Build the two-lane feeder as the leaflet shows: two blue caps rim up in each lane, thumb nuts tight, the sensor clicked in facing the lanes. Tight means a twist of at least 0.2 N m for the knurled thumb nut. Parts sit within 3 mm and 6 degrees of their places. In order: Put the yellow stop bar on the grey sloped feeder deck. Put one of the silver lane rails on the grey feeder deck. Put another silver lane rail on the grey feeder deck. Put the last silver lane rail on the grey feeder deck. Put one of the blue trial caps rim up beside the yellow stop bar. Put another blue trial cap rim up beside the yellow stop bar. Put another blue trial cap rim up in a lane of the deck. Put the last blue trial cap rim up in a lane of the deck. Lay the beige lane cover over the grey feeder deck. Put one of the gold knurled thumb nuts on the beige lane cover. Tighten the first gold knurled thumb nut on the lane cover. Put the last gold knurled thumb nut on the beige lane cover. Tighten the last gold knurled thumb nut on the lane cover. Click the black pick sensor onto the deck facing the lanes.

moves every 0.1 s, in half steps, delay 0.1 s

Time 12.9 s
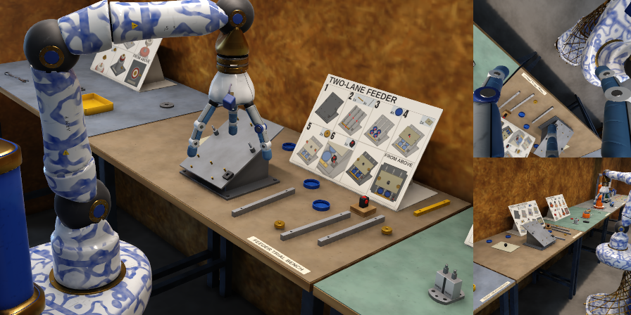C523 R500620549500600500415500553142t500418647i571541647m429541647e422571534

hold
R505508510t500506500i495497500m505497500
R512520526t500512500i490494500m510494500
R520534547t500511500i490494500m510494500
R527548563502500501500t500509499i491495499m509495499
R533560577504502501500t500506500i491495500m509495500
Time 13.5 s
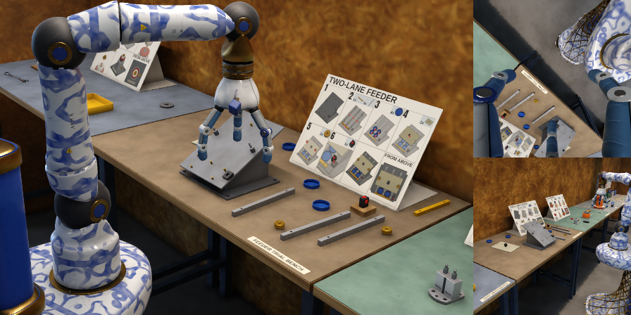C523 R503626557500600500415500553123t500430647i560535647m440535647e424570537

R535564584506502500500t500505500i490495500m510495500
R536568587506500500500t500506500i490494500m510494500
R537568585506500500500t500507500i490494500m510494500
R537568583t500508500i490494500m510494500
R535568578504502498500t500508500i490494500m510494500
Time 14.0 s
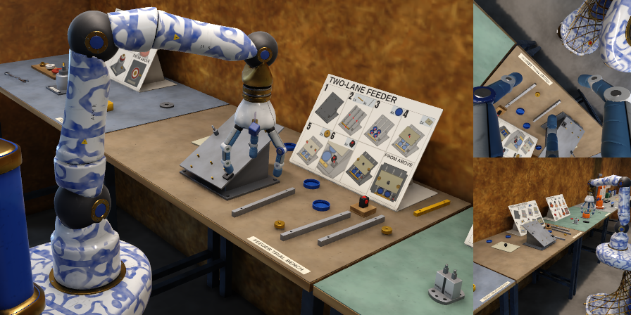C523 R513644580498600504416496554094t500440647i546526647m454526647e436570552

R527558563t500508500i490494500m510494500
R517546544503500500500t500508500i490494500m510494500
R509528524t500508500i489494500m511494500
Rt500511500i489494500m511494500
Rt500512500i489494500m511494500
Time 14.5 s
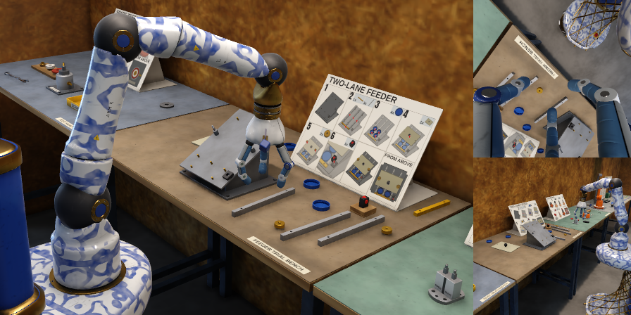C523 R518656593498600505416495554062t500453647i530517647m470517647e445574565

Rt500512500i495497500m505497500
R500500500t500512500i495497500m505497500
Rt500513500
Rt500504499i493496498m507496498
Rt500512495i482489491m518489491
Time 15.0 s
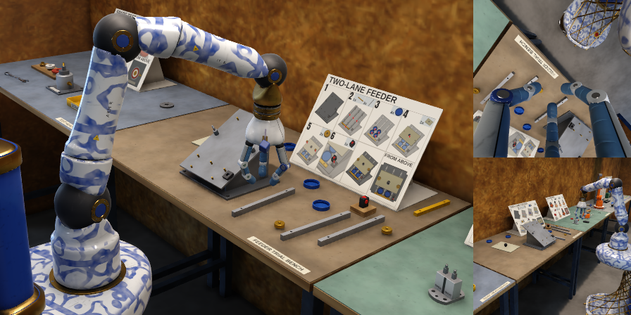C523 R518656593498600505416495554036t500471647i521512647m479512647e445574565

R500494500t500503499i498499499m502499499
R500482500t500510497i492495496m508495496e500482500
R500466500t500498502i510506504m490506504e500464503
R500454500t500497502e500456500
R500450500e498458499
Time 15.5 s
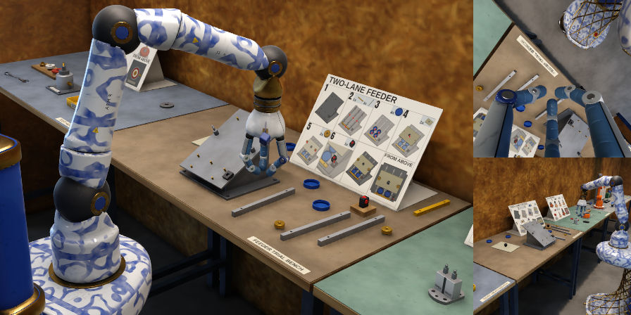C523 R518651593498600505416495554020t500480645i514508644m486508644e445570565

R500454500e498460499
R500460500e500460500
R500462500e502460501
R500472500e503460503
Re503478503
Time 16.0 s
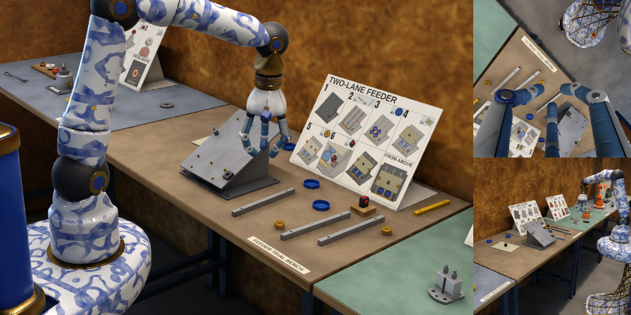C523 R518639593498600505416495554031t500477646i520512646m480512646e445558564

hold
hold
hold
hold
hold
B504499497
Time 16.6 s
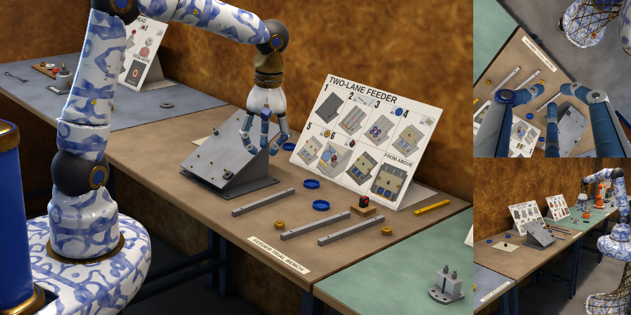C523 R518639593498600505416495554031t500477646i520512646m480512646e445556565

B510499492
B517498486
B523496481
B528495477
B533495473
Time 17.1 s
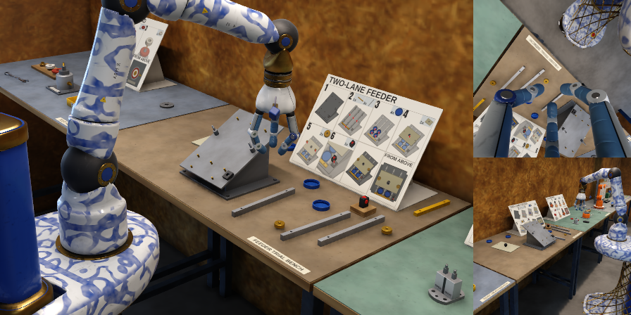C523 R525638594498600506418495557031t500477646i520512646m480512646e451556569

B537494470
B541493468
B542493466
B544493464
B543493465
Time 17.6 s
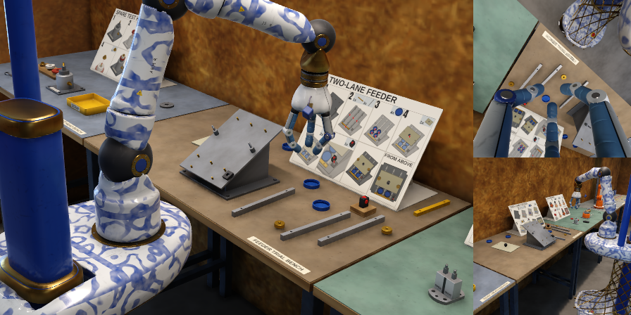C523 R546638596499600506426495567031t500477646i520512646m480512646e469556580

B544493464
B542493466
B538494470
B534494472
B529495476
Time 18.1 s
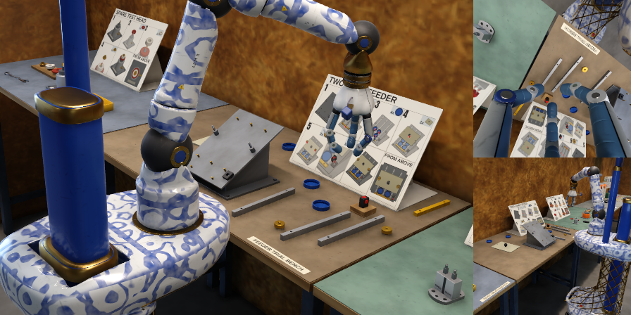C523 R569638596500600506435495576031t500477646i520512646m480512646e491556590

B524496481
B518498486
B511499491
hold
hold
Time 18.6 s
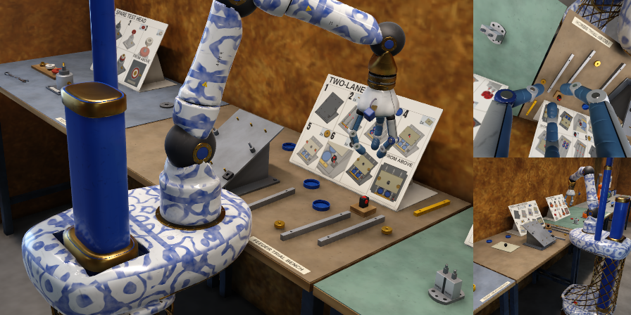C523 R581639595500600506440495580031t500477646i520512646m480512646e502556594

hold
hold
hold
hold
R518510513
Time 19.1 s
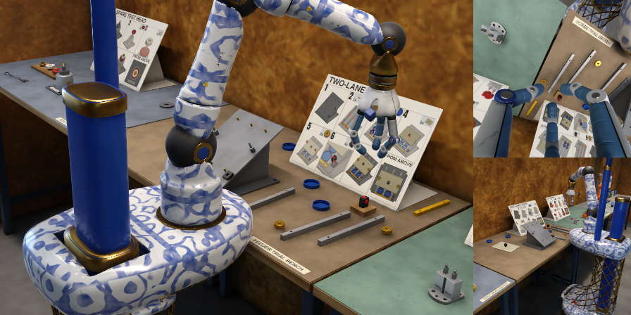C523 R581639595500600506440495580031t500477646i520512646m480512646e502556594

R539524529
R561538543503500500500
R576546553
R585552561504502498500
R585558567504502498500
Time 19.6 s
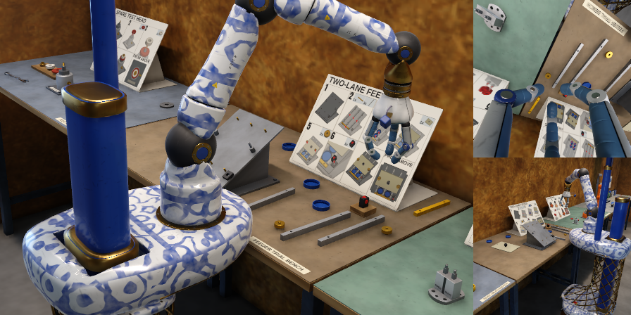C523 R593646603499600507440494580031t500477646i520512646m480512646e515562601

R584562568504502498500
R582562567505500497500
R580566570505500497500e573582532
R576570572507502498500e569590531
R565576575
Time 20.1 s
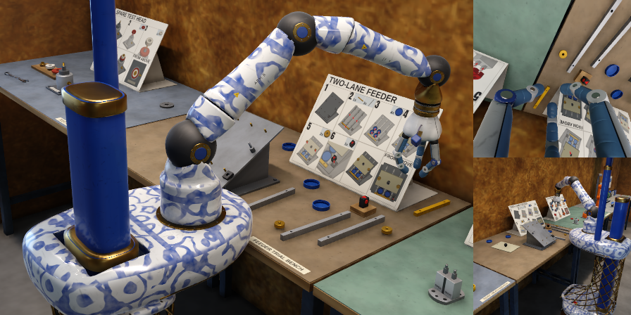C523 R615663622499599510440491580031t500477646i520512646m480512646e537581610

R552582575505502497500
R534588570505500497500
R521590567505500497500
R513576552
R508554531
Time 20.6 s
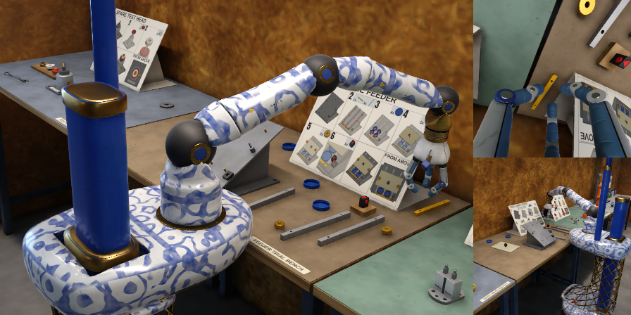C523 R628686642499599514441488580031t500477646i520512646m480512646e551606617

R504528514
R502508504
hold
hold
R501514498
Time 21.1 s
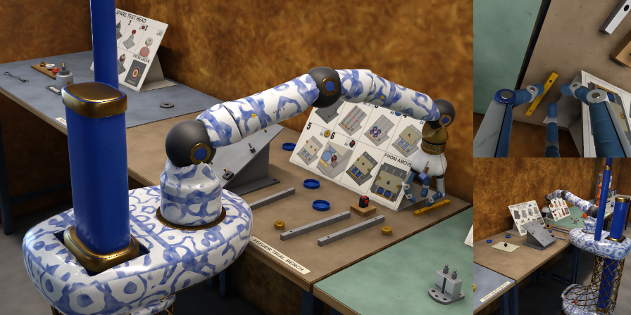C523 R629693646500599515441488580031t500477646i520512646m480512646e552611618

R501528498
R502536501
R502534504
R500522503
R500506500
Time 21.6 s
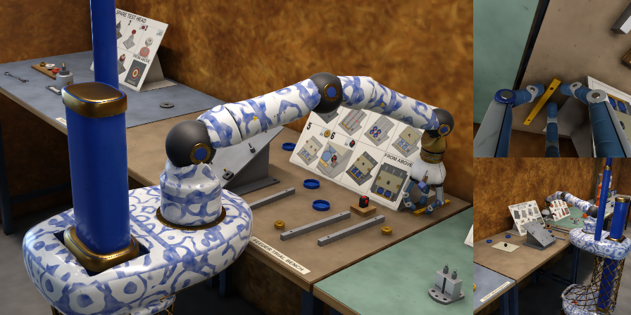C523 R629700646500599515441488580031t500477646i520512646m480512646e553616618

hold
hold
Rt500504500i496498500m504498500
Rt500510500i491495500m509495500
Rt500511500i490494500m510494500
Rt500502499i496498498m504498498
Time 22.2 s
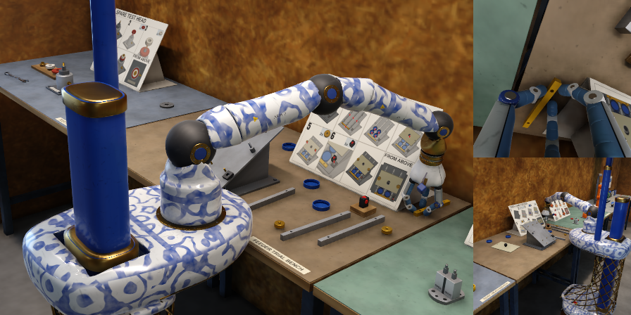C523 R629701646500599515441488580019t500483646i516509647m485509647e553616618

Rt500503497i495496496m505496496
Rt500507495i492494494m507494494
R495500493i494495496m505495496
R485498481t500508497i495495497m504496498
R476498473t500507497i495495497m505496497
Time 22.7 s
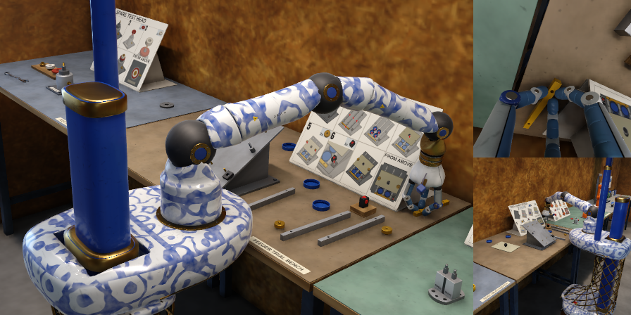C523 R628701645500599515441488580012t500484645i510508644m490507643e553615618

R471498469
R470498468e484458500
R471498467e484462500
R471498467e487464494
R469500465e487466491
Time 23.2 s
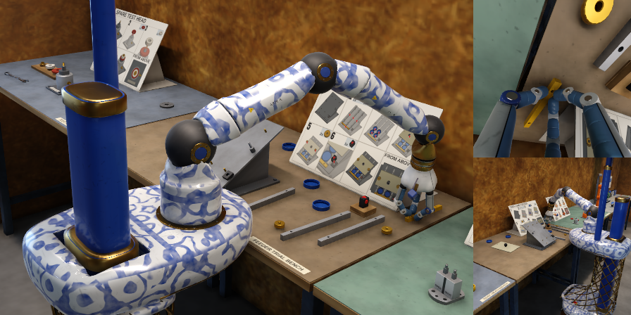C523 R620701637501599515441488580008t500485645i507507643m493507642e549603618

R470500468e488470489
R473498471e489474491
R482500479e492484493
R492500491e497494497
hold
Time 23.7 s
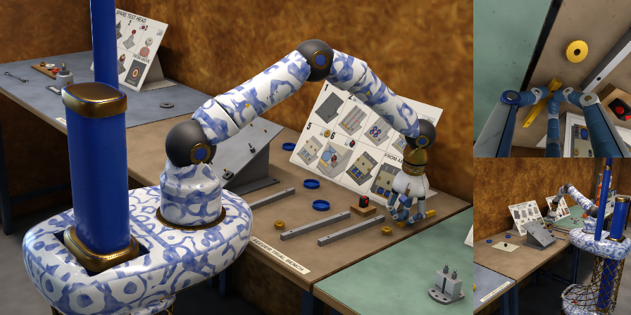C523 R614701629501599515441488580007t500485645i507507642m492507643e546595615

R500500500
hold
Rt500505498i500497499m501497499
Rt500499500i506501502m495500502
Rt500492501i513505503m488505503
Rt500489502i515506504m486506504
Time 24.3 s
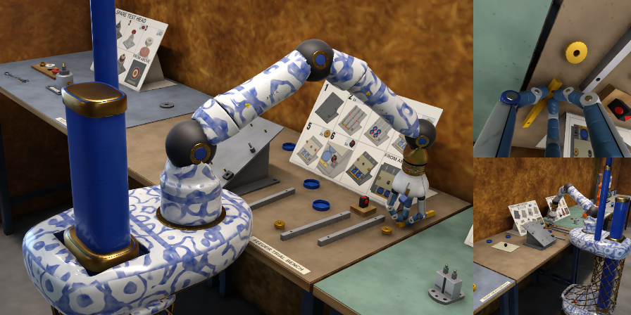C523 R614701629500599515441488580010t500484645i508508643m490507643e546595615

Rt500491501i514505503
Ri506503501
hold
hold
R501490498m499500500
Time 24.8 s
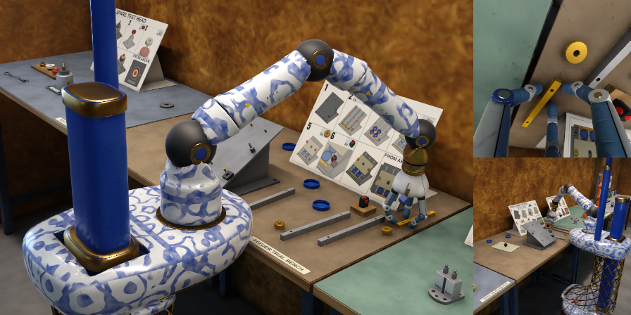C523 R614701629500599515441488580036t500474646i523513646m478513647e546595615

R501476498
R510468506494500500500
R529468525483500501500t500501500
R538476536479500500500
R536488534482500500500
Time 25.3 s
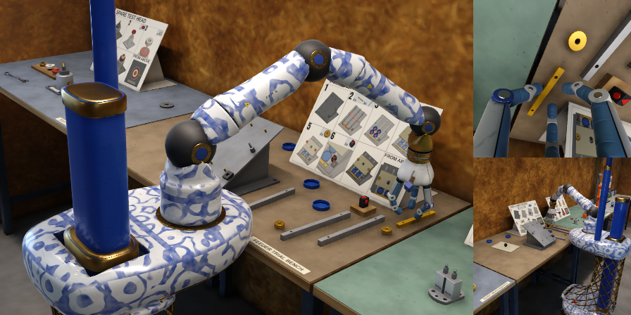C523 R617695631500600509441492581037t500474646i523513646m478513647e545596618

R526494522490500499500
hold
hold
R499500502500500500500
hold
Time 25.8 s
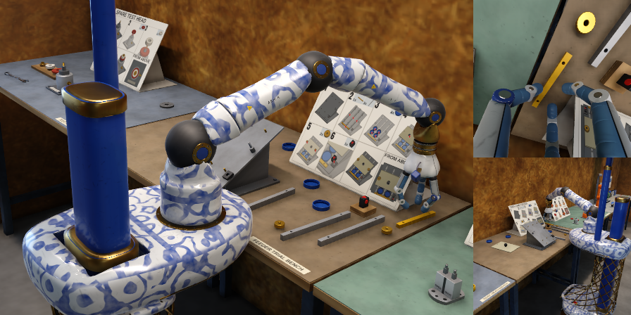C523 R622693636500600500441500581036t500474646i523513646m478513647e547603622

R500500500
R501508498
R503524497500502500500
R503536497500504500500
R501540498
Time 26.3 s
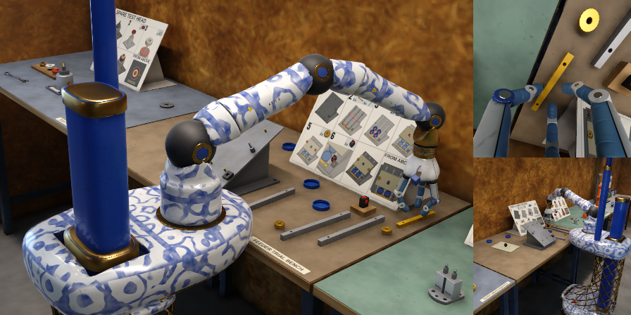C523 R622697636500600500442500582036t500474646i523513646m478513647e548605622

R498532499
hold
R500502500
R500502500
hold
Rt500505500i496498500m504497500
Rt500510500i491495500m509495500
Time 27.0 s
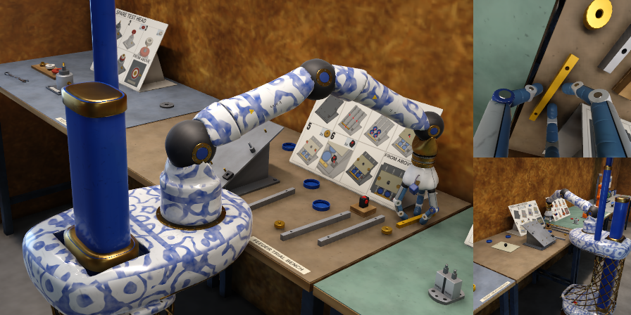C523 R623702636500600500443500582036t500474646i523513646m478513646e549608622

Rt500511500i491494500m510494500
Ri491494500m509495500
Rt500509495i488493493m512493493
Rt500520488i477486483m523486483
Rt500528481i472482474m528482474
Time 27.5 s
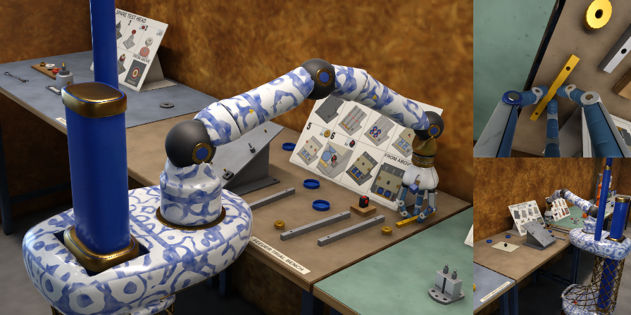C523 R623702636500600500443500582014t500484647i512508646m488508646e549608622

Rt500526483i477483479m523483478
Rt500527483i477483480m523482479
hold
R500488500t500526484
R497466500500502500500
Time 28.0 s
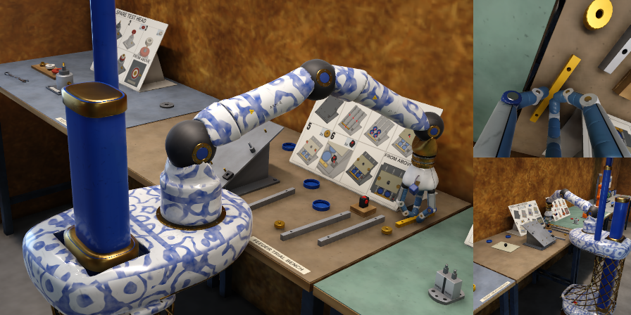C523 R623702636500600500443500582006t500486645i505508642m495508642e549608622

R481442507503508497500e471450512
R454424519505520494500
R425426530507530492500
R402444536509536492500
R388462543511540494500
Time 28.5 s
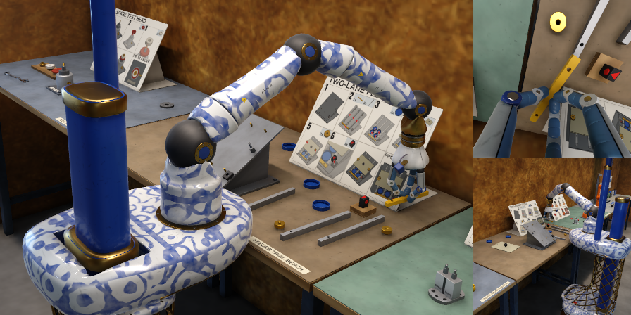C523 R616689639504600503452499588006t500486645i505508642m495508642e538591625

R383478546511542494500
R381490548512542495500e400438511
R380498546512540495500
R380502546514540496500
R381504548517540496500
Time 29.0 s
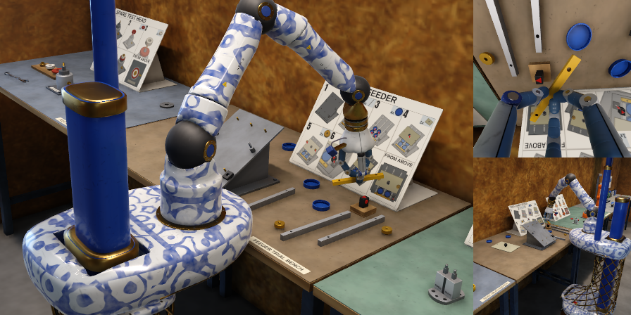C523 R582682652515598512491489599006t500486645i505508642m495508642e510571628

R384506547517538496500
R387510547514532499500
R405514542511522499500
R430518532506512500500
R459514520
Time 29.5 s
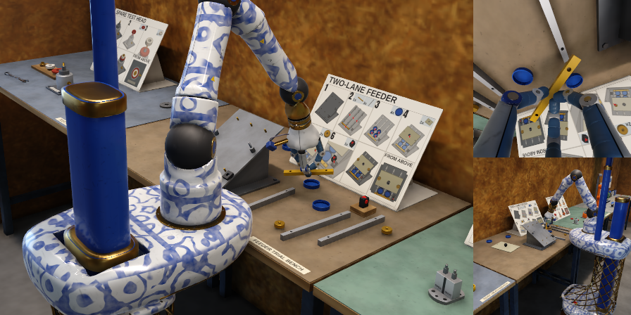C523 R551684665524595520522475594006t500486645i505508642m495508642e491563626

R484506510
hold
hold
hold
R500500500
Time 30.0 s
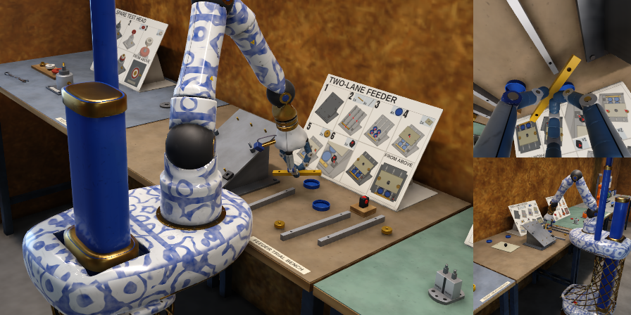C523 R546686668524595520524474594006t500486645i505508642m495508642e488564627

B496500500
R500500500500502500500 B484500500
B468501499
B458502499
B457501500
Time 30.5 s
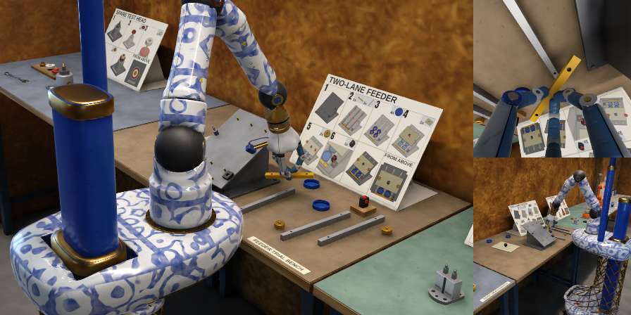C523 R538686662524595520525474593006t500486645i505508642m495508642e482564623

B465501500
B478501500
hold
hold
hold
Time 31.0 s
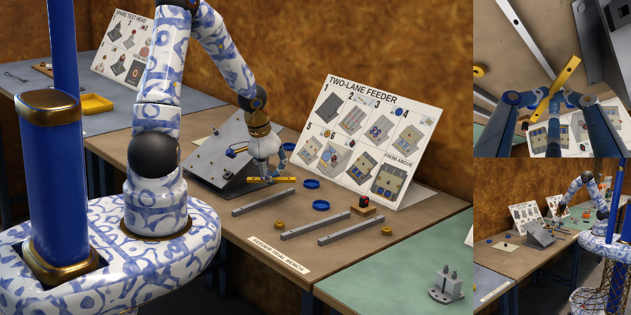C523 R528686655524595520525474593006t500486645i505508642m495508642e470564614

hold
R477490496
R450480493
R419470493
R398466495503506500500
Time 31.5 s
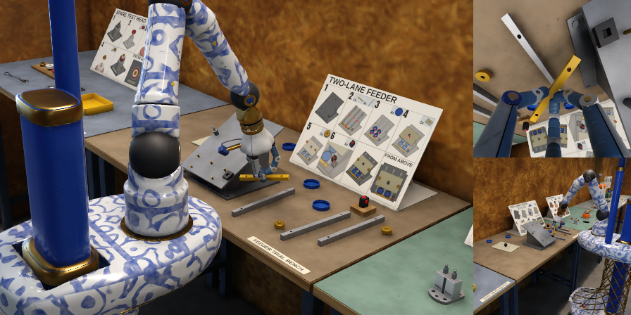C523 R520683654524595520525474593006t500486645i505508642m495508642e465562612

R391470503510518498500
R394478511515530498500e415492452
R394490533523540498500e403508474
R396506555527546500500
R410524573527544500500
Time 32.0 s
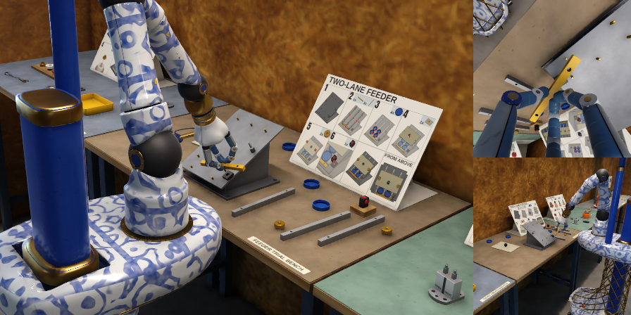C523 R491678658531591526547462580006t500486645i505508642m495508642e441559600

R428538583528542501500
R452542573521530503500
R475538553511514502500
R492524527
R498510509502500501500
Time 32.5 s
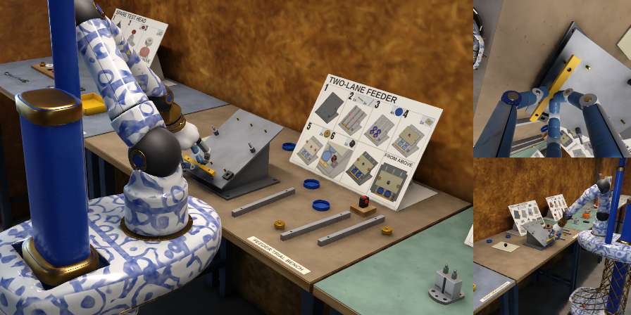C523 R477687676539586532566450556006t500486645i505508642m495508642e418575611

R500502500502500501500
hold
hold
R503502500499498502500
R503506500497498503500
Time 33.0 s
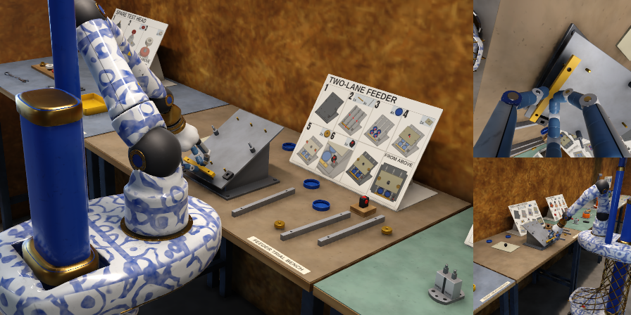C523 R477688677538587532566450556006t500486645i505508642m495508642e418575612

R503510500497498503500
R504510501
R504508501499500502500
R503508503
R505510504
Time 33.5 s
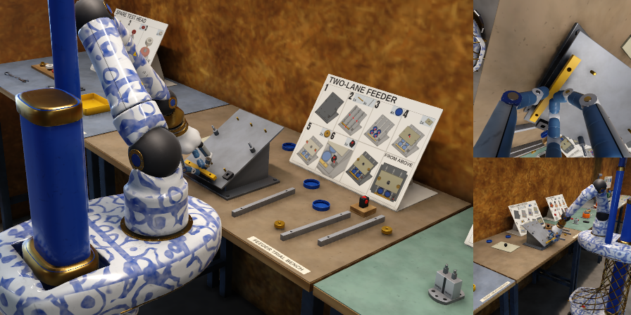C523 R478691677536588531566452557006t500486645i505508642m495508642e422575615

R505510504
R505510504
R503508503
R500500500
hold
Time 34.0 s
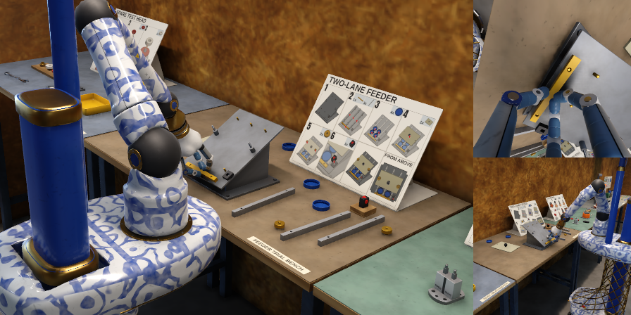C523 R478692678536588531567452557006t500486645i505508642m495508642e424575618

hold
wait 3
Rt500519490i484487487m517486487
Rt500506498i495496497m505496497
Rt500499500i501500500m499500500
Rt500499500i501500500m499500500
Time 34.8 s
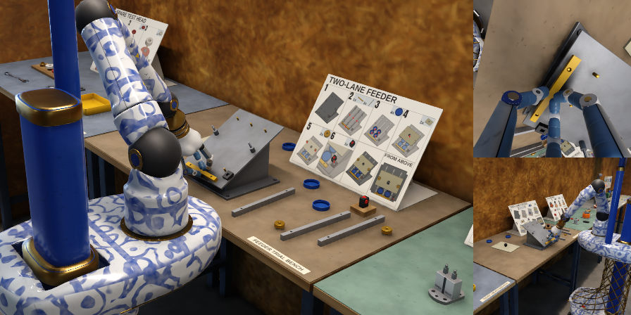C523 R478692678536588531567452557007t500486645i505509642m494508643e423575617

Rt500499499i501500499m499500499
Rt500498499i502501499m498501499
Rt500493500i508503501m492503501
Rt500490501i514504503m487504503
Rt500493501i513503504m488503503
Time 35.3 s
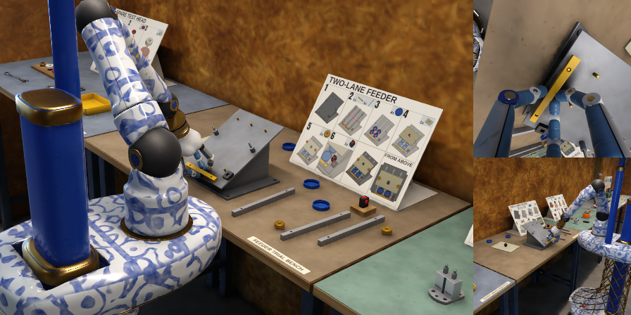C523 R478692678536588531567452557015t500481645i509511642m490510643e423575617

Rt500497501i508501503m492501503
R500494497i505501502m494501502
R494478492500498500500i505501502m495501502
R492460485496492499500i502500501m498501501
R503444476486478498500
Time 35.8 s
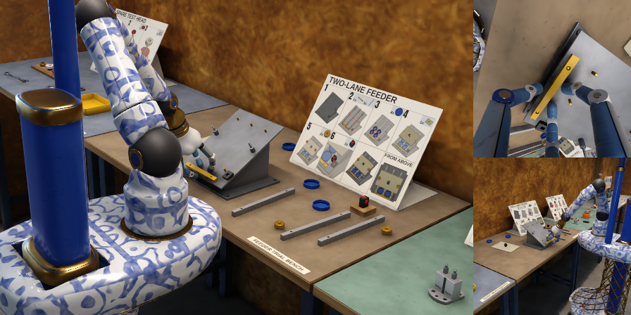C523 R478690677536588531566452558036t500474647i522513646m477513646e423574615

R525442469474460499500m501500500
R560450462463438500500
R589462459457420500500
R605482456458412503500e626468502
R606500457461410505500
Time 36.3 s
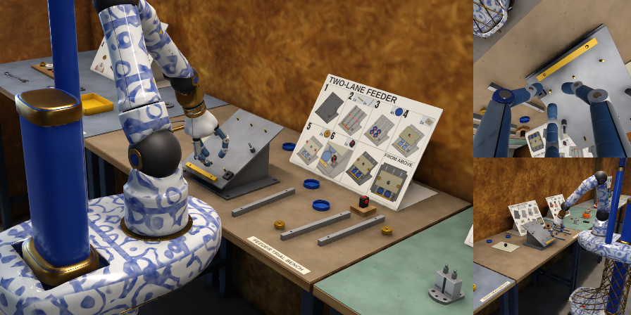C523 R488677668524594522529471591036t500474647i523513647m477513647e441561605

R604522461464408508500
R598540461470410511500
R583548466477422511500
R570550471484434512500e574536546
R554548478489456509500
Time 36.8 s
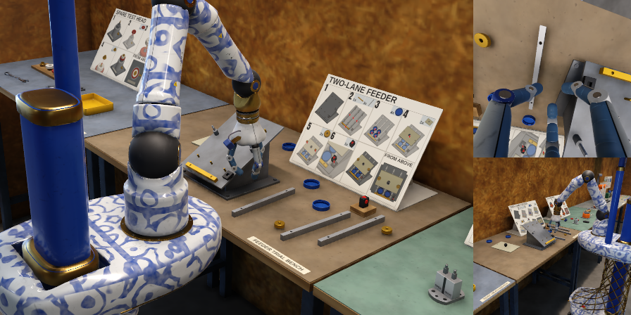C523 R515684657505600504451499587036t500474647i523513647m478513647e469564615

R537544485496478505500
R518526492499492502500
R505508497
hold
hold
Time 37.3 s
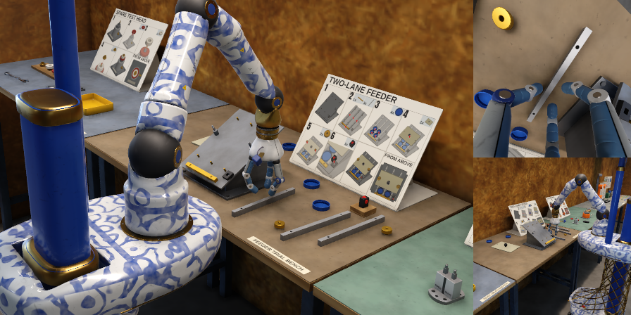C523 R523693653500600500433500574036t500474647i523513647m478513647e479570621

R500516503
R498534506500498500500
R498542506
R499538502
R501522498
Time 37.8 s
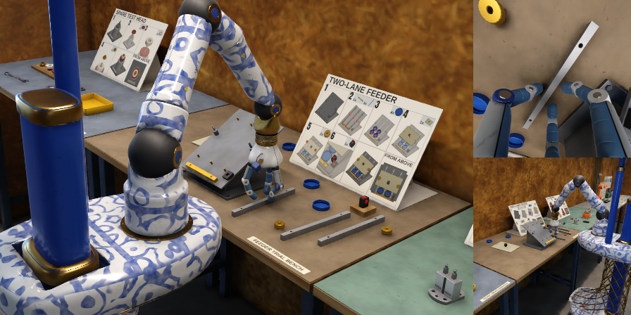C523 R523699654500600500432500573036t500474647i523513647m478513647e481573625

hold
R498500499
hold
Rt500503500i497499500m502498500
Rt500508500i492496500m507495500
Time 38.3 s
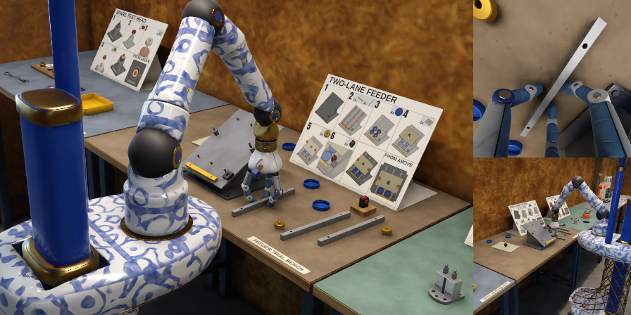C523 R523702654500600500432500574036t500474647i523513647m478513647e483575626

Rt500512500i489494500m510494500
Rt500507500i494497500m506497500
Rt500508497i489494495m511494495
Rt500517490i478487485m521487485
Rt500526483i470481474m530481475
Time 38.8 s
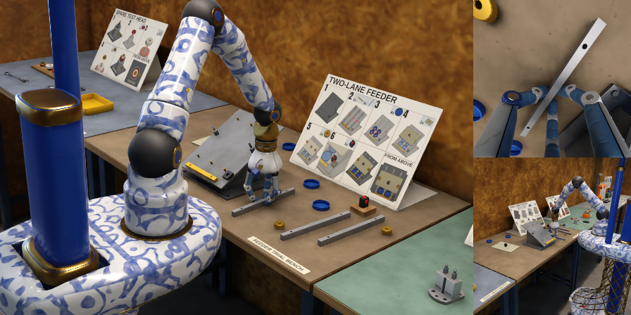C523 R523702654500600500432500574016t500484647i513509647m487509646e483575626

Rt500527481i477482478m523482479
R500496500t500528482i476482478m525482478
R499478502501500498500t500527483m524482478
R494456500504500495500
R477430502511502488500
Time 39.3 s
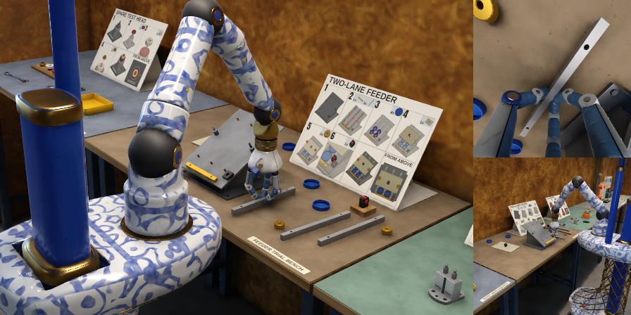C523 R523700654500600500432500574006t500486645i505508642m494507642e482574625

R459412504517502480500
R440408508521502476500
R429412515522502472500
R427426535522502472500
R426438557524502473500
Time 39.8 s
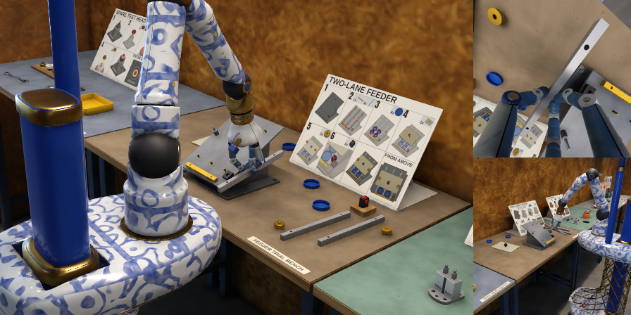C523 R511678656519597516434501575006t500486645i505508642m494507642e463558604

R440460583521502476500e435504496
R456480602517502480500
R471496613511502488500
R479508609
R489518589
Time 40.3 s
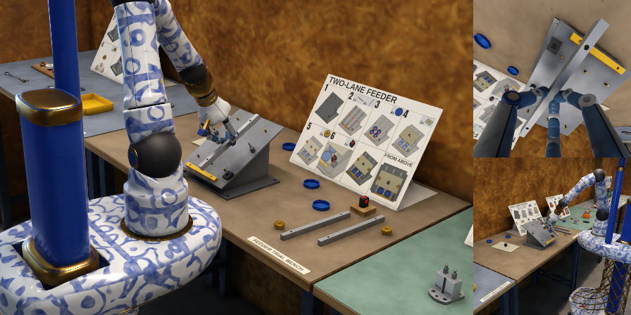C523 R498668676537588531435501576006t500486645i505508642m494507642e446560606

R498522560
R502514531
R502504510
R502500501
hold
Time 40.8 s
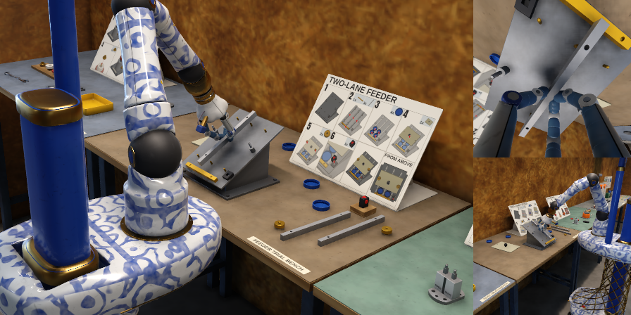C523 R496672694538587531435501576006t500486645i505508642m494507642e445567617

hold
R503500500500500497500
R506502500498500496500
R507506501498498496500
R506508502
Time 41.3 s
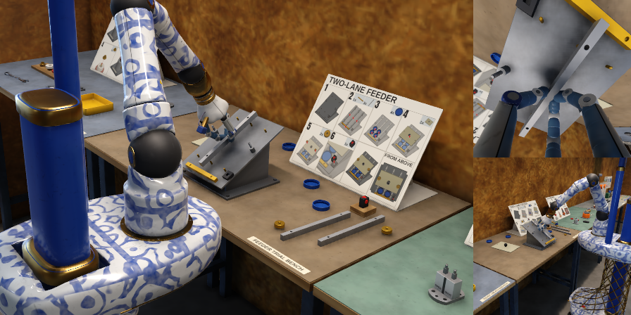C523 R496673694540586531435502576006t500486645i505508642m494507642e444567618

R503508503500500500500
R503508503
R506510502
R506510502
R505508504
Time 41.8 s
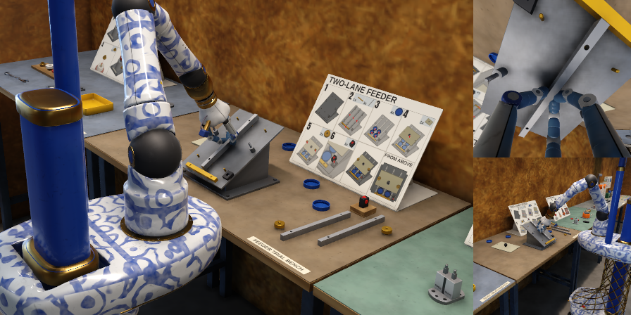C523 R498676695540586531435503576006t500486645i505508642m494507642e444569620

R505508504
R503506503
R500500500
hold
hold
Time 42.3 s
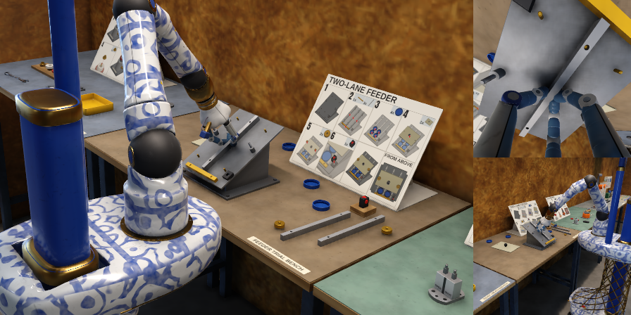C523 R498677695540586531435503576006t500486645i505508642m494507642e445570622

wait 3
Rt500520489i482485485m519486485
Rt500507497i493495496m507495496
Rt500499500i501500500m499500500
Rt500499500i501501500m499501500
Rt500499499i501501499m499501499
Rt500498500i501501500m499501500
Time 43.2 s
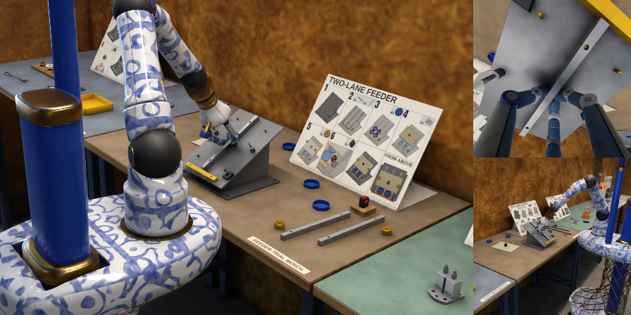C523 R498677695540586531435503576011t500483646i506509643m492509643e444570622

Rt500494500i507502501m494502501
Rt500490501i512503502m490503502
Rt500489501i512503503m489503503
Rt500490501i509502502m491502502
R501498498t500493501i506501502
R494484492i505501502m496501502
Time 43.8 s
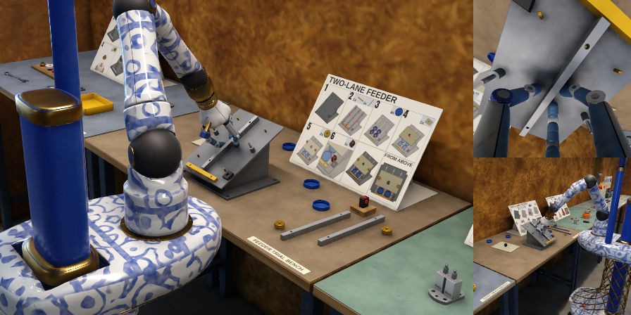C523 R498677695540586531435503576032t500472646i518512645m482512645e445570622

R489466479t500501500i503500501m498500501
R495456454497500503500t500508498i491495497m508495497
R509456426495502506500t500502500i501500500m499500500
R528466405492502509500t500501500i499499500m501499500
R538478393491502513500t500501501i505503501m496503501
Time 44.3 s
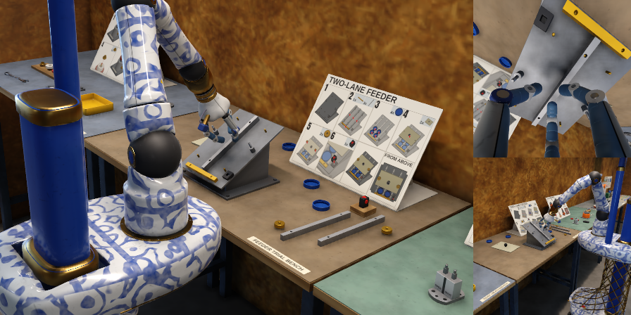C523 R498668685538588530435502576029t500473646i518510645m482510645e447562610

R548490391490502515500
R554496393488502514500
R558502394488502514500
R564508397488504514500
R573514402488504514500
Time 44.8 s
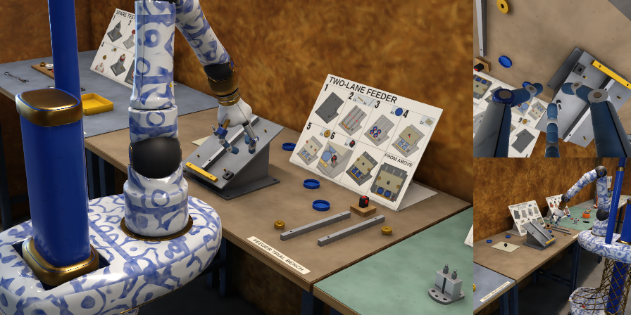C523 R510666656527594522436501577036t500474647i523513646m478513646e462554590

R578520408488502514500
R582526415488502514500e527512542
R586532423488504514500e538520563
R591538433488502514500
R594542438488502514500
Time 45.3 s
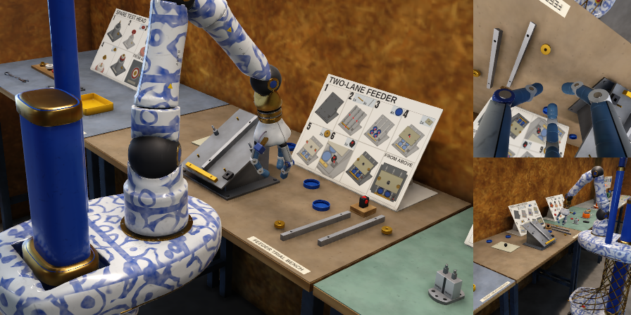C523 R532672632514598512438499578036t500474647i523513646m478513646e471555595

R597546441488502511500
R594548444488502511500
R589550447492502509500
R583550453495500506500e585558524
R564546463496500502500e565550517
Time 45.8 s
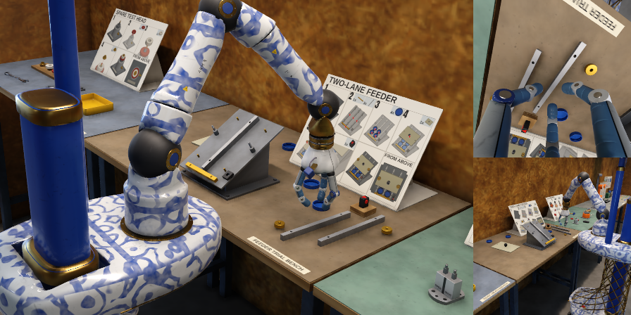C523 R557685616501600502439499579036t500474647i523513646m478513646e496569609

R542538476497500500500e544536507
R518520489e520516502
R507506495
R500500500
hold
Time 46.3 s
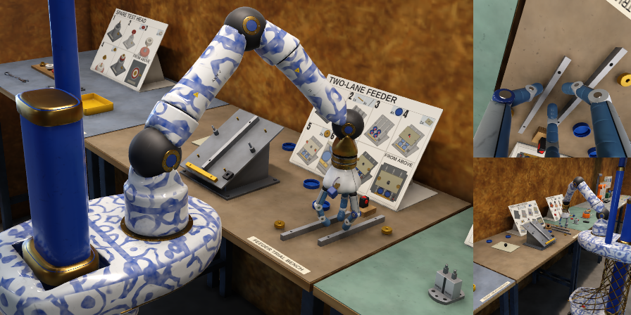C523 R567693610500600500439500579036t500474647i523513646m478513646e507577611

hold
hold
R500516500
R499532502
R499540502
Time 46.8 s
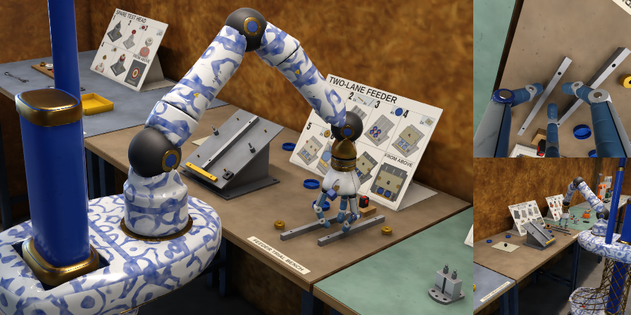C523 R567696610500600500439500579036t500474647i523513646m478513646e507578611

R500538500
R500522500501498498500
R500506500
hold
hold
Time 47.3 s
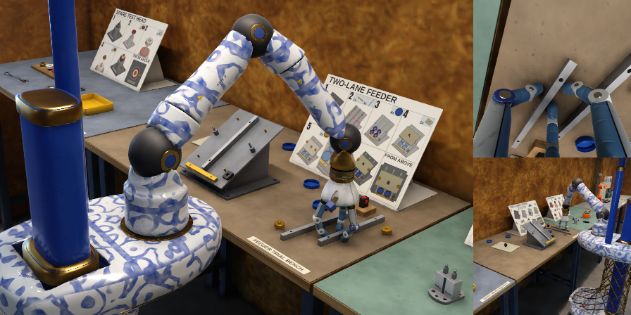C523 R567702610500600500439500579036t500474647i523513646m478513646e511581612

Rt500506500i496497500m504497500
R500500500t500511500i491495500m509494500
Rt500512500i490494500m509494500
Rt500505500i491495500
Rt500499500i496497500m499500500
R500502500t500507497i494496497m506496497
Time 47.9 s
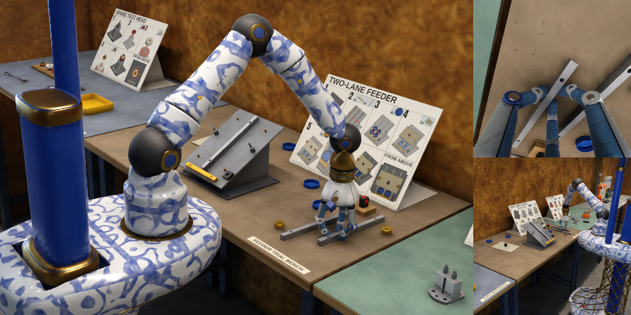C523 R567702610501600500439500579018t500484647i514509647m485509647e511581612

Rt500519491i482489488m519488488
Rt500528484i471482476m530482477
R497490500t500530480i472480474m528481475
R495470503t500530480i478481479m523481479
R478450513t500528482i477482478m524482478
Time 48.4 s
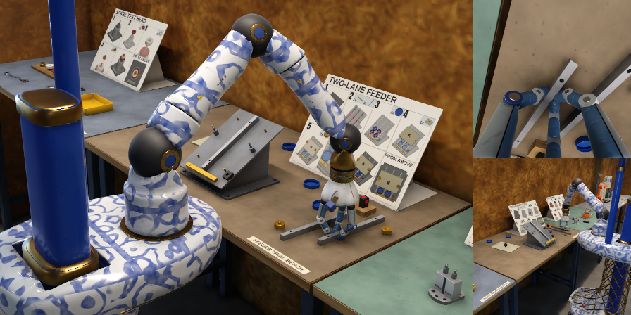C523 R567702610500600500439500579006t500486647i505508643m494507643e510581612

R452436524e436454503
R427436537
R414442547
R404448552500500500500i477482479
R401456552503500497500
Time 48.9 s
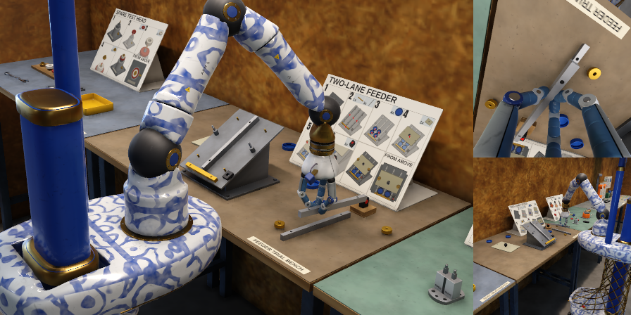C523 R553686618501600500439500579006t500486646i505508643m494508643e493568611

R400460553508500491500
R399464558513498485500
R402470560517496480500
R402474566518496479500i478482479m523482479
R407478573520496477500t500527483
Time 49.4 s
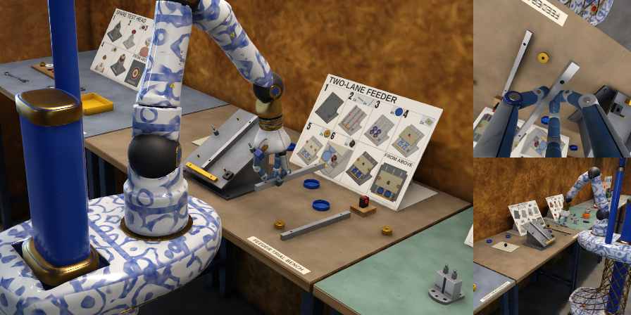C523 R526676633513599510438501578006t500486646i505508643m494508643e470556597

R412482580521498479500
R415488585521498479500e446500498
R417492589520496477500e416510530
R421494593517496480500e403522548
R427500598513498488500
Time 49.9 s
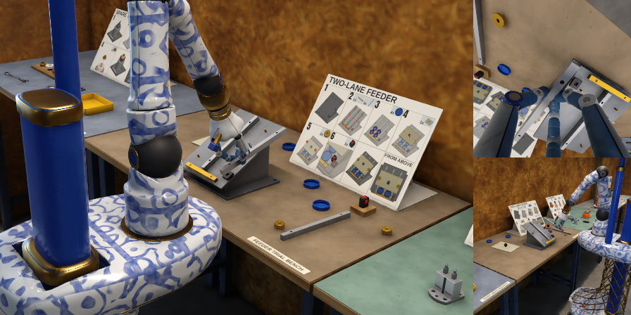C523 R503672655533590527436501577006t500486646i505508643m494508643e453554592

R435504602
R437508602501500498500
R440510599
R443514599
R455516585
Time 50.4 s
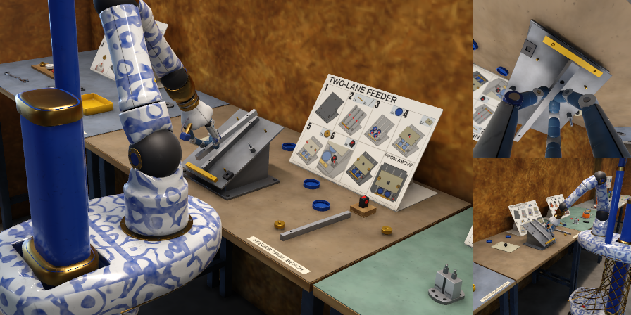C523 R484673683539587531436501576006t500486646i505508643m494508643e436564608

R470520564
R484516539
hold
R500500503
hold
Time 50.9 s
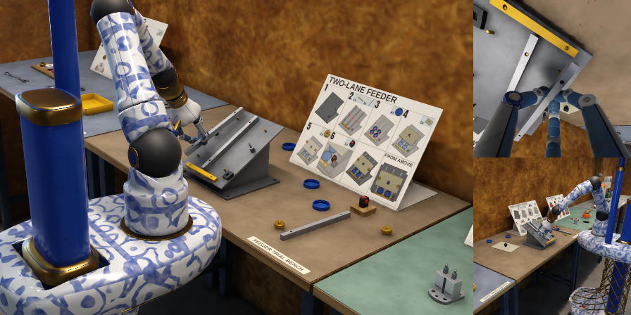C523 R477677698539587531435501576006t500486646i505508643m494508643e433571619

hold
R500502500501500498500
R503506500502500494500
R504508501504500490500
R503508503502500489500
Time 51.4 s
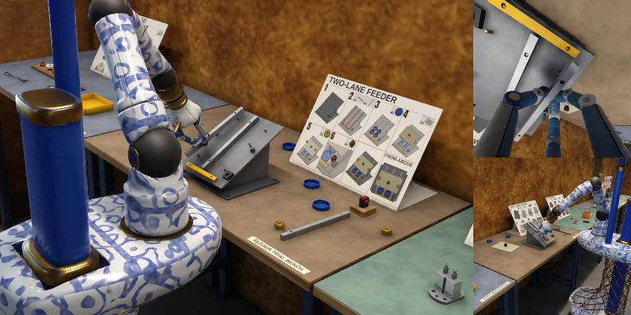C523 R477678698541585533435502576006t500486646i505508643m494508643e431572619

R503508503502500489500
R503508503502502491500
R505508504
R505508504
R506510502
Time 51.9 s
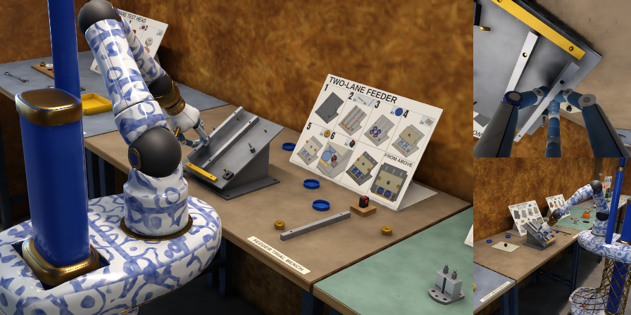C523 R478681699547582533436505577006t500486646i505508643m494508643e425577621

R506510502
R505510504
R506508502
R504508501
R504504501
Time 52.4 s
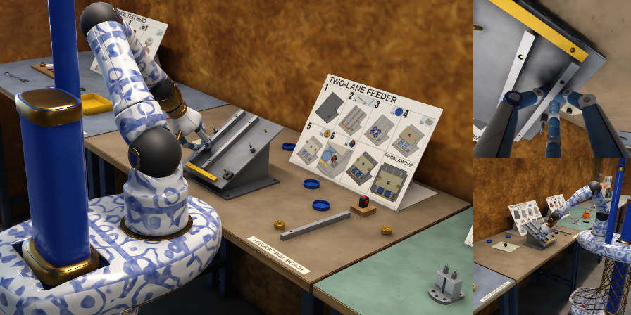C523 R479683700547582533436505577006t500486646i505508643m495508643e425579623

R500498500i477481478m524481478
hold
hold
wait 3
R500500500t500516492i486489490m514489490
Rt500502499i498499499m502499499
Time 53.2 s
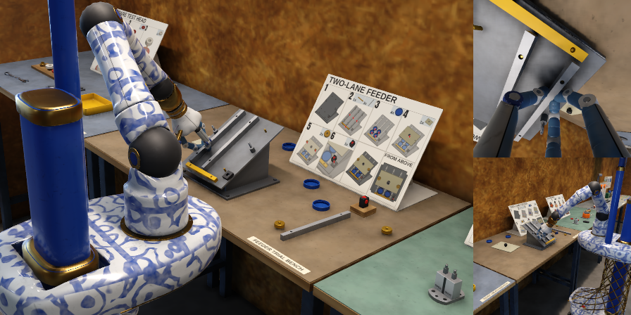C523 R479683700547582533436505577006t500486646i505508643m495508643e425579623

Rt500499500i501500500m499500500
Rt500499500i501500500m499500500
Rt500498499i501500499m499500499
Rt500498499i502501499m498501499
Rt500492500i509503501m492503501
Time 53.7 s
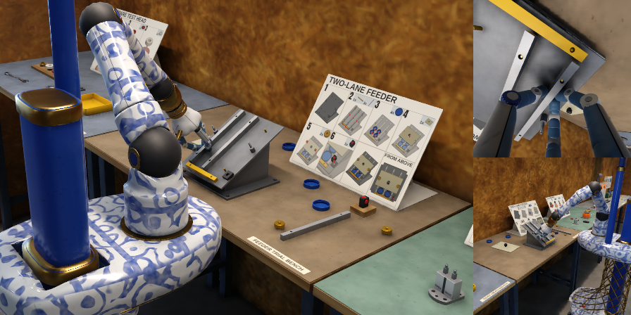C523 R479683700547582533436505577012t500483646i507510643m492510644e425579623

Rt500491500i513504502m488504502
Ri512503503m488503503
Ri509502503
Ri508501502
Rt500500501i509501503
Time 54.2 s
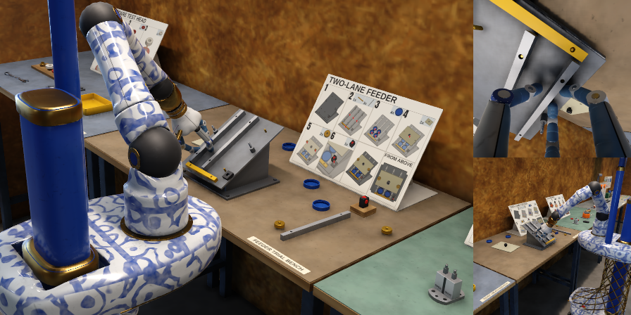C523 R479683700547582534436505577032t500474646i517512645m479513646e425579623

R498494496i509502503m499500500
R491476486i508502503
R495460469499500502500i503501501
R513452445498500506500i498500499
R543456426494502510500i496500499
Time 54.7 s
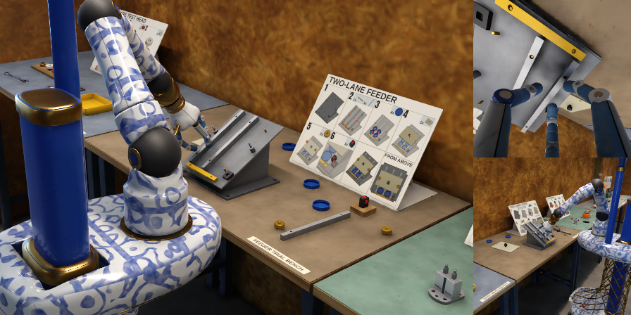C523 R478678697546582533436505577038t500474647i526513648m478513646e425575618

R568468416490502515500
R585480412487502518500
R591488412487504518500
R593496412486504519500
R593502412486504519500
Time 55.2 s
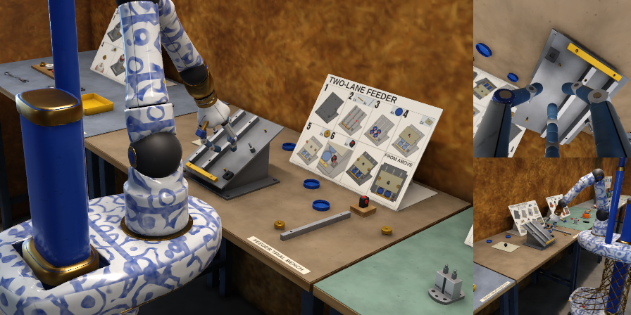C523 R499670672533591524437502578036t500474647i523514647m478513646e449559604

R595510413487504518500e565492483
R592516416487504518500e555500498
R591524417486504519500e560508510
R591530417487502518500e564514521
R589536416487502518500e568522528
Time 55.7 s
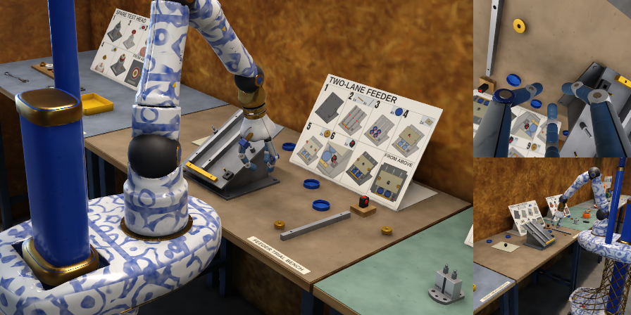C523 R524675648516598512439500579036t500474647i522514647m478513646e469557600

R589542416487504518500
R587548419487504515500
R583548424489502512500
R571546434492502509500
R552544450
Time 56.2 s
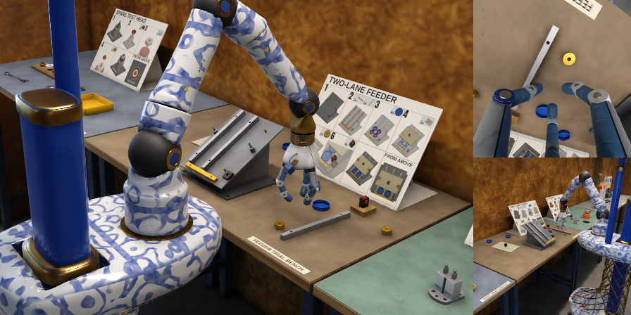C523 R547687626501600502441499581036t500474647i522513647m478513646e490565608

R529532470497500500500
R512516486
hold
hold
hold
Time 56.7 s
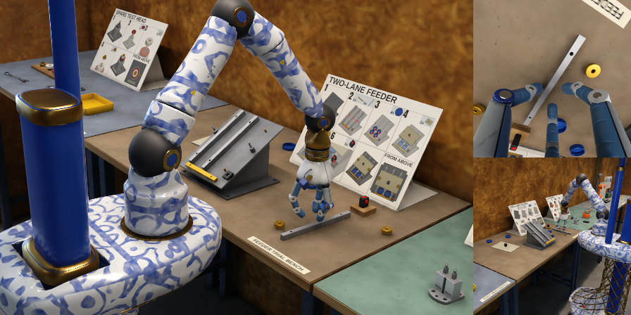C523 R553693621500600500441500581036t500474647i522514647m478513646e499571609

hold
R500516500
R498532499500498500500e515516513
R500540500e518520513
R500538500e521520510
R500522500e512510505
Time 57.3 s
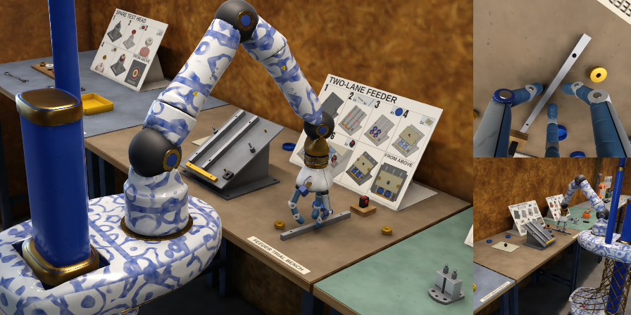C523 R553699621500600500440500580036t500474647i522514647m478513646e502574611

Re503502500
hold
hold
Rt500504500i498498500m502499500
Rt500509500i493496500m507496500
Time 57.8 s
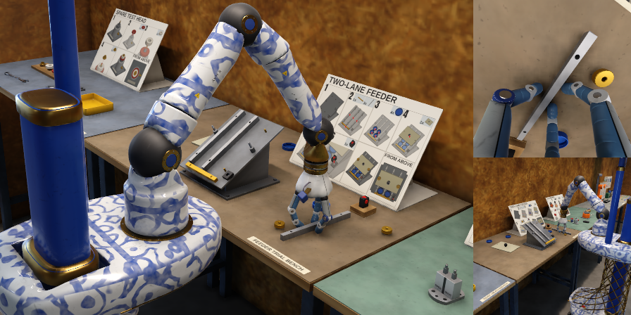C523 R553702621500600500440500580036t500474647i522513647m478513646e504575611

Rt500513500i490494500m510494500
Rt500506500i490494500m510494500
Ri495497500m504497500
Rt500507497i494496497m505496497
Rt500519490i482489488m517489488
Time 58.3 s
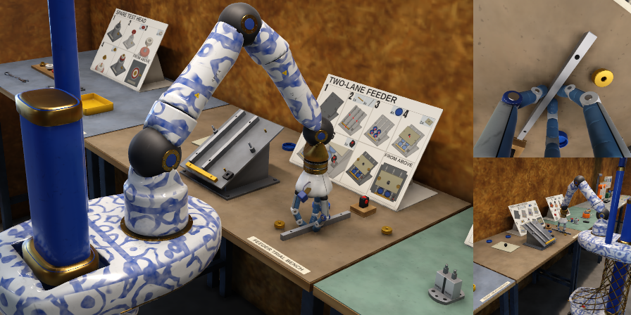C523 R552702621500600500440500580016t500483648i513508647m487508647e504575611

Rt500528484i473483478m526483479
R500498500t500528482i476482479m524482479
R496480502503500500500t500529481i480481481m521481481
R491460508i481480482m523482479
R472442523504500495500t500528482i482480482
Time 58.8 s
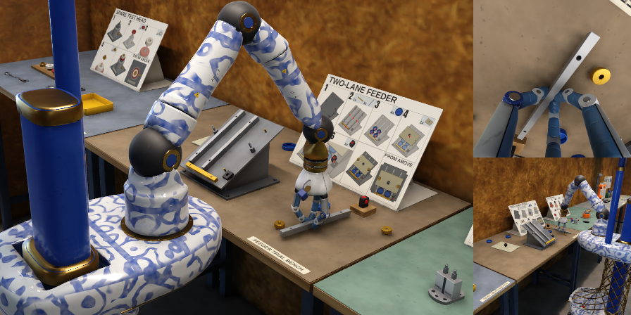C523 R552699621500600501441499580006t500486646i505508643m494508643e503574610

R455434543506498490500i482479482
R438432555509498487500i477482479m523482479e415448479
R430438561512496486500t500527483e412454473
R424442569514496483500
R424446569514498483500
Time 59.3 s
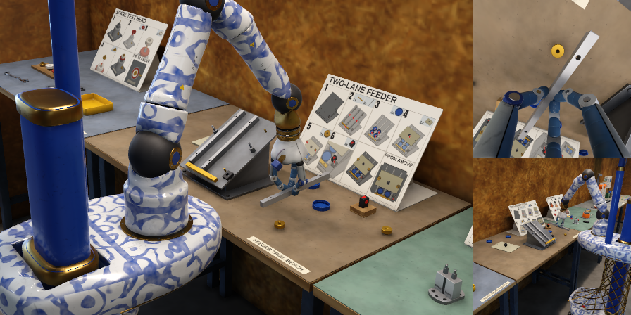C523 R537682635512599510439500579006t500486646i505508643m495508643e483561605

R422448570513498485500
R423452573513496485500
R421456575513496485500
R422460578514496483500
R423468584514498483500
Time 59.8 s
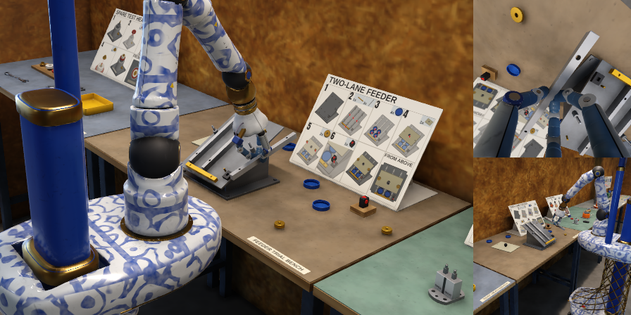C523 R516669655527594522437500577006t500486646i505508643m495508643e465555594

R429480587513498485500m522482480
R446502583511498488500
R467524574509498489500
R492538554
R506540532503500497500
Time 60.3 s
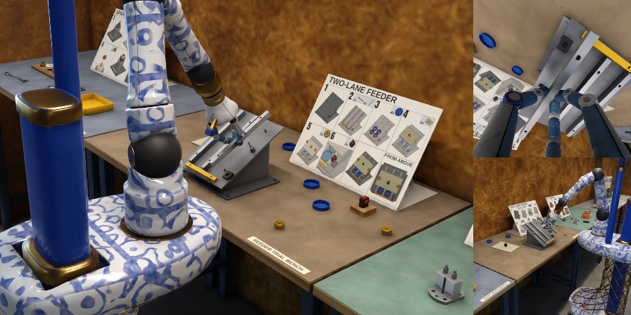C523 R502669677538587531435501576006t500486646i505508643m495508643e452558602

R511526512i478482480
hold
hold
hold
hold
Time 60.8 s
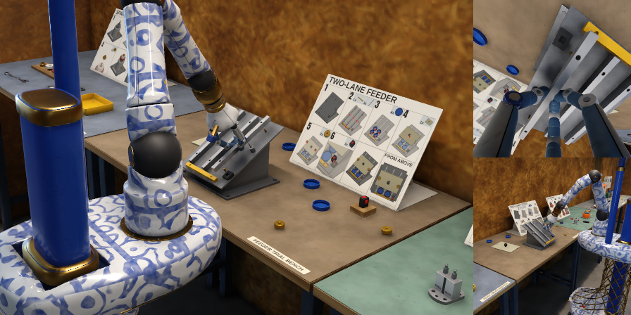C523 R503673680538587532435501576006t500486646i505508643m495508643e451561610

R503504500500502497500
R504508501498504493500
R504508501498504493500
R504508501
R506508502
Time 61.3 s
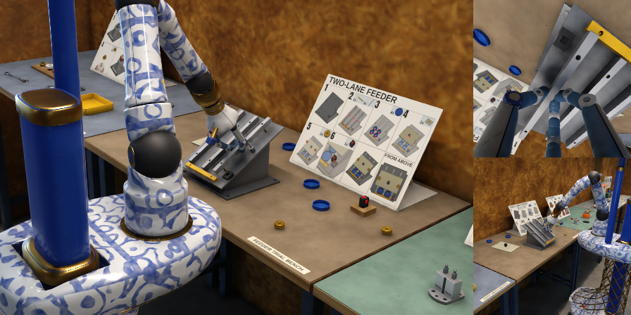C523 R504675680542586530437503578006t500486646i505508643m495508643e447563613

R505510504
R505510504
R505508504
R505508504
R504508501
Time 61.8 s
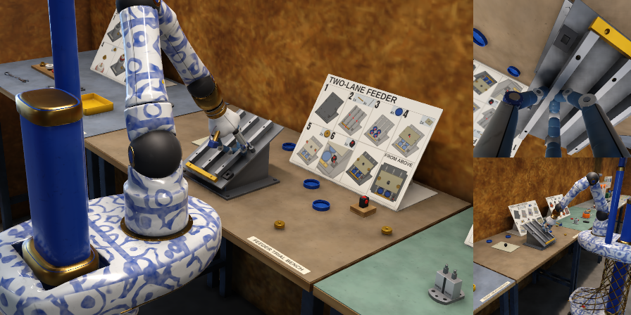C523 R506678681542585530437504578006t500486646i505508643m495508643e447565616

R504508501
hold
R500498500i477482479m523482479
hold
hold
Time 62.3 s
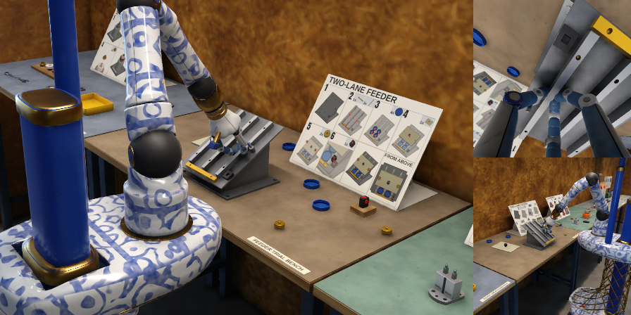C523 R506678681542585530437504578006t500486646i505508643m495508643e448566617

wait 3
R500500500t500515493i487490491m512490491
Rt500500499i499500500m501500500
Rt500499500i501500500m499500500
Rt500499500i501500500m499501500
Rt500499499i501500499m499500499
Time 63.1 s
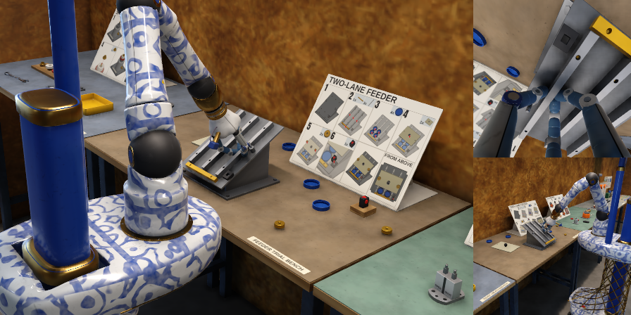C523 R506678681542585530437504578010t500484647i507509644m493509644e448566617

Rt500498499i502501499m498501499
Rt500491500i511504501m491503501
Rt500490500i516505502m486504502
Rt500493501i512503503m488503503
Rt500498500m493501502
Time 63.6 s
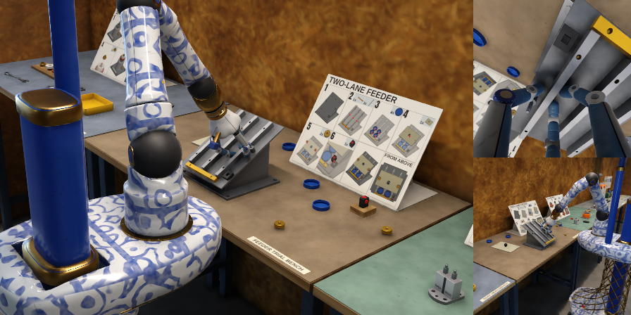C523 R506678681542585530437504578030t500475646i518513645m483512645e448566617

R495492496i505500502m497500501
R488476489m498500501
R482452481500506506500
R477428475501514514500i499500500
R491426468500520518500i499500500
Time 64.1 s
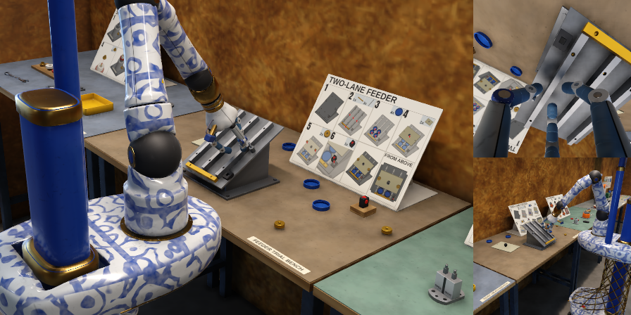C523 R503671678541587529440501580036t500474646i524513647m478513647e448562610

R516438466497524521500
R551460473496528523500
R585482482496532526500
R605496499493534529500
R612502521493536529500e551542590
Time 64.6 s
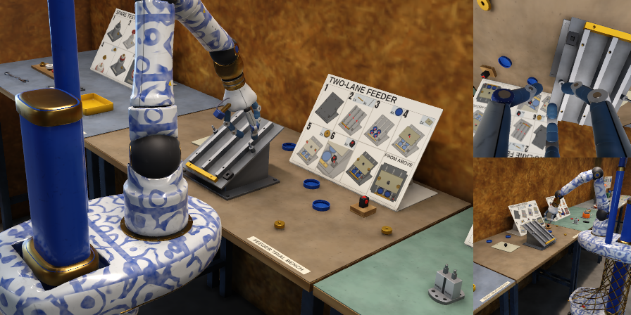C523 R515659671527595518463493592036t500474646i523513647m478513647e459556600

R615502539493540529500e561560607
R611502549492540527500
R607512554489538525500
R601528554490534521500
R588552548492526515500
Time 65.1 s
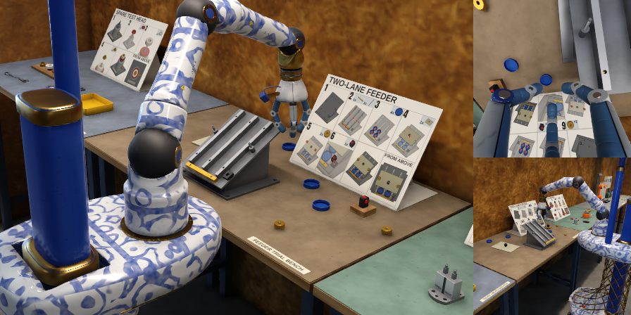C523 R544661682505600503500497600036t500474646i523513647m478513647e479575627

R571580538
R549596527
R530600518503502497500
R516592509
R507572504
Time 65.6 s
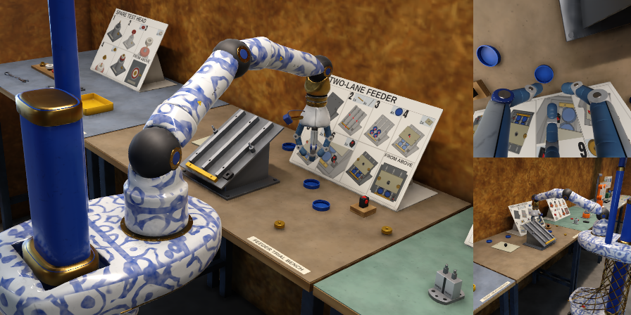C523 R559684690499600499509501600036t500474646i523513647m478513647e499601638

R502544501e498520511
hold
hold
R500498500
R500500500
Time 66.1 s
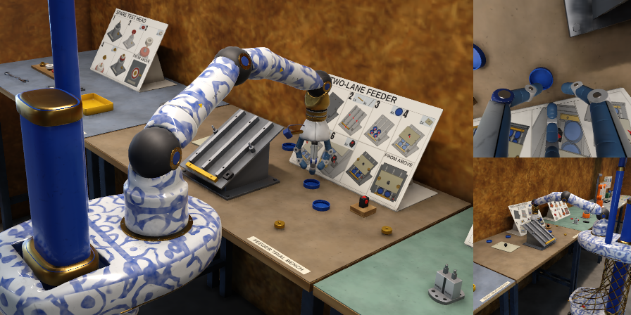C523 R559692691500600500509500600036t500474646i523513647m478513647e500606640

R500504500t500504501i495498500m505497500
R501508498
R501512498t500505500i495497500m505497500
R500512500t500502499i498499499m502499499
R501512498t500509496i490494495m511494495
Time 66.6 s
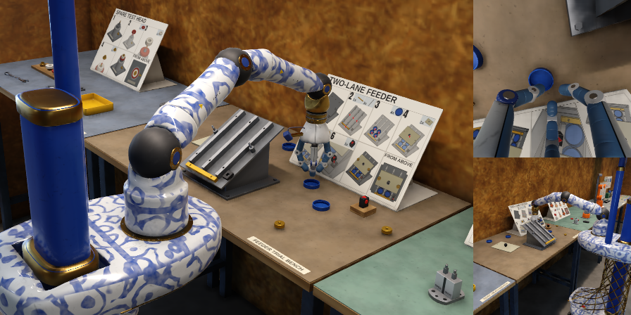C523 R559695691500600500509500600026t500479647i518511647m483510647e500607641

R501512498t500502500i498499500m502499500
R501516498t500505498i493496497m507496497
R500522500t500513494i484490490m516490490
R500524500t500501500i499499500m501499500
R498518499t500494504i508504505m492505505
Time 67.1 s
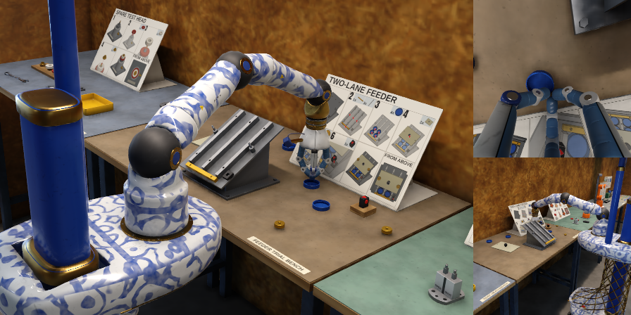C523 R559699691500600500509500600000t500490642i506503641m494502641e501609641

R500508500t500492504
Ri510507506m490507506
R500510500i506504503m489508506
Ri501501500m487509507
Rm486509507
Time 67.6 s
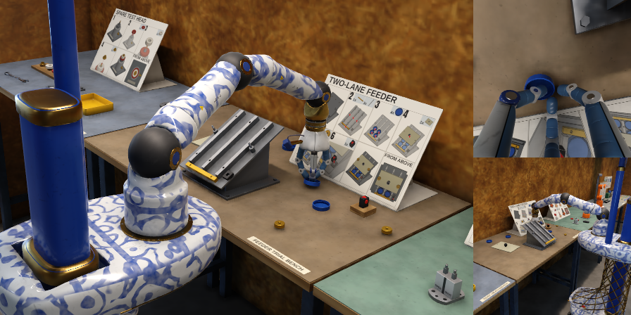C523 R559700691501600501509499600015t500482646i516509647m491505643e501610641

Rm485509507
Rm494503502
R501492498m501499499
R501476498m503497498
R500462500m504497498
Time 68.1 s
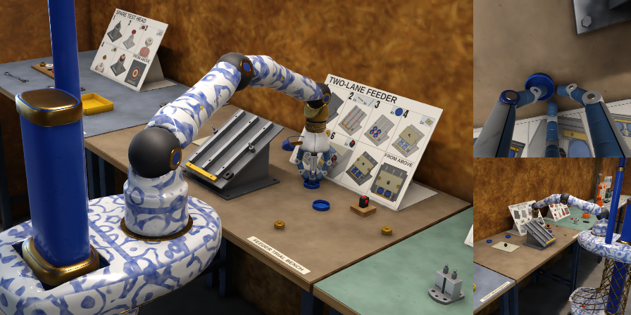C523 R560700690500600500509500600023t500482646i516509646m481511648e501610641

R500458500m503498499
R500466500
R500482500
hold
hold
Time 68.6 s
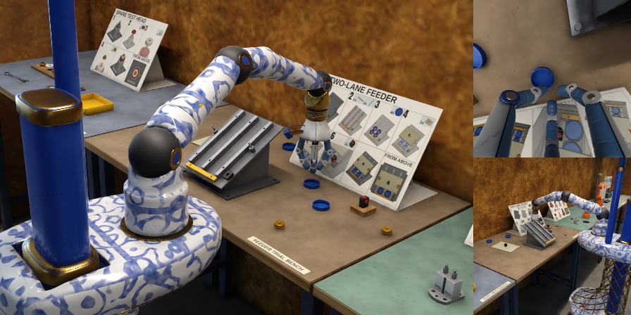C523 R560692690501600500509500600020t500482646i516509646m484509646e500606640

R506506500500514500500
R508510499500528500500
R508516499500534500500
R504520498500532500500
R501532498500520500500
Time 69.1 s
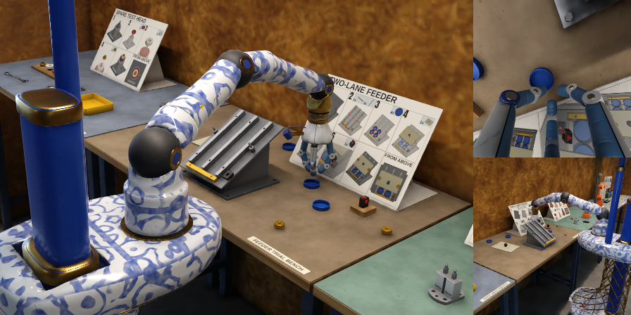C523 R561695690500600500529500596020t500482646i516509646m484509646e501608641

R500540500
R500526500
R500510500
R500500500
hold
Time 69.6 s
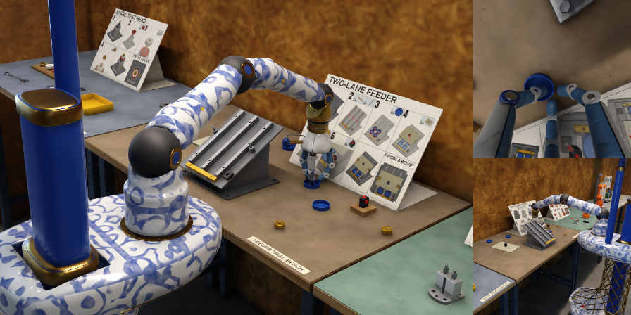C523 R561701690500600500534500594020t500482646i516509646m484509646e502612642

Rt500502500i498499500m502499500
Rt500504500i496498500m504498500
Rt500504500i496498500m504498500
Rt500504500i496498500m504498500
Rt500504500i496497500m504498500
Rt500504500i496497500m504498500
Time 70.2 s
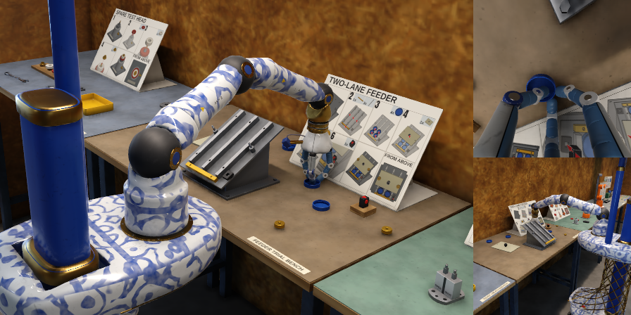C523 R561701690500600500534500594012t500486646i512507647m488507647e502612641

Rt500504500i495497500m505497500
Rt500504501i495497500m505497500
Rt500504500i499499499m501499499
Rt500502498i495497497m504497497
Rt500505496i491494494m509495494
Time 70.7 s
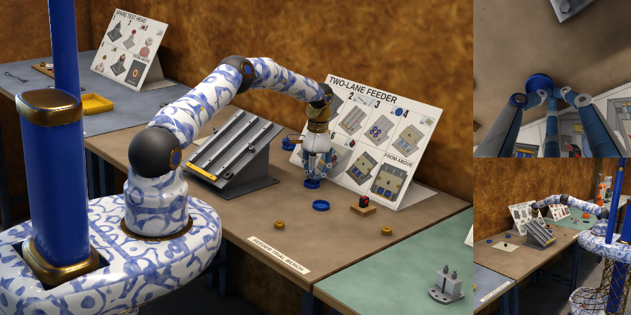C523 R561701690500600500534500594003t500491647i508505648m491505648e502612641

Rt500507495i487492492m513492492
R500496500t500508496i489493493m511493493
R500478500m510494494
R500456500
R496428499i491493494e486466495
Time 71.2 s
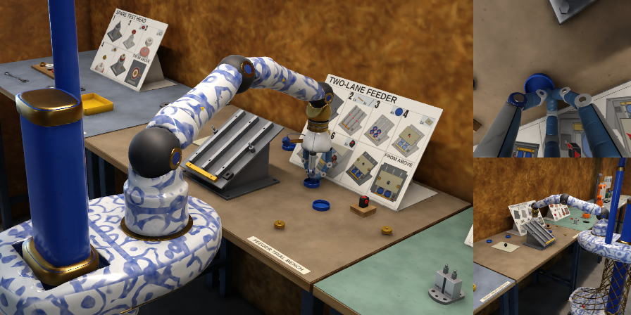C523 R561699690500600500534500594000t500491646i506504646m493504646e502611641

R493402499
R487388499
R482386500500500500500
R469388499501504498500
R454392497504508495500
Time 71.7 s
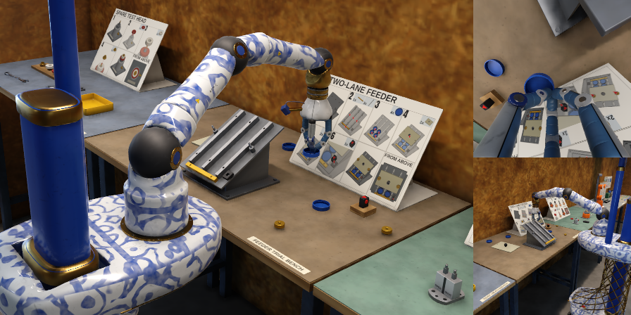C523 R558673690501600501534499594000t500492646i506504646m493504646e497598638

R432408496508514491500
R409432495512518486500e391410466
R391462495515520486500
R382492495516522485500
R381512494516522485500
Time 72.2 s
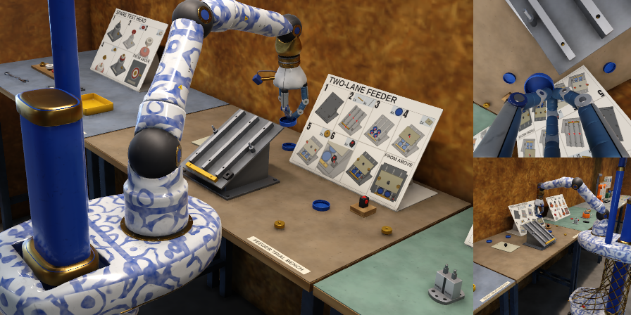C523 R538652690511599510546486588000t500491646i506504646m493504646e473575629

R381524494516522488500
R386534493518522489500
R388544495519520487500e413486463
R391550495519520487500
R392556496521520489500i492492494m509493494
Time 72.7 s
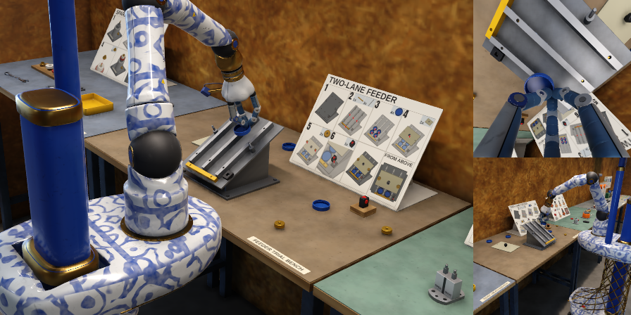C523 R507660688527594523559465572000t500491646i506504646m493504646e448564615

R399560497518516492500
R411560499514512493500
R435556501510508495500
R459546504504504498500
R482526503
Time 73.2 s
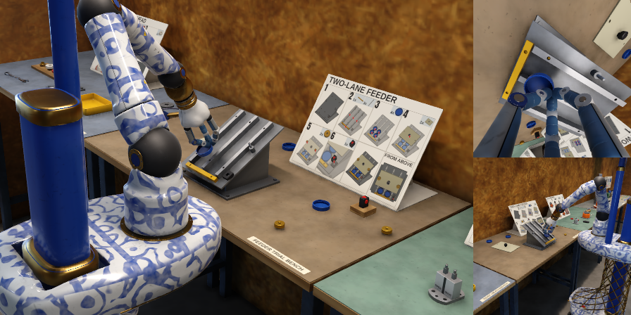C523 R482676688538587532565450557000t500491646i506504646m493504646e425571613

R494508500
hold
hold
hold
R503502503500500503500
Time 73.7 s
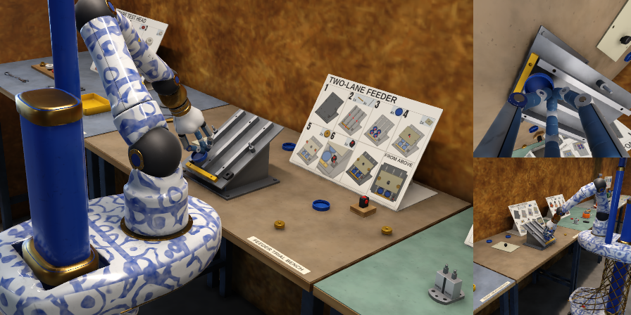C523 R479680688538587532566450557000t500491646i506504646m493504646e423573615

R505504507499498507500
R506506508
R506508505
R503510503
R505508504
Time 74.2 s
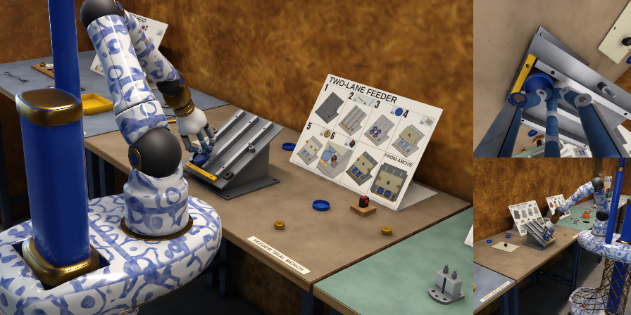C523 R480681690535588532567453558000t500491646i506504646m493504646e427573617

R506508502
R503510503
R503510503t500509495i493491494m508493495
R506508502
R506508502
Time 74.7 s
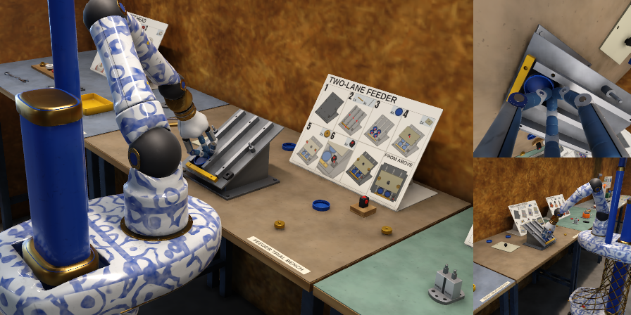C523 R482684691535588532567453558000t500491646i507503646m493504646e428574619

R503506503
hold
R500500500
hold
hold
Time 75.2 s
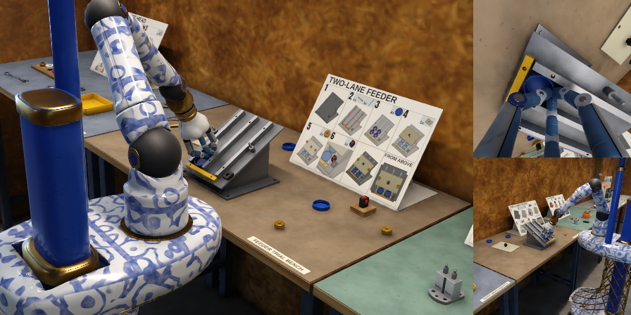C523 R482685691535588532567453558000t500491646i507503646m493504646e429574620

hold
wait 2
R500498500t500505498i496496498m504497498
Rt500501500i499500500m501500500
R500498500t500499500i501500500m499500500
R498498499t500498499i501501499m499501499
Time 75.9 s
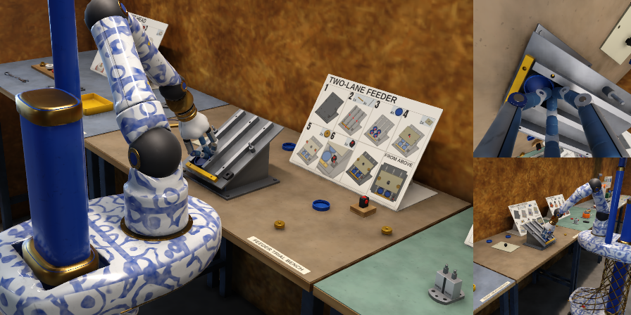C523 R482685691535588532567453558001t500491646i507504647m493504647e429574620

R498496499t500498499i502501499m498501499
R498494499t500498500i503501500m497501500
R495486493t500493500i508504500m493504500
R489474485
R489468467t500496500m495503500
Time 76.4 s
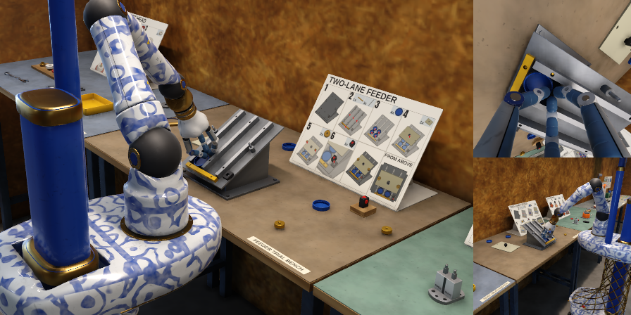C523 R481683690535588532567453558010t500486646i511506646m489506646e428573619

R492472448
R497480449t500500501
R499490462
R500496479
hold
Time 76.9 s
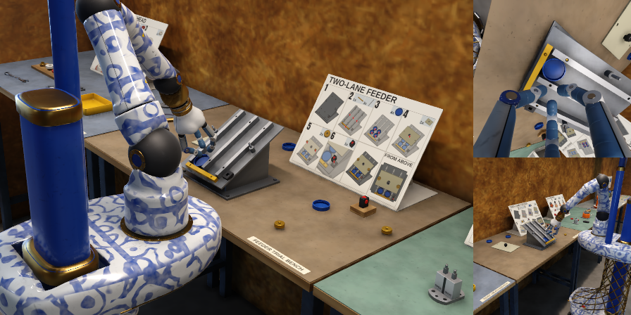C523 R479677679535588532567453558020t500482647i516509646m484509646e427567607

hold
hold
B500501500
B501504500
B502509500
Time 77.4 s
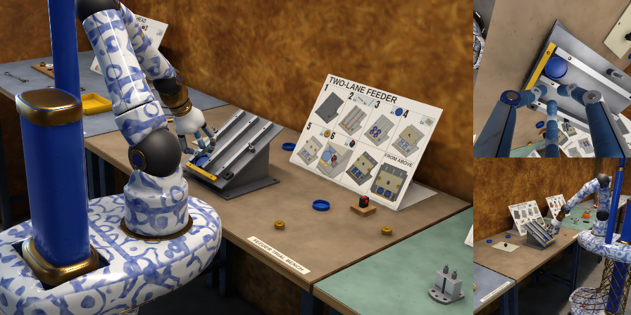C523 R479677678535588532567453558020t500482647i516509646m484509646e427567607

B502513500
B503518500
B504522501
B505526501
B506530501
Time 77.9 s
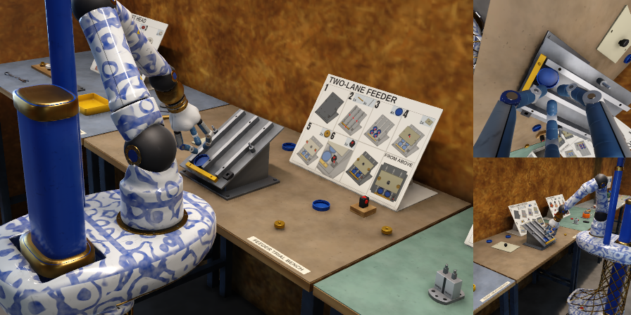C523 R476677686535588532567453558020t500482647i516509646m484509646e423567614

B506534501
B507538500
B508541500
B508544501
B508546501
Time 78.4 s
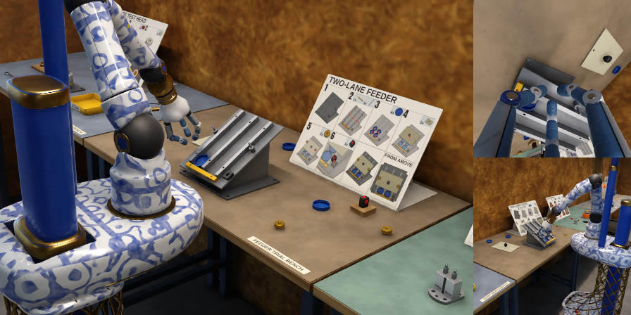C523 R467677704535588532566453558020t500482647i516509646m484509646e414567632

B509548501
B509551501
B509552501
B510553501
B510554501
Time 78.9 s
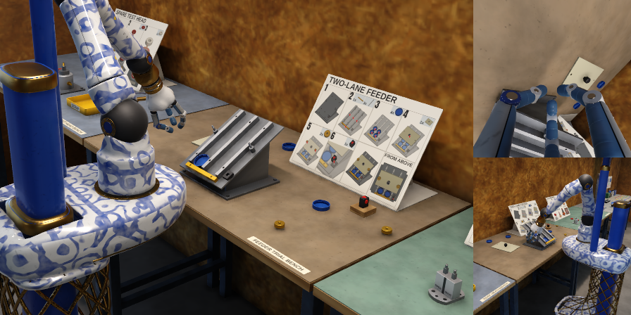C523 R453677728535588532566453558020t500482647i516509646m484509646e401567656

B510552501
B510554501
B510553501
B509552501
B509549501
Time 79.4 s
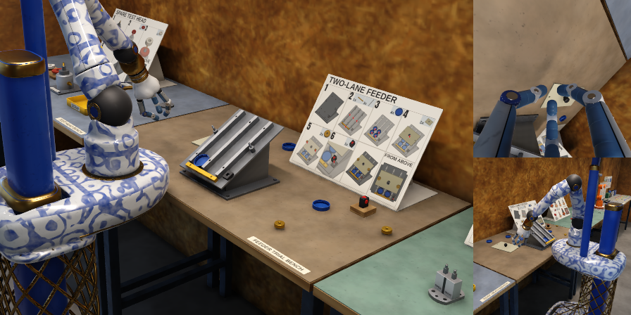C523 R439677755535588532566453558020t500482647i516509646m484509646e388567683

B509548501
B508545501
B508543501
B507540501
B507538501
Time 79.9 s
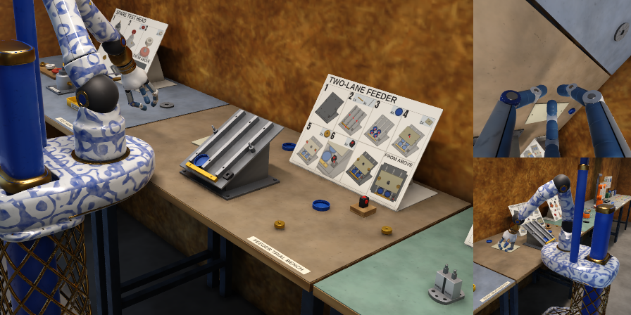C523 R427677778535588532566453559020t500482647i516509646m484509646e375567706

B506534501
B505529500
B505526500
B504521501
B503517500
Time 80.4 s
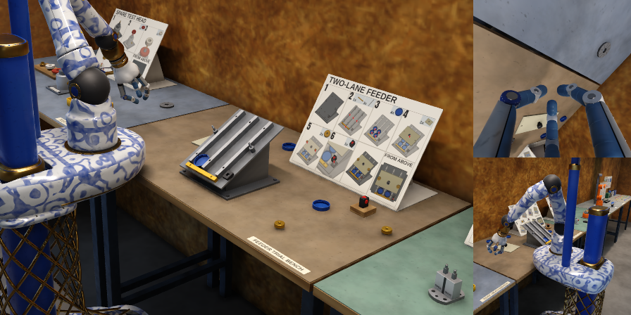C523 R418677794535588532566453559020t500482647i516509646m484509646e367567722

B503513500
B502508500
hold
hold
hold
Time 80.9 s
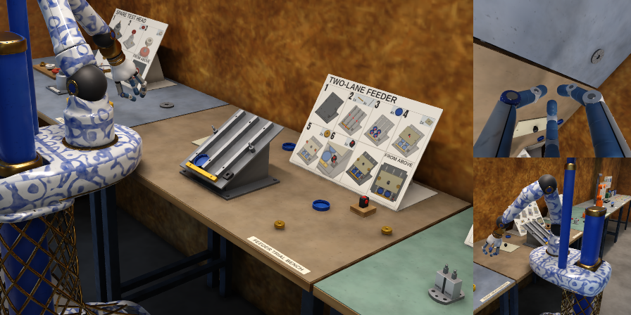C523 R415677800534588532566453559020t500482647i516509646m484509646e364567727

hold
R524502500500504503500
R551504497503512505500
R575508496507528514500
R587510494510546522500
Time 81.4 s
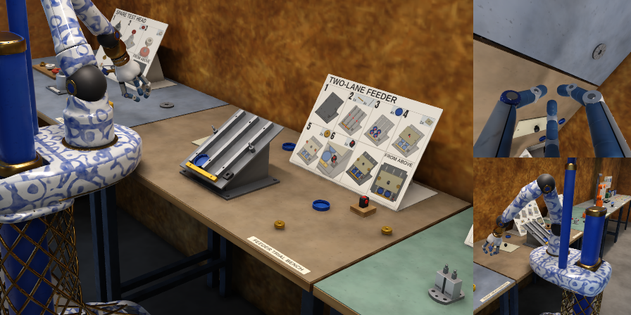C523 R421677799534588532569453555020t500482647i516509646m484509646e368566729

R602510493513564530500
R614512494517580536500
R619512492514588536500
R617512494512588535500
R619512495512590532500
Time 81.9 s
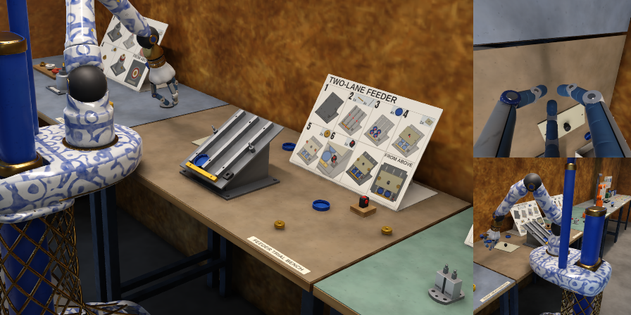C523 R449681798526594523597475495020t500482647i516509646m484509646e388568742

R622514495509592529500
R617514494506592527500e565572568
R620514493505596525500e575582563
R620514493503594524500e588586551
R620516493500594521500
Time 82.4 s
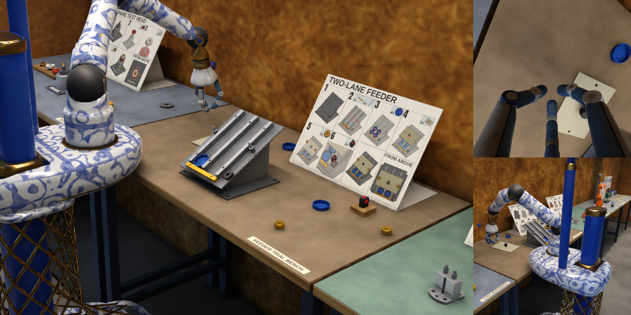C523 R482684796513598511559501419020t500482647i516509646m484509646e407586760

R615516497498592517500
R609516497497586513500
R602518496496570510500
R595520495498554506500
R578520496499530502500
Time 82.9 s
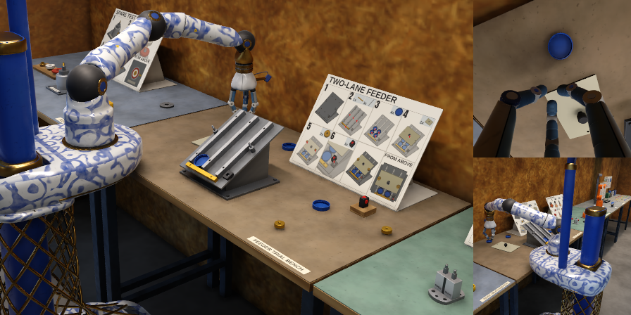C523 R512689795501600501480501402020t500482647i516509646m484509646e438611763

R555516498500512500500
R531510501
hold
hold
hold
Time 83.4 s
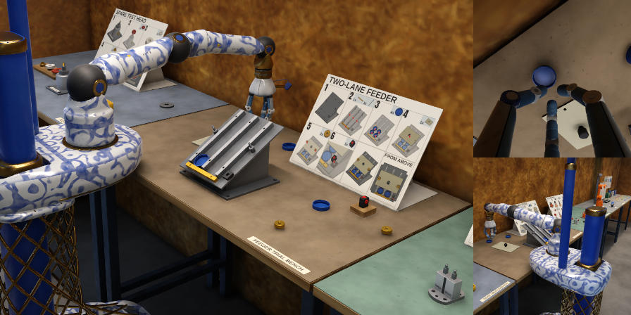C523 R525693794500600499466499406020t500482647i516509646m484509646e454624755

hold
hold
hold
R500498500
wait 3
R504514495
R508532491
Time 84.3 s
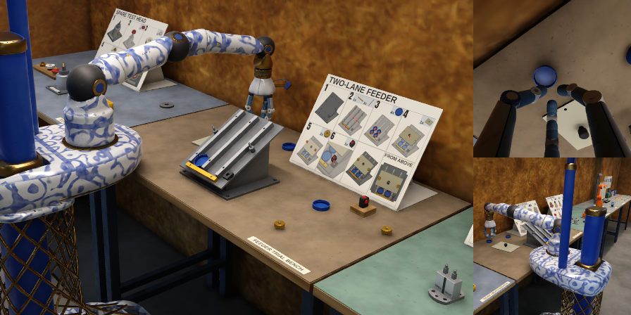C523 R525692794500600500466500406020t500482647i516509646m484509646e454623755

R507540492
R503538497
R500524500
hold
Rt500499500
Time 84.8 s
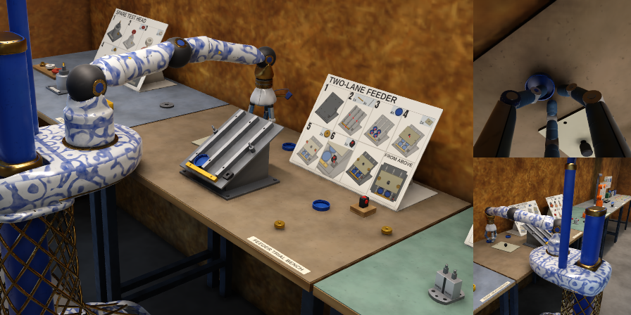C523 R526701793500600500466500406020t500482647i516509646m484509646e455628755

hold
Rt500503500i498499500m502499500
Rt500505500i496498500m504498500
Rt500505500
Rt500505500i496498500m504498500
Rt500505500i496498500m504498500
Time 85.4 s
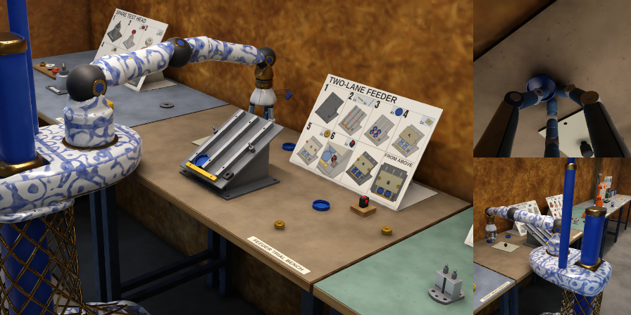C523 R526701793500600500466500406013t500487647i513507646m487507646e455628755

Rt500505500i496498500m504498500
Rt500505500i495498500m504497500
Rt500501499i499499499m501499499
Rt500503498i495497497m505497497
Rt500507496i491494494m509495494
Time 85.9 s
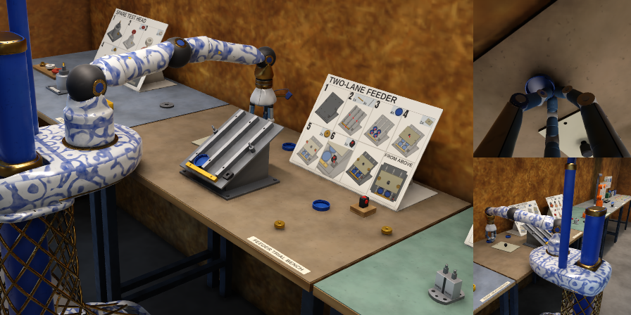C523 R526701793500600500466500406005t500491647i510506647m490506647e455628755

R500496500t500509495i489493493m510494494
R500478497m507494495
R500452497501496498500m505494497
R497422492503484497500i491493495
R493398481503470497500i492493495e464430508
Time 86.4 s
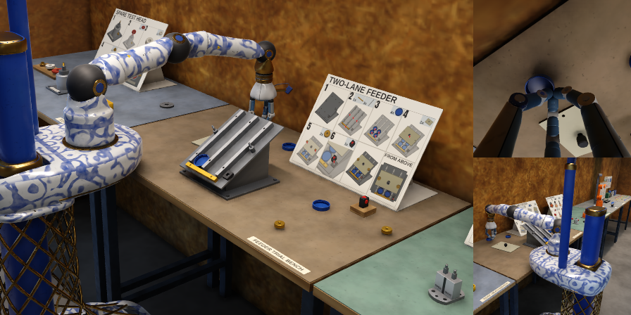C523 R526694792501600501469501405001t500492646i508505646m494505645e454624755

R486388464504454493500e450408509
R481388449504440490500e439392500
R474398432502434489500
R472408420502432486500
R467422404500430484500i492493495m504494497
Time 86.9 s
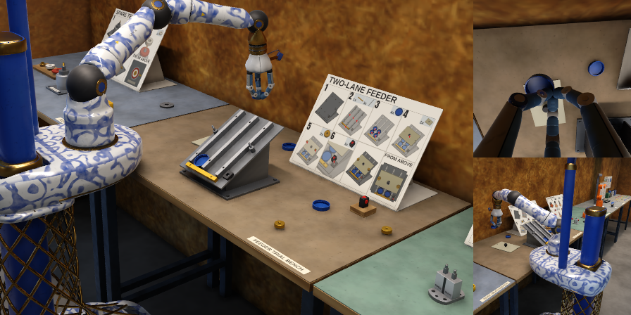C523 R522665779509599508519506402001t500492646i508505646m494505645e440598755

R463434396498432485500
R460446391496432483500
R458458387495432482500e447414421
R457470382493432481500
R458480381492432479500
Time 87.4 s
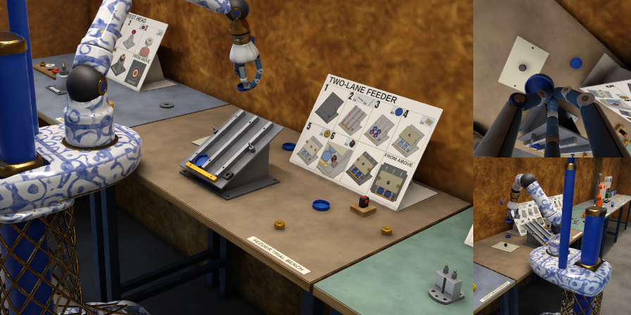C523 R511650751519597516575497434001t500492646i508505646m494505645e423569738

R459494379492432479500
R458504378490432478500t500509495i493492495m503494497
R457516380489434477500
R458528384487436475500
R461538386486436474500
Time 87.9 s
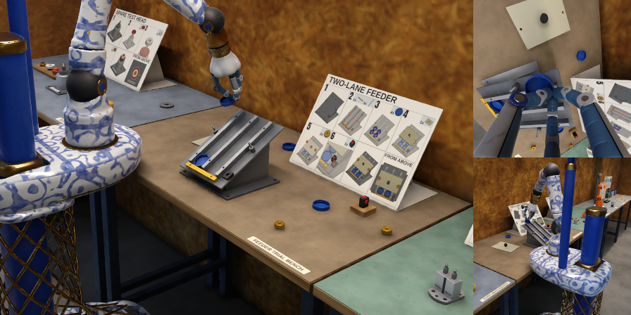C523 R500651718528593525596474491001t500492646i509504646m494504645e413554706

R460546388486436474500
R462552395486440474500
R468558400484444473500m502494497
R471568406486454477500e572516515
R477574414489466485500e598526509
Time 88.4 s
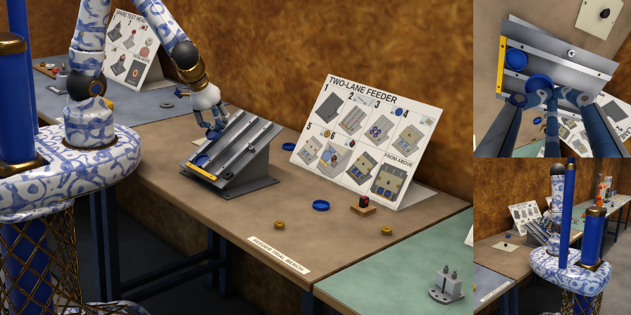C523 R490665690536588532575452545001t500492646i508504646m493504645e414553696

R489570437492480491500e601534506
R501558469495492496500
R502536489i494492495m502494498
hold
R500500500
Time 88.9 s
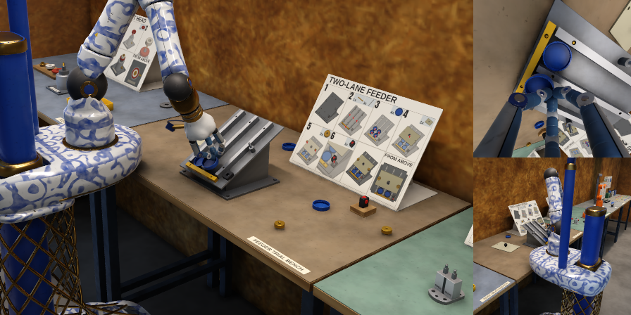C523 R489680678538587533566450556001t500491646i508504646m493504645e436561698

hold
hold
R504500501499500502500
R508500499496500505500m501494498
R511500499495500506500
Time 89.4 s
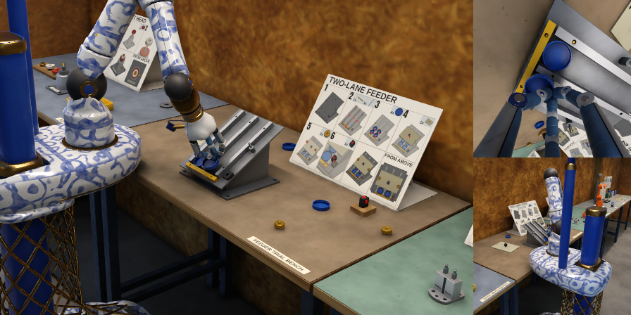C523 R490680678537587532566451557001t500491646i508504645m493504645e436561698

R513500501495502503500
R511500502496500502500
R506504502499500502500
R503510503
R503510503t501511494
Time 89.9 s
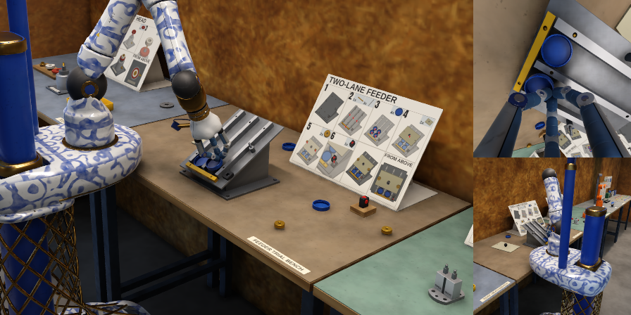C523 R492681679534589529568455558001t500491646i508504645m493504645e438562700

R505510504
R505510504
R505508504
R505508504
R505510504
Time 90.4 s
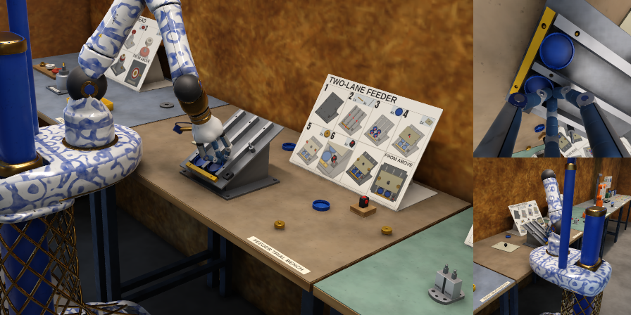C523 R493683680534589529568455558001t500491646i508504645m493504645e441563701

R503508503
R500498500
R499498502
hold
hold
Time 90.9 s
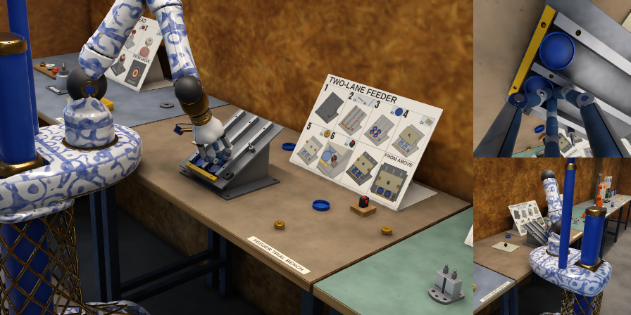C523 R494684680534589529568455558001t500491646i508504645m493504645e441564701

Rt501511494i495492496
hold
Rt500509495i496494497m501496499
Rt500503499i499498499m500498500
R500498500t500499500i501500500m499500500
Rt500499500i501501500m499500500
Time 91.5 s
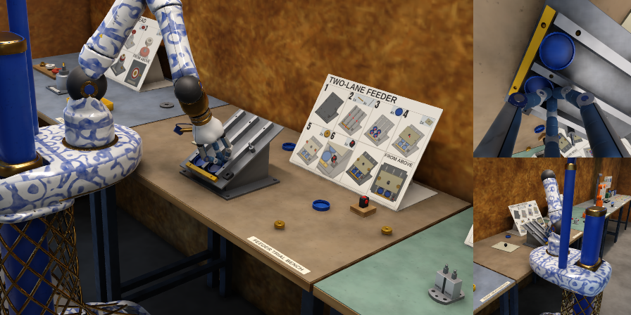C523 R494684680534589529568455558002t500491647i508504645m492504646e441564701

R500498500t500499500i502501500m498501500
R498498499t500498500i503501500m498501500
R498494499t500494499i506503500m495503500
R493480496t500493500i508504501m494503501
R490462494497498500500t500495500i505503501m495503501
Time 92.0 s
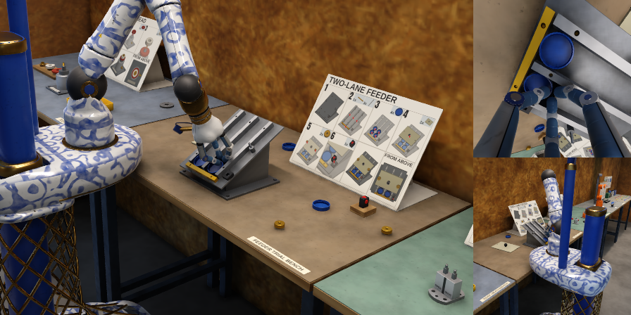C523 R493683680534589529568455558012t500485646i512507645m489506645e441563701

R499438510494488498500
R517422536490478496500
R535420560481462497500
R549424580474446496500m499501500
R558434588471440496500
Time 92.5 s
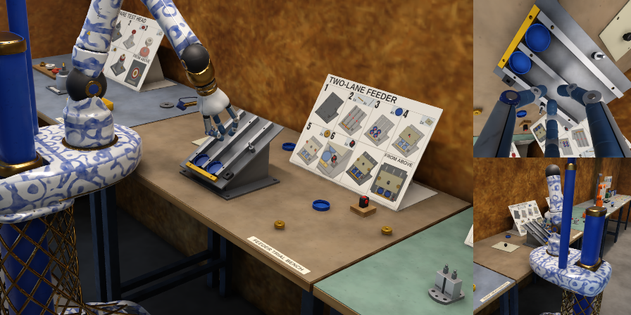C523 R497664689530592526551461577020t500482647i516509646m485508646e423556700

R560442592471438496500
R563456598474434496500e526516555
R565470602477434499500
R568488605479434500500
R569504603479434500500
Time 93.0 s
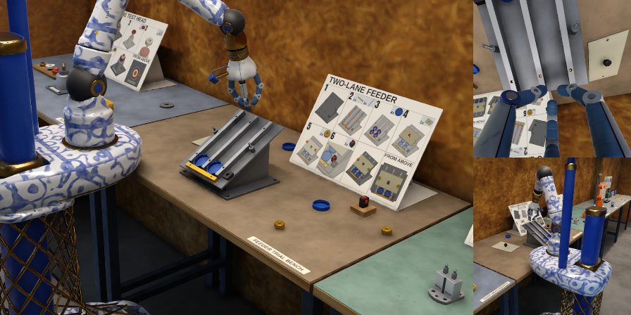C523 R513652715519597516495484599021t500482647i516509646m484509646e426558712

R566522600480434501500
R563538598483434504500e572568558
R560554592486434504500
R557566590486432504500
R554578581488432505500
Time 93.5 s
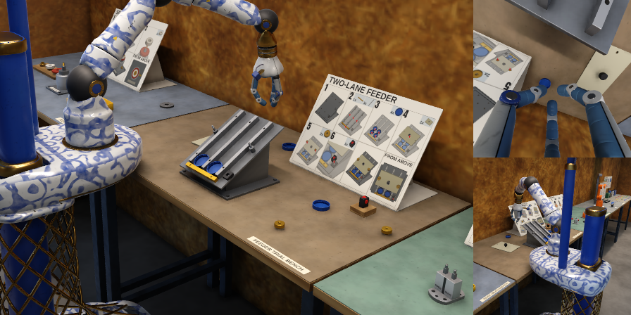C523 R530661742508599507437500578021t500482647i516509646m484509646e445575728

R549588575491434508500
R541598560493444508500
R531602543496458505500
R519590524499474502500
R509570511500488500500e513548509
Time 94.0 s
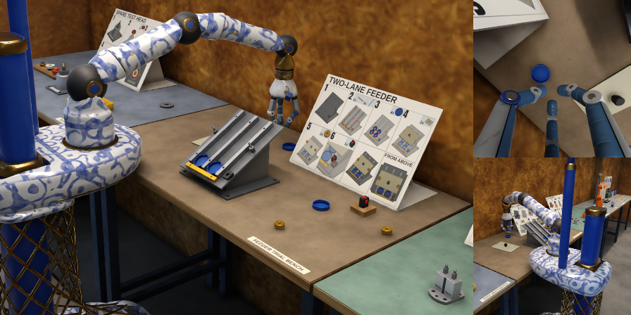C523 R541685758500600499407500537021t500482647i516509646m484509646e464604734

R502540501
R500514500
hold
hold
hold
R503516497
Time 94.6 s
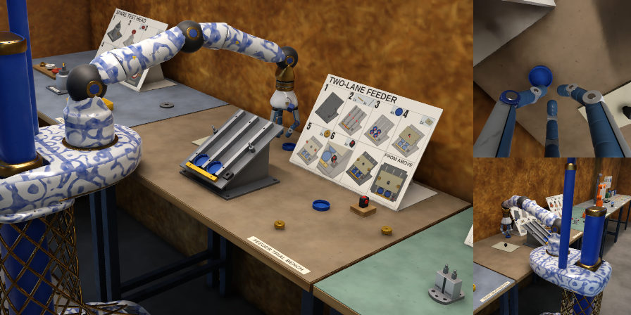C523 R542692759500600500406500534021t500482647i516509646m484509646e466610736

R504532495
R504540495
R501538498
R500524500
hold
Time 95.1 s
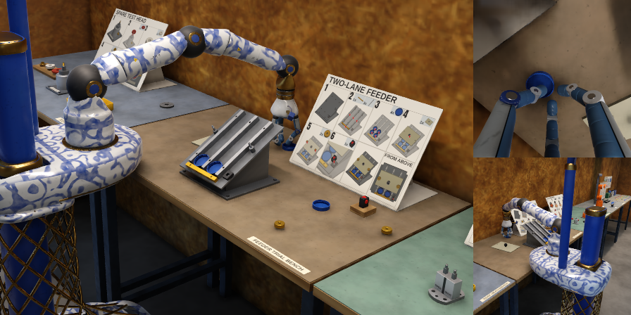C523 R542700758500600500406500534021t500482647i516509646m484509646e468615736

hold
Rt500503500i498499500m502499500
Rt500505500i496498500m504498500
R500500500t500505500
Rt500505500i496498500m504498500
Rt500505500i496498500m504498500
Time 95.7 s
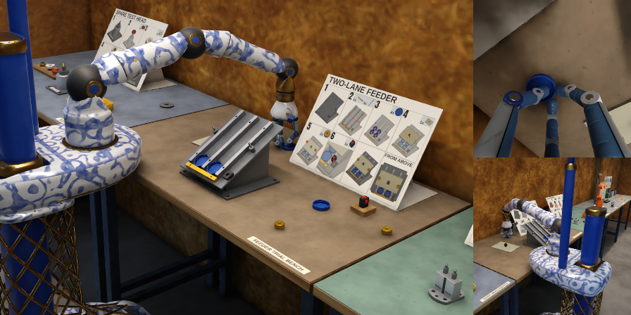C523 R542701758500600500406500534013t500487647i513507646m487508646e468615736

Rt500505500i496498500m504497500
Rt500505500i501500500m504497500
Rt500505500m500499500
Rt500502499i495497498m504498498
R500502500t500504497i491494496m508495495
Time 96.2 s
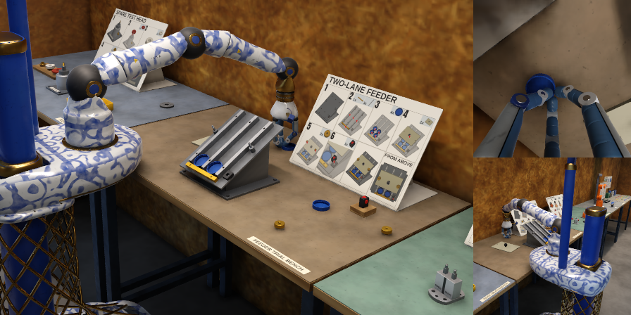C523 R542701758500600500406500534005t500493647i512507647m490506647e468615736

R500498500t500507495i487493493m512492492
R497482500503502500500i490494494
R492464501503508500500i492495495m509493494
R476446503504522495500i493495496
R459438504507538492500m508493495
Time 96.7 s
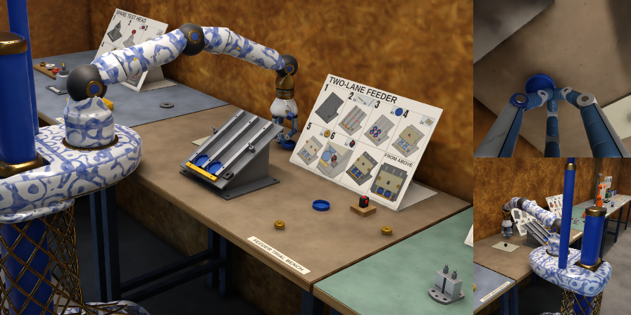C523 R542697759500600501407500537001t500493646i507505645m493505646e467611736

R438430507511558491500e425396522
R422428507516574490500e406392519
R413430509521580492500i494494496e397394505
R406432508524584494500e391402495
R403434508527586497500
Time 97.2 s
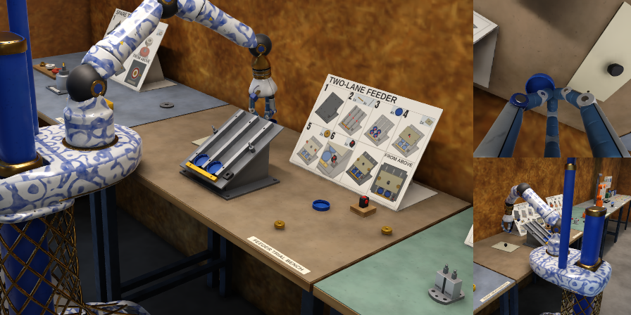C523 R524679761512599511441498581001t500493646i507505645m492505646e445583739

R403438511528584498500
R404440512530580502500i494494496m507492495
R407444512531574504500
R417452513527562502500e410456454
R429460512521548503500
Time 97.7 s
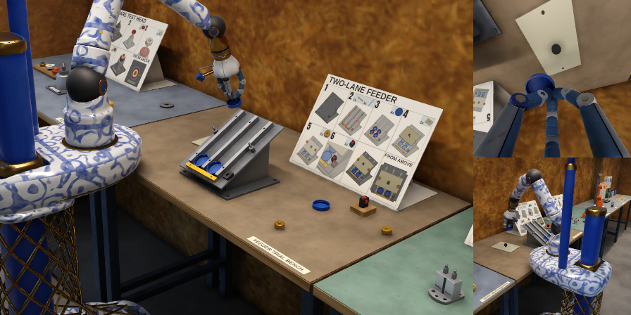C523 R498662764527593524513472595001t500493646i508505645m492504646e415562729

R443474514513528503500
R458486511506512502500
R478494507502504501500
hold
Rt499508495i495494497m507492495
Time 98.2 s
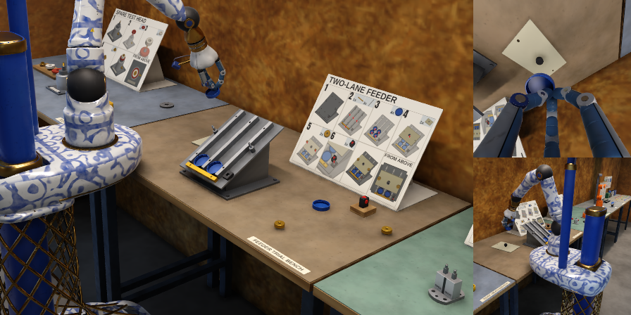C523 R484656767532591527536462585001t500493646i508505645m492504646e402556720

hold
hold
B498497500
B495492500
B492487500
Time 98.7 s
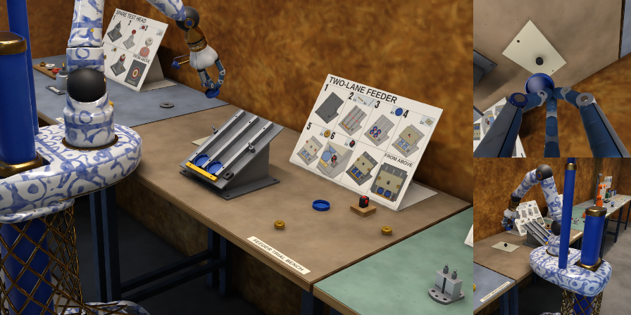C523 R484656767532591527536462585001t500492646i508504646m492504646e403556719

Rt499509495i496494496m506493495 B488482500
B485477500
B482472500
Rt499509495i497495497 B479468500
B477465500
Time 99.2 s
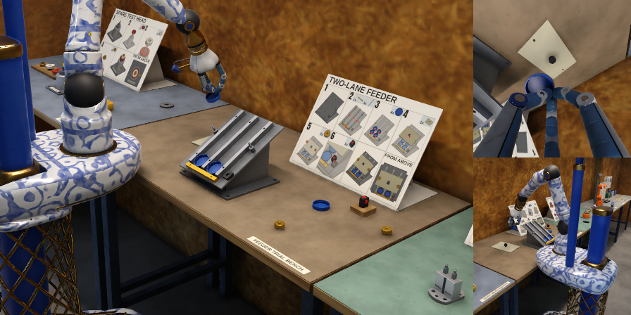C523 R486656753532591527536462585001t500492646i508504645m492504645e404556706

B476463500
B474460501
B472458501
B472457500
B472457500
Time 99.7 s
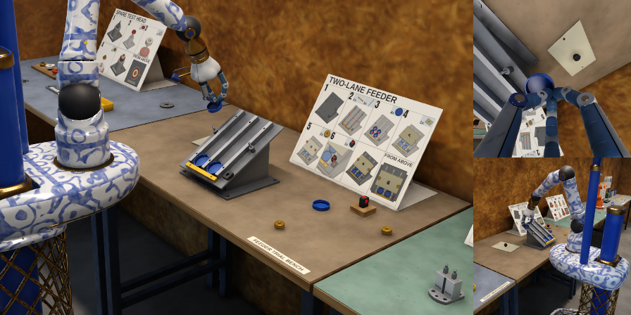C523 R488656728532591527536462585001t500492646i508504645m492504645e406556682

B473459500
B474460500
B476463500
Rt499509495i497494498 B477465500
B480469500
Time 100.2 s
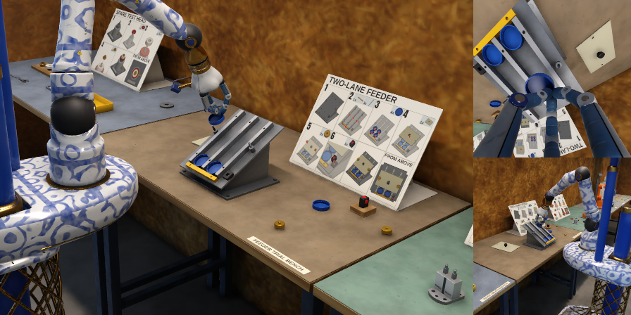C523 R490656702532591527536462585001t500492646i508504645m492504645e408556655

B483473500
B486478500
B489483500
B492488500
B495493500
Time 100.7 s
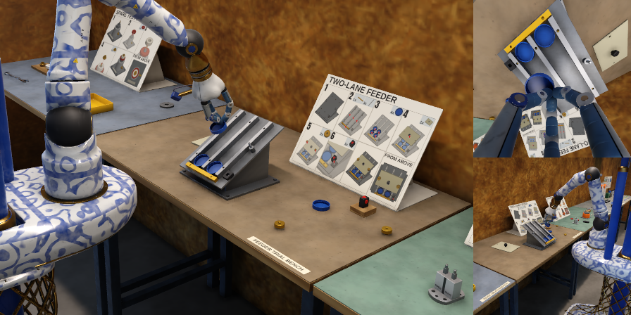C523 R492656685532591527536462585001t500492646i508504646m492504645e410556639

hold
hold
hold
hold
R495516512504510501500
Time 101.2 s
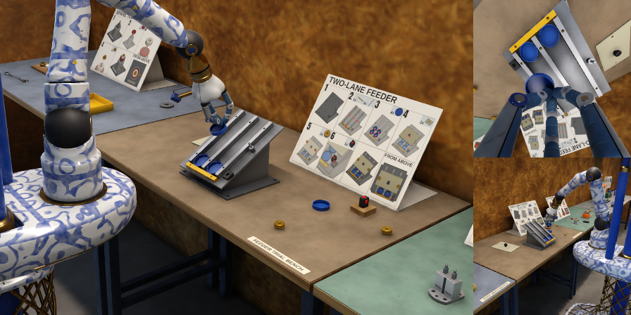C523 R492656683532591527536462585001t500492646i508504646m492504645e410556636

R489534528511520502500
R486552541521536503500
R483564546529546504500
R488560538523538504500
R496546523516524503500
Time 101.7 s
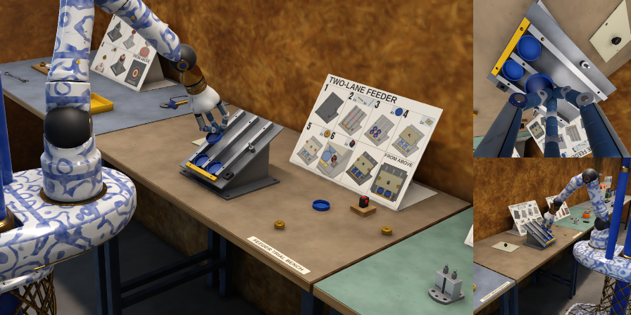C523 R489667692537587531557452567001t500492646i508504646m492504645e411559644

R499522513509512502500
R500504503
hold
hold
hold
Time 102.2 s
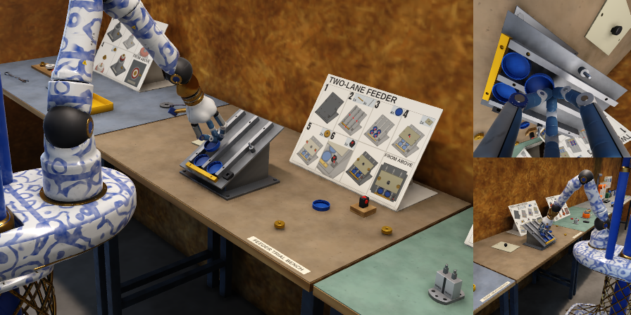C523 R488673696539586533565449557001t500492646i508504646m492504645e416561646

hold
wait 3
R502500501500500503500
R502502507499498510500
R502504510499496513500
R502506507498496509500t499509495i497493497m505493496
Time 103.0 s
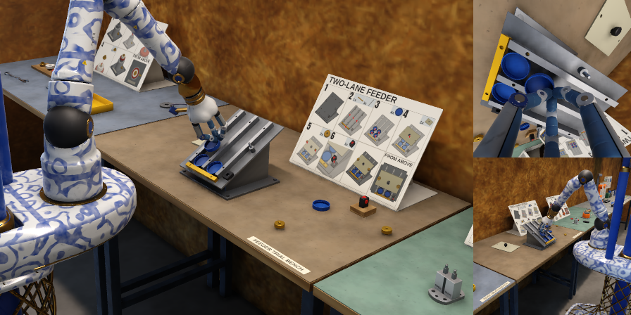C523 R489673696536587533566451557001t500492646i508504646m492504645e416561648

R505508504e501510517
R505510504
R505508504
R504508501
R503510503
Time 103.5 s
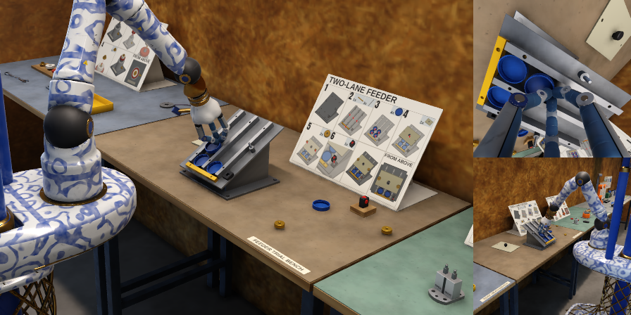C523 R490676698532589533567454559001t500492646i508503646m492504645e417564651

R505510504
R505510504
R503508503
R503506500
R500500500
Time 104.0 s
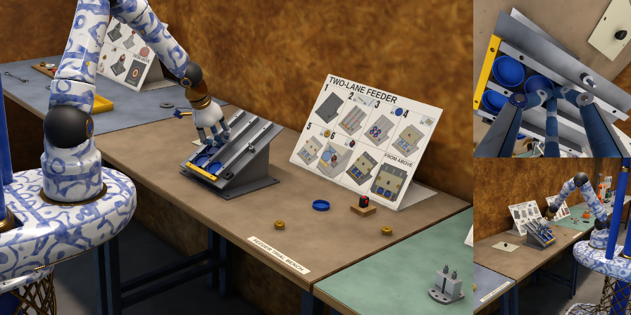C523 R491678699532589533567454559001t500492646i509503646m492503645e419565653

hold
hold
hold
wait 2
R501498498t499506497i498496498m503496498
Rt500502499i499499499m501499499
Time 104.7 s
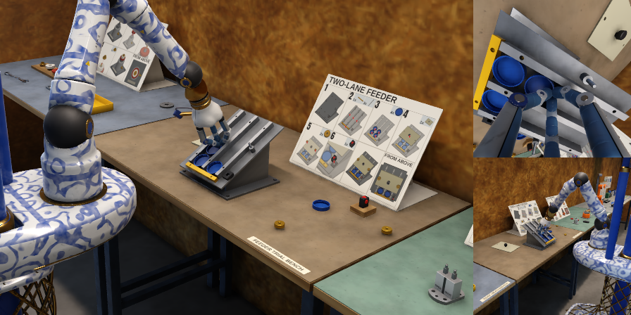C523 R490678699532589533567454559001t500492646i509503646m492504645e419565653

R498498499t500499500i501500500m499500500
R498498499t500499500i502501500m499501500
R500496500t500498500i502501500m498501500
R498494499t500498500i503501500m498501500
R494480492t500492499i506503500m494503500
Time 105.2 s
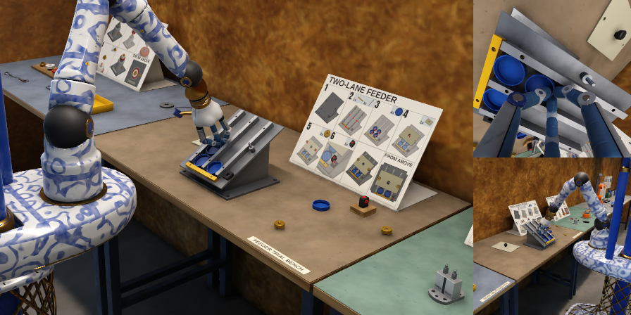C523 R490677698532589533567454559006t500489646i510505646m491505646e419565652

R492462479498496499500t500493500i505503501
R500450457491482498500i503503501m496503501
R518452436483466495500m498502501
R541466419473446492500
R561482410465430491500i501501500m499501500
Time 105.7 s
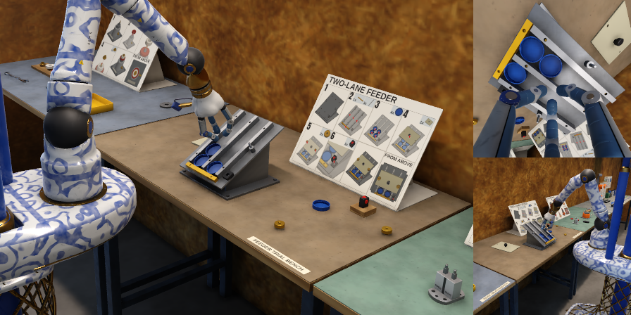C523 R492667687529591531553458574019t500482646i515508647m485508646e416559643

R578500411461420493500e559514509
R591514417463416494500e575530526
R600526431466414497500e594544529
R607534442470414498500e605556526
R609542457473414500500
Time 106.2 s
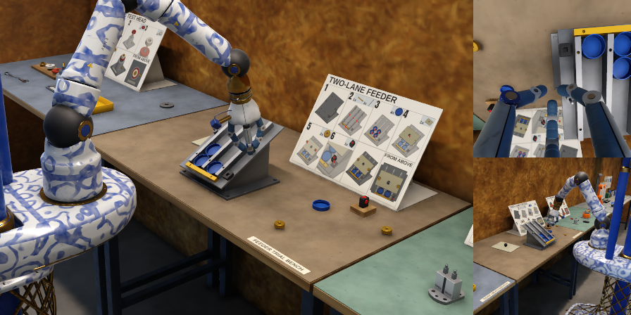C523 R515670665516597517480486597020t500482646i516509647m484509646e434565645

R611548467475412502500
R609550473479414503500
R605550477482418505500
R601552479485428505500
R588550484492444503500
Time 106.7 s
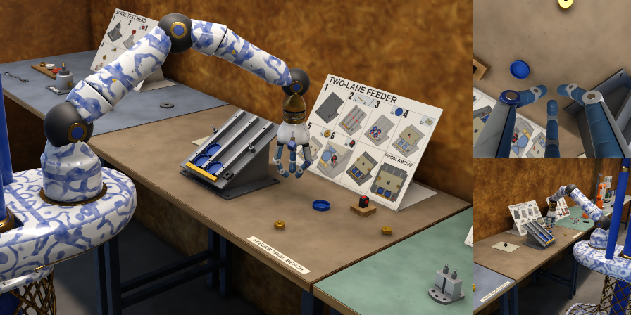C523 R544683656502600503415500553020t500482646i516509647m484509646e465588646

R566546489496466502500
R543540493500486500500
R523524498
hold
R500498503500500497500
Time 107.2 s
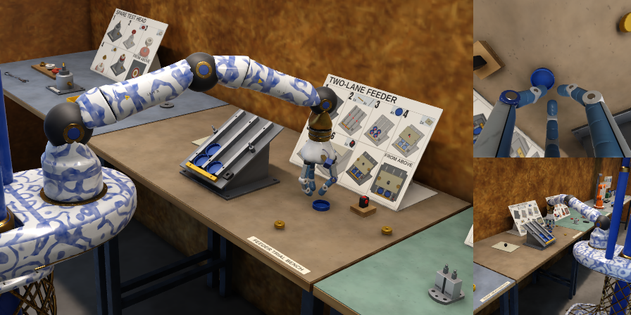C523 R557693653499600500406499534020t500482646i516509647m484509646e480610640

R500498503
R502502501
R499514502
R496528502e498510511
R496538502
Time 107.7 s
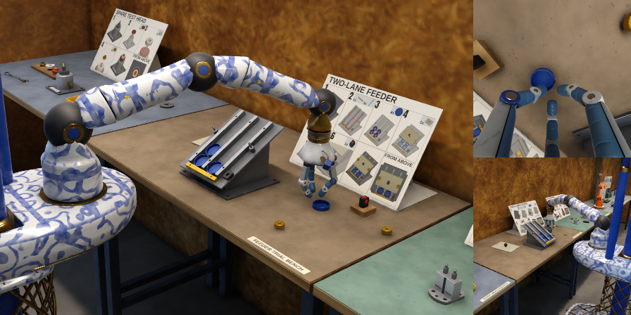C523 R557695653500600500406500534020t500482646i516509647m484509646e480611640

R498538499
R500524497
R500506500
hold
hold
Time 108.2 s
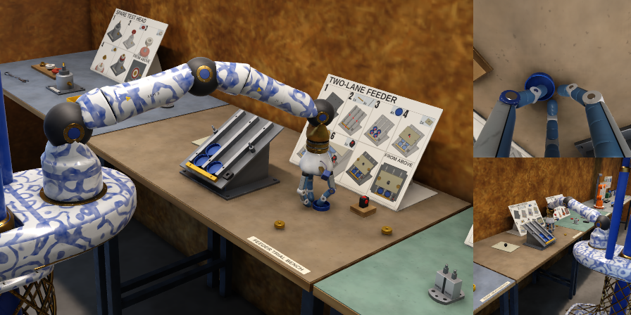C523 R557701653500600500406500534020t500482646i516509647m484509646e481614642

Rt500503500i498499500m502499500
Rt500505500i496498500m504498500
R500500500i496498500
Rt500505500i496498500m504498500
Rt500505500i496497500m504497500
Rt500505500i496497500m504497500
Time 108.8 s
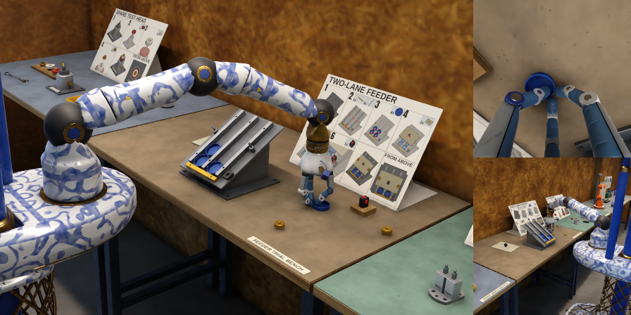C523 R557701653500600500406500534010t500488647i512507647m489507646e481614642

Rt500505500i495497500m504497500
Rt500501500i495497500m504497500
Rt500503498i496498497m504498497
Rt500506496i493495494m508496494
R497498500t500510495i491494493m510494493
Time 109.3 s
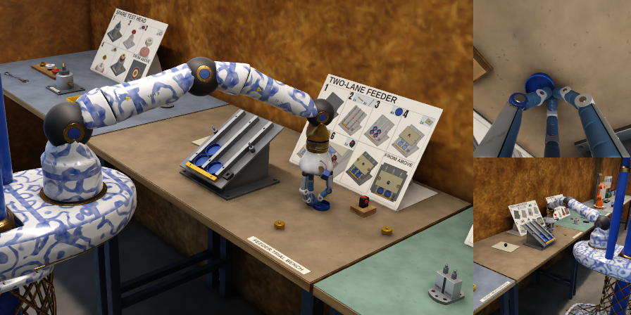C523 R557701653500600500406500534002t500491647i507505647m492505647e480614642

R489482501501502498500m509494494
R479464503503510497500t500508496
R459452507505530494500i492493495
R437448508509552492500
R417442510516574490500
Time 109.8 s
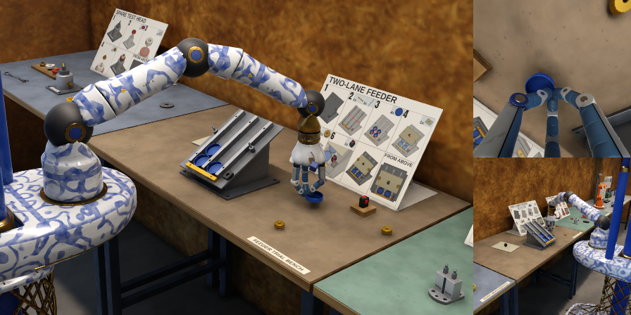C523 R550693655504600503413502549000t500492646i507505646m493505646e475603644

R407442512522590490500e402390515
R400442514527598494500e394398508
R396444518532602496500e391408495
R397448524537600500500i493493495m508493495e391418482
R399452534540598503500
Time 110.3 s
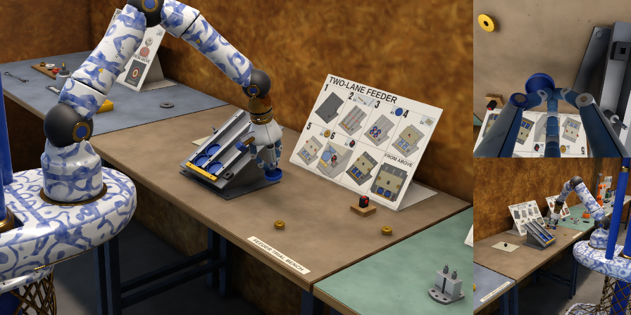C523 R524678659521596518481486597000t500492646i507505646m493505646e448573646

R406462550542596507500
R412472564543590508500
R430486571540578509500
R449500570535560509500
R467512562523536507500
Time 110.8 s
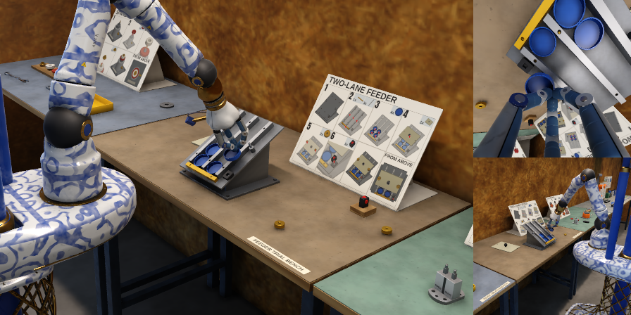C523 R502670675536588531556453568000t500492646i507504646m493504646e424559638

R481518549510516504500
R492512527504506501500i493493495m507493495e501508520
R498504509
hold
hold
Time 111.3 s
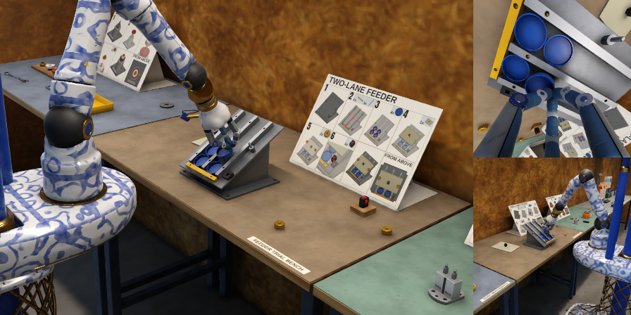C523 R498673684538586533565450556000t500492646i507504646m493504646e423560642

R502500501
R505500507498498506500
R508502507495498512500
R507504504
R507508501497500503500
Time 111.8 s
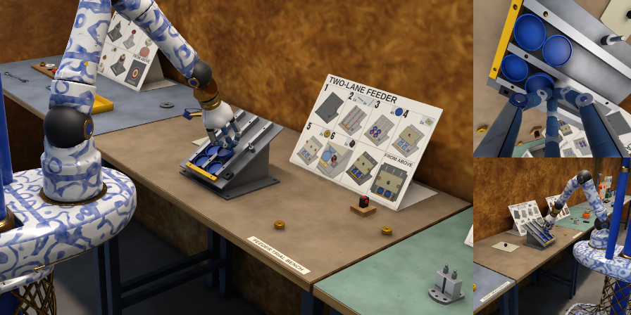C523 R499674685533589532567454558000t500492646i507504646m493504646e423562645

R504510501
R505510504t500509495i494492495m506493495
R505508504
R505510504
R505510504
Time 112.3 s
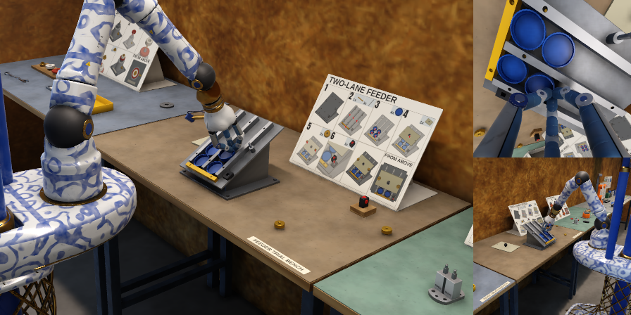C523 R500677686533589531568455558000t500492646i507504646m493504645e425563648

R505510504
R503508503
R502504501
R500500500
hold
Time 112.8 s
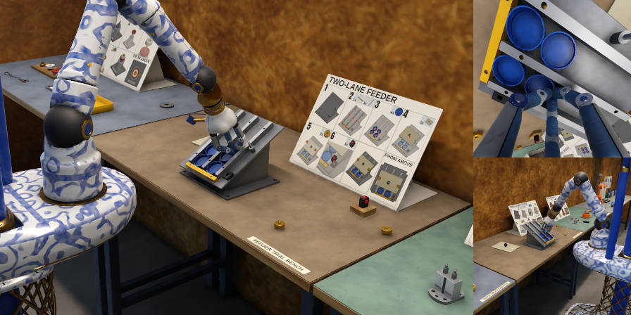C523 R501678686533589531568455558000t500492646i507504646m493504645e426565649

hold
Ri495493496m505493497
hold
hold
Rt500506497i497496498m503496498
R500498500t500501499i499499499m501499499
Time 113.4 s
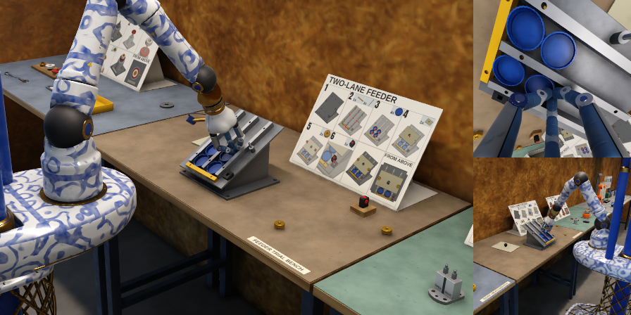C523 R501678686533589531568455558000t500492646i507504646m493504646e426564649

Rt500499500i501500500m499500500
R500496500t500499500i501501500m499501500
R498496499t500499500i502501500m498501500
R497494497t500498500i503501500m497501500
R493482496t500492500i506503500m493504500
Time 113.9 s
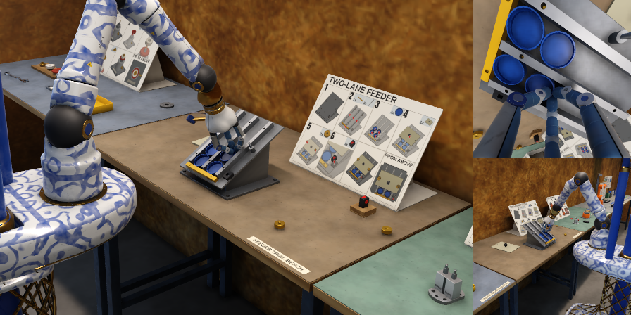C523 R501678686533589531568455558005t500489647i509505646m492505646e426564649

R487466502502504501500t500493500i506503500
R480450525502514507500
R477442554502526515500i503502501
R473438580505546525500
R471438597505562531500
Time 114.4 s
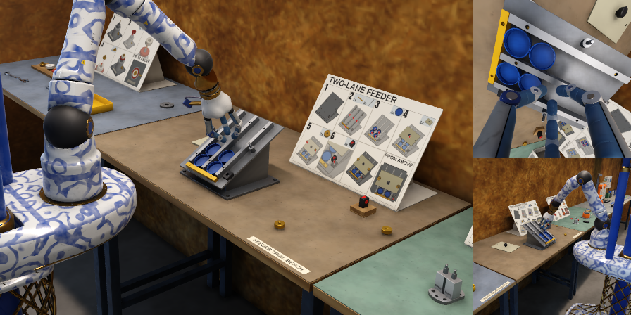C523 R496667691530591529576459550019t500482647i515508646m485509646e416563650

R469458611502568531500e457564592
R469484617499570531500e479580596
R468518618499572531500e501594594
R468552610499572528500
R473574598496572526500
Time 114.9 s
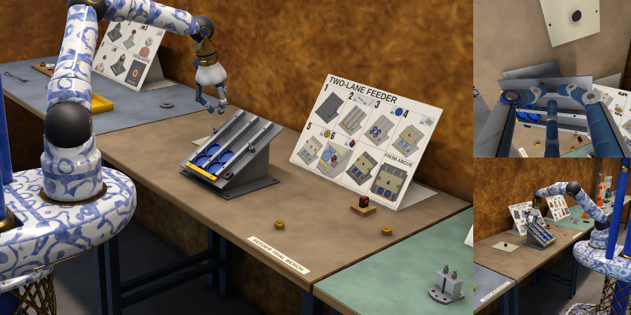C523 R487660720516598514599485492020t500482647i516509647m485509646e408581673

R476586588493572523500
R478592579494564519500
R480586568495552514500
R483574549496534510500
R489556530499514504500
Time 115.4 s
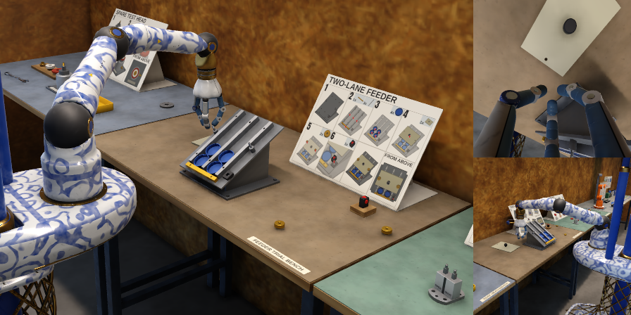C523 R481679741503600502580498440020t500482647i516509647m485509646e419608688

R495532514
R499512504
R502502501
R500500500502500501500
R500500500
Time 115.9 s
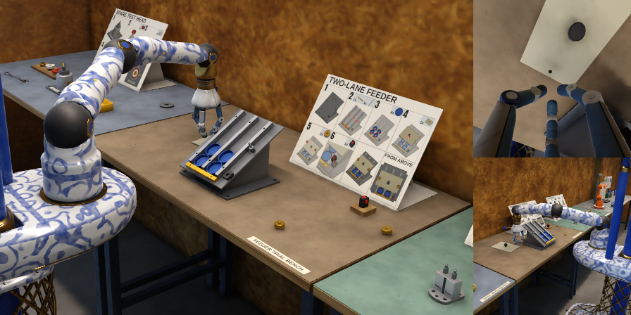C523 R479689747501600500573499432020t500482647i516509647m485509646e422615689

B505502500
B514504500
B523506500
B529508500
B532510500
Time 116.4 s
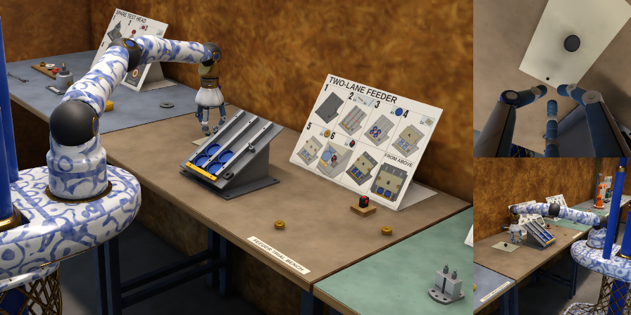C523 R482689751500600500573500431020t500482647i516509647m485509646e426615694

B533510499
B531509499
B525507500
B517505500
B508502500
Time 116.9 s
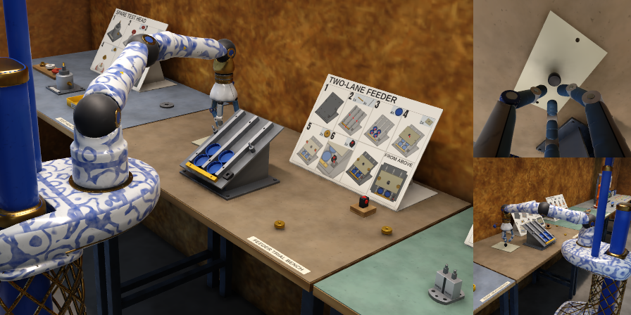C523 R492689765500600500573500431020t500482647i516509647m485509646e436615708

hold
hold
hold
hold
hold
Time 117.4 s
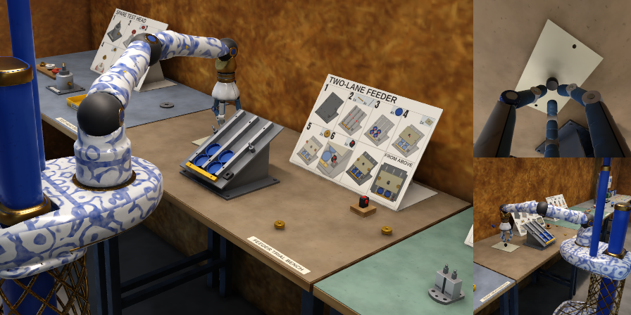C523 R494689767500600500573500431020t500482647i516509647m485509646e437615710

R500516500t500498500i502501500m498501501
R500536500t500492500i506504500m493504501
R500544500502498501500t500492500i507504500m492504500
R500540500t500494500
R500524500500500500500i503502500
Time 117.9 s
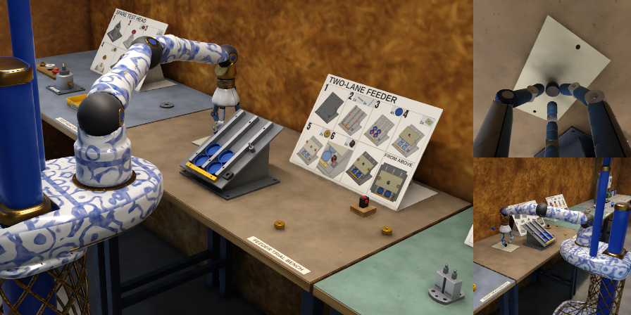C523 R494695767500600500573501432032t500475647i520512647m480512647e438618710

hold
hold
hold
Rt500506500i494497500m505498500
Rt500512500i490494500m509495500
Rt500508500i493496500m508496500
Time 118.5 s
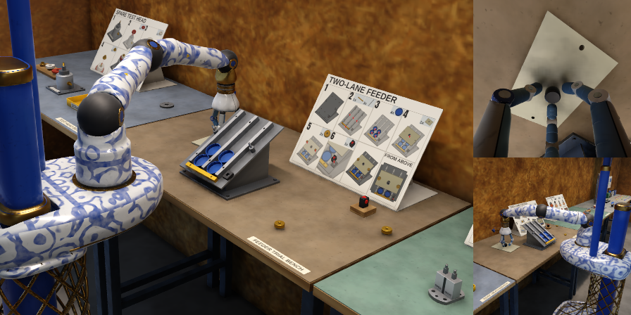C523 R494698767500600500573501432036t500475647i522513647m477513646e438619710

Rt500508497i489494495m510494496
Rt500515492i480488487m518490489
Rt500519489i475485483m522487485
R498488499500498500500m522488485
R497468497501496498500
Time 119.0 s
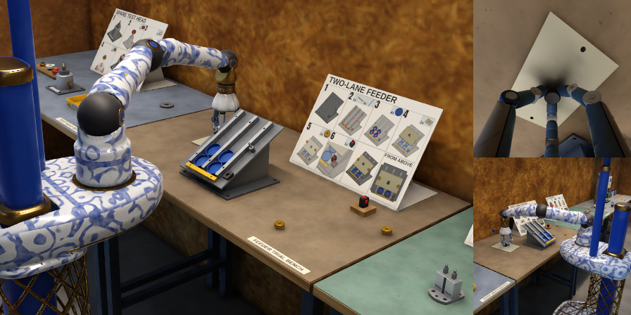C523 R494699767500600500573501432020t500483646i516510646m485508645e438619710

R487448494504486495500i477484484
R474432488506468490500
R459424480508452485500t500521488i474483480m525487483e415420482
R446422474507442480500t500524486i471481477m527485481
R437424472507436477500t500526483i468480473m530484477
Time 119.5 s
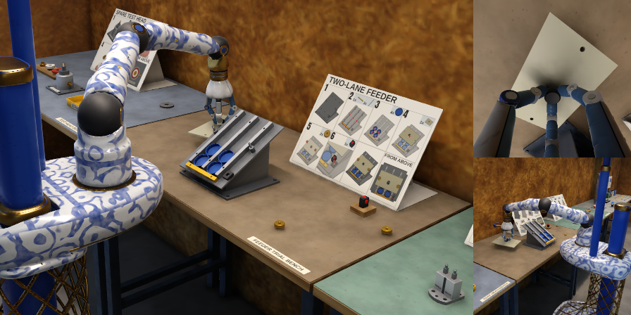C523 R488684765506600506587498450019t500483646i516509646m485508645e425605708

R433426468504434474500i468480474
R431432466502438473500
R428436466499438470500t500525485i469479474m530483477
R430436468498440469500
R436440470497448473500e439450420
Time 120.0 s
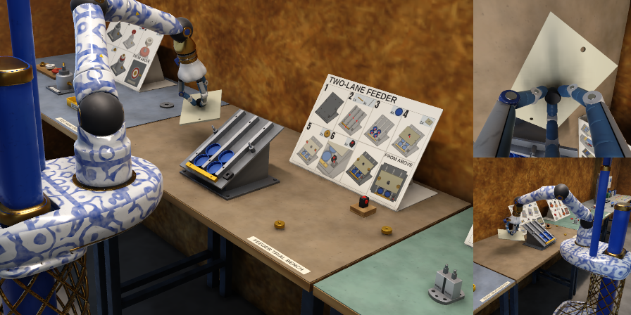C523 R470665756523595521597475507019t500483645i515510646m485509645e401580690

R442452476497462479500e450466432
R452470482498480487500
R471484491497492495500
R489492498
R498498499
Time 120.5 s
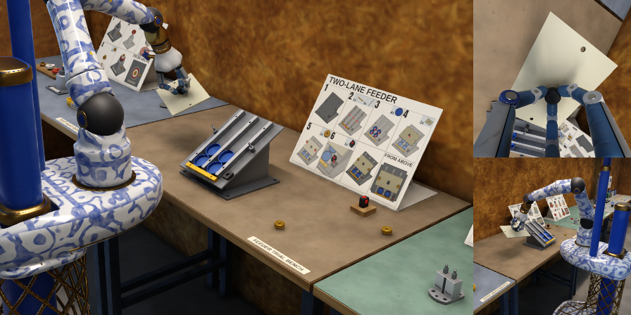C523 R457655751531591528585461535019t500483645i515510646m485509645e390571673

hold
hold
B500498500
Ri469478473m530484477 B499492500
B498484500
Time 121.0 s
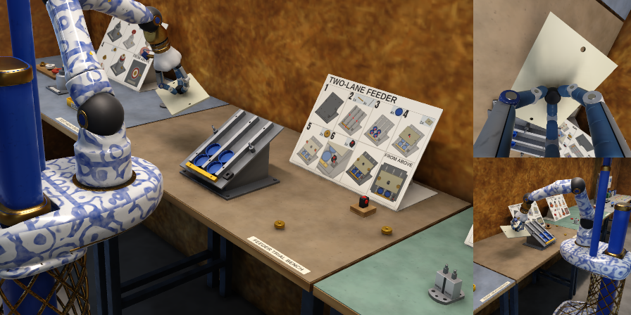C523 R457655750531591527585461535019t500483645i515510646m485509645e390571673

B498476500
B497469500
B496461500
B495455499
B494452499
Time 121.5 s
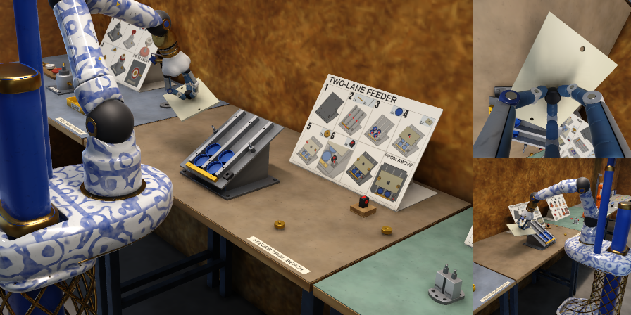C523 R465655738531591527585461535019t500483645i516510646m485509645e398571661

B494447500
B494444500
B494443500
B494442500
B494446499
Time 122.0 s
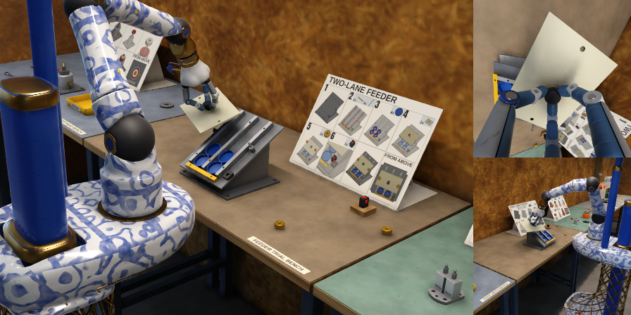C523 R482655710531591527585461535019t500483645i516510646m485509645e413571636

R497500503 B494447499
B495452500
B495457500
B496464500
Ri469477473m530484478 B497470500
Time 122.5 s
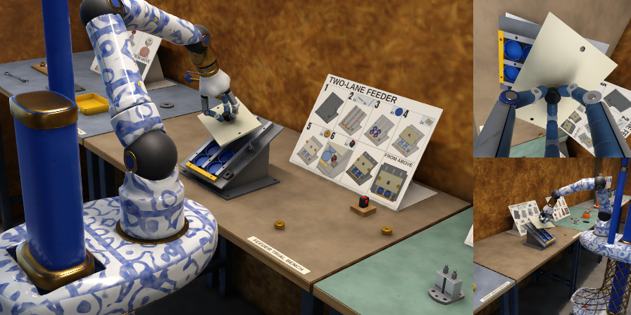C523 R496654688531591527585461535019t500483645i516510646m485509645e428571613

B498478500
B498487500
hold
hold
hold
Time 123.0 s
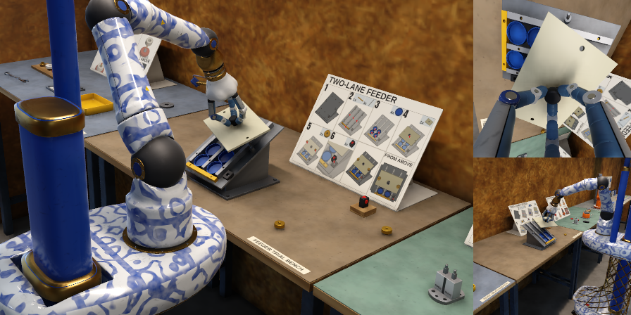C523 R500654681531591527585461535019t500483645i516509646m486509645e433571604

hold
hold
hold
R496506510498494496500
R489516522498484490500
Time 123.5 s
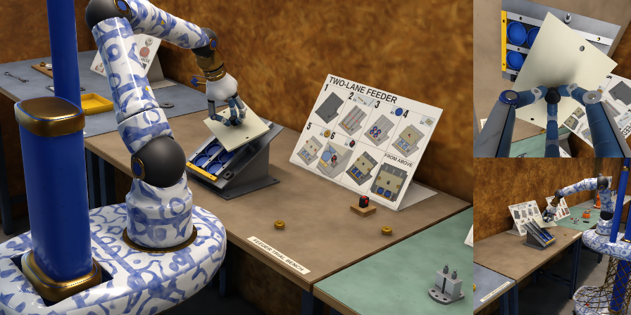C523 R500655681531591527585461536019t500483645i516509646m486509645e433571604

R484526534498474485500
R481530540497468479500
R484526536497472482500
R488518526498482487500
R494508513500492494500
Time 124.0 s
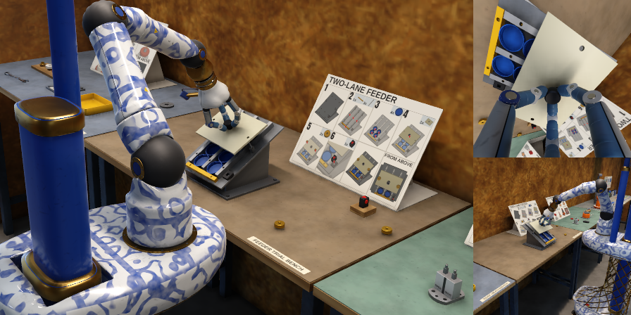C523 R496662690537587532568451555019t500483645i516509646m486509645e430575608

hold
hold
hold
Ri469477472m529484479
R498504499502498501500
R498508496500496503500
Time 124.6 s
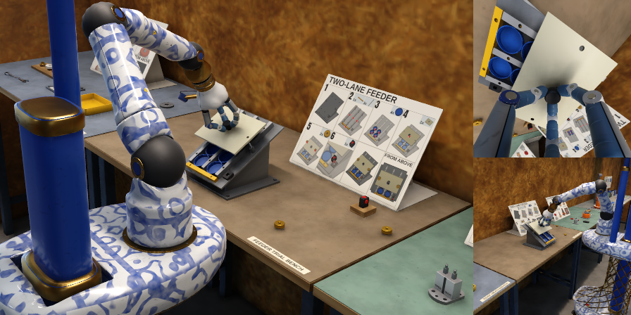C523 R495662692538586533566450556019t500483645i516509646m486509645e430576609

R500510497
R502510501
R503508503
R504508501
R504510501
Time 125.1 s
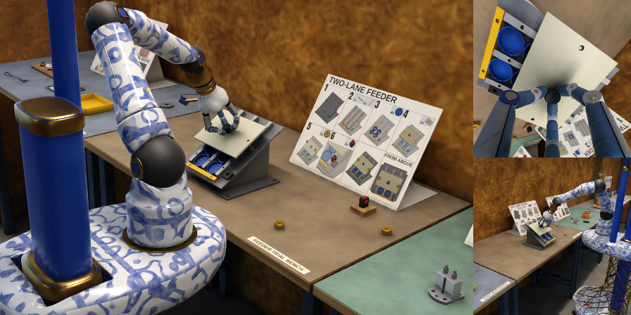C523 R495665692536587534565450557019t500483645i516509646m486509645e431576610

R505510504
R505508504
R505508504
R505508504
R505508504i468477472m528484480
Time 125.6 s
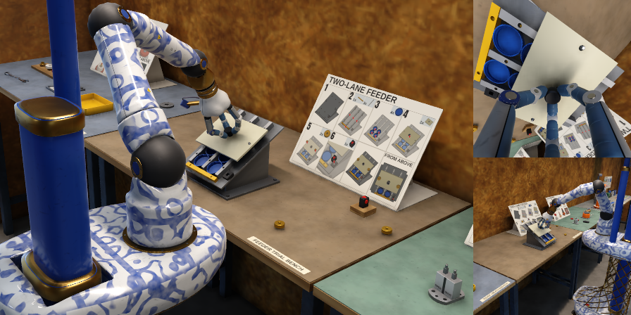C523 R497668693536587534565450557019t500483645i516509646m486509645e432577612

R503508503
R504508501
hold
R500500500
hold
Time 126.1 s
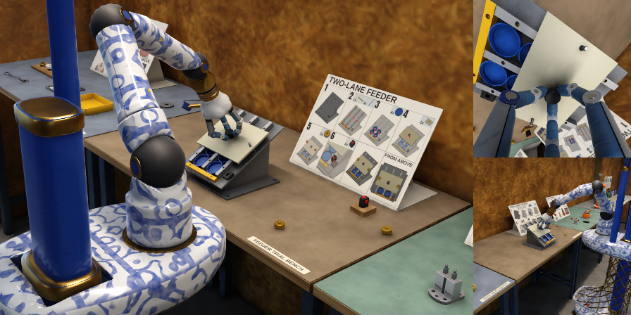C523 R497669693536587534565450557019t500483645i516509646m486509645e433578613

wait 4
R501498498t501517491i477484484m519489489
Rt500504498i494496497m505497498
Rt500499500i501500500m500501500
R498494496t500499500i501501500m499501500
R494480489500498500500t500499500i501501500m499501500
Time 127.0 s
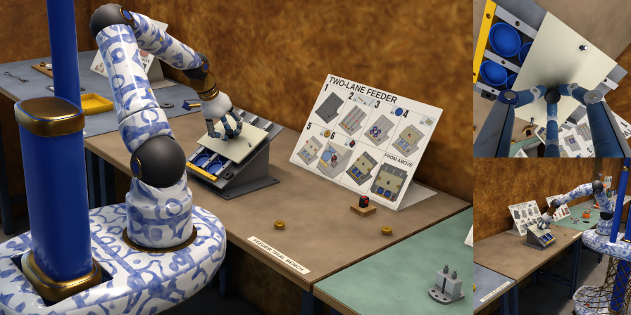C523 R497669693536587534565450557023t500481646i518510646m484509645e433578613

R493464481500496500500t500498499i501501499m498501499
R514458462496490499500t500494500i505503500m494503500
R542462446487482497500t500493501
R571474434478466494500m495503501
R589488429473452492500m497502501
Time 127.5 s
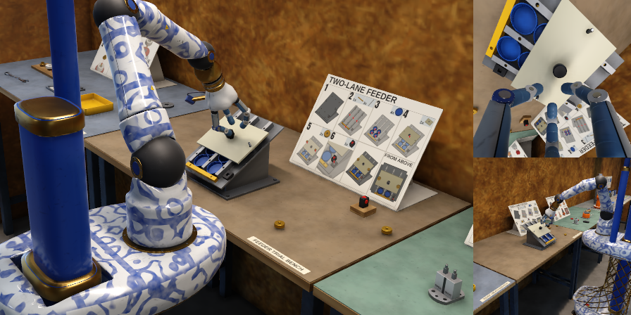C523 R503660683534588533557453568035t500474646i523513647m479512645e437570605

R599496430470444492500t500499500i501501500m498501501e591468481
R602502432467438492500e589480490
R602508432468436494500e586490496
R603512434471436493500
R602516435473436495500
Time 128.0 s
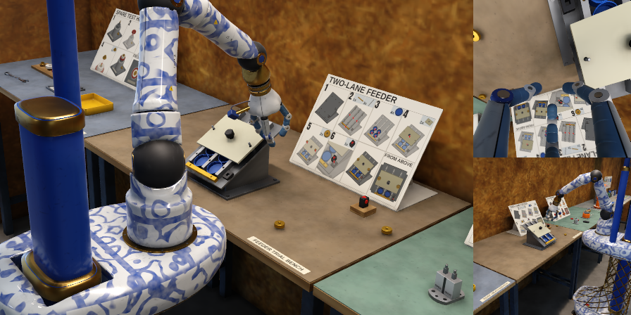C523 R530661664525594524505474596039t500473646i524514647m477514646e462562600

R599520435473434498500
R599526435474434499500
R600532434476432500500e583528514
R599536435480432501500e584534513
R599538435482432503500
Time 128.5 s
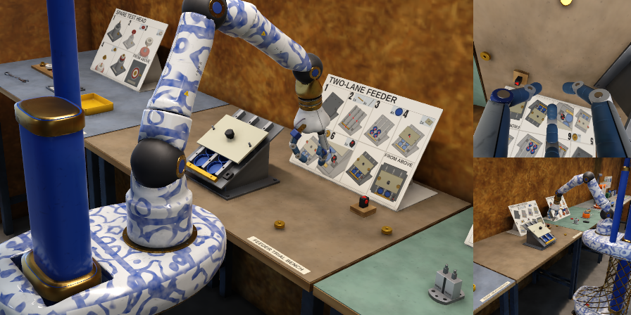C523 R557668646514598513445496584039t500473646i524514647m477513646e485566602

R597542438482432503500
R594546438483432504500
R594548438486432507500
R594550438489434506500e590568488
R590552440490446505500
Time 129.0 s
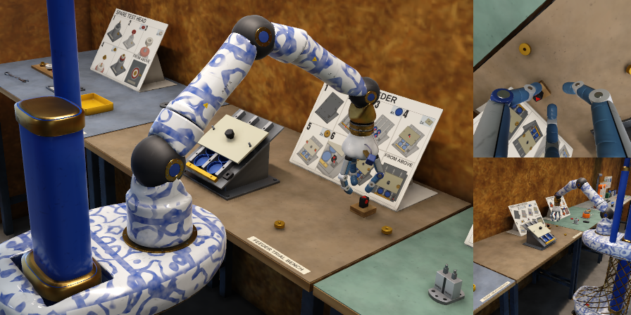C523 R584680629503600504406501534039t500473646i524514647m477513646e511580601

R581552446495460503500
R564548460497478500500
R543540472498492499500
R520522486
hold
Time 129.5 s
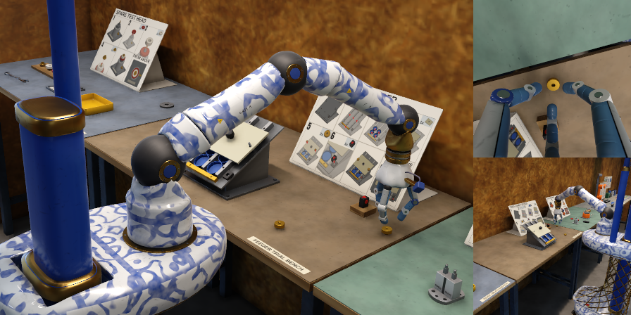C523 R601693617499600500400499508039t500473646i524514647m477513646e529598597

hold
hold
hold
hold
R496516502i499500500
R492532501
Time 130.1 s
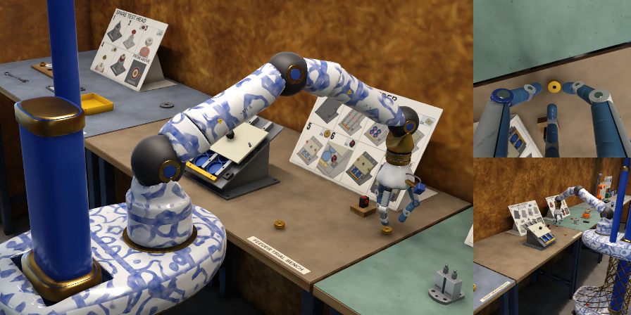C523 R601693617500600500400500509039t500473646i524514647m477513646e529598597

R494540500
R497538500
R500524500
hold
hold
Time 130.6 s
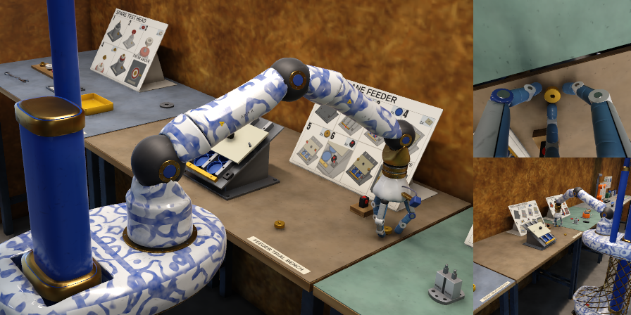C523 R600702617500600500400500509039t500473646i523514647m477513646e531602598

hold
Rt500505500i495497500m504498500
Rt500511500i491494500m509495500
Rt500505500i498498500m503498500
Rt500506498i492495497m509495497
Rt500511494i484491491m515491491
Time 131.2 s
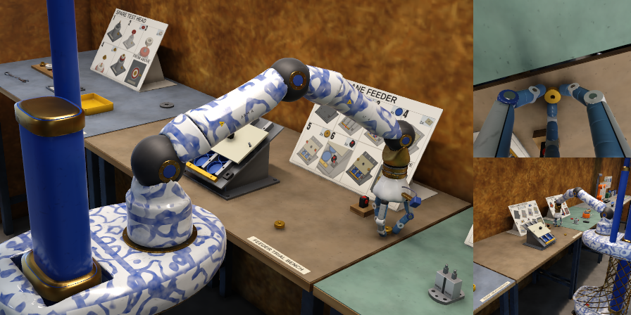C523 R600702617500600500400500509025t500480647i518511647m482510647e531602598

Rt500512494i483490491m516491492
R496488502500498500500t500513495i483490491m516492492
R492466503t500513494i482489490m517492491
R476446516501496498500
R450434536503492497500e450436512
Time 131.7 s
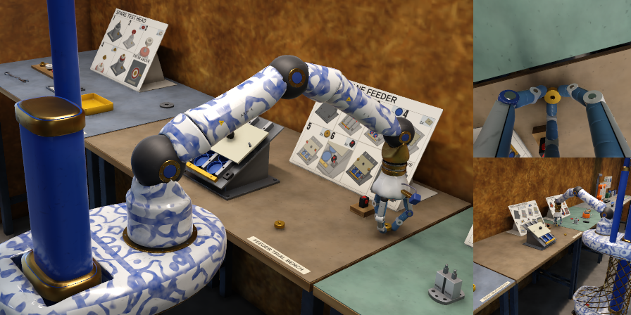C523 R599698618500600500400500508020t500482645i516509646m485508645e530599598

R427430553505484494500t500514494i481488489m518491491e432422514
R415434561507478492500t500516492i478487486m520490488e430418498
R408440566507474492500t500518491i476486485m522489487e430422489
R405446566506474490500t500519490i475485483m524488485
R401450570505472488500
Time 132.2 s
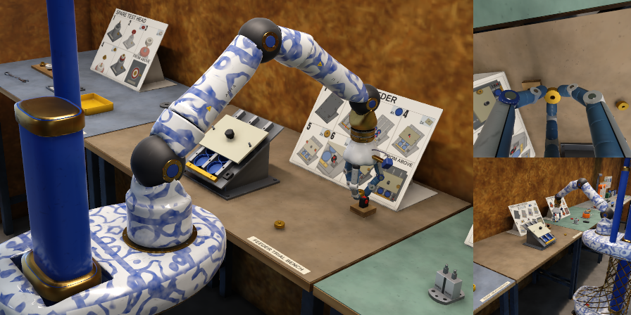C523 R580681631507600506401507492019t500483645i516509646m485508645e512579598

R403454569505472488500t500518490
R403458569505472488500
R403462569505474488500
R400464572505472488500
R401468570503472487500
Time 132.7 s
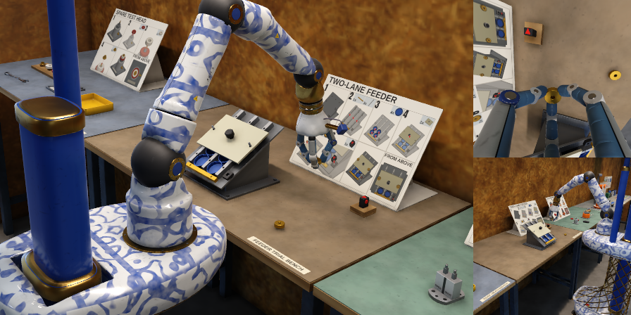C523 R553669651517598514408521467019t500483645i516509646m485508645e492565596

R401472570502474486500
R399474573502474486500e442490505
R398478571502474486500i475484483m524489485e445494508
R397482572502474486500e450498512
R396486574502474486500
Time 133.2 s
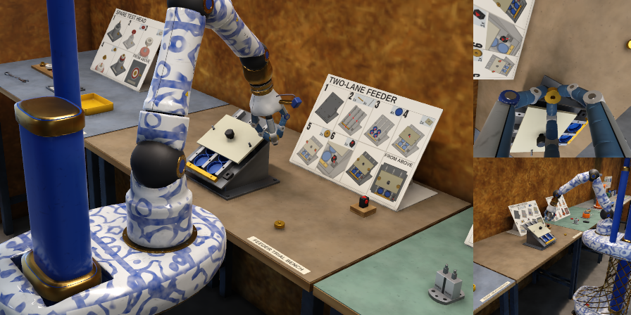C523 R526661671526594522423534446019t500483645i516509646m485508645e476561596

R399490573502474483500
R400494572502474483500
R397498575502476483500
R403506577500480484500
R409514580499484489500
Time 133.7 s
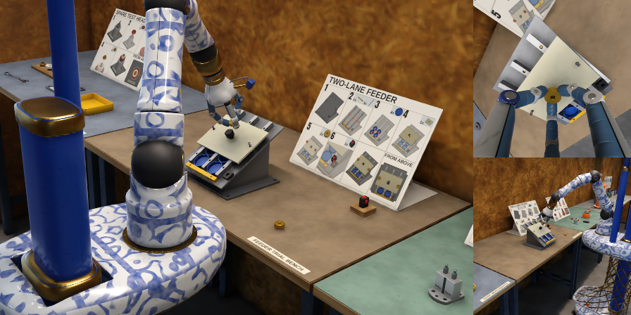C523 R497659691534589530444545430019t500483645i516509646m485508645e464563603

R431524570501490493500e460540552
R461534554501494496500
R486530531
R498514511
hold
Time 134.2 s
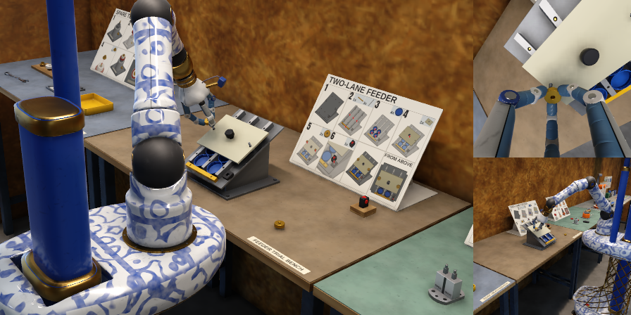C523 R482665708538587532453547425019t500483645i516509646m485508645e455573616

hold
hold
R504500501m524490486
R505500504501500498500
R506502505
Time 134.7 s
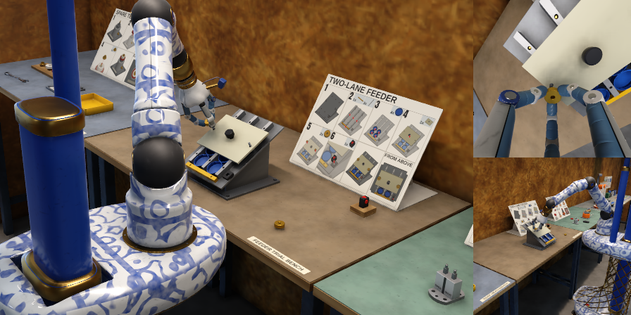C523 R482666708537587532453548426019t500483645i516509646m485508645e455573616

R505506504
R505508504
R505510504
R506510502
R506508502
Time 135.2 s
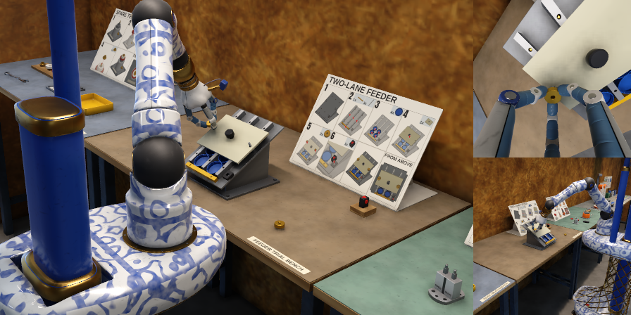C523 R483667710538586533454549426019t500483645i517509646m486509645e455575618

R504508501
R503508503
R502506501
hold
hold
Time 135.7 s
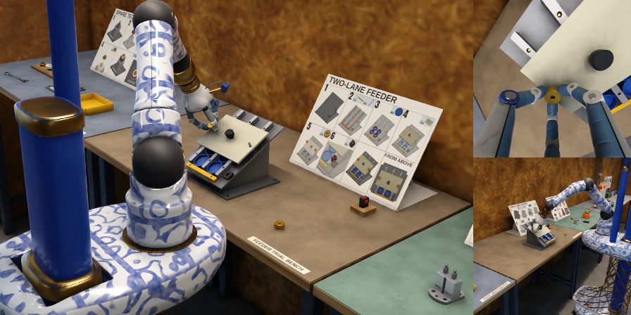C523 R484669710538586533454549426019t500483645i517509646m486509645e456576619

R503504500509520508500t501521488i470483478m526487482
R503504500520544517500t501524486i466482474m530484478
R503502500532572528500t501525485i465481473m530484477
R503502500541592536500t501525485m531484477
R500504500544600538500t501525485
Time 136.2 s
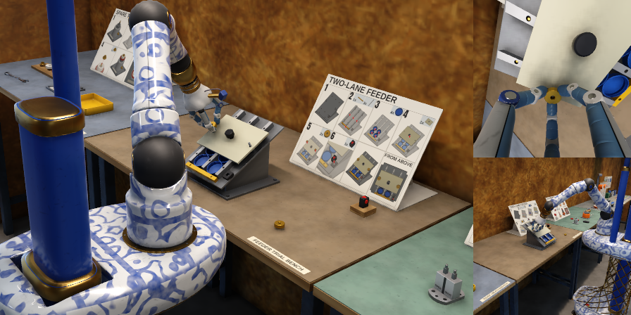C523 R484669710538586533423549460019t500483645i516509646m486508645e454576619

R500504500544602538500e462512504
R500502500544602538500
R500502500546602538500
R500502500546602538500
R500502500545602540500
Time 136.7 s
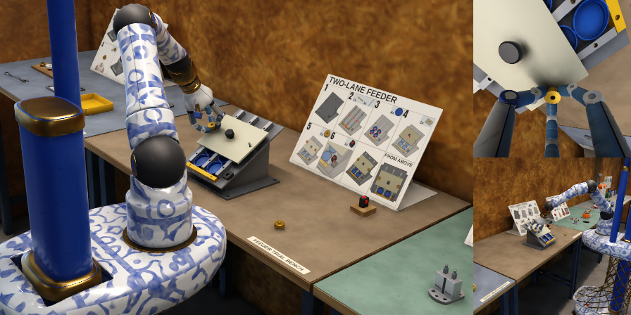C523 R485669710538586533420513558019t500483645i516509646m486508645e445578619

R500502503545602540500
R500502503544600538500e462522504
R500502503545600537500
R500502503545600537500
R500500503546600538500
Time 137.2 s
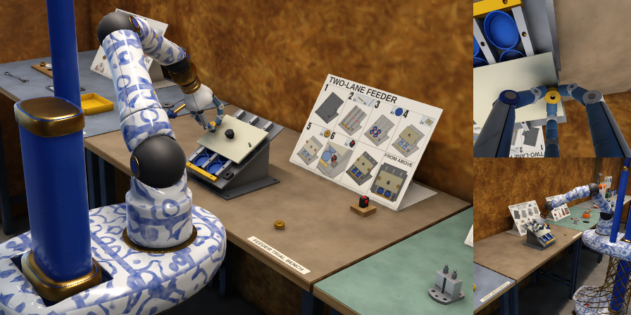C523 R485670710538586533505463593019t500483645i516509646m486508645e436583620

R500500503546600538500
R502500504546600538500
R502500504546602538500
R502498504546602538500t501525485i466481472m531486477e465536507
R503498505546600538500
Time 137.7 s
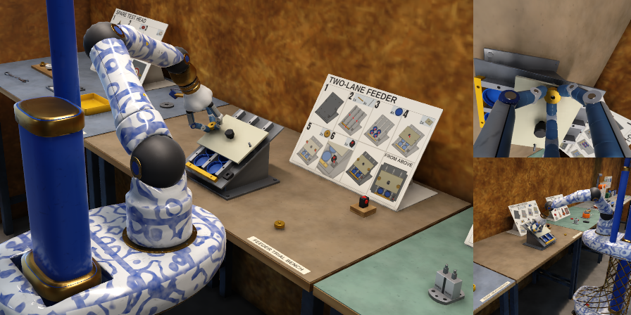C523 R484670710538587533585454525018t500483645i516509645m485507645e427589620

R503498505546600538500
R503498505546600538500
R505498504545600537500
R505496504545600537500
R505496504546602538500e478540507
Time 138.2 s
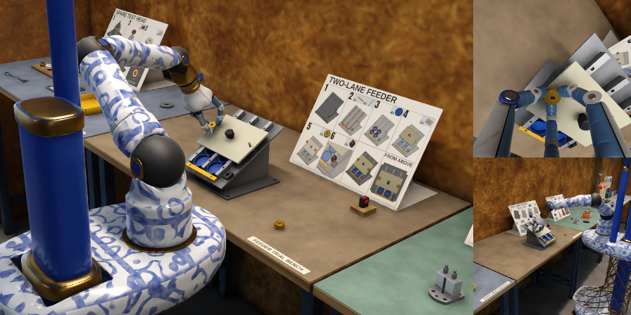C523 R484670710538587533571495430019t500483645i515510645m485507645e420598622

R506498502546602538500
R504498501546600538500t501524485i467479472m533487476
R504498501545598537500
R504498501537582530500
R504496501528560522500t501524486i468479474
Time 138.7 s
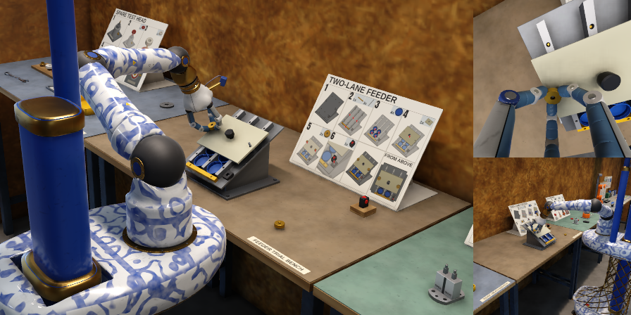C523 R484670710537587533482542411019t500484645i515510645m485508645e415607623

R504498501515534513500
R504498501505512504500
hold
hold
R503496500500498497500t501518490i473484481m525488484e497506500
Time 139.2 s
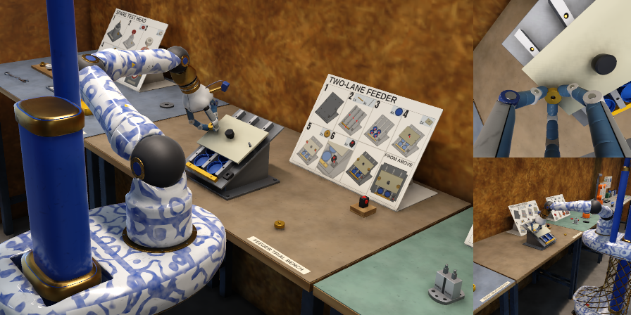C523 R484670710537587533460547421019t500484645i516509646m486509645e415609623

R503496500498492496500t500506497i490494495m509496496e497504500
R503496500488472489500t500499500i500499500m500501500
R503496500477450480500t500499500i501500500m500501500
R503498500468428472500t500498500i502500500m500501500
R504498498461410466500t500498500i502500500m500501500
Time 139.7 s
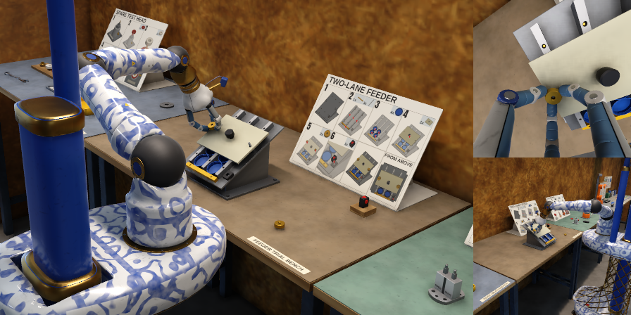C523 R484670710538586533489540409024t500482645i517511646m482510646e415608623

R504498498456402462500t500494500i505502499m497503499e512472495
R501500498456402462500t500493501i505502500m496505499
R498500499455402463500t500494501m495504499
R498498499455400463500t500496501i503501501m496502501
R500498500458404463500m498500501
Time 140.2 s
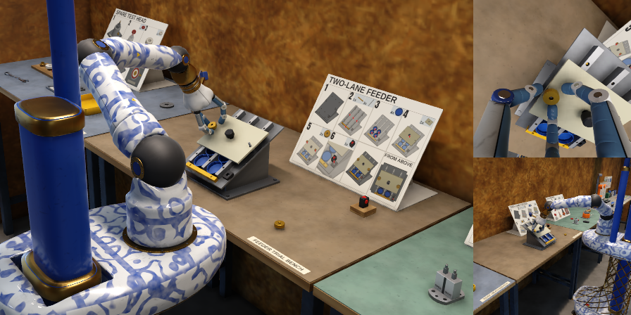C523 R484670710538587533576492435037t500474646i523513646m477514645e419600622

R500500500458404463500e520474496
R500500500455402463500
R501498498455402463500i500501500
R500498497456402462500
R498500499456400462500
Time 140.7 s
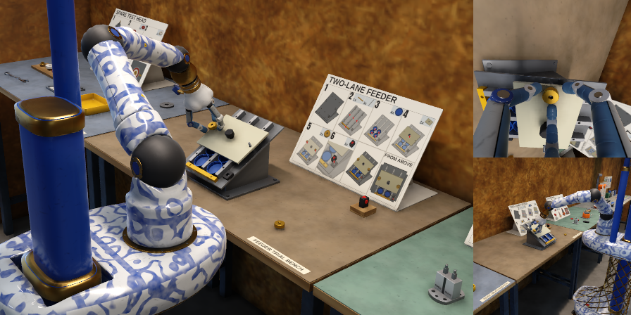C523 R485669710538586533583452530040t500473646i524514647m475514646e426591621

R500500500455402463500
R501498498457404465500e528478498
R500498500455402463500
R498500499455402463500
R500500500458402463500
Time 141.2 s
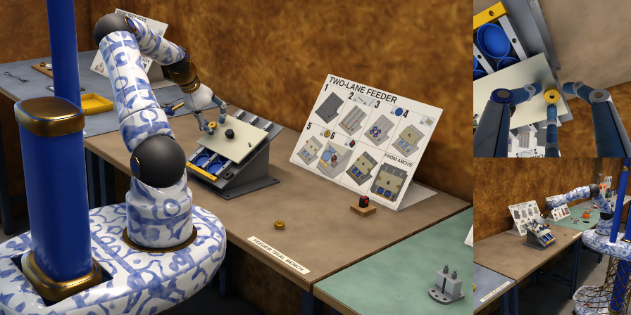C523 R484669710538586533501464593040t500473646i524514647m475514646e433584619

R500498500458404463500
R498498499455404463500
R498500499455402463500
R501500498457402465500e528488498
R501500498458402463500
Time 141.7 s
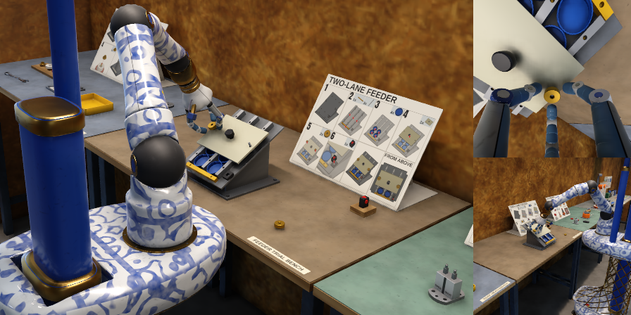C523 R484669710538586533419514556040t500473646i524514647m475514646e443579619

R500500500456402462500
R498500499459406464500
R498500499464420471500
R500498500473440476500
R500498500486468488500
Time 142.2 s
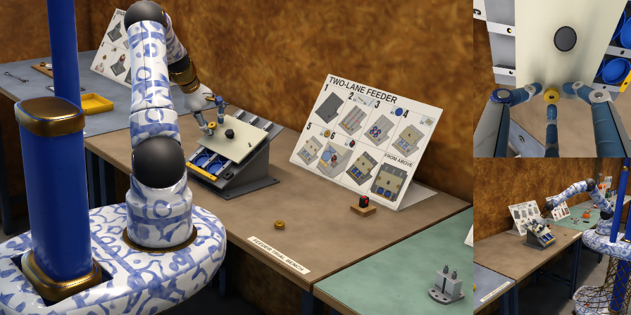C523 R484669710538586533418548469040t500473646i524514647m475514646e451576618

hold
hold
R500500500500500500500
hold
R500500500500502500500t500502500i498498500m502499500
R502500501503506503500t500507500i493495500m507496500
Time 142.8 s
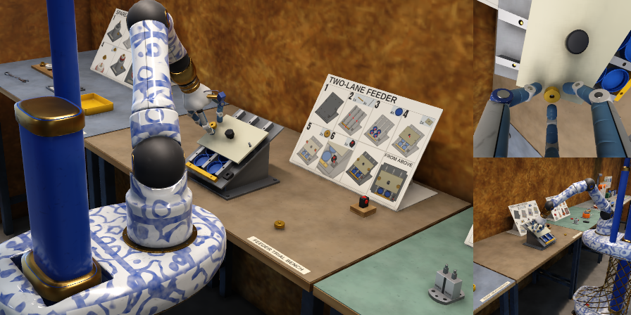C523 R484669710538586533423549459040t500473646i524514647m475514646e452576618

R502500501506514505500t500511500i490494500m510495500
R501500498515534513500t500503500i498499499m503499500
R500500500524556521500t500507497i489494495m510494495
R499500502533576529500t500515492i478488487m520488488e470508501
R500500500539590534500t500524486i469482477m530482478
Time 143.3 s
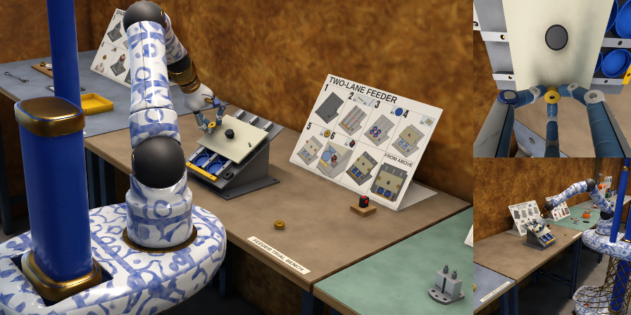C523 R484669710538587533409542494022t500481645i517509646m484510645e451577619

R500498500543596535500t500526484i467482474m530481476
R500498500543598535500i468483475m529481477
R500498500542596537500t500525485
R500498500542596537500m528481477
R500498500545598537500e462518501
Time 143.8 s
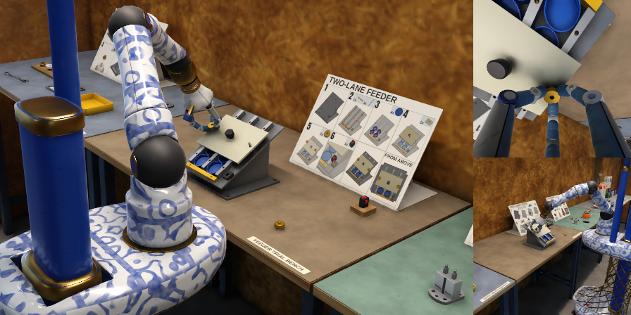C523 R484670710537587533440496580019t500482645i515508645m486510645e442580619

R500498500543598535500
R498498499543598535500
R498498499543596535500
R501498498545596537500m527480477
R501498498544596538500
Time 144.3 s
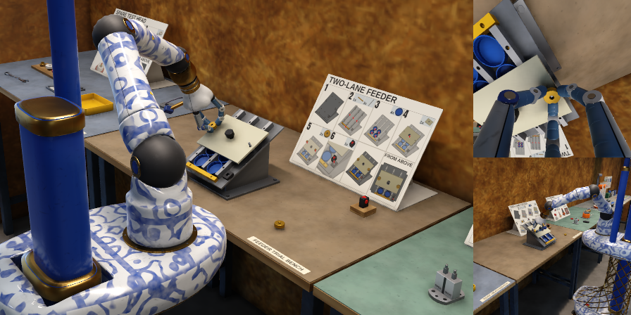C523 R484670710538586533534454582019t500482645i515508645m486510645e433585620

R498498499542596537500e466528502
R498498499543596535500
R498498499543598535500
R498498499545598537500
R498498499545596537500
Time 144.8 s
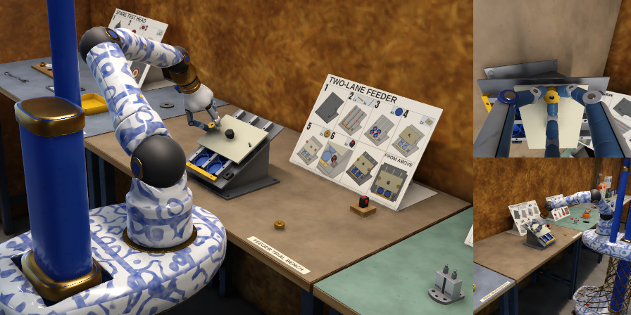C523 R484670710538587533592461498019t500482645i515509645m486509645e424592621

R498498499545598537500
R498498499542596537500e473538506
R498498499542596537500i470481476
R498498499543598535500
R497498500545598537500
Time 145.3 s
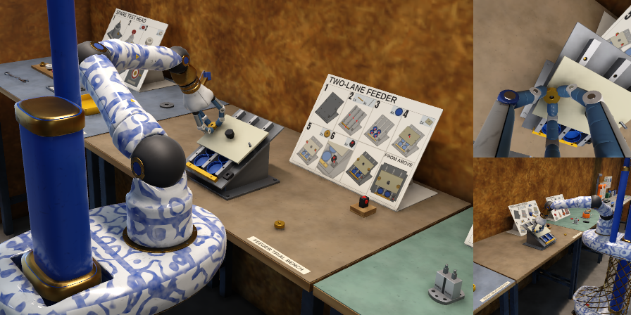C523 R484670710537587533553509416019t500482645i515508645m486509645e418601622

R499496502545596537500
R499496502543596535500
R499498502535580530500i469481475m527479477e489528504
R500496500527560524500
R500496500516534512500
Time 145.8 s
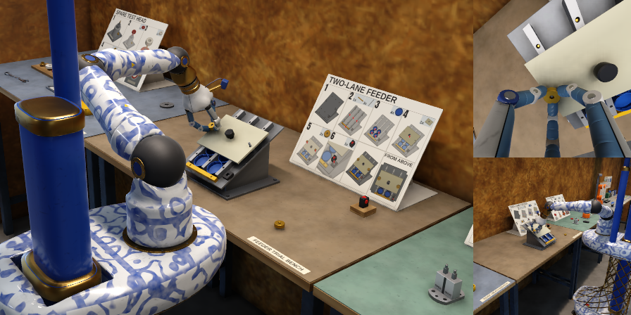C523 R484670710538587533468545417019t500482645i515508645m486509645e414609623

R500496500506510502500
hold
hold
R499496502498496499500t500513494i483489490m515488491
R497494500495490496500t500499500i499500500m501500500
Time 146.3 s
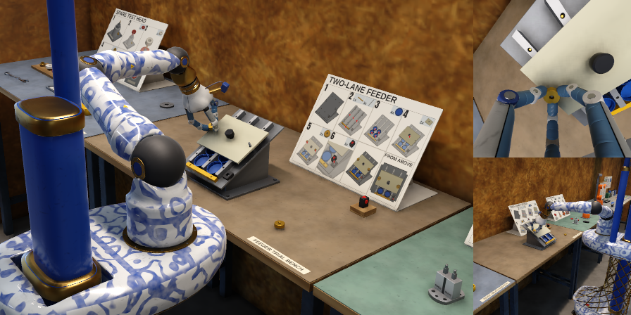C523 R484670710538586533458548423019t500482645i515508645m486509645e413610623

R498494499488472489500i501500500m499500500
R500496500477450480500t500499499i501500499m499500499
R501498498467426471500t500498500i500499499m499501499e507484498
R501500498459408464500t500498500i501500499m499501499
R501500498456404462500t500493501i506503500m494504501
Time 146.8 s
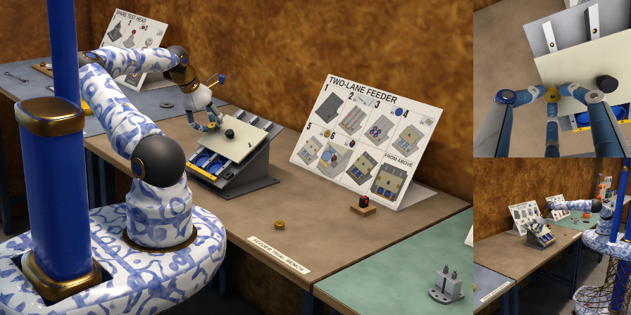C523 R484670710538586533506534406025t500479645i518510646m483510645e414607622

R503498500455402463500i507504500m492504501
R502500501455402463500t500495501i505503501
R500500500456402462500m497501501
R498498499458402463500
R501500498455402463500t500499500e522470496
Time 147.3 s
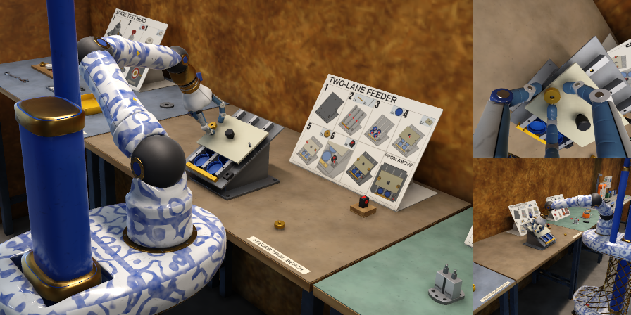C523 R484670710538586533584482450040t500473646i524514646m475514646e419598621

R503500500455402463500
R500500500456402462500
R500498500456404462500
R500498500455404463500
R500500500455402463500e528476498
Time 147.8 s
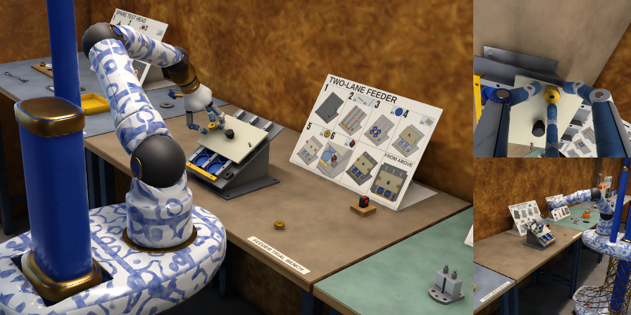C523 R484670710538586533572450547041t500472646i524514646m475514647e426590620

R501500498457404465500
R500500500457402465500
R500500500457402465500
R500500500455404463500
R500498500456402462500e527486500
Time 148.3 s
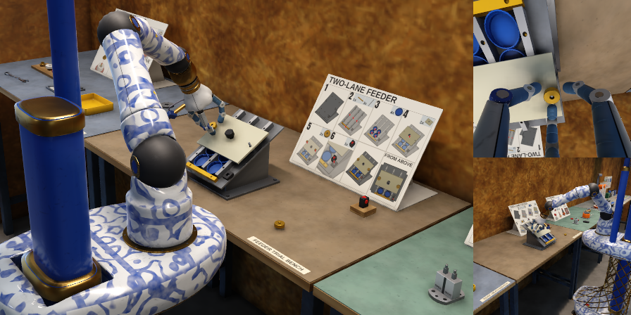C523 R484670710538586533483471594041t500472646i524514646m475514647e435583619

R500500500458402463500
R501500498457404465500
R501500498455402463500
R500498500458402463500
R500500500458404463500
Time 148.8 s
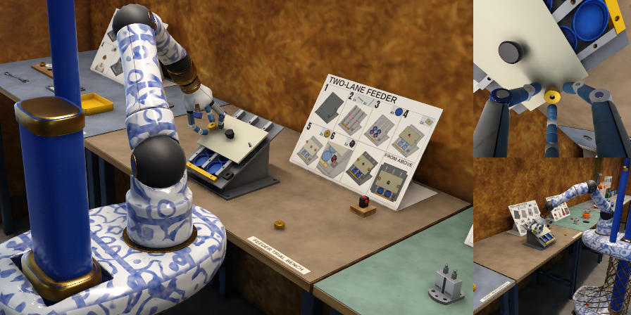C523 R484670710538586533411523540041t500472646i524514646m475514647e444579619

R500500500458406463500e526494501
R500500500464420471500
R500500500473442479500
R500498500486468488500
hold
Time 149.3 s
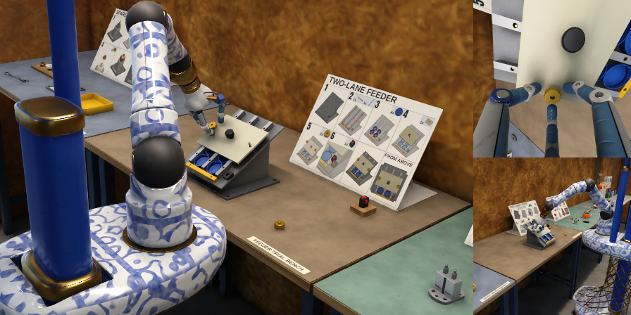C523 R485669710538587533421549463041t500472646i524514646m475514647e452577619

hold
R501500498
hold
R500500500500500500500
R500500500500502500500t500505500i495497500m505497500
R501500498502504501500t500510500i491495500m510494500
R501500498503508503500t500511500i490494500m510494500
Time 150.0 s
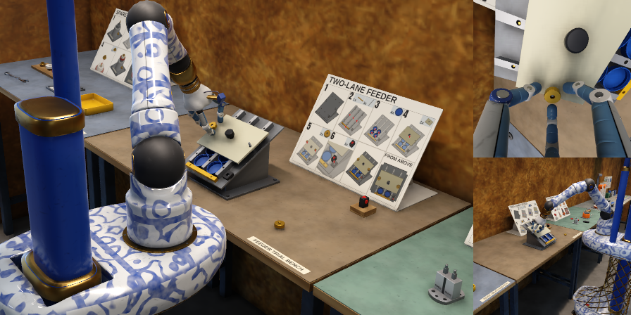C523 R484669710538586533421549462039t500473646i524514647m476514647e452576619

R501498498505510504500t500503499i495497498m505497498
R500500500511524509500t500511494i484491491m515491491
R500500500521546518500t500521488i473485481m527484481
R500498500530568526500t500526485i466482474m533481474e472506499
R498498499537584530500i467483475
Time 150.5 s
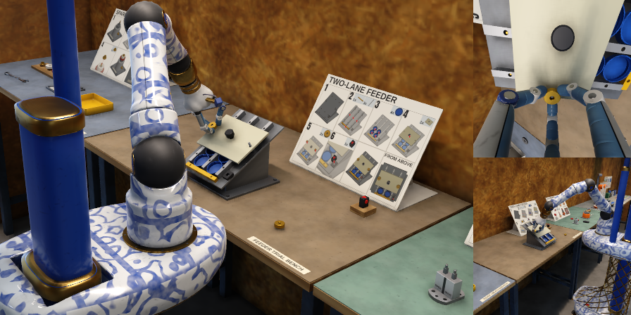C523 R485670710538587533412544485020t500482645i516508645m485509646e451577619

R497496500542594534500m532480474
R497496500542596537500i467485476
R500496500542596537500
R500496500543596535500
R500496500543598535500i466487476m530479475
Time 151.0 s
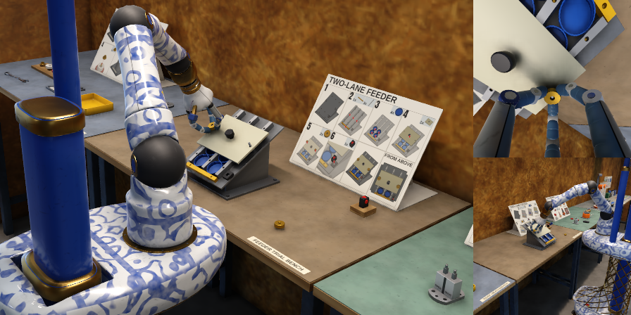C523 R485670710538587533428505570019t500483645i516506645m486510645e442580619

R500496500542594537500
R500496500543596535500e465520501
R500496500543596535500
R500496500543594535500
R501496498543596535500
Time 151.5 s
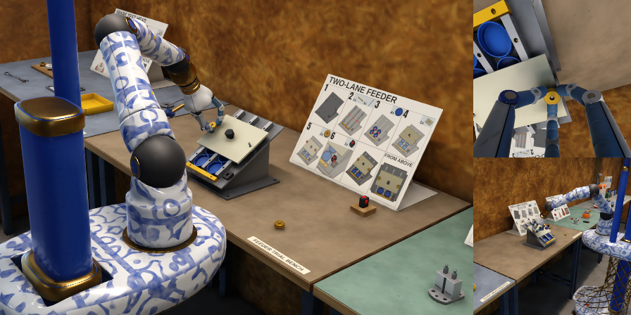C523 R484670710538587533517459589019t500483645i516507645m485509645e433585620

R501496498543596535500
R501496498543594535500i466488475m531479474e466528502
R500496497543596535500
R500496497543596535500
R501498496545596537500i468486476m532481474
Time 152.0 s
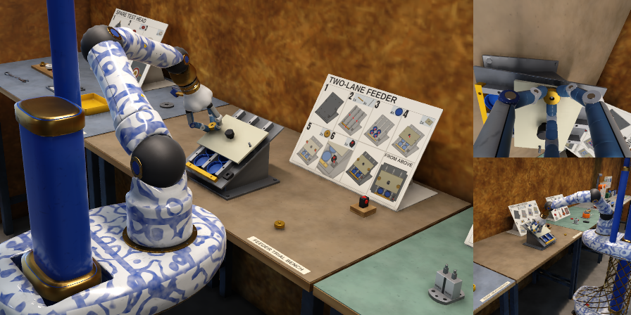C523 R484670710538586533588455517019t500483645i514508645m483508646e425592621

R501498496542594537500
R500498494542596537500
R498498496543596535500e473536503
R498498496543598535500
R498498496542596537500
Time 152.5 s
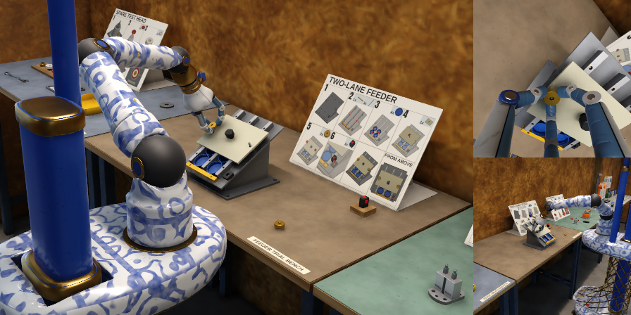C523 R485670710538587533568498427019t500483645i514509645m483508646e418600622

R497498495542594537500
R495500496543594535500i469485477m534482474
R495500496539586531500e482532500
R494498498532570528500
R496498499520546517500
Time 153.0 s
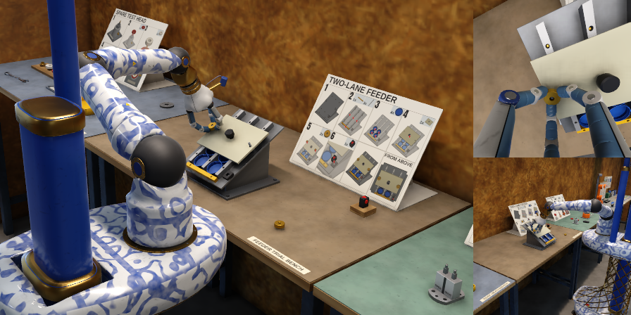C523 R485670710538586533482542411019t500484645i514509645m483508646e414608623

R496498499508520507500
hold
hold
R494498498498496499500t500518490i475488483m527485481
R494496498495490496500t500506497i491496495m510494495
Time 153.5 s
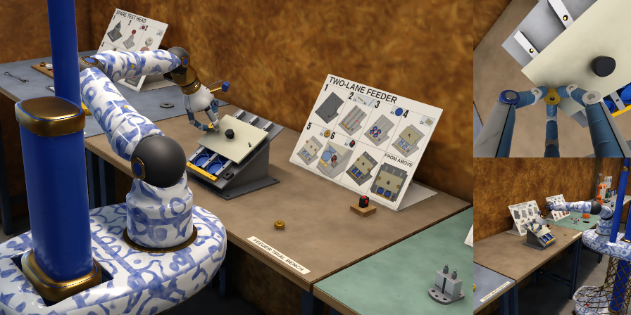C523 R485670710538586533460547421019t500484645i514509645m483509646e414611623

R494496498488472489500t500499500i501500500m500501500
R494498498477450480500t500499500i501500500m499501500
R497498497466426473500t500499500i501500500m499501500e505480494
R498500499457408465500t500499499i500500499m498501499
R501502498455402463500t500495500i505503500m495503500
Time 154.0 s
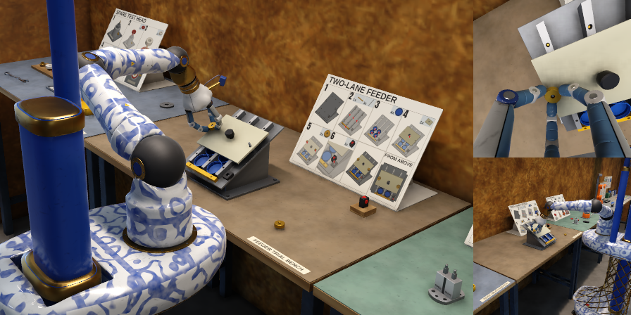C523 R484670710538586533498537407024t500481645i517511646m482510646e414607623

R501500498455402463500t500493501i507503500
R501500498456402462500t500494501m496503501e515470495
R500500500456402462500t500496501
R500500500455402463500
R501498498455402463500
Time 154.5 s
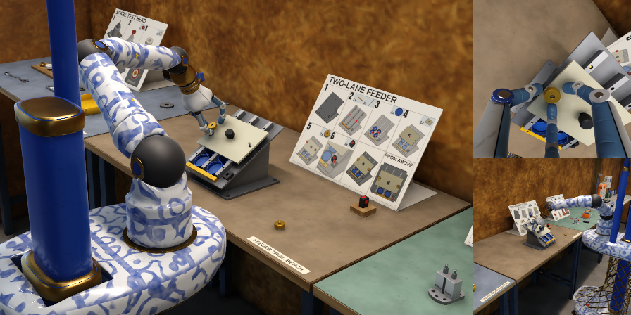C523 R484670710538586533581486443038t500474646i524514646m477513646e419599621

R501498498455402463500
R500500500457402465500e524472497
R500500500457402465500
R500500500456402462500
R500498500456402462500
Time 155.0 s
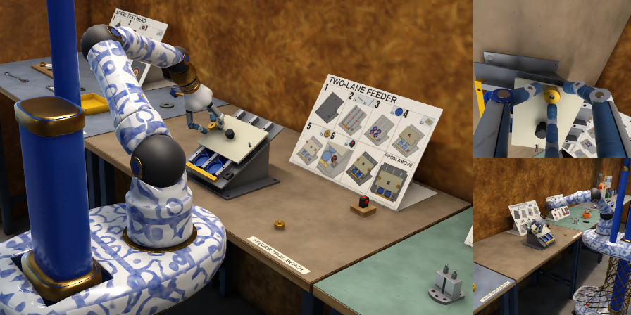C523 R484670710538587533577451541039t500473646i524514646m476514646e426590620

R500498500455402463500
R500500500455402463500
R501500498457404465500
R501498498455402463500e530482497
R500498500458402463500
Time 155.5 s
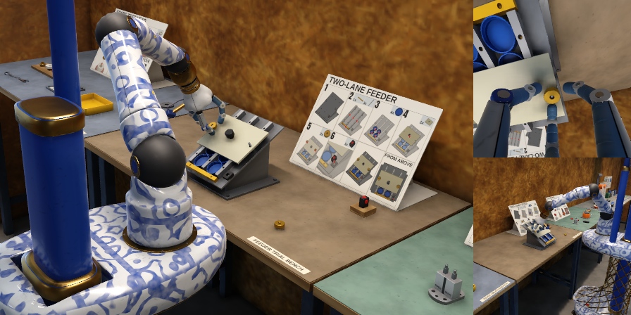C523 R484670710538587533490468594039t500473646i524514646m476514646e435583619

R499500502458402463500
R500500500455402463500
R501500498455404463500
R500500500458404463500
R498500499458402463500e527490500
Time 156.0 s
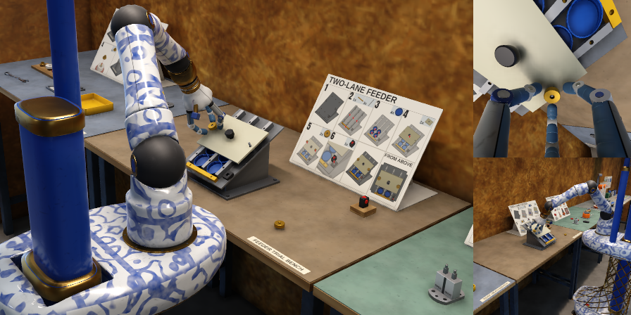C523 R485670710538586533414520547039t500473646i524514646m476514646e444579619

R498498499457404465500
R500500500464420471500
R502500501474440478500
R501500498486466488500
R498500499495490496500
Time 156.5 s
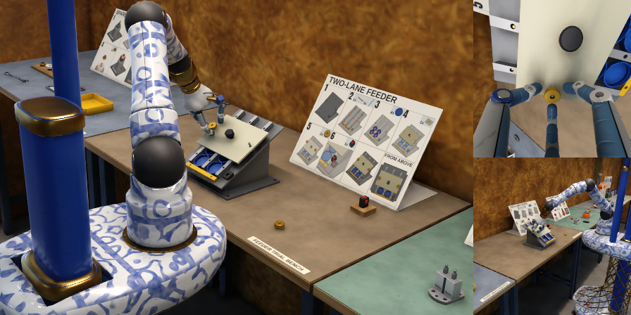C523 R485669710538586533420549464039t500473646i524514646m476514646e452576619

hold
hold
R501498498503506503500t500502500i498499500m502499500
R500498500506514505500t500508500i494496500m507496500
R500500500515534513500t500511500i490494500m510494500
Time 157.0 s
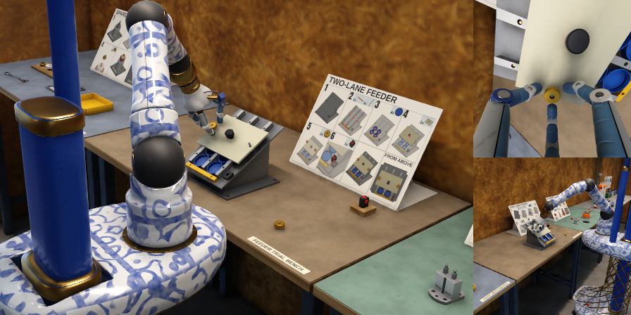C523 R485669710538586533422549461039t500473646i524514646m477513647e452576619

R500500500524554521500t500504500i493496500m503498500
R500500500533574529500t500506497i492495496m509495495e470508501
R500500500539590534500t500516491i480489487m520488486
R500498500542598537500t500526484i470484477m530481476
R498498499543598535500t500526484i470484477m530481476
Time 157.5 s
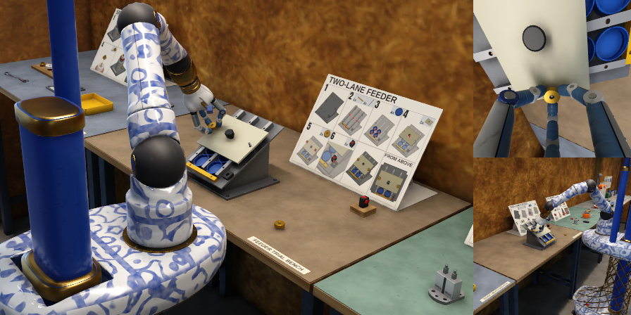C523 R484670710537587533407535513022t500481646i517509646m485510646e446578619

R498496499543598535500m529480477
R498496499542596537500m528480477
R498496499544598538500i472483478
R498496499545598537500e462520501
R498496499545598537500
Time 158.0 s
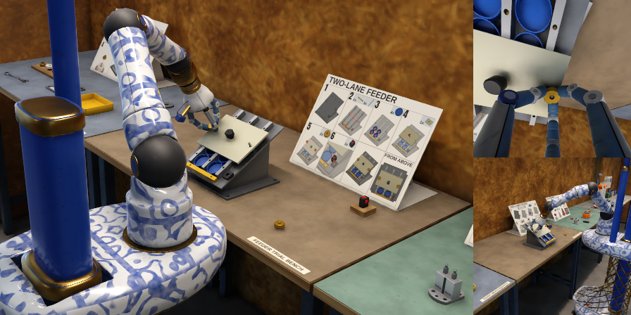C523 R485670710538587533464481591019t500482645i515509644m486510644e438582620

R497496497545598537500m527479477
R498496499544598538500
R498496499544598538500
R498496499543598535500
R497496497545598537500e463532502
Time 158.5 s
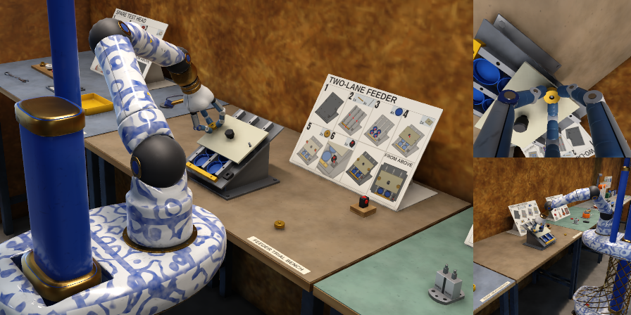C523 R485670710537587533559451564019t500482645i515509644m486509644e429588620

R498496499545598537500
R498496499545598537500
R497496500545598537500
R497496500543596535500m527479477
R497496500543596535500
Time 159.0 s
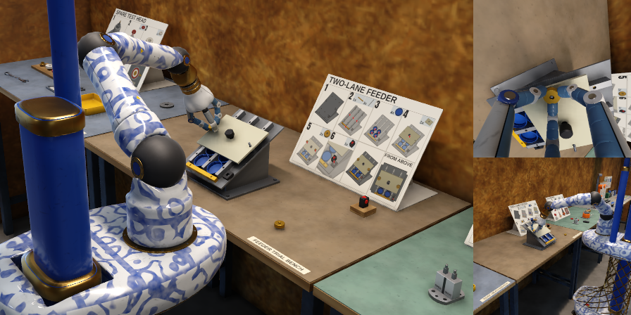C523 R485671710537587533591473468019t500482645i514509644m486509645e421596621

R497496500543596535500
R497496500545598537500e478536504
R497496500545598537500
R497496500543596535500i473481478m527478477
R498496499543594535500
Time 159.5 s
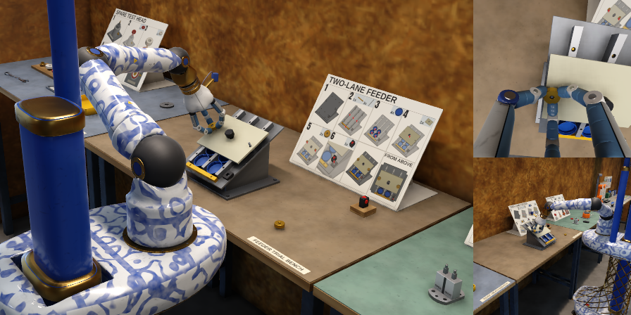C523 R484671710538587533526524407019t500482645i514510644m486509645e416605623

R498496499536578529500
R498496499527560524500e492524503
R497496500515534513500
hold
hold
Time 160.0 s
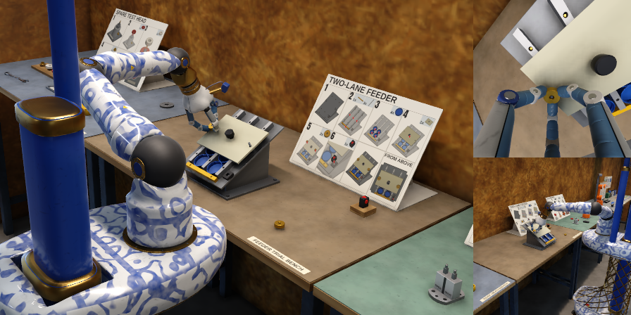C523 R484671710538587533459548422019t500482645i515509644m486509645e413612623

hold
R498494499498496499500t500514493i485490491m515488491
R498494499495490496500t500501500i499500500m501500500
R498494499486472488500t500499500i501500500m499500500
R498496499477450480500t500498499i501500499m499500499
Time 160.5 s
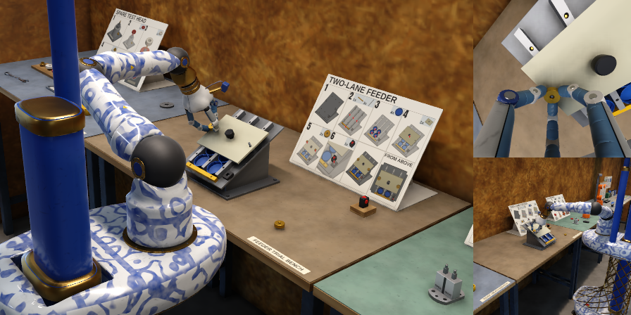C523 R484671710538586533464547419022t500481646i516511646m485510646e413611623

R501498498467426471500t500498499i501499499m499500499
R501498498459410464500t500498500i501499499m498501500
R501498498457406465500t500493501i505502500m493504501
R501500498455402463500i507503501m491505501e515472498
R503500500456402462500t500495501m493504501
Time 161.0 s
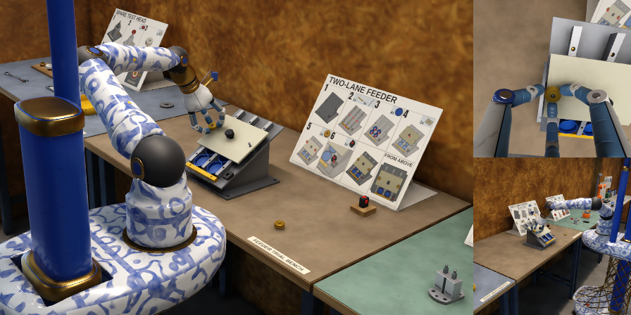C523 R484670710538587533544515411032t500475646i520512645m480512646e416604622

R500500500456402462500t500498501m497502501
R500498500455402463500t500498501i501501501
R501498498455402463500
R501500498458404463500
R500500500458404463500e522472496
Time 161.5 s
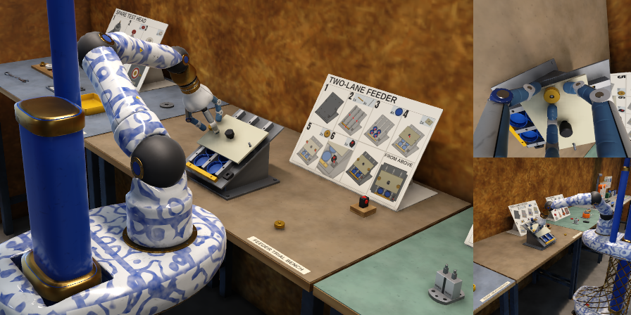C523 R484670710538586533593464487042t500471647i525515647m475515647e422595621

R500498500455404463500
R500498500457404465500
R500500500457402465500
R500500500455402463500
R500498500456402462500e527480497
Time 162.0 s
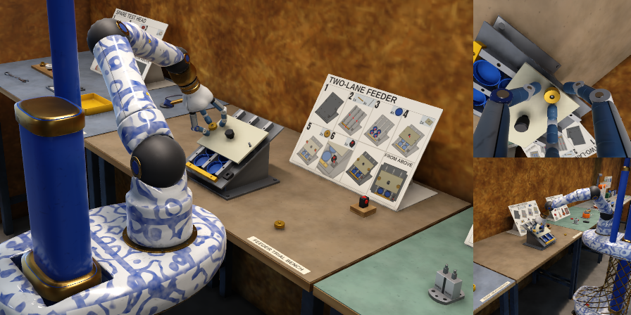C523 R484670710538586533543452577042t500471647i525515647m475515647e429587620

R500498500458404463500
R501500498457404465500
R500500500457404465500
R500498500458404463500
R500498500458404463500e527488500
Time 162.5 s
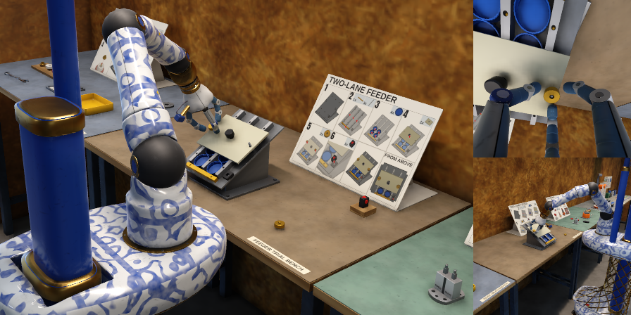C523 R484670710538586533447490585042t500471647i525515647m475515647e438581619

R500500500457404465500
R500500500457404465500
R501500498456402462500
R501500498459406464500
R500500500465420470500
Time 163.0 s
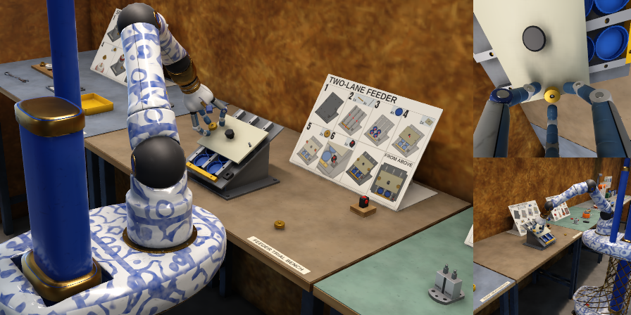C523 R484670710538586533407535514042t500471647i525515647m475515647e447578619

R500500500474442478500
R498498499485468487500
R500498500495490496500
R500500500
hold
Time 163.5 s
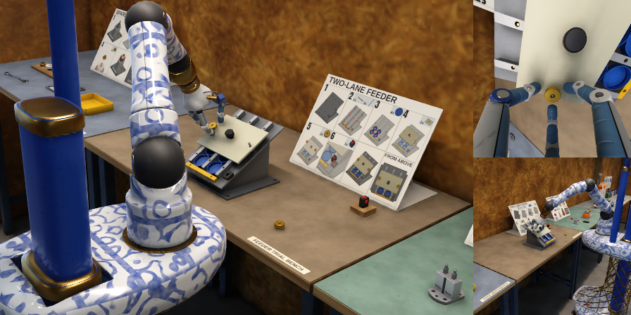C523 R484669710538586533421549464042t500471647i525515647m475515647e451577619

hold
hold
R500500500502504501500t500506500i495497500m505497500
R500500500503506503500t500512500i490494500m510494500
R501500498505508504500t500512500i490494500m511493500e492500501
R501498498508516507500t500505499i494496498m506496498
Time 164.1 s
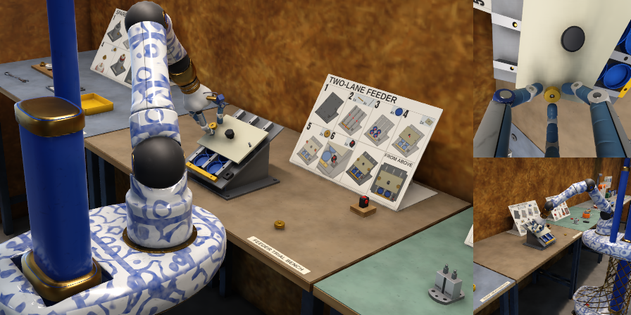C523 R484670710538586533419549466036t500474647i522513647m477514647e451577619

R500498500515536513500t500512494i484490491m515491491
R500500500524556521500t500520488i475485482m524486483
R500498500532574528500t500520489i475486483m523485484
R498498499538584533500t500522487i472484480m525483481
R498498499540588533500t500525485i469482477m528481478
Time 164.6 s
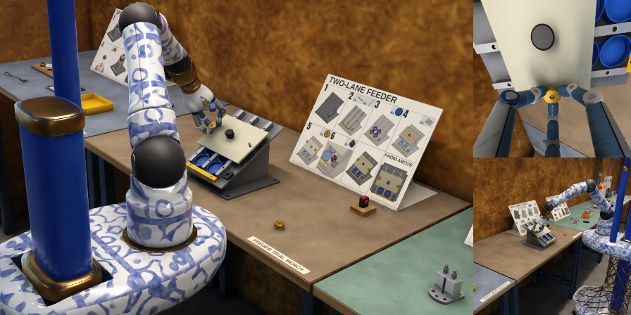C523 R485670710538587533407536511019t500483646i516509646m486510645e447578619

R498498499540590533500t500526483i468482474m529480476e465514501
R498496499539590534500i468481475
R498496499539588534500t500526484i469481475
R498496499541590536500
R498496499540590533500
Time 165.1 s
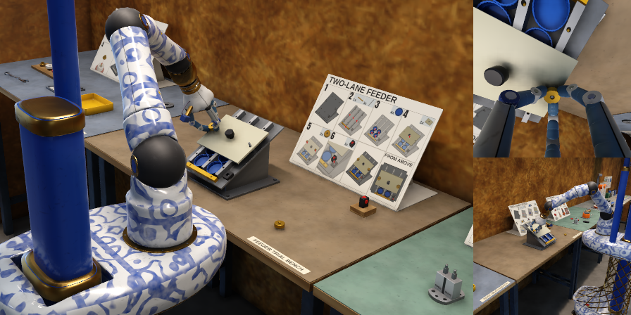C523 R485670710538587533448491585019t500483645i515509645m486510645e439581619

R498496499540590533500e463522502
R498496499539586531500m528479476
R498496499535576530500
R498496499532568528500
R498496499530564524500
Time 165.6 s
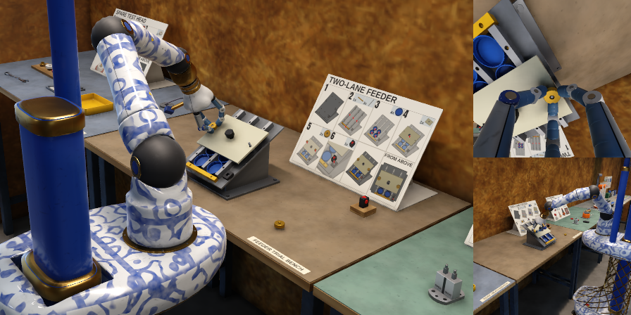C523 R485670710538587533532455583019t500483645i515509645m486510645e431586620

R498496499528564522500
R498496499528562522500
R498496499527562524500
R498496499527562524500e477522502
R498496499530562524500
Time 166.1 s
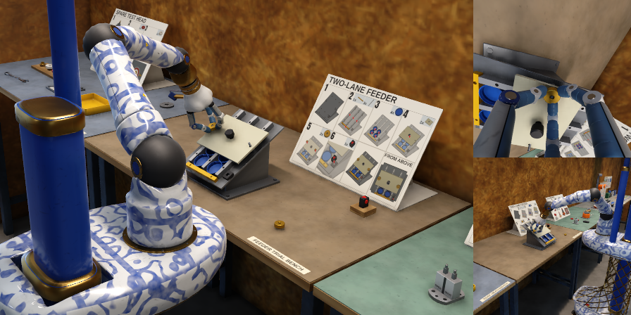C523 R485670710538587533580452535019t500483645i515509645m486510645e426591621

R498496499530562524500m528478476
R498496499528562522500
R498496499528562522500
R498496499528562522500
R498496499527560524500
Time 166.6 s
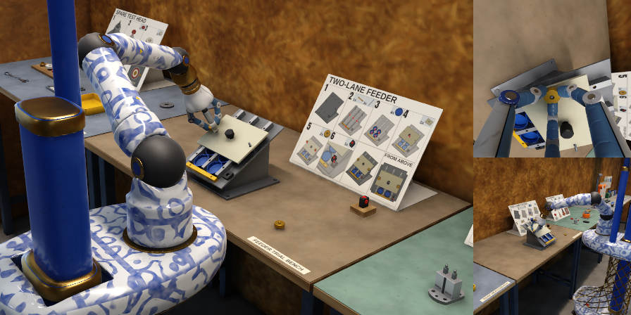C523 R484671710538586533591471470019t500483645i515509645m486509645e421596621

R497496500529562525500
R498496499530564524500e482526503
R498496499528562522500m526476476
R499494502528562522500
R500494500527560524500i466484475m523474477
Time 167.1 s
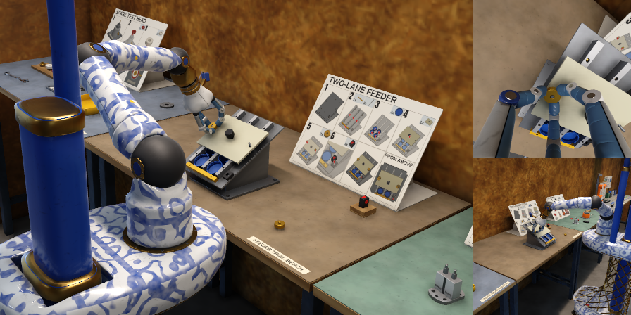C523 R484671710538587533560504420019t500483645i517507646m488512645e417602622

R500494500521548518500
R500494500515530510500i465487475m521471477
R501498498497490497500i463489474m521470477
Ri461489473m523475478
Rt501525484i461488472m525483480
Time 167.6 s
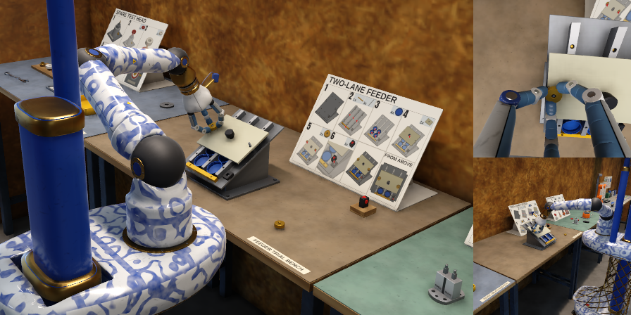C523 R484671710537587533535520408018t500484645i519506646m485504644e416604622

R501498498500502500500t501525484i462486472m527486480
hold
Rt500517491i474489485m519490489
Rt500504498i493497497m505497498
R501496496t500499500i500501500m499500500
Rt500499500i500501500
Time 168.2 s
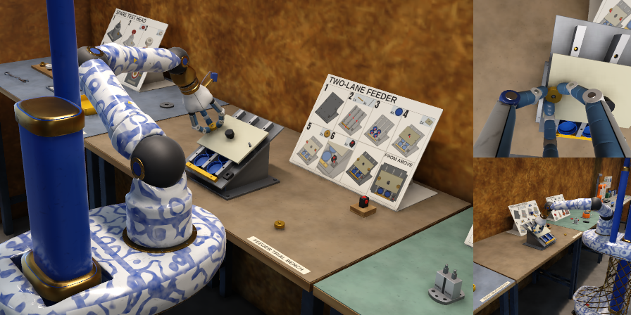C523 R484671710537587533537518409020t500483645i519507646m484504644e416604622

R500492494t500499500i501501500m499500500
R492476488t500499499i501501499m499500499
R491462474500502503500t500494499i505504500m495505500
R502456446500506506500t500493500i504505500m494507501
R522460421496512510500t500494501m495507502e493452462
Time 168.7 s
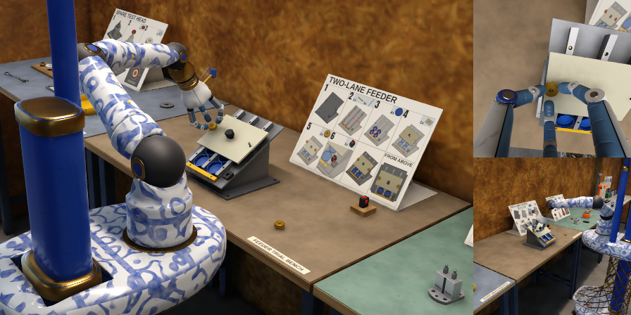C523 R483666707537587533536519409027t500479645i522509646m481505644e415601619

R542474404497518516500i501503500m497505501e506450468
R556490397496520520500m499503501e521448476
R562502395493522520500
R565510395492524522500
R564518397490524521500m500501500
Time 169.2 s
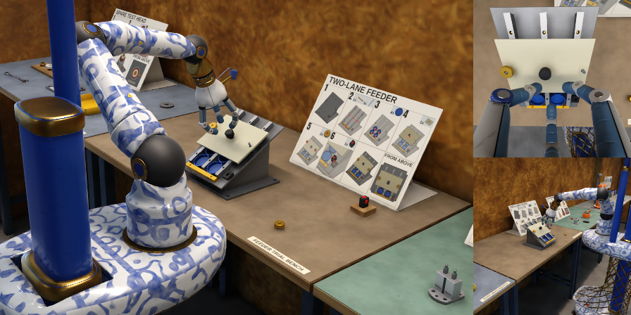C523 R494661681528592526518521404039t500473646i524513646m476513646e418586611

R565526398491526519500
R565534398491526519500e551484518
R563538401490524518500
R560544404488524516500
R559550405488526516500
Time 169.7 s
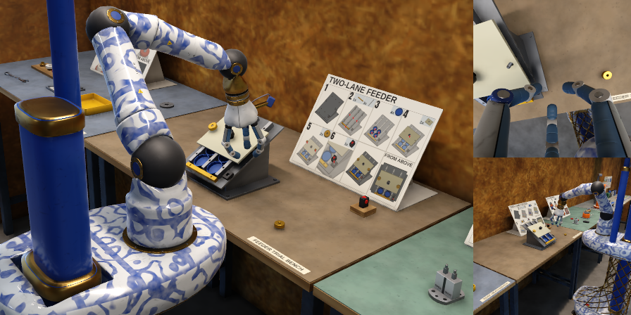C523 R511669653515598514492515401039t500473646i524513646m476514646e432579614

R559556408488526516500
R556560411487524515500e581524547
R551560414489520512500e578530544
R546556423493516508500e576528535
R536550441496508505500
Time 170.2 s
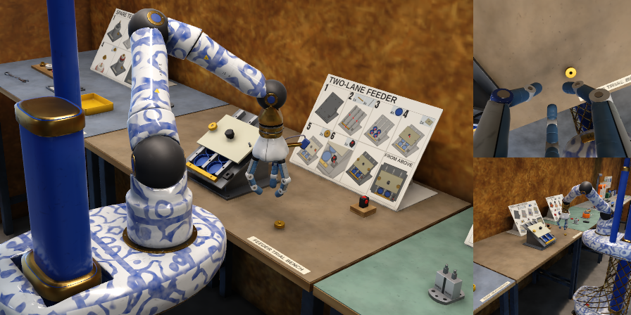C523 R526684628502600502469503405039t500473646i524513646m476514646e454583625

R522538463497504500500
R509518484498502499500
hold
R500500500
hold
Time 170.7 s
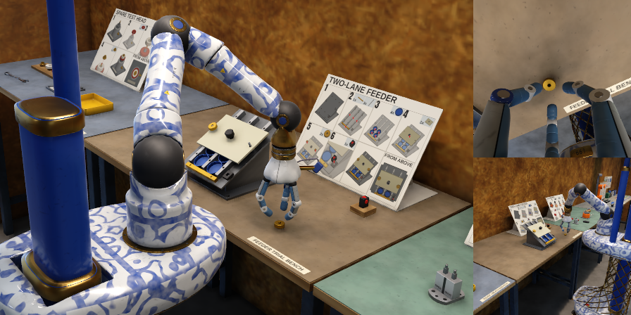C523 R532693619500600500465500406039t500473646i524513646m476514646e464586628

R500504503i498500500m501499500
R501520508500498500500t500504499i494497498m505497498
R499534510t500501500i499500500m501500500
R500540506500498500500t500499501m499501501
R499538502t500498501
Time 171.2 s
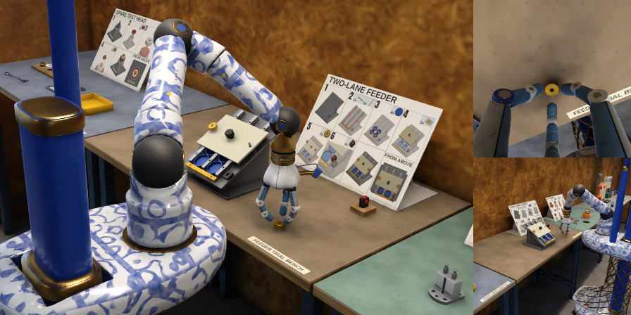C523 R532698621500600500466500406034t500475646i521512646m479512646e466588630

R500520500
R500504500
hold
hold
Rt500504500i497498500m504498500
Rt500510500i492495500m508495500
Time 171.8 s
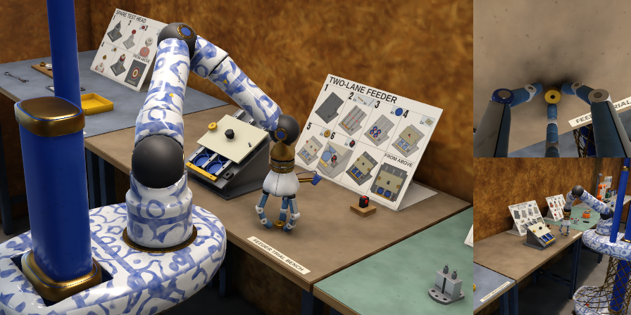C523 R532702621500600500466500406037t500473647i523513646m477513647e468591631

Rt500502499i498499499m503498499
Rt500508497i490494496m511494495
Rt500504500i498499500m503498500
Rt500500501i502501501m498501501
Rt500504497i492496496m508496496
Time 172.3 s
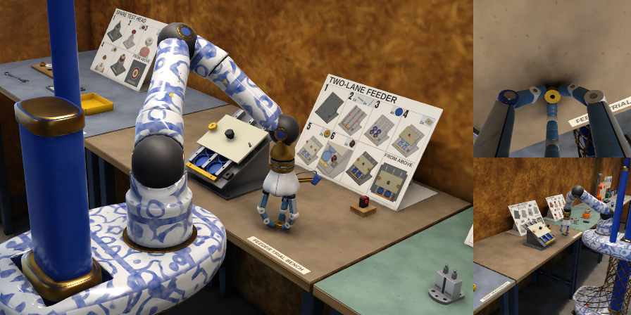C523 R532702621500600500466500406023t500481646i518510646m483510646e468591631

Rt500512493i482489489m519489489
Rt500518490i475486484m524486484
Rm522488486
R500494500500498500500
R500478500500492500500i477487485
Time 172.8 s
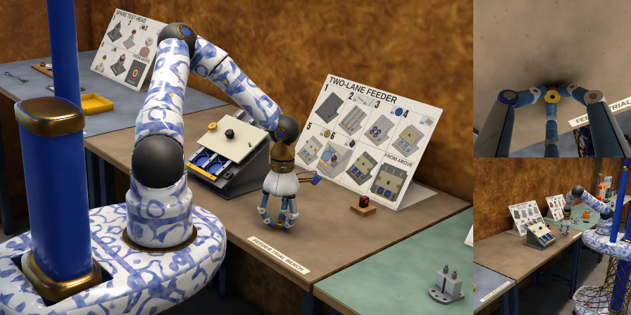C523 R532702621500600500466500406019t500482645i516509645m485507645e468591631

R499464502501480498500m522490486e483478486
R498458506501460496500
R495458509501438496500
R495460512502418494500
R494464513501406493500e490450457
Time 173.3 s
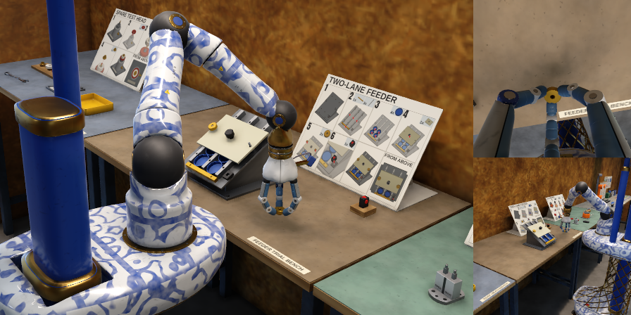C523 R531692623503600502504502400019t500482645i516509645m485507645e464583626

R491466516499400492500e489454455
R491468519499400489500e492456451
R490472521498400487500i477486485m522491487
R489474522495402488500
R488474526493400486500
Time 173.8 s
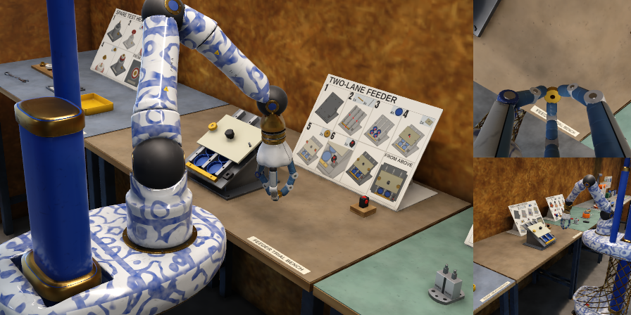C523 R529683628509599507583497445019t500482645i516509645m486508645e462570613

R489476528495400485500
R488478526492402485500e503472460
R486478528490402484500e502478464
R485480532492400482500e505480464
R486482531490402481500
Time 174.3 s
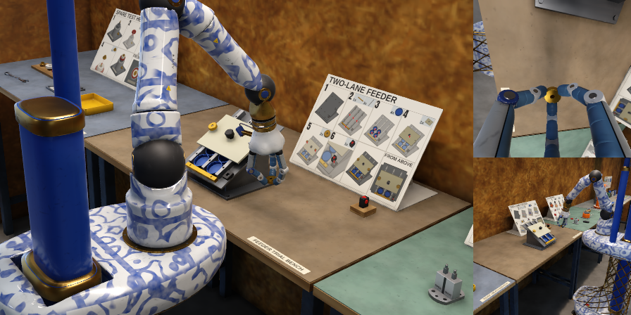C523 R525677636515598512591481536019t500482645i517509645m486508645e462562600

R488484529487404481500
R486486531486406480500
R485486532486402477500
R484486531486402477500
R485488529484406476500i476487484m521491488
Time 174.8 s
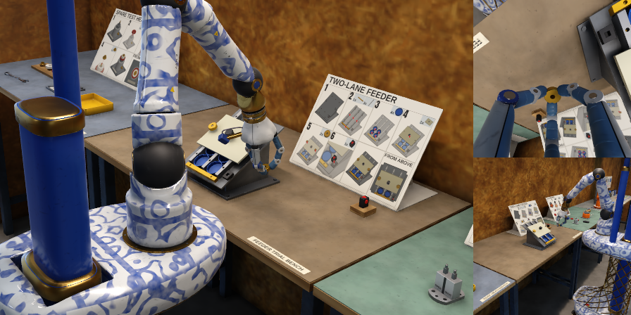C523 R522673644522596518519478596019t500482645i517509645m486508645e464558593

R485488532483406474500
R485488532480406474500e495500496
R485488532478406473500
R484488534478406470500
R485490532478408470500
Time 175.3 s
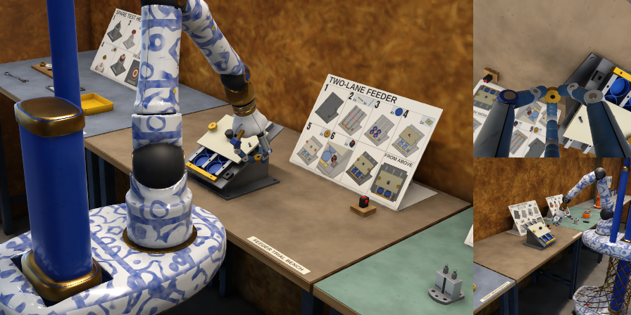C523 R518670653527593523433501574019t500482645i516509645m486508645e464557590

R485490532477408469500
R486490531475408468500
R485490532474408466500
R485490535474410466500
R487492533472412465500
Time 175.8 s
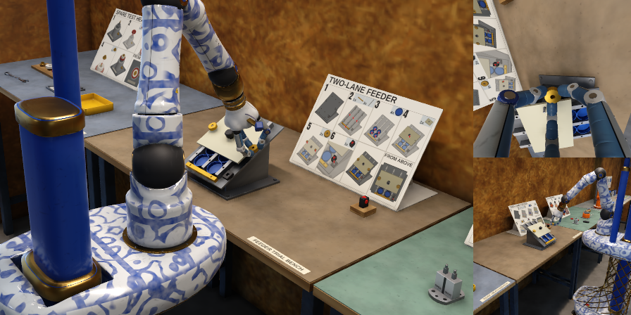C523 R514667662534590528407537492019t500483645i516509645m486508645e465557590

R485492535471416467500e494504510
R486490538475426470500e492506515
R484492539481440476500
R489500540488462484500
R494504534492480491500t501517491i475486483m521492488
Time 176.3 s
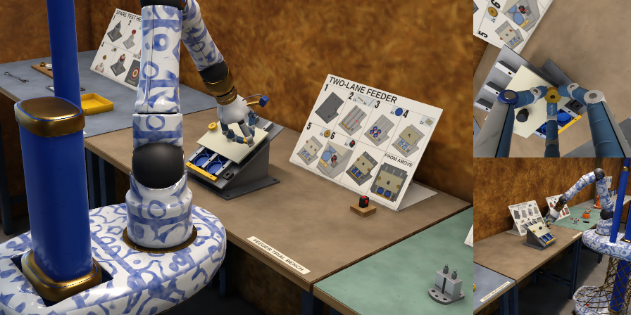C523 R510665673538587532448549430019t500483645i516509645m485508645e464559593

R496502520
hold
hold
hold
R502502501
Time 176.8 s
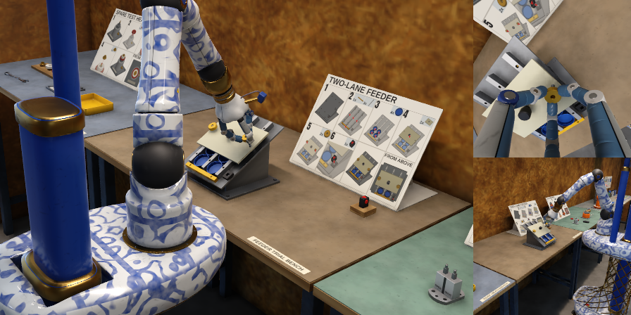C523 R510665676538587532453548426019t500483645i516509645m486509645e464560597

R503504500
R503506500
R504508501
R503510503
R505510504
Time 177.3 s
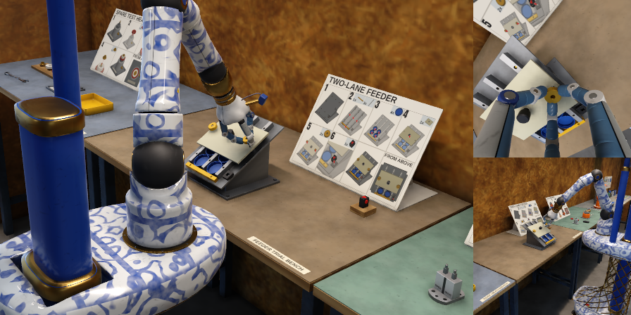C523 R510667677538587532453548426019t500483645i516509645m486509645e464561598

R505508504
R506508502
R506508502
R503510503t501516491i474486482m521492489
R504508501
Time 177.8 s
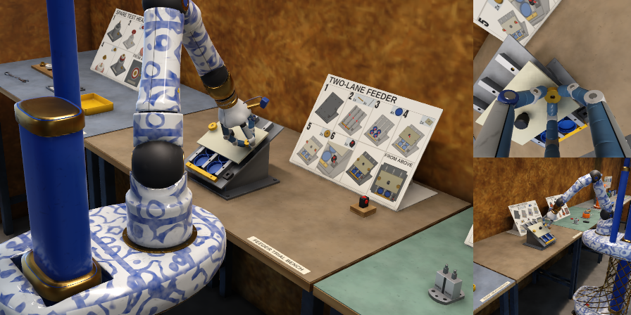C523 R511669678538587532453548426019t500483645i516509645m485509645e464562601

R501500498t501516491i476486483
hold
hold
hold
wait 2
R501500498509520508500t501520489i471484478m525490485
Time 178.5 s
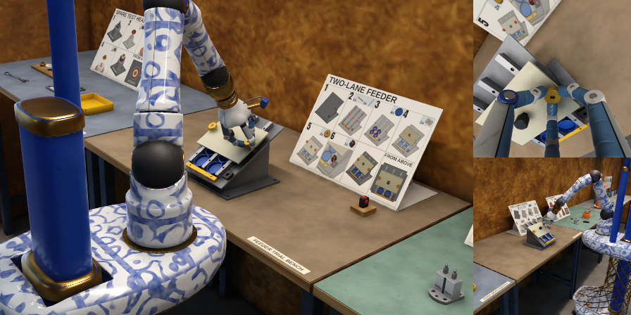C523 R511669678538587532453548426019t500483644i516509644m485509645e464562601

R501500498520542517500t501523487i468482474m529488481
R501500498529566525500t501523486i467482473m529487480
R501500498536586532500t501523486
R501500498541596536500t501523486
R501500498542596537500
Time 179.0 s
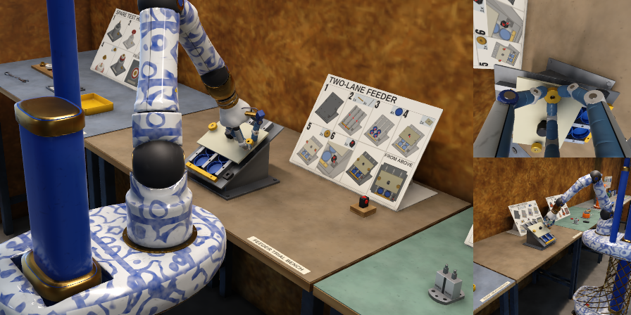C523 R511669678537587533414546477019t500483644i516509644m485508645e462563601

R501500498542596534500
R498500499542596534500e464510511
R498500499541596536500
R500500500541594536500t501523486i467481472m530488480
R500500500541596536500
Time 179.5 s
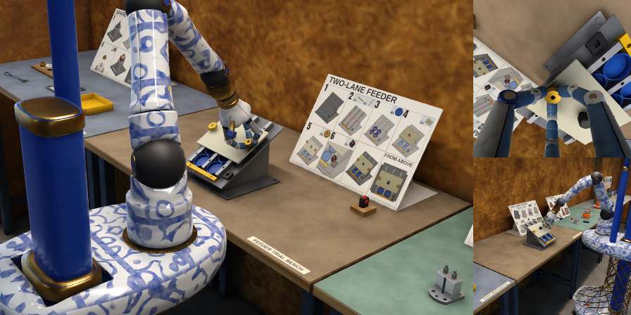C523 R512669678537587533428505569019t500483644i515510644m485508645e454564604

R500500500542596534500t501523486i468481473
R500498500542594534500e465514512
R500498500542594534500
R500498500541594536500
R500498500543594535500
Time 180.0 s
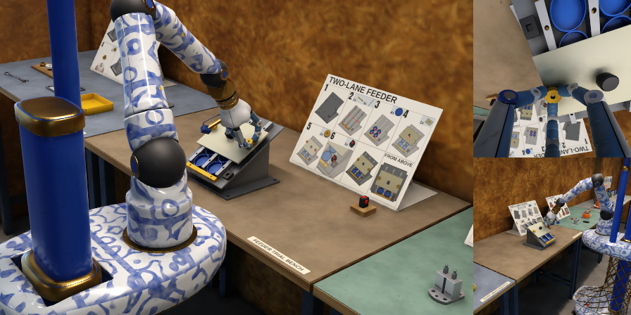C523 R511670678538587532515460590019t500483644i516509644m486509645e446568607

R502498501542594534500
R502498501542594534500
R502496501542594534500t501523486m528488481e463528515
R502496501543596535500
R503496503542596534500t501523487i466482472
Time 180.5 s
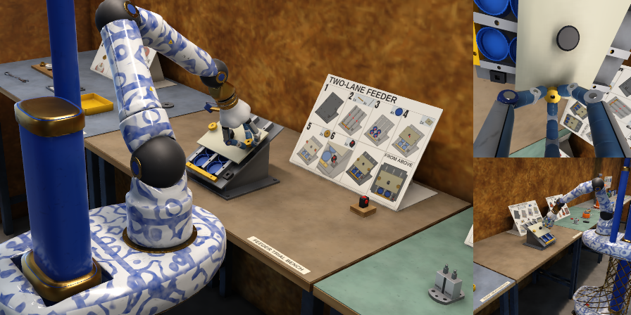C523 R511670678537587532587455521019t500483644i516508644m486508645e437574610

R503496503543596535500
R504496501543596535500
R504496501542594534500e467538516
R504496501542596534500
R504496501543596533500
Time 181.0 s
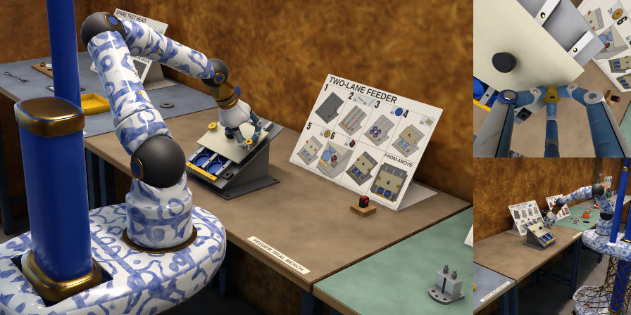C523 R511670678537587532572495430019t500483644i515509644m485508645e427583614

R506496500543596533500
R504496498543596535500
R504496498543594535500t501523486i467480471m531489480e481532513
R504496498542596534500
R504496498542596534500t501522487i468480472
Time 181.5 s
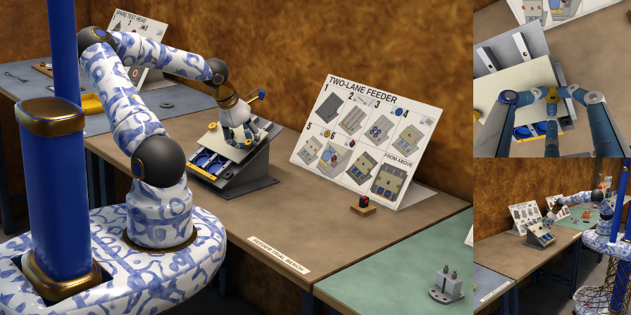C523 R511670678537587533485541410019t500484644i515510644m484509645e421592618

R504496498542594534500t501522487i469480474
R503498497534578527500
R503498497524558521500e492520506
R503498497512532511500
hold
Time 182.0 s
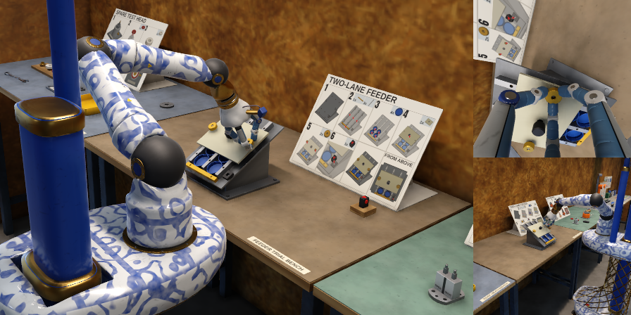C523 R511670678537587533423548459019t500484644i516510644m486510645e418598620

hold
R503498497500500500500
Rt501516491i474484482m523490487
R503496497498498499500t500506497i490494495m509496496
R501496496495490496500t500499500i500500501m500501500
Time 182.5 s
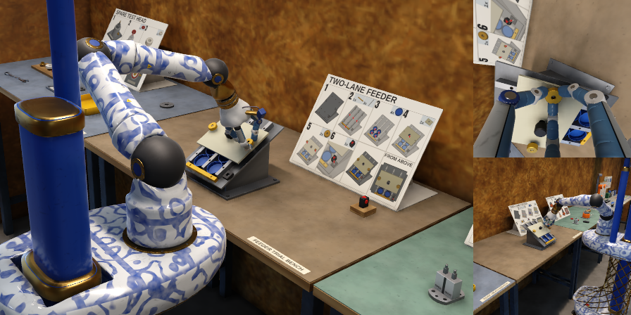C523 R511670678537587533422548461019t500484644i516510645m485510646e418599620

R501496496488472489500t500499500i501500500m499500500
R500498497479452482500t500498500m499501500
R501500498467428474500t500498500i502500499m500501499
R501500498460410467500t500494500i505502499m496504499e510480495
R501500498458404463500t500492501i508503500m494504499
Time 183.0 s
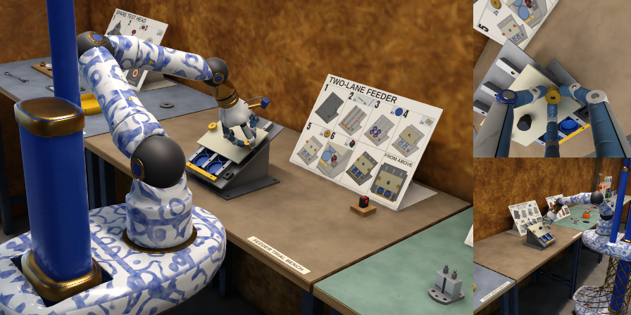C523 R511669678537587533456547423026t500481644i518512645m481512646e420595619

R498500499456402462500t500493502i505502502m494503500
R498500499455402463500t500495502m497501501
R500500500457402465500i501500501
R500500500457402465500e522468487
R500498500457402465500t500499500
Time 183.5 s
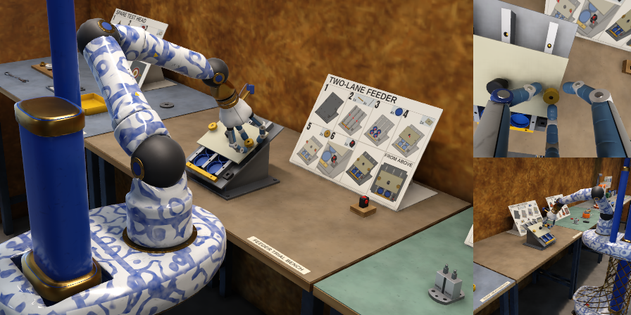C523 R511670678537587533552510415041t500472647i525514647m475515647e424587616

R500498500455402463500
R500500500458402463500
R500500500457402465500e532468485
R501500498455402463500
R500500500457402465500
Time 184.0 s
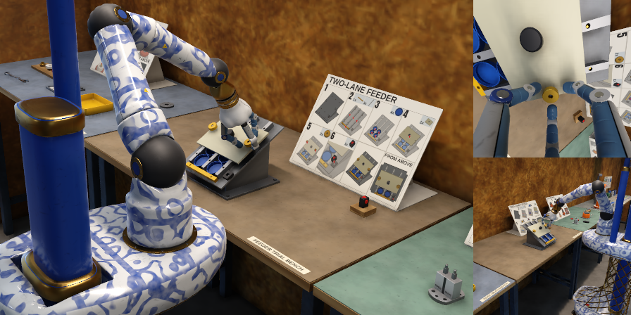C523 R512670678538587532592461497041t500472647i525514647m475515647e432578612

R500500500457400465500
R500500500457404465500i500501500
R498500499457402465500e529480488
R500500500457404465500
R500500500457404465500
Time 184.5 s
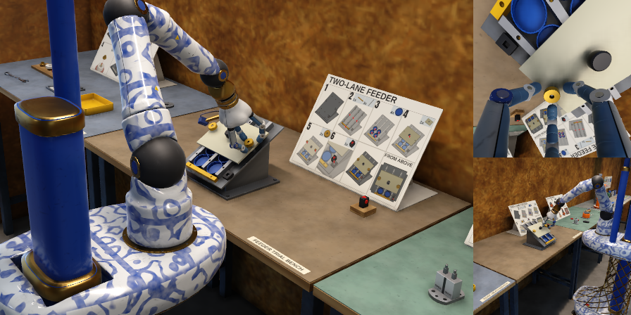C523 R511670678537587533534454582041t500471647i525515647m475515647e442570608

R500498500457402465500
R498500499457402465500
R500500500458404463500
R499500502457402465500
R498500499457402465500
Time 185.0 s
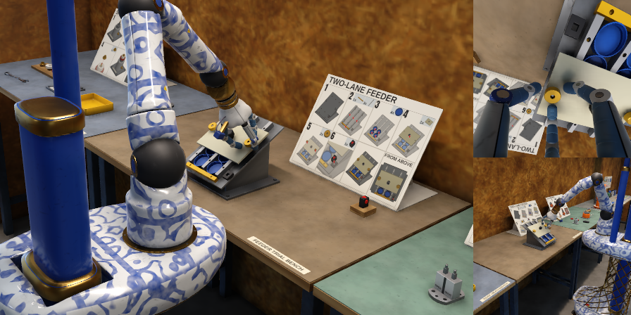C523 R511670678538587533440496580041t500471647i525515647m475515647e450566605

R501500498457402465500
R500500500457402465500e524494494
R500500500459404464500
R498500499458402463500
R498500499457402465500
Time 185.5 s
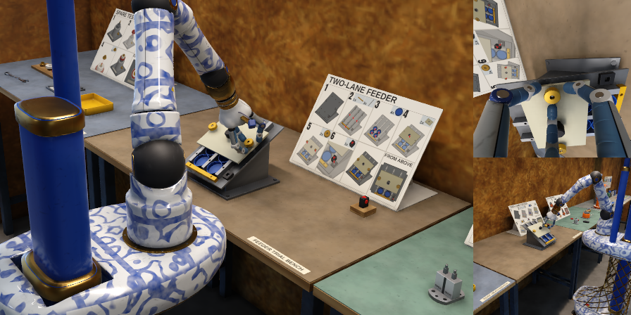C523 R511670678538587533410542492041t500471647i525515647m475515647e458563603

R500500500458404466500
R500500500459404464500
R500500500458402463500
R500500500458406466500e520498496
R500500500466422473500
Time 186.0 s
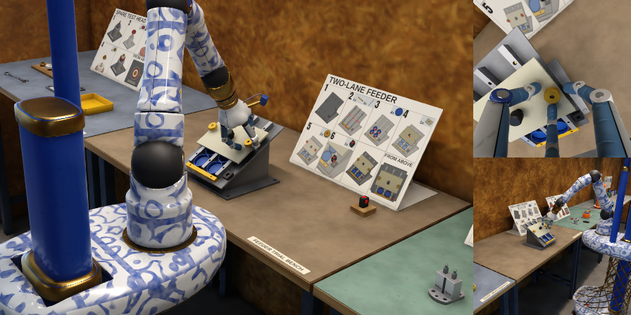C523 R511669678538587532475543413041t500471647i525515647m475515647e466562600

R498500499476440479500e526498491
R498500499486466488500
hold
hold
hold
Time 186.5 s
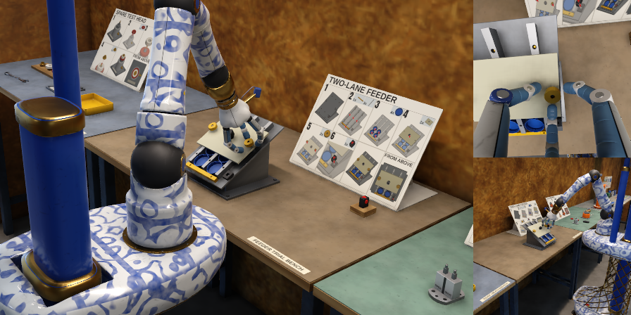C523 R511669678538587532515529405041t500471647i525515647m475515647e470562599

R501498498502504501500t500503500i498498500m502498500
R500498500503506503500t500508500i493496500m507496500
R500498500505510504500t500512500i490494500m510494500
R500498500508516507500t500503499i497498499m504498499
R500500500515534513500t500512495i485491492m516491492
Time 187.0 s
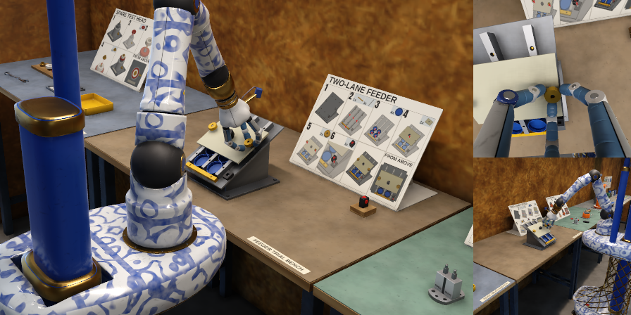C523 R511669678538587533508532406025t500481647i518511647m482510647e470562599

R500500500524556521500t500521489i474485483m526485483
R500500500533578529500t500525486i469483478m530482478
R501498498538592533500t500526484i467482475m531481475
R501498498541596536500m530482476
R500498497542596534500m531483476
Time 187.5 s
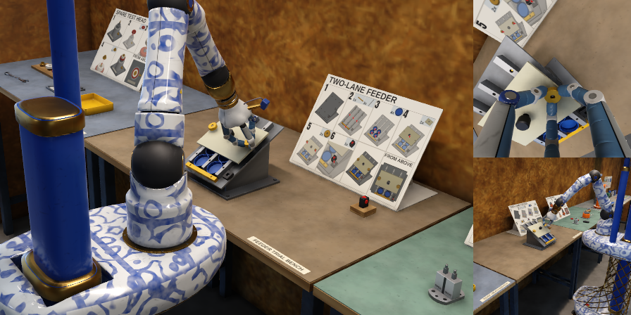C523 R511669678537587532441549436019t500483645i516509645m485508645e467562600

R500498497542598534500
R500500497542598537500
R500500497542596537500e471506509
R498500499542598537500
R497500497541598536500
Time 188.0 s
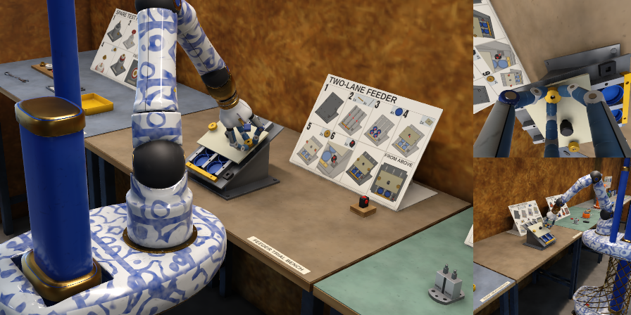C523 R512670678537587533409528530018t500483645i516509645m485507645e460563602

R497500497541596536500
R498500499541596536500
R498500499542598537500i468481475m532485476
R497500500543598535500
R497500500543598535500
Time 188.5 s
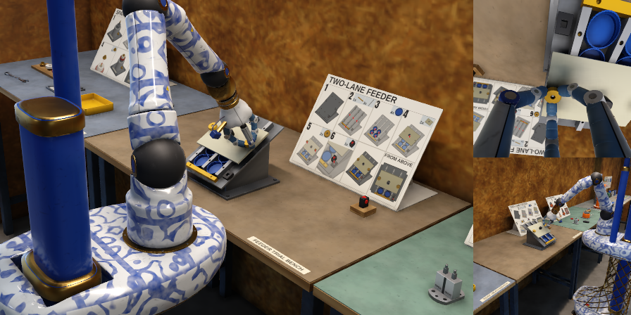C523 R512670678537587532471478593018t500483645i516509645m486508645e453565604

R497498500543598535500
R497498500542596537500
R497498500543596535500e463518512
R499498502543596535500
R499498502543596535500
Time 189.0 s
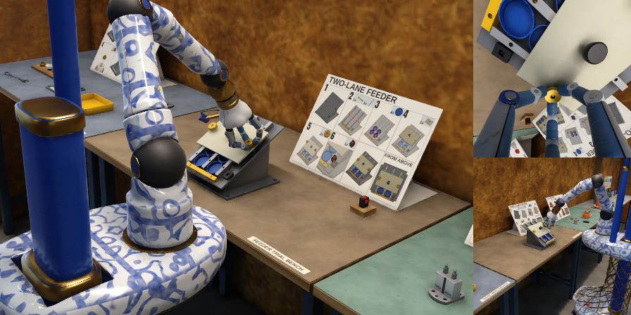C523 R511670678538587532564450559019t500483645i517509645m486508645e444569607

R499498502542596534500
R499498502542594534500
R500496503543594535500
R502496501543596535500e460534515
R502496501543598535500
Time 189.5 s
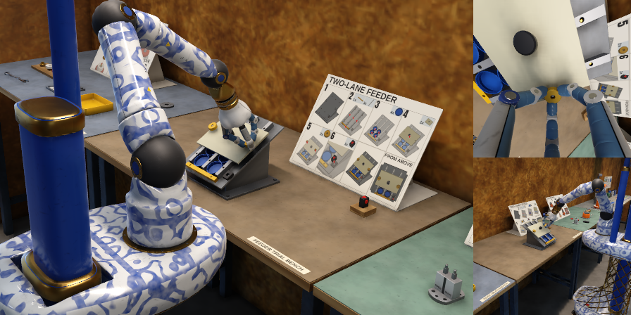C523 R511670678537587532590475465019t500483645i516509645m486508645e435575611

R502496501543598535500
R503496500543596535500
R503496500543598535500
R503496500543598535500
R503496500542596534500e474538514
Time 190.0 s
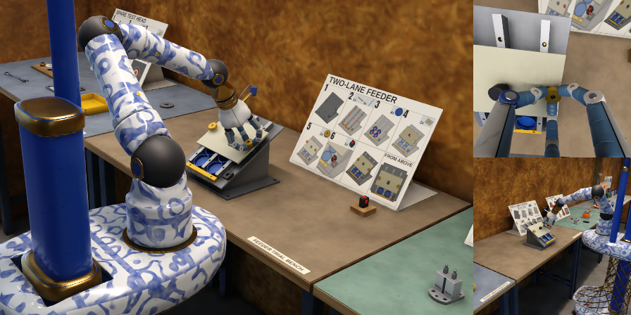C523 R511670678537587533523525406019t500484645i517509645m486508645e425585615

R503498497543598535500
R503498497543596535500
R503498497541594536500i466482474m531485477e482532511
R503498497533580529500
R501498496524560521500
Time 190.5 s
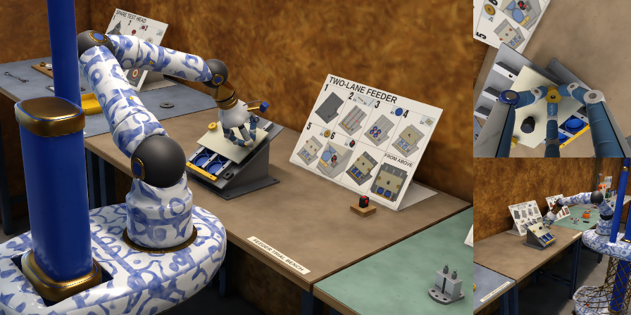C523 R511670678537587533435550443019t500484645i517509645m486509645e420594619

R501498496514532512500
R501500496505510504500
hold
hold
R500498494498496499500t500513493i481490489m517492490
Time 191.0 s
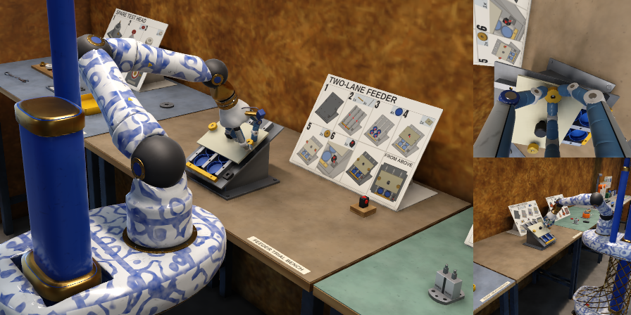C523 R511670678538587533421548463019t500484645i517509645m486509645e419597620

R500496494495490496500t500501500i499500500m501500500
R500498494488472489500t500499500i501500500m499500500
R500498497476450482500t500499500i501500500m500501500
R500498497466428473500t500499499i501500499m500501499e510484495
R500500497460410467500t500498499i502500499m500502499
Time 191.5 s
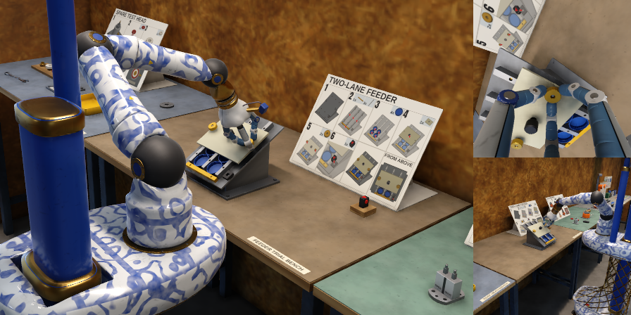C523 R511670678537587532440549437024t500481645i518511646m482509646e419594619

R501500498457402465500t500493500i506503500m495504500
R501500498458402463500t500491501m493504501e516472490
R500500500458402463500i504503501
R500500500455402463500t500497501
R501498498455402463500
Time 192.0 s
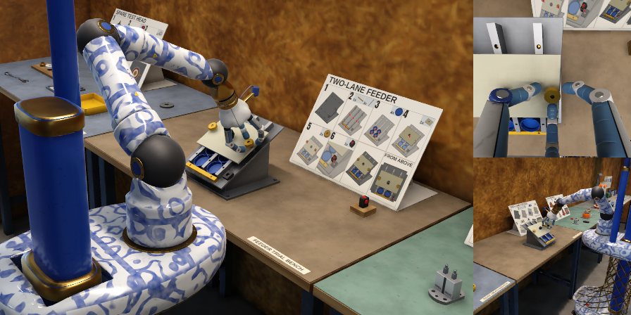C523 R511670678537587533533521408039t500472646i524514646m477514646e424587616

R501498498457402465500
R500500500457402465500
R500500500458402463500
R500498500456400462500
R500498500455402463500e532474485
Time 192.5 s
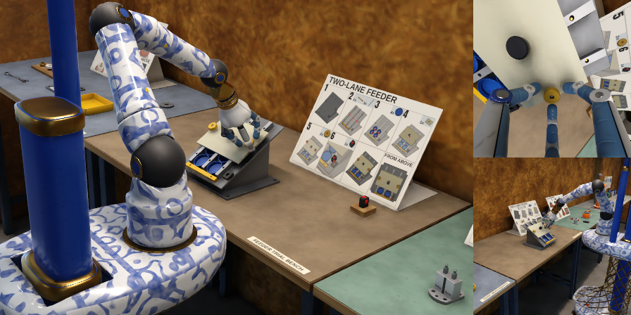C523 R511670678538587533592469475040t500472646i524514646m476514646e433577612

R500500500457404465500
R500500500457402465500
R501498498457402465500
R500498500457402465500e530482489
R500500500457404465500
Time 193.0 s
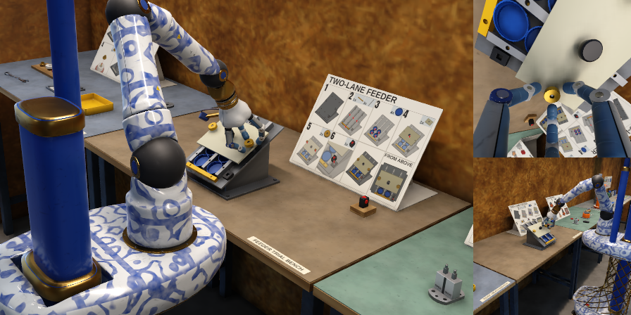C523 R511670678538587533553451569040t500472646i524514646m476514646e443569607

R500500500457404465500
R500500500457404465500
R500500500457402465500
R500500500457402465500
R500498500457402465500
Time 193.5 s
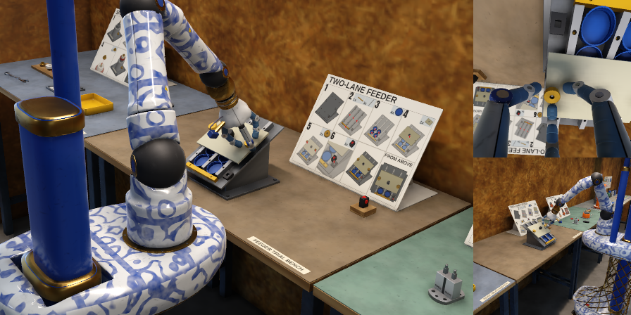C523 R511670678538587533467479592040t500472646i524514646m476514646e451566605

R500498500457404465500
R498500499458404463500
R498502499458402463500e522494493
R500500500457402465500
R500498500458404466500
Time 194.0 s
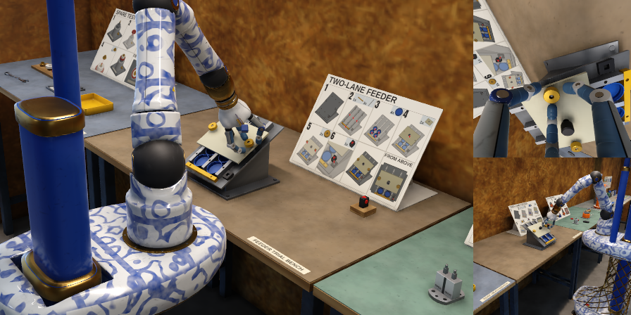C523 R511670678538587533408535515040t500472646i524514646m476514646e459563602

R500500500458402466500e524496491
R501500498459404464500
R500500500458402463500
R500500500457400465500
R500500500460408467500
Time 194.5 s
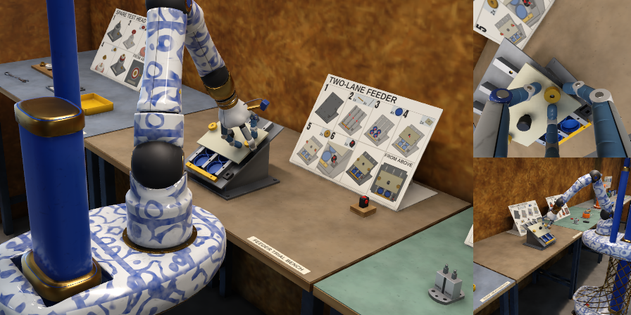C523 R511669678538587532455548425040t500472646i524514646m476514646e466562600

R500498500467422471500
R500498497474440478500
R498500499486466488500
R500500500
hold
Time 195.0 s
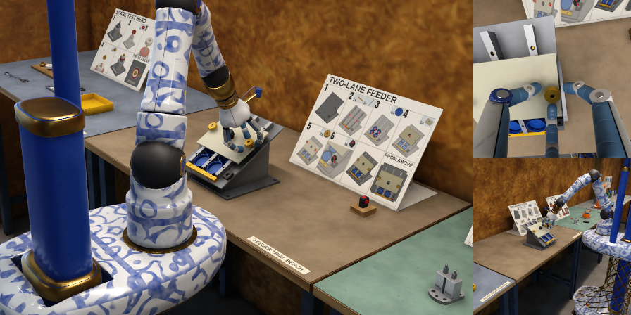C523 R511669678538587533512530405040t500472646i524514646m476514646e471562599

hold
R501500498502504501500t500505500i496498500m504498500
R503500500503506503500t500511500i491495500m509495500
R502500501505510504500t500511500i490494500m510494500
R500500500506516505500t500503499i496498499m504497499
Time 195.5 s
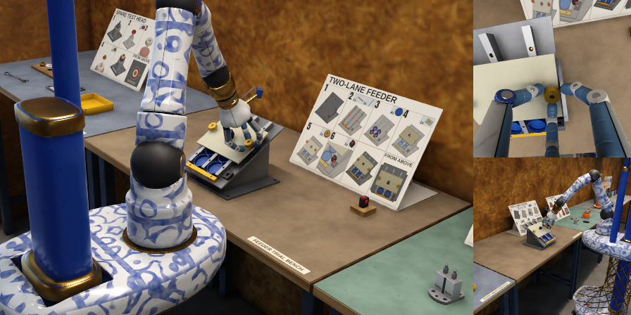C523 R512669678537587533508532406027t500479646i519511646m481511647e471562599

R500500500514534512500t500512495i485491492m515491492
R500500500524556521500t500522487i473485481m527484480e479500506
R500498500534578527500t500528483i468482475m532480474
R500498500540592533500
R498498499542598537500t500526484i470481476
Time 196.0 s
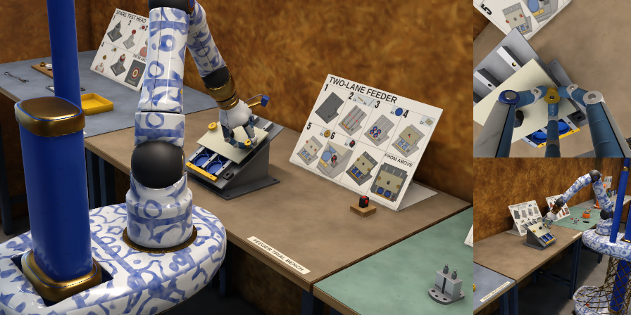C523 R512670678538587533455548424019t500483645i515510645m486510645e467562600

R498498499541596536500
R500498500541596536500
R500498500543598535500m529479476
R500498497543598535500
R500498497541596536500
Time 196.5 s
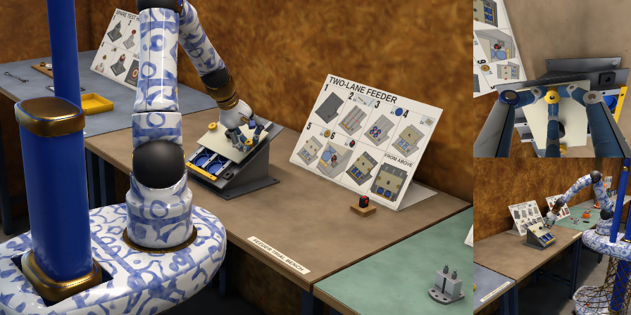C523 R512670678538587533407535514019t500483645i515509645m486510645e461563602

R501498498541596536500
R500498500542598537500e467510511
R500498500541596536500
R500498497542596534500
R500498497542596534500
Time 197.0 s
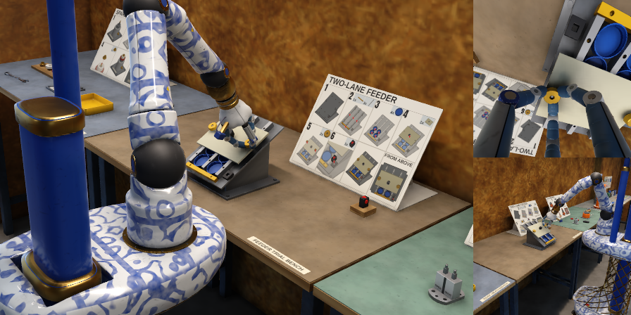C523 R512670678537587532455487588019t500483645i515509645m486510645e453565605

R501498498543598535500i470481476m528478476
R501498498543596535500
R500498497543596535500
R500498497543596535500
R500498497543596535500
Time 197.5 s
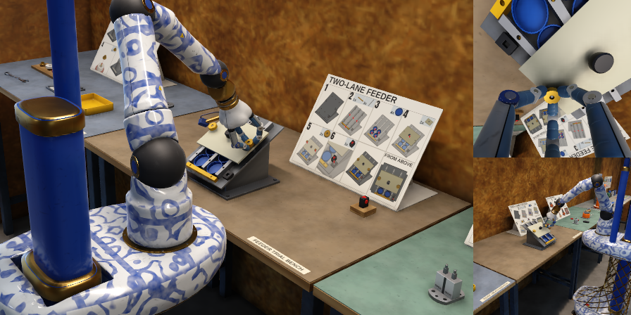C523 R511670678538587533550451571019t500483645i515509645m486510645e445569607

R500498497541594536500e461524514
R501498498541596536500
R500498500543596535500
R500498497545598534500i471480477m528478476
R500498497542596534500
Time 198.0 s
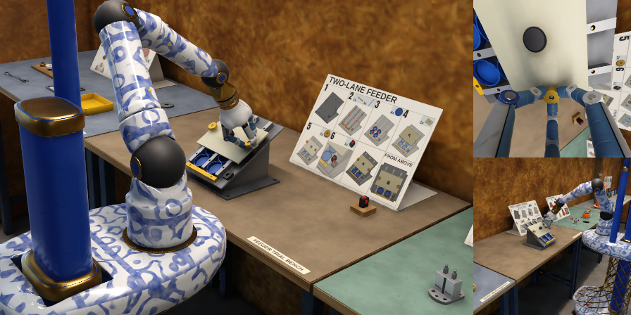C523 R511670678537587533593468481019t500482645i514509645m485509645e436575611

R498498499542596534500
R498498499543596535500
R498498499543598535500
R500498500543598535500e467540516
R500496500543596535500
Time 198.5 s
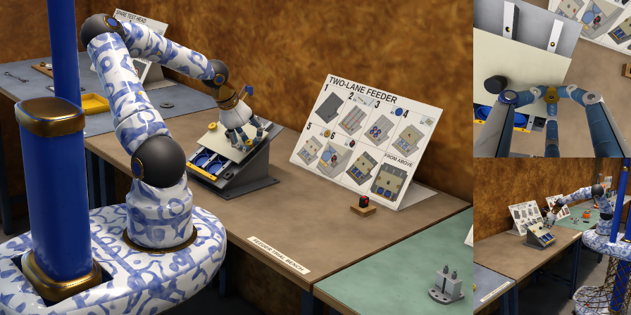C523 R511671678537587532539517409019t500482645i514509645m485509645e427584615

R500496500543596535500i473480477
R500496500542596534500
R500496500543598535500e475536510
R500496500542594534500
R500496500536578529500
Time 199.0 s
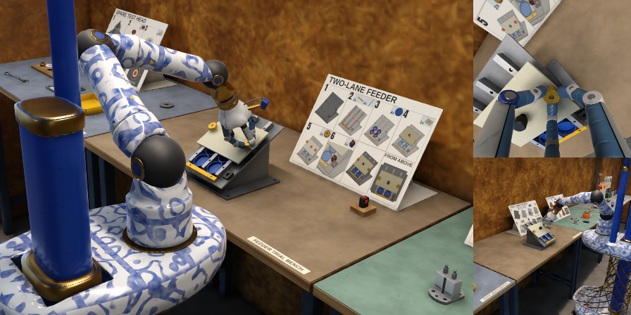C523 R511671678537587533445549432019t500482645i514509645m485509645e420593619

R500496500527558521500
R500496500514532512500
hold
hold
R500496500498498499500t500521488i478484484m523484483
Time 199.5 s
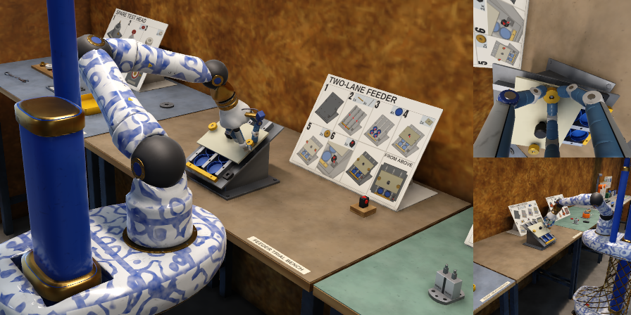C523 R511671678537587533419548465019t500482645i514509645m485509645e419597620

R500494500495490496500t500508497i492494496m508494496
R500494500488472489500t500499500i501500500m499500500
R501496498479450482500m499500500e504490495
R501498498468426472500t500498499i501500499m499500499
R501498498460412467500t500498500i501499499m499500499
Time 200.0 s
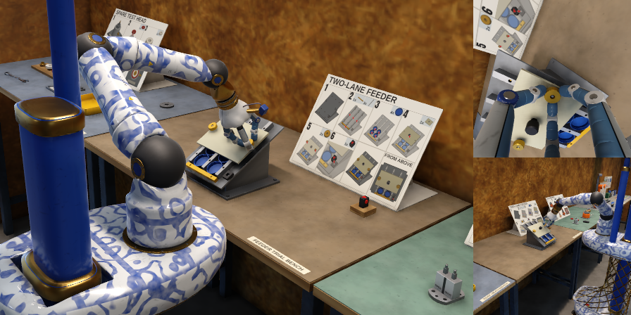C523 R511670678537587533438550440024t500481646i516512646m483510646e419595619

R501498498455404463500t500494501i505501500m495503500
R500500500458404463500t500493501i506502501m493504501
R498500499455402463500m494504501e518470489
R501500498455402463500m497502500
R500500500457402465500i502501500m499501500e525468487
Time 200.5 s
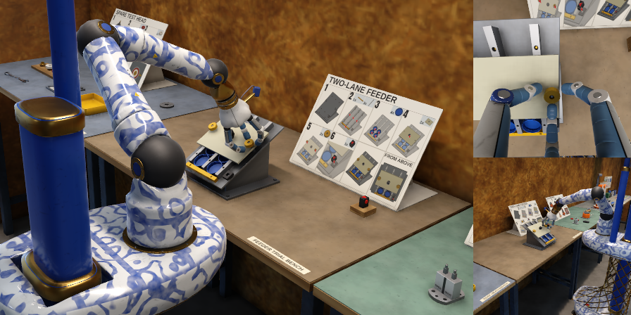C523 R511670678538587532529522407038t500473646i522513646m476514646e424587616

R501500498458404466500
R500500500457402465500
R500498500455402463500
R500498500457404465500
R500500500458402466500e534470485
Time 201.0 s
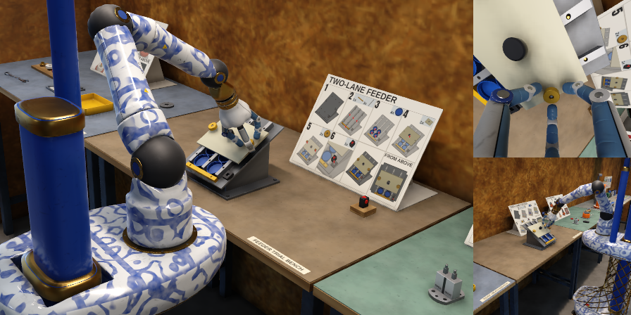C523 R511670678538587532591471471039t500473646i524514646m476514646e432578612

R501500498458402466500
R501500498457404465500
R500500500458404463500
R500498500457404465500
R500498500457404465500
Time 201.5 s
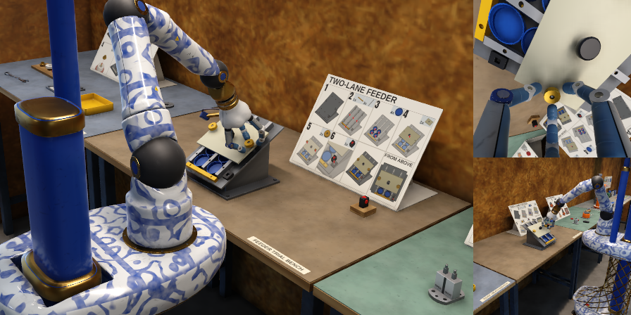C523 R511670678538587533557450565040t500473646i524514646m476514646e442571608

R500500500457402465500
R500500500457402465500
R500500500458404466500
R500500500457404465500
R500500500457404465500
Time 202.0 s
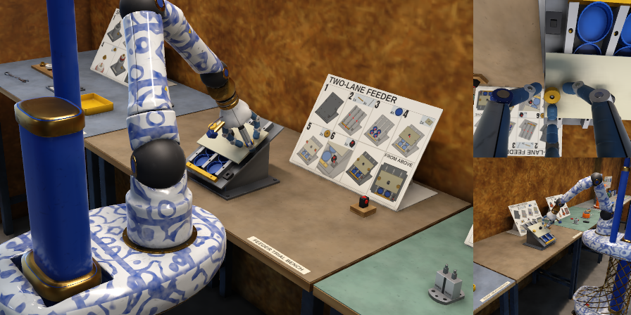C523 R512670678537587533463482591040t500473646i524514646m476514646e451566605

R500500500457404465500e522492493
R501500498459404464500
R498500499458402466500
R500500500457402465500
R500500500458404463500
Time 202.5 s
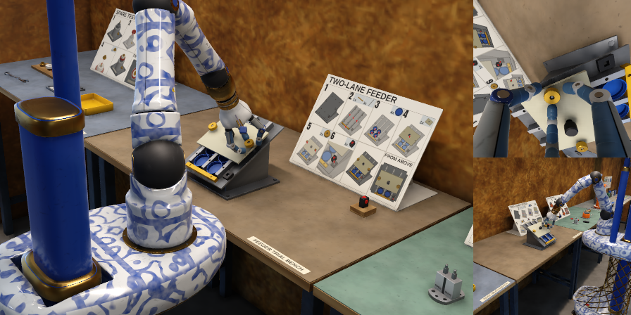C523 R512670678537587532408532522040t500473646i524514646m476514646e459564603

R498500499459404464500e521494494
R500500500458404466500
R500500500458404466500
R500498500458402463500
R501498498459406464500
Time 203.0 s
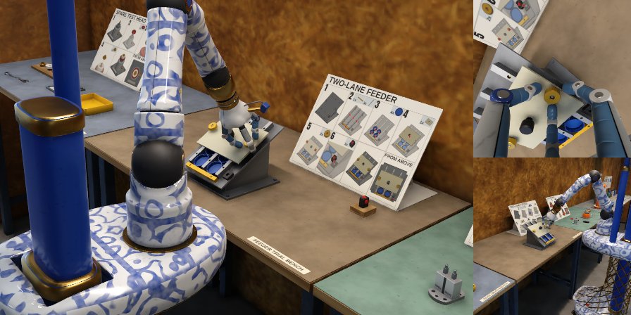C523 R512670678538587532448549430040t500473646i524514646m476514646e466562601

R500500500466420473500e515500495
R500500500475440480500
R500500500486468488500
hold
hold
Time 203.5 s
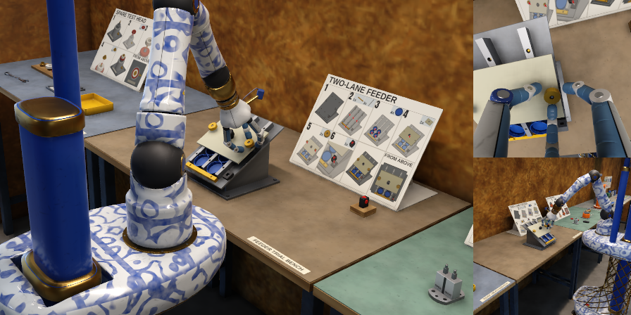C523 R512670678538587532504533406040t500473646i524514646m476514646e470562600

hold
R498500499502502501500t500502500i498499500m501499500
R498500499503506503500t500508500i493496500m506496500
R500498500505510504500t500511500i490494500m509494500
R500498500508516507500t500507500i494496500m507496500
R500500500515536513500t500507497i491494496m509495496
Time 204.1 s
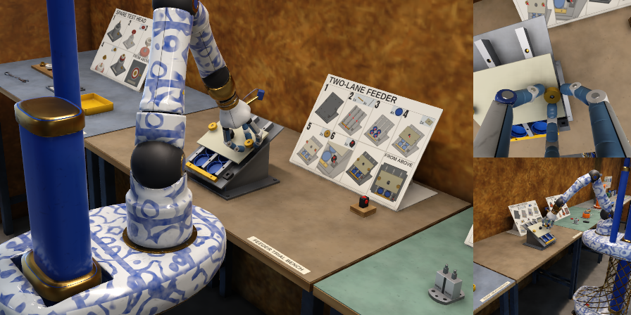C523 R512670678538587533500535406027t500480646i519511647m480511646e469562600

R500500500524558521500t500514492i481489488m518490489
R500500500532576528500t500521488i473486482m524485483
R500498500539586531500t500522487i471485479m526484481
R498498499540590533500t500524486i470483477m528482479
R498498499539592534500t500525484i469481475m529481477
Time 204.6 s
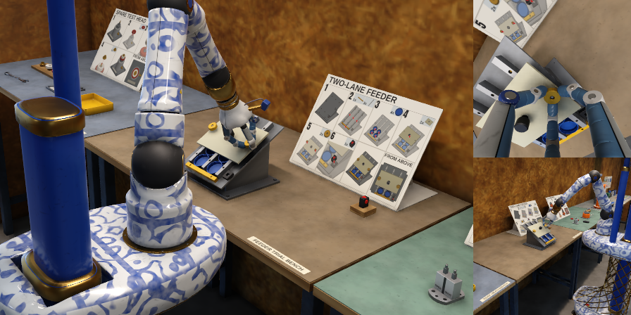C523 R512670678537587533442550435019t500483645i515509645m485510645e466562601

R498496499539592534500
R498496499538590533500
R498498499539592534500e469506508
R498496499540592533500
R498496499540592533500
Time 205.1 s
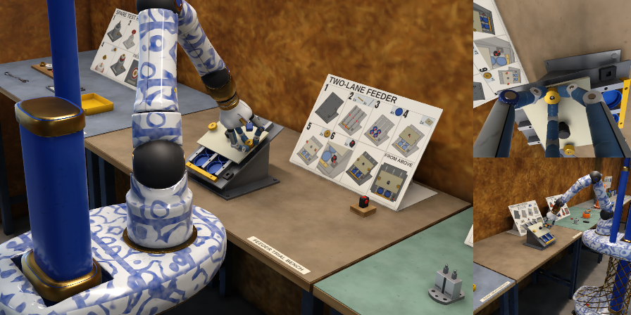C523 R512670678537587532408531523019t500483645i515509645m486510645e459564603

R498496499539592534500t500525485m528480478
R498496499539590534500
R498496499540590533500
R498496499540590533500
R498496499540592533500
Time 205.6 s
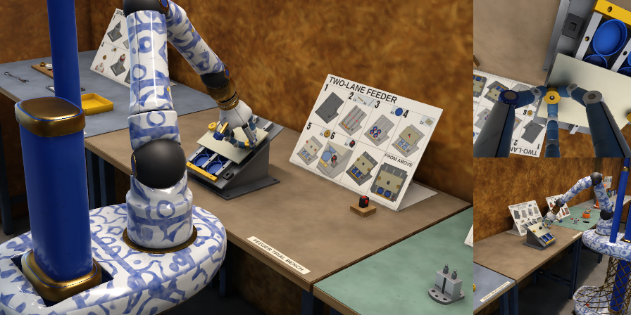C523 R512670678538587533459484590019t500483645i515509645m486510645e452566605

R498496499539592534500
R498496499541592536500e467514511
R500496497540590533500i470481476m527480478
R498496499540590533500
R498496499536580529500
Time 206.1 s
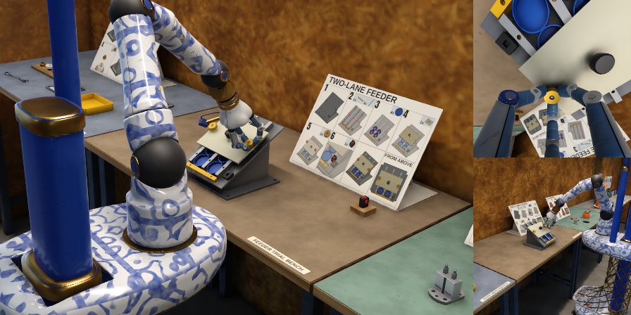C523 R512671678537587532549452573019t500483645i515509645m485509645e444570608

R500496497531568525500
R498496499528564522500
R498496499528564522500
R498496499528564522500
R498496499527562524500
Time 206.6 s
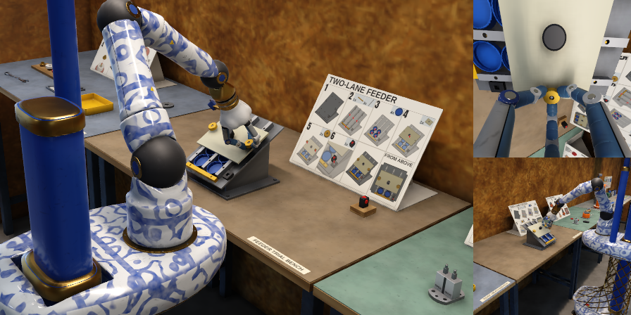C523 R512671678538587532590458508019t500482645i514509645m485509645e437574611

R498496499527562524500
R498496499530564524500t500523487i474482480m525481481
R498496499528564522500t500518490i480485486m518484487e471524509
R498496499528564522500t500521488i477484483m522482484
R498496499528564522500t500521489i477485484m520483485
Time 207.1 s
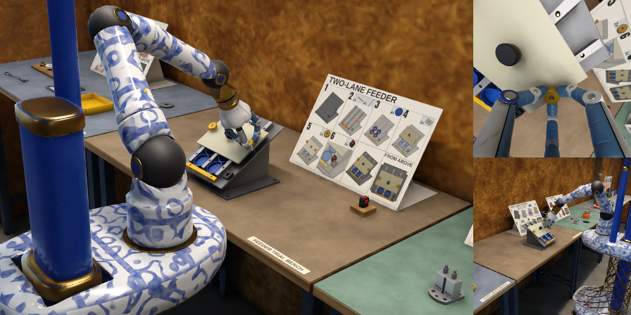C523 R512671678537587532582485445019t500482645i515508645m485509645e431580614

R498496499530564524500t500522488i476485483m521482484
R500496500530564524500t500524486i472484479m524480481
R500496500528564522500t500527484i468484475m526478477
R501494498528566522500t500526484i467485475m527481478e478528510
R503494500528562522500i465485474m526482479
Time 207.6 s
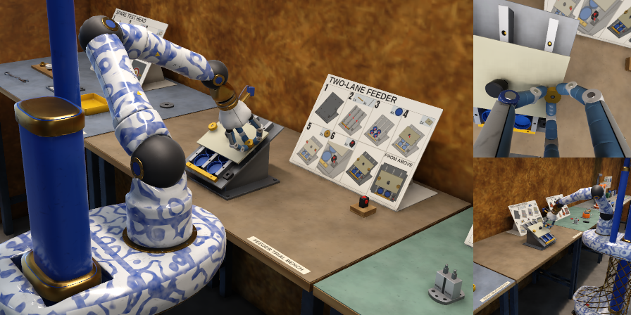C523 R511671678537587533541516410019t500483645i518506646m485507645e425586616

R504494498522546517500i464486474
R503496497514530512500
R500498497509524508500t500522487i468491478m524479480
R500498497509522508500i467492478m525477479
R500498497510522506500t501524486i465493476m526475477e490512502
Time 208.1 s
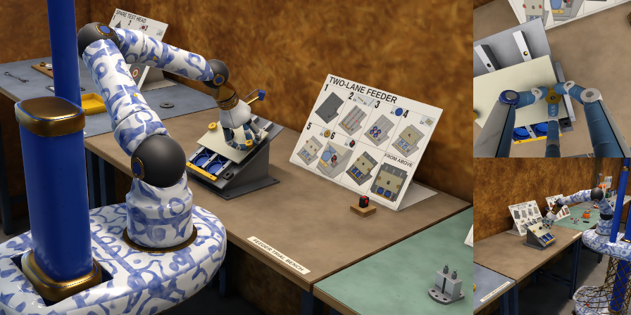C523 R511671679537587532494537407018t500484644i517502645m486511645e423590618

R500496497510522506500i464494476m525474477
R500496497509522508500i464496476m524473476
R500498497509522508500
R500498497500500500500t501523486i463498476m522470477
Rt501523486i462499476m522468476
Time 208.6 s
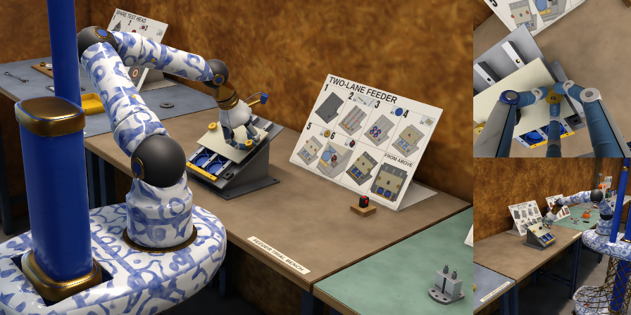C523 R511671679537587532473544414018t500485644i517500645m487513645e421592618

R500498497498496499500
Rt501523486i462501476m522468476
hold
Rt501521488i464499477m523471477
R498498499t500510495i482500492m512486492
Rt500499500i500499500m501500500
R497496497t500499500i501500500m499500500
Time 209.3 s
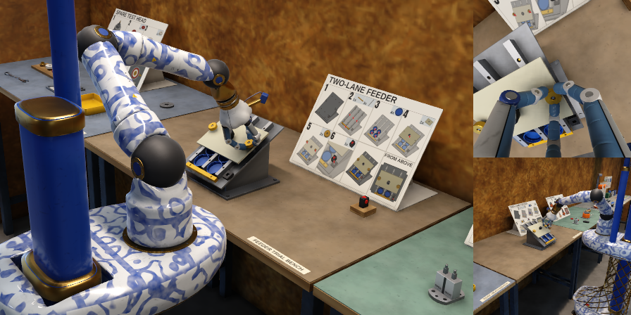C523 R511671679537587533478542412018t500485644i517501645m486513645e422591618

Rt500498500i501501500m498500500
R495484493i500502500m498500500
R491468486498498499500t500497500i502503500m497501500
R503456476494488498500t500493500i505508500m492501500
R526452467486476495500t500492501i505509501m493500501
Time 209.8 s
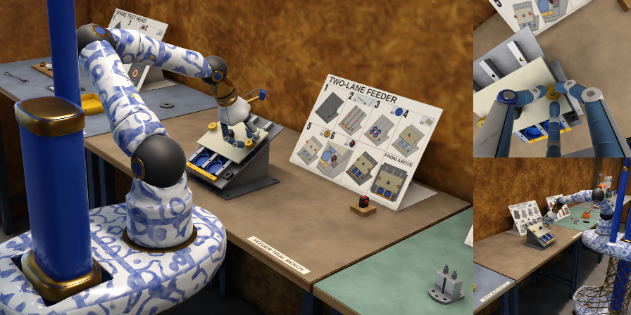C523 R510667677537587533478542412025t500481645i520502645m484515645e421589616

R557464462474456493500i503508501
R578478462465436491500t500497501i501505501m498499501e584456513
R594490465461424490500
R603498465458414490500t500499501i500502500
R605506465460408491500m499500500
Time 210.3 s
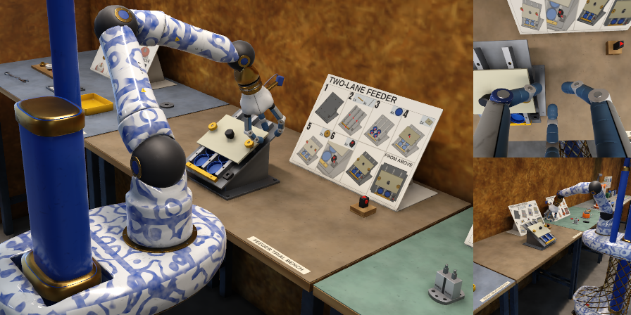C523 R526659667530592526526519405038t500473646i524512646m476514647e438578616

R604514466463408494500e622498519
R604522466466406497500e623512520
R601532466469406499500e622522516
R600538465472402502500e623532512
R598544467475402505500e621544508
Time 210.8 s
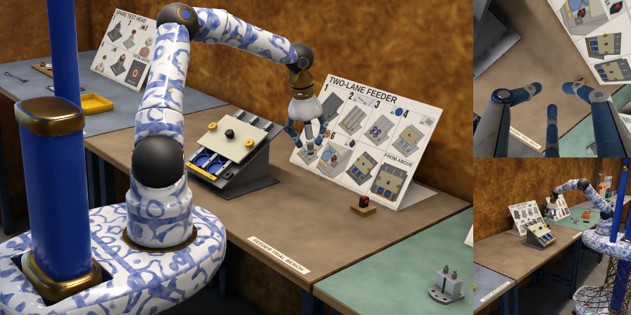C523 R554664658516598514591491460040t500472647i524514646m476514647e472578621

R593548470479406506500e616552501
R590552470483408507500e612560494
R580552472488420508500
R572550475491436508500
R560548480496460505500
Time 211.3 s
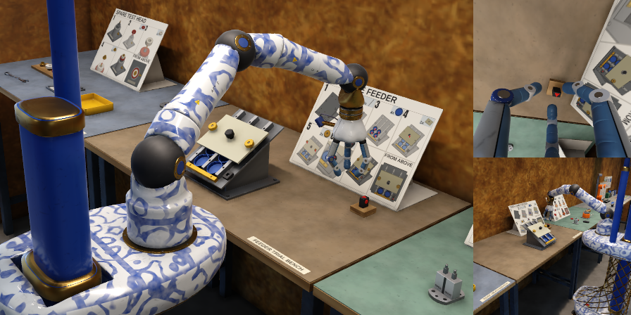C523 R579677649503600502589497546040t500472647i524514646m476514647e504594621

R544544486499480502500
R524528491
R507510498501498498500
hold
hold
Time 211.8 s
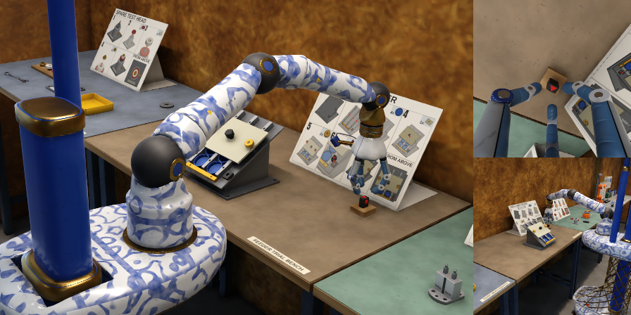C523 R589687646500600500578500563040t500472647i524514646m476514647e515604618

R503516500m501499500
R504532498500498500500
R504538498
R501536498
R500522500
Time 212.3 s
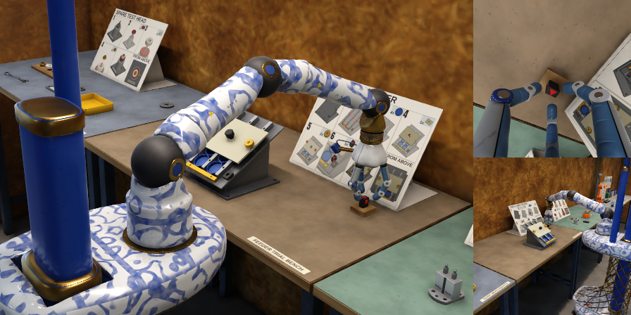C523 R590692646500600500577500564039t500472647i524514646m476514647e517607619

hold
hold
hold
Rt500506500i496497500m505497500
Rt500512500i491495500m510495500
Rt500513500i490494500m511494500
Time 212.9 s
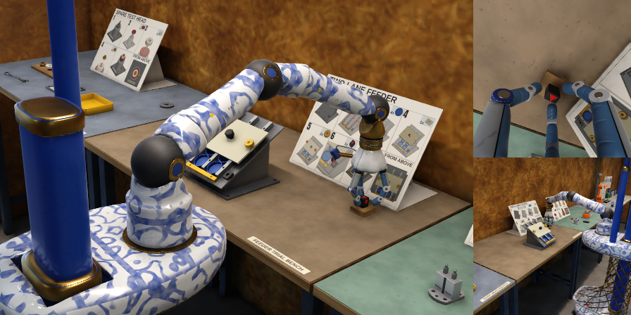C523 R590695646500600500577500564039t500473647i524514646m477513647e517608619

Rt500506500i490494500m507496500
Rt500505500i495498500m505497500
Rt500505498i495498497m506497497
Rt500513493i486492491m516491490
Rt500519489i477487484m524486483
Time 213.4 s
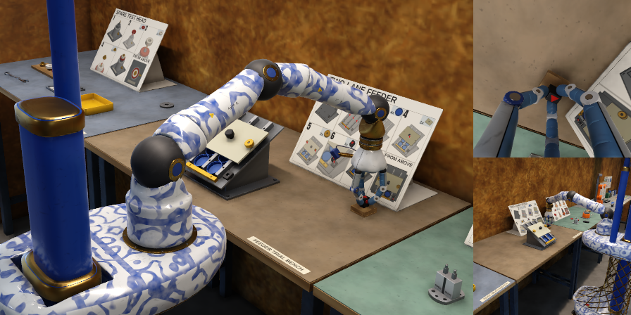C523 R590695646500600500577500564016t500485647i515508647m486508648e517608619

R497488500500498500500t500520488i475486482m525486482
R494466500
R479452503501488498500
R454450505504470495500m525486482e448436508
R430456508504446493500
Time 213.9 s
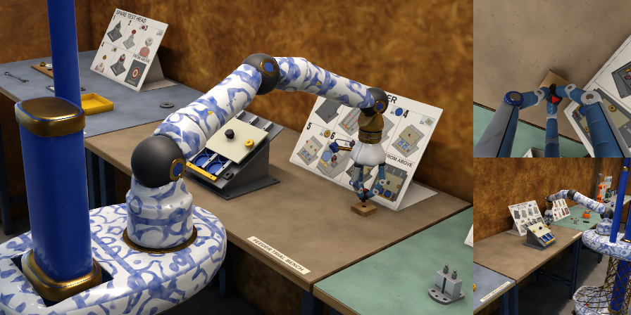C523 R588689646501600501574499567012t500488646i514507646m488507646e514603619

R414464510503424487500
R409472510503408484500
R404476509500402482500
R399480512497398479500
R399484512494398479500
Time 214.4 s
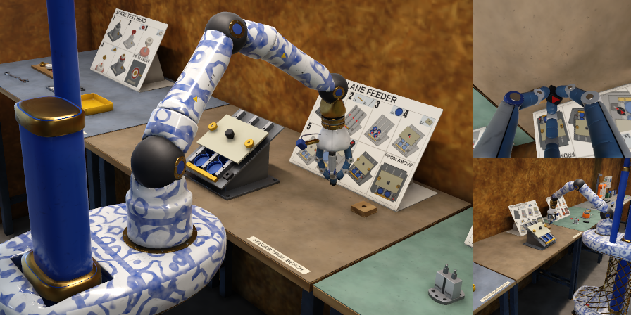C523 R565680649511599510509489599012t500488646i514507646m488507646e494578614

R399486512491398476500e440444453
R399488512491400474500e442452454
R397490514488402471500
R399490512485402468500
R402492512484404467500
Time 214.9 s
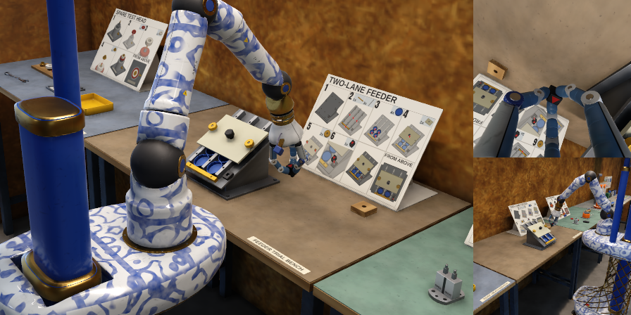C523 R538676653523595519423506564012t500488646i514507646m488507646e478563600

R397494514482404466500
R399496515479406463500
R402498515478408462500
R405502518479420463500
R412508519482436469500e411512507
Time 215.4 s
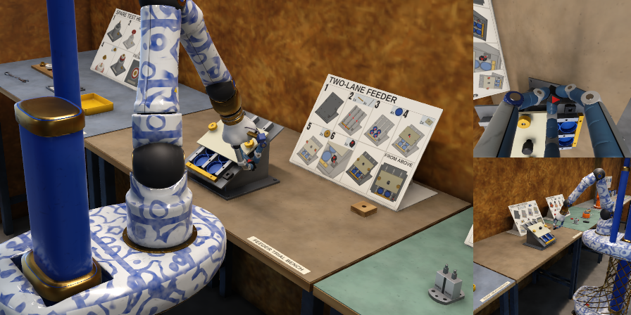C523 R511675657534590529412541477012t500488646i514507646m488507646e461558592

R426516520487456478500
R450528520492478488500
R474528517497490495500
hold
Ri475487483m526487482
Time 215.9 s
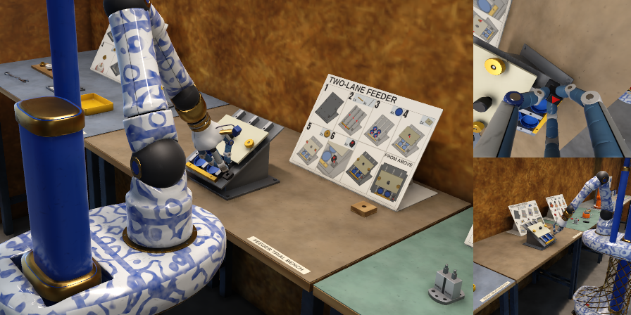C523 R494680662539586532435551444012t500488646i514507646m488507646e444563597

hold
R500500500
R502502501500500503500
R506502502499498507500
R509502505499498507500
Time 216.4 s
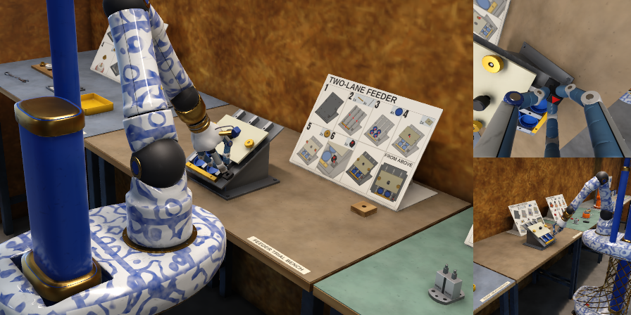C523 R494681662538587533434550444012t500488645i514507646m488507646e445563598

R509504505
R505508504
R505510504
R505510504
R505510504
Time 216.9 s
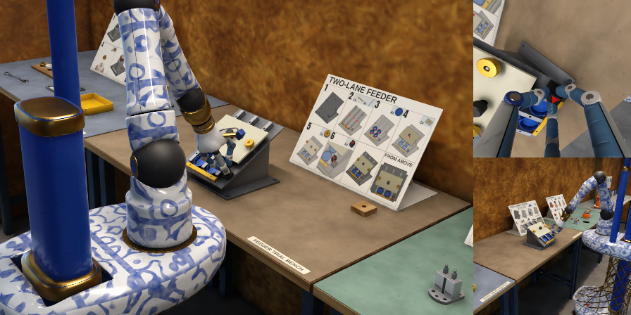C523 R496682663535588533433548443012t500488645i514507645m488507646e449563600

R507514504
R509516505t500517491i475488484
R502500501t500518490i476486484m524486483
hold
hold
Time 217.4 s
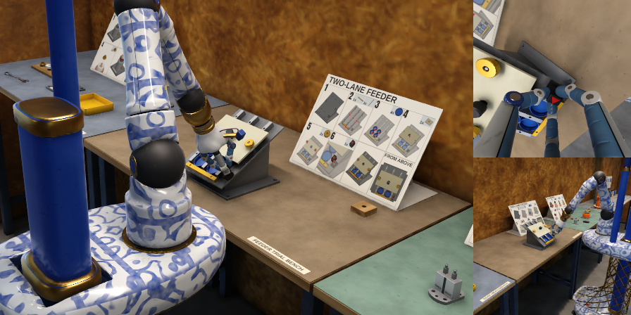C523 R496682663535588533433548443012t500488645i514507645m488507646e449563600

hold
hold
hold
R498496496
R497490495
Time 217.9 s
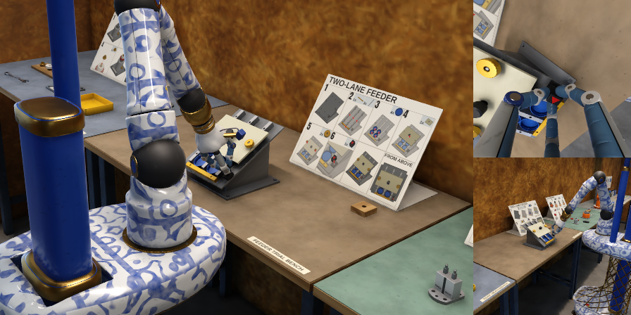C523 R496682663535588533433548443012t500488645i514507645m488507646e450563600

R495490496
hold
R500500500
hold
hold
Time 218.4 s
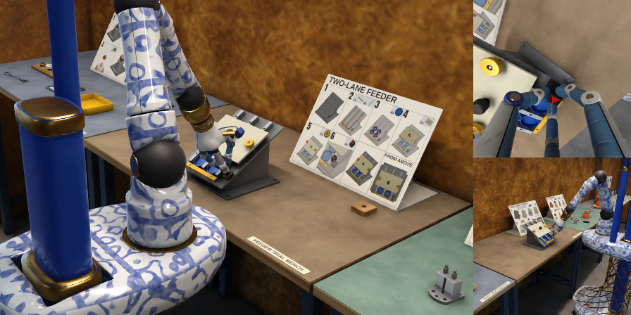C523 R495681663535588533433548443012t500488645i514507645m488507646e449562598

R500500500499498502500
R500500503
R502504504499498502500
R503508503
R506510502
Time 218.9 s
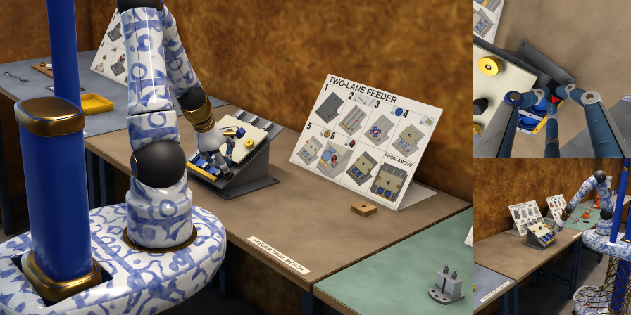C523 R495682663534588532434547441012t500488645i514507645m488507646e451562599

R505510504
R506510502
R506510502
R506508502
R507512504
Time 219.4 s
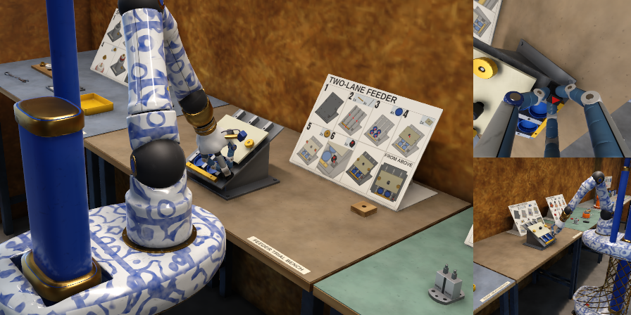C523 R496684664534588532434547441012t500488645i513507645m488507646e451563601

R509516505
R509518505
R502500501
R503500500
hold
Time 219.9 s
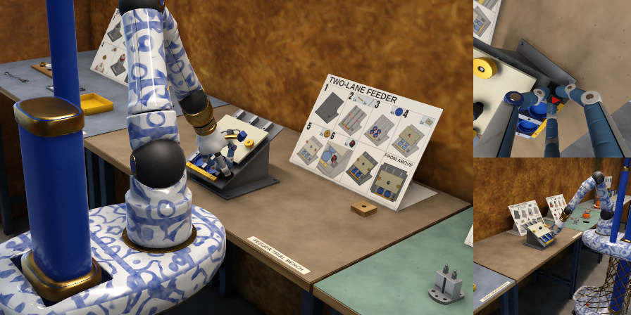C523 R496684664534588532434547441011t500488645i513507645m488507646e451564602

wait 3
R503502500t500512494i483491491m517490490
Rt500503499i496498498m504498498
R503500497t500499500i501500500m499500500
R501498498t500499500i501500500m499500500
R497486495t500498500i501501500m500500499
R489472488t500498499i502501499m500501499
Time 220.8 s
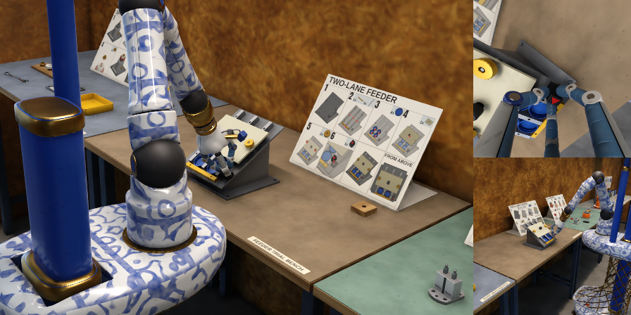C523 R496684664534588532434547441016t500486646i515508646m485508647e452563601

R482454481t500492500i506504500m495504499
R477440477t500486501i511507501m489507500
R476434476t500482501i515509501m485509501
R476436476i511506501
R479448482t500493500i506503500
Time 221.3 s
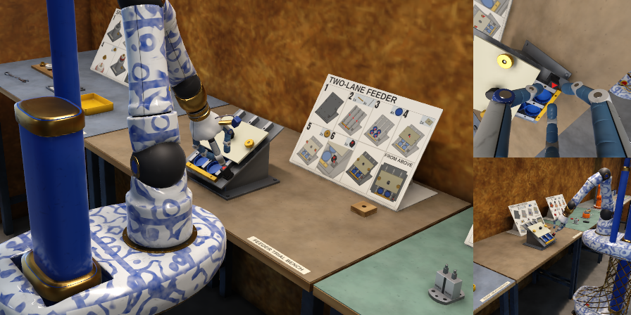C523 R491671659534588533434547441041t500472646i525515646m475514646e454556586

R486464488t500497500m498501500
R494482495
hold
hold
hold
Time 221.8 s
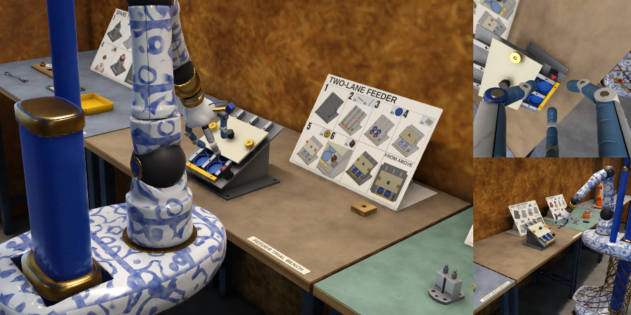C523 R488662656534588532434547441055t500465646i531518646m469518647e459553575

hold
hold
hold
hold
hold
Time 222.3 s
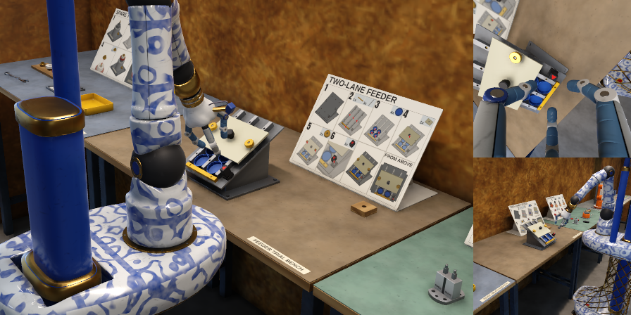C523 R488662656534588532434547441055t500465646i531518646m469518647e459553575

hold
hold
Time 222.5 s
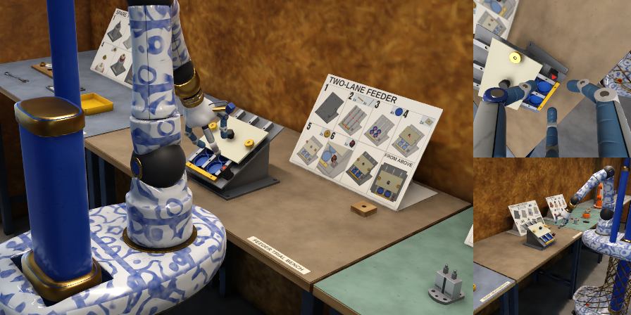C523 R488662656534588532434547441055t500465646i531518646m469518647e459553575

hold
hold
hold
hold
hold
hold
hold
hold
hold
hold
hold
hold
hold
hold
hold
hold
hold
hold
hold
hold
hold
hold
hold
hold
hold
hold
hold
hold
hold
hold
hold
hold
hold
hold
R500498500
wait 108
done
